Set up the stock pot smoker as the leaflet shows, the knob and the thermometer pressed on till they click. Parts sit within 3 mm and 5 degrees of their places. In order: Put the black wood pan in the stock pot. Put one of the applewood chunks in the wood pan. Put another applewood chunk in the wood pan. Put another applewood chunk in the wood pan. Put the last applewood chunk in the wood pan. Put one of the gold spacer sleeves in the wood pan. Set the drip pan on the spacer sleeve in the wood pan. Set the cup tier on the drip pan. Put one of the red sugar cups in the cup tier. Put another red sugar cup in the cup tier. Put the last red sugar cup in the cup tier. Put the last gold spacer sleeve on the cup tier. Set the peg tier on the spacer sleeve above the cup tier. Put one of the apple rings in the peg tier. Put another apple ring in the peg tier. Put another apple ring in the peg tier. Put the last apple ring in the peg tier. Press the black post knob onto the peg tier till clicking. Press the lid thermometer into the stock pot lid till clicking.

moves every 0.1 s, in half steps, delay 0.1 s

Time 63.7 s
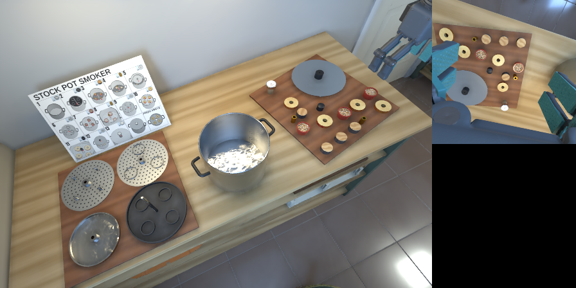C558 R600605369500600500408500461112e701529304

hold
R498500499 B505500505
B518500519
B532501534
R489506510 B542502545
R490504505 B546502548
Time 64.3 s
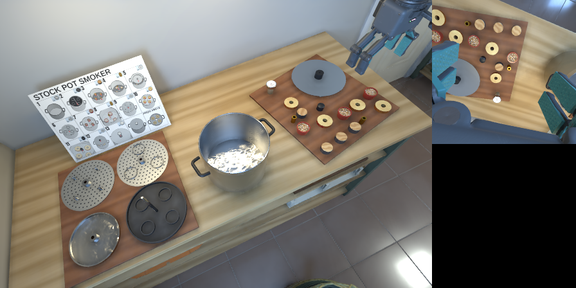C558 R573606381500600500413500451112e684529324

B541502542
B530501531
B514500514
R508496494
hold
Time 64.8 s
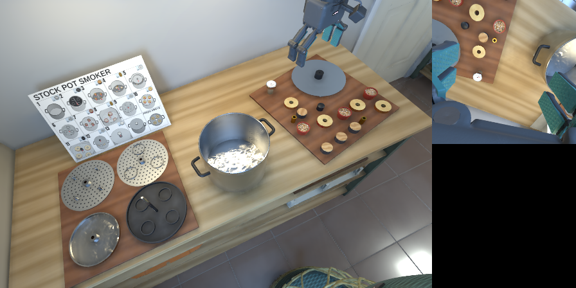C558 R555605387500600500416500445112e665529342

hold
hold
hold
hold
hold
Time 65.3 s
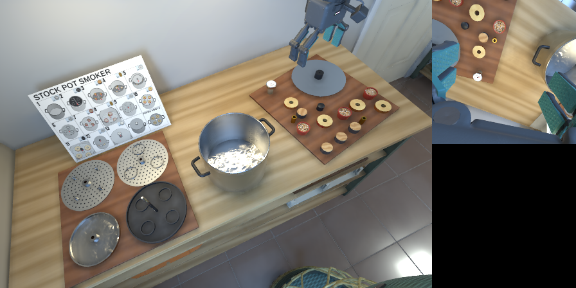C558 R555605387500600500416500445112e665529342

hold
hold
R489502494500500500460
R476506485500500500460
R452514473500502500460
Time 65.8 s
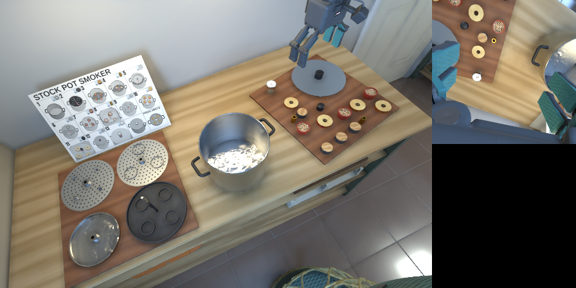C558 R553606386500600500416500445096e663528342

R431522464500502500460e442484507
R418526455500504500468e428484508
R411528450500506500500e420482506
R408528448500506500500e415484502
R407530449502506501500e412486500
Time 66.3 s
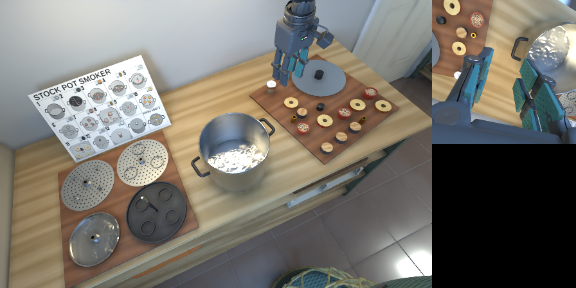C558 R529614372501600500414500449040e643524343

R407530449500508503500e410488499
R410528449499508502500e409490497
R408528448499508502500e409494495
R405530448502508501500e405498492
R407530449502506501500
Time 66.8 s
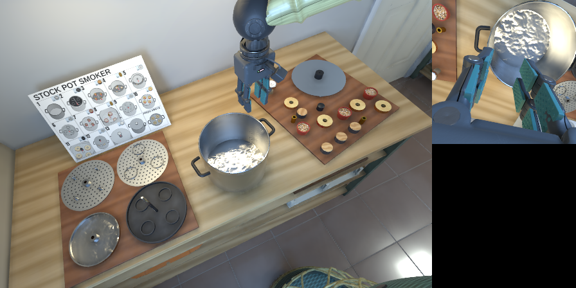C558 R504622359501600500410501456040e617521342

R407528449499506502500
R409528451499508502500e406506488
R407530449500508503500e408510486
R407530449500506503500e406514482
R408530448500506500500e407516478
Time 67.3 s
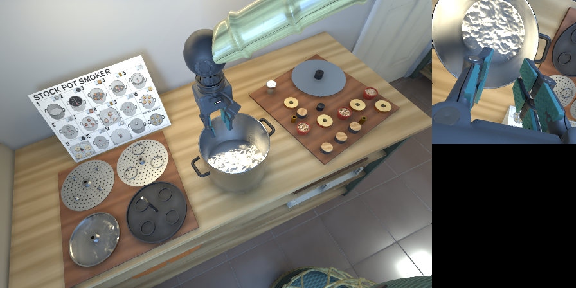C558 R482629346500600500408500461040e591523337

R407528449502508501500e407520475
R407530449500508503500e408522473
R407530449500508503500e409526472
R409528451500508500500e410530470
R407528449500506500500e411534466
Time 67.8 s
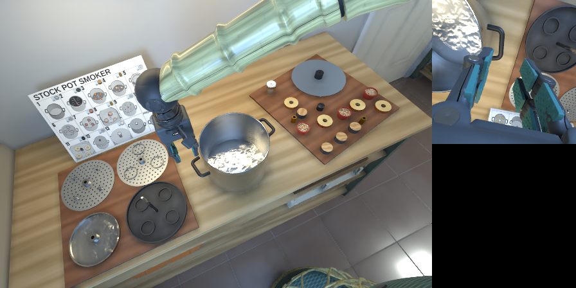C558 R457637332501600500405501467040e566530330

R406530451500506503500e414536466
R407530449500506503500e417538463
R409528451500506503500e418542461
R414526453e424544463
R425524459502502501500e436542468
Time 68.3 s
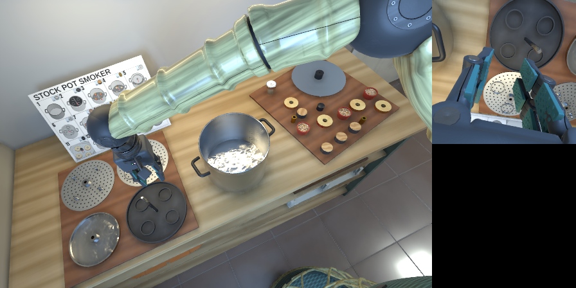C558 R430646318501600500404501472040e543541319

R448516472
R467510483
R487504494
R497502497
hold
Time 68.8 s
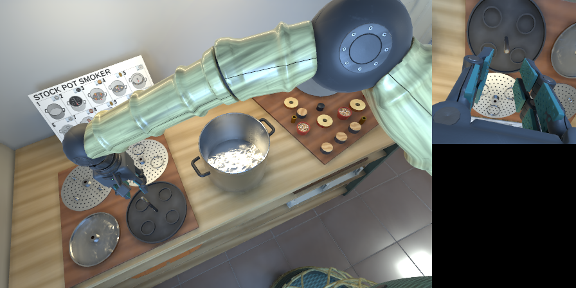C558 R424648314500600500404500472040e536546315

hold
R500510500
R501522498
R503546497499500502500
R501562496
R500566497e487530510
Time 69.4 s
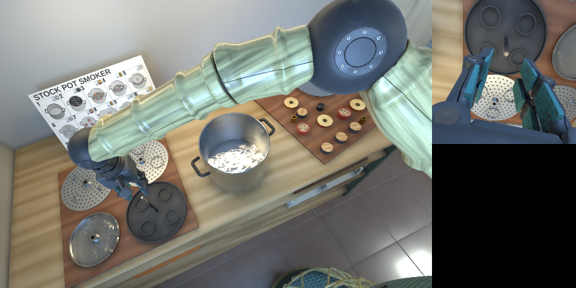C558 R424655314500600500404500472040e534549316

R500556500e488530511
R500540500
R501524498
R501510498
hold
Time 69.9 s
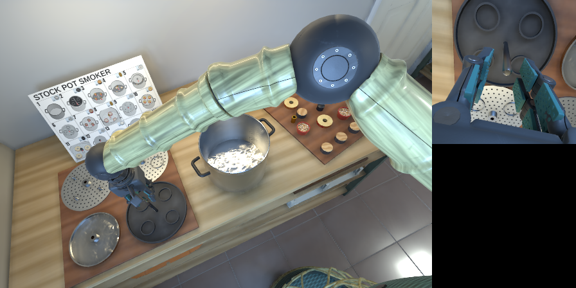C558 R424667314500600500404500472040e532554317

R500500500
R500500500500500500460
hold
hold
hold
hold
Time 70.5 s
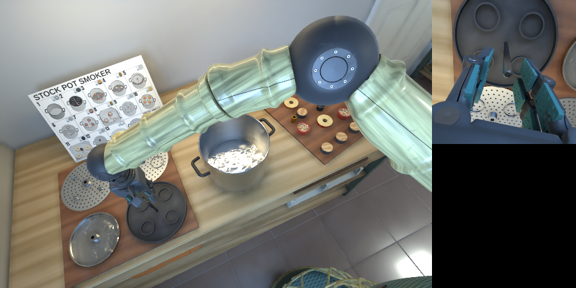C558 R424667314500600500404500472032e532554317

hold
hold
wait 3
R498488499
R500472500
R503442500
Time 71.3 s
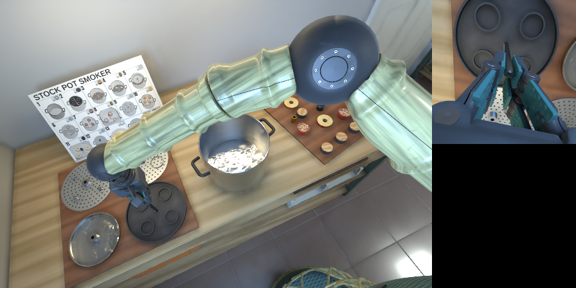C558 R424665314500600500404500472010e532553317

R507416501
R513392506499498502500e535454505
R517386511499496502500e544452510
R523388516499494502500
R530394517498494499500
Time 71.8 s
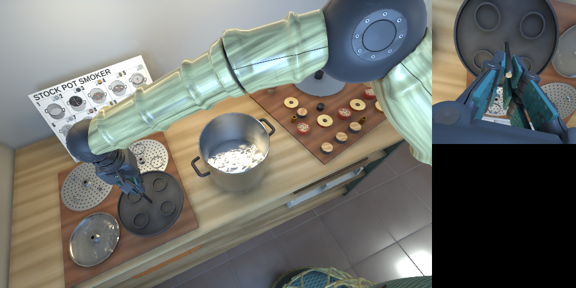C558 R429638317499600500405499469010e541541317

R540402520498494499500
R551416529500494500500e561460524
R567438542499494502500e570464537
R580458551497494500500e578466541
R589474553498494499500e581470541
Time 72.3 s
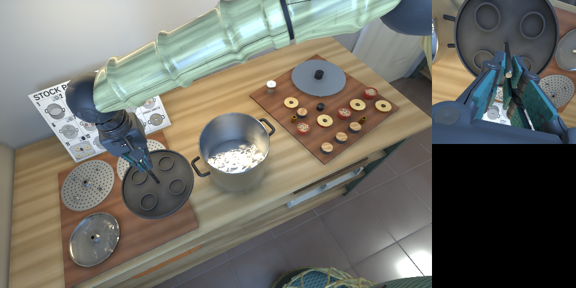C558 R445622327499600500407499464010e559529323

R590482551498494499500
R590488551498494499500
R592490555498494499500e582484539
R592492555498496499500e583490540
R590490551498496499500e583492535
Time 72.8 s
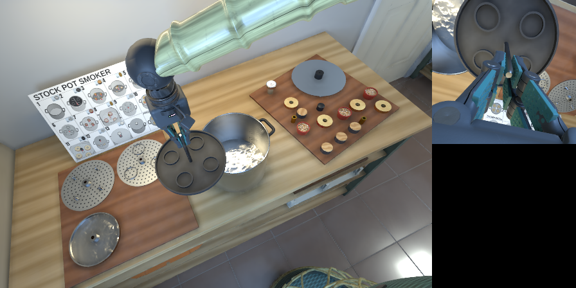C558 R470621342499600500409499459010e581524333

R583492547498496499500e577494530
R572492541e566496523
R551492529e547498515
R530492517
R513492506
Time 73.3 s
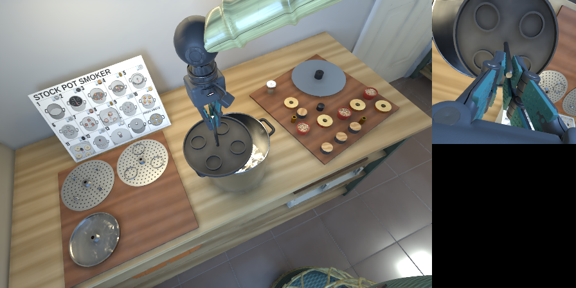C558 R484621350499600499410499457010e597523339

hold
hold
hold
R510494503
R522494511
R541494523
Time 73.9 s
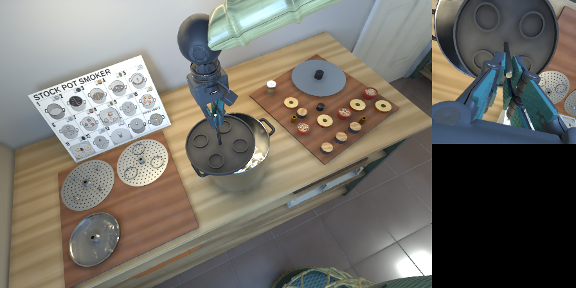C558 R486621352499600500410499457010e600522339

R551498529e547502515
R543510523500502500500e536506516
R524520512
R507522501498502499500
R500520497
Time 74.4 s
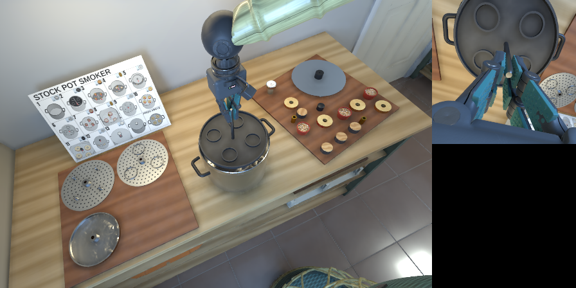C558 R495626357499600500409499458010e606523342

R500526497
R503534500
R501552498e486522517
R500568497e482528522
R500576497e475530521
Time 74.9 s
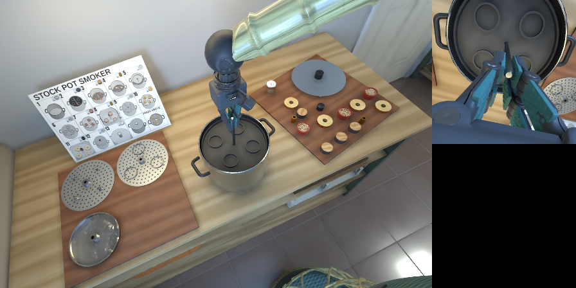C558 R495638357499600500409499459010e602528346

R501576498e475528518
R501574498e472530518
R501568498e472528516
R500550497e480522512
R501528498
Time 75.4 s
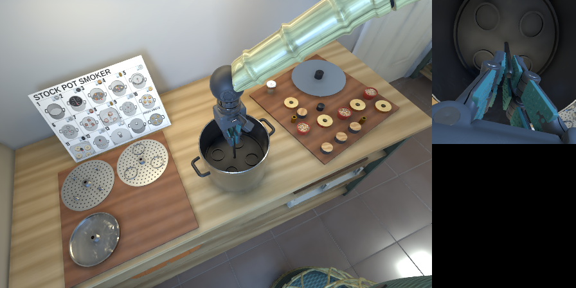C558 R495660357499600500409499459010e595535350

R501506496
hold
hold
hold
hold
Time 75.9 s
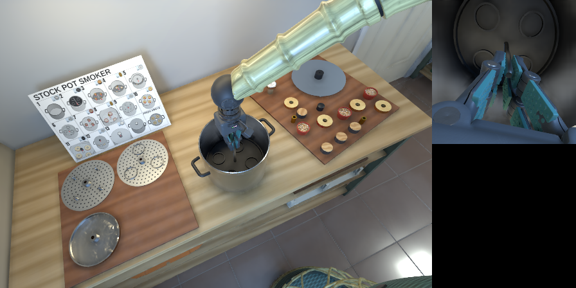C558 R495663357499600500409499458010e594536350

hold
hold
R501490498
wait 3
R500500497
R501508498
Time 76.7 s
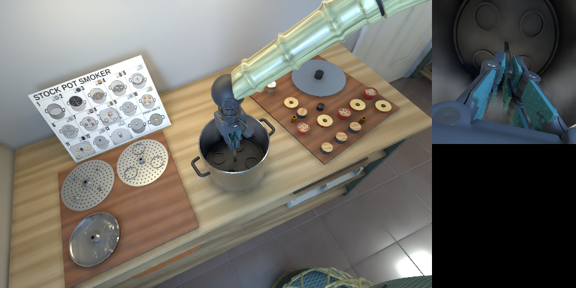C558 R495663357499600500409499458010e594536350

R501514498497502500500
R500514500
R500508500
R501502498
R500498497
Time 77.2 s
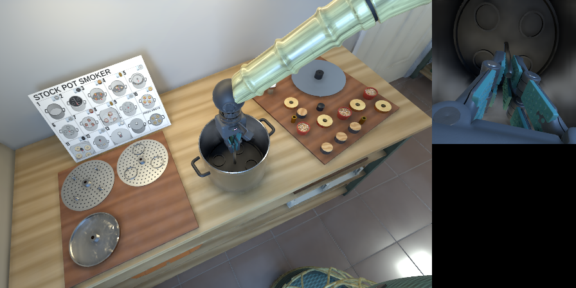C558 R495668357499600499409498459010e592538351

R500498497
hold
R501494498500500500500
R501494498
hold
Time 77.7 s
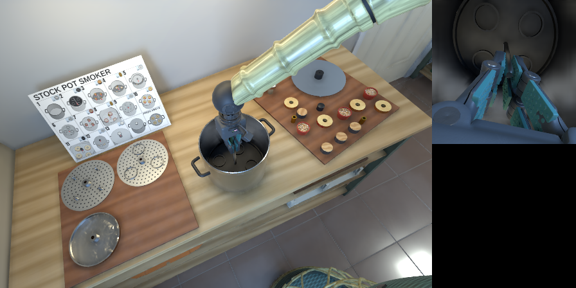C558 R495668357499600499409499459010e591538351

R501500498500500500520
hold
hold
hold
hold
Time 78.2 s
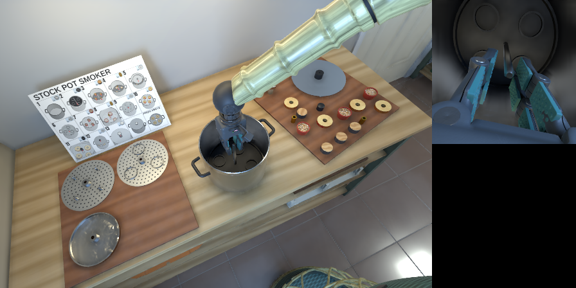C558 R495668357499600499409499460030e591538351

hold
hold
R500486500
R500470500e515490497
R500442500e525480492
R500422500e533470485
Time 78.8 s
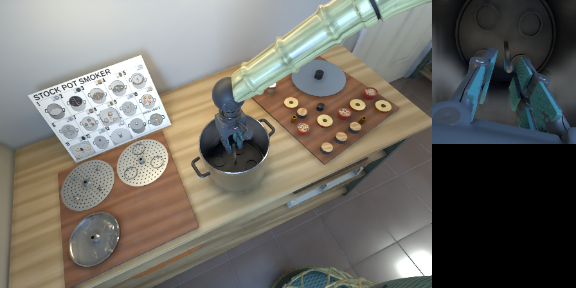C558 R495662357499600499409499459030e594536350

R501418498e534468484
R510430498500500500528e534472487
R536452501500502500500e549474491
R566470502e568476494
R592488501500502500500e583480496
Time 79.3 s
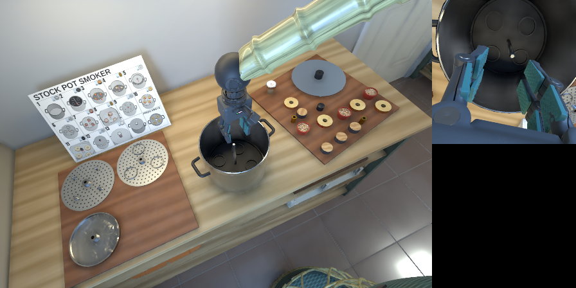C558 R503646357498600500408498460058e607528347

R608498501498504499500e593482497
R612506499500504497500e596486496
R611508501500504497500e596492494
R611516501500506497500e593496494
R610522502e590500494
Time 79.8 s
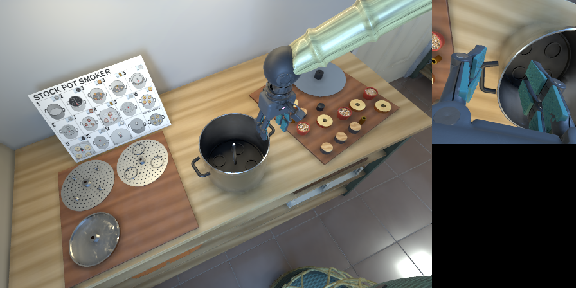C558 R532648357499600500407499464058e633525346

R605534501500504500500e582506495
R601544500500504497500e575512497
R598552501500506497500
R594558502
R592562501500504497500e556520502
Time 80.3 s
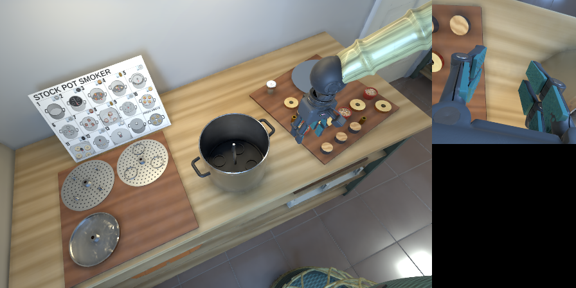C558 R560660358499600500405499468058e654528345

R591562500500504497500e554524503
R585558500501504498500e551522501
R575550500
R554538498
R531522500
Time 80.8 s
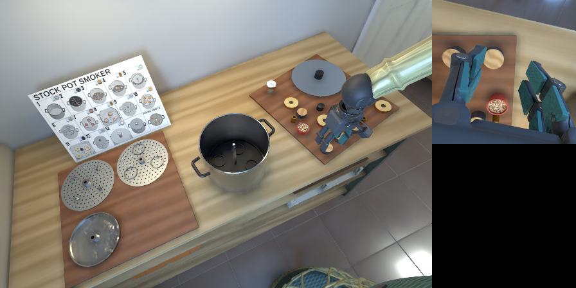C558 R581675358499600500405499470058e667534345

R513510500
R503502500
hold
hold
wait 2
R499500502
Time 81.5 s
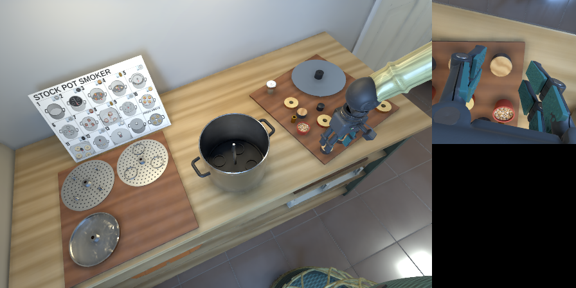C558 R582676358500600500405500470058e667534345

hold
hold
hold
R498512499500502500500
R500528500e486512517
R499546502e476520527
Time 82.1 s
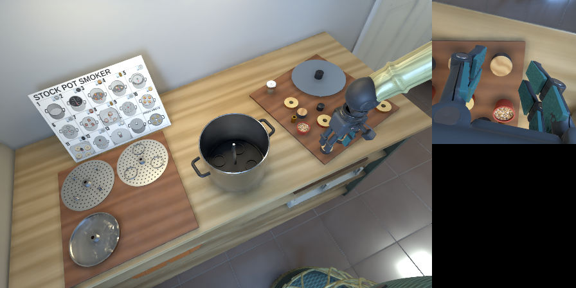C558 R582678358500600500404500471058e666535347

R499558502e466522532
R500548500e468518526
R500528500e482512516
R500512497e492506506
hold
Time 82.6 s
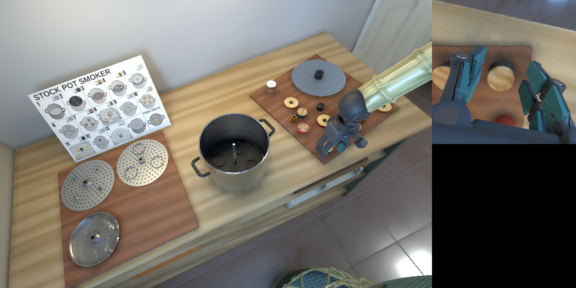C558 R582690359500600500404500471058e659539353

hold
R499498502500500500478
hold
hold
hold
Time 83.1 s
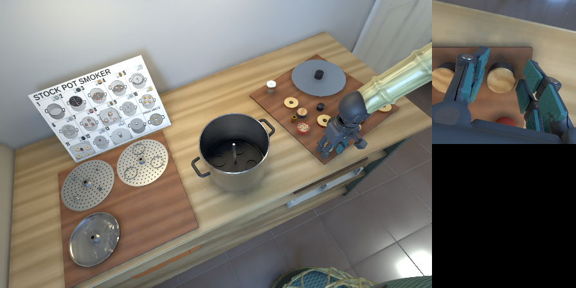C558 R582690359500600500404500471039e659539353

hold
R498500499500500500495
hold
hold
R500488500
R498472499
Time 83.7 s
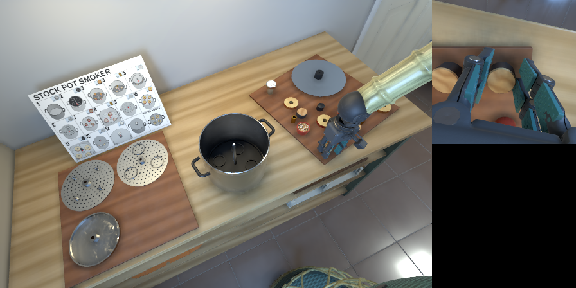C558 R582689359500600500404500471039e660539352

R488452498e518480478
R474434500e515476476
R453426503501502498500e497472479
R434424505500504500500e477472484
R422428506498506499500e465474489
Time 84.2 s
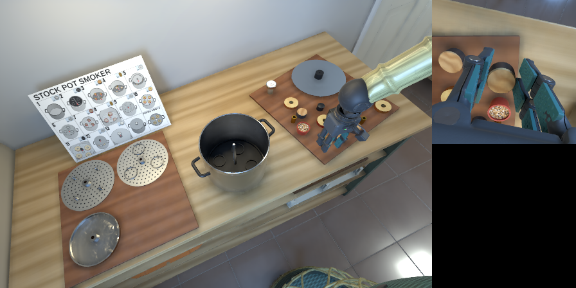C558 R575674359500600501404500472039e660532347

R420432506e460476493
R421434508499504502500e458478494
R420434506500506503500e457478493
R418438505500506500500e450480495
R412444506500504500500e443484497
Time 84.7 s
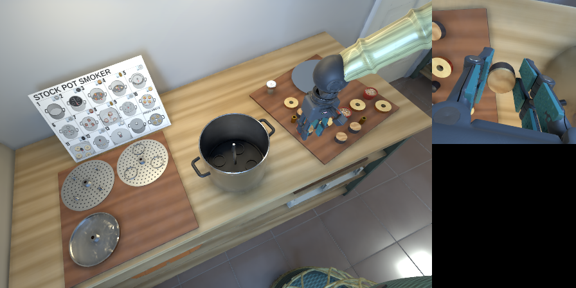C558 R554655361500600500403500477039e647525344

R408454507500504500500e435488501
R406462508499504502500e426492501
R401474507500504503500e418496505
R397484508502506501500e413502508
R396492507e408508507
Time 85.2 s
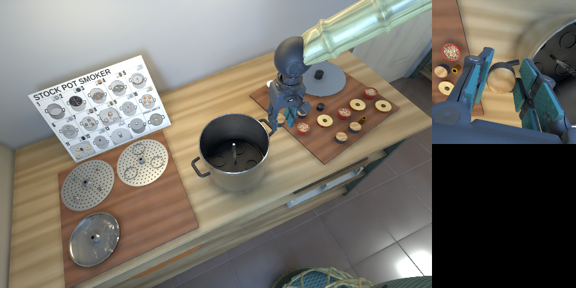C558 R525644363500600500402500481039e626524345

R397498508499504502500e410514506
R406500508500504503500e418514505
R420500506e432516504
R445500504e452512502
R466500503e473508501
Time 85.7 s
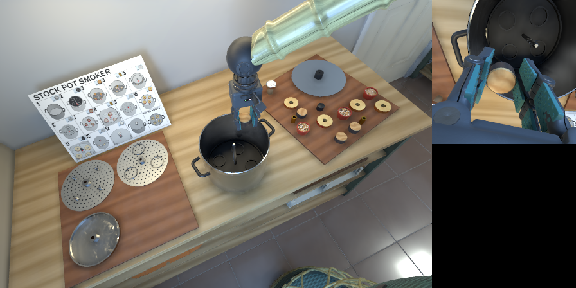C558 R502644365500600500401500484039e606527346

R486498501
R497500500
hold
hold
R500510500
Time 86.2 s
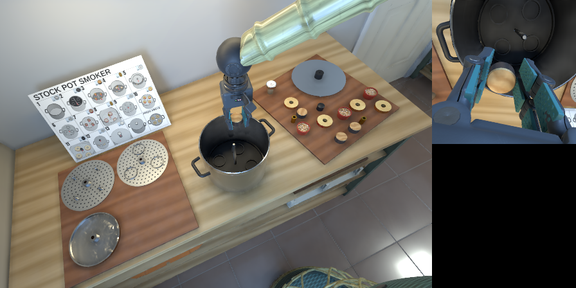C558 R500644365499600500401499484039e604528346

R500524500
R500548500
R499566502e476526517
R500578500e472532521
R500582500e469534519
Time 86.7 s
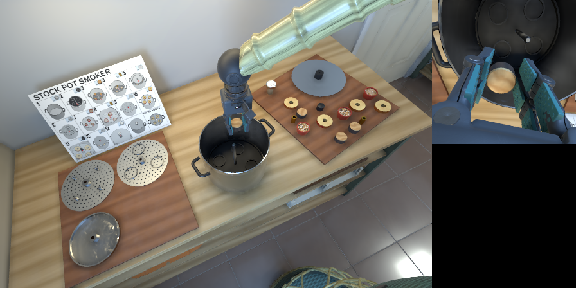C558 R500658365500600500401500484039e599533349

R501582498e468534517
R500582497e466536516
R500582500e466536516
R500580500e464538515
R498568499e470532511
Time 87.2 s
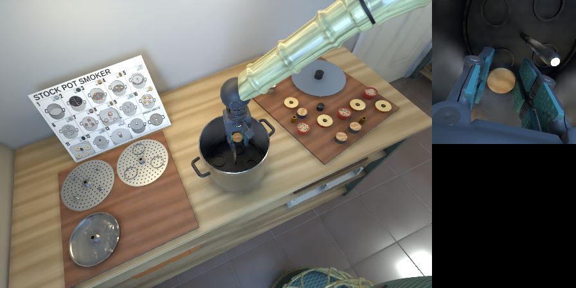C558 R500678365500600500401500484039e590543354

R501554498e472528508
R500536500e484518507
R500522500e491512505
R500510500e494506501
R501506498e497504500
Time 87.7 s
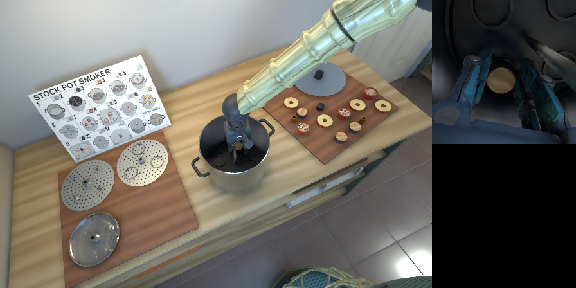C558 R500690365499600500401499484039e586548355

hold
hold
hold
R500500500500500500510
R500500500500500500507
hold
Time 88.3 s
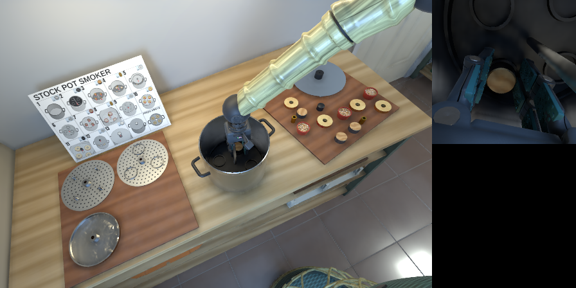C558 R500690365499600500401499484048e585548355

hold
R498500499
hold
hold
hold
R500486500
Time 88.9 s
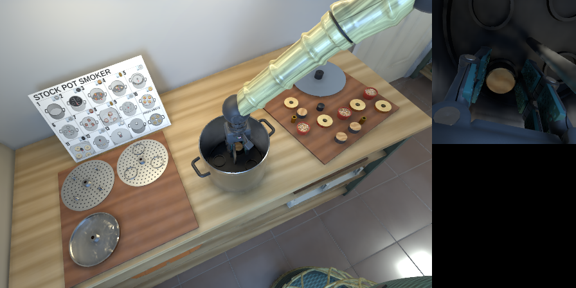C558 R500690365499600500401499484046e585548355

R500470500
R501444498
R500422497e534464487
R498402499e543458486
R500396500e545456483
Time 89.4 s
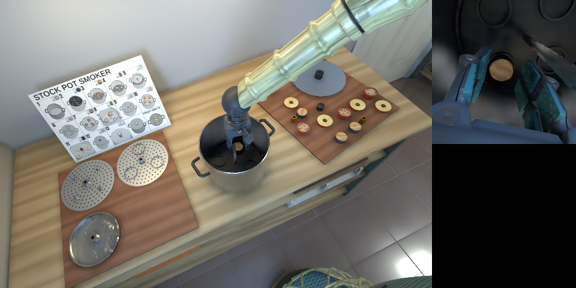C558 R500677365499600500401499484046e593539352

R500392500e543456479
R500398500498500499512e539460478
R503414500e534468481
R513434500e534476487
R540458502500496500500e551480495
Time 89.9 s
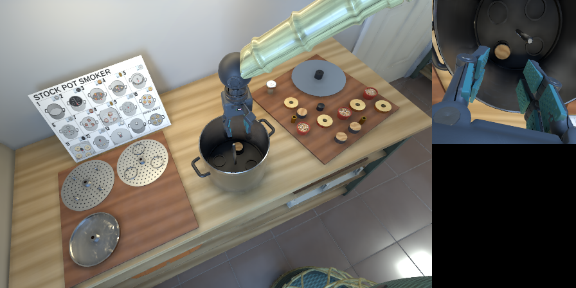C558 R501650365499600500401499484058e603529347

R570476503500490500500e572484500
R593490504500482500500e589492506
R604502506500478500500e599500509
R607510505500476497500e602506509
R607514505500476497500e603512507
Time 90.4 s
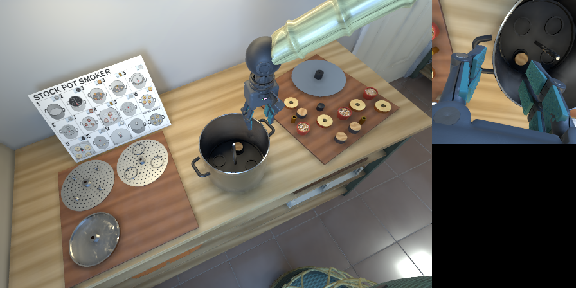C558 R526647366499600500405499468058e628527348

R606520504498476499500e601516506
R606526504500476500500e600520505
R606534504501476498500e596526504
R601538506501476498500e592532501
R598544503500476497500e590536501
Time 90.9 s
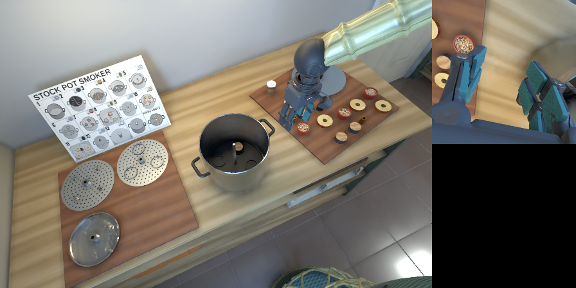C558 R554655368499600500415499447058e656534350

R598546503500476497500e589540499
R597546505500476497500e589540496
R598546503501476498500e593544491
R597546505501476498500e594548487
R597546505500476497500
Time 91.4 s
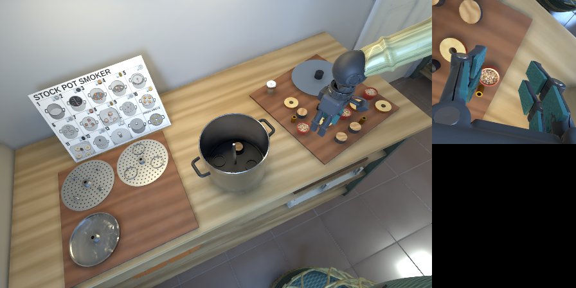C558 R578666369499600500428500431058e682546348

R590542504500482497500
R580536504501490498500e576544477
R558526501e556536482
R536516501
R514506501500500497500
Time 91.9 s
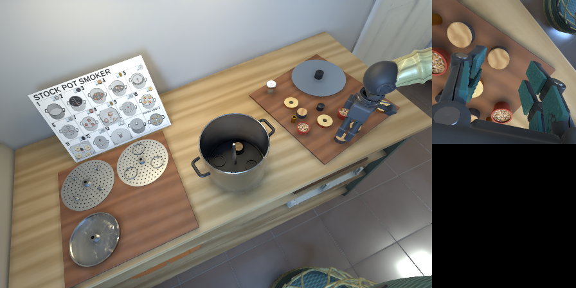C558 R600676370499600500436500423058e700557343

hold
hold
R500500500
hold
hold
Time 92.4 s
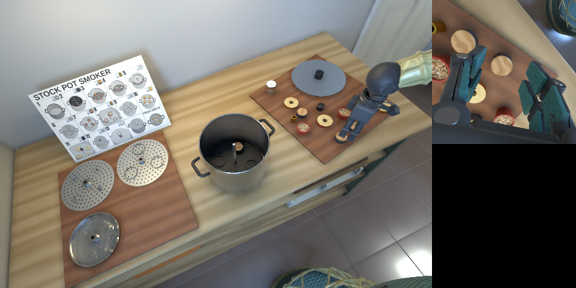C558 R600676370500600500436500423058e700557343

R498512499
R500526500
R500546500e486516520
R499558502e484522526
R500548500
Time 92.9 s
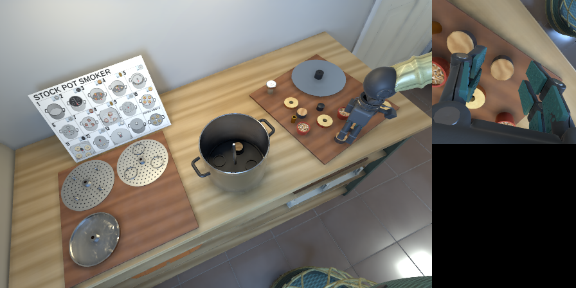C558 R600684370501600500436500423058e696560347

R498530499
R500512497
R500502497
hold
R498500499500500500478
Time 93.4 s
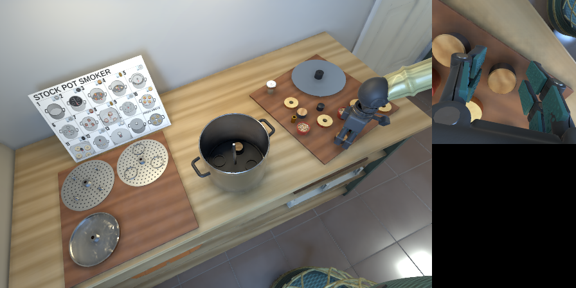C558 R600690370500600500436500423058e695561349

hold
hold
hold
hold
R500498500500500500495
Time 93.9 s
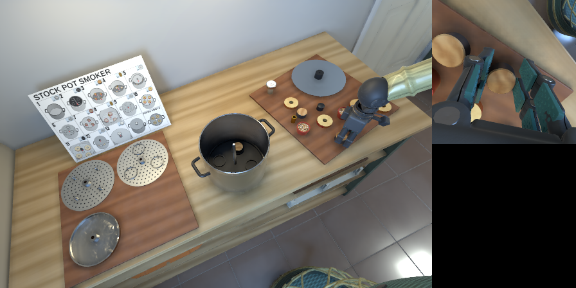C558 R600690370500600500436500423039e694561349

hold
hold
hold
R498488499
R496472499
R483448496500498500500e503480487
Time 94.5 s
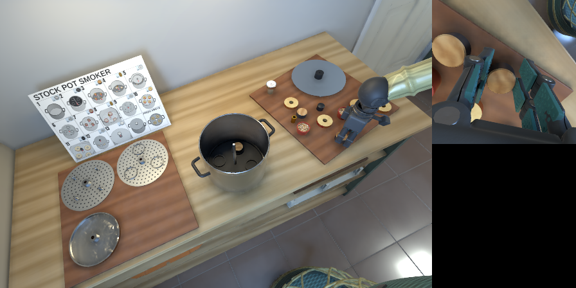C558 R600687370500600500436500423039e695560348

R464432494500494500500e490470490
R438428493500488500500e463458501
R420434491500484500500e437454513
R408440489500480500500e425454519
R405442489500480500500e424458517
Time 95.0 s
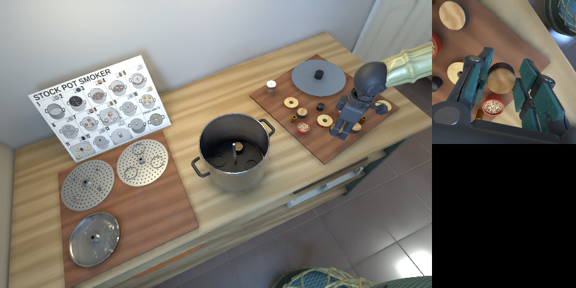C558 R585671369501600500444501417039e683548349

R405444489499480502500e423464514
R404444488499480502500e425468513
R404444488499478502500e426470511
R405446489499478502500e426472509
R402448490500480503500e424474507
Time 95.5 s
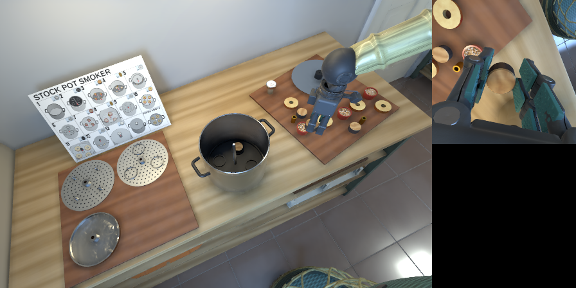C558 R557654365501600500463500407039e662539352

R401454488500480503500e420480509
R398462489499480502500e414484510
R395472489500480500500e407492512
R391482488502480501500e405498512
R391490488500480503500
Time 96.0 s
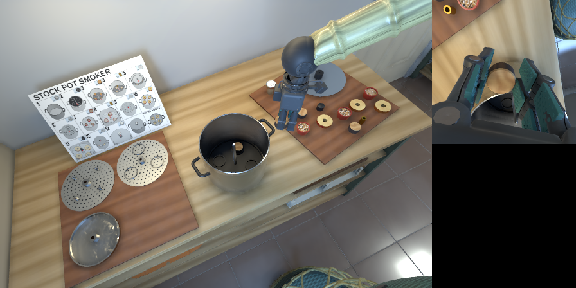C558 R529645362501600500481500402039e637535354

R391494488499480502500
R392498489499478502500e401512509
R391500488502480501500e403516508
R392500489502482501500e405518502
R401500488500486503500e412516497
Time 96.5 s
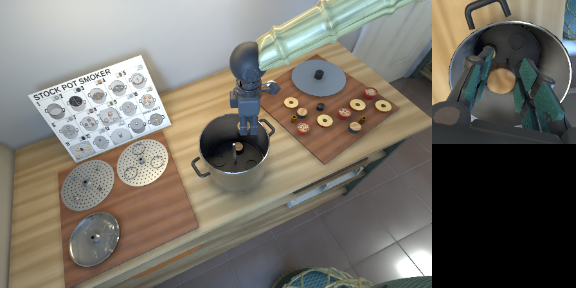C558 R500644358501600500500500400039e609538355

R412500490500492503500e423516496
R435498493e444512495
R461500497
R484498500
R497498500
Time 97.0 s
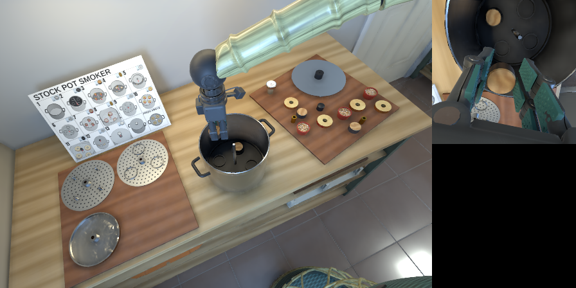C558 R485644357500600500504500400039e596541354

R500500500
hold
hold
hold
hold
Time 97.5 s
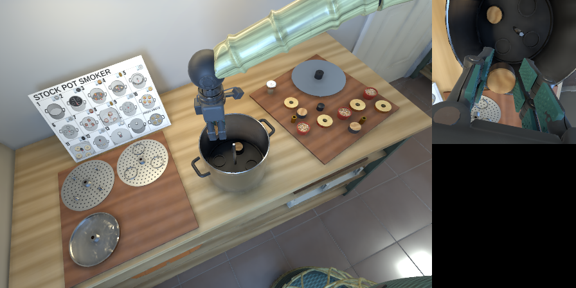C558 R485644357500600500504500400039e596541354

R503500500
hold
hold
hold
R498510499
R498526499
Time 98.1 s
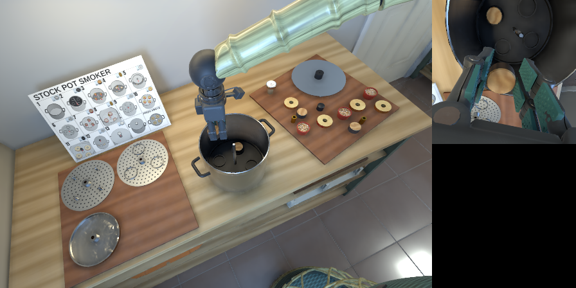C558 R485645357500600500503500400039e596541354

R498548499500498500500
R500566500e483528514
R500578500e479534516
R500580500e477534515
R500582497e476536514
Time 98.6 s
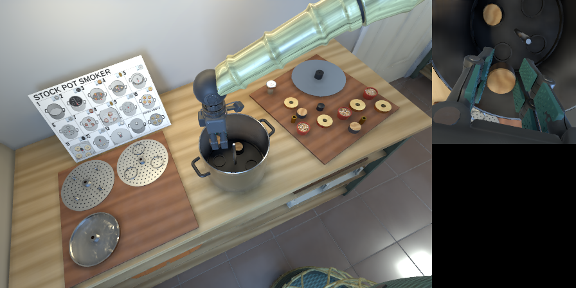C558 R485662357500600500504500400039e591548358

R500582497e474536512
R500584500e470538511
R500580500e474538512
R500568500e478534511
R500556500e481528508
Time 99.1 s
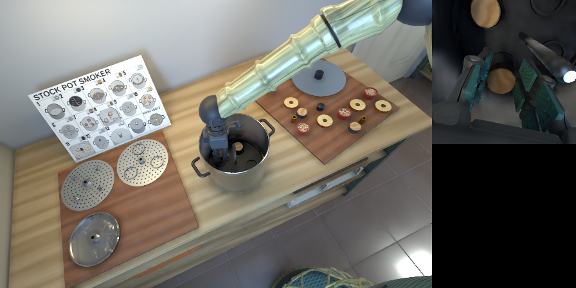C558 R485686357500600500504500400039e584558361

R501536498e486518504
R501522498e493510502
R500510500e497506500
hold
R500502500
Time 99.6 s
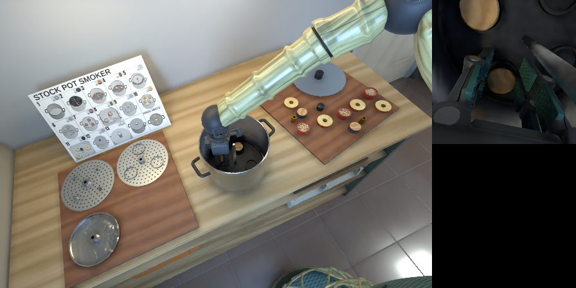C558 R485690357500600500504500400039e582561361

R500500500
hold
hold
R500500500500500500510
R500500500500500500507
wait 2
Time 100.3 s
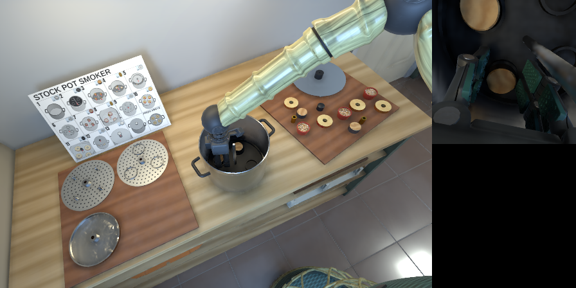C558 R485690357500600500504500400046e582561361

hold
hold
R500488500
R500470500
R501444498
R500420497e526462490
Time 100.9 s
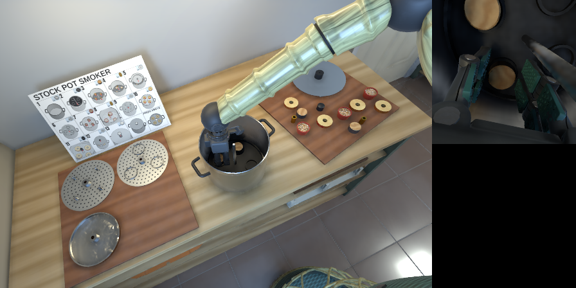C558 R485684357499600500504500400046e584557360

R500402497e532458490
R498394499e533454485
R500392500e532454483
R500398500500500500512e530458483
R504416501e526466488
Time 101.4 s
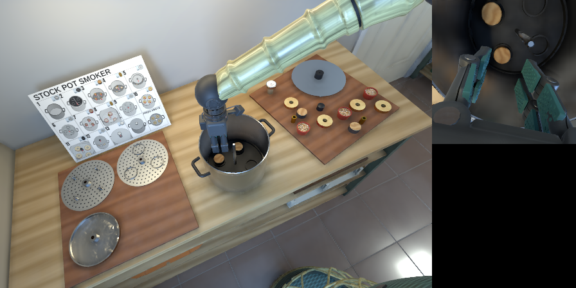C558 R485656357499600500504500400050e593545356

R511434506500502497500e526474490
R536458519e543482499
R560474534500504500500e565488507
R582490545500508500500e581494512
R595500552500512500500e588498513
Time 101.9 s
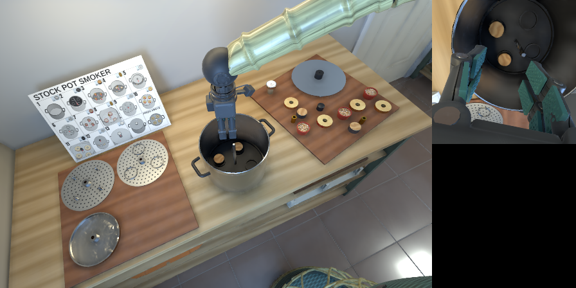C558 R500646365499600500499500400058e608540357

R596506550498512499500e589500511
R594506549498510499500e586502509
R595506552501510498500e587506507
R594508552501512498500e587510504
R594514552500512500500e584512502
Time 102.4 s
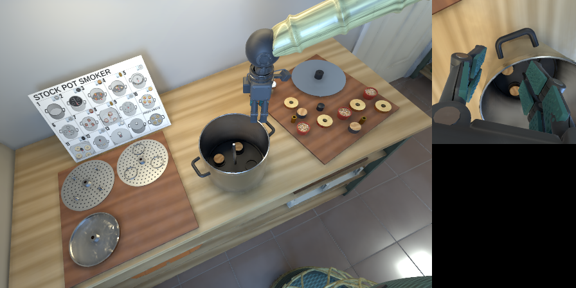C558 R523647378499600500490500401058e632542359

R593520551500512500500e578516502
R588532547500512497500e571522504
R585544544500512497500e563528505
R582556545501512498500e557530506
R580558545501510498500e555532506
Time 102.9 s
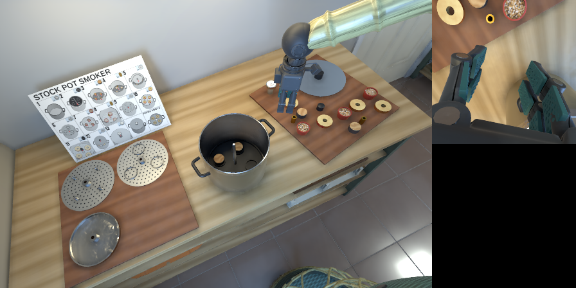C558 R547658391500600500479500402058e652548361

R579560542501510498500e552534506
R575560541500512500500e550534505
R570556537500510500500e546532504
R563550534e540530502
R545536524e527522502
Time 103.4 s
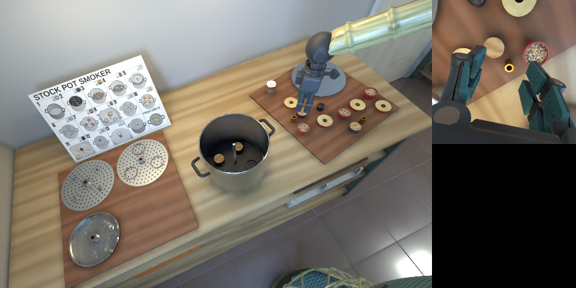C558 R567673402500600500471499404058e665558362

R527522514e517514501
R511508506
R503502500
hold
hold
hold
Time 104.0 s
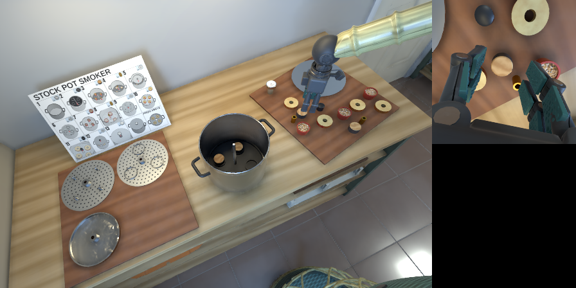C558 R571677404500600500471500404058e668560362

hold
R498498499
R497498497
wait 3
R500512500
R500526500
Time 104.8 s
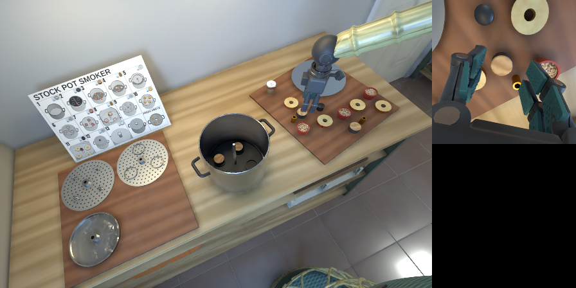C558 R571677404500600500471500404058e667560363

R500546500
R498556499e484522516
R498548499e489522514
R498528499e494514508
R500512497
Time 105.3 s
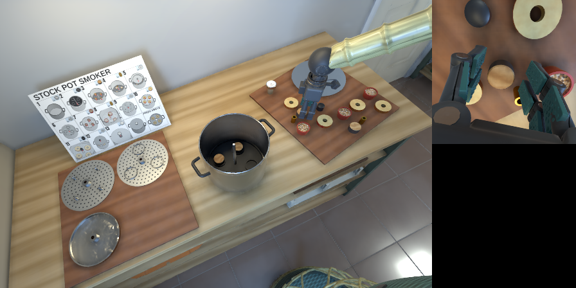C558 R571689404500600500471500404058e663564366

hold
R500498500
R500500500500502500478
hold
hold
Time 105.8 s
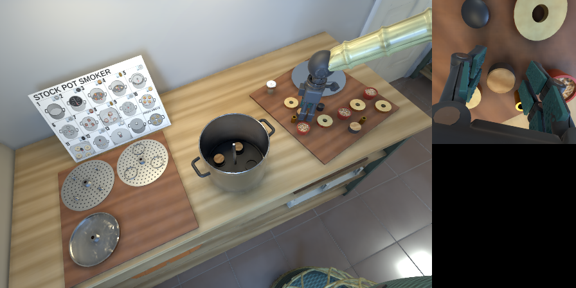C558 R571690404500600500470500405039e663565366

R498498499
hold
R500498500500500500495
hold
hold
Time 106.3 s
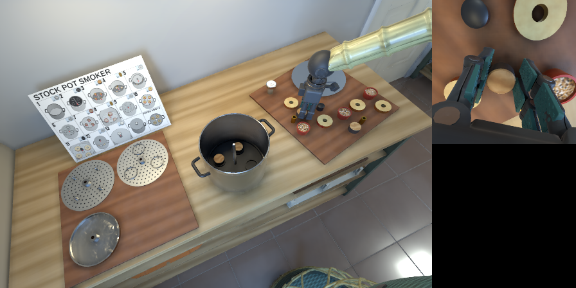C558 R571690404500600500470500405039e663565366

R498500499
R498498499
R498486499
R497470497500498500500
R491446492500492500500
R480426483500484500500e511472483
R463416469500466500500e504472485
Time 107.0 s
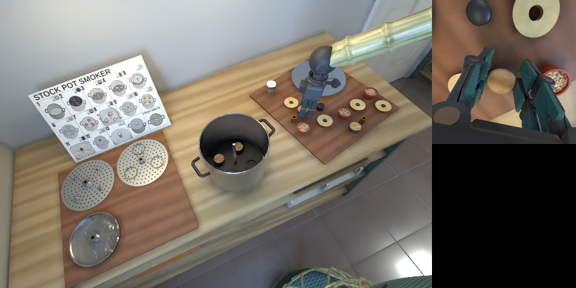C558 R569679402499600500476500403039e665560363

R449418458501450498500e490472490
R439422452501444498500e478472492
R434428448498442499500e473474496
R432430447497440500500e468476497
R432432447499440502500e466476498
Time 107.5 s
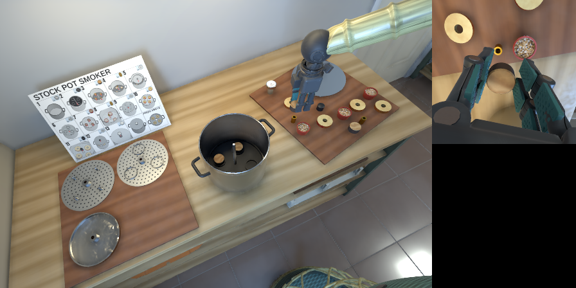C558 R555660391500600501522500402039e660553361

R431438443500442500500e460478498
R426444442500442500500e453480500
R420458437498440499500e442484504
R417472434498440499500e434488508
R414486432499442502500e427494510
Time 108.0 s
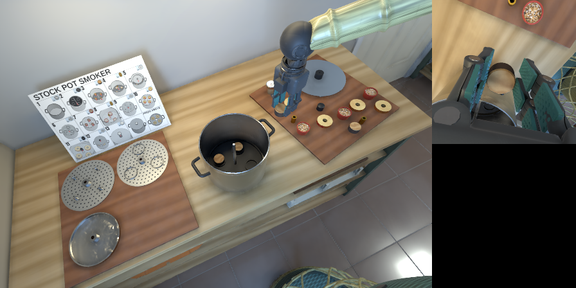C558 R535645375501600501570500429039e645547361

R414494432499442502500e426498509
R414498432499440502500e421502508
R414500432499442502500e418506508
R414500432499444502500e415508505
R415500433499446502500e415510503
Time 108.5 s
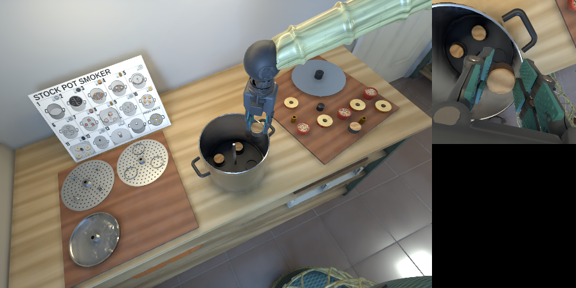C558 R512644356500600500597500477039e622547363

R422500438499458502500e420506496
R431498446500474500500e428500493
R451500459
R469500475
R486500489500500503500
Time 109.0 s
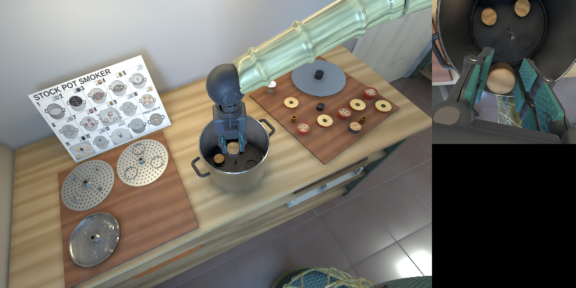C558 R493644342501600500600499504039e605547361

hold
hold
hold
R499510502
R499524502
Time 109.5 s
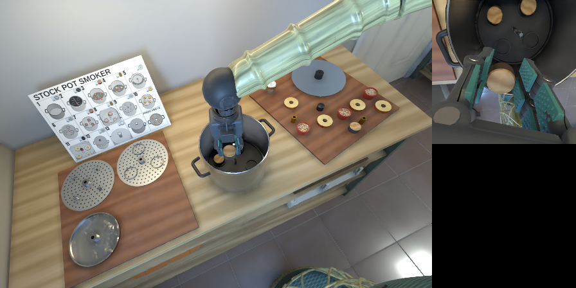C558 R493644341500600500600500504039e605548361

R500546500
R500566500e486532514
R500578500e482540519
R500582500
R501582498
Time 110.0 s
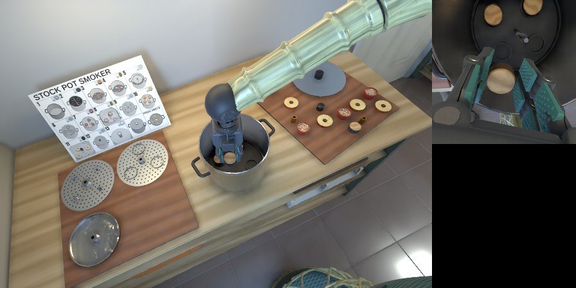C558 R493660342500600500600500504039e600555364

R500582497e477538512
R500582500e479540513
R500582500e476544514
R500570500e478536511
R500554497
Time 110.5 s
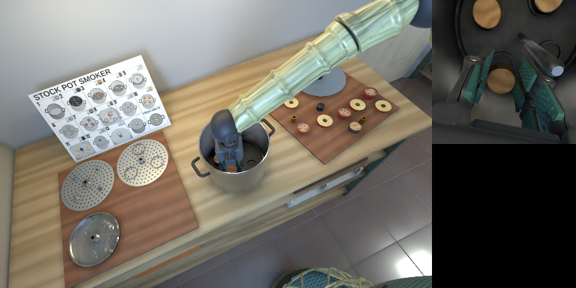C558 R493682342500600500600500504039e593566367

R501536498
R500522500
R500510500
R500504500
hold
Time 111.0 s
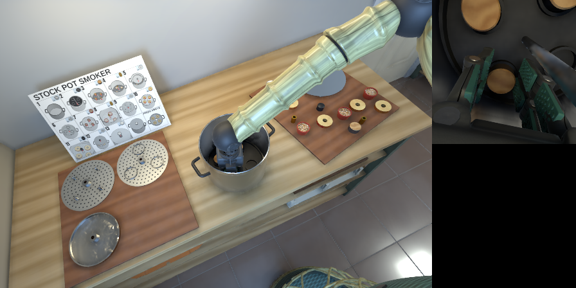C558 R493690342500600500600500504039e591568368

R500500500
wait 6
R500502500500500500510
R500502500500500500507
hold
hold
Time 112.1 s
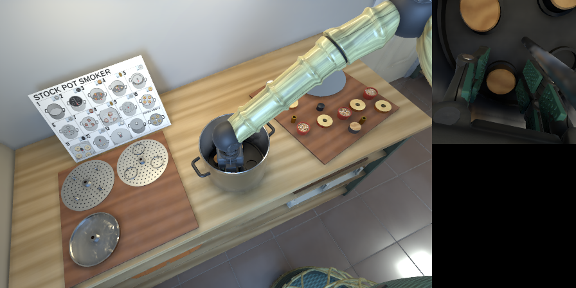C558 R493690342500600500600500504046e591568368

hold
hold
R500486500
R500468500
R501440498e522474495
R501416498e529464493
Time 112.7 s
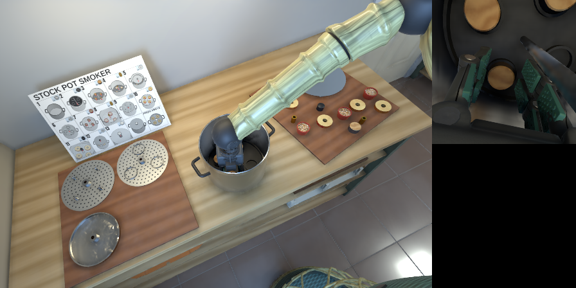C558 R493683342500600500600500504046e594565367

R500402500e531454487
R498394499e531450484
R498392499e530454483
R500396500498500499512e530456483
R506416502e529466487
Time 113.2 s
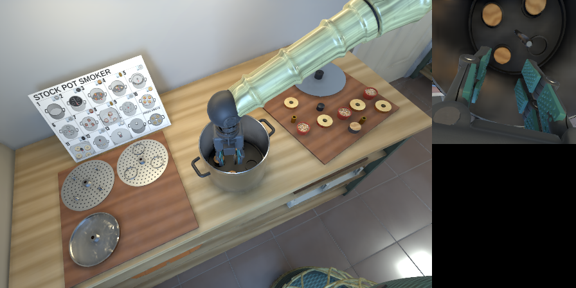C558 R493653342499600500600501504052e603552363

R516436506500502500500e533474491
R546462517500506500500e555482499
R575478525500512500500e580488504
R597494533500518500500e597494505
R606502535498524499500e604500503
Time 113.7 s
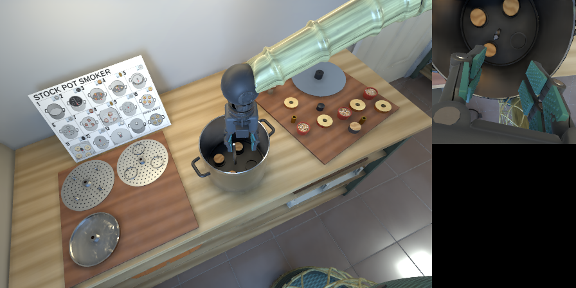C558 R508646347499600500600501495058e621547363

R604506537498528499500e605504501
R603508536500528497500e603506497
R606510535501528498500e604510493
R606514535501528498500e606516491
R604518537500528497500e604522490
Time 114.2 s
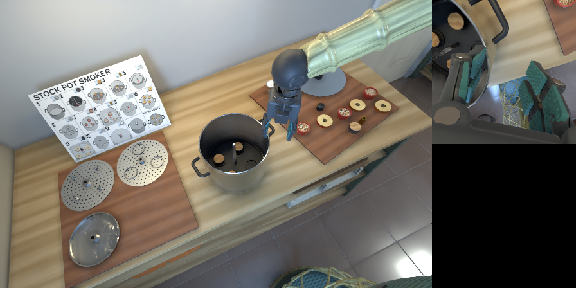C558 R537648357499600500595501470058e650550362

R603524536500528497500e601528487
R600530536501528498500e598532485
R600534533501528498500e599538483
R599536535498528499500
R600538536500528497500
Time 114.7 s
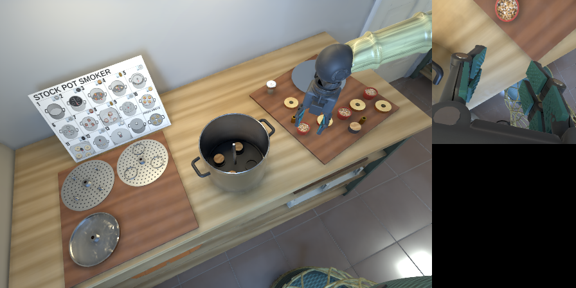C558 R567657368499600499583500444058e678560358

R600538536501528498500e595554472
R599538535501528498500e595562470
R600538533501528498500e593568465
R599538535500528497500e590572463
R599538535500528497500e586578459
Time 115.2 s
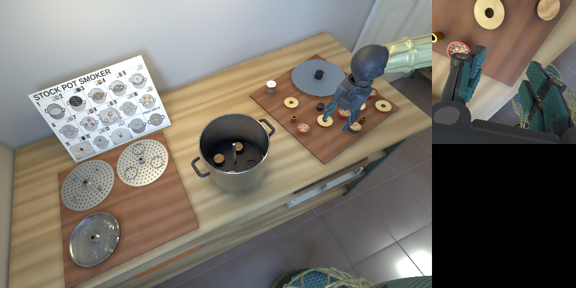C558 R591667376499600499567500426058e705578349

R599538535501526498500e586588452
R593536532501518498500e575592453
R582532529501512498500e563590456
R559522523e540566468
R535514514501502496500e522542482
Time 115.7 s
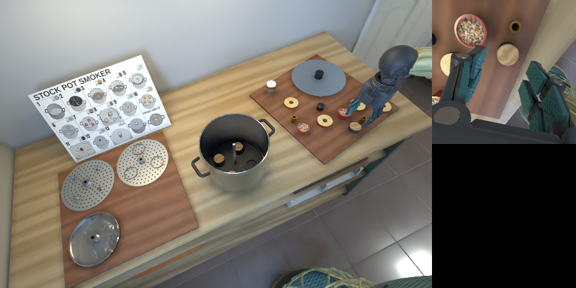C558 R614676384498600499555500417058e724602337

R516504506e508516494
R504502501e500504500
Re499496502
hold
hold
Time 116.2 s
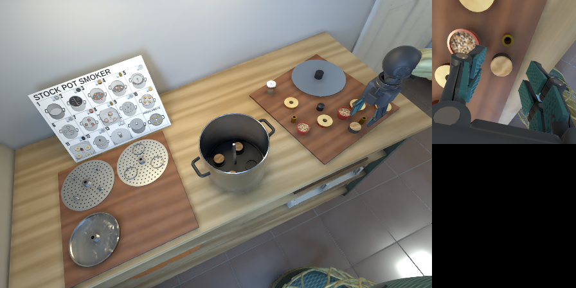C558 R616677385500600500555500417058e725604336

R498512499
R498526499
R498544499
R498554499
R500546500
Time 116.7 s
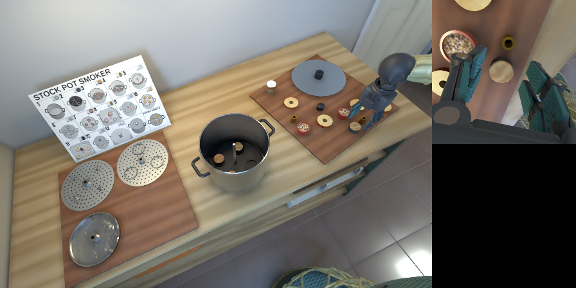C558 R616686385500600500555499417058e723603338

R500530500
R498512499
hold
hold
R500500500500500500477
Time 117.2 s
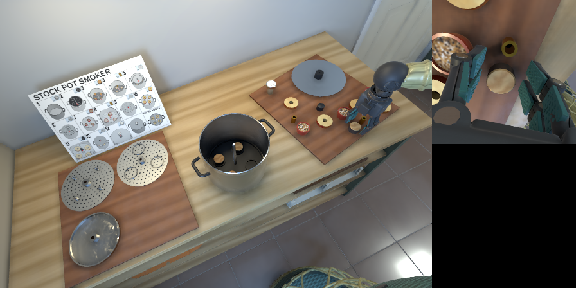C558 R616690385500600500555500417058e723603339

hold
hold
R498498499
hold
R498498499500500500495
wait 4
R498498499
hold
hold
hold
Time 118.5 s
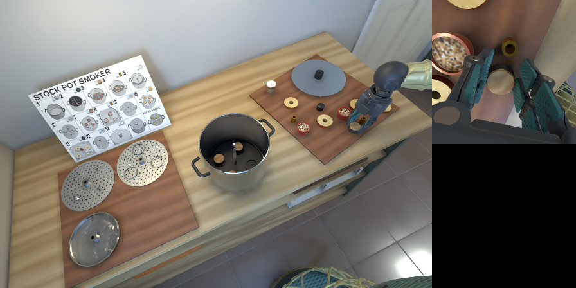C558 R616690385500600500555500417039e723602339

R498488499
R498472499
R500452497
R494438498500498500500
R475436492500490500500
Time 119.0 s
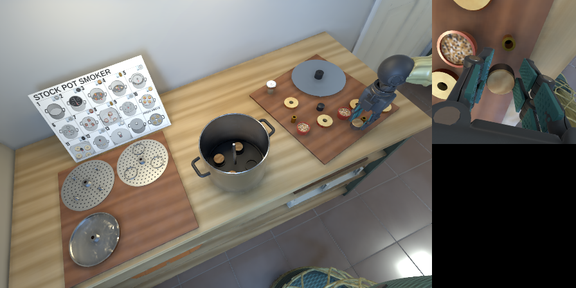C558 R616680385500600500556500417039e724603337

R453440485500480500500
R428448477501462498500
R415452471501446498500
R408458470500438497500
R408462471498436499500e418422543
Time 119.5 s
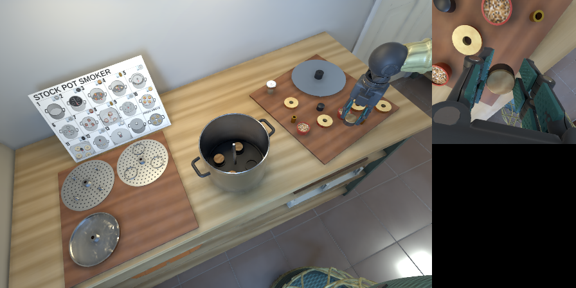C558 R595666378502600501586499449039e709580347

R409464472500436500500e420436538
R409464472499434502500e418440533
R409462469498434499500e414442532
R406462469498436499500e413450530
R408462471500436500500e414456525
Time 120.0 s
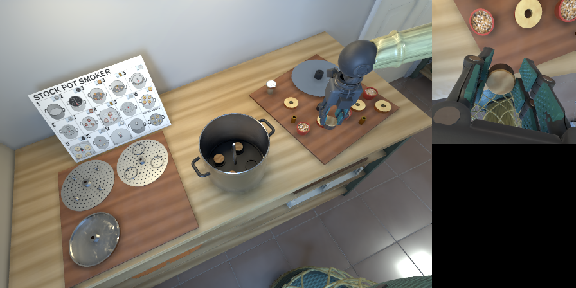C558 R570656370503600502600497507039e685563356

R409464472498434499500e416462524
R409464472498434499500
R408466471498434499500
R405468471498434499500
R406474469498436499500e409484519
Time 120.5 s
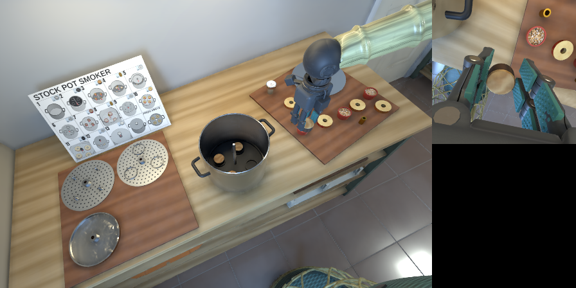C558 R548647363504600503581495559039e660553361

R405480471498436499500e408492520
R405486471497436497500e405496518
R403492470497436497500e402498515
R402496468498440499500e402504512
R408498471500456500500
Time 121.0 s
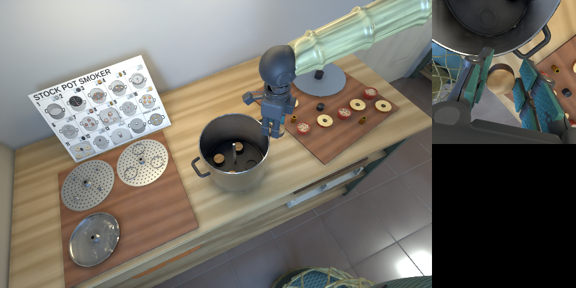C558 R519644354505600504530495595039e633551365

R419500475500474500500
R443500481499488502500
R465498489
R485498496
hold
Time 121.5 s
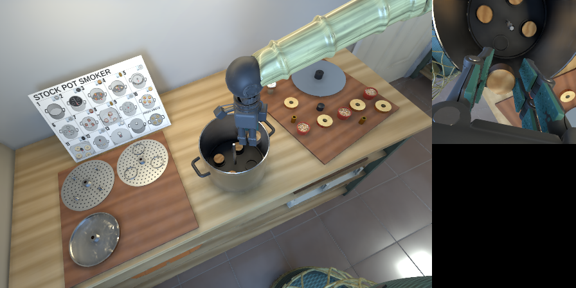C558 R508644350504600503522496597039e619551365

hold
hold
R497512500
R497526500
R497548500e485524511
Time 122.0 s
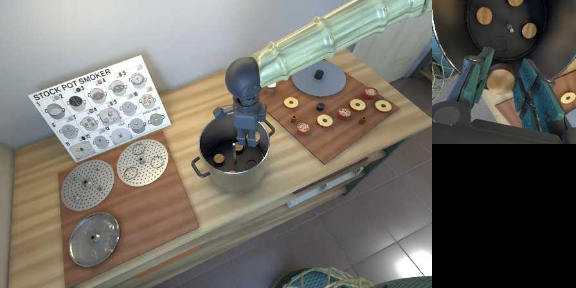C558 R508646350504600503522496597039e618552365

R498568499e482534516
R500580500e479536516
R500584500500500500500e479536516
R501584498e477538515
R501584498e476540514
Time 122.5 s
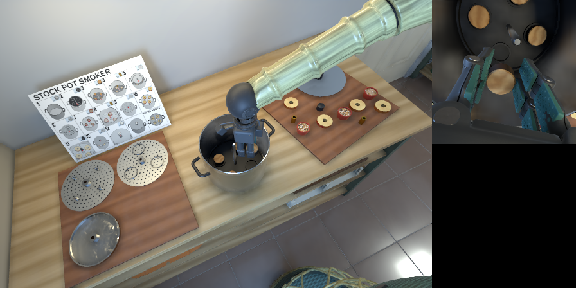C558 R507670350505600503522496597039e612561369

R500580500e479538513
R498574499e478536511
R501556498e484526507
R501534498e491518505
R500512500
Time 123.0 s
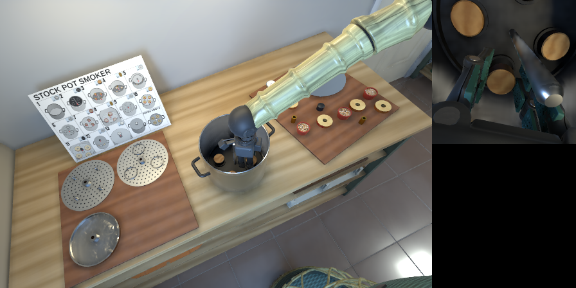C558 R507685350505600504522495597039e607569372

R500504500
hold
hold
R500510497
R500520497
R500522500
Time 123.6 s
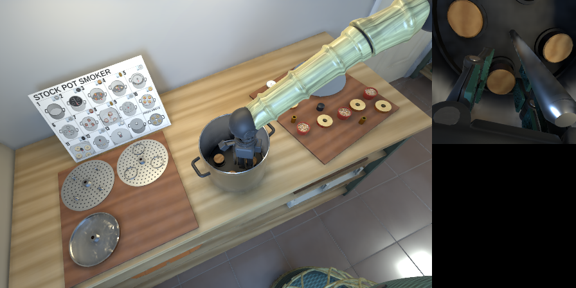C558 R508687350505600504522496597039e606571372

R500516500
R501510498
R500506500
hold
R498502499
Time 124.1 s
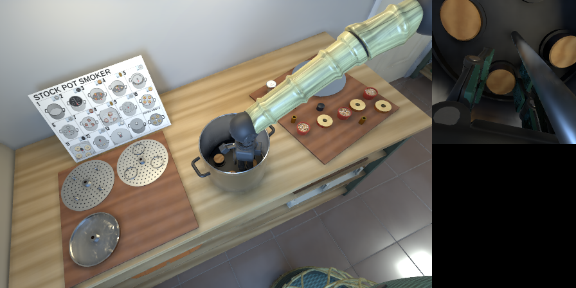C558 R508690350505600504522496597039e606572373

hold
hold
R500502500500500500510
R500502500500500500507
hold
hold
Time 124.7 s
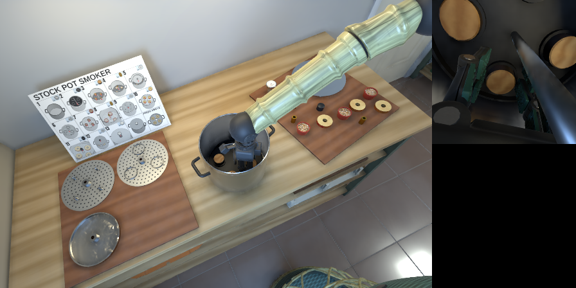C558 R508690350505600504522496597046e606572373

hold
hold
R498486499
R498470499e510488498
R501442498e521476494
R501418498e527462489
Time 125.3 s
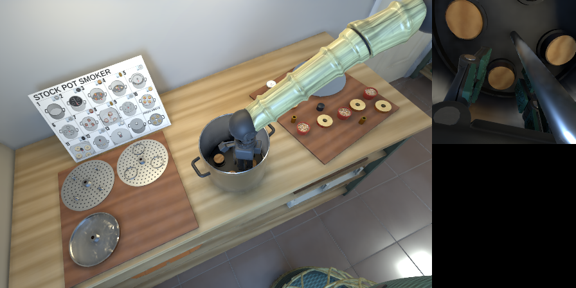C558 R508684350505600504522495597046e608569372

R500400500e528452484
R498394499e528450482
R498392499e528452482
R500396500500500500490e525456482
R503414505e526464485
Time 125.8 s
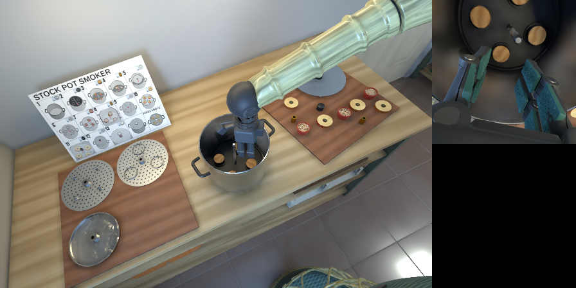C558 R508656350504600504522495597044e616556367

R511436512498504499500e526476488
R530462527498514499500e541488495
R548478545502524501500e560496500
R562492557502530501500
R565502559500536503500
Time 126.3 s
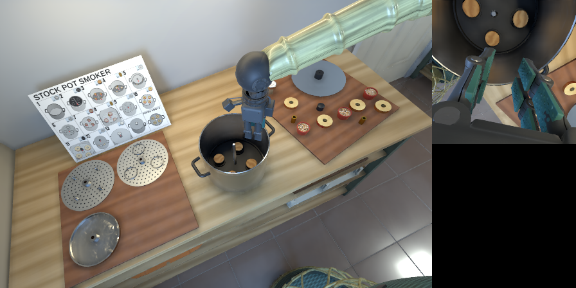C558 R519646361504600503540496591036e629553366

R561506558500538503500
R561508558499538502500e567514501
R563510559500538500500e564518501
R564514558502538501500e564518498
R562520557500536503500
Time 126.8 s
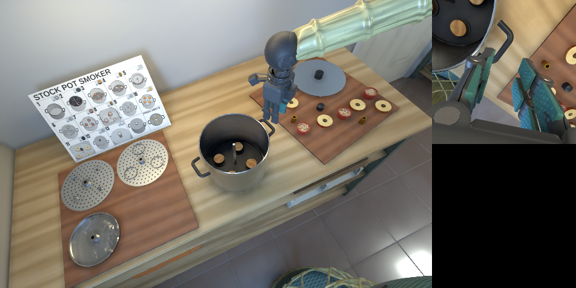C558 R534648375502600502568497574036e648556366

R558528553500536503500
R553540549500538500500
R550550546500538500500e536528504
R545558543500538500500e533534507
R542562540500536503500
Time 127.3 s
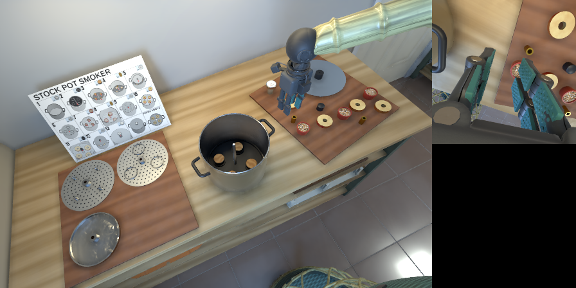C558 R549660389501600500589499546036e660563367

R541564539500530503500
R539562535500524500500
R528548526500514500500
R517530517
R508512506
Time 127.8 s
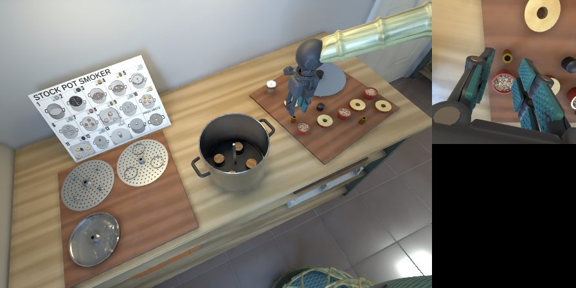C558 R558675397500600499596500529036e664570368

hold
hold
hold
R501512498
R501526498e498514506
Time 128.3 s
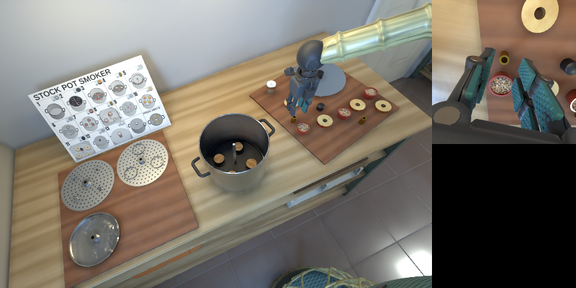C558 R558676397500600500596500529036e664570368

R498544499e491522511
R497554500e487522513
R498546499e490518510
R500528497
R501512498
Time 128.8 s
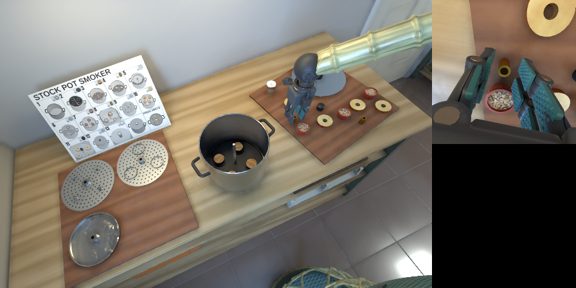C558 R558687397500600500596500529036e662575370

hold
hold
R498498499500500500474
hold
hold
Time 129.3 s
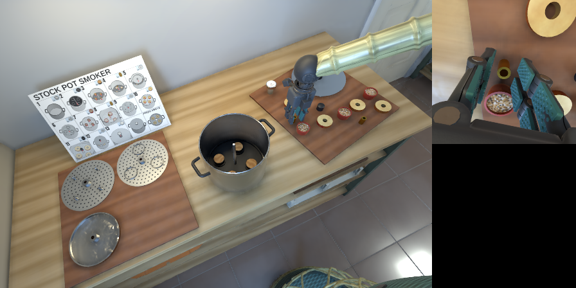C558 R558687397500600500596500529013e662575370

hold
hold
hold
R500488500500500500496
R498474499
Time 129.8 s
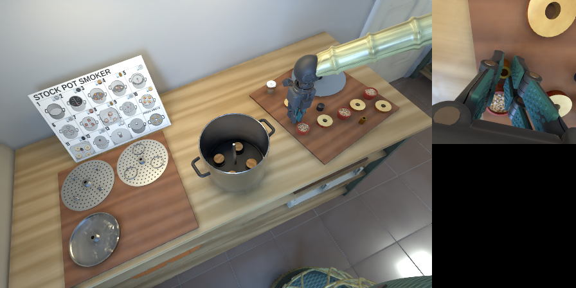C558 R558687397500600500596500529013e662575370

R500450497
R495430496501502498500e513474487
R483414489501510498500e506468487
R469408477500518500500
R457410470498526499500
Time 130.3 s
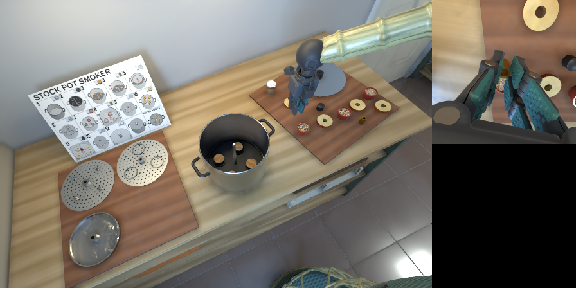C558 R555668395499600500598500522013e664567367

R451412465498530499500
R445416463500532500500e463450488
R441422459500532500500e458452488
R434438451500534500500e445452488
R425452446500534500500e434454489
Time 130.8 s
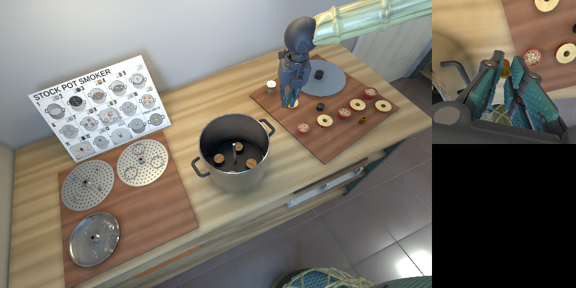C558 R538646383500600501599500489013e652553363

R418470443500532500500
R415482440499532502500
R416492438499532502500e414468488
R416496438500534500500e412472487
R415498440500534500500e409474485
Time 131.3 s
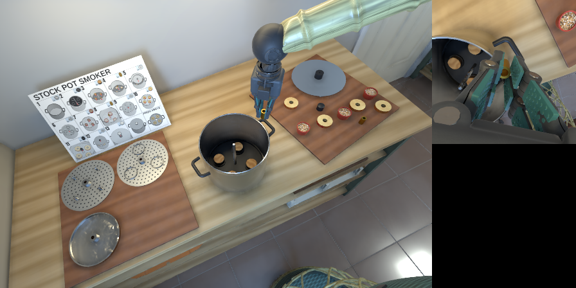C558 R515642366500600500591500459013e629542360

R413498439499530502500e410474480
R422498444499522502500e419480482
R434500451500516500500e430486484
R453500466e452494489
R471500479
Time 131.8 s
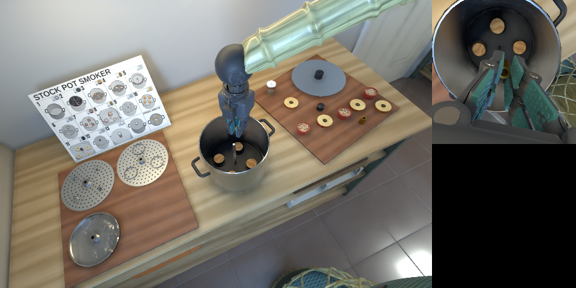C558 R497642354501600500584499445013e609537355

R488498490
hold
hold
hold
R498512499
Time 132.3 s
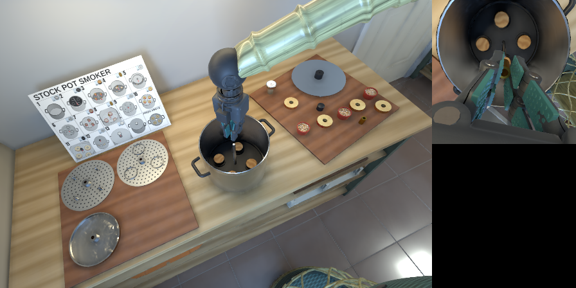C558 R497642353500600500584500445013e607537354

R498524499
R500536500
R500542500
R500540500500500503500
R500532500e494516511
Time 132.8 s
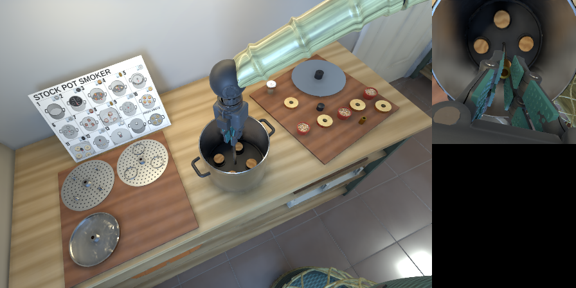C558 R496651353500600500584500445013e604540356

R500532500e494516511
R500538500e488518508
R500556500e481524510
R500572500e473530514
R500582500e470534514
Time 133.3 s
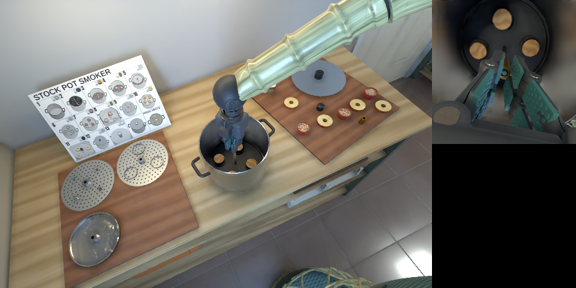C558 R496667353499600500584500445013e600546359

R498580499e470536514
R501568498e474534512
R500554500
R498536499
R500520500
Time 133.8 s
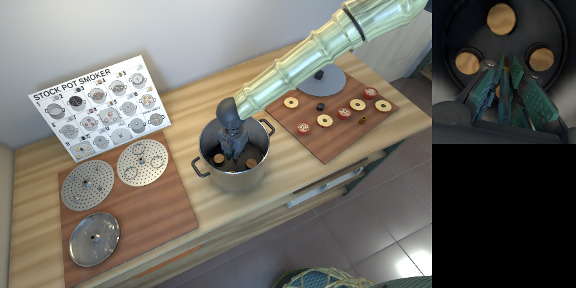C558 R496682353499600500584500445013e594554362

R500508500
hold
hold
hold
R500500500500500500512
hold
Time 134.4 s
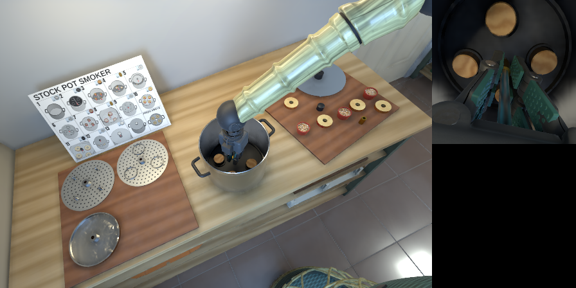C558 R496683353499600500584501445015e594554362

hold
hold
R500498497
hold
hold
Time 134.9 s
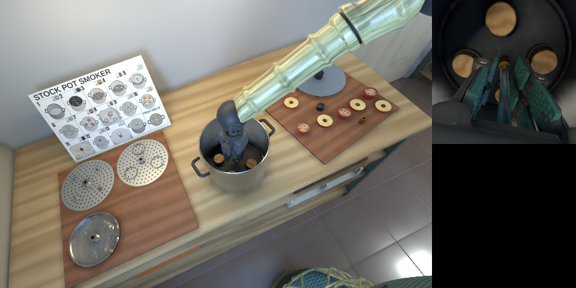C558 R496683353499600500584501445025e594554362

R500500500
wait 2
R500488500
R500472500
R498446499
R500424497e527468489
R501408498e534464487
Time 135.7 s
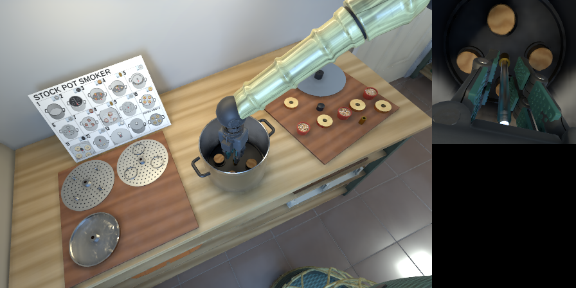C558 R496672353499600500584501445025e598549360

R500400500e534462484
R498404499e531462481
R498416499e524468483
R500440500e517478488
R500462500e509488492
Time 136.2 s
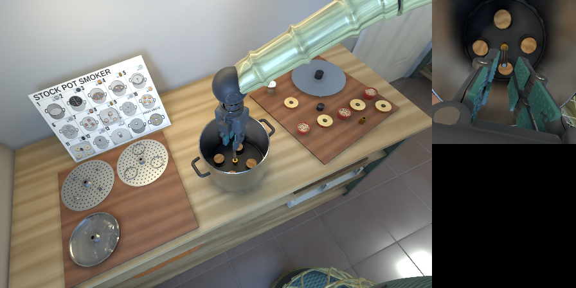C558 R496649353499600500584501445025e606540356

R499484502e503496497
hold
hold
hold
hold
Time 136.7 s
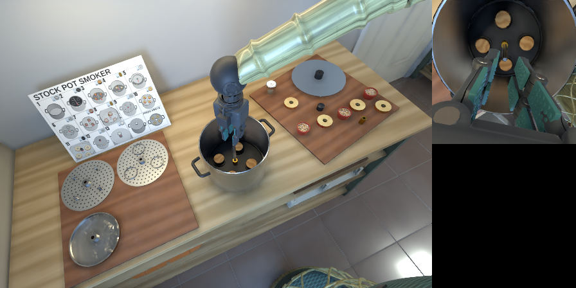C558 R496647353499600500584501445025e606539356

hold
B503500504
B509500515
B518501532
R494504500 B526501548
R491504498 B533502559
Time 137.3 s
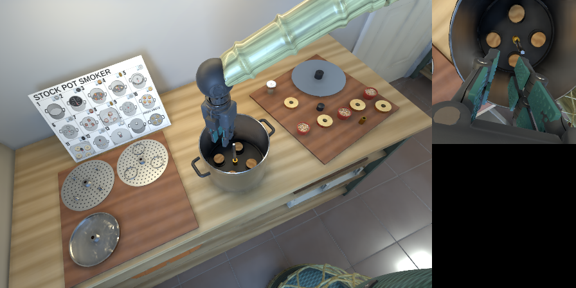C558 R481647351499600500588501452025e590539362

R494500497 B538503568
B539503570
B539503568
B536502562
B531502551
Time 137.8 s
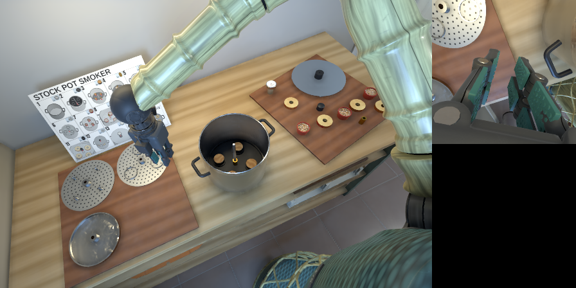C558 R434647334500600500597500476025e537539372

B523501538
R506496499 B513501522
hold
R507496501
hold
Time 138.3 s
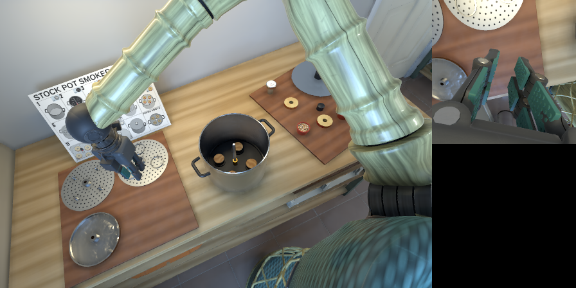C558 R422646327499600500599501483025e521539373

R498502501
hold
hold
R494504492500502500523 B500500500
R481512485500504500500
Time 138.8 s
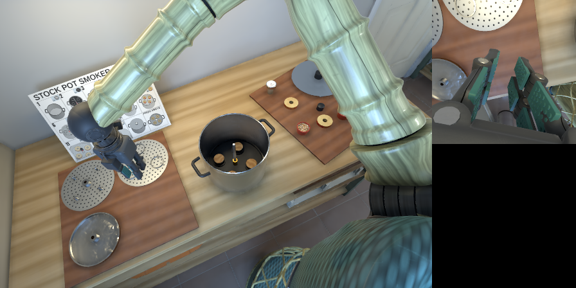C558 R421647326499600499598501482033e521539373

R463524472500518500500
R451530458500532500500
R440536448500546500500e425506442
R432540442500556500500e419510434
R428544442500560500500e417512426
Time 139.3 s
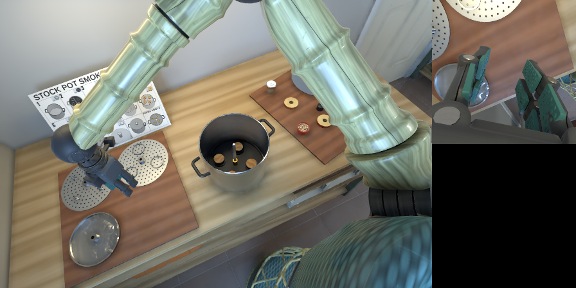C558 R408655315500600499587500451048e504541360

R427546441501562502500e419516420
R429544440501562502500
R429544440501562502500
R428544443501560502500
R430542442501558502500e435534421
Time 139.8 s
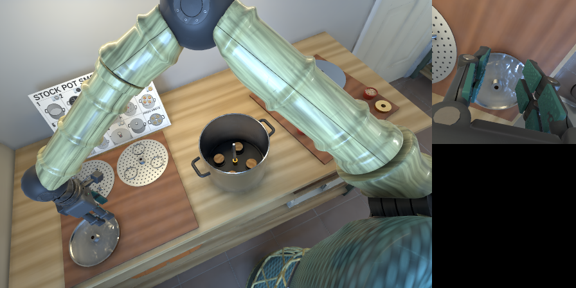C558 R388668299500600500547500412048e483546337

R436540445501548502500
R445534454501532502500
R461524468499516503500
R477514481499506503500
R489506492
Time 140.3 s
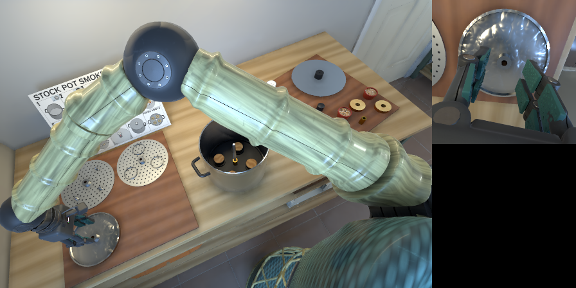C558 R375676288500600500522500402048e472555324

hold
hold
hold
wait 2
R501500502
hold
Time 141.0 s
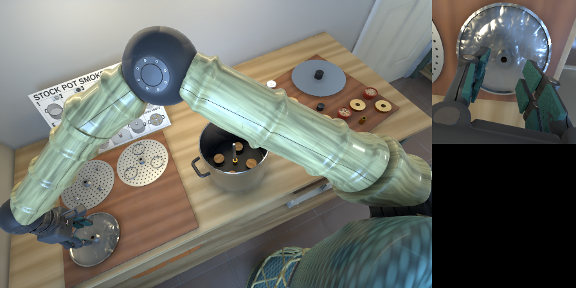C558 R375676288499600500522500402048e472555323

hold
hold
R500512500
R500528500
R499548498
R499556498e483536502
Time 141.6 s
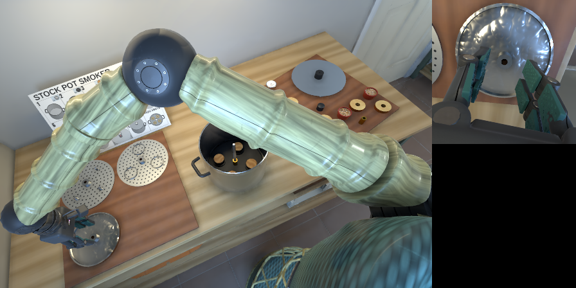C558 R375680289499600500522500402048e470558323

R502548499e486532503
R500530500
R500512500
hold
hold
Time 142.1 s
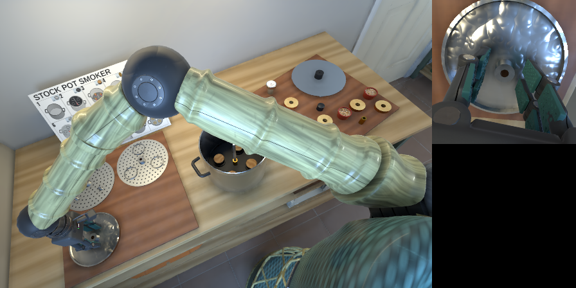C558 R375689288499600500522500402048e468563323

R500500500500500500473
hold
hold
hold
hold
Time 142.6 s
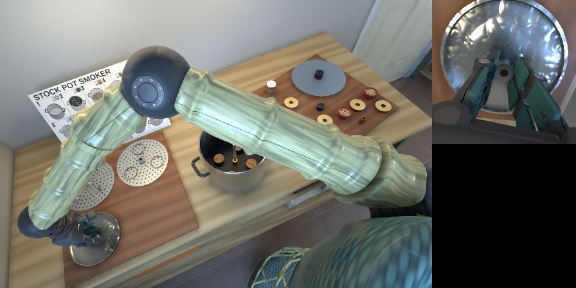C558 R375689288499600500522500402023e468563323

R500498500500500500497
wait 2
R502488499
R504474500
R518454509
R534442518
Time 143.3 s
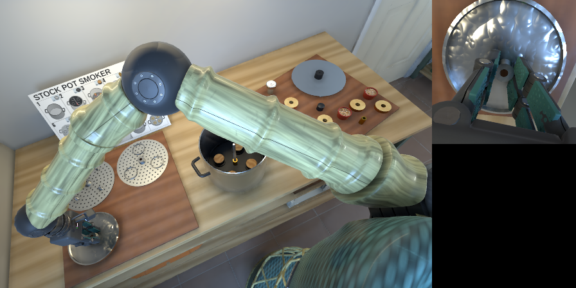C558 R377684289499600500522500402022e471559324

R557440532500498500500
R576446540e559432546
R586450546499496498500
R586454546499496498500
R586456546499496498500
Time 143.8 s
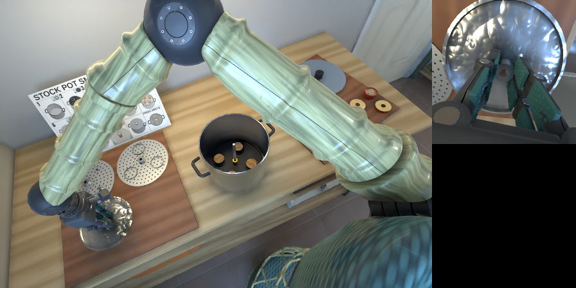C558 R398669301499600500525500403022e487541335

R588456545e574444543
R589454547502496499500e577446546
R589454547
R586456546499496498500
R585458544
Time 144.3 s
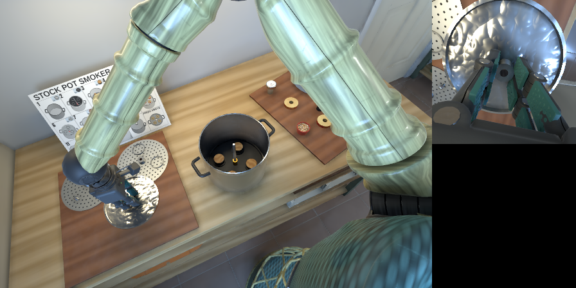C558 R420659312498600500528500404022e508526347

R586456546501496497500
R589456547e594466539
R589458547499496498500
R590462548499496498500
R590468548
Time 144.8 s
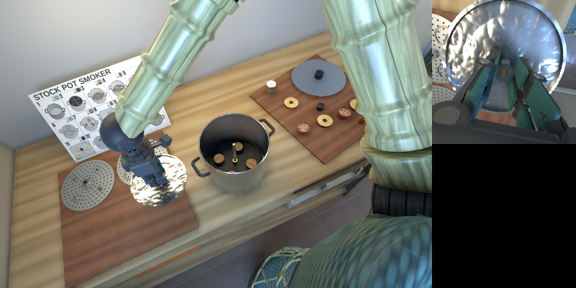C558 R446647326499600499532500405022e534517357

R593474547502496499500e599484535
R594482548e601492538
R595490550501496497500
R595496550
R594496548499496498500
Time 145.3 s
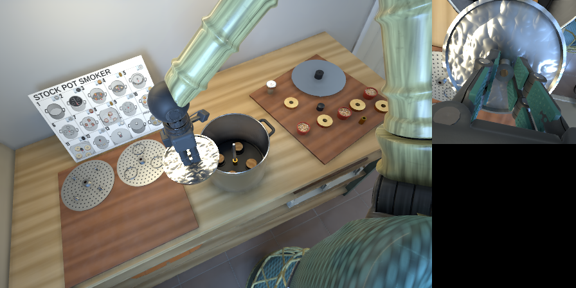C558 R471644339499600500535500406022e561514367

R594496548e609514532
R595498550502498499500e611518528
R587498548502498499500
R576498540
R554498526
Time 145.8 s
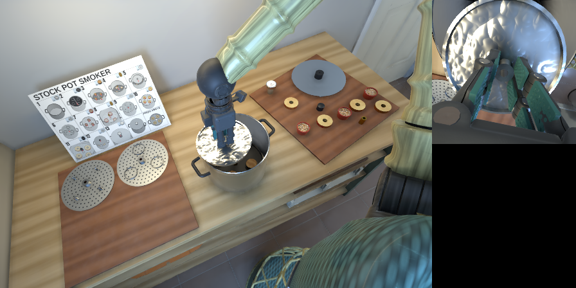C558 R492644350498600500537500407022e590519374

R531498518
R513500509
hold
hold
hold
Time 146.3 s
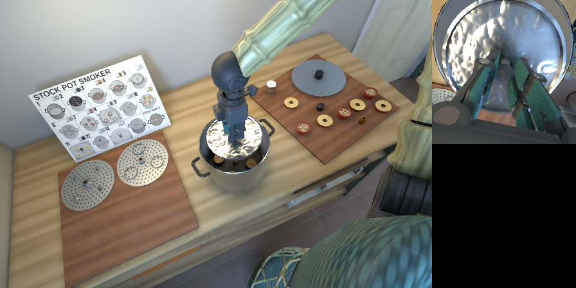C558 R497644353499600500537500407022e595520374

R500510500
R498522501e485506510
R498536501e475510513
R497542499e470508511
R499538498
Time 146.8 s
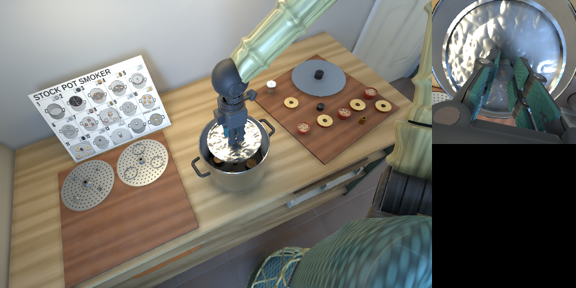C558 R496652353499600500537500407022e590521376

R501528497
R502532499
R500540500
R500554500e457512513
R500562500e449516515
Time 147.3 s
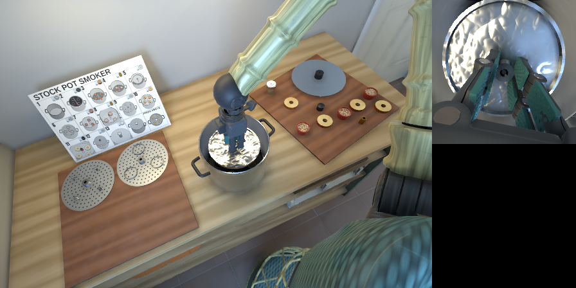C558 R496664353499600500537500407022e582523378

R503566501e441516512
R503564501e442516509
R502558499e444516509
R502552499e447516507
R500536500e462512504
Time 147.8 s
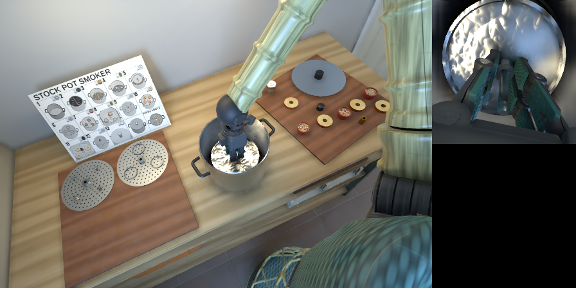C558 R496680353499600500537500407022e566527381

R500520500e479508502
R502508499
R502504499
hold
hold
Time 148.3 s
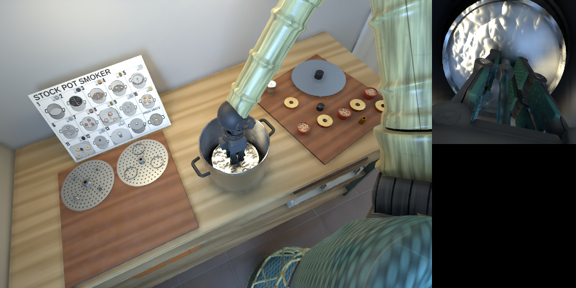C558 R496682353499600500537500407022e563528382

hold
R500500500500500500514
hold
hold
hold
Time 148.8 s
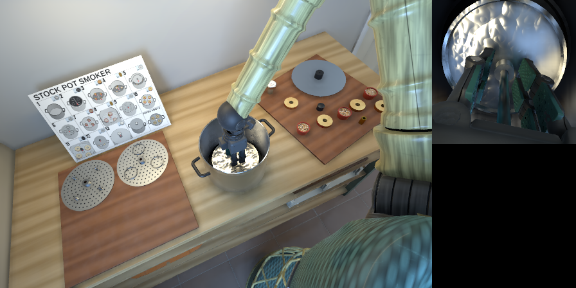C558 R497683353499600500537500407036e563528382

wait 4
R499500498
hold
hold
hold
R501488497
R501472497
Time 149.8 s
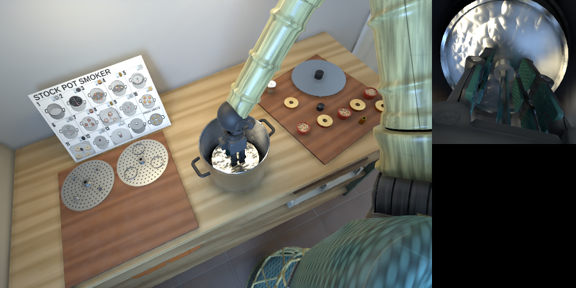C558 R496682353499600500537500407036e564528381

R500444500e551482490
R500422500e572480488
R499404498e584478484
R499398498e585482481
R497404499e574484482
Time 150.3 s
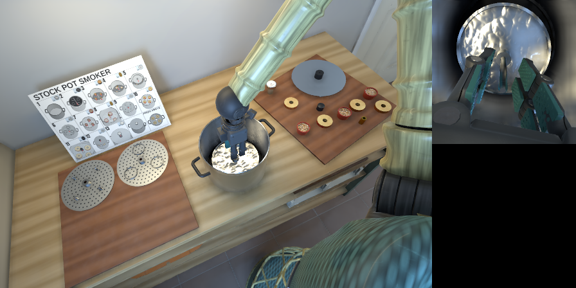C558 R497661353499600500537501407036e583522378

R495418498499500498512e554486483
R478440500e518490486
R454460503e480492492
R425480507502502499500e437494496
R403494507502506499500e407496498
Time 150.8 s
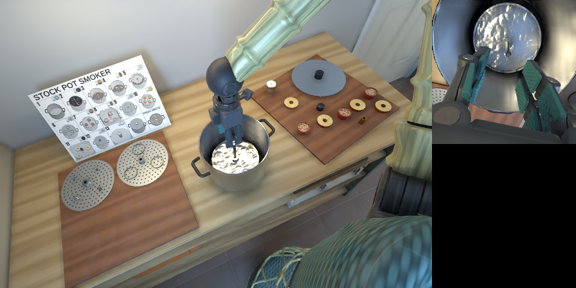C558 R487646354499600500536501407048e584519375

R394504507500506500500
R392508508498506501500
R392512508498506501500
R392516508501506502500e399518496
R394524507501506502500
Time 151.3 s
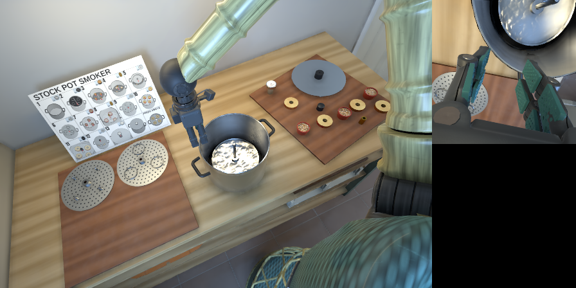C558 R459648356501600500531500405048e556522373

R396532508501506502500
R401542508501506502500
R403548507e406544496
R404554506499506503500e410550499
R407558507499506503500e410552495
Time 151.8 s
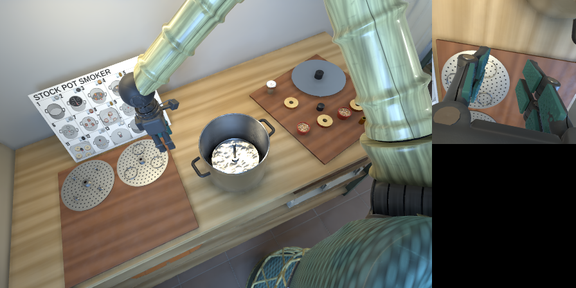C558 R435658357501600500527500404048e529532371

R407556507501506502500e412554491
R409556506501506502500
R416552507
R425548507502502504500
R446534505
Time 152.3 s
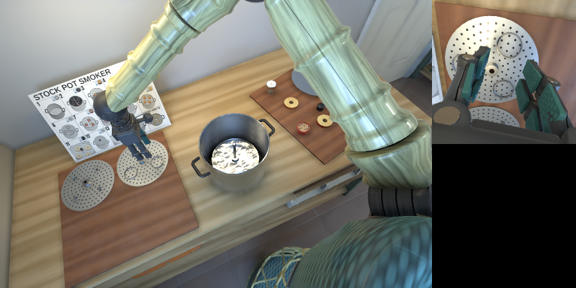C558 R411672359501600499522499402048e507547368

R468520503
R485508501
hold
hold
hold
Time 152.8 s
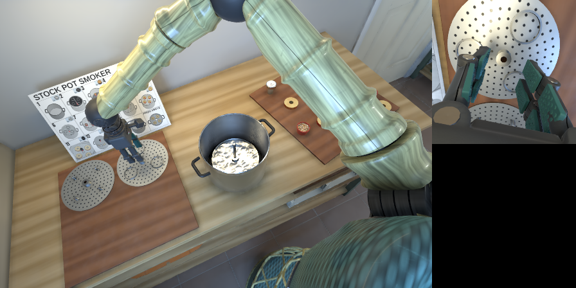C558 R405677360500600500522500402048e503550367

R500512500
R501528502
R501548502e487528509
R500558500
R502552499
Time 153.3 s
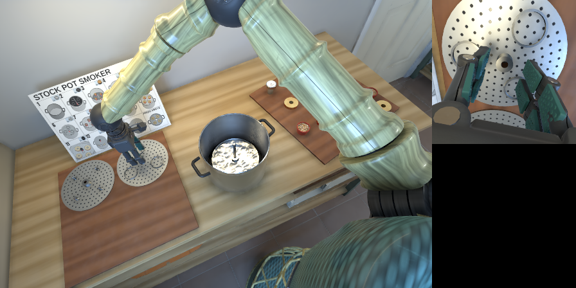C558 R405686360500600500522500402048e500555368

R499532498
R499512498
R500502500
R500500500500500500471
R502500499
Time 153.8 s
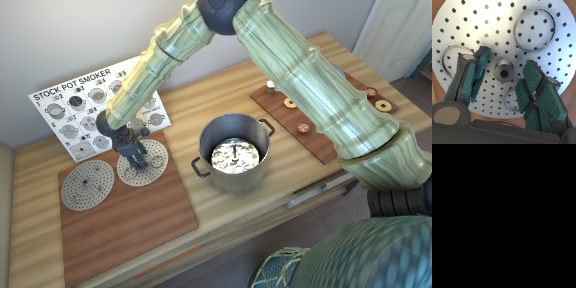C558 R405690360500600500522500402047e499558368

hold
R500498500
hold
hold
R500498500500500500494
hold
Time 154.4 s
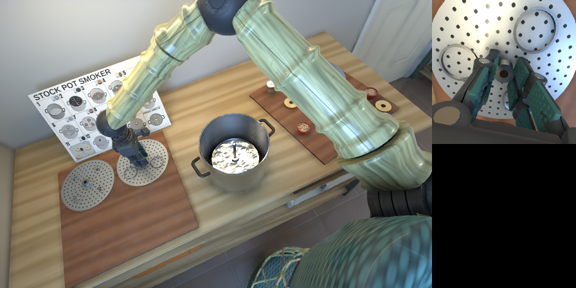C558 R405690360500600500522500402023e499558368

hold
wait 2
R499486498
R504468498
R517440498
R536420495e551446508
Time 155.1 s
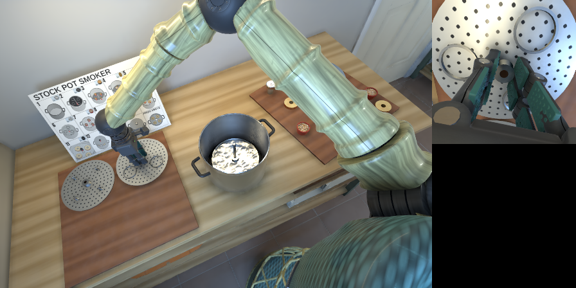C558 R406684360500600500522500402023e502553368

R555410494500498500500
R571410493500494500500
R575414493499494498500
R578414494499494498500e589440511
R582418494499494498500e593446511
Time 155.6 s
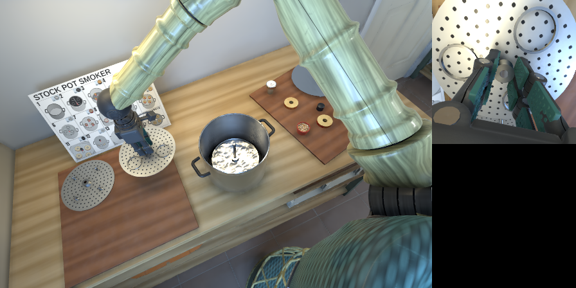C558 R424661358499600500526501403023e523535370

R587424494499494498500e594448508
R595436492501494497500e596454507
R601448491501494497500
R607466490499496498500
R612480490499496498500e599476510
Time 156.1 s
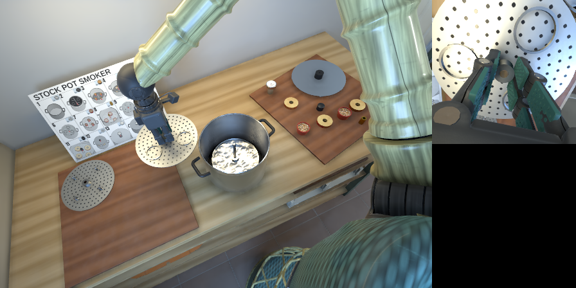C558 R450646356499600500531501405023e550523372

R614492489499494498500e600484512
R613496489499494498500e599490510
R614496491501494497500e603494508
R614496491501494497500
R607498490
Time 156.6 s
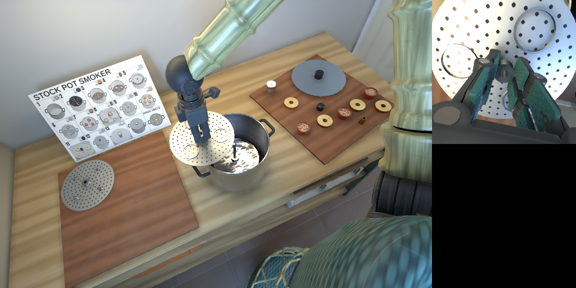C558 R477644354499600501536501407023e578520375

R596498489499498498500
R568498492e569508503
R543498496
R520498499
hold
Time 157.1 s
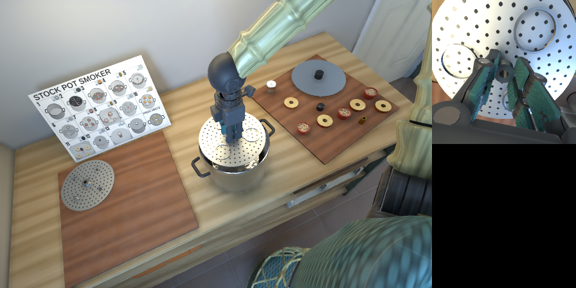C558 R496644353499600500537500407023e595521375

hold
hold
R498510501
R498524501500498500500
R499538498500496500500
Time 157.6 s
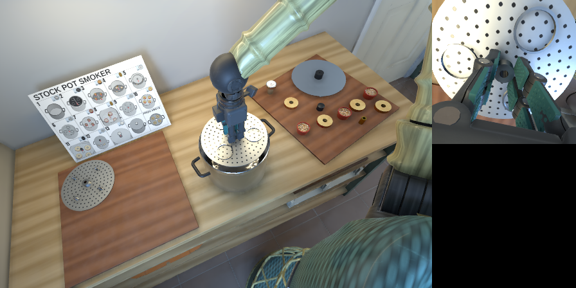C558 R496646353500600500537500407023e593521376

R499546498e470512515
R499540498500498500500e473512514
R500530500
R502534499
R501544497
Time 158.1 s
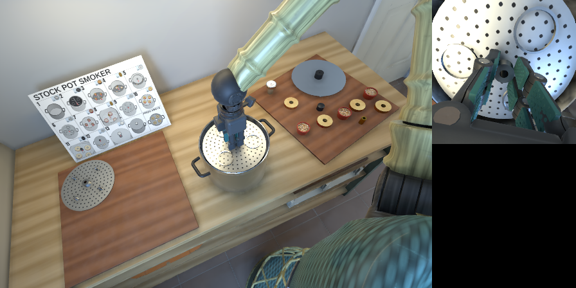C558 R496657353500600500539500408023e585523378

R499556498e453512513
R500564500e447516516
R500562500e448516513
R501552497e454514508
R501534497
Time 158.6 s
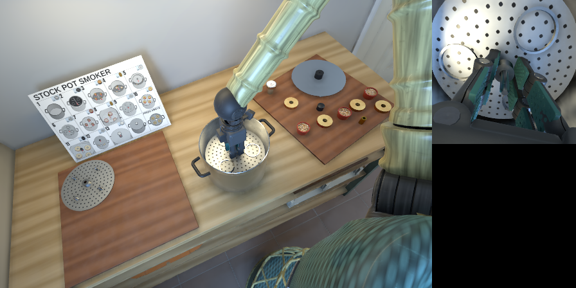C558 R496675353500600500539500408023e571527382

R502518499
R500508500
R500504500
hold
hold
R499502498500500500513
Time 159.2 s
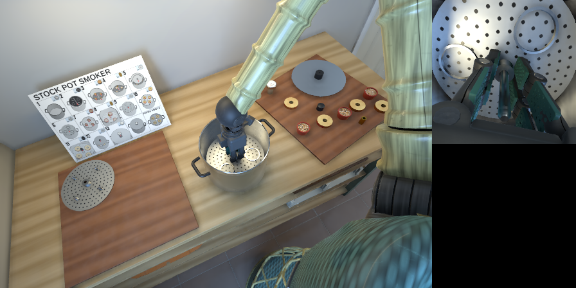C558 R496678353500600500539500408023e568528382

hold
hold
hold
hold
hold
R500490500
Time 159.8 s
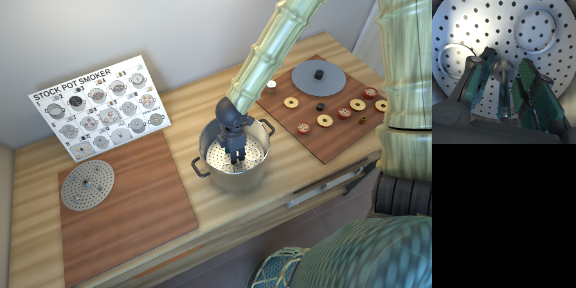C558 R496678353500600500539500408036e567528382

R500476500
R502454499e542488494
R501434497e558484491
R499418498e569482485
R500410500e572482483
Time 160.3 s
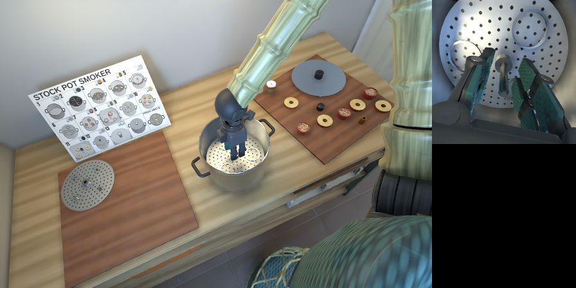C558 R496664353500600500539500408036e580524380

R500414500e565484482
R499426498e551488485
R497448499e535494489
R497468499
hold
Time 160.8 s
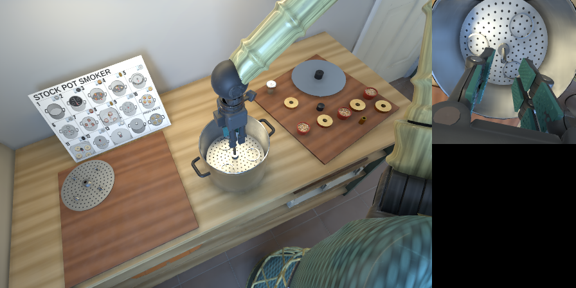C558 R496648353500600500539500408036e593521376

R500496500
hold
hold
B499500499
B495500491
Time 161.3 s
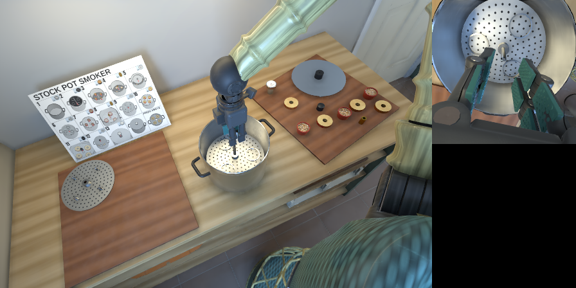C558 R497647353500600500539500408036e594521376

B487500477
B477501461
R508496498 B469501447
B464502438
B461502432
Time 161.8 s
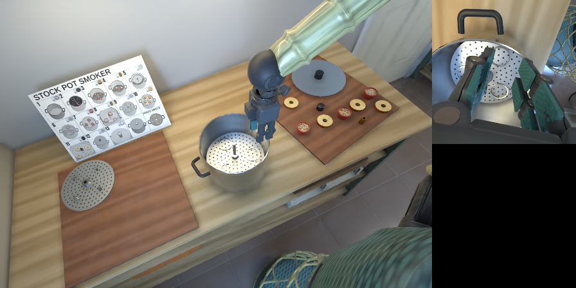C558 R533647354500600500522500402036e627521362

B460503432
R500500497 B462502436
B467502446
B473501456
B482501471
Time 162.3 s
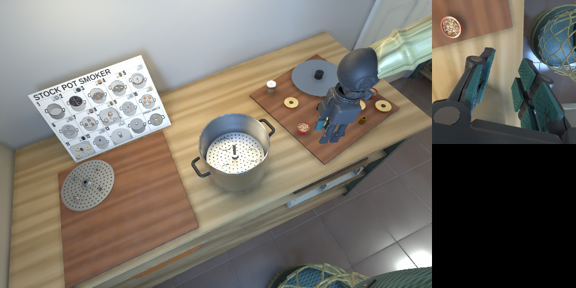C558 R571646348500600500502500400036e669521334

R495500503
R492500504
R492502504
hold
hold
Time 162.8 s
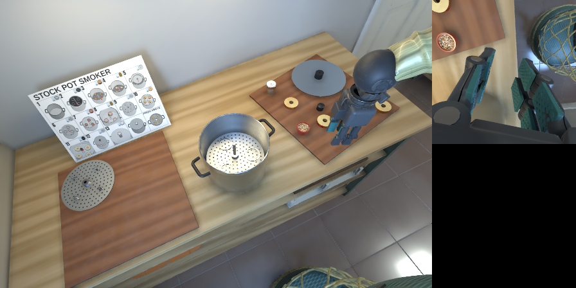C558 R574647347500600500500500400036e672521330

hold
hold
R495508509500500500532
R493516520
R489532541
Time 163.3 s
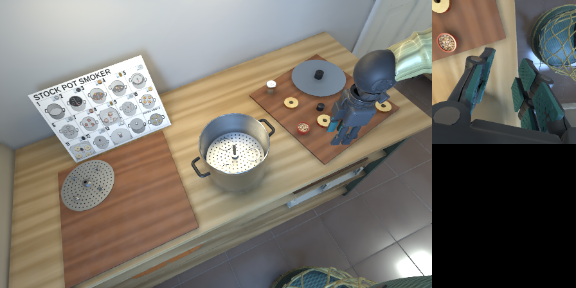C558 R573648349500600500500500400048e671522332

R484548562500498500500
R480560577e461536556
R479564581500498500500e458542559
R478564583502496501500e457542558
R477564580e458542553
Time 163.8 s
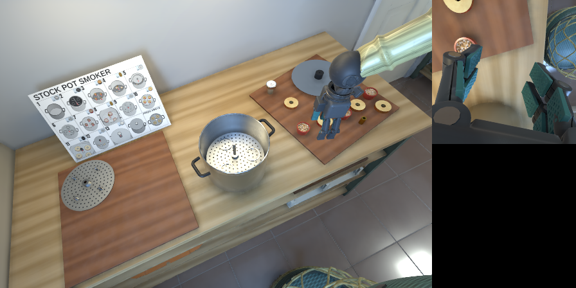C558 R568664369500600499502499400068e660531346

R478560576e460542548
R482552568e467540540
R487536549502498501500
R491522529
R494508513
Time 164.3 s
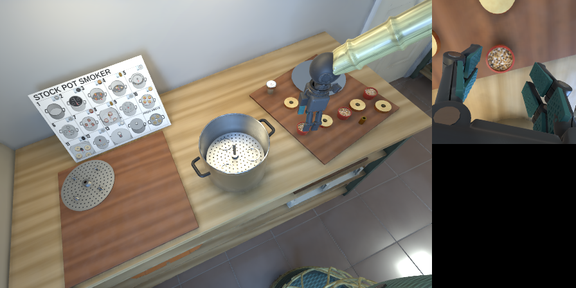C558 R565676385500600499504499400068e652541356

hold
hold
hold
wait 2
R500500497
hold
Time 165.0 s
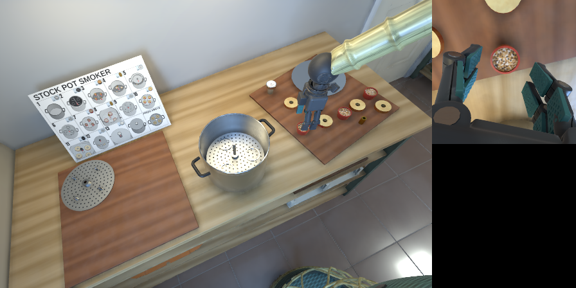C558 R564677385500600500504500400068e651541356

hold
hold
R500510500
R501526498
R501546498
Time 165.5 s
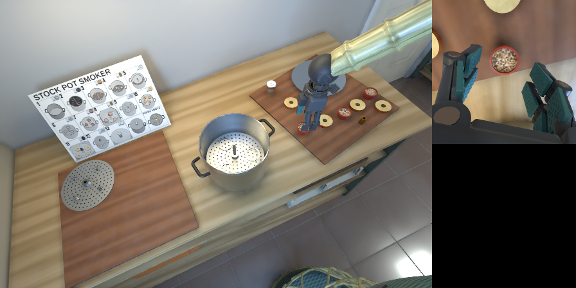C558 R565679385500600500504500400068e650541357

R500556500e475522521
R498548499e479520519
R500530500e487512510
R500512500e495506503
Re502502501
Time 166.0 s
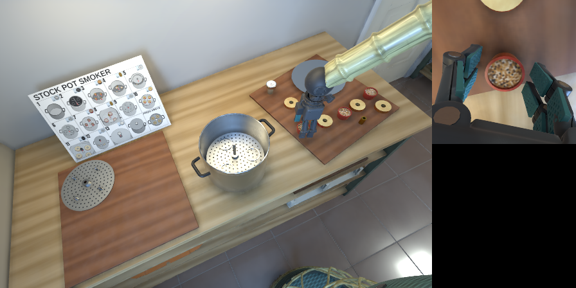C558 R565690385500600500504500400068e645546361

R500498497500502500477
hold
hold
hold
hold
hold
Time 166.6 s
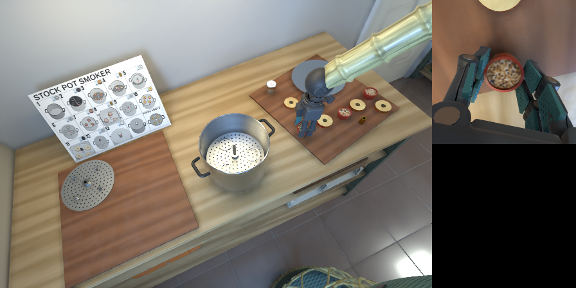C558 R565690385500600500503500400048e645546361

R500486500
R497470500
R490442494
R477420486e517466473
R465406479e513460469
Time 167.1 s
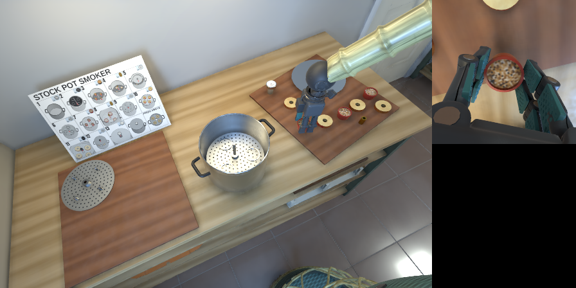C558 R562676383500600500503500400048e648540357

R458404473e503458469
R452404470e494456469
R448406469e488460471
R440414466e476462472
R431424461500500500500e464466475
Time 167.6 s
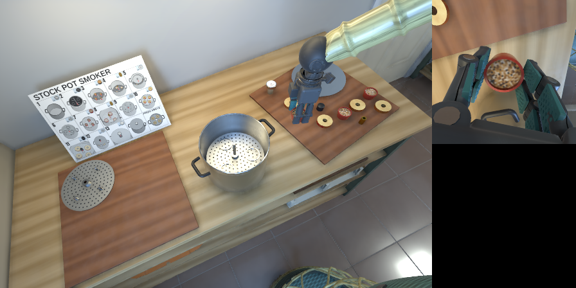C558 R549653376500600500503500400048e646529348

R421444454e444470482
R410466448e428476489
R406484444e416482492
R406492444e412486489
R412496447e417492490
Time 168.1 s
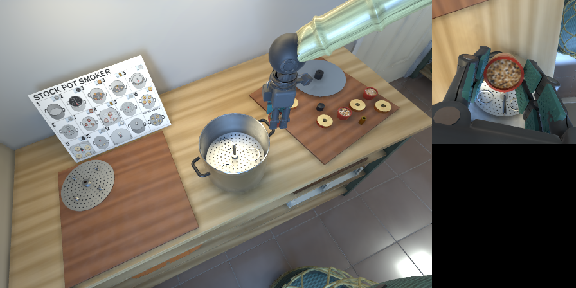C558 R526644362500600500503500400048e626522344

R421498455e427496491
R442498467e448498493
R464498480
R485498490
hold
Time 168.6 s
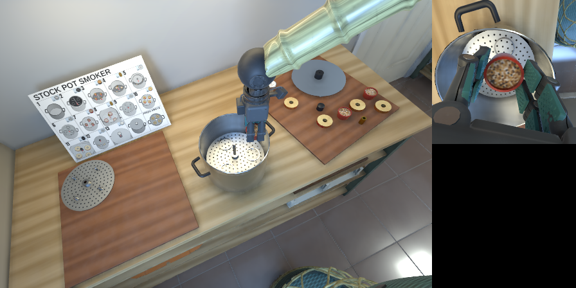C558 R512644354500600500503500400048e613521342

hold
hold
R500500500
hold
hold
R500500500
hold
R500500500
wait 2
R501512498
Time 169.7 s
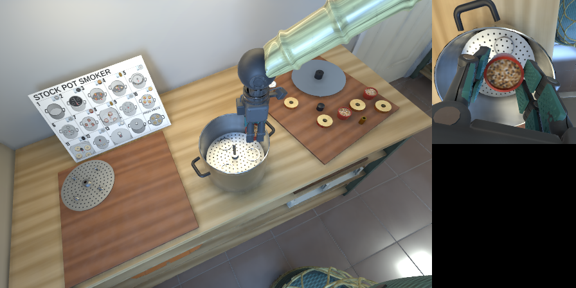C558 R512644354500600500503500400048e613522342

R501530498
R501554498
R498574499e468526520
R498586499e461532525
R500586500e459532521
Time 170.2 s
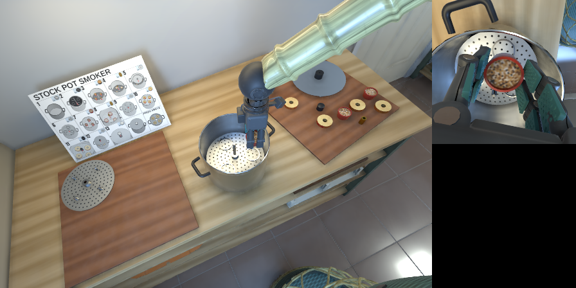C558 R512660354500600500503500400048e606527346

R500578500
R500566500
R500544500
R501524498
R501510498
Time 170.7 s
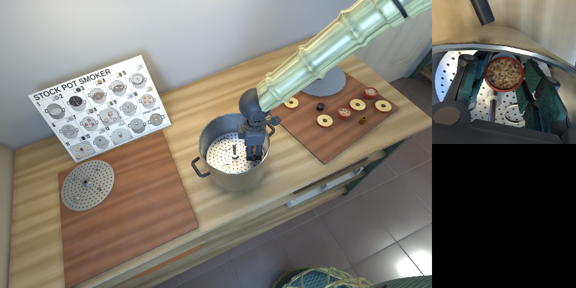C558 R512675354500600500503500400048e598533349

R501506498
hold
hold
hold
R498500499500498500509
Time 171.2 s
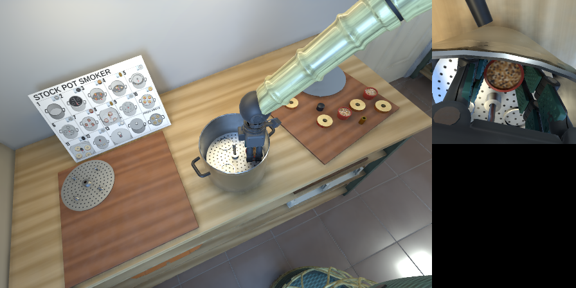C558 R512676354500600500503500400048e597533349

hold
R500500500500500500500
hold
hold
hold
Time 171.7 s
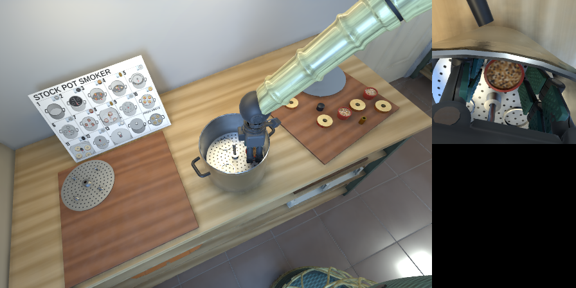C558 R512676354500600500503500400057e597533349

R498486499
R498470499
R500442500e533480491
R501420498e544472488
R501406498e549466481
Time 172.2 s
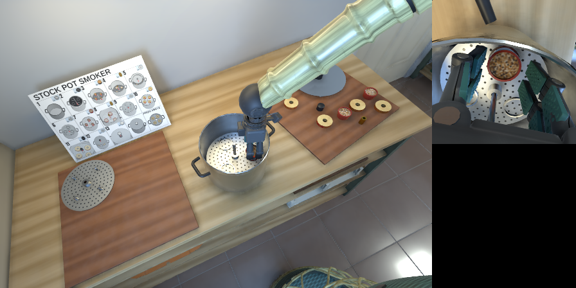C558 R512665354499600500503500400057e604529347

R502404501500500500511e546466479
R507422504e543476483
R521444510e545484490
R549470523498494499500e561496502
R576486537500490500500e582506511
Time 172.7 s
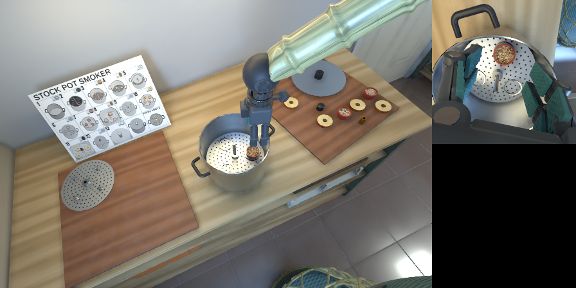C558 R518646356499600500505500400068e618523344

R593502544500486500500e594514516
R596512547500484500500e594520516
R595520546500484497500e591526516
R595524546501482498500e589530515
R595530546501482498500e589534512
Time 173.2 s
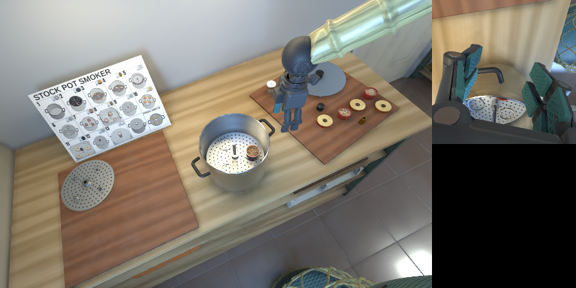C558 R543650369499600500520500402068e644529348

R596534547501482498500e588538511
R595538546501482498500e584540508
R593540544501484498500e581540506
R592540543501484498500e578542503
R591538545501482498500e579544499
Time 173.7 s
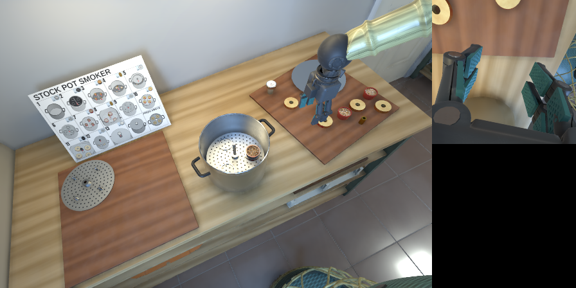C558 R569660381499600500535500406068e668540351

R592538546501482498500e579548496
R595538546501484498500e579548493
R593538544501484498500e576548490
R591538545501484498500e570550488
R585536542500488497500e563548487
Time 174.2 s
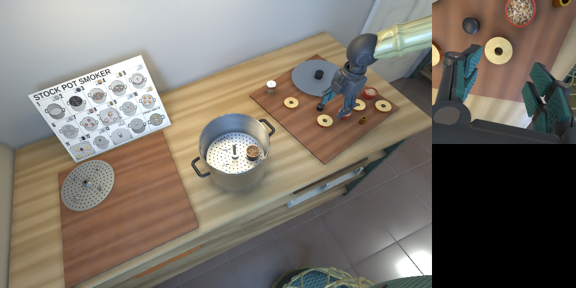C558 R597672395499600500551500414068e690554349

R576532537501492498500
R553522527501496498500
R534512515
R514502509
hold
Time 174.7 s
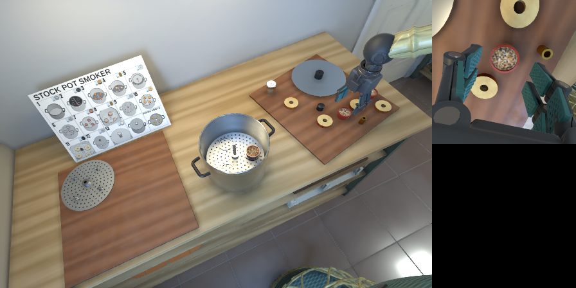C558 R608677400500600500553500415068e699561346

R498498499
hold
hold
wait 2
R497498497
hold
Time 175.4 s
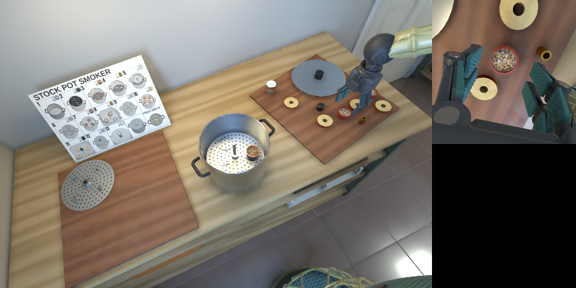C558 R608677400500600500553500415068e699561346

hold
hold
R500512500
R500526500
R500546500e492518516
R498556499e490524521
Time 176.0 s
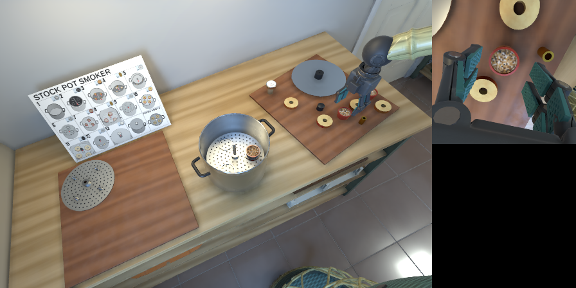C558 R608680400500600500553500415068e697562348

R498548499e490518518
R500528500e492508509
R498512499
hold
hold
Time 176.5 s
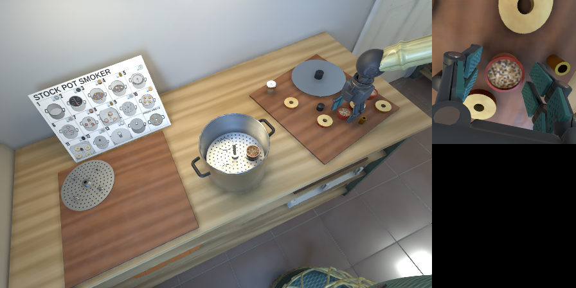C558 R607690400500600500553500415068e695565351

R501498498500500500478
hold
hold
R498500499
hold
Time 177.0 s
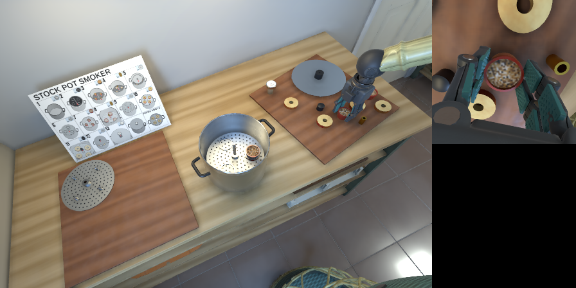C558 R608690400500600500553500415048e695565351

R498500499500500500496
hold
hold
R498486499
R496470499
R485446493500498500500
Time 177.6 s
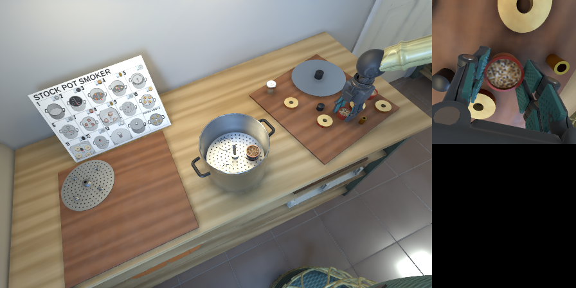C558 R608688400500600500553500415048e696564350

R467428483500496500500e499472486
R443426471500494500500e478464495
R423436461500490500500e456456505
R412446455498488499500e441454511
R406452453500486500500e437456513
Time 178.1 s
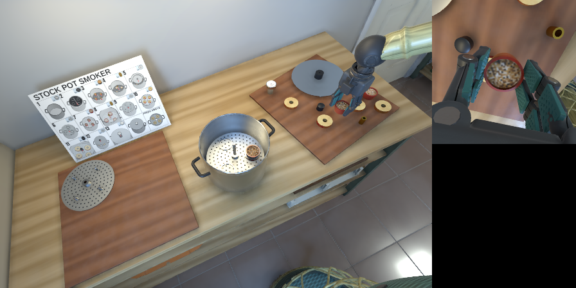C558 R591670392500600500559500419048e688553349

R408454451499486502500e436458511
R408454451499486502500e434460510
R406454453499486502500e431464508
R406454453499488502500e430464506
R406454453499488502500e429464503
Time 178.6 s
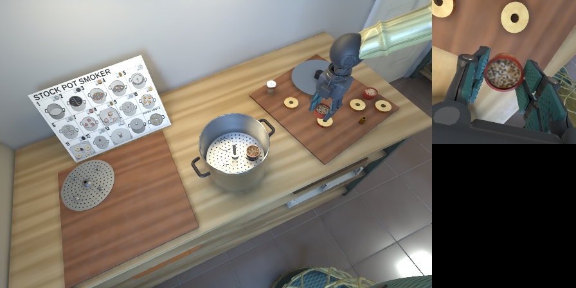C558 R567657379500600500569500427048e668541351

R406454453499486502500e426468504
R405458454499486502500e425470502
R404460453500486503500e423472501
R402468452500486503500e419476500
R402474449499486502500e413480501
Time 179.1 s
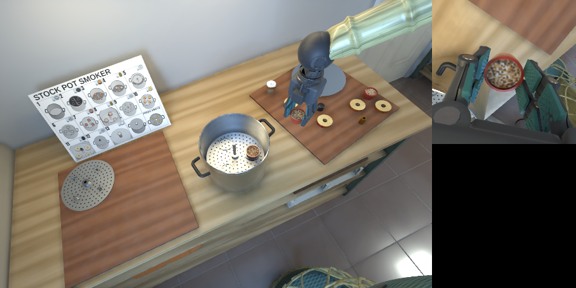C558 R541646366500600500578500437048e647533351

R399482449499488502500e408486501
R398490451500488500500e405490501
R398496451500486500500e403494500
R399498449500486503500e405498499
R399498449500488503500e406500494
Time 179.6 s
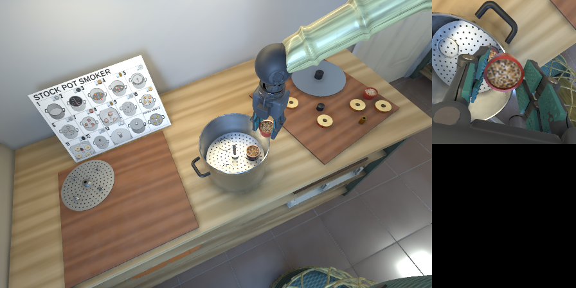C558 R517644354501600500584499446048e620530351

R399498449499488502500e406504491
R405500454499492502500e411506488
R415500458500496503500e422504487
R439498470500498503500
R463498482
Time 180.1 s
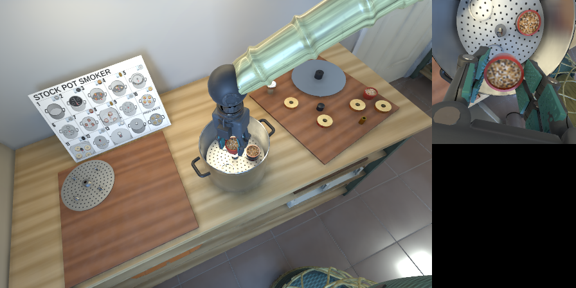C558 R493644341500600500588500453048e598530347

R484498494
R497500497
hold
hold
hold
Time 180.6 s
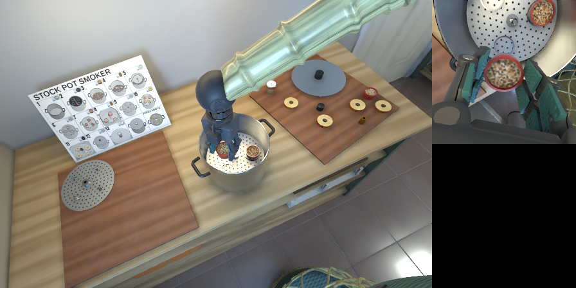C558 R489644339499600500588501453048e596531347

hold
hold
R502500501
hold
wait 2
R498512499
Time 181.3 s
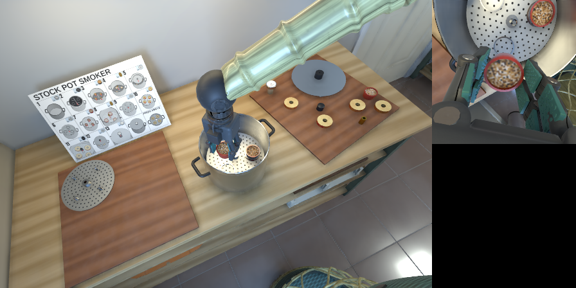C558 R490644340499600500588501453048e597531347

R498530499
R498554499
R500574500
R500586500e467536517
R498586499e466540519
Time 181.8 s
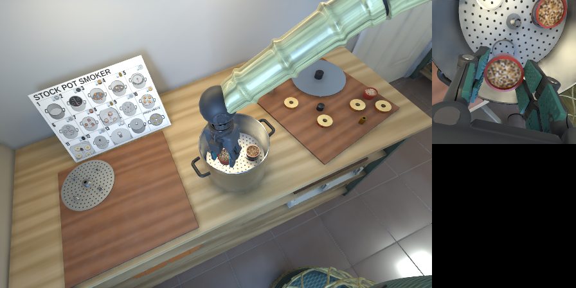C558 R489659339500600500588500453048e590536349

R500578500
R500566500
R501544498
R501526498
R500510500
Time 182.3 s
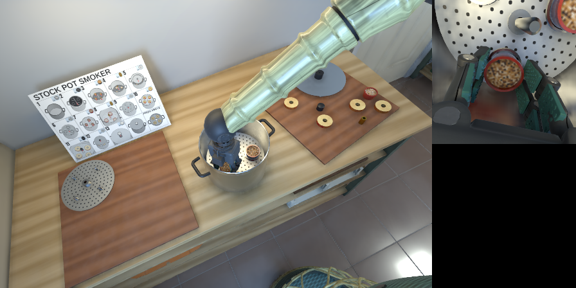C558 R489675340499600500588500453048e583543352

R500504500
R500502500
hold
hold
R500500500500500500510
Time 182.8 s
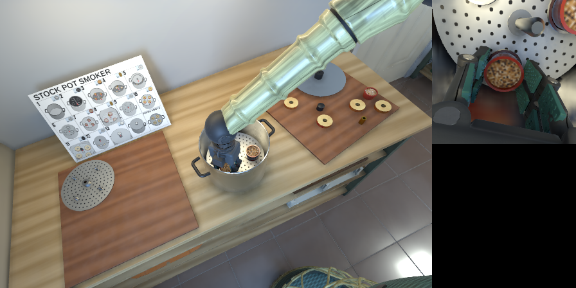C558 R489676340499600500588501453048e583543352

R500500500500500500509
hold
hold
hold
hold
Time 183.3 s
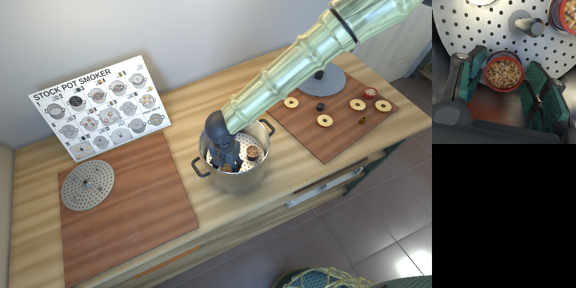C558 R489676340499600500588501453057e583543352

R498486499
R498468499
R501440498e527478496
R501418498e538470492
R500404500e540464487
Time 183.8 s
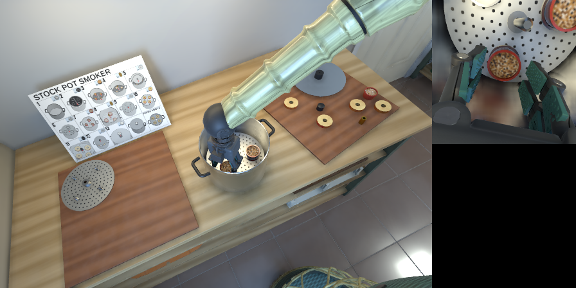C558 R489661340499600500588501453058e588538350

R500406500498500499511e538466485
R510424506e539472491
R525446513500498500500e545480499
R554468529e566488508
R581486544500498500500e584496515
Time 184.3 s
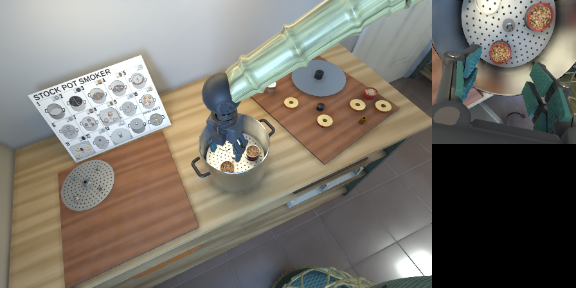C558 R495646343499600500589501453069e602531349

R594498553498496499500e595504520
R597502555498494499500e598510520
R598506554501492498500e600514518
R598506554501492498500e601516514
R598508554501494498500e600518511
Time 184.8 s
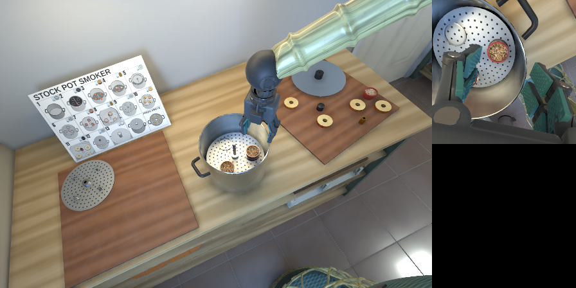C558 R524647359499600500591501459069e629534354

R598510554501494498500e600522508
R598512554500492497500e597526506
R597514555500492497500e597530503
R596520554501494498500e595532502
R595522551501494498500e591534498
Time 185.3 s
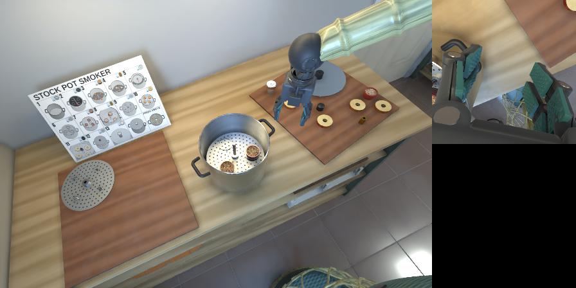C558 R548650372499600500593501464069e657542356

R597526552501494498500e590540495
R596528554501494498500e589544494
R596526554501492498500
R596526554501492498500
R596526554501494498500e581550484
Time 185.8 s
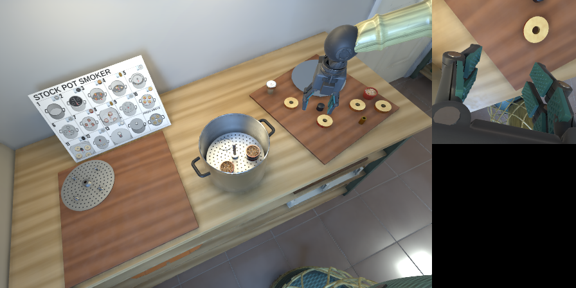C558 R574658387499600500596501471068e681554354

R596526554501494498500e579554483
R596528554500494497500e572554482
R596528554501494498500e570554478
R596526554501494498500e570556475
R597524552501492498500e562556476
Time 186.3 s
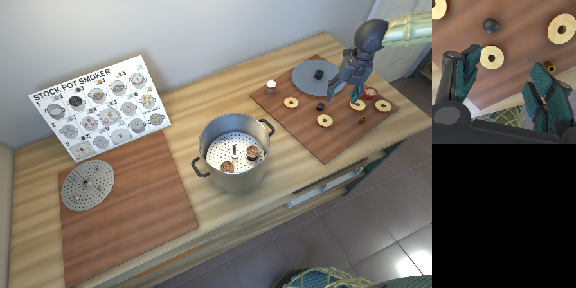C558 R600665401499600500597501476069e702570348

R596526554501492498500e557556475
R596528554501494498500e555560475
R597526555501494498500e548558477
R596524554e542556478
R588524550503496497500e535552480
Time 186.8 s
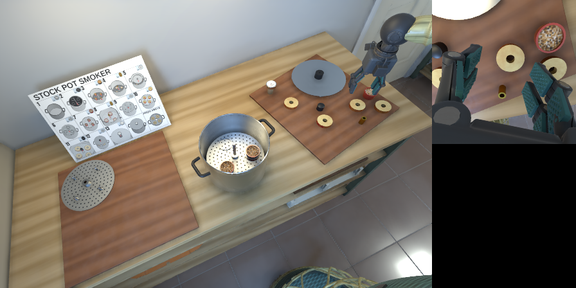C558 R627673416498600499598501482069e717586341

R579522543e526544485
R558514533e516528490
R536506520e511520493
R515500510e505510497
hold
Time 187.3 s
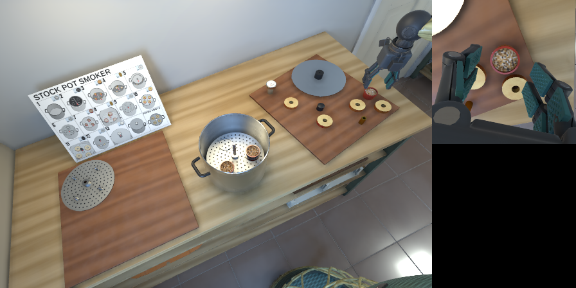C558 R641677424499600500599501483069e722595338

hold
hold
hold
hold
R494496495
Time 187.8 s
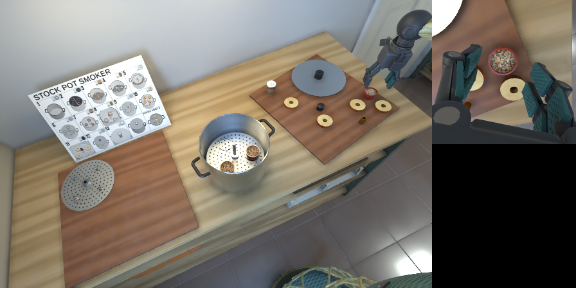C558 R641677424500600500599500483069e722594338

R492496494
hold
hold
hold
hold
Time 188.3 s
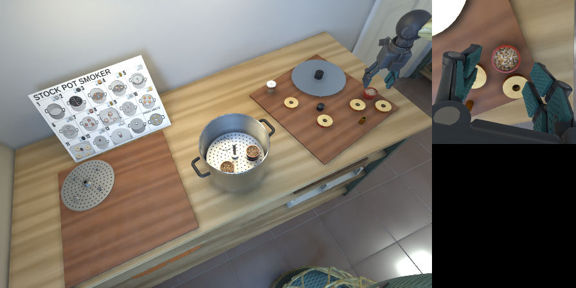C558 R639676423500600500599500483068e722593338

R502514501
R502530501
R502548501
R502558501
R501548498
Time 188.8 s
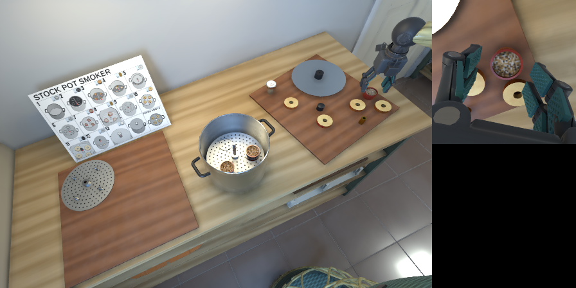C558 R640686423500600500599500483069e720593340

R500528497500500500500
R497510497
hold
hold
R495496496500500500477
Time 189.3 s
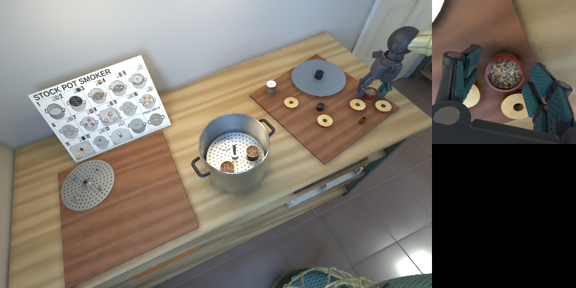C558 R640690423500600500599500483069e719593341

hold
hold
R498500499
hold
hold
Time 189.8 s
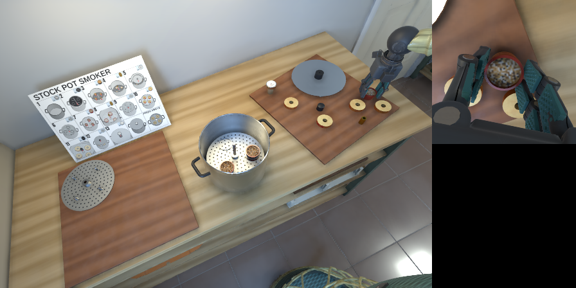C558 R639689423500600500599500483048e719592341

R501500498500500500496
R501498498
R502488501e507510495
R497474500
R478458492
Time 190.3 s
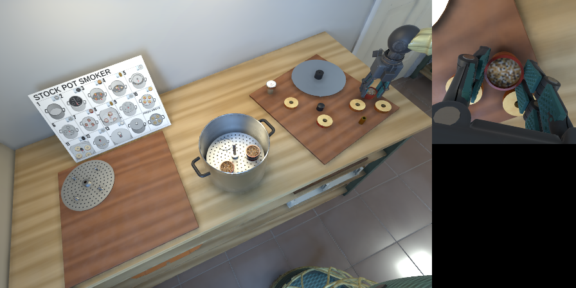C558 R639687423500600500599500483048e720594341

R454446483500498500500
R426444470500492500500
R404452462500488500500e454442527
R393458457501486498500e450442529
R390460457500484500500e443446531
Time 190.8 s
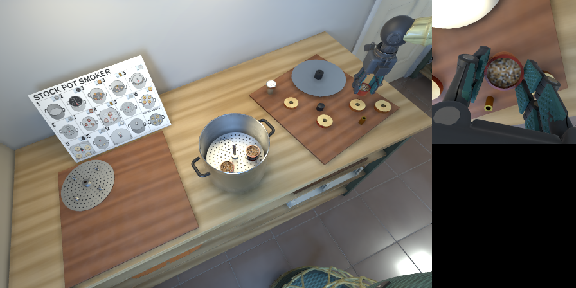C558 R621675416500600500600500491048e710579346

R391460456500484500500e443450528
R393462457500484500500e444456526
R396464460499484502500e443462525
R399468462499484502500e441464524
R402468465499484502500e440466522
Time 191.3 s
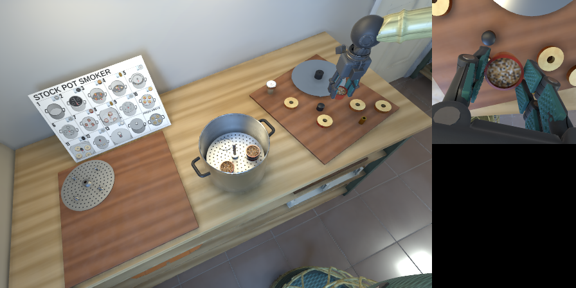C558 R591664404501600500600499506048e691564353

R406468469499484504500
R409472468499484504500
R405468464499484502500
R396462460500484500500e421464517
R391462459500484500500e422470515
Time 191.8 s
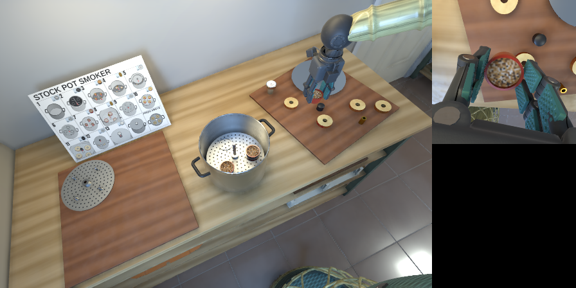C558 R562654394501600500598499522048e670553358

R396464460499484502500e420472511
R400466463499484502500e419472510
R402468465500484503500e418476507
R399472462500484503500e414478506
R394474461500484500500e410482505
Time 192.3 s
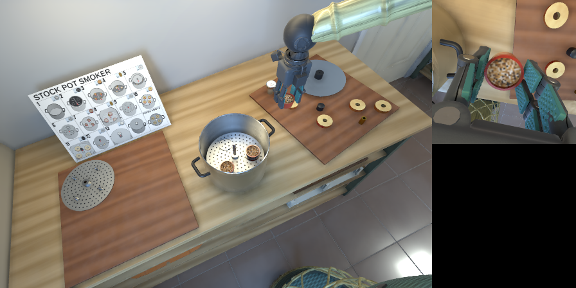C558 R537646384500600500594500535048e647545360

R393480460500484500500e405486504
R394488461500484503500e407492503
R396492460500484503500e408496501
R396494460502486501500e405500498
R396498460500488500500e402502496
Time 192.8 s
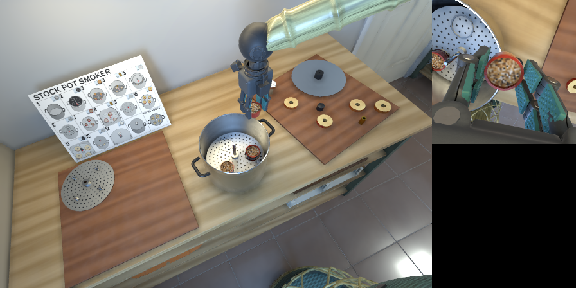C558 R509643373500600500587500549048e620543360

R402500465499490502500
R414500469
R438498477500498503500
R462498484
R482498493
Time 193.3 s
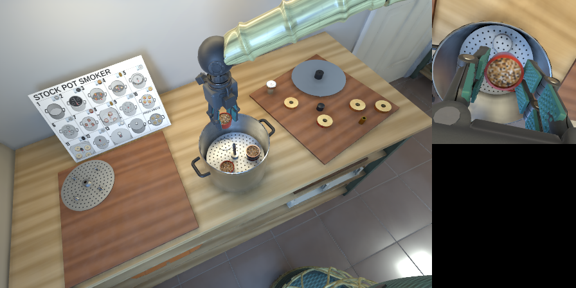C558 R488643365500600500585500553048e601543358

R497498500500500500500
hold
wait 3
R500500500
R504502501
R504502501
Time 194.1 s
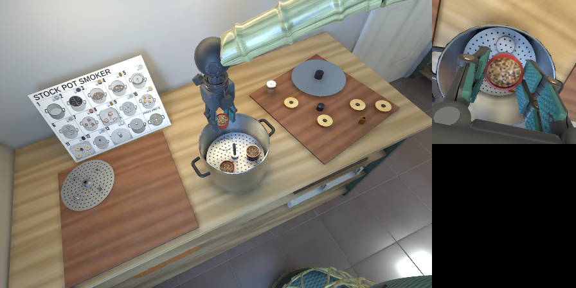C558 R488643366500600500585500553048e601543358

hold
hold
hold
R499512502
R500528503
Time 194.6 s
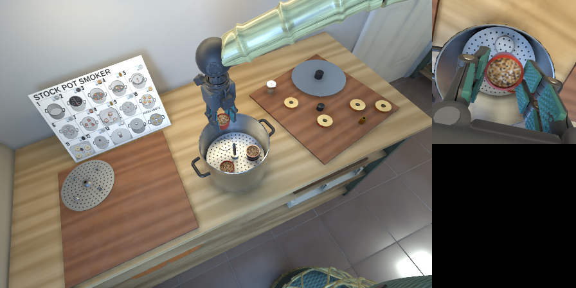C558 R489645366500600500585500553048e601544358

R499554502e490526515
R500574500e485534518
R500588500e479536516
R500586500e477536515
R500580497e478534513
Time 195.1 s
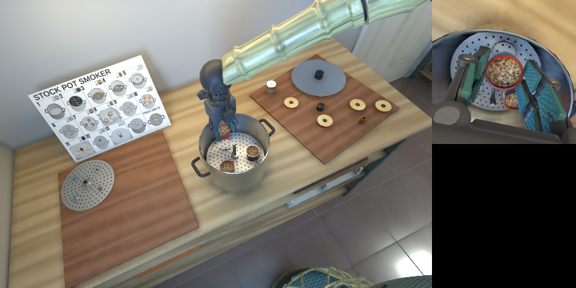C558 R489664366500600500585500553048e596552362

R498566499e483530511
R500544500
R501524498
R501510498
R501504498
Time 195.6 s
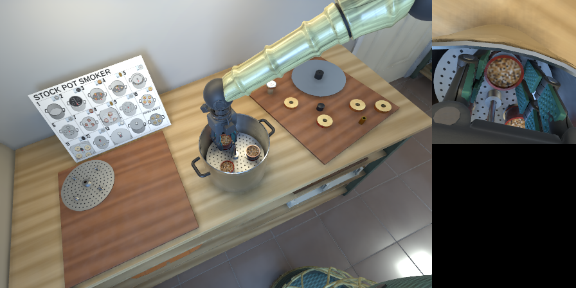C558 R489675366500600500585500553048e593557364

R500502500
hold
hold
R498500499500500500510
R498500499500500500509
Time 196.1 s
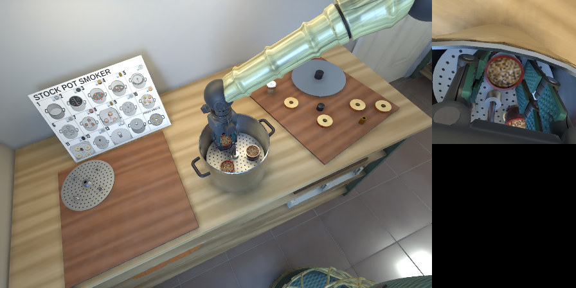C558 R489676366500600500585500553048e593558364

hold
hold
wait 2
R500486500
R500468500
R501440498
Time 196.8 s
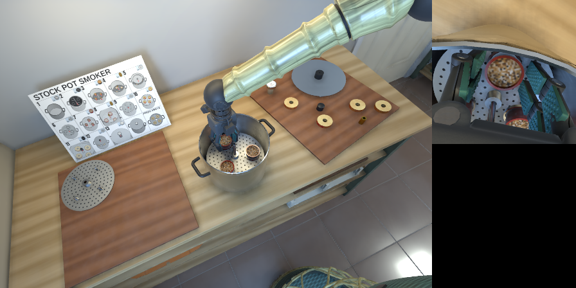C558 R489674366500600500585500553057e594556363

R501416498e524464486
R500404500e526462485
R503406500500500500479e526464485
R512424502e530468489
R530450504501504498500e539476494
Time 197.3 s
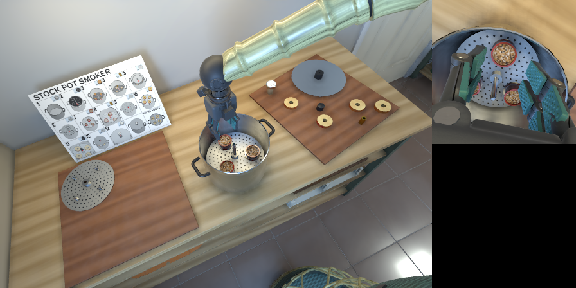C558 R489651366499600500585501553052e601546360

R563472511500510500500
R592488517498516499500
R608496520498524499500
R610504519500528500500
R611508517500530500500e600492495
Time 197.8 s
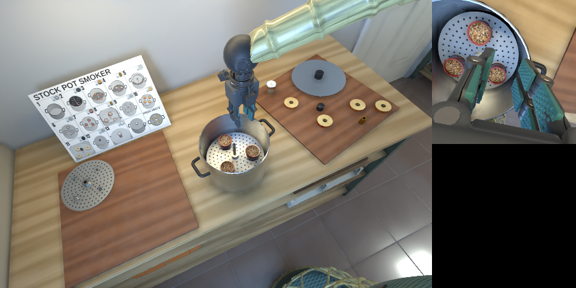C558 R510646370499600500592501540036e624541359

R612510518500532497500e600498495
R613514521500532497500
R610516522498530499500
R610522519498530499500
R608526517501530498500e592514486
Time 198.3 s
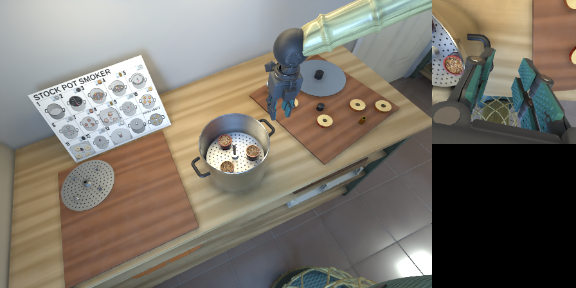C558 R543650376499600500600501510036e651541357

R607530519501530498500e591520485
R607532519500530497500e589522484
R607534519500530497500e589524481
R607534519500532497500e588528479
R607534519501532498500
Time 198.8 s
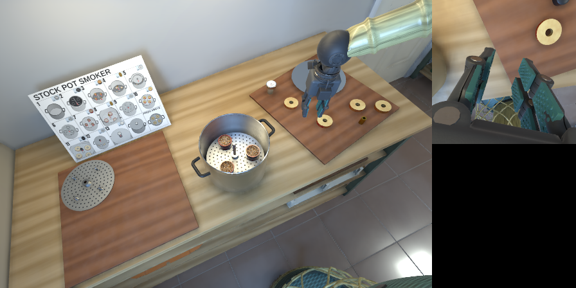C558 R572659381499600500598501481036e677548352

R608532520501530498500
R607532519500530497500e594542469
R607532519500530497500e591548466
R608534520500530497500e589550462
R607534519501528498500e588552457
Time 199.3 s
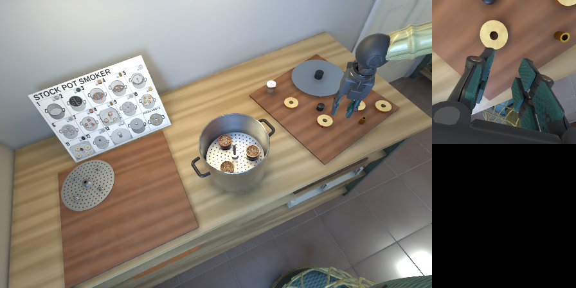C558 R599667386499600500590501457036e702561343

R600532518501522498500e580554457
R588526516500512497500e563546462
R563518511500506497500e537520471
R540510508e496466483
R519504505e480450493
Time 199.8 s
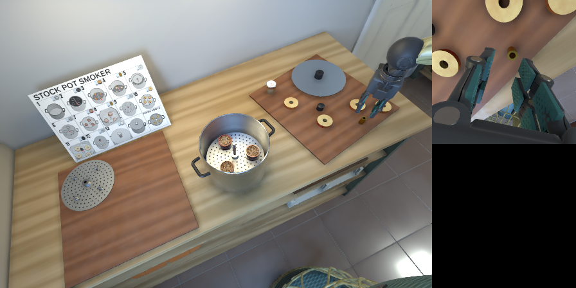C558 R621675390498600500583501445036e716568334

hold
hold
hold
R503512500
R503528500
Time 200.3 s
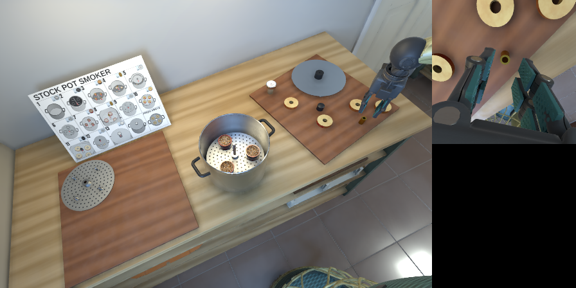C558 R622675391500600500583500445036e715565334

R500544497e494518516
R498550496e495524519
R500544497e493522518
R500528500e497514510
R498512499e499508504
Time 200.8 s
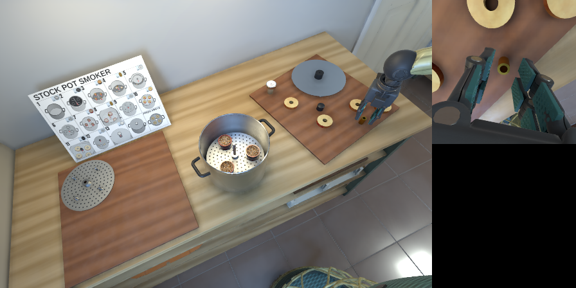C558 R623687390500600500583500445036e713569338

Re503502500
hold
R500498500500500500474
R500500500
hold
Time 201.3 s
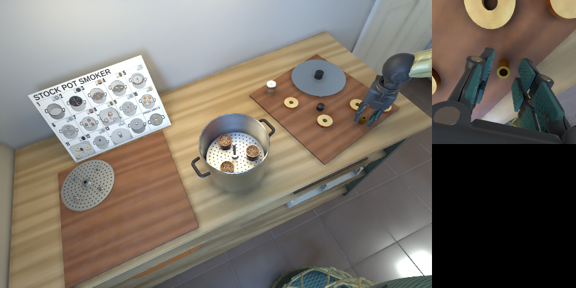C558 R623688390500600500583500445022e713570338

hold
hold
R498498499500500500496
R498498499500500500504
hold
hold
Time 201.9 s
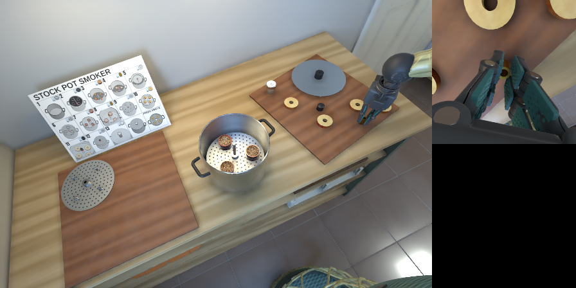C558 R623687390500600500583500445013e713570338

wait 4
R498486499
R494472498
R478454492e494478495
R458444485e479472503
R433440480e459460515
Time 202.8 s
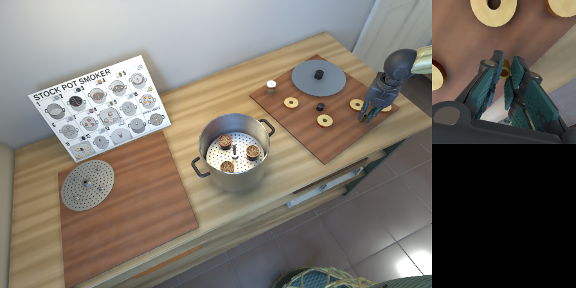C558 R618679389500600500583500445013e712565337

R412448474e441452526
R404452472500500500500e430448530
R401456472e426450529
R402456470e424452525
R402456470e421452523
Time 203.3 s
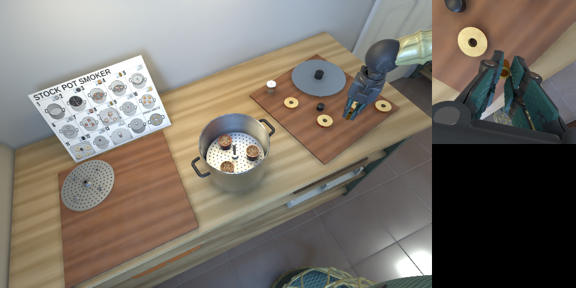C558 R596667382501600500583500445013e692550345

R402456470e419452519
R399456471e416454516
R399456471e417458512
R401456472e419462510
R401456472e418464507
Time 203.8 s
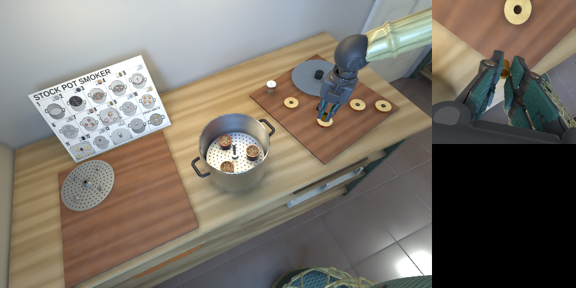C558 R569655374501600500583500445013e668538348

R402456470e418466504
R401460472e415468502
R398464472e413472501
R397472471e409478502
R397478471e408482501
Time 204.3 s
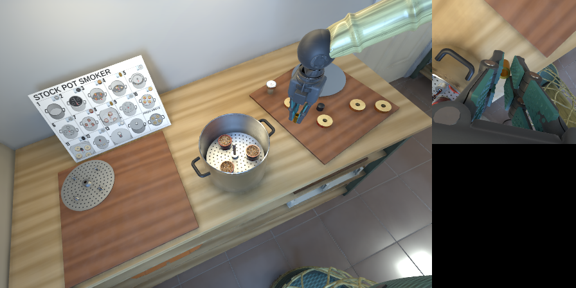C558 R540644366500600500583500445013e644529349

R394484471e403486500
R392492470e401492500
R394496468e400496497
R395498470e403500494
R402498473e409504494
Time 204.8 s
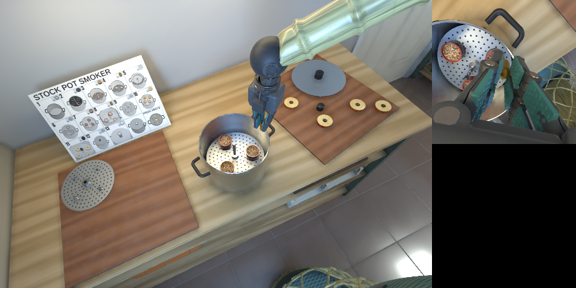C558 R511642357500600500583500445013e617527348

R413498476e421506494
R437500481
R462500489
R484498497
hold
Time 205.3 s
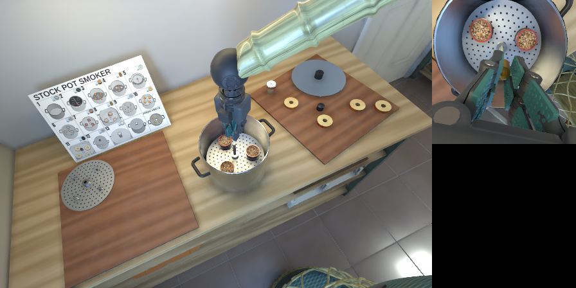C558 R497642353500600500583500445013e603528346

R500500500
hold
hold
hold
hold
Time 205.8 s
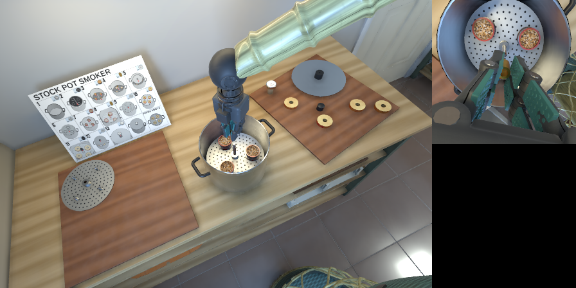C558 R497642353500600500583500445013e603528346

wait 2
R500512500
R500526500
R500540500
R500546500
R500540500
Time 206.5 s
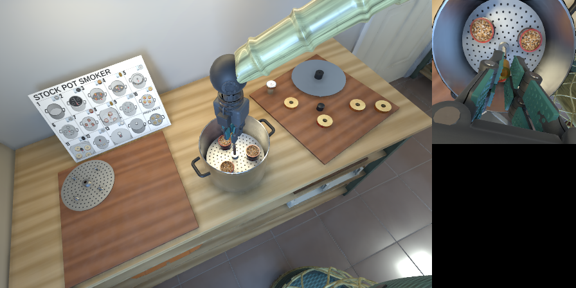C558 R497648353500600500583500445013e600530348

R500534500
R500540500
R501552498e483524514
R500560500
R500560500
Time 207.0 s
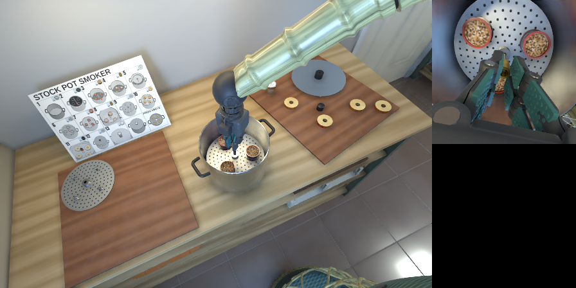C558 R497662353500600500583500445013e595536351

R500542497
R500524497
R500510500
R502506501
R500502500
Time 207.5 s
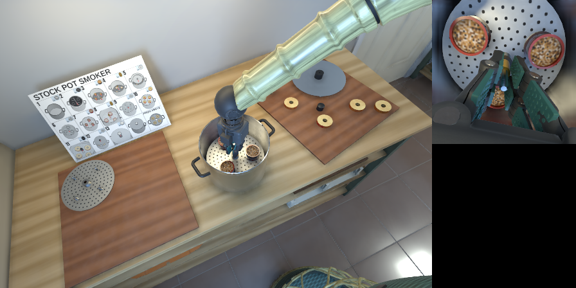C558 R497669353500600500583500445013e592538352

hold
hold
hold
R500500500500500500512
hold
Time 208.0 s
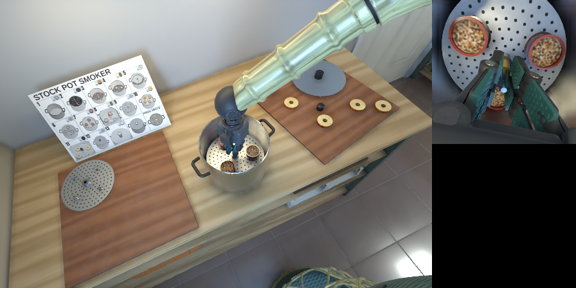C558 R497669353500600500583500445015e592538351

hold
hold
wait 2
R501490498
R501474498
R500450500
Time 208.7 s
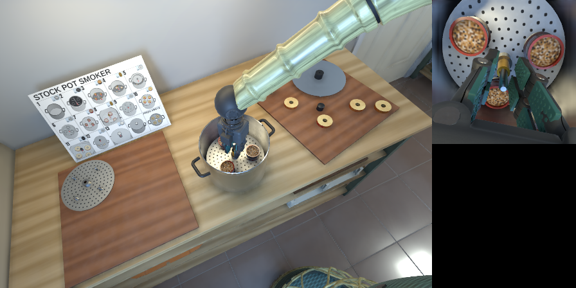C558 R497667353500600500583500445026e593537351

R498430499e530476492
R498422499
R500426500
R498444499
R498464499
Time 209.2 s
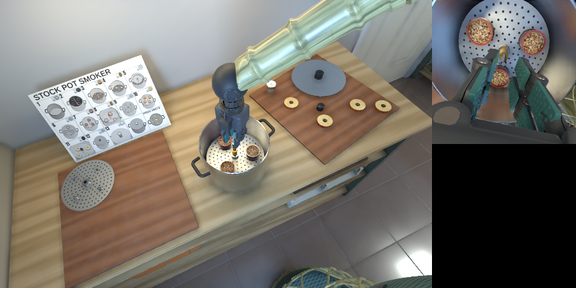C558 R497649353499600500583501445026e601530348

R500484500
hold
hold
hold
B500500501
B505500509
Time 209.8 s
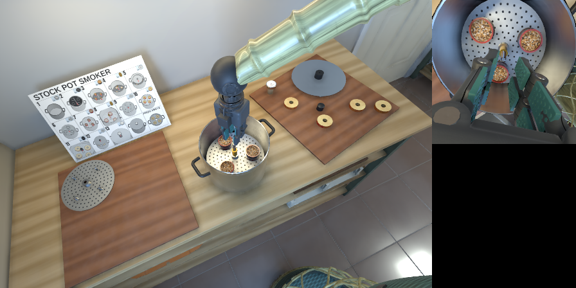C558 R496646353500600500584501445026e601529347

B515500523
R492504501 B525501536
B533501546
B538501552
B542502559
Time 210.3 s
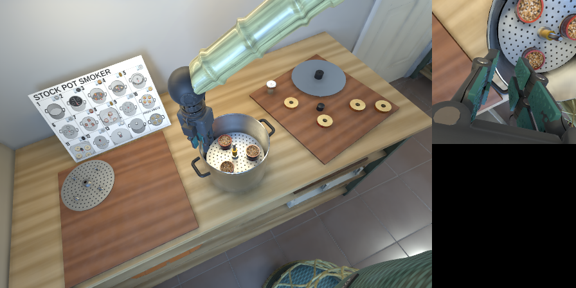C558 R464647346499600500592500460026e568529358

R499500498 B542502561
R493502498 B540501557
B534501549
R506494498 B526500539
B517499523
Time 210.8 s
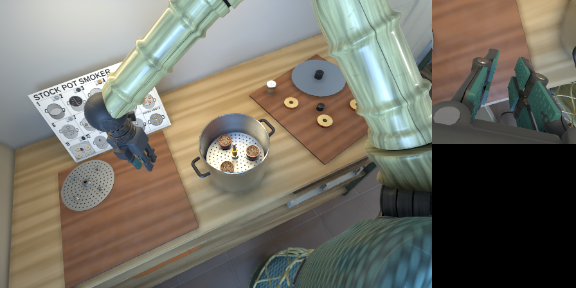C558 R425647332500600500598500479026e525529364

hold
R505498502
hold
hold
hold
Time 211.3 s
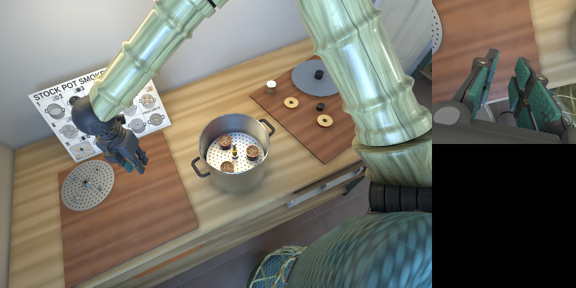C558 R423647331500600500598500481026e522529365

hold
hold
hold
hold
hold
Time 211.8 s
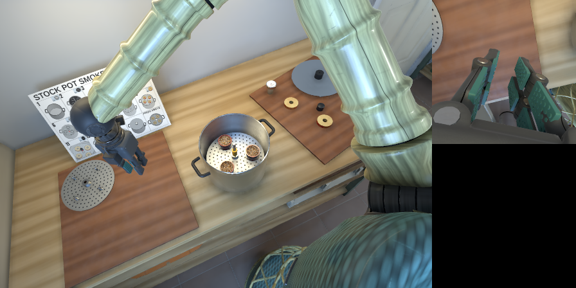C558 R422647331500600500598500481026e521529365

R489504501500502500523 B500500500
R476510501500504500500
R457518504500512500500
R444524505500522500500
R436526507500530500500
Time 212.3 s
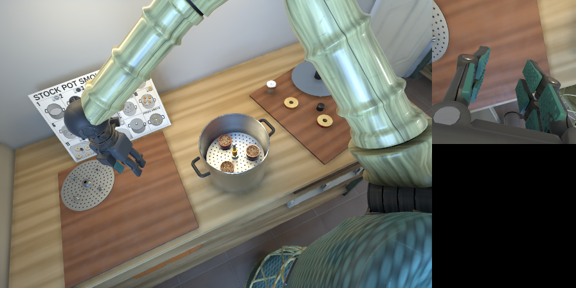C558 R414650332500600500596500472049e514532362

R436528507500534500500
R436528507501536502500
R436528507501538502500e448528473
R436526507501538502500e449530475
R436528507501536502500e448532473
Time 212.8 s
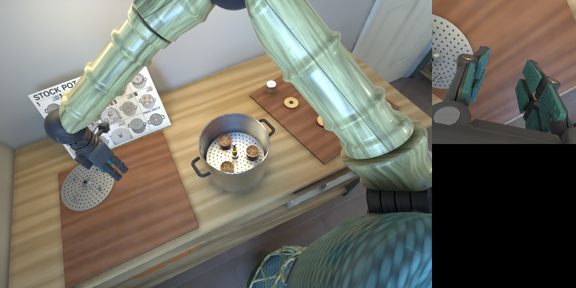C558 R397658334500600500581500441049e499540355

R436526507501536502500
R437526506501536502500
R436528507501536502500
R436528507501536502500
R437528508500536500500
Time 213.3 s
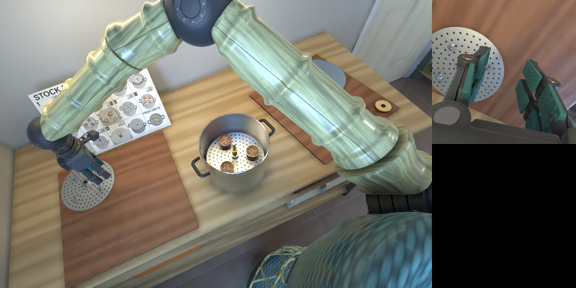C558 R379665336500600500557500418049e485550346

R436526507501536502500
R437526506501538502500
R436528507501536502500
R434528507501530502500
R434530507501522502500
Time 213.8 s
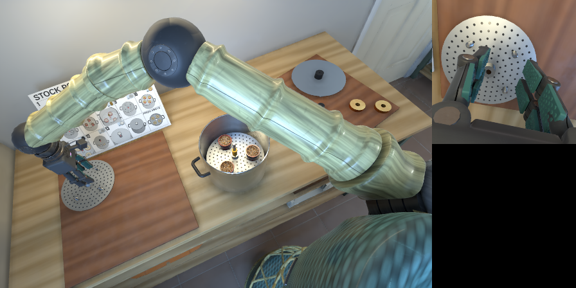C558 R360673338500600500525500403049e472566337

R449522506501512502500
R468514503501504502500
R486504503
hold
hold
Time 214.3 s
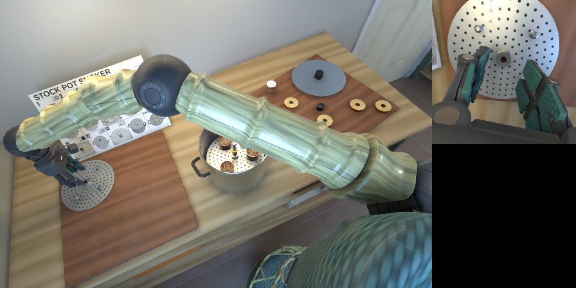C558 R354676338500600500522500402049e466575334

hold
hold
hold
R498500501
hold
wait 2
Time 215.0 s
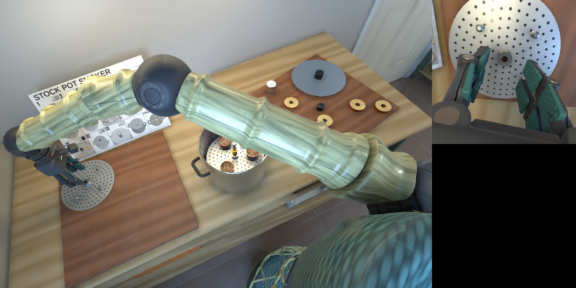C558 R354676339500600500522500402049e466575334

R500506500
R500516500e499514507
R499534498
R502548499
R502550499
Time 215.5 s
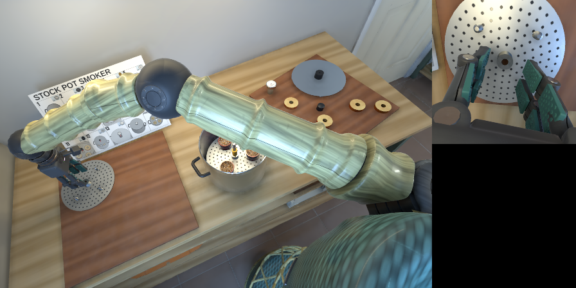C558 R354684339500600500522500402049e465580335

R502542499
R500530500
R500520500
R500508500
hold
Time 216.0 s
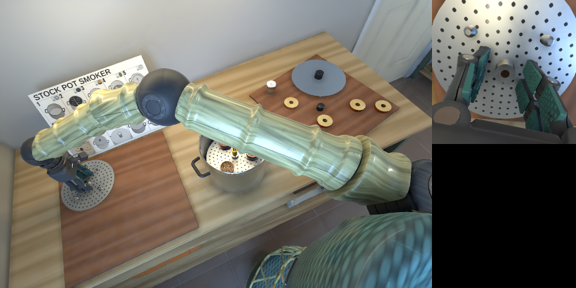C558 R354690339500600500522500402049e464584335

R501500497500500500470
hold
R500500500
hold
hold
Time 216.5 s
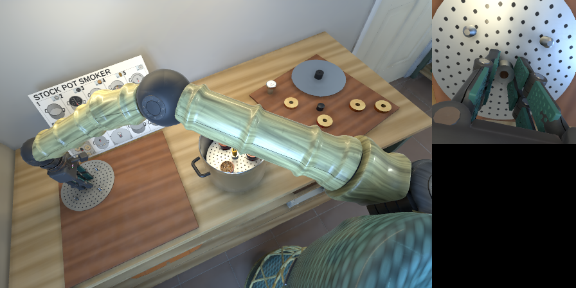C558 R354691339500600500522500402023e464584335

hold
R500498500500500500495
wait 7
R502486499
R504470500
R522450502
R545438504
R571438506500498500500
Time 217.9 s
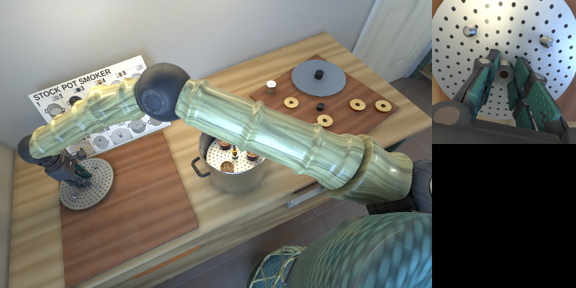C558 R357684339499600500522500402023e468574337

R590444507e562400540
R600450511499498498500
R602452510499496498500
R602454510499496498500
R602452510499496498500
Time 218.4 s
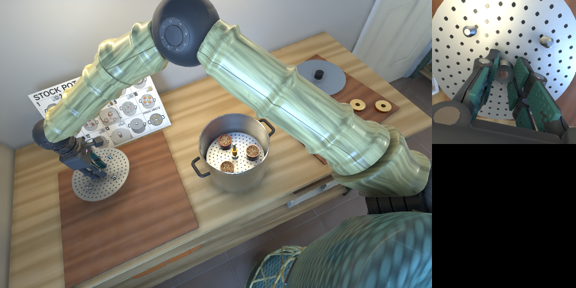C558 R384669341499600500525501403023e487547346

R604452509499496498500
R602454510499496498500e579432526
R602454510499496498500e582438527
R602454510499496498500e585440523
R604454509499496498500e586444518
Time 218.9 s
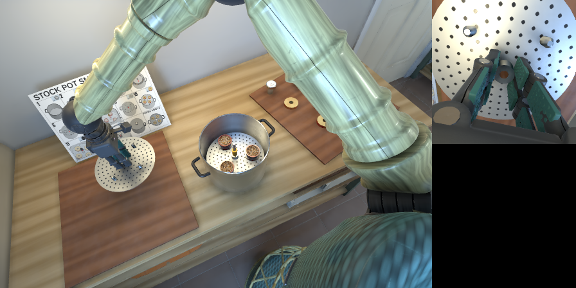C558 R411657344498600500529500404023e509528352

R601454508499496498500e588448517
R601458508499496498500e590452516
R604462509501496497500e591456514
R607470510501496497500e593462514
R609476510499496498500e595466513
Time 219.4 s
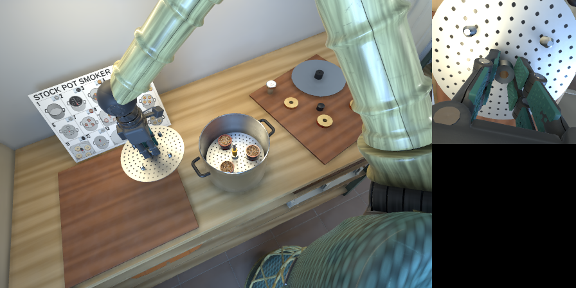C558 R439647347499600500532501405023e534515356

R609484510499496498500e594470512
R611490510499496498500e594476512
R611494510499496498500e594480512
R611496510501496497500e595484509
R609496510501496497500
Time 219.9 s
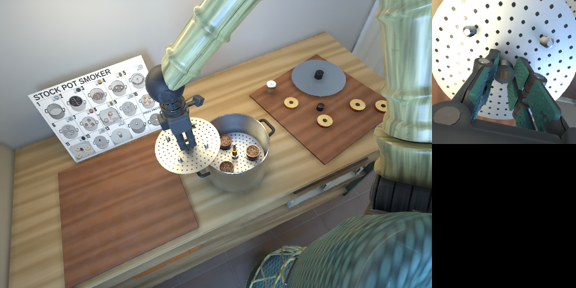C558 R469645350499600500536500407023e560508360

R609498511
R602498510499498498500
R590498507
R564496505
R540498504
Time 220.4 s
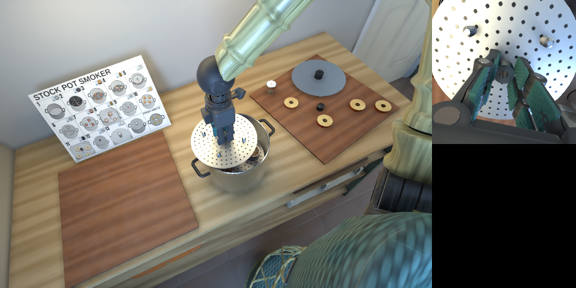C558 R492645352499600499538500407023e583507360

R519498501
hold
hold
hold
R499512498500498500500
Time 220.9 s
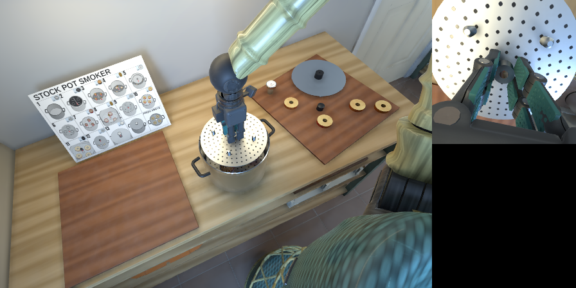C558 R496645353500600499538499407023e585507360

R500526500e480506513
R500538500500498500500e471508513
R500544500501498502500e463508511
R501540497
R501530497
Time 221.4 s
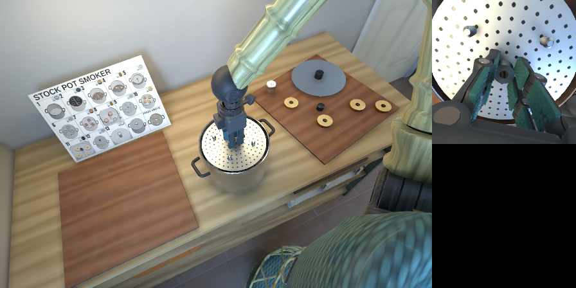C558 R496656353499600500539500408023e577508362

R502534499
R500542500
R499534498
R499522498
R500510500
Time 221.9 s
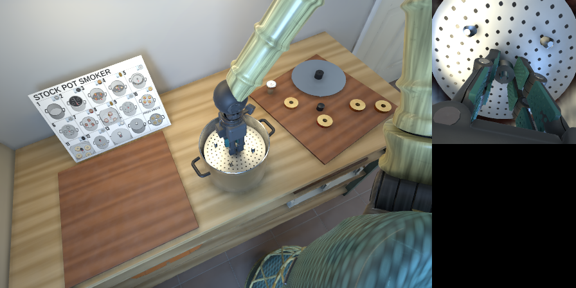C558 R496665353499600500539500408023e567509363

R500504500
hold
hold
R499502498500500500513
hold
hold
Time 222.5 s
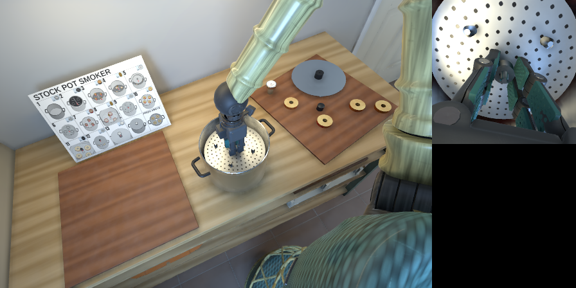C558 R496665353499600500539500408036e566510363

hold
hold
hold
R500490500
R500478500
R502460499e546496501
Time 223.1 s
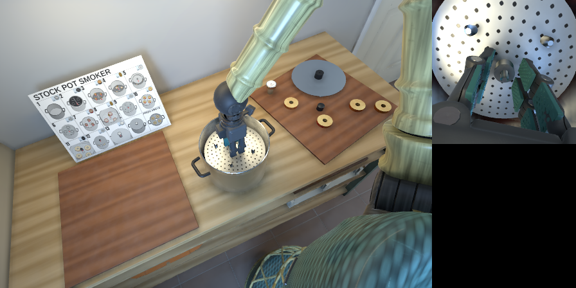C558 R496662353499600500539500408036e568509363

R502444499e560494498
R500436500e563492492
R499438498e556494491
R499452498
R499472498
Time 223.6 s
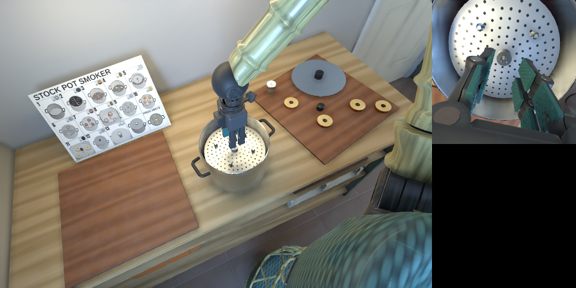C558 R496648353499600500539500408036e584507361

R500488500
hold
R499500498
hold
hold
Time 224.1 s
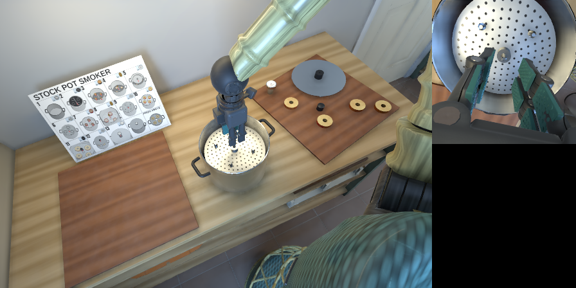C558 R496647353499600500539500408036e585507361

hold
B498500496
B490500484
B480501468
R510496497 B472501453
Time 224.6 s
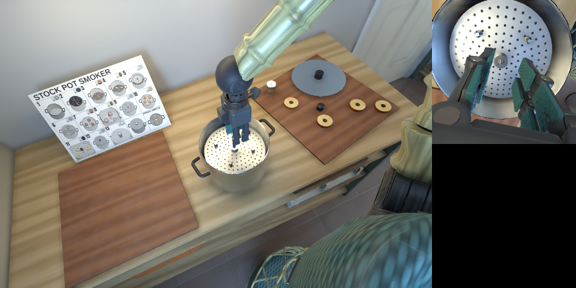C558 R505647354500600499535500406036e595507357

B465502443
R502498499 B460502435
B458503432
B459503434
B463502442
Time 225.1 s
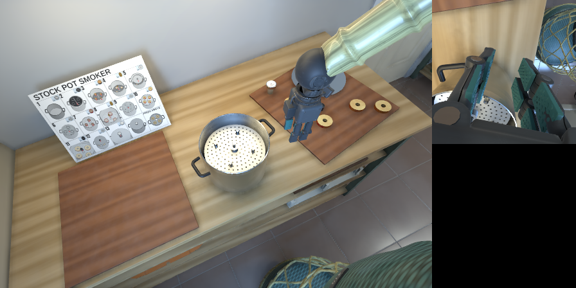C558 R553647351499600500511500401036e640507333

B470501454
B478501467
B489500482
R496502502
R492502504
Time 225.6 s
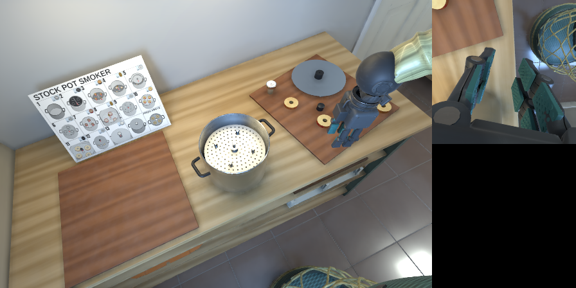C558 R573646346499600500501500400036e658507319

hold
hold
R503498497
hold
hold
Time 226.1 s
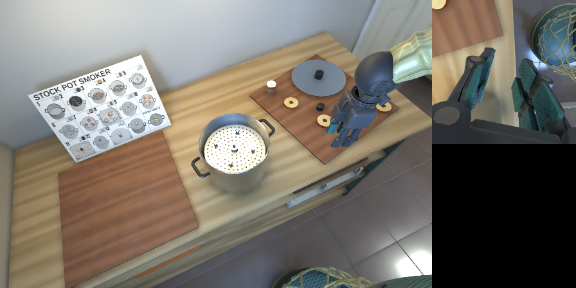C558 R573647346499600500501500400036e658507319

hold
hold
R498504509500500500539
R495510525
R492518548500502500500
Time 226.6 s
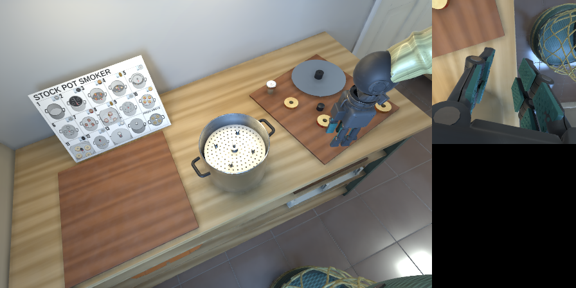C558 R572647348499600500501500400052e657508321

R488528568500504500500
R485534584500504500500
R483538592500506500500e471538559
R483538595502506501500e471540559
R485538597503506500500e469540555
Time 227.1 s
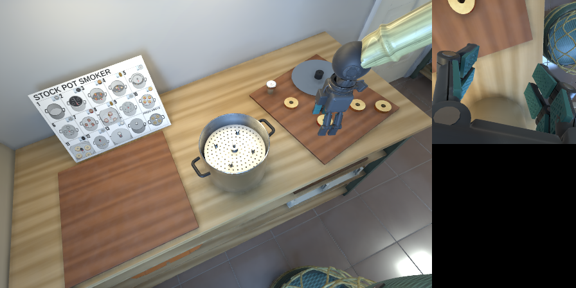C558 R568658373499600499496499400075e649517335

R482538597503506500500e468542554
R480538595503506500500e469546552
R482538597502506501500e469546552
R485538597502506501500e469548550
R485538597503508500500e470550548
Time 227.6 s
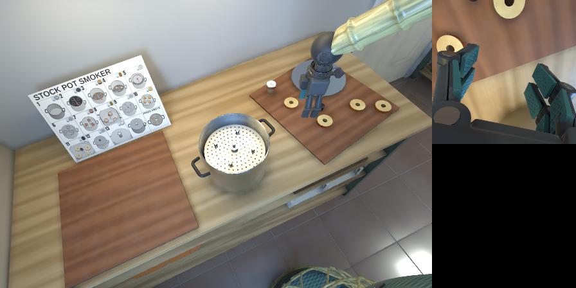C558 R564667397500600499491499400075e641529350

R481538594503506500500e469554547
R482534587502504501500
R486530577502504501500
R491520555
R493510530
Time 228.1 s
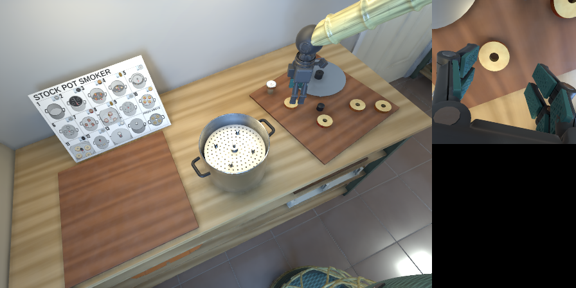C558 R560676418500600499486499401075e634542361

R495502512
R497500503
hold
hold
hold
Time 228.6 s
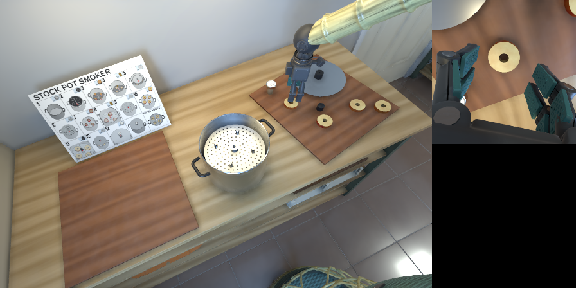C558 R560677420500600500487500401075e633543361

hold
R500498497
R498498496
hold
R498498499
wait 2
R500508500
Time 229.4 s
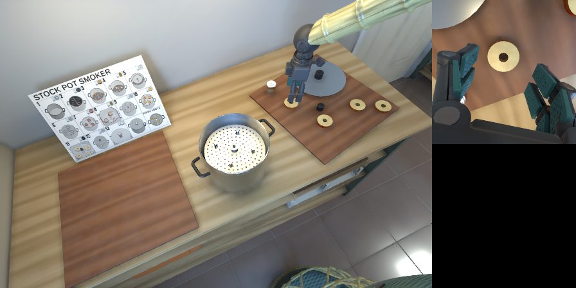C558 R560677420500600500487500401075e633543361

R500518500
R500536500
R500550500
R498554499
R498548499e487528518
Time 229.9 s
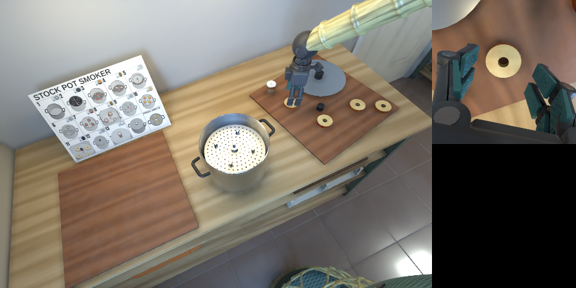C558 R560685420500600500487500401075e630548364

R500534500
R501522498
hold
R498500499
hold
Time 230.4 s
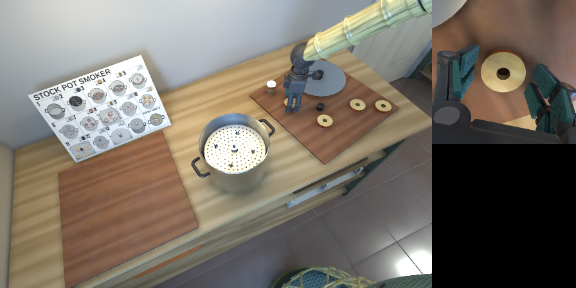C558 R560692420500600500487500401075e628551366

R500500500500500500477
hold
hold
hold
hold
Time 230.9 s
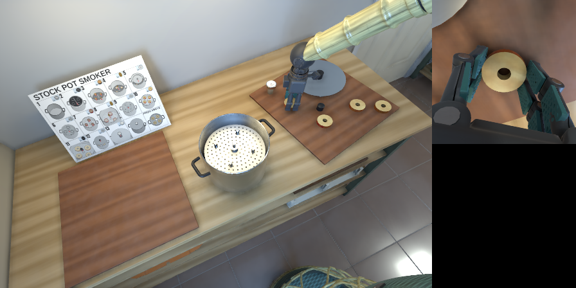C558 R560692420500600500487500401054e628551366

hold
R498498499500500500497
hold
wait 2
R500486500
R497470497
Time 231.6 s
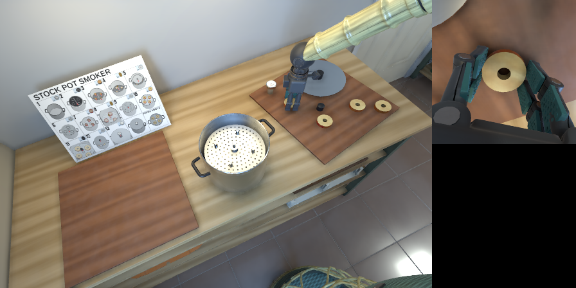C558 R560691420500600500487500401054e629551366

R485448487
R469432474
R452424460e486452470
R440426450500502500500e477452468
R434428448500504500500e470454467
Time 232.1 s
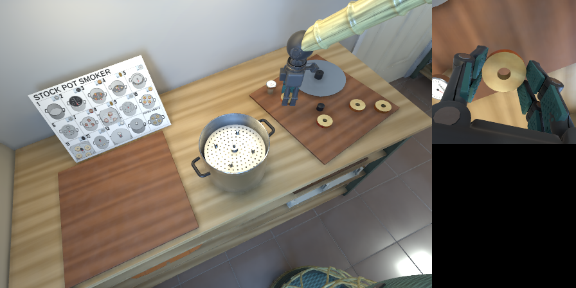C558 R550674412499600501486500401054e627539359

R433430446498504499500e467456467
R431432445e467458467
R433432446500502500500e467460465
R431434445500504500500e467462465
R434436445e466466466
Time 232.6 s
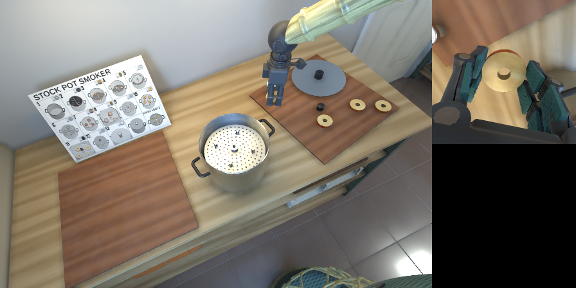C558 R532656398500600501483501402054e617528349

R430450444498502499500e460472469
R427464441e452478473
R420480436499504502500e442484475
R415490434499504502500e435488475
R414496431e430494475
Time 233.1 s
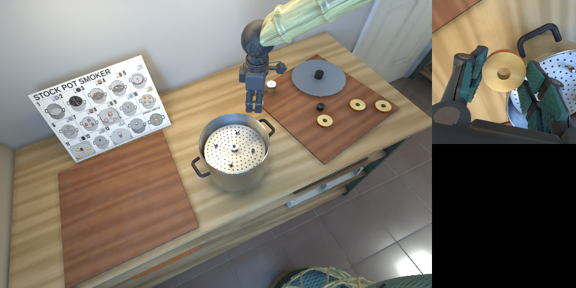C558 R509647379500600500480500402054e603522341

R413498430500502500500e430496475
R414498431500504500500
R416498432
R420498436499502502500
R430500444
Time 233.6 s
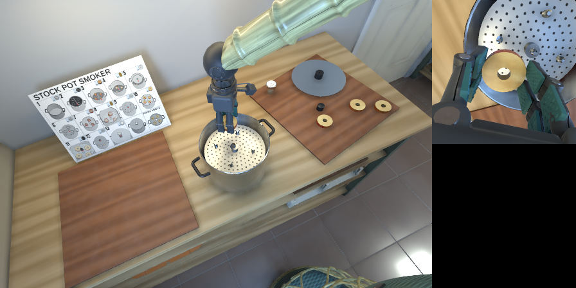C558 R488646362500600500478500403054e583521333

R450500461
R471500476
R488498490
hold
hold
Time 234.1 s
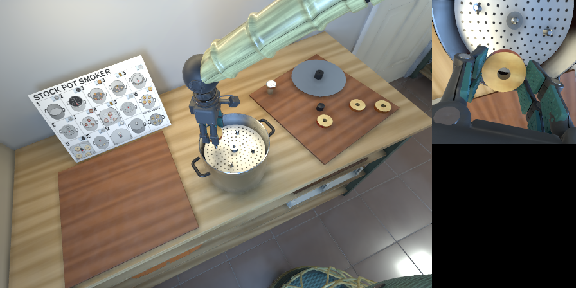C558 R481646356500600500477500403054e577521330

hold
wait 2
R500502500
hold
R500500500
hold
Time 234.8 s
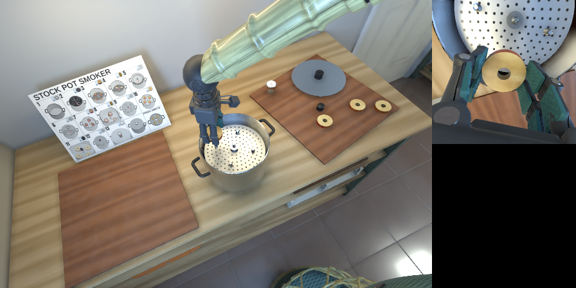C558 R481647357500600500478500403054e577522330

hold
R501510498
R501524498e494510508
R500544500e487518513
R500558500e480524512
R500556500e478522510
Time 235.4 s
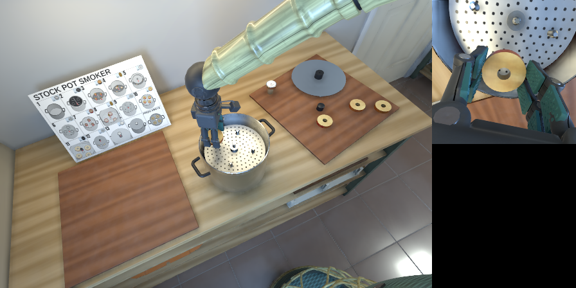C558 R481657356500600499478499403054e574525332

R500544500e482518509
R500528500502502501500e488512505
R501524498
R501518498
R500514500
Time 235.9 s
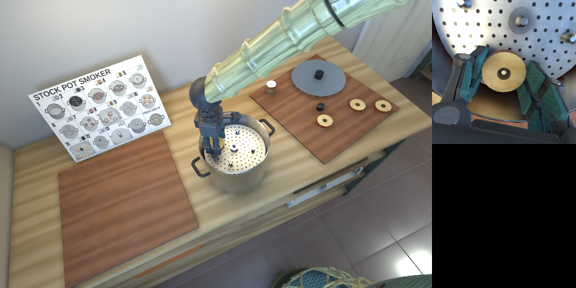C558 R481664357499600500477500403054e571529334

R500510500
hold
hold
R498500499
hold
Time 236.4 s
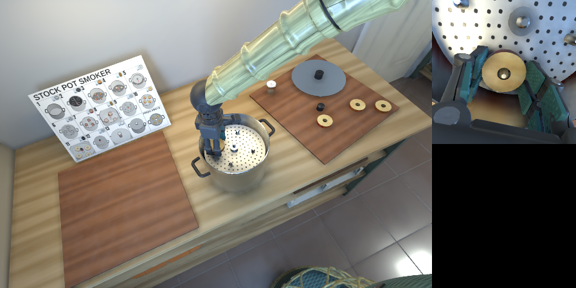C558 R481666356499600500477500403054e570529334

hold
R500500500500500500510
hold
hold
hold
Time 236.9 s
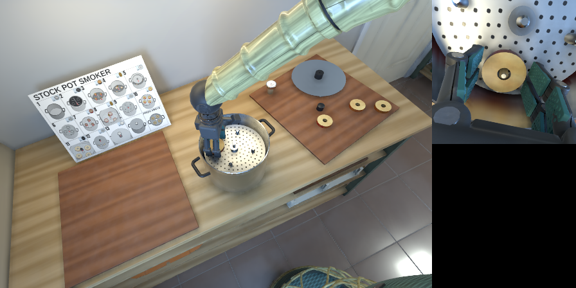C558 R481666357499600500477500403064e570530334

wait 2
R500486500
R500470500
R501444498
R501426498500498500505
R504428501
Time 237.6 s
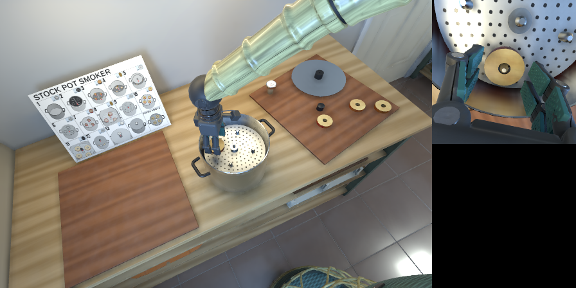C558 R481655356499600500477500403064e574524331

R516442506
R544462516e551478504
R572478523e568480512
R594490531500498500500e578482516
R601498535500496500500e582484517
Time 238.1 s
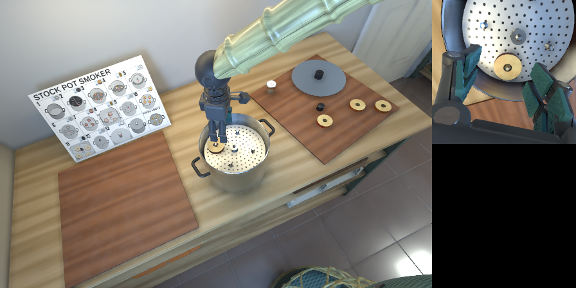C558 R492645360499600500478500403069e590518332

R604504535498496499500e584488518
R602506533500496497500e582492517
R603506536501496498500
R604506535501496498500
R604510535498494499500
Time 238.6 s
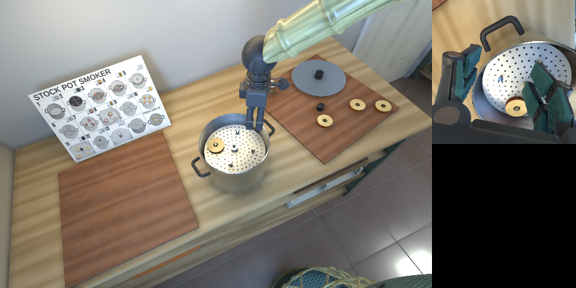C558 R521647370499600500482500402069e613516337

R601516535
R598528535501496498500e574510515
R595538533501496498500
R594544531501496498500
R592548530501496498500
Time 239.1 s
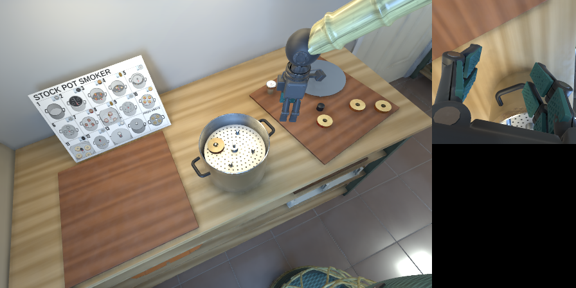C558 R548654380499600500486500401069e633519341

R591550529501496498500e556524518
R591550532501496498500
R591550532500496500500
R589550530500496500500
R585548526e549528513
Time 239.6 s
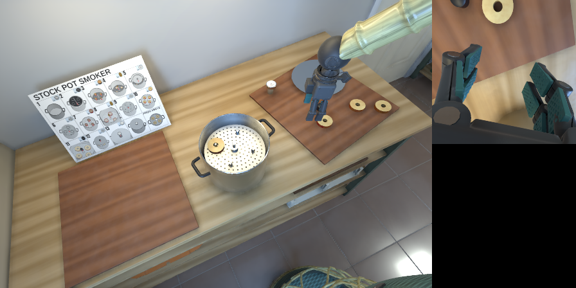C558 R573668388499600500490500401069e649526346

R573542525501498498500e542526512
R553528518e528518507
R532516511e513510503
R513506503e503504500
Re497500500
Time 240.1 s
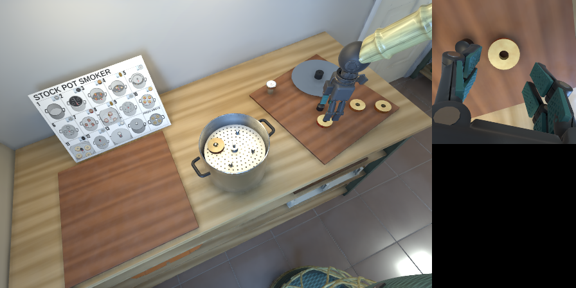C558 R588677394499600500491500400069e657531348

R498498499
hold
R500502500
R500508500
R498518499
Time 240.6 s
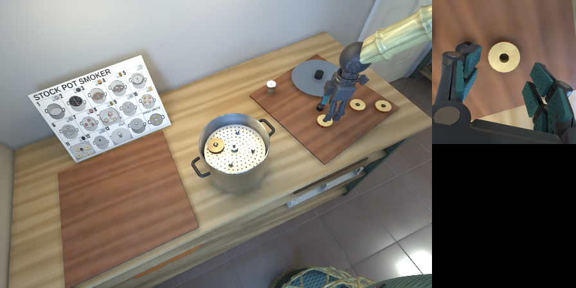C558 R588677394499600501491500400069e657531348

R498534499
R498550499
R500554500
R500550500e479526525
R500534500500500500500
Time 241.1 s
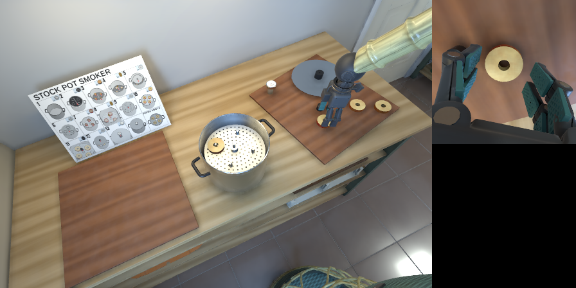C558 R588688394500600500491500400069e650536354

R501520498
R498508499
hold
hold
R500498500500500500483
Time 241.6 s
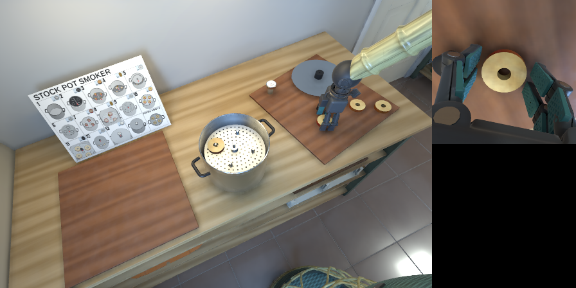C558 R588693394500600500491500400069e649538355

hold
hold
hold
hold
R498500499500500500496
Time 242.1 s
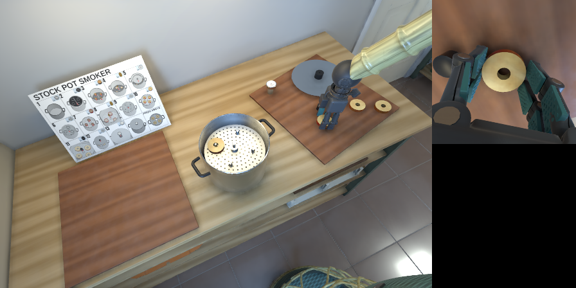C558 R588692394500600500491500400055e649538355

hold
hold
R501488498
R498472499
R486450491
R471434481501502498500e504464470
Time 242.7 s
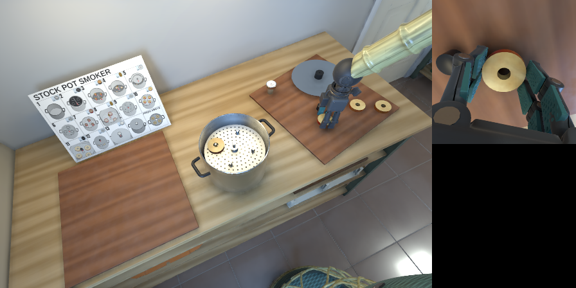C558 R588689394499600500491500400055e651535353

R450426469501504498500e487458468
R434430460498504499500
R425436458498504499500
R422442456499504502500
R421442455499506502500
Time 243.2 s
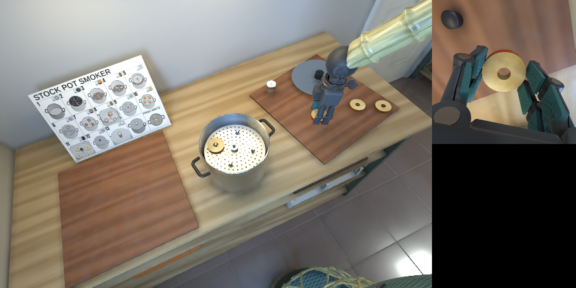C558 R572670385500600501488501401055e643523344

R422440453e462470474
R421440455500504500500e465472473
R422444456499506502500
R422446456499506502500
R419450453499504502500
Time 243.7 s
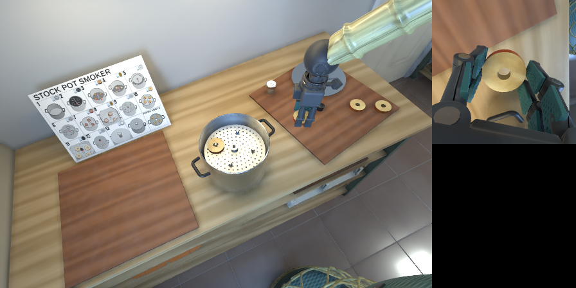C558 R549653371500600501482501402055e631514336

R415464449500504500500
R410478448500504500500e432488482
R406488447499506502500e428494487
R409494450499506502500e425496487
R416498451
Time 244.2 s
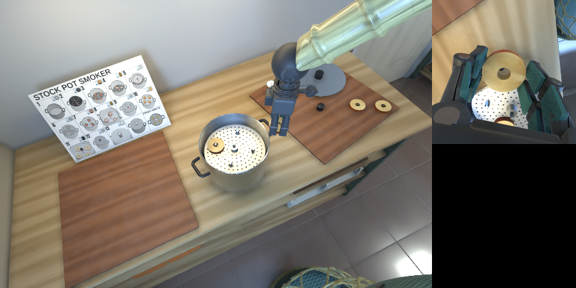C558 R527647358500600501478501402055e612510330

R425500456
R446498468
R469500482
R487500494
hold
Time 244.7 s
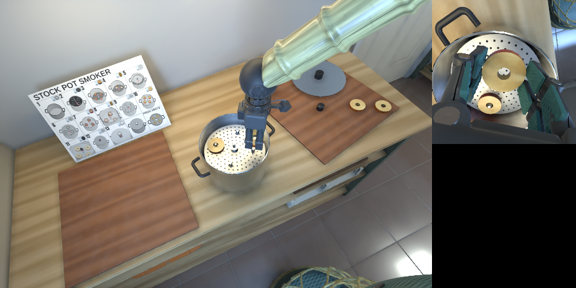C558 R512647349500600501478500403055e601510327

hold
hold
R501510498
R501522498
R500544500
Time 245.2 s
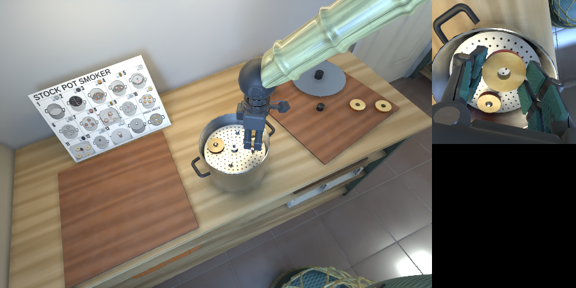C558 R512649349499600500478500403055e599511327

R499558502500502500500
R498556499e469524518
R498542499
R501530498
R501522498
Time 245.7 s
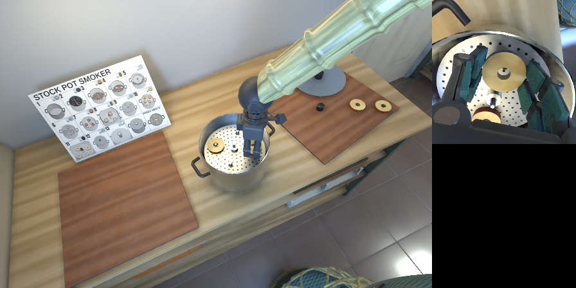C558 R512662349499600500477500403055e592516331

R501518498
R500516500
R500510500
R500506500
hold
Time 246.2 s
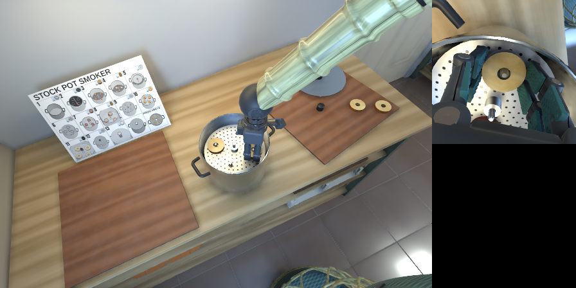C558 R512666350499600500477500403055e590517332

hold
hold
R498500499500500500510
hold
hold
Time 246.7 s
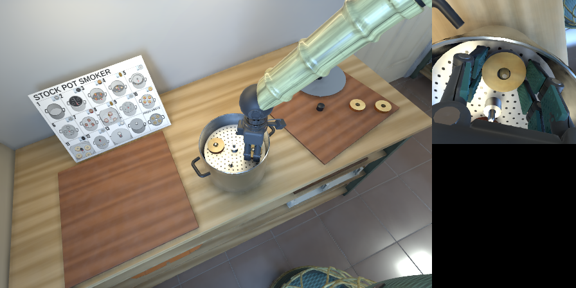C558 R512666349499600500477500403064e590517332

hold
hold
hold
R501486498
R501470498
R500446500
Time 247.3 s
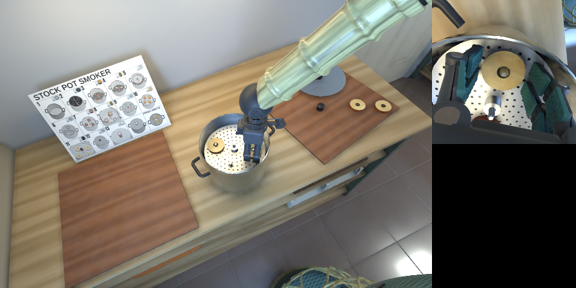C558 R512661349499600500477500403065e592516331

R500428500500500500510
R506428502
R515440507498498499500
R539462522498496499500e560492506
R564480535500492500500e575498516
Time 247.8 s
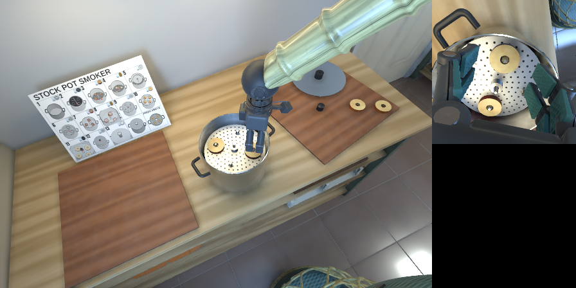C558 R516646352499600500478500402075e605510328

R585498545500486500500e584506524
R594506550500482500500e586512528
R595514551501482498500e588516529
R595518551501480498500e588520526
R595524551500480497500e583526525
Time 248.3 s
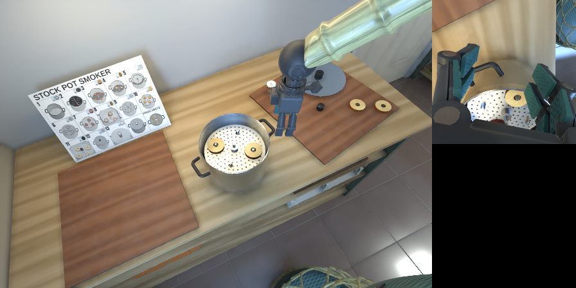C558 R541649365499600500494500400075e629514335

R594526550500480497500
R593528551500480500500
R591528550500480500500
R591530550501482498500e578534516
R591532550501482498500e578536513
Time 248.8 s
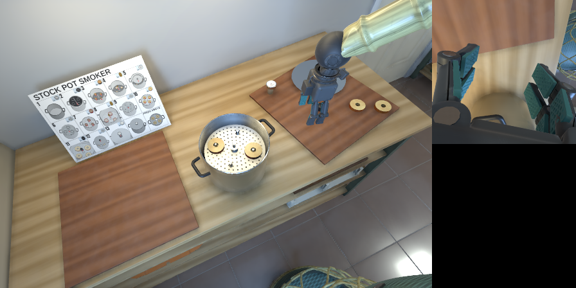C558 R569657380499600500514500401075e652523341

R591532550501480498500e578538510
R594532550501480498500e577540507
R594530550501480498500e576542506
R593530551501480498500e574544502
R591530550501480498500e571544499
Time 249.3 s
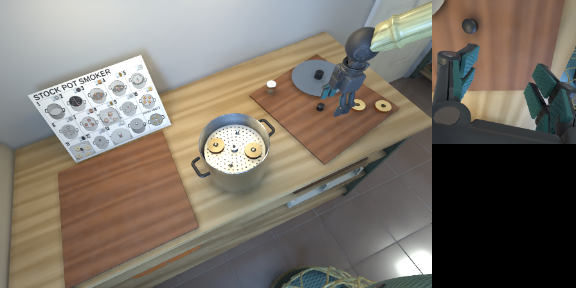C558 R592665393499600499531500405075e675535343

R591530550501482498500e568544497
R591530550501482498500e565544497
R591530550501482498500e561546496
R585528548501486498500e553540492
R575526542503492497500e542534493
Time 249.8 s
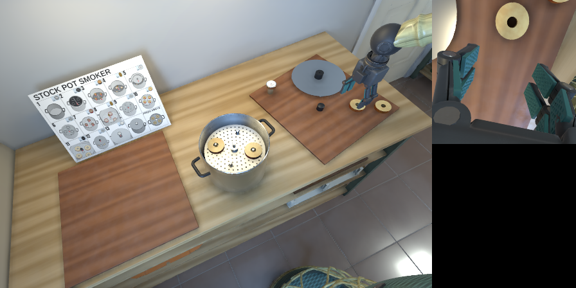C558 R616674406499600499546500411075e693548342

R554516529e525522495
R531508518e514510496
R514502509e504502498
Re500498500
R500498500500500500500
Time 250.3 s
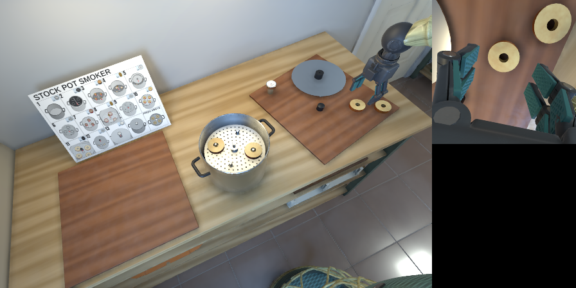C558 R625677411500600500547500412075e697552342

hold
hold
hold
hold
R497498497
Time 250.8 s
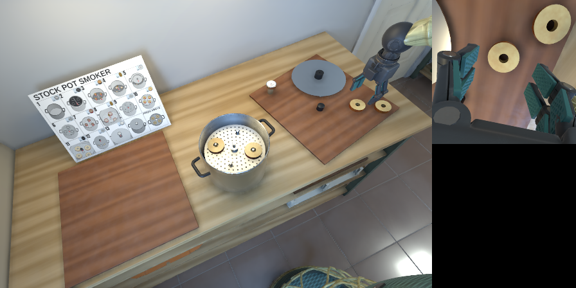C558 R625677411500600500548500412075e698552342

R497498497
hold
hold
R498506499
R498518499
R497536500
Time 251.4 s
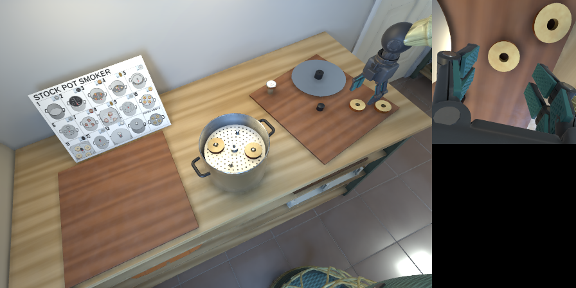C558 R624678411500600500548500412075e697552342

R497550500
R500554500
R501548498
R500534497e497518513
R498520499
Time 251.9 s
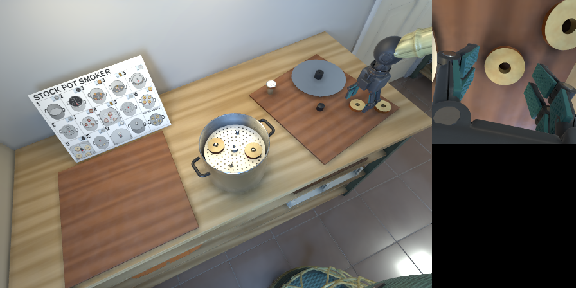C558 R624691411500600500548500412075e693557348

R498508499
hold
hold
R498498499500500500477
hold
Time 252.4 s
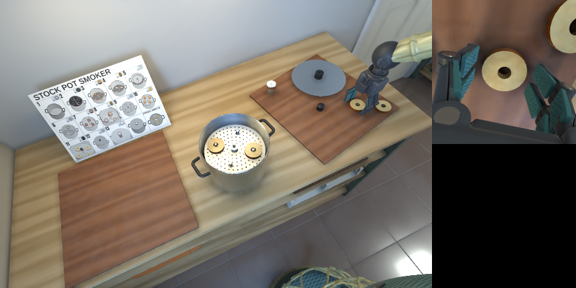C558 R624692411500600500547500412075e693558348

hold
hold
hold
hold
R500486500500500500497
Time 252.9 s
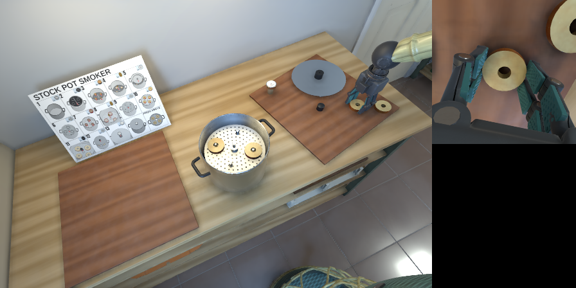C558 R624692411500600500547500412054e693558348

R497472497
R479456491501498498500
R459446484501496498500e488470490
R431444476500490500500e476470498
R412450471500484500500e460470508
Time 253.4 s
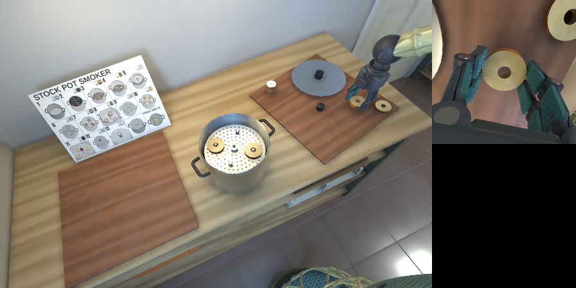C558 R616681408500600501551501414054e691551346

R405456467500480500500e447468513
R402460468500478500500e446472515
R402460465499478502500e444474514
R402460465499478502500e443476512
R402460468499478502500e443476512
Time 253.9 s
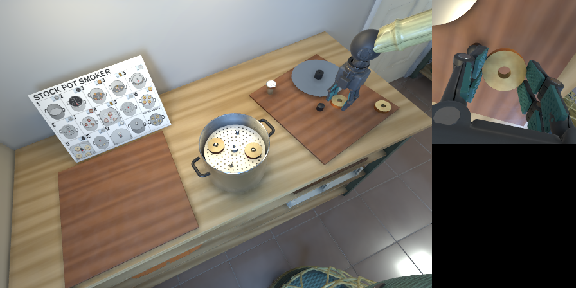C558 R593671400500600500565500424054e675543349

R402460468500478500500e440478512
R402460468500478500500
R403460466499478502500
R402460468499478502500
R402460468499478502500e437484507
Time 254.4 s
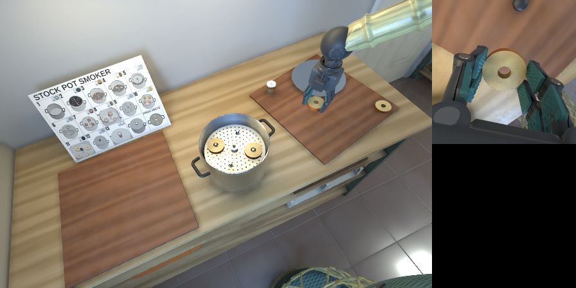C558 R566660391500600500579500439054e657536352

R400460466499478502500e437486507
R400462466500478503500e435488506
R402464468502478501500e431488505
R400468466500478500500
R399476465499478502500
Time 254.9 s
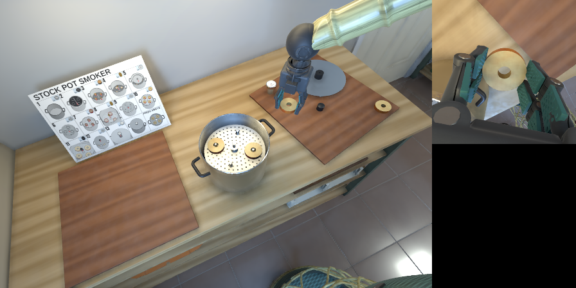C558 R539650382501600501590500457054e637532353

R396482465499480502500
R396490465499480502500e417506506
R399494465500480503500e417510506
R405498467500486503500e421508501
R417498472502492501500e427508497
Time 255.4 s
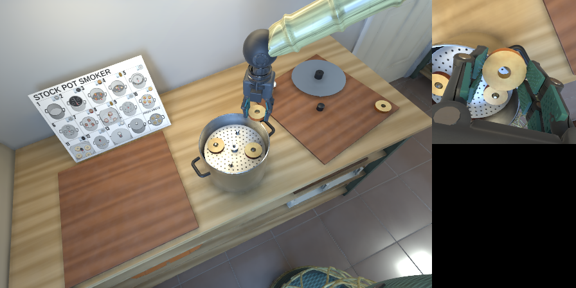C558 R512647372500600500597500475054e614533353

R439498480e447506498
R462498486e469504497
R484500494499500502500e487502500
hold
hold
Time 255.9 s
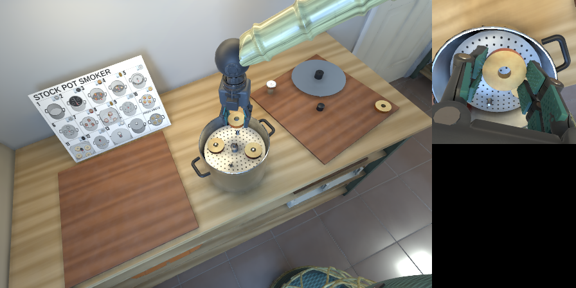C558 R500647368500600500597500477054e606534353

hold
hold
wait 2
R503500500
hold
hold
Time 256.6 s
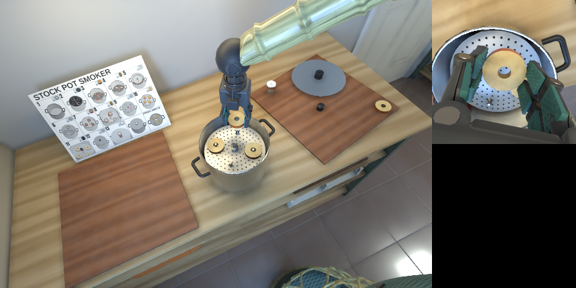C558 R500647368500600500597500477054e606534353

hold
R499510502
R499522502
R499544502
R500558500
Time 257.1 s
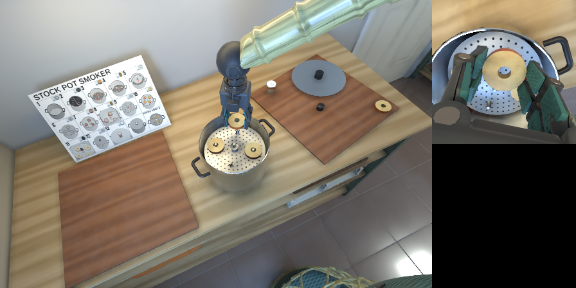C558 R500652369500600500597500477054e604536354

R500556500
R498542499
R500530497
R501522498
R500518500
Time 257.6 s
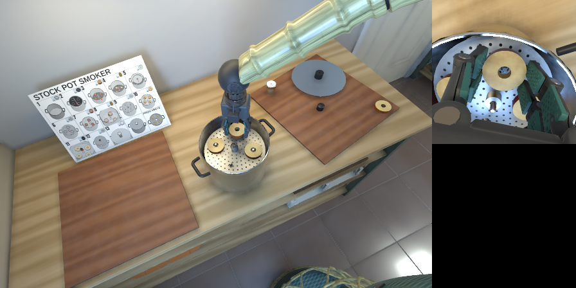C558 R500663369500600500597500477054e600540356

R500514500
R500510500
R500506500
hold
hold
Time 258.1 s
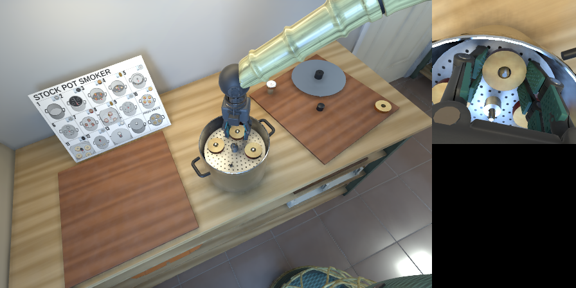C558 R500666369500600500597500477054e599541356

hold
R498498499500500500510
hold
hold
R501500498
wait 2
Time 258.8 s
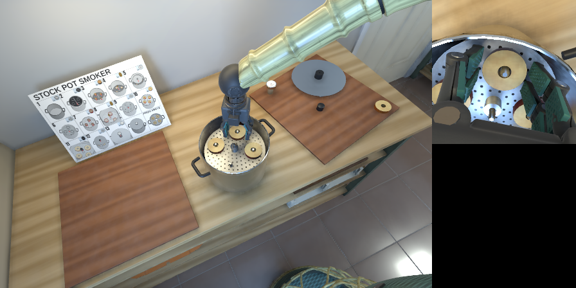C558 R500665369500600500597500477064e599541356

hold
R500486500e509500502
R500470500
R500446500
R501428498500500500511
R506428499
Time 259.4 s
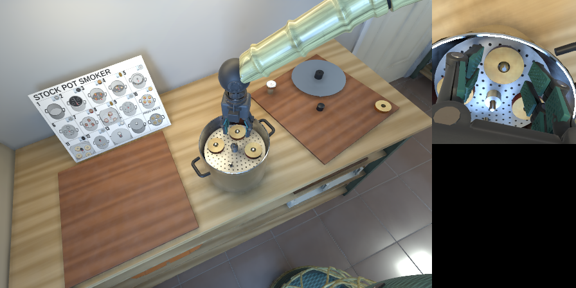C558 R500657369500600500597500477064e604537354

R516442503
R545464512e554486498
R574482520e577492504
R594496524500502500500e590496505
R603504526e594500503
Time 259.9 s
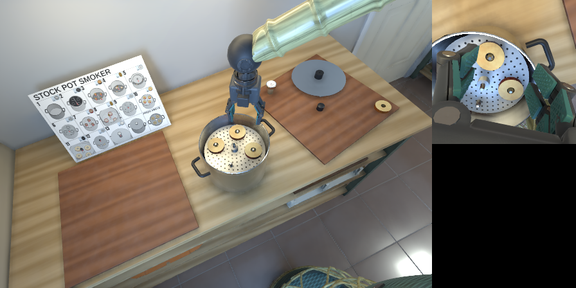C558 R515646373499600500597501477075e620533354

R606510526e597504503
R604514525e594508500
R604516525e592512499
R605520528500502497500e592516496
R605522528e590520495
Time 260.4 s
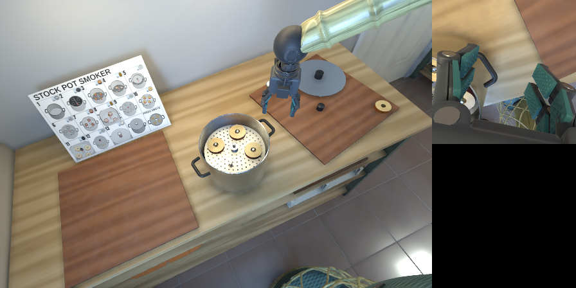C558 R544650380499600500597501476075e647535354

R603524526e592522493
R603526526500502500500e591524490
R602526525e591528488
R602526525e588532485
R603526526e589534481
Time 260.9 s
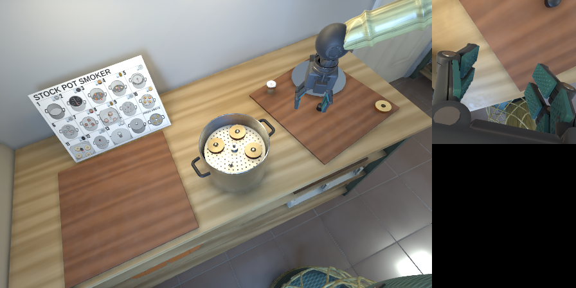C558 R569656386499600500597501475075e673543351

R604526525501502498500e589538478
R603524526e587542477
R603524526500502497500e584544474
R605526528e582548470
R605526528e579550467
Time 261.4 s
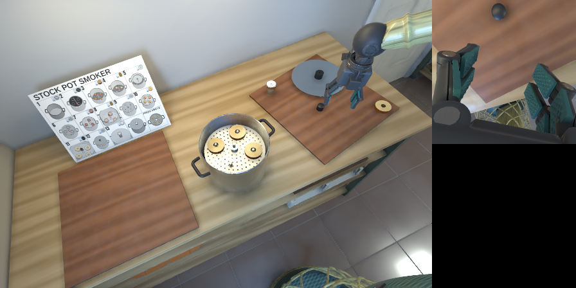C558 R597664394499600500596501474075e698556344

R603526526501502498500e579552464
R603524526e573552462
R599524525501502496500e562544463
R580518520e530504470
R555512515e480432481
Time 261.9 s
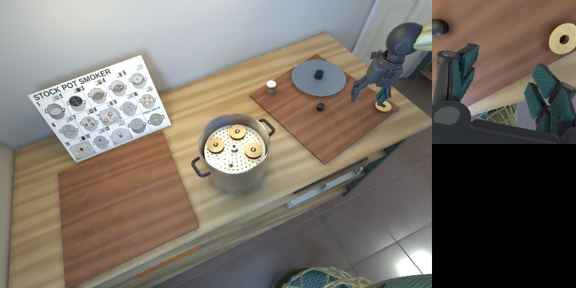C558 R624671400499600500596501473075e716568335

R544506513e452396486
R539506509e456414487
R545506509e466440487
R562512513e472450487
R570514516e475458489
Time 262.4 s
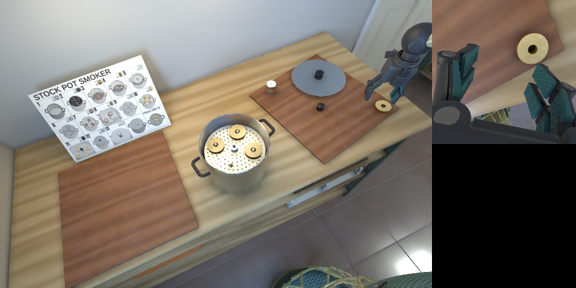C558 R638674404500600500596500473075e705547331

R555514515e477468496
R537510512e479476500
R518508507e486486501
Re494494501
R495496496
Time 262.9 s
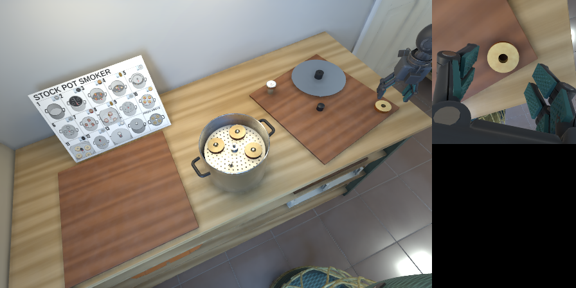C558 R649677407500600500596500472075e701542331

hold
hold
hold
R498498499
hold
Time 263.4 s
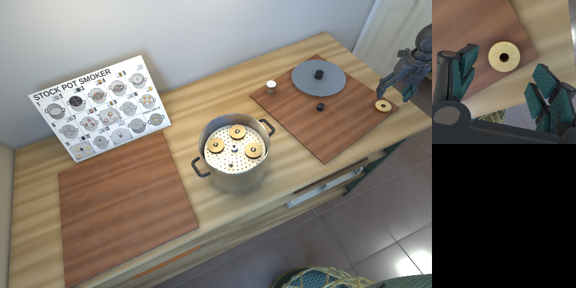C558 R648677407500600500596500473075e700541331

hold
hold
hold
R497506497e491496505
R498518499e480492512
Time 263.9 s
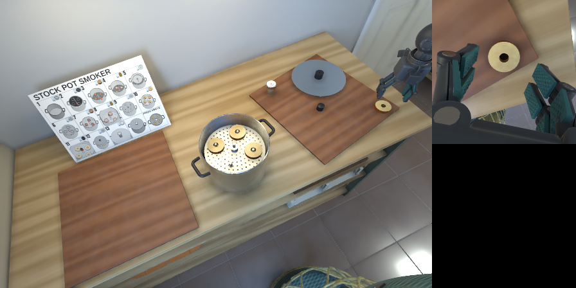C558 R648677407500600500596500472075e700541331

R498538499500502500500e455486525
R498550499e441484537
R498552499e455498535
R498546499e478514529
R501536498e495516519
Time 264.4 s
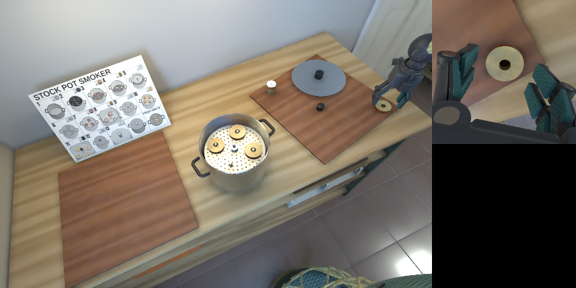C558 R648688407501600500596499472075e689541339

R500520500e498510512
R498508499e499504504
hold
hold
R498496499500500500477
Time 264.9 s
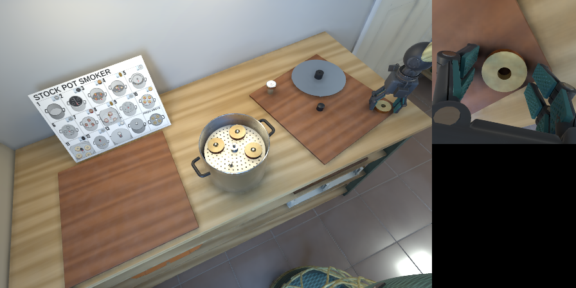C558 R648692407500600500596500472075e689542341

hold
hold
hold
hold
hold
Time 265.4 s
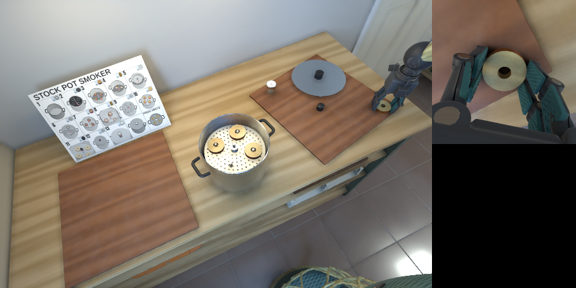C558 R648692407500600500596500472055e689542341

R500500500500500500496
hold
R502500501
hold
hold
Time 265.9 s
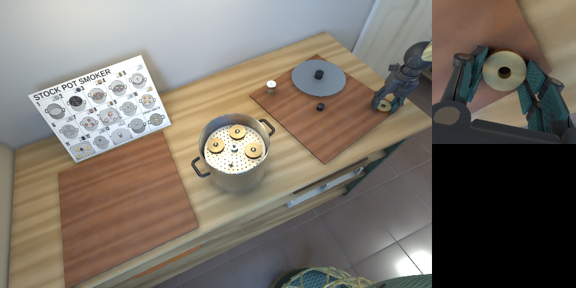C558 R648692407500600500596500472054e689542341

hold
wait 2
R498488499
R497474497
R479456491
R457448480
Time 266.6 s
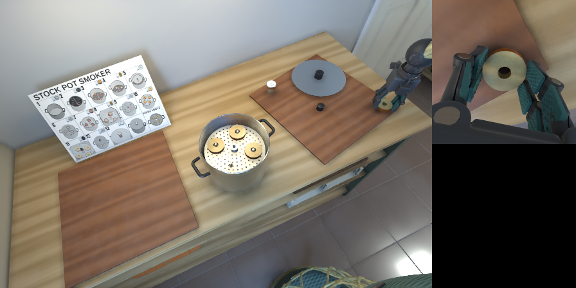C558 R645686406500600500596500472054e689539338

R432448469
R413454461500498500500
R404460456
R402466455
R404468456
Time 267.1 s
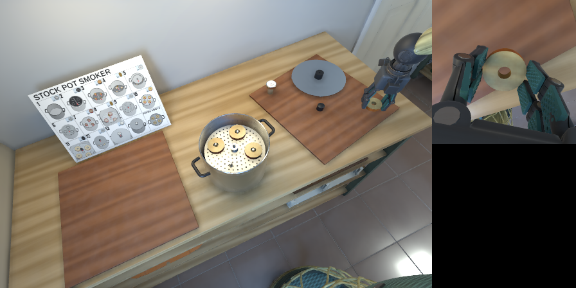C558 R624676396501600501596500473054e674526336

R402466458
R402464458499498502500
R402466455e451474493
R402466458
R402466458
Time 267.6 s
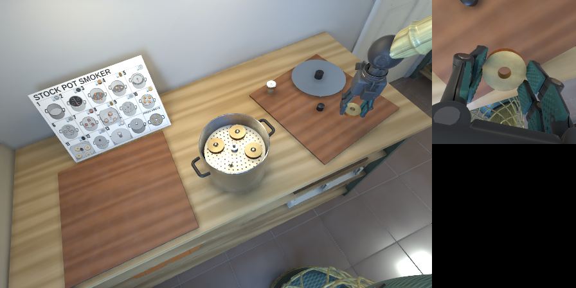C558 R595666383501600501596500474054e658517333

R402466458
R401466456499498502500
R401466456
R402466458
R404466459
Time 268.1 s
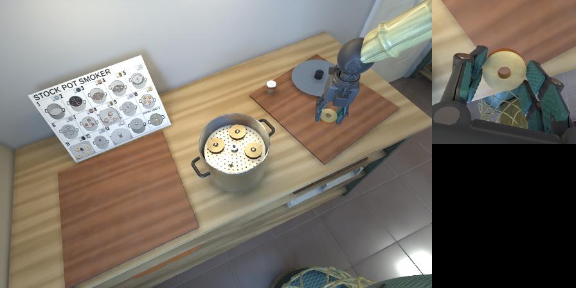C558 R572658373501600500597500474054e640511330

R402466458500498503500
R401466456
R401468456
R401474456
R400478458499498502500
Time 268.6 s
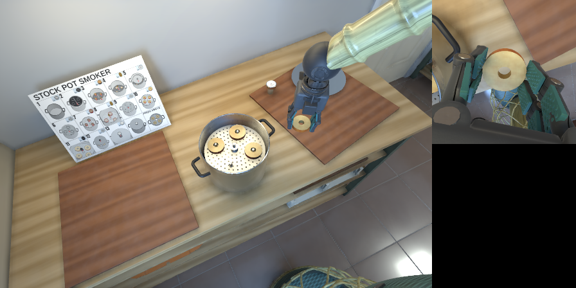C558 R545649361500600501597500475054e623506325

R400484458
R398490457
R397494455
R395496457499498502500
R397498455
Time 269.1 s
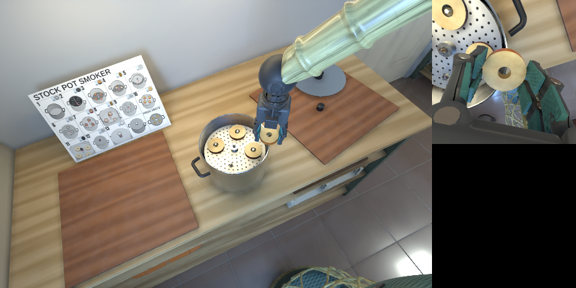C558 R515647347500600500597500477054e602507322

R400498458
R406498460
R416498464
R439500473
R463498485
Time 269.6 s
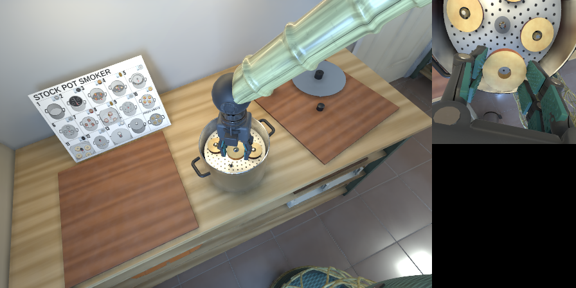C558 R494647338500600500597500477054e584510318

R484498494
hold
hold
R500510500
R498524499
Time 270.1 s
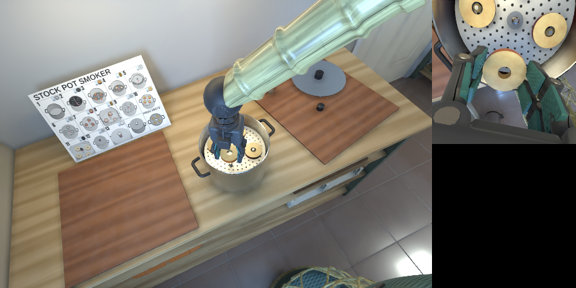C558 R493647337499600500597501477054e582511318

R498544499
R500558500
R500556500
R500544497
R501530498
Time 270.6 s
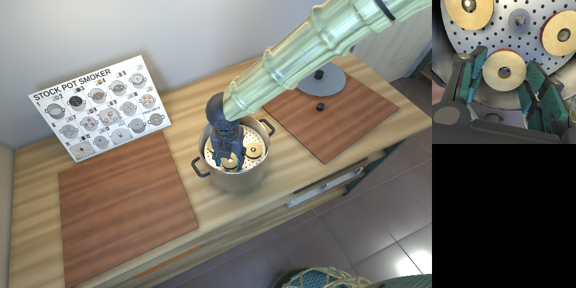C558 R492660337499600500597500477054e575516321

R501522498
R500518500
R500516500
R500510500
R500504500
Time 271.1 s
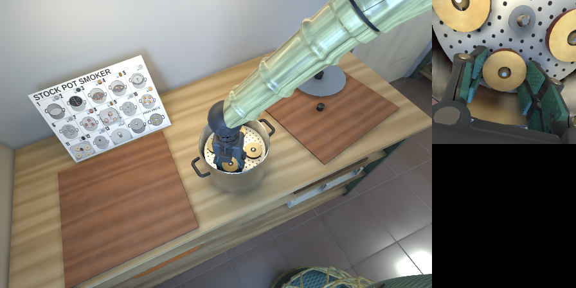C558 R493665337499600500597501477054e572518322

hold
hold
R498500499501500498510
hold
hold
hold
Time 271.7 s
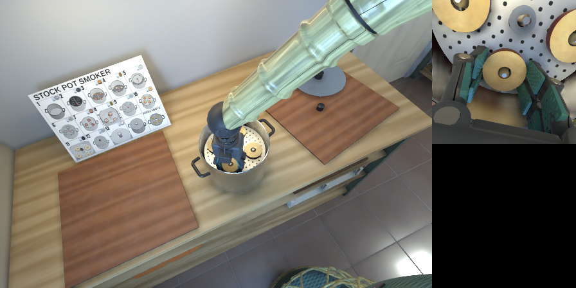C558 R492665337500600500597500477054e571518321

hold
hold
hold
hold
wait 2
R500486500
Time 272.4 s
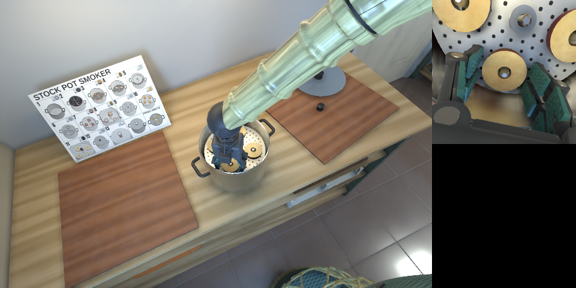C558 R492665337500600500597500477065e571518321

R500468500
R500442500
R503426500500500500482
R507428504e544468485
R518442513e543474492
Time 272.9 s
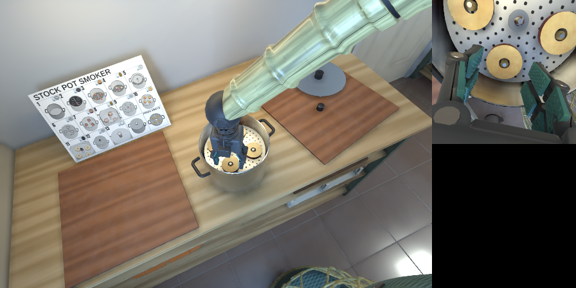C558 R493652337499600501597501477060e580512318

R543464533500502500500e553482505
R567482551500506500500e563488518
R582494564500508500500e569492524
R589502569500510500500e568496525
R590506570498510499500e566500524
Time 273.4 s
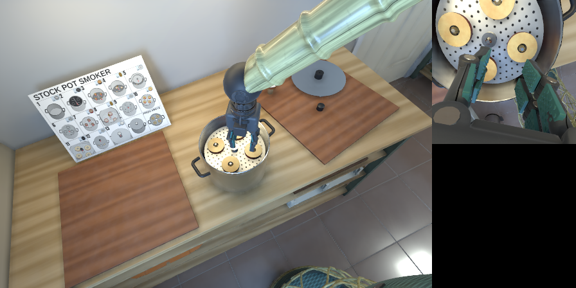C558 R509645350499600501596501473047e597508323

R590506570498510499500e565500523
R590508570501510498500e563502521
R589510569501510498500e560504522
R587516567501512498500
R587524567501512498500
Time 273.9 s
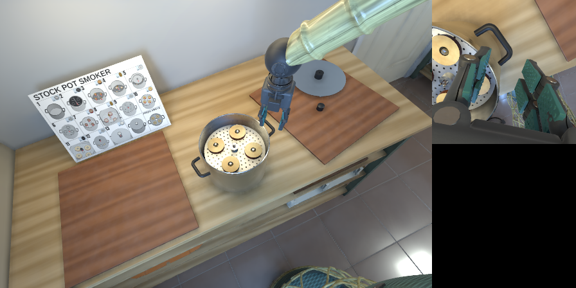C558 R535649370499600500593501462047e615510329

R585532566501510498500
R584538565501510498500
R582544564501510498500
R581546562501510498500
R580546564500510500500
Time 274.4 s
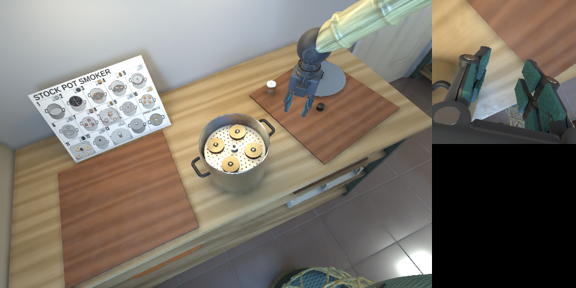C558 R556658387500600500589500454047e627516338

R581546565500512500500
R582546564501512498500
R581546562503510500500
R575542557503506500500
R569538552501504498500
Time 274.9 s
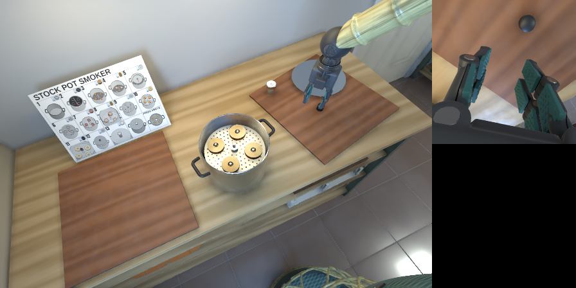C558 R578671404499600500584501446047e639526347

R549528538
R528516523
R511504509
hold
R498498499
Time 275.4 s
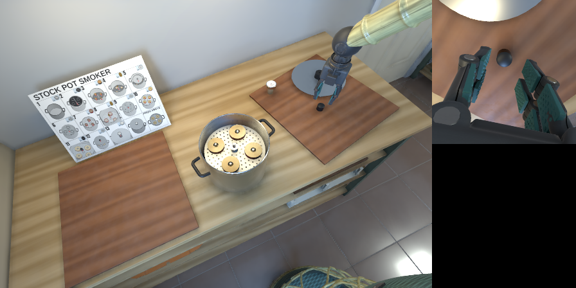C558 R588676411500600500583500445047e642530350

hold
R498502499
R498506499
R500516497
R498532499
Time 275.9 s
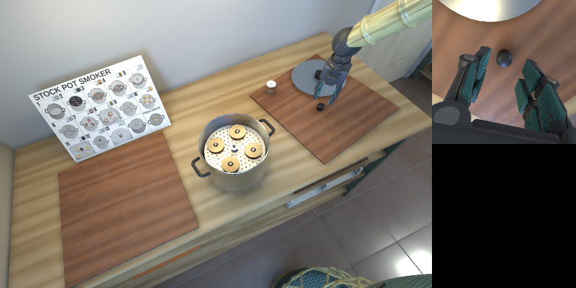C558 R588677411500600500583500445047e642531351

R500548500
R500550500
R498546499
R498532499
R500518497
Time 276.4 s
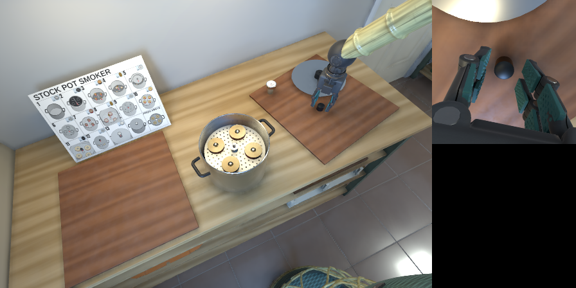C558 R588690411500600500583500445047e637537356

R500508497
hold
hold
R500498500500500500470
hold
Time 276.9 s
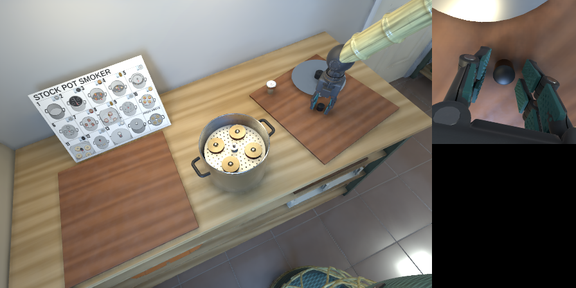C558 R588691411500600500583500445046e637537357

hold
hold
R498500499
hold
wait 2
R498486499
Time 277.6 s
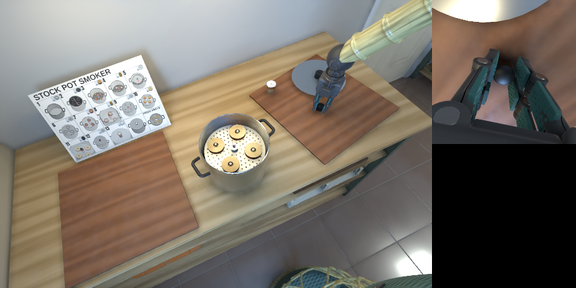C558 R588691411500600500583500445025e637537357

R497470497
R482448487
R462434474
R440430463
R425434453
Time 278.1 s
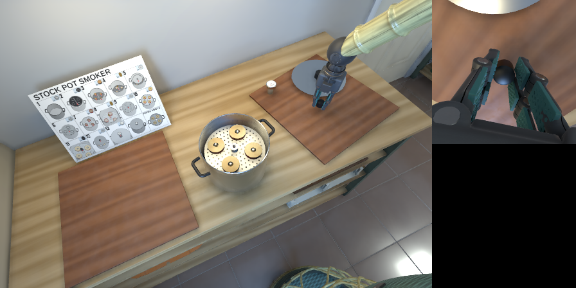C558 R582679408500600500583501445025e635528350

R420440449
R419442448
R419442448
R417440449
R419442448
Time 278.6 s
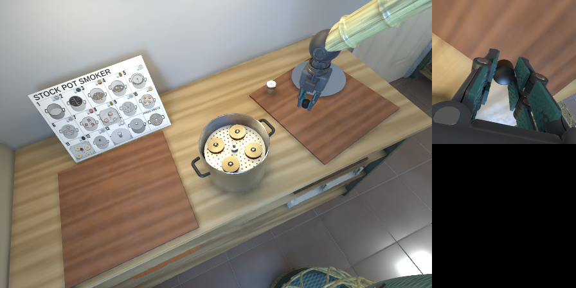C558 R561663394500600501583500445025e624517339

R419442448
R417446446
R414450447
R410462446
R407474443
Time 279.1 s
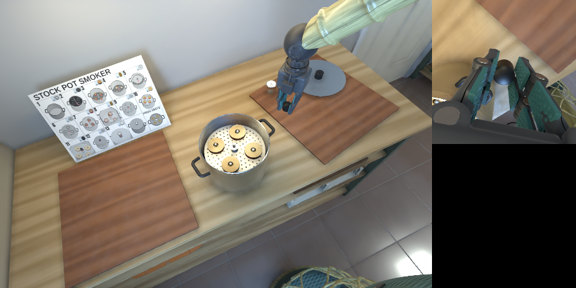C558 R538648379500600501583500445025e612510329

R407488440
R407494440
R405496442
R405498442
R411500444
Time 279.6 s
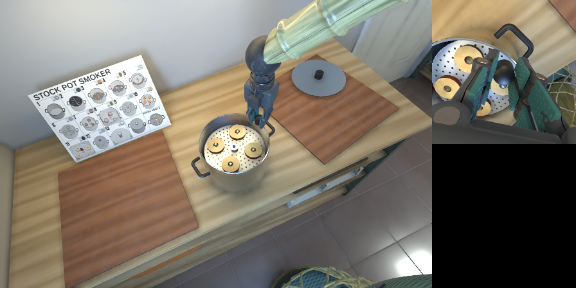C558 R512645363500600500584500445025e593509322

R422500450
R444498464
R467498477
R486500491
R496500499
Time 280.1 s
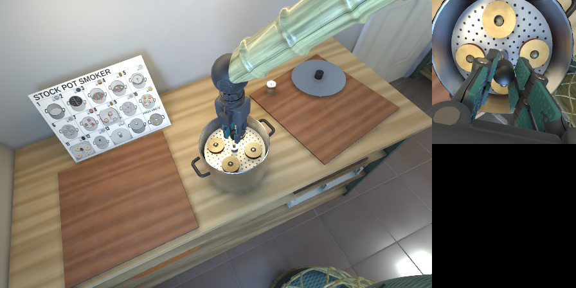C558 R497645353500600500583500445025e583511319

hold
hold
R501512498
R503526500
R502540501
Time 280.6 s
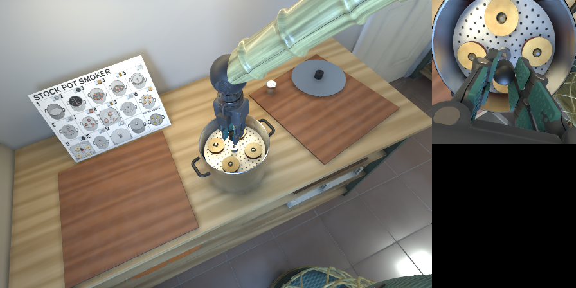C558 R497647353500600500583500445025e582512320

R499544502
R498540499
R500530497
R501522498
R500518500
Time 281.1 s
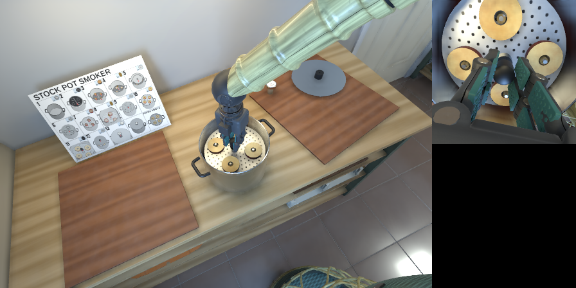C558 R497658353500600500584500445025e577516322

R500512500
R500506500
hold
R500502500
R500502500
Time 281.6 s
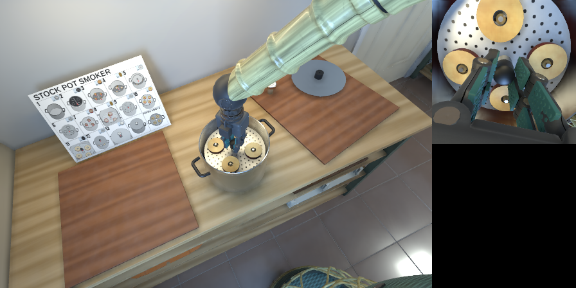C558 R496659353500600500583500445025e576516323

hold
R500504500
R500514500
R500522500
R500512500
R500498500
R500496500
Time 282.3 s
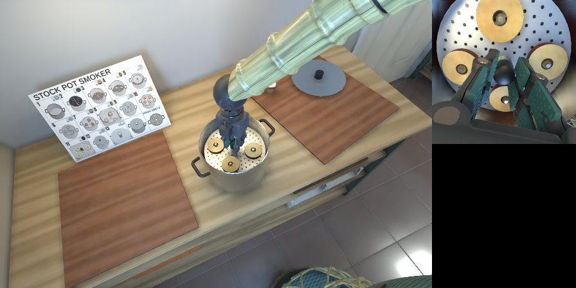C558 R496660353499600500583500445025e576517323

R500494500
hold
hold
R500494500502500501513
hold
hold
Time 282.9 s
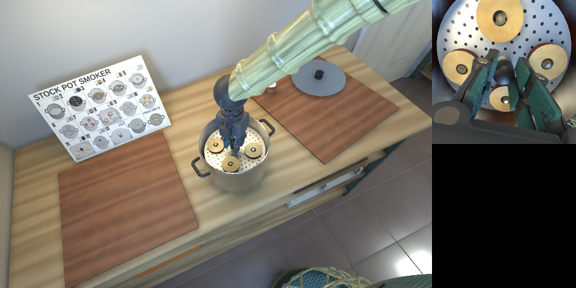C558 R496659353499600500583501445038e577516322

hold
hold
hold
hold
R500488497
R498474499
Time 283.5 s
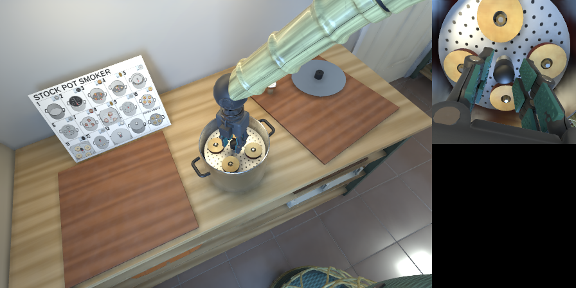C558 R496658353499600500583501445038e577516322

R500456500e517482483
R503444505500500500524
R513450522
R522464545498502499500
R535484571498504499500
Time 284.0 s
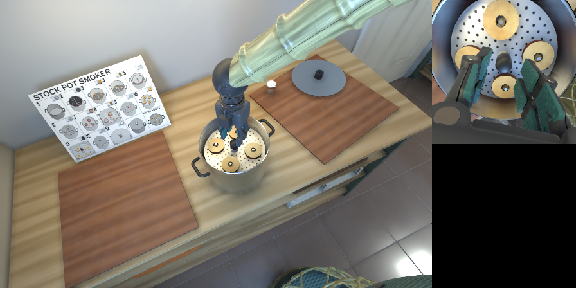C558 R498647356499600501583501445062e585512321

R543498588500504500500
R548504592500506500500
R548506595501506498500
R548510595501506498500
R547514594
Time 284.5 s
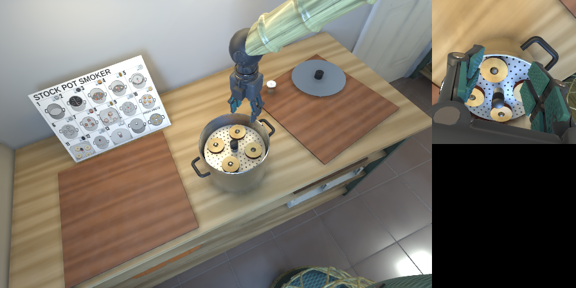C558 R510647380500600500581500441062e594517333

R547520594502506501500
R548528592500506500500
R546532591501506498500
R543538588503506500500
R545540587503506500500
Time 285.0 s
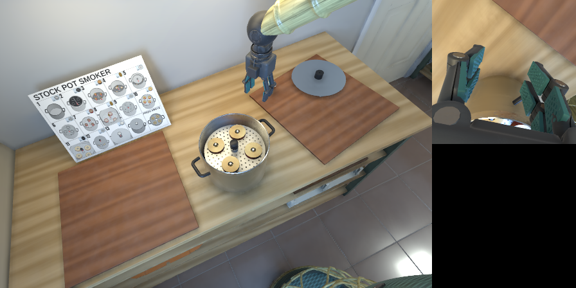C558 R523654406500600500577500437062e601527346

R543540586
R545542587500504500500
R543542586500506500500
R540538580
R535532571503502500500
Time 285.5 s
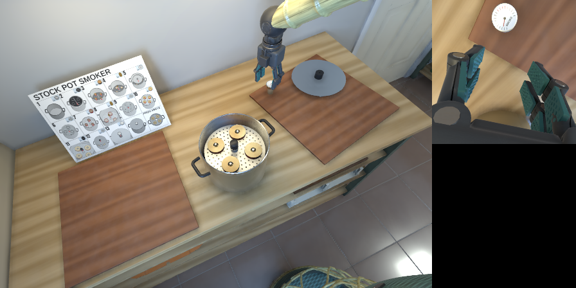C558 R535665430500600499574499433062e605542358

R524522549
R514514527
R507504511
hold
R498498499
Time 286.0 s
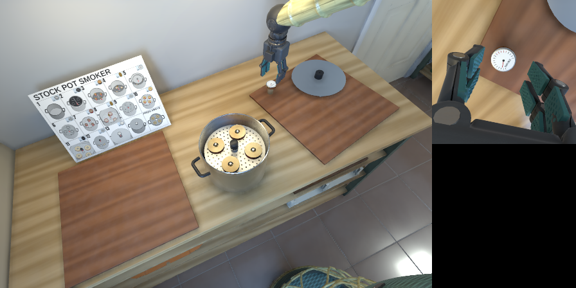C558 R541670439500600500574500433062e606547362

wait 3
R498498499
hold
R498498499
hold
hold
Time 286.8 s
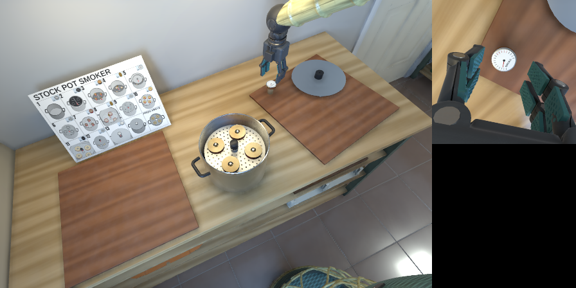C558 R540670439500600500574500433062e606546362

R498510499
R498526499
R498544499
R500554500
R501546498
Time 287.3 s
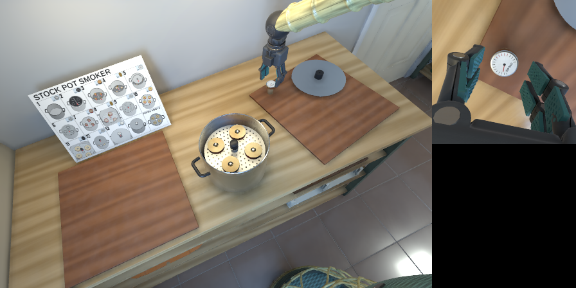C558 R540680439500600500574500433062e604551364

R501528498
R498510499
hold
hold
R501500498500500500471
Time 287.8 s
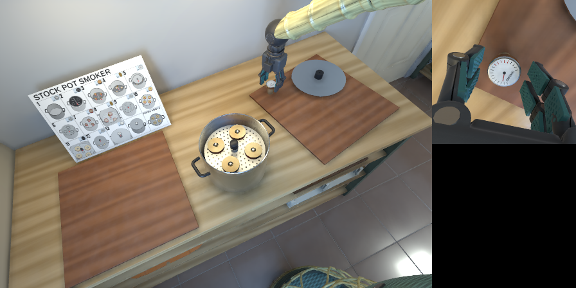C558 R540682439500600500574500433062e603553365

hold
hold
hold
hold
hold
R500486500
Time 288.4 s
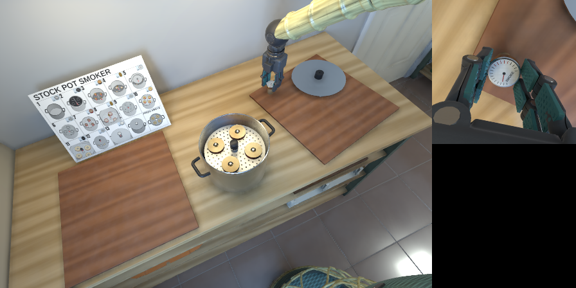C558 R540682439500600500574500433042e603553365

R498468499
R498446499
R503434500
R525440505500502500500
R549460513500506500500
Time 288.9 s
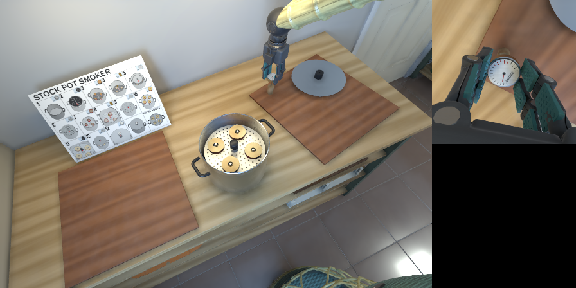C558 R542669440500600501574500432042e607546361

R579482521499508502500
R598496527500510500500
R609504529500512500500
R609506529500512500500
R611506530498512499500
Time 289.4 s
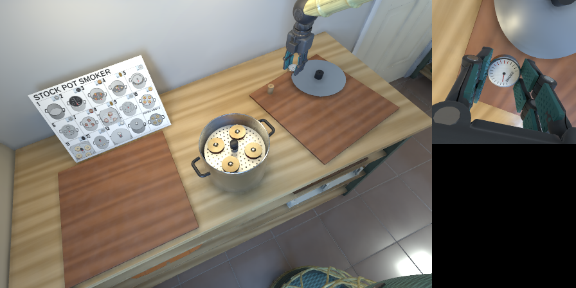C558 R568668447499600500567501425042e624544362

R606508529500512497500
R600506527501510498500
R590504523501508498500
R567502517
R541502511
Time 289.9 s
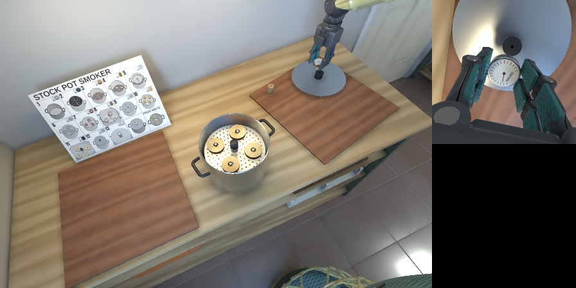C558 R593670454500600500560501420042e638546363

R516500503
R503498500
hold
hold
R498508499
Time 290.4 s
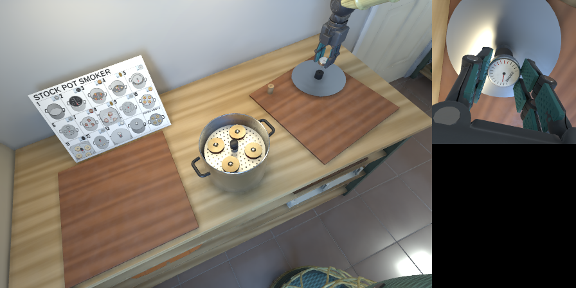C558 R596670455500600500560500420042e639547363

R498518499
R498522499
R498520499
R498516499
R498512499
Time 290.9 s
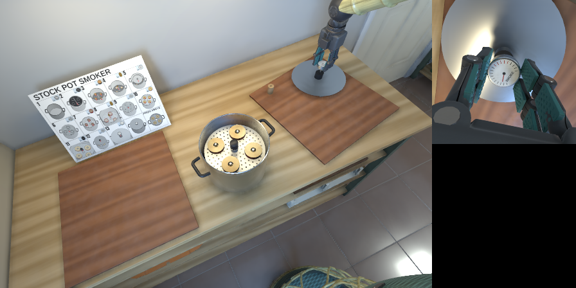C558 R596675455500600500560500420042e638549364

R498506499
hold
hold
R500506497
R498514499
R500520500
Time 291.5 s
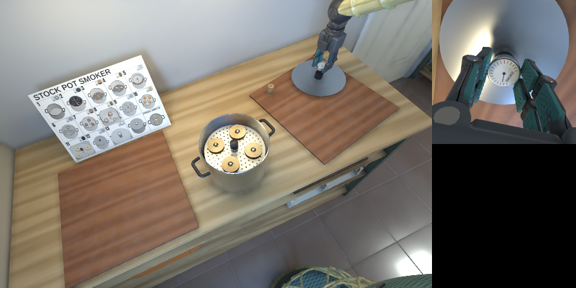C558 R596678455500600501560501420042e638550365

R500522497
R500526497
R498526499
R500530500
R500532500
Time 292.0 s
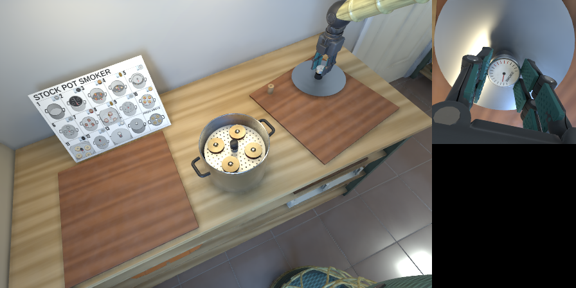C558 R596682455500600501560501420042e637553367

hold
hold
R498500499
R498486496
R484460484
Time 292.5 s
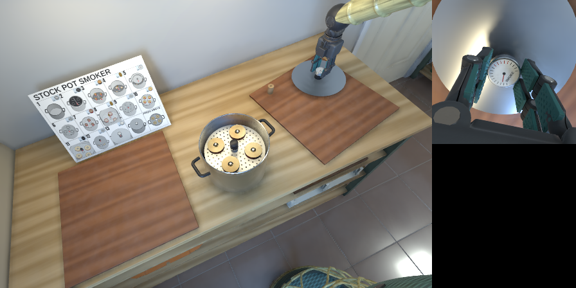C558 R596683455500600501560500420042e637553367

R467436467
R448428446500498500500
R436434433
R431442429500498500500
R431448429500496500500
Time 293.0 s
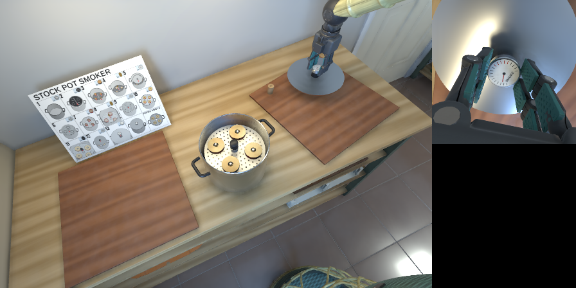C558 R582668441500600501561501421042e633538358

R430448428
R428448427500496500500
R427448426500496500500
R428448427497496500500
R431448430497496500500
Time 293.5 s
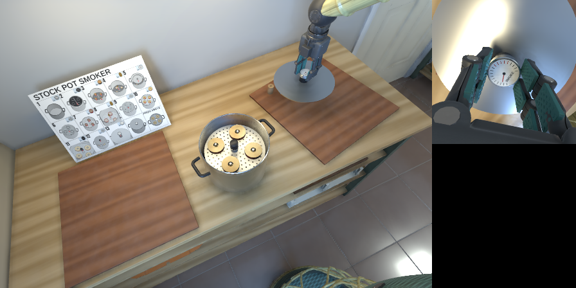C558 R565656423500600501564501423042e625524346

R431450430500496500500
R428450427500496500500
R427450426500496500500
R428456427500496500500
R427462426
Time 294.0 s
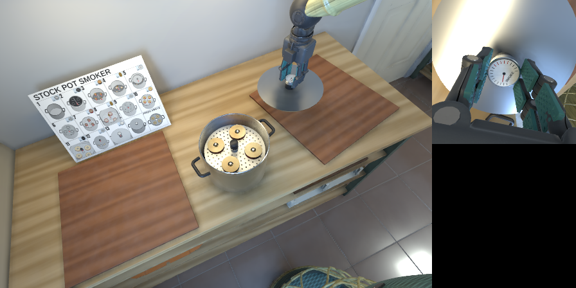C558 R546643404500600501567501426042e616514335

R425472424499496502500
R424478423
R423486420500496500500
R422490422500496500500
R420494421500496500500
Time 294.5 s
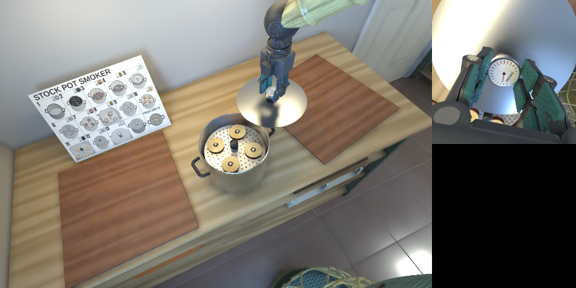C558 R526638383500600501569501428042e603508325

R422496422500496500500
R423498420
R425496422499498502500
R428496427
R438496437500498500500
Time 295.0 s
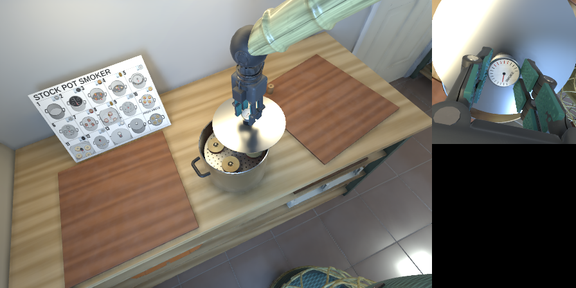C558 R503638360500600501571501430042e588507315

R455496454
R472496471
R489496488
hold
hold
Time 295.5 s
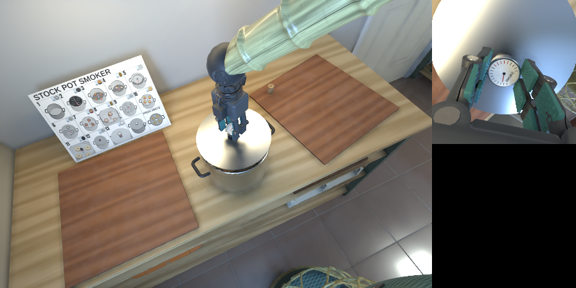C558 R496637353500600501572501430042e583507312

hold
R500506497
R500514497
R500520500
R502520501499500502500
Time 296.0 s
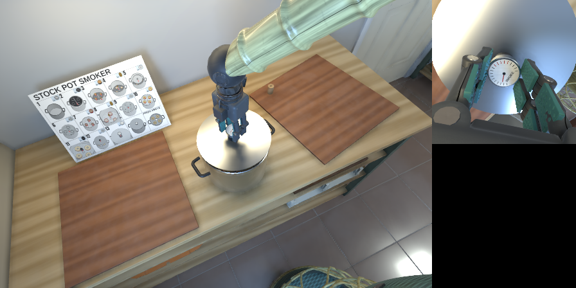C558 R496641353500600501572501430042e582508313

R501518498
R501512498
hold
hold
hold
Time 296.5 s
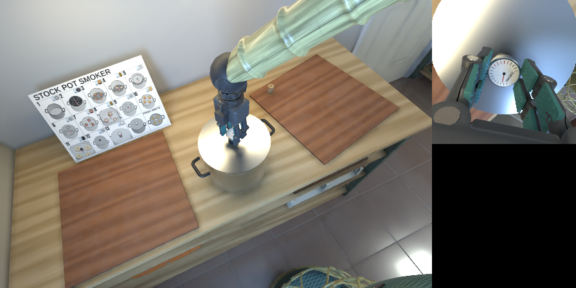C558 R496644353499600500572501430042e581509314

hold
R500500500500498500500
R500504500
hold
R500500500
hold
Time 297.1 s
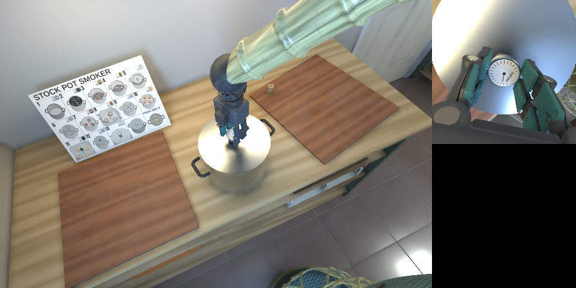C558 R496645353499600500572501431042e581509315

hold
hold
R500500500500500500512
hold
hold
hold
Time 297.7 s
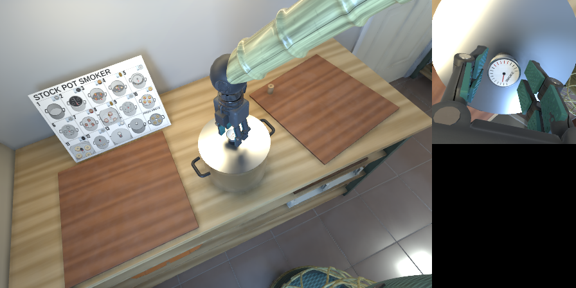C558 R496645353499600500572501431054e581509315

hold
hold
R501488498
R501474498500500500540
R500450500500500500540
R500432500500500500540
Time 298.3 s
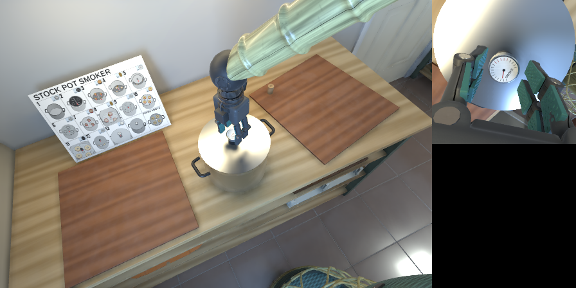C558 R496640353499600500572501431070e583508314

R498422499500500500531e527474473
R500426497
R498444499
R500466500
R500486500
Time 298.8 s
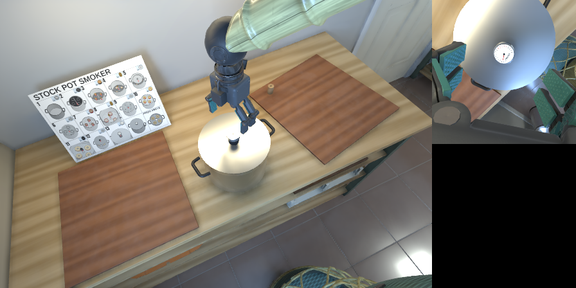C558 R496623353499600500572501431101e590502308

R500496500
hold
hold
hold
hold
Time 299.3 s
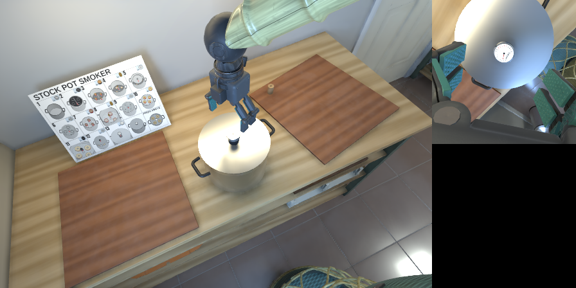C558 R496623353499600500572501431101e590502308

R500500500
hold
hold
hold
hold
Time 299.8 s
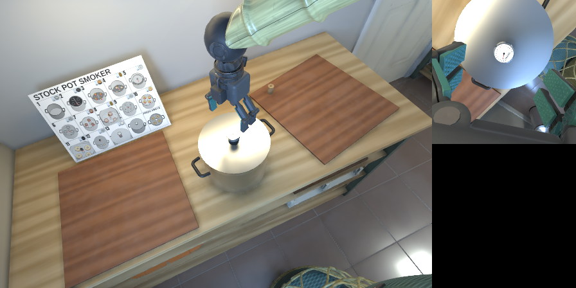C558 R496623353499600500572501431101e590502309

done
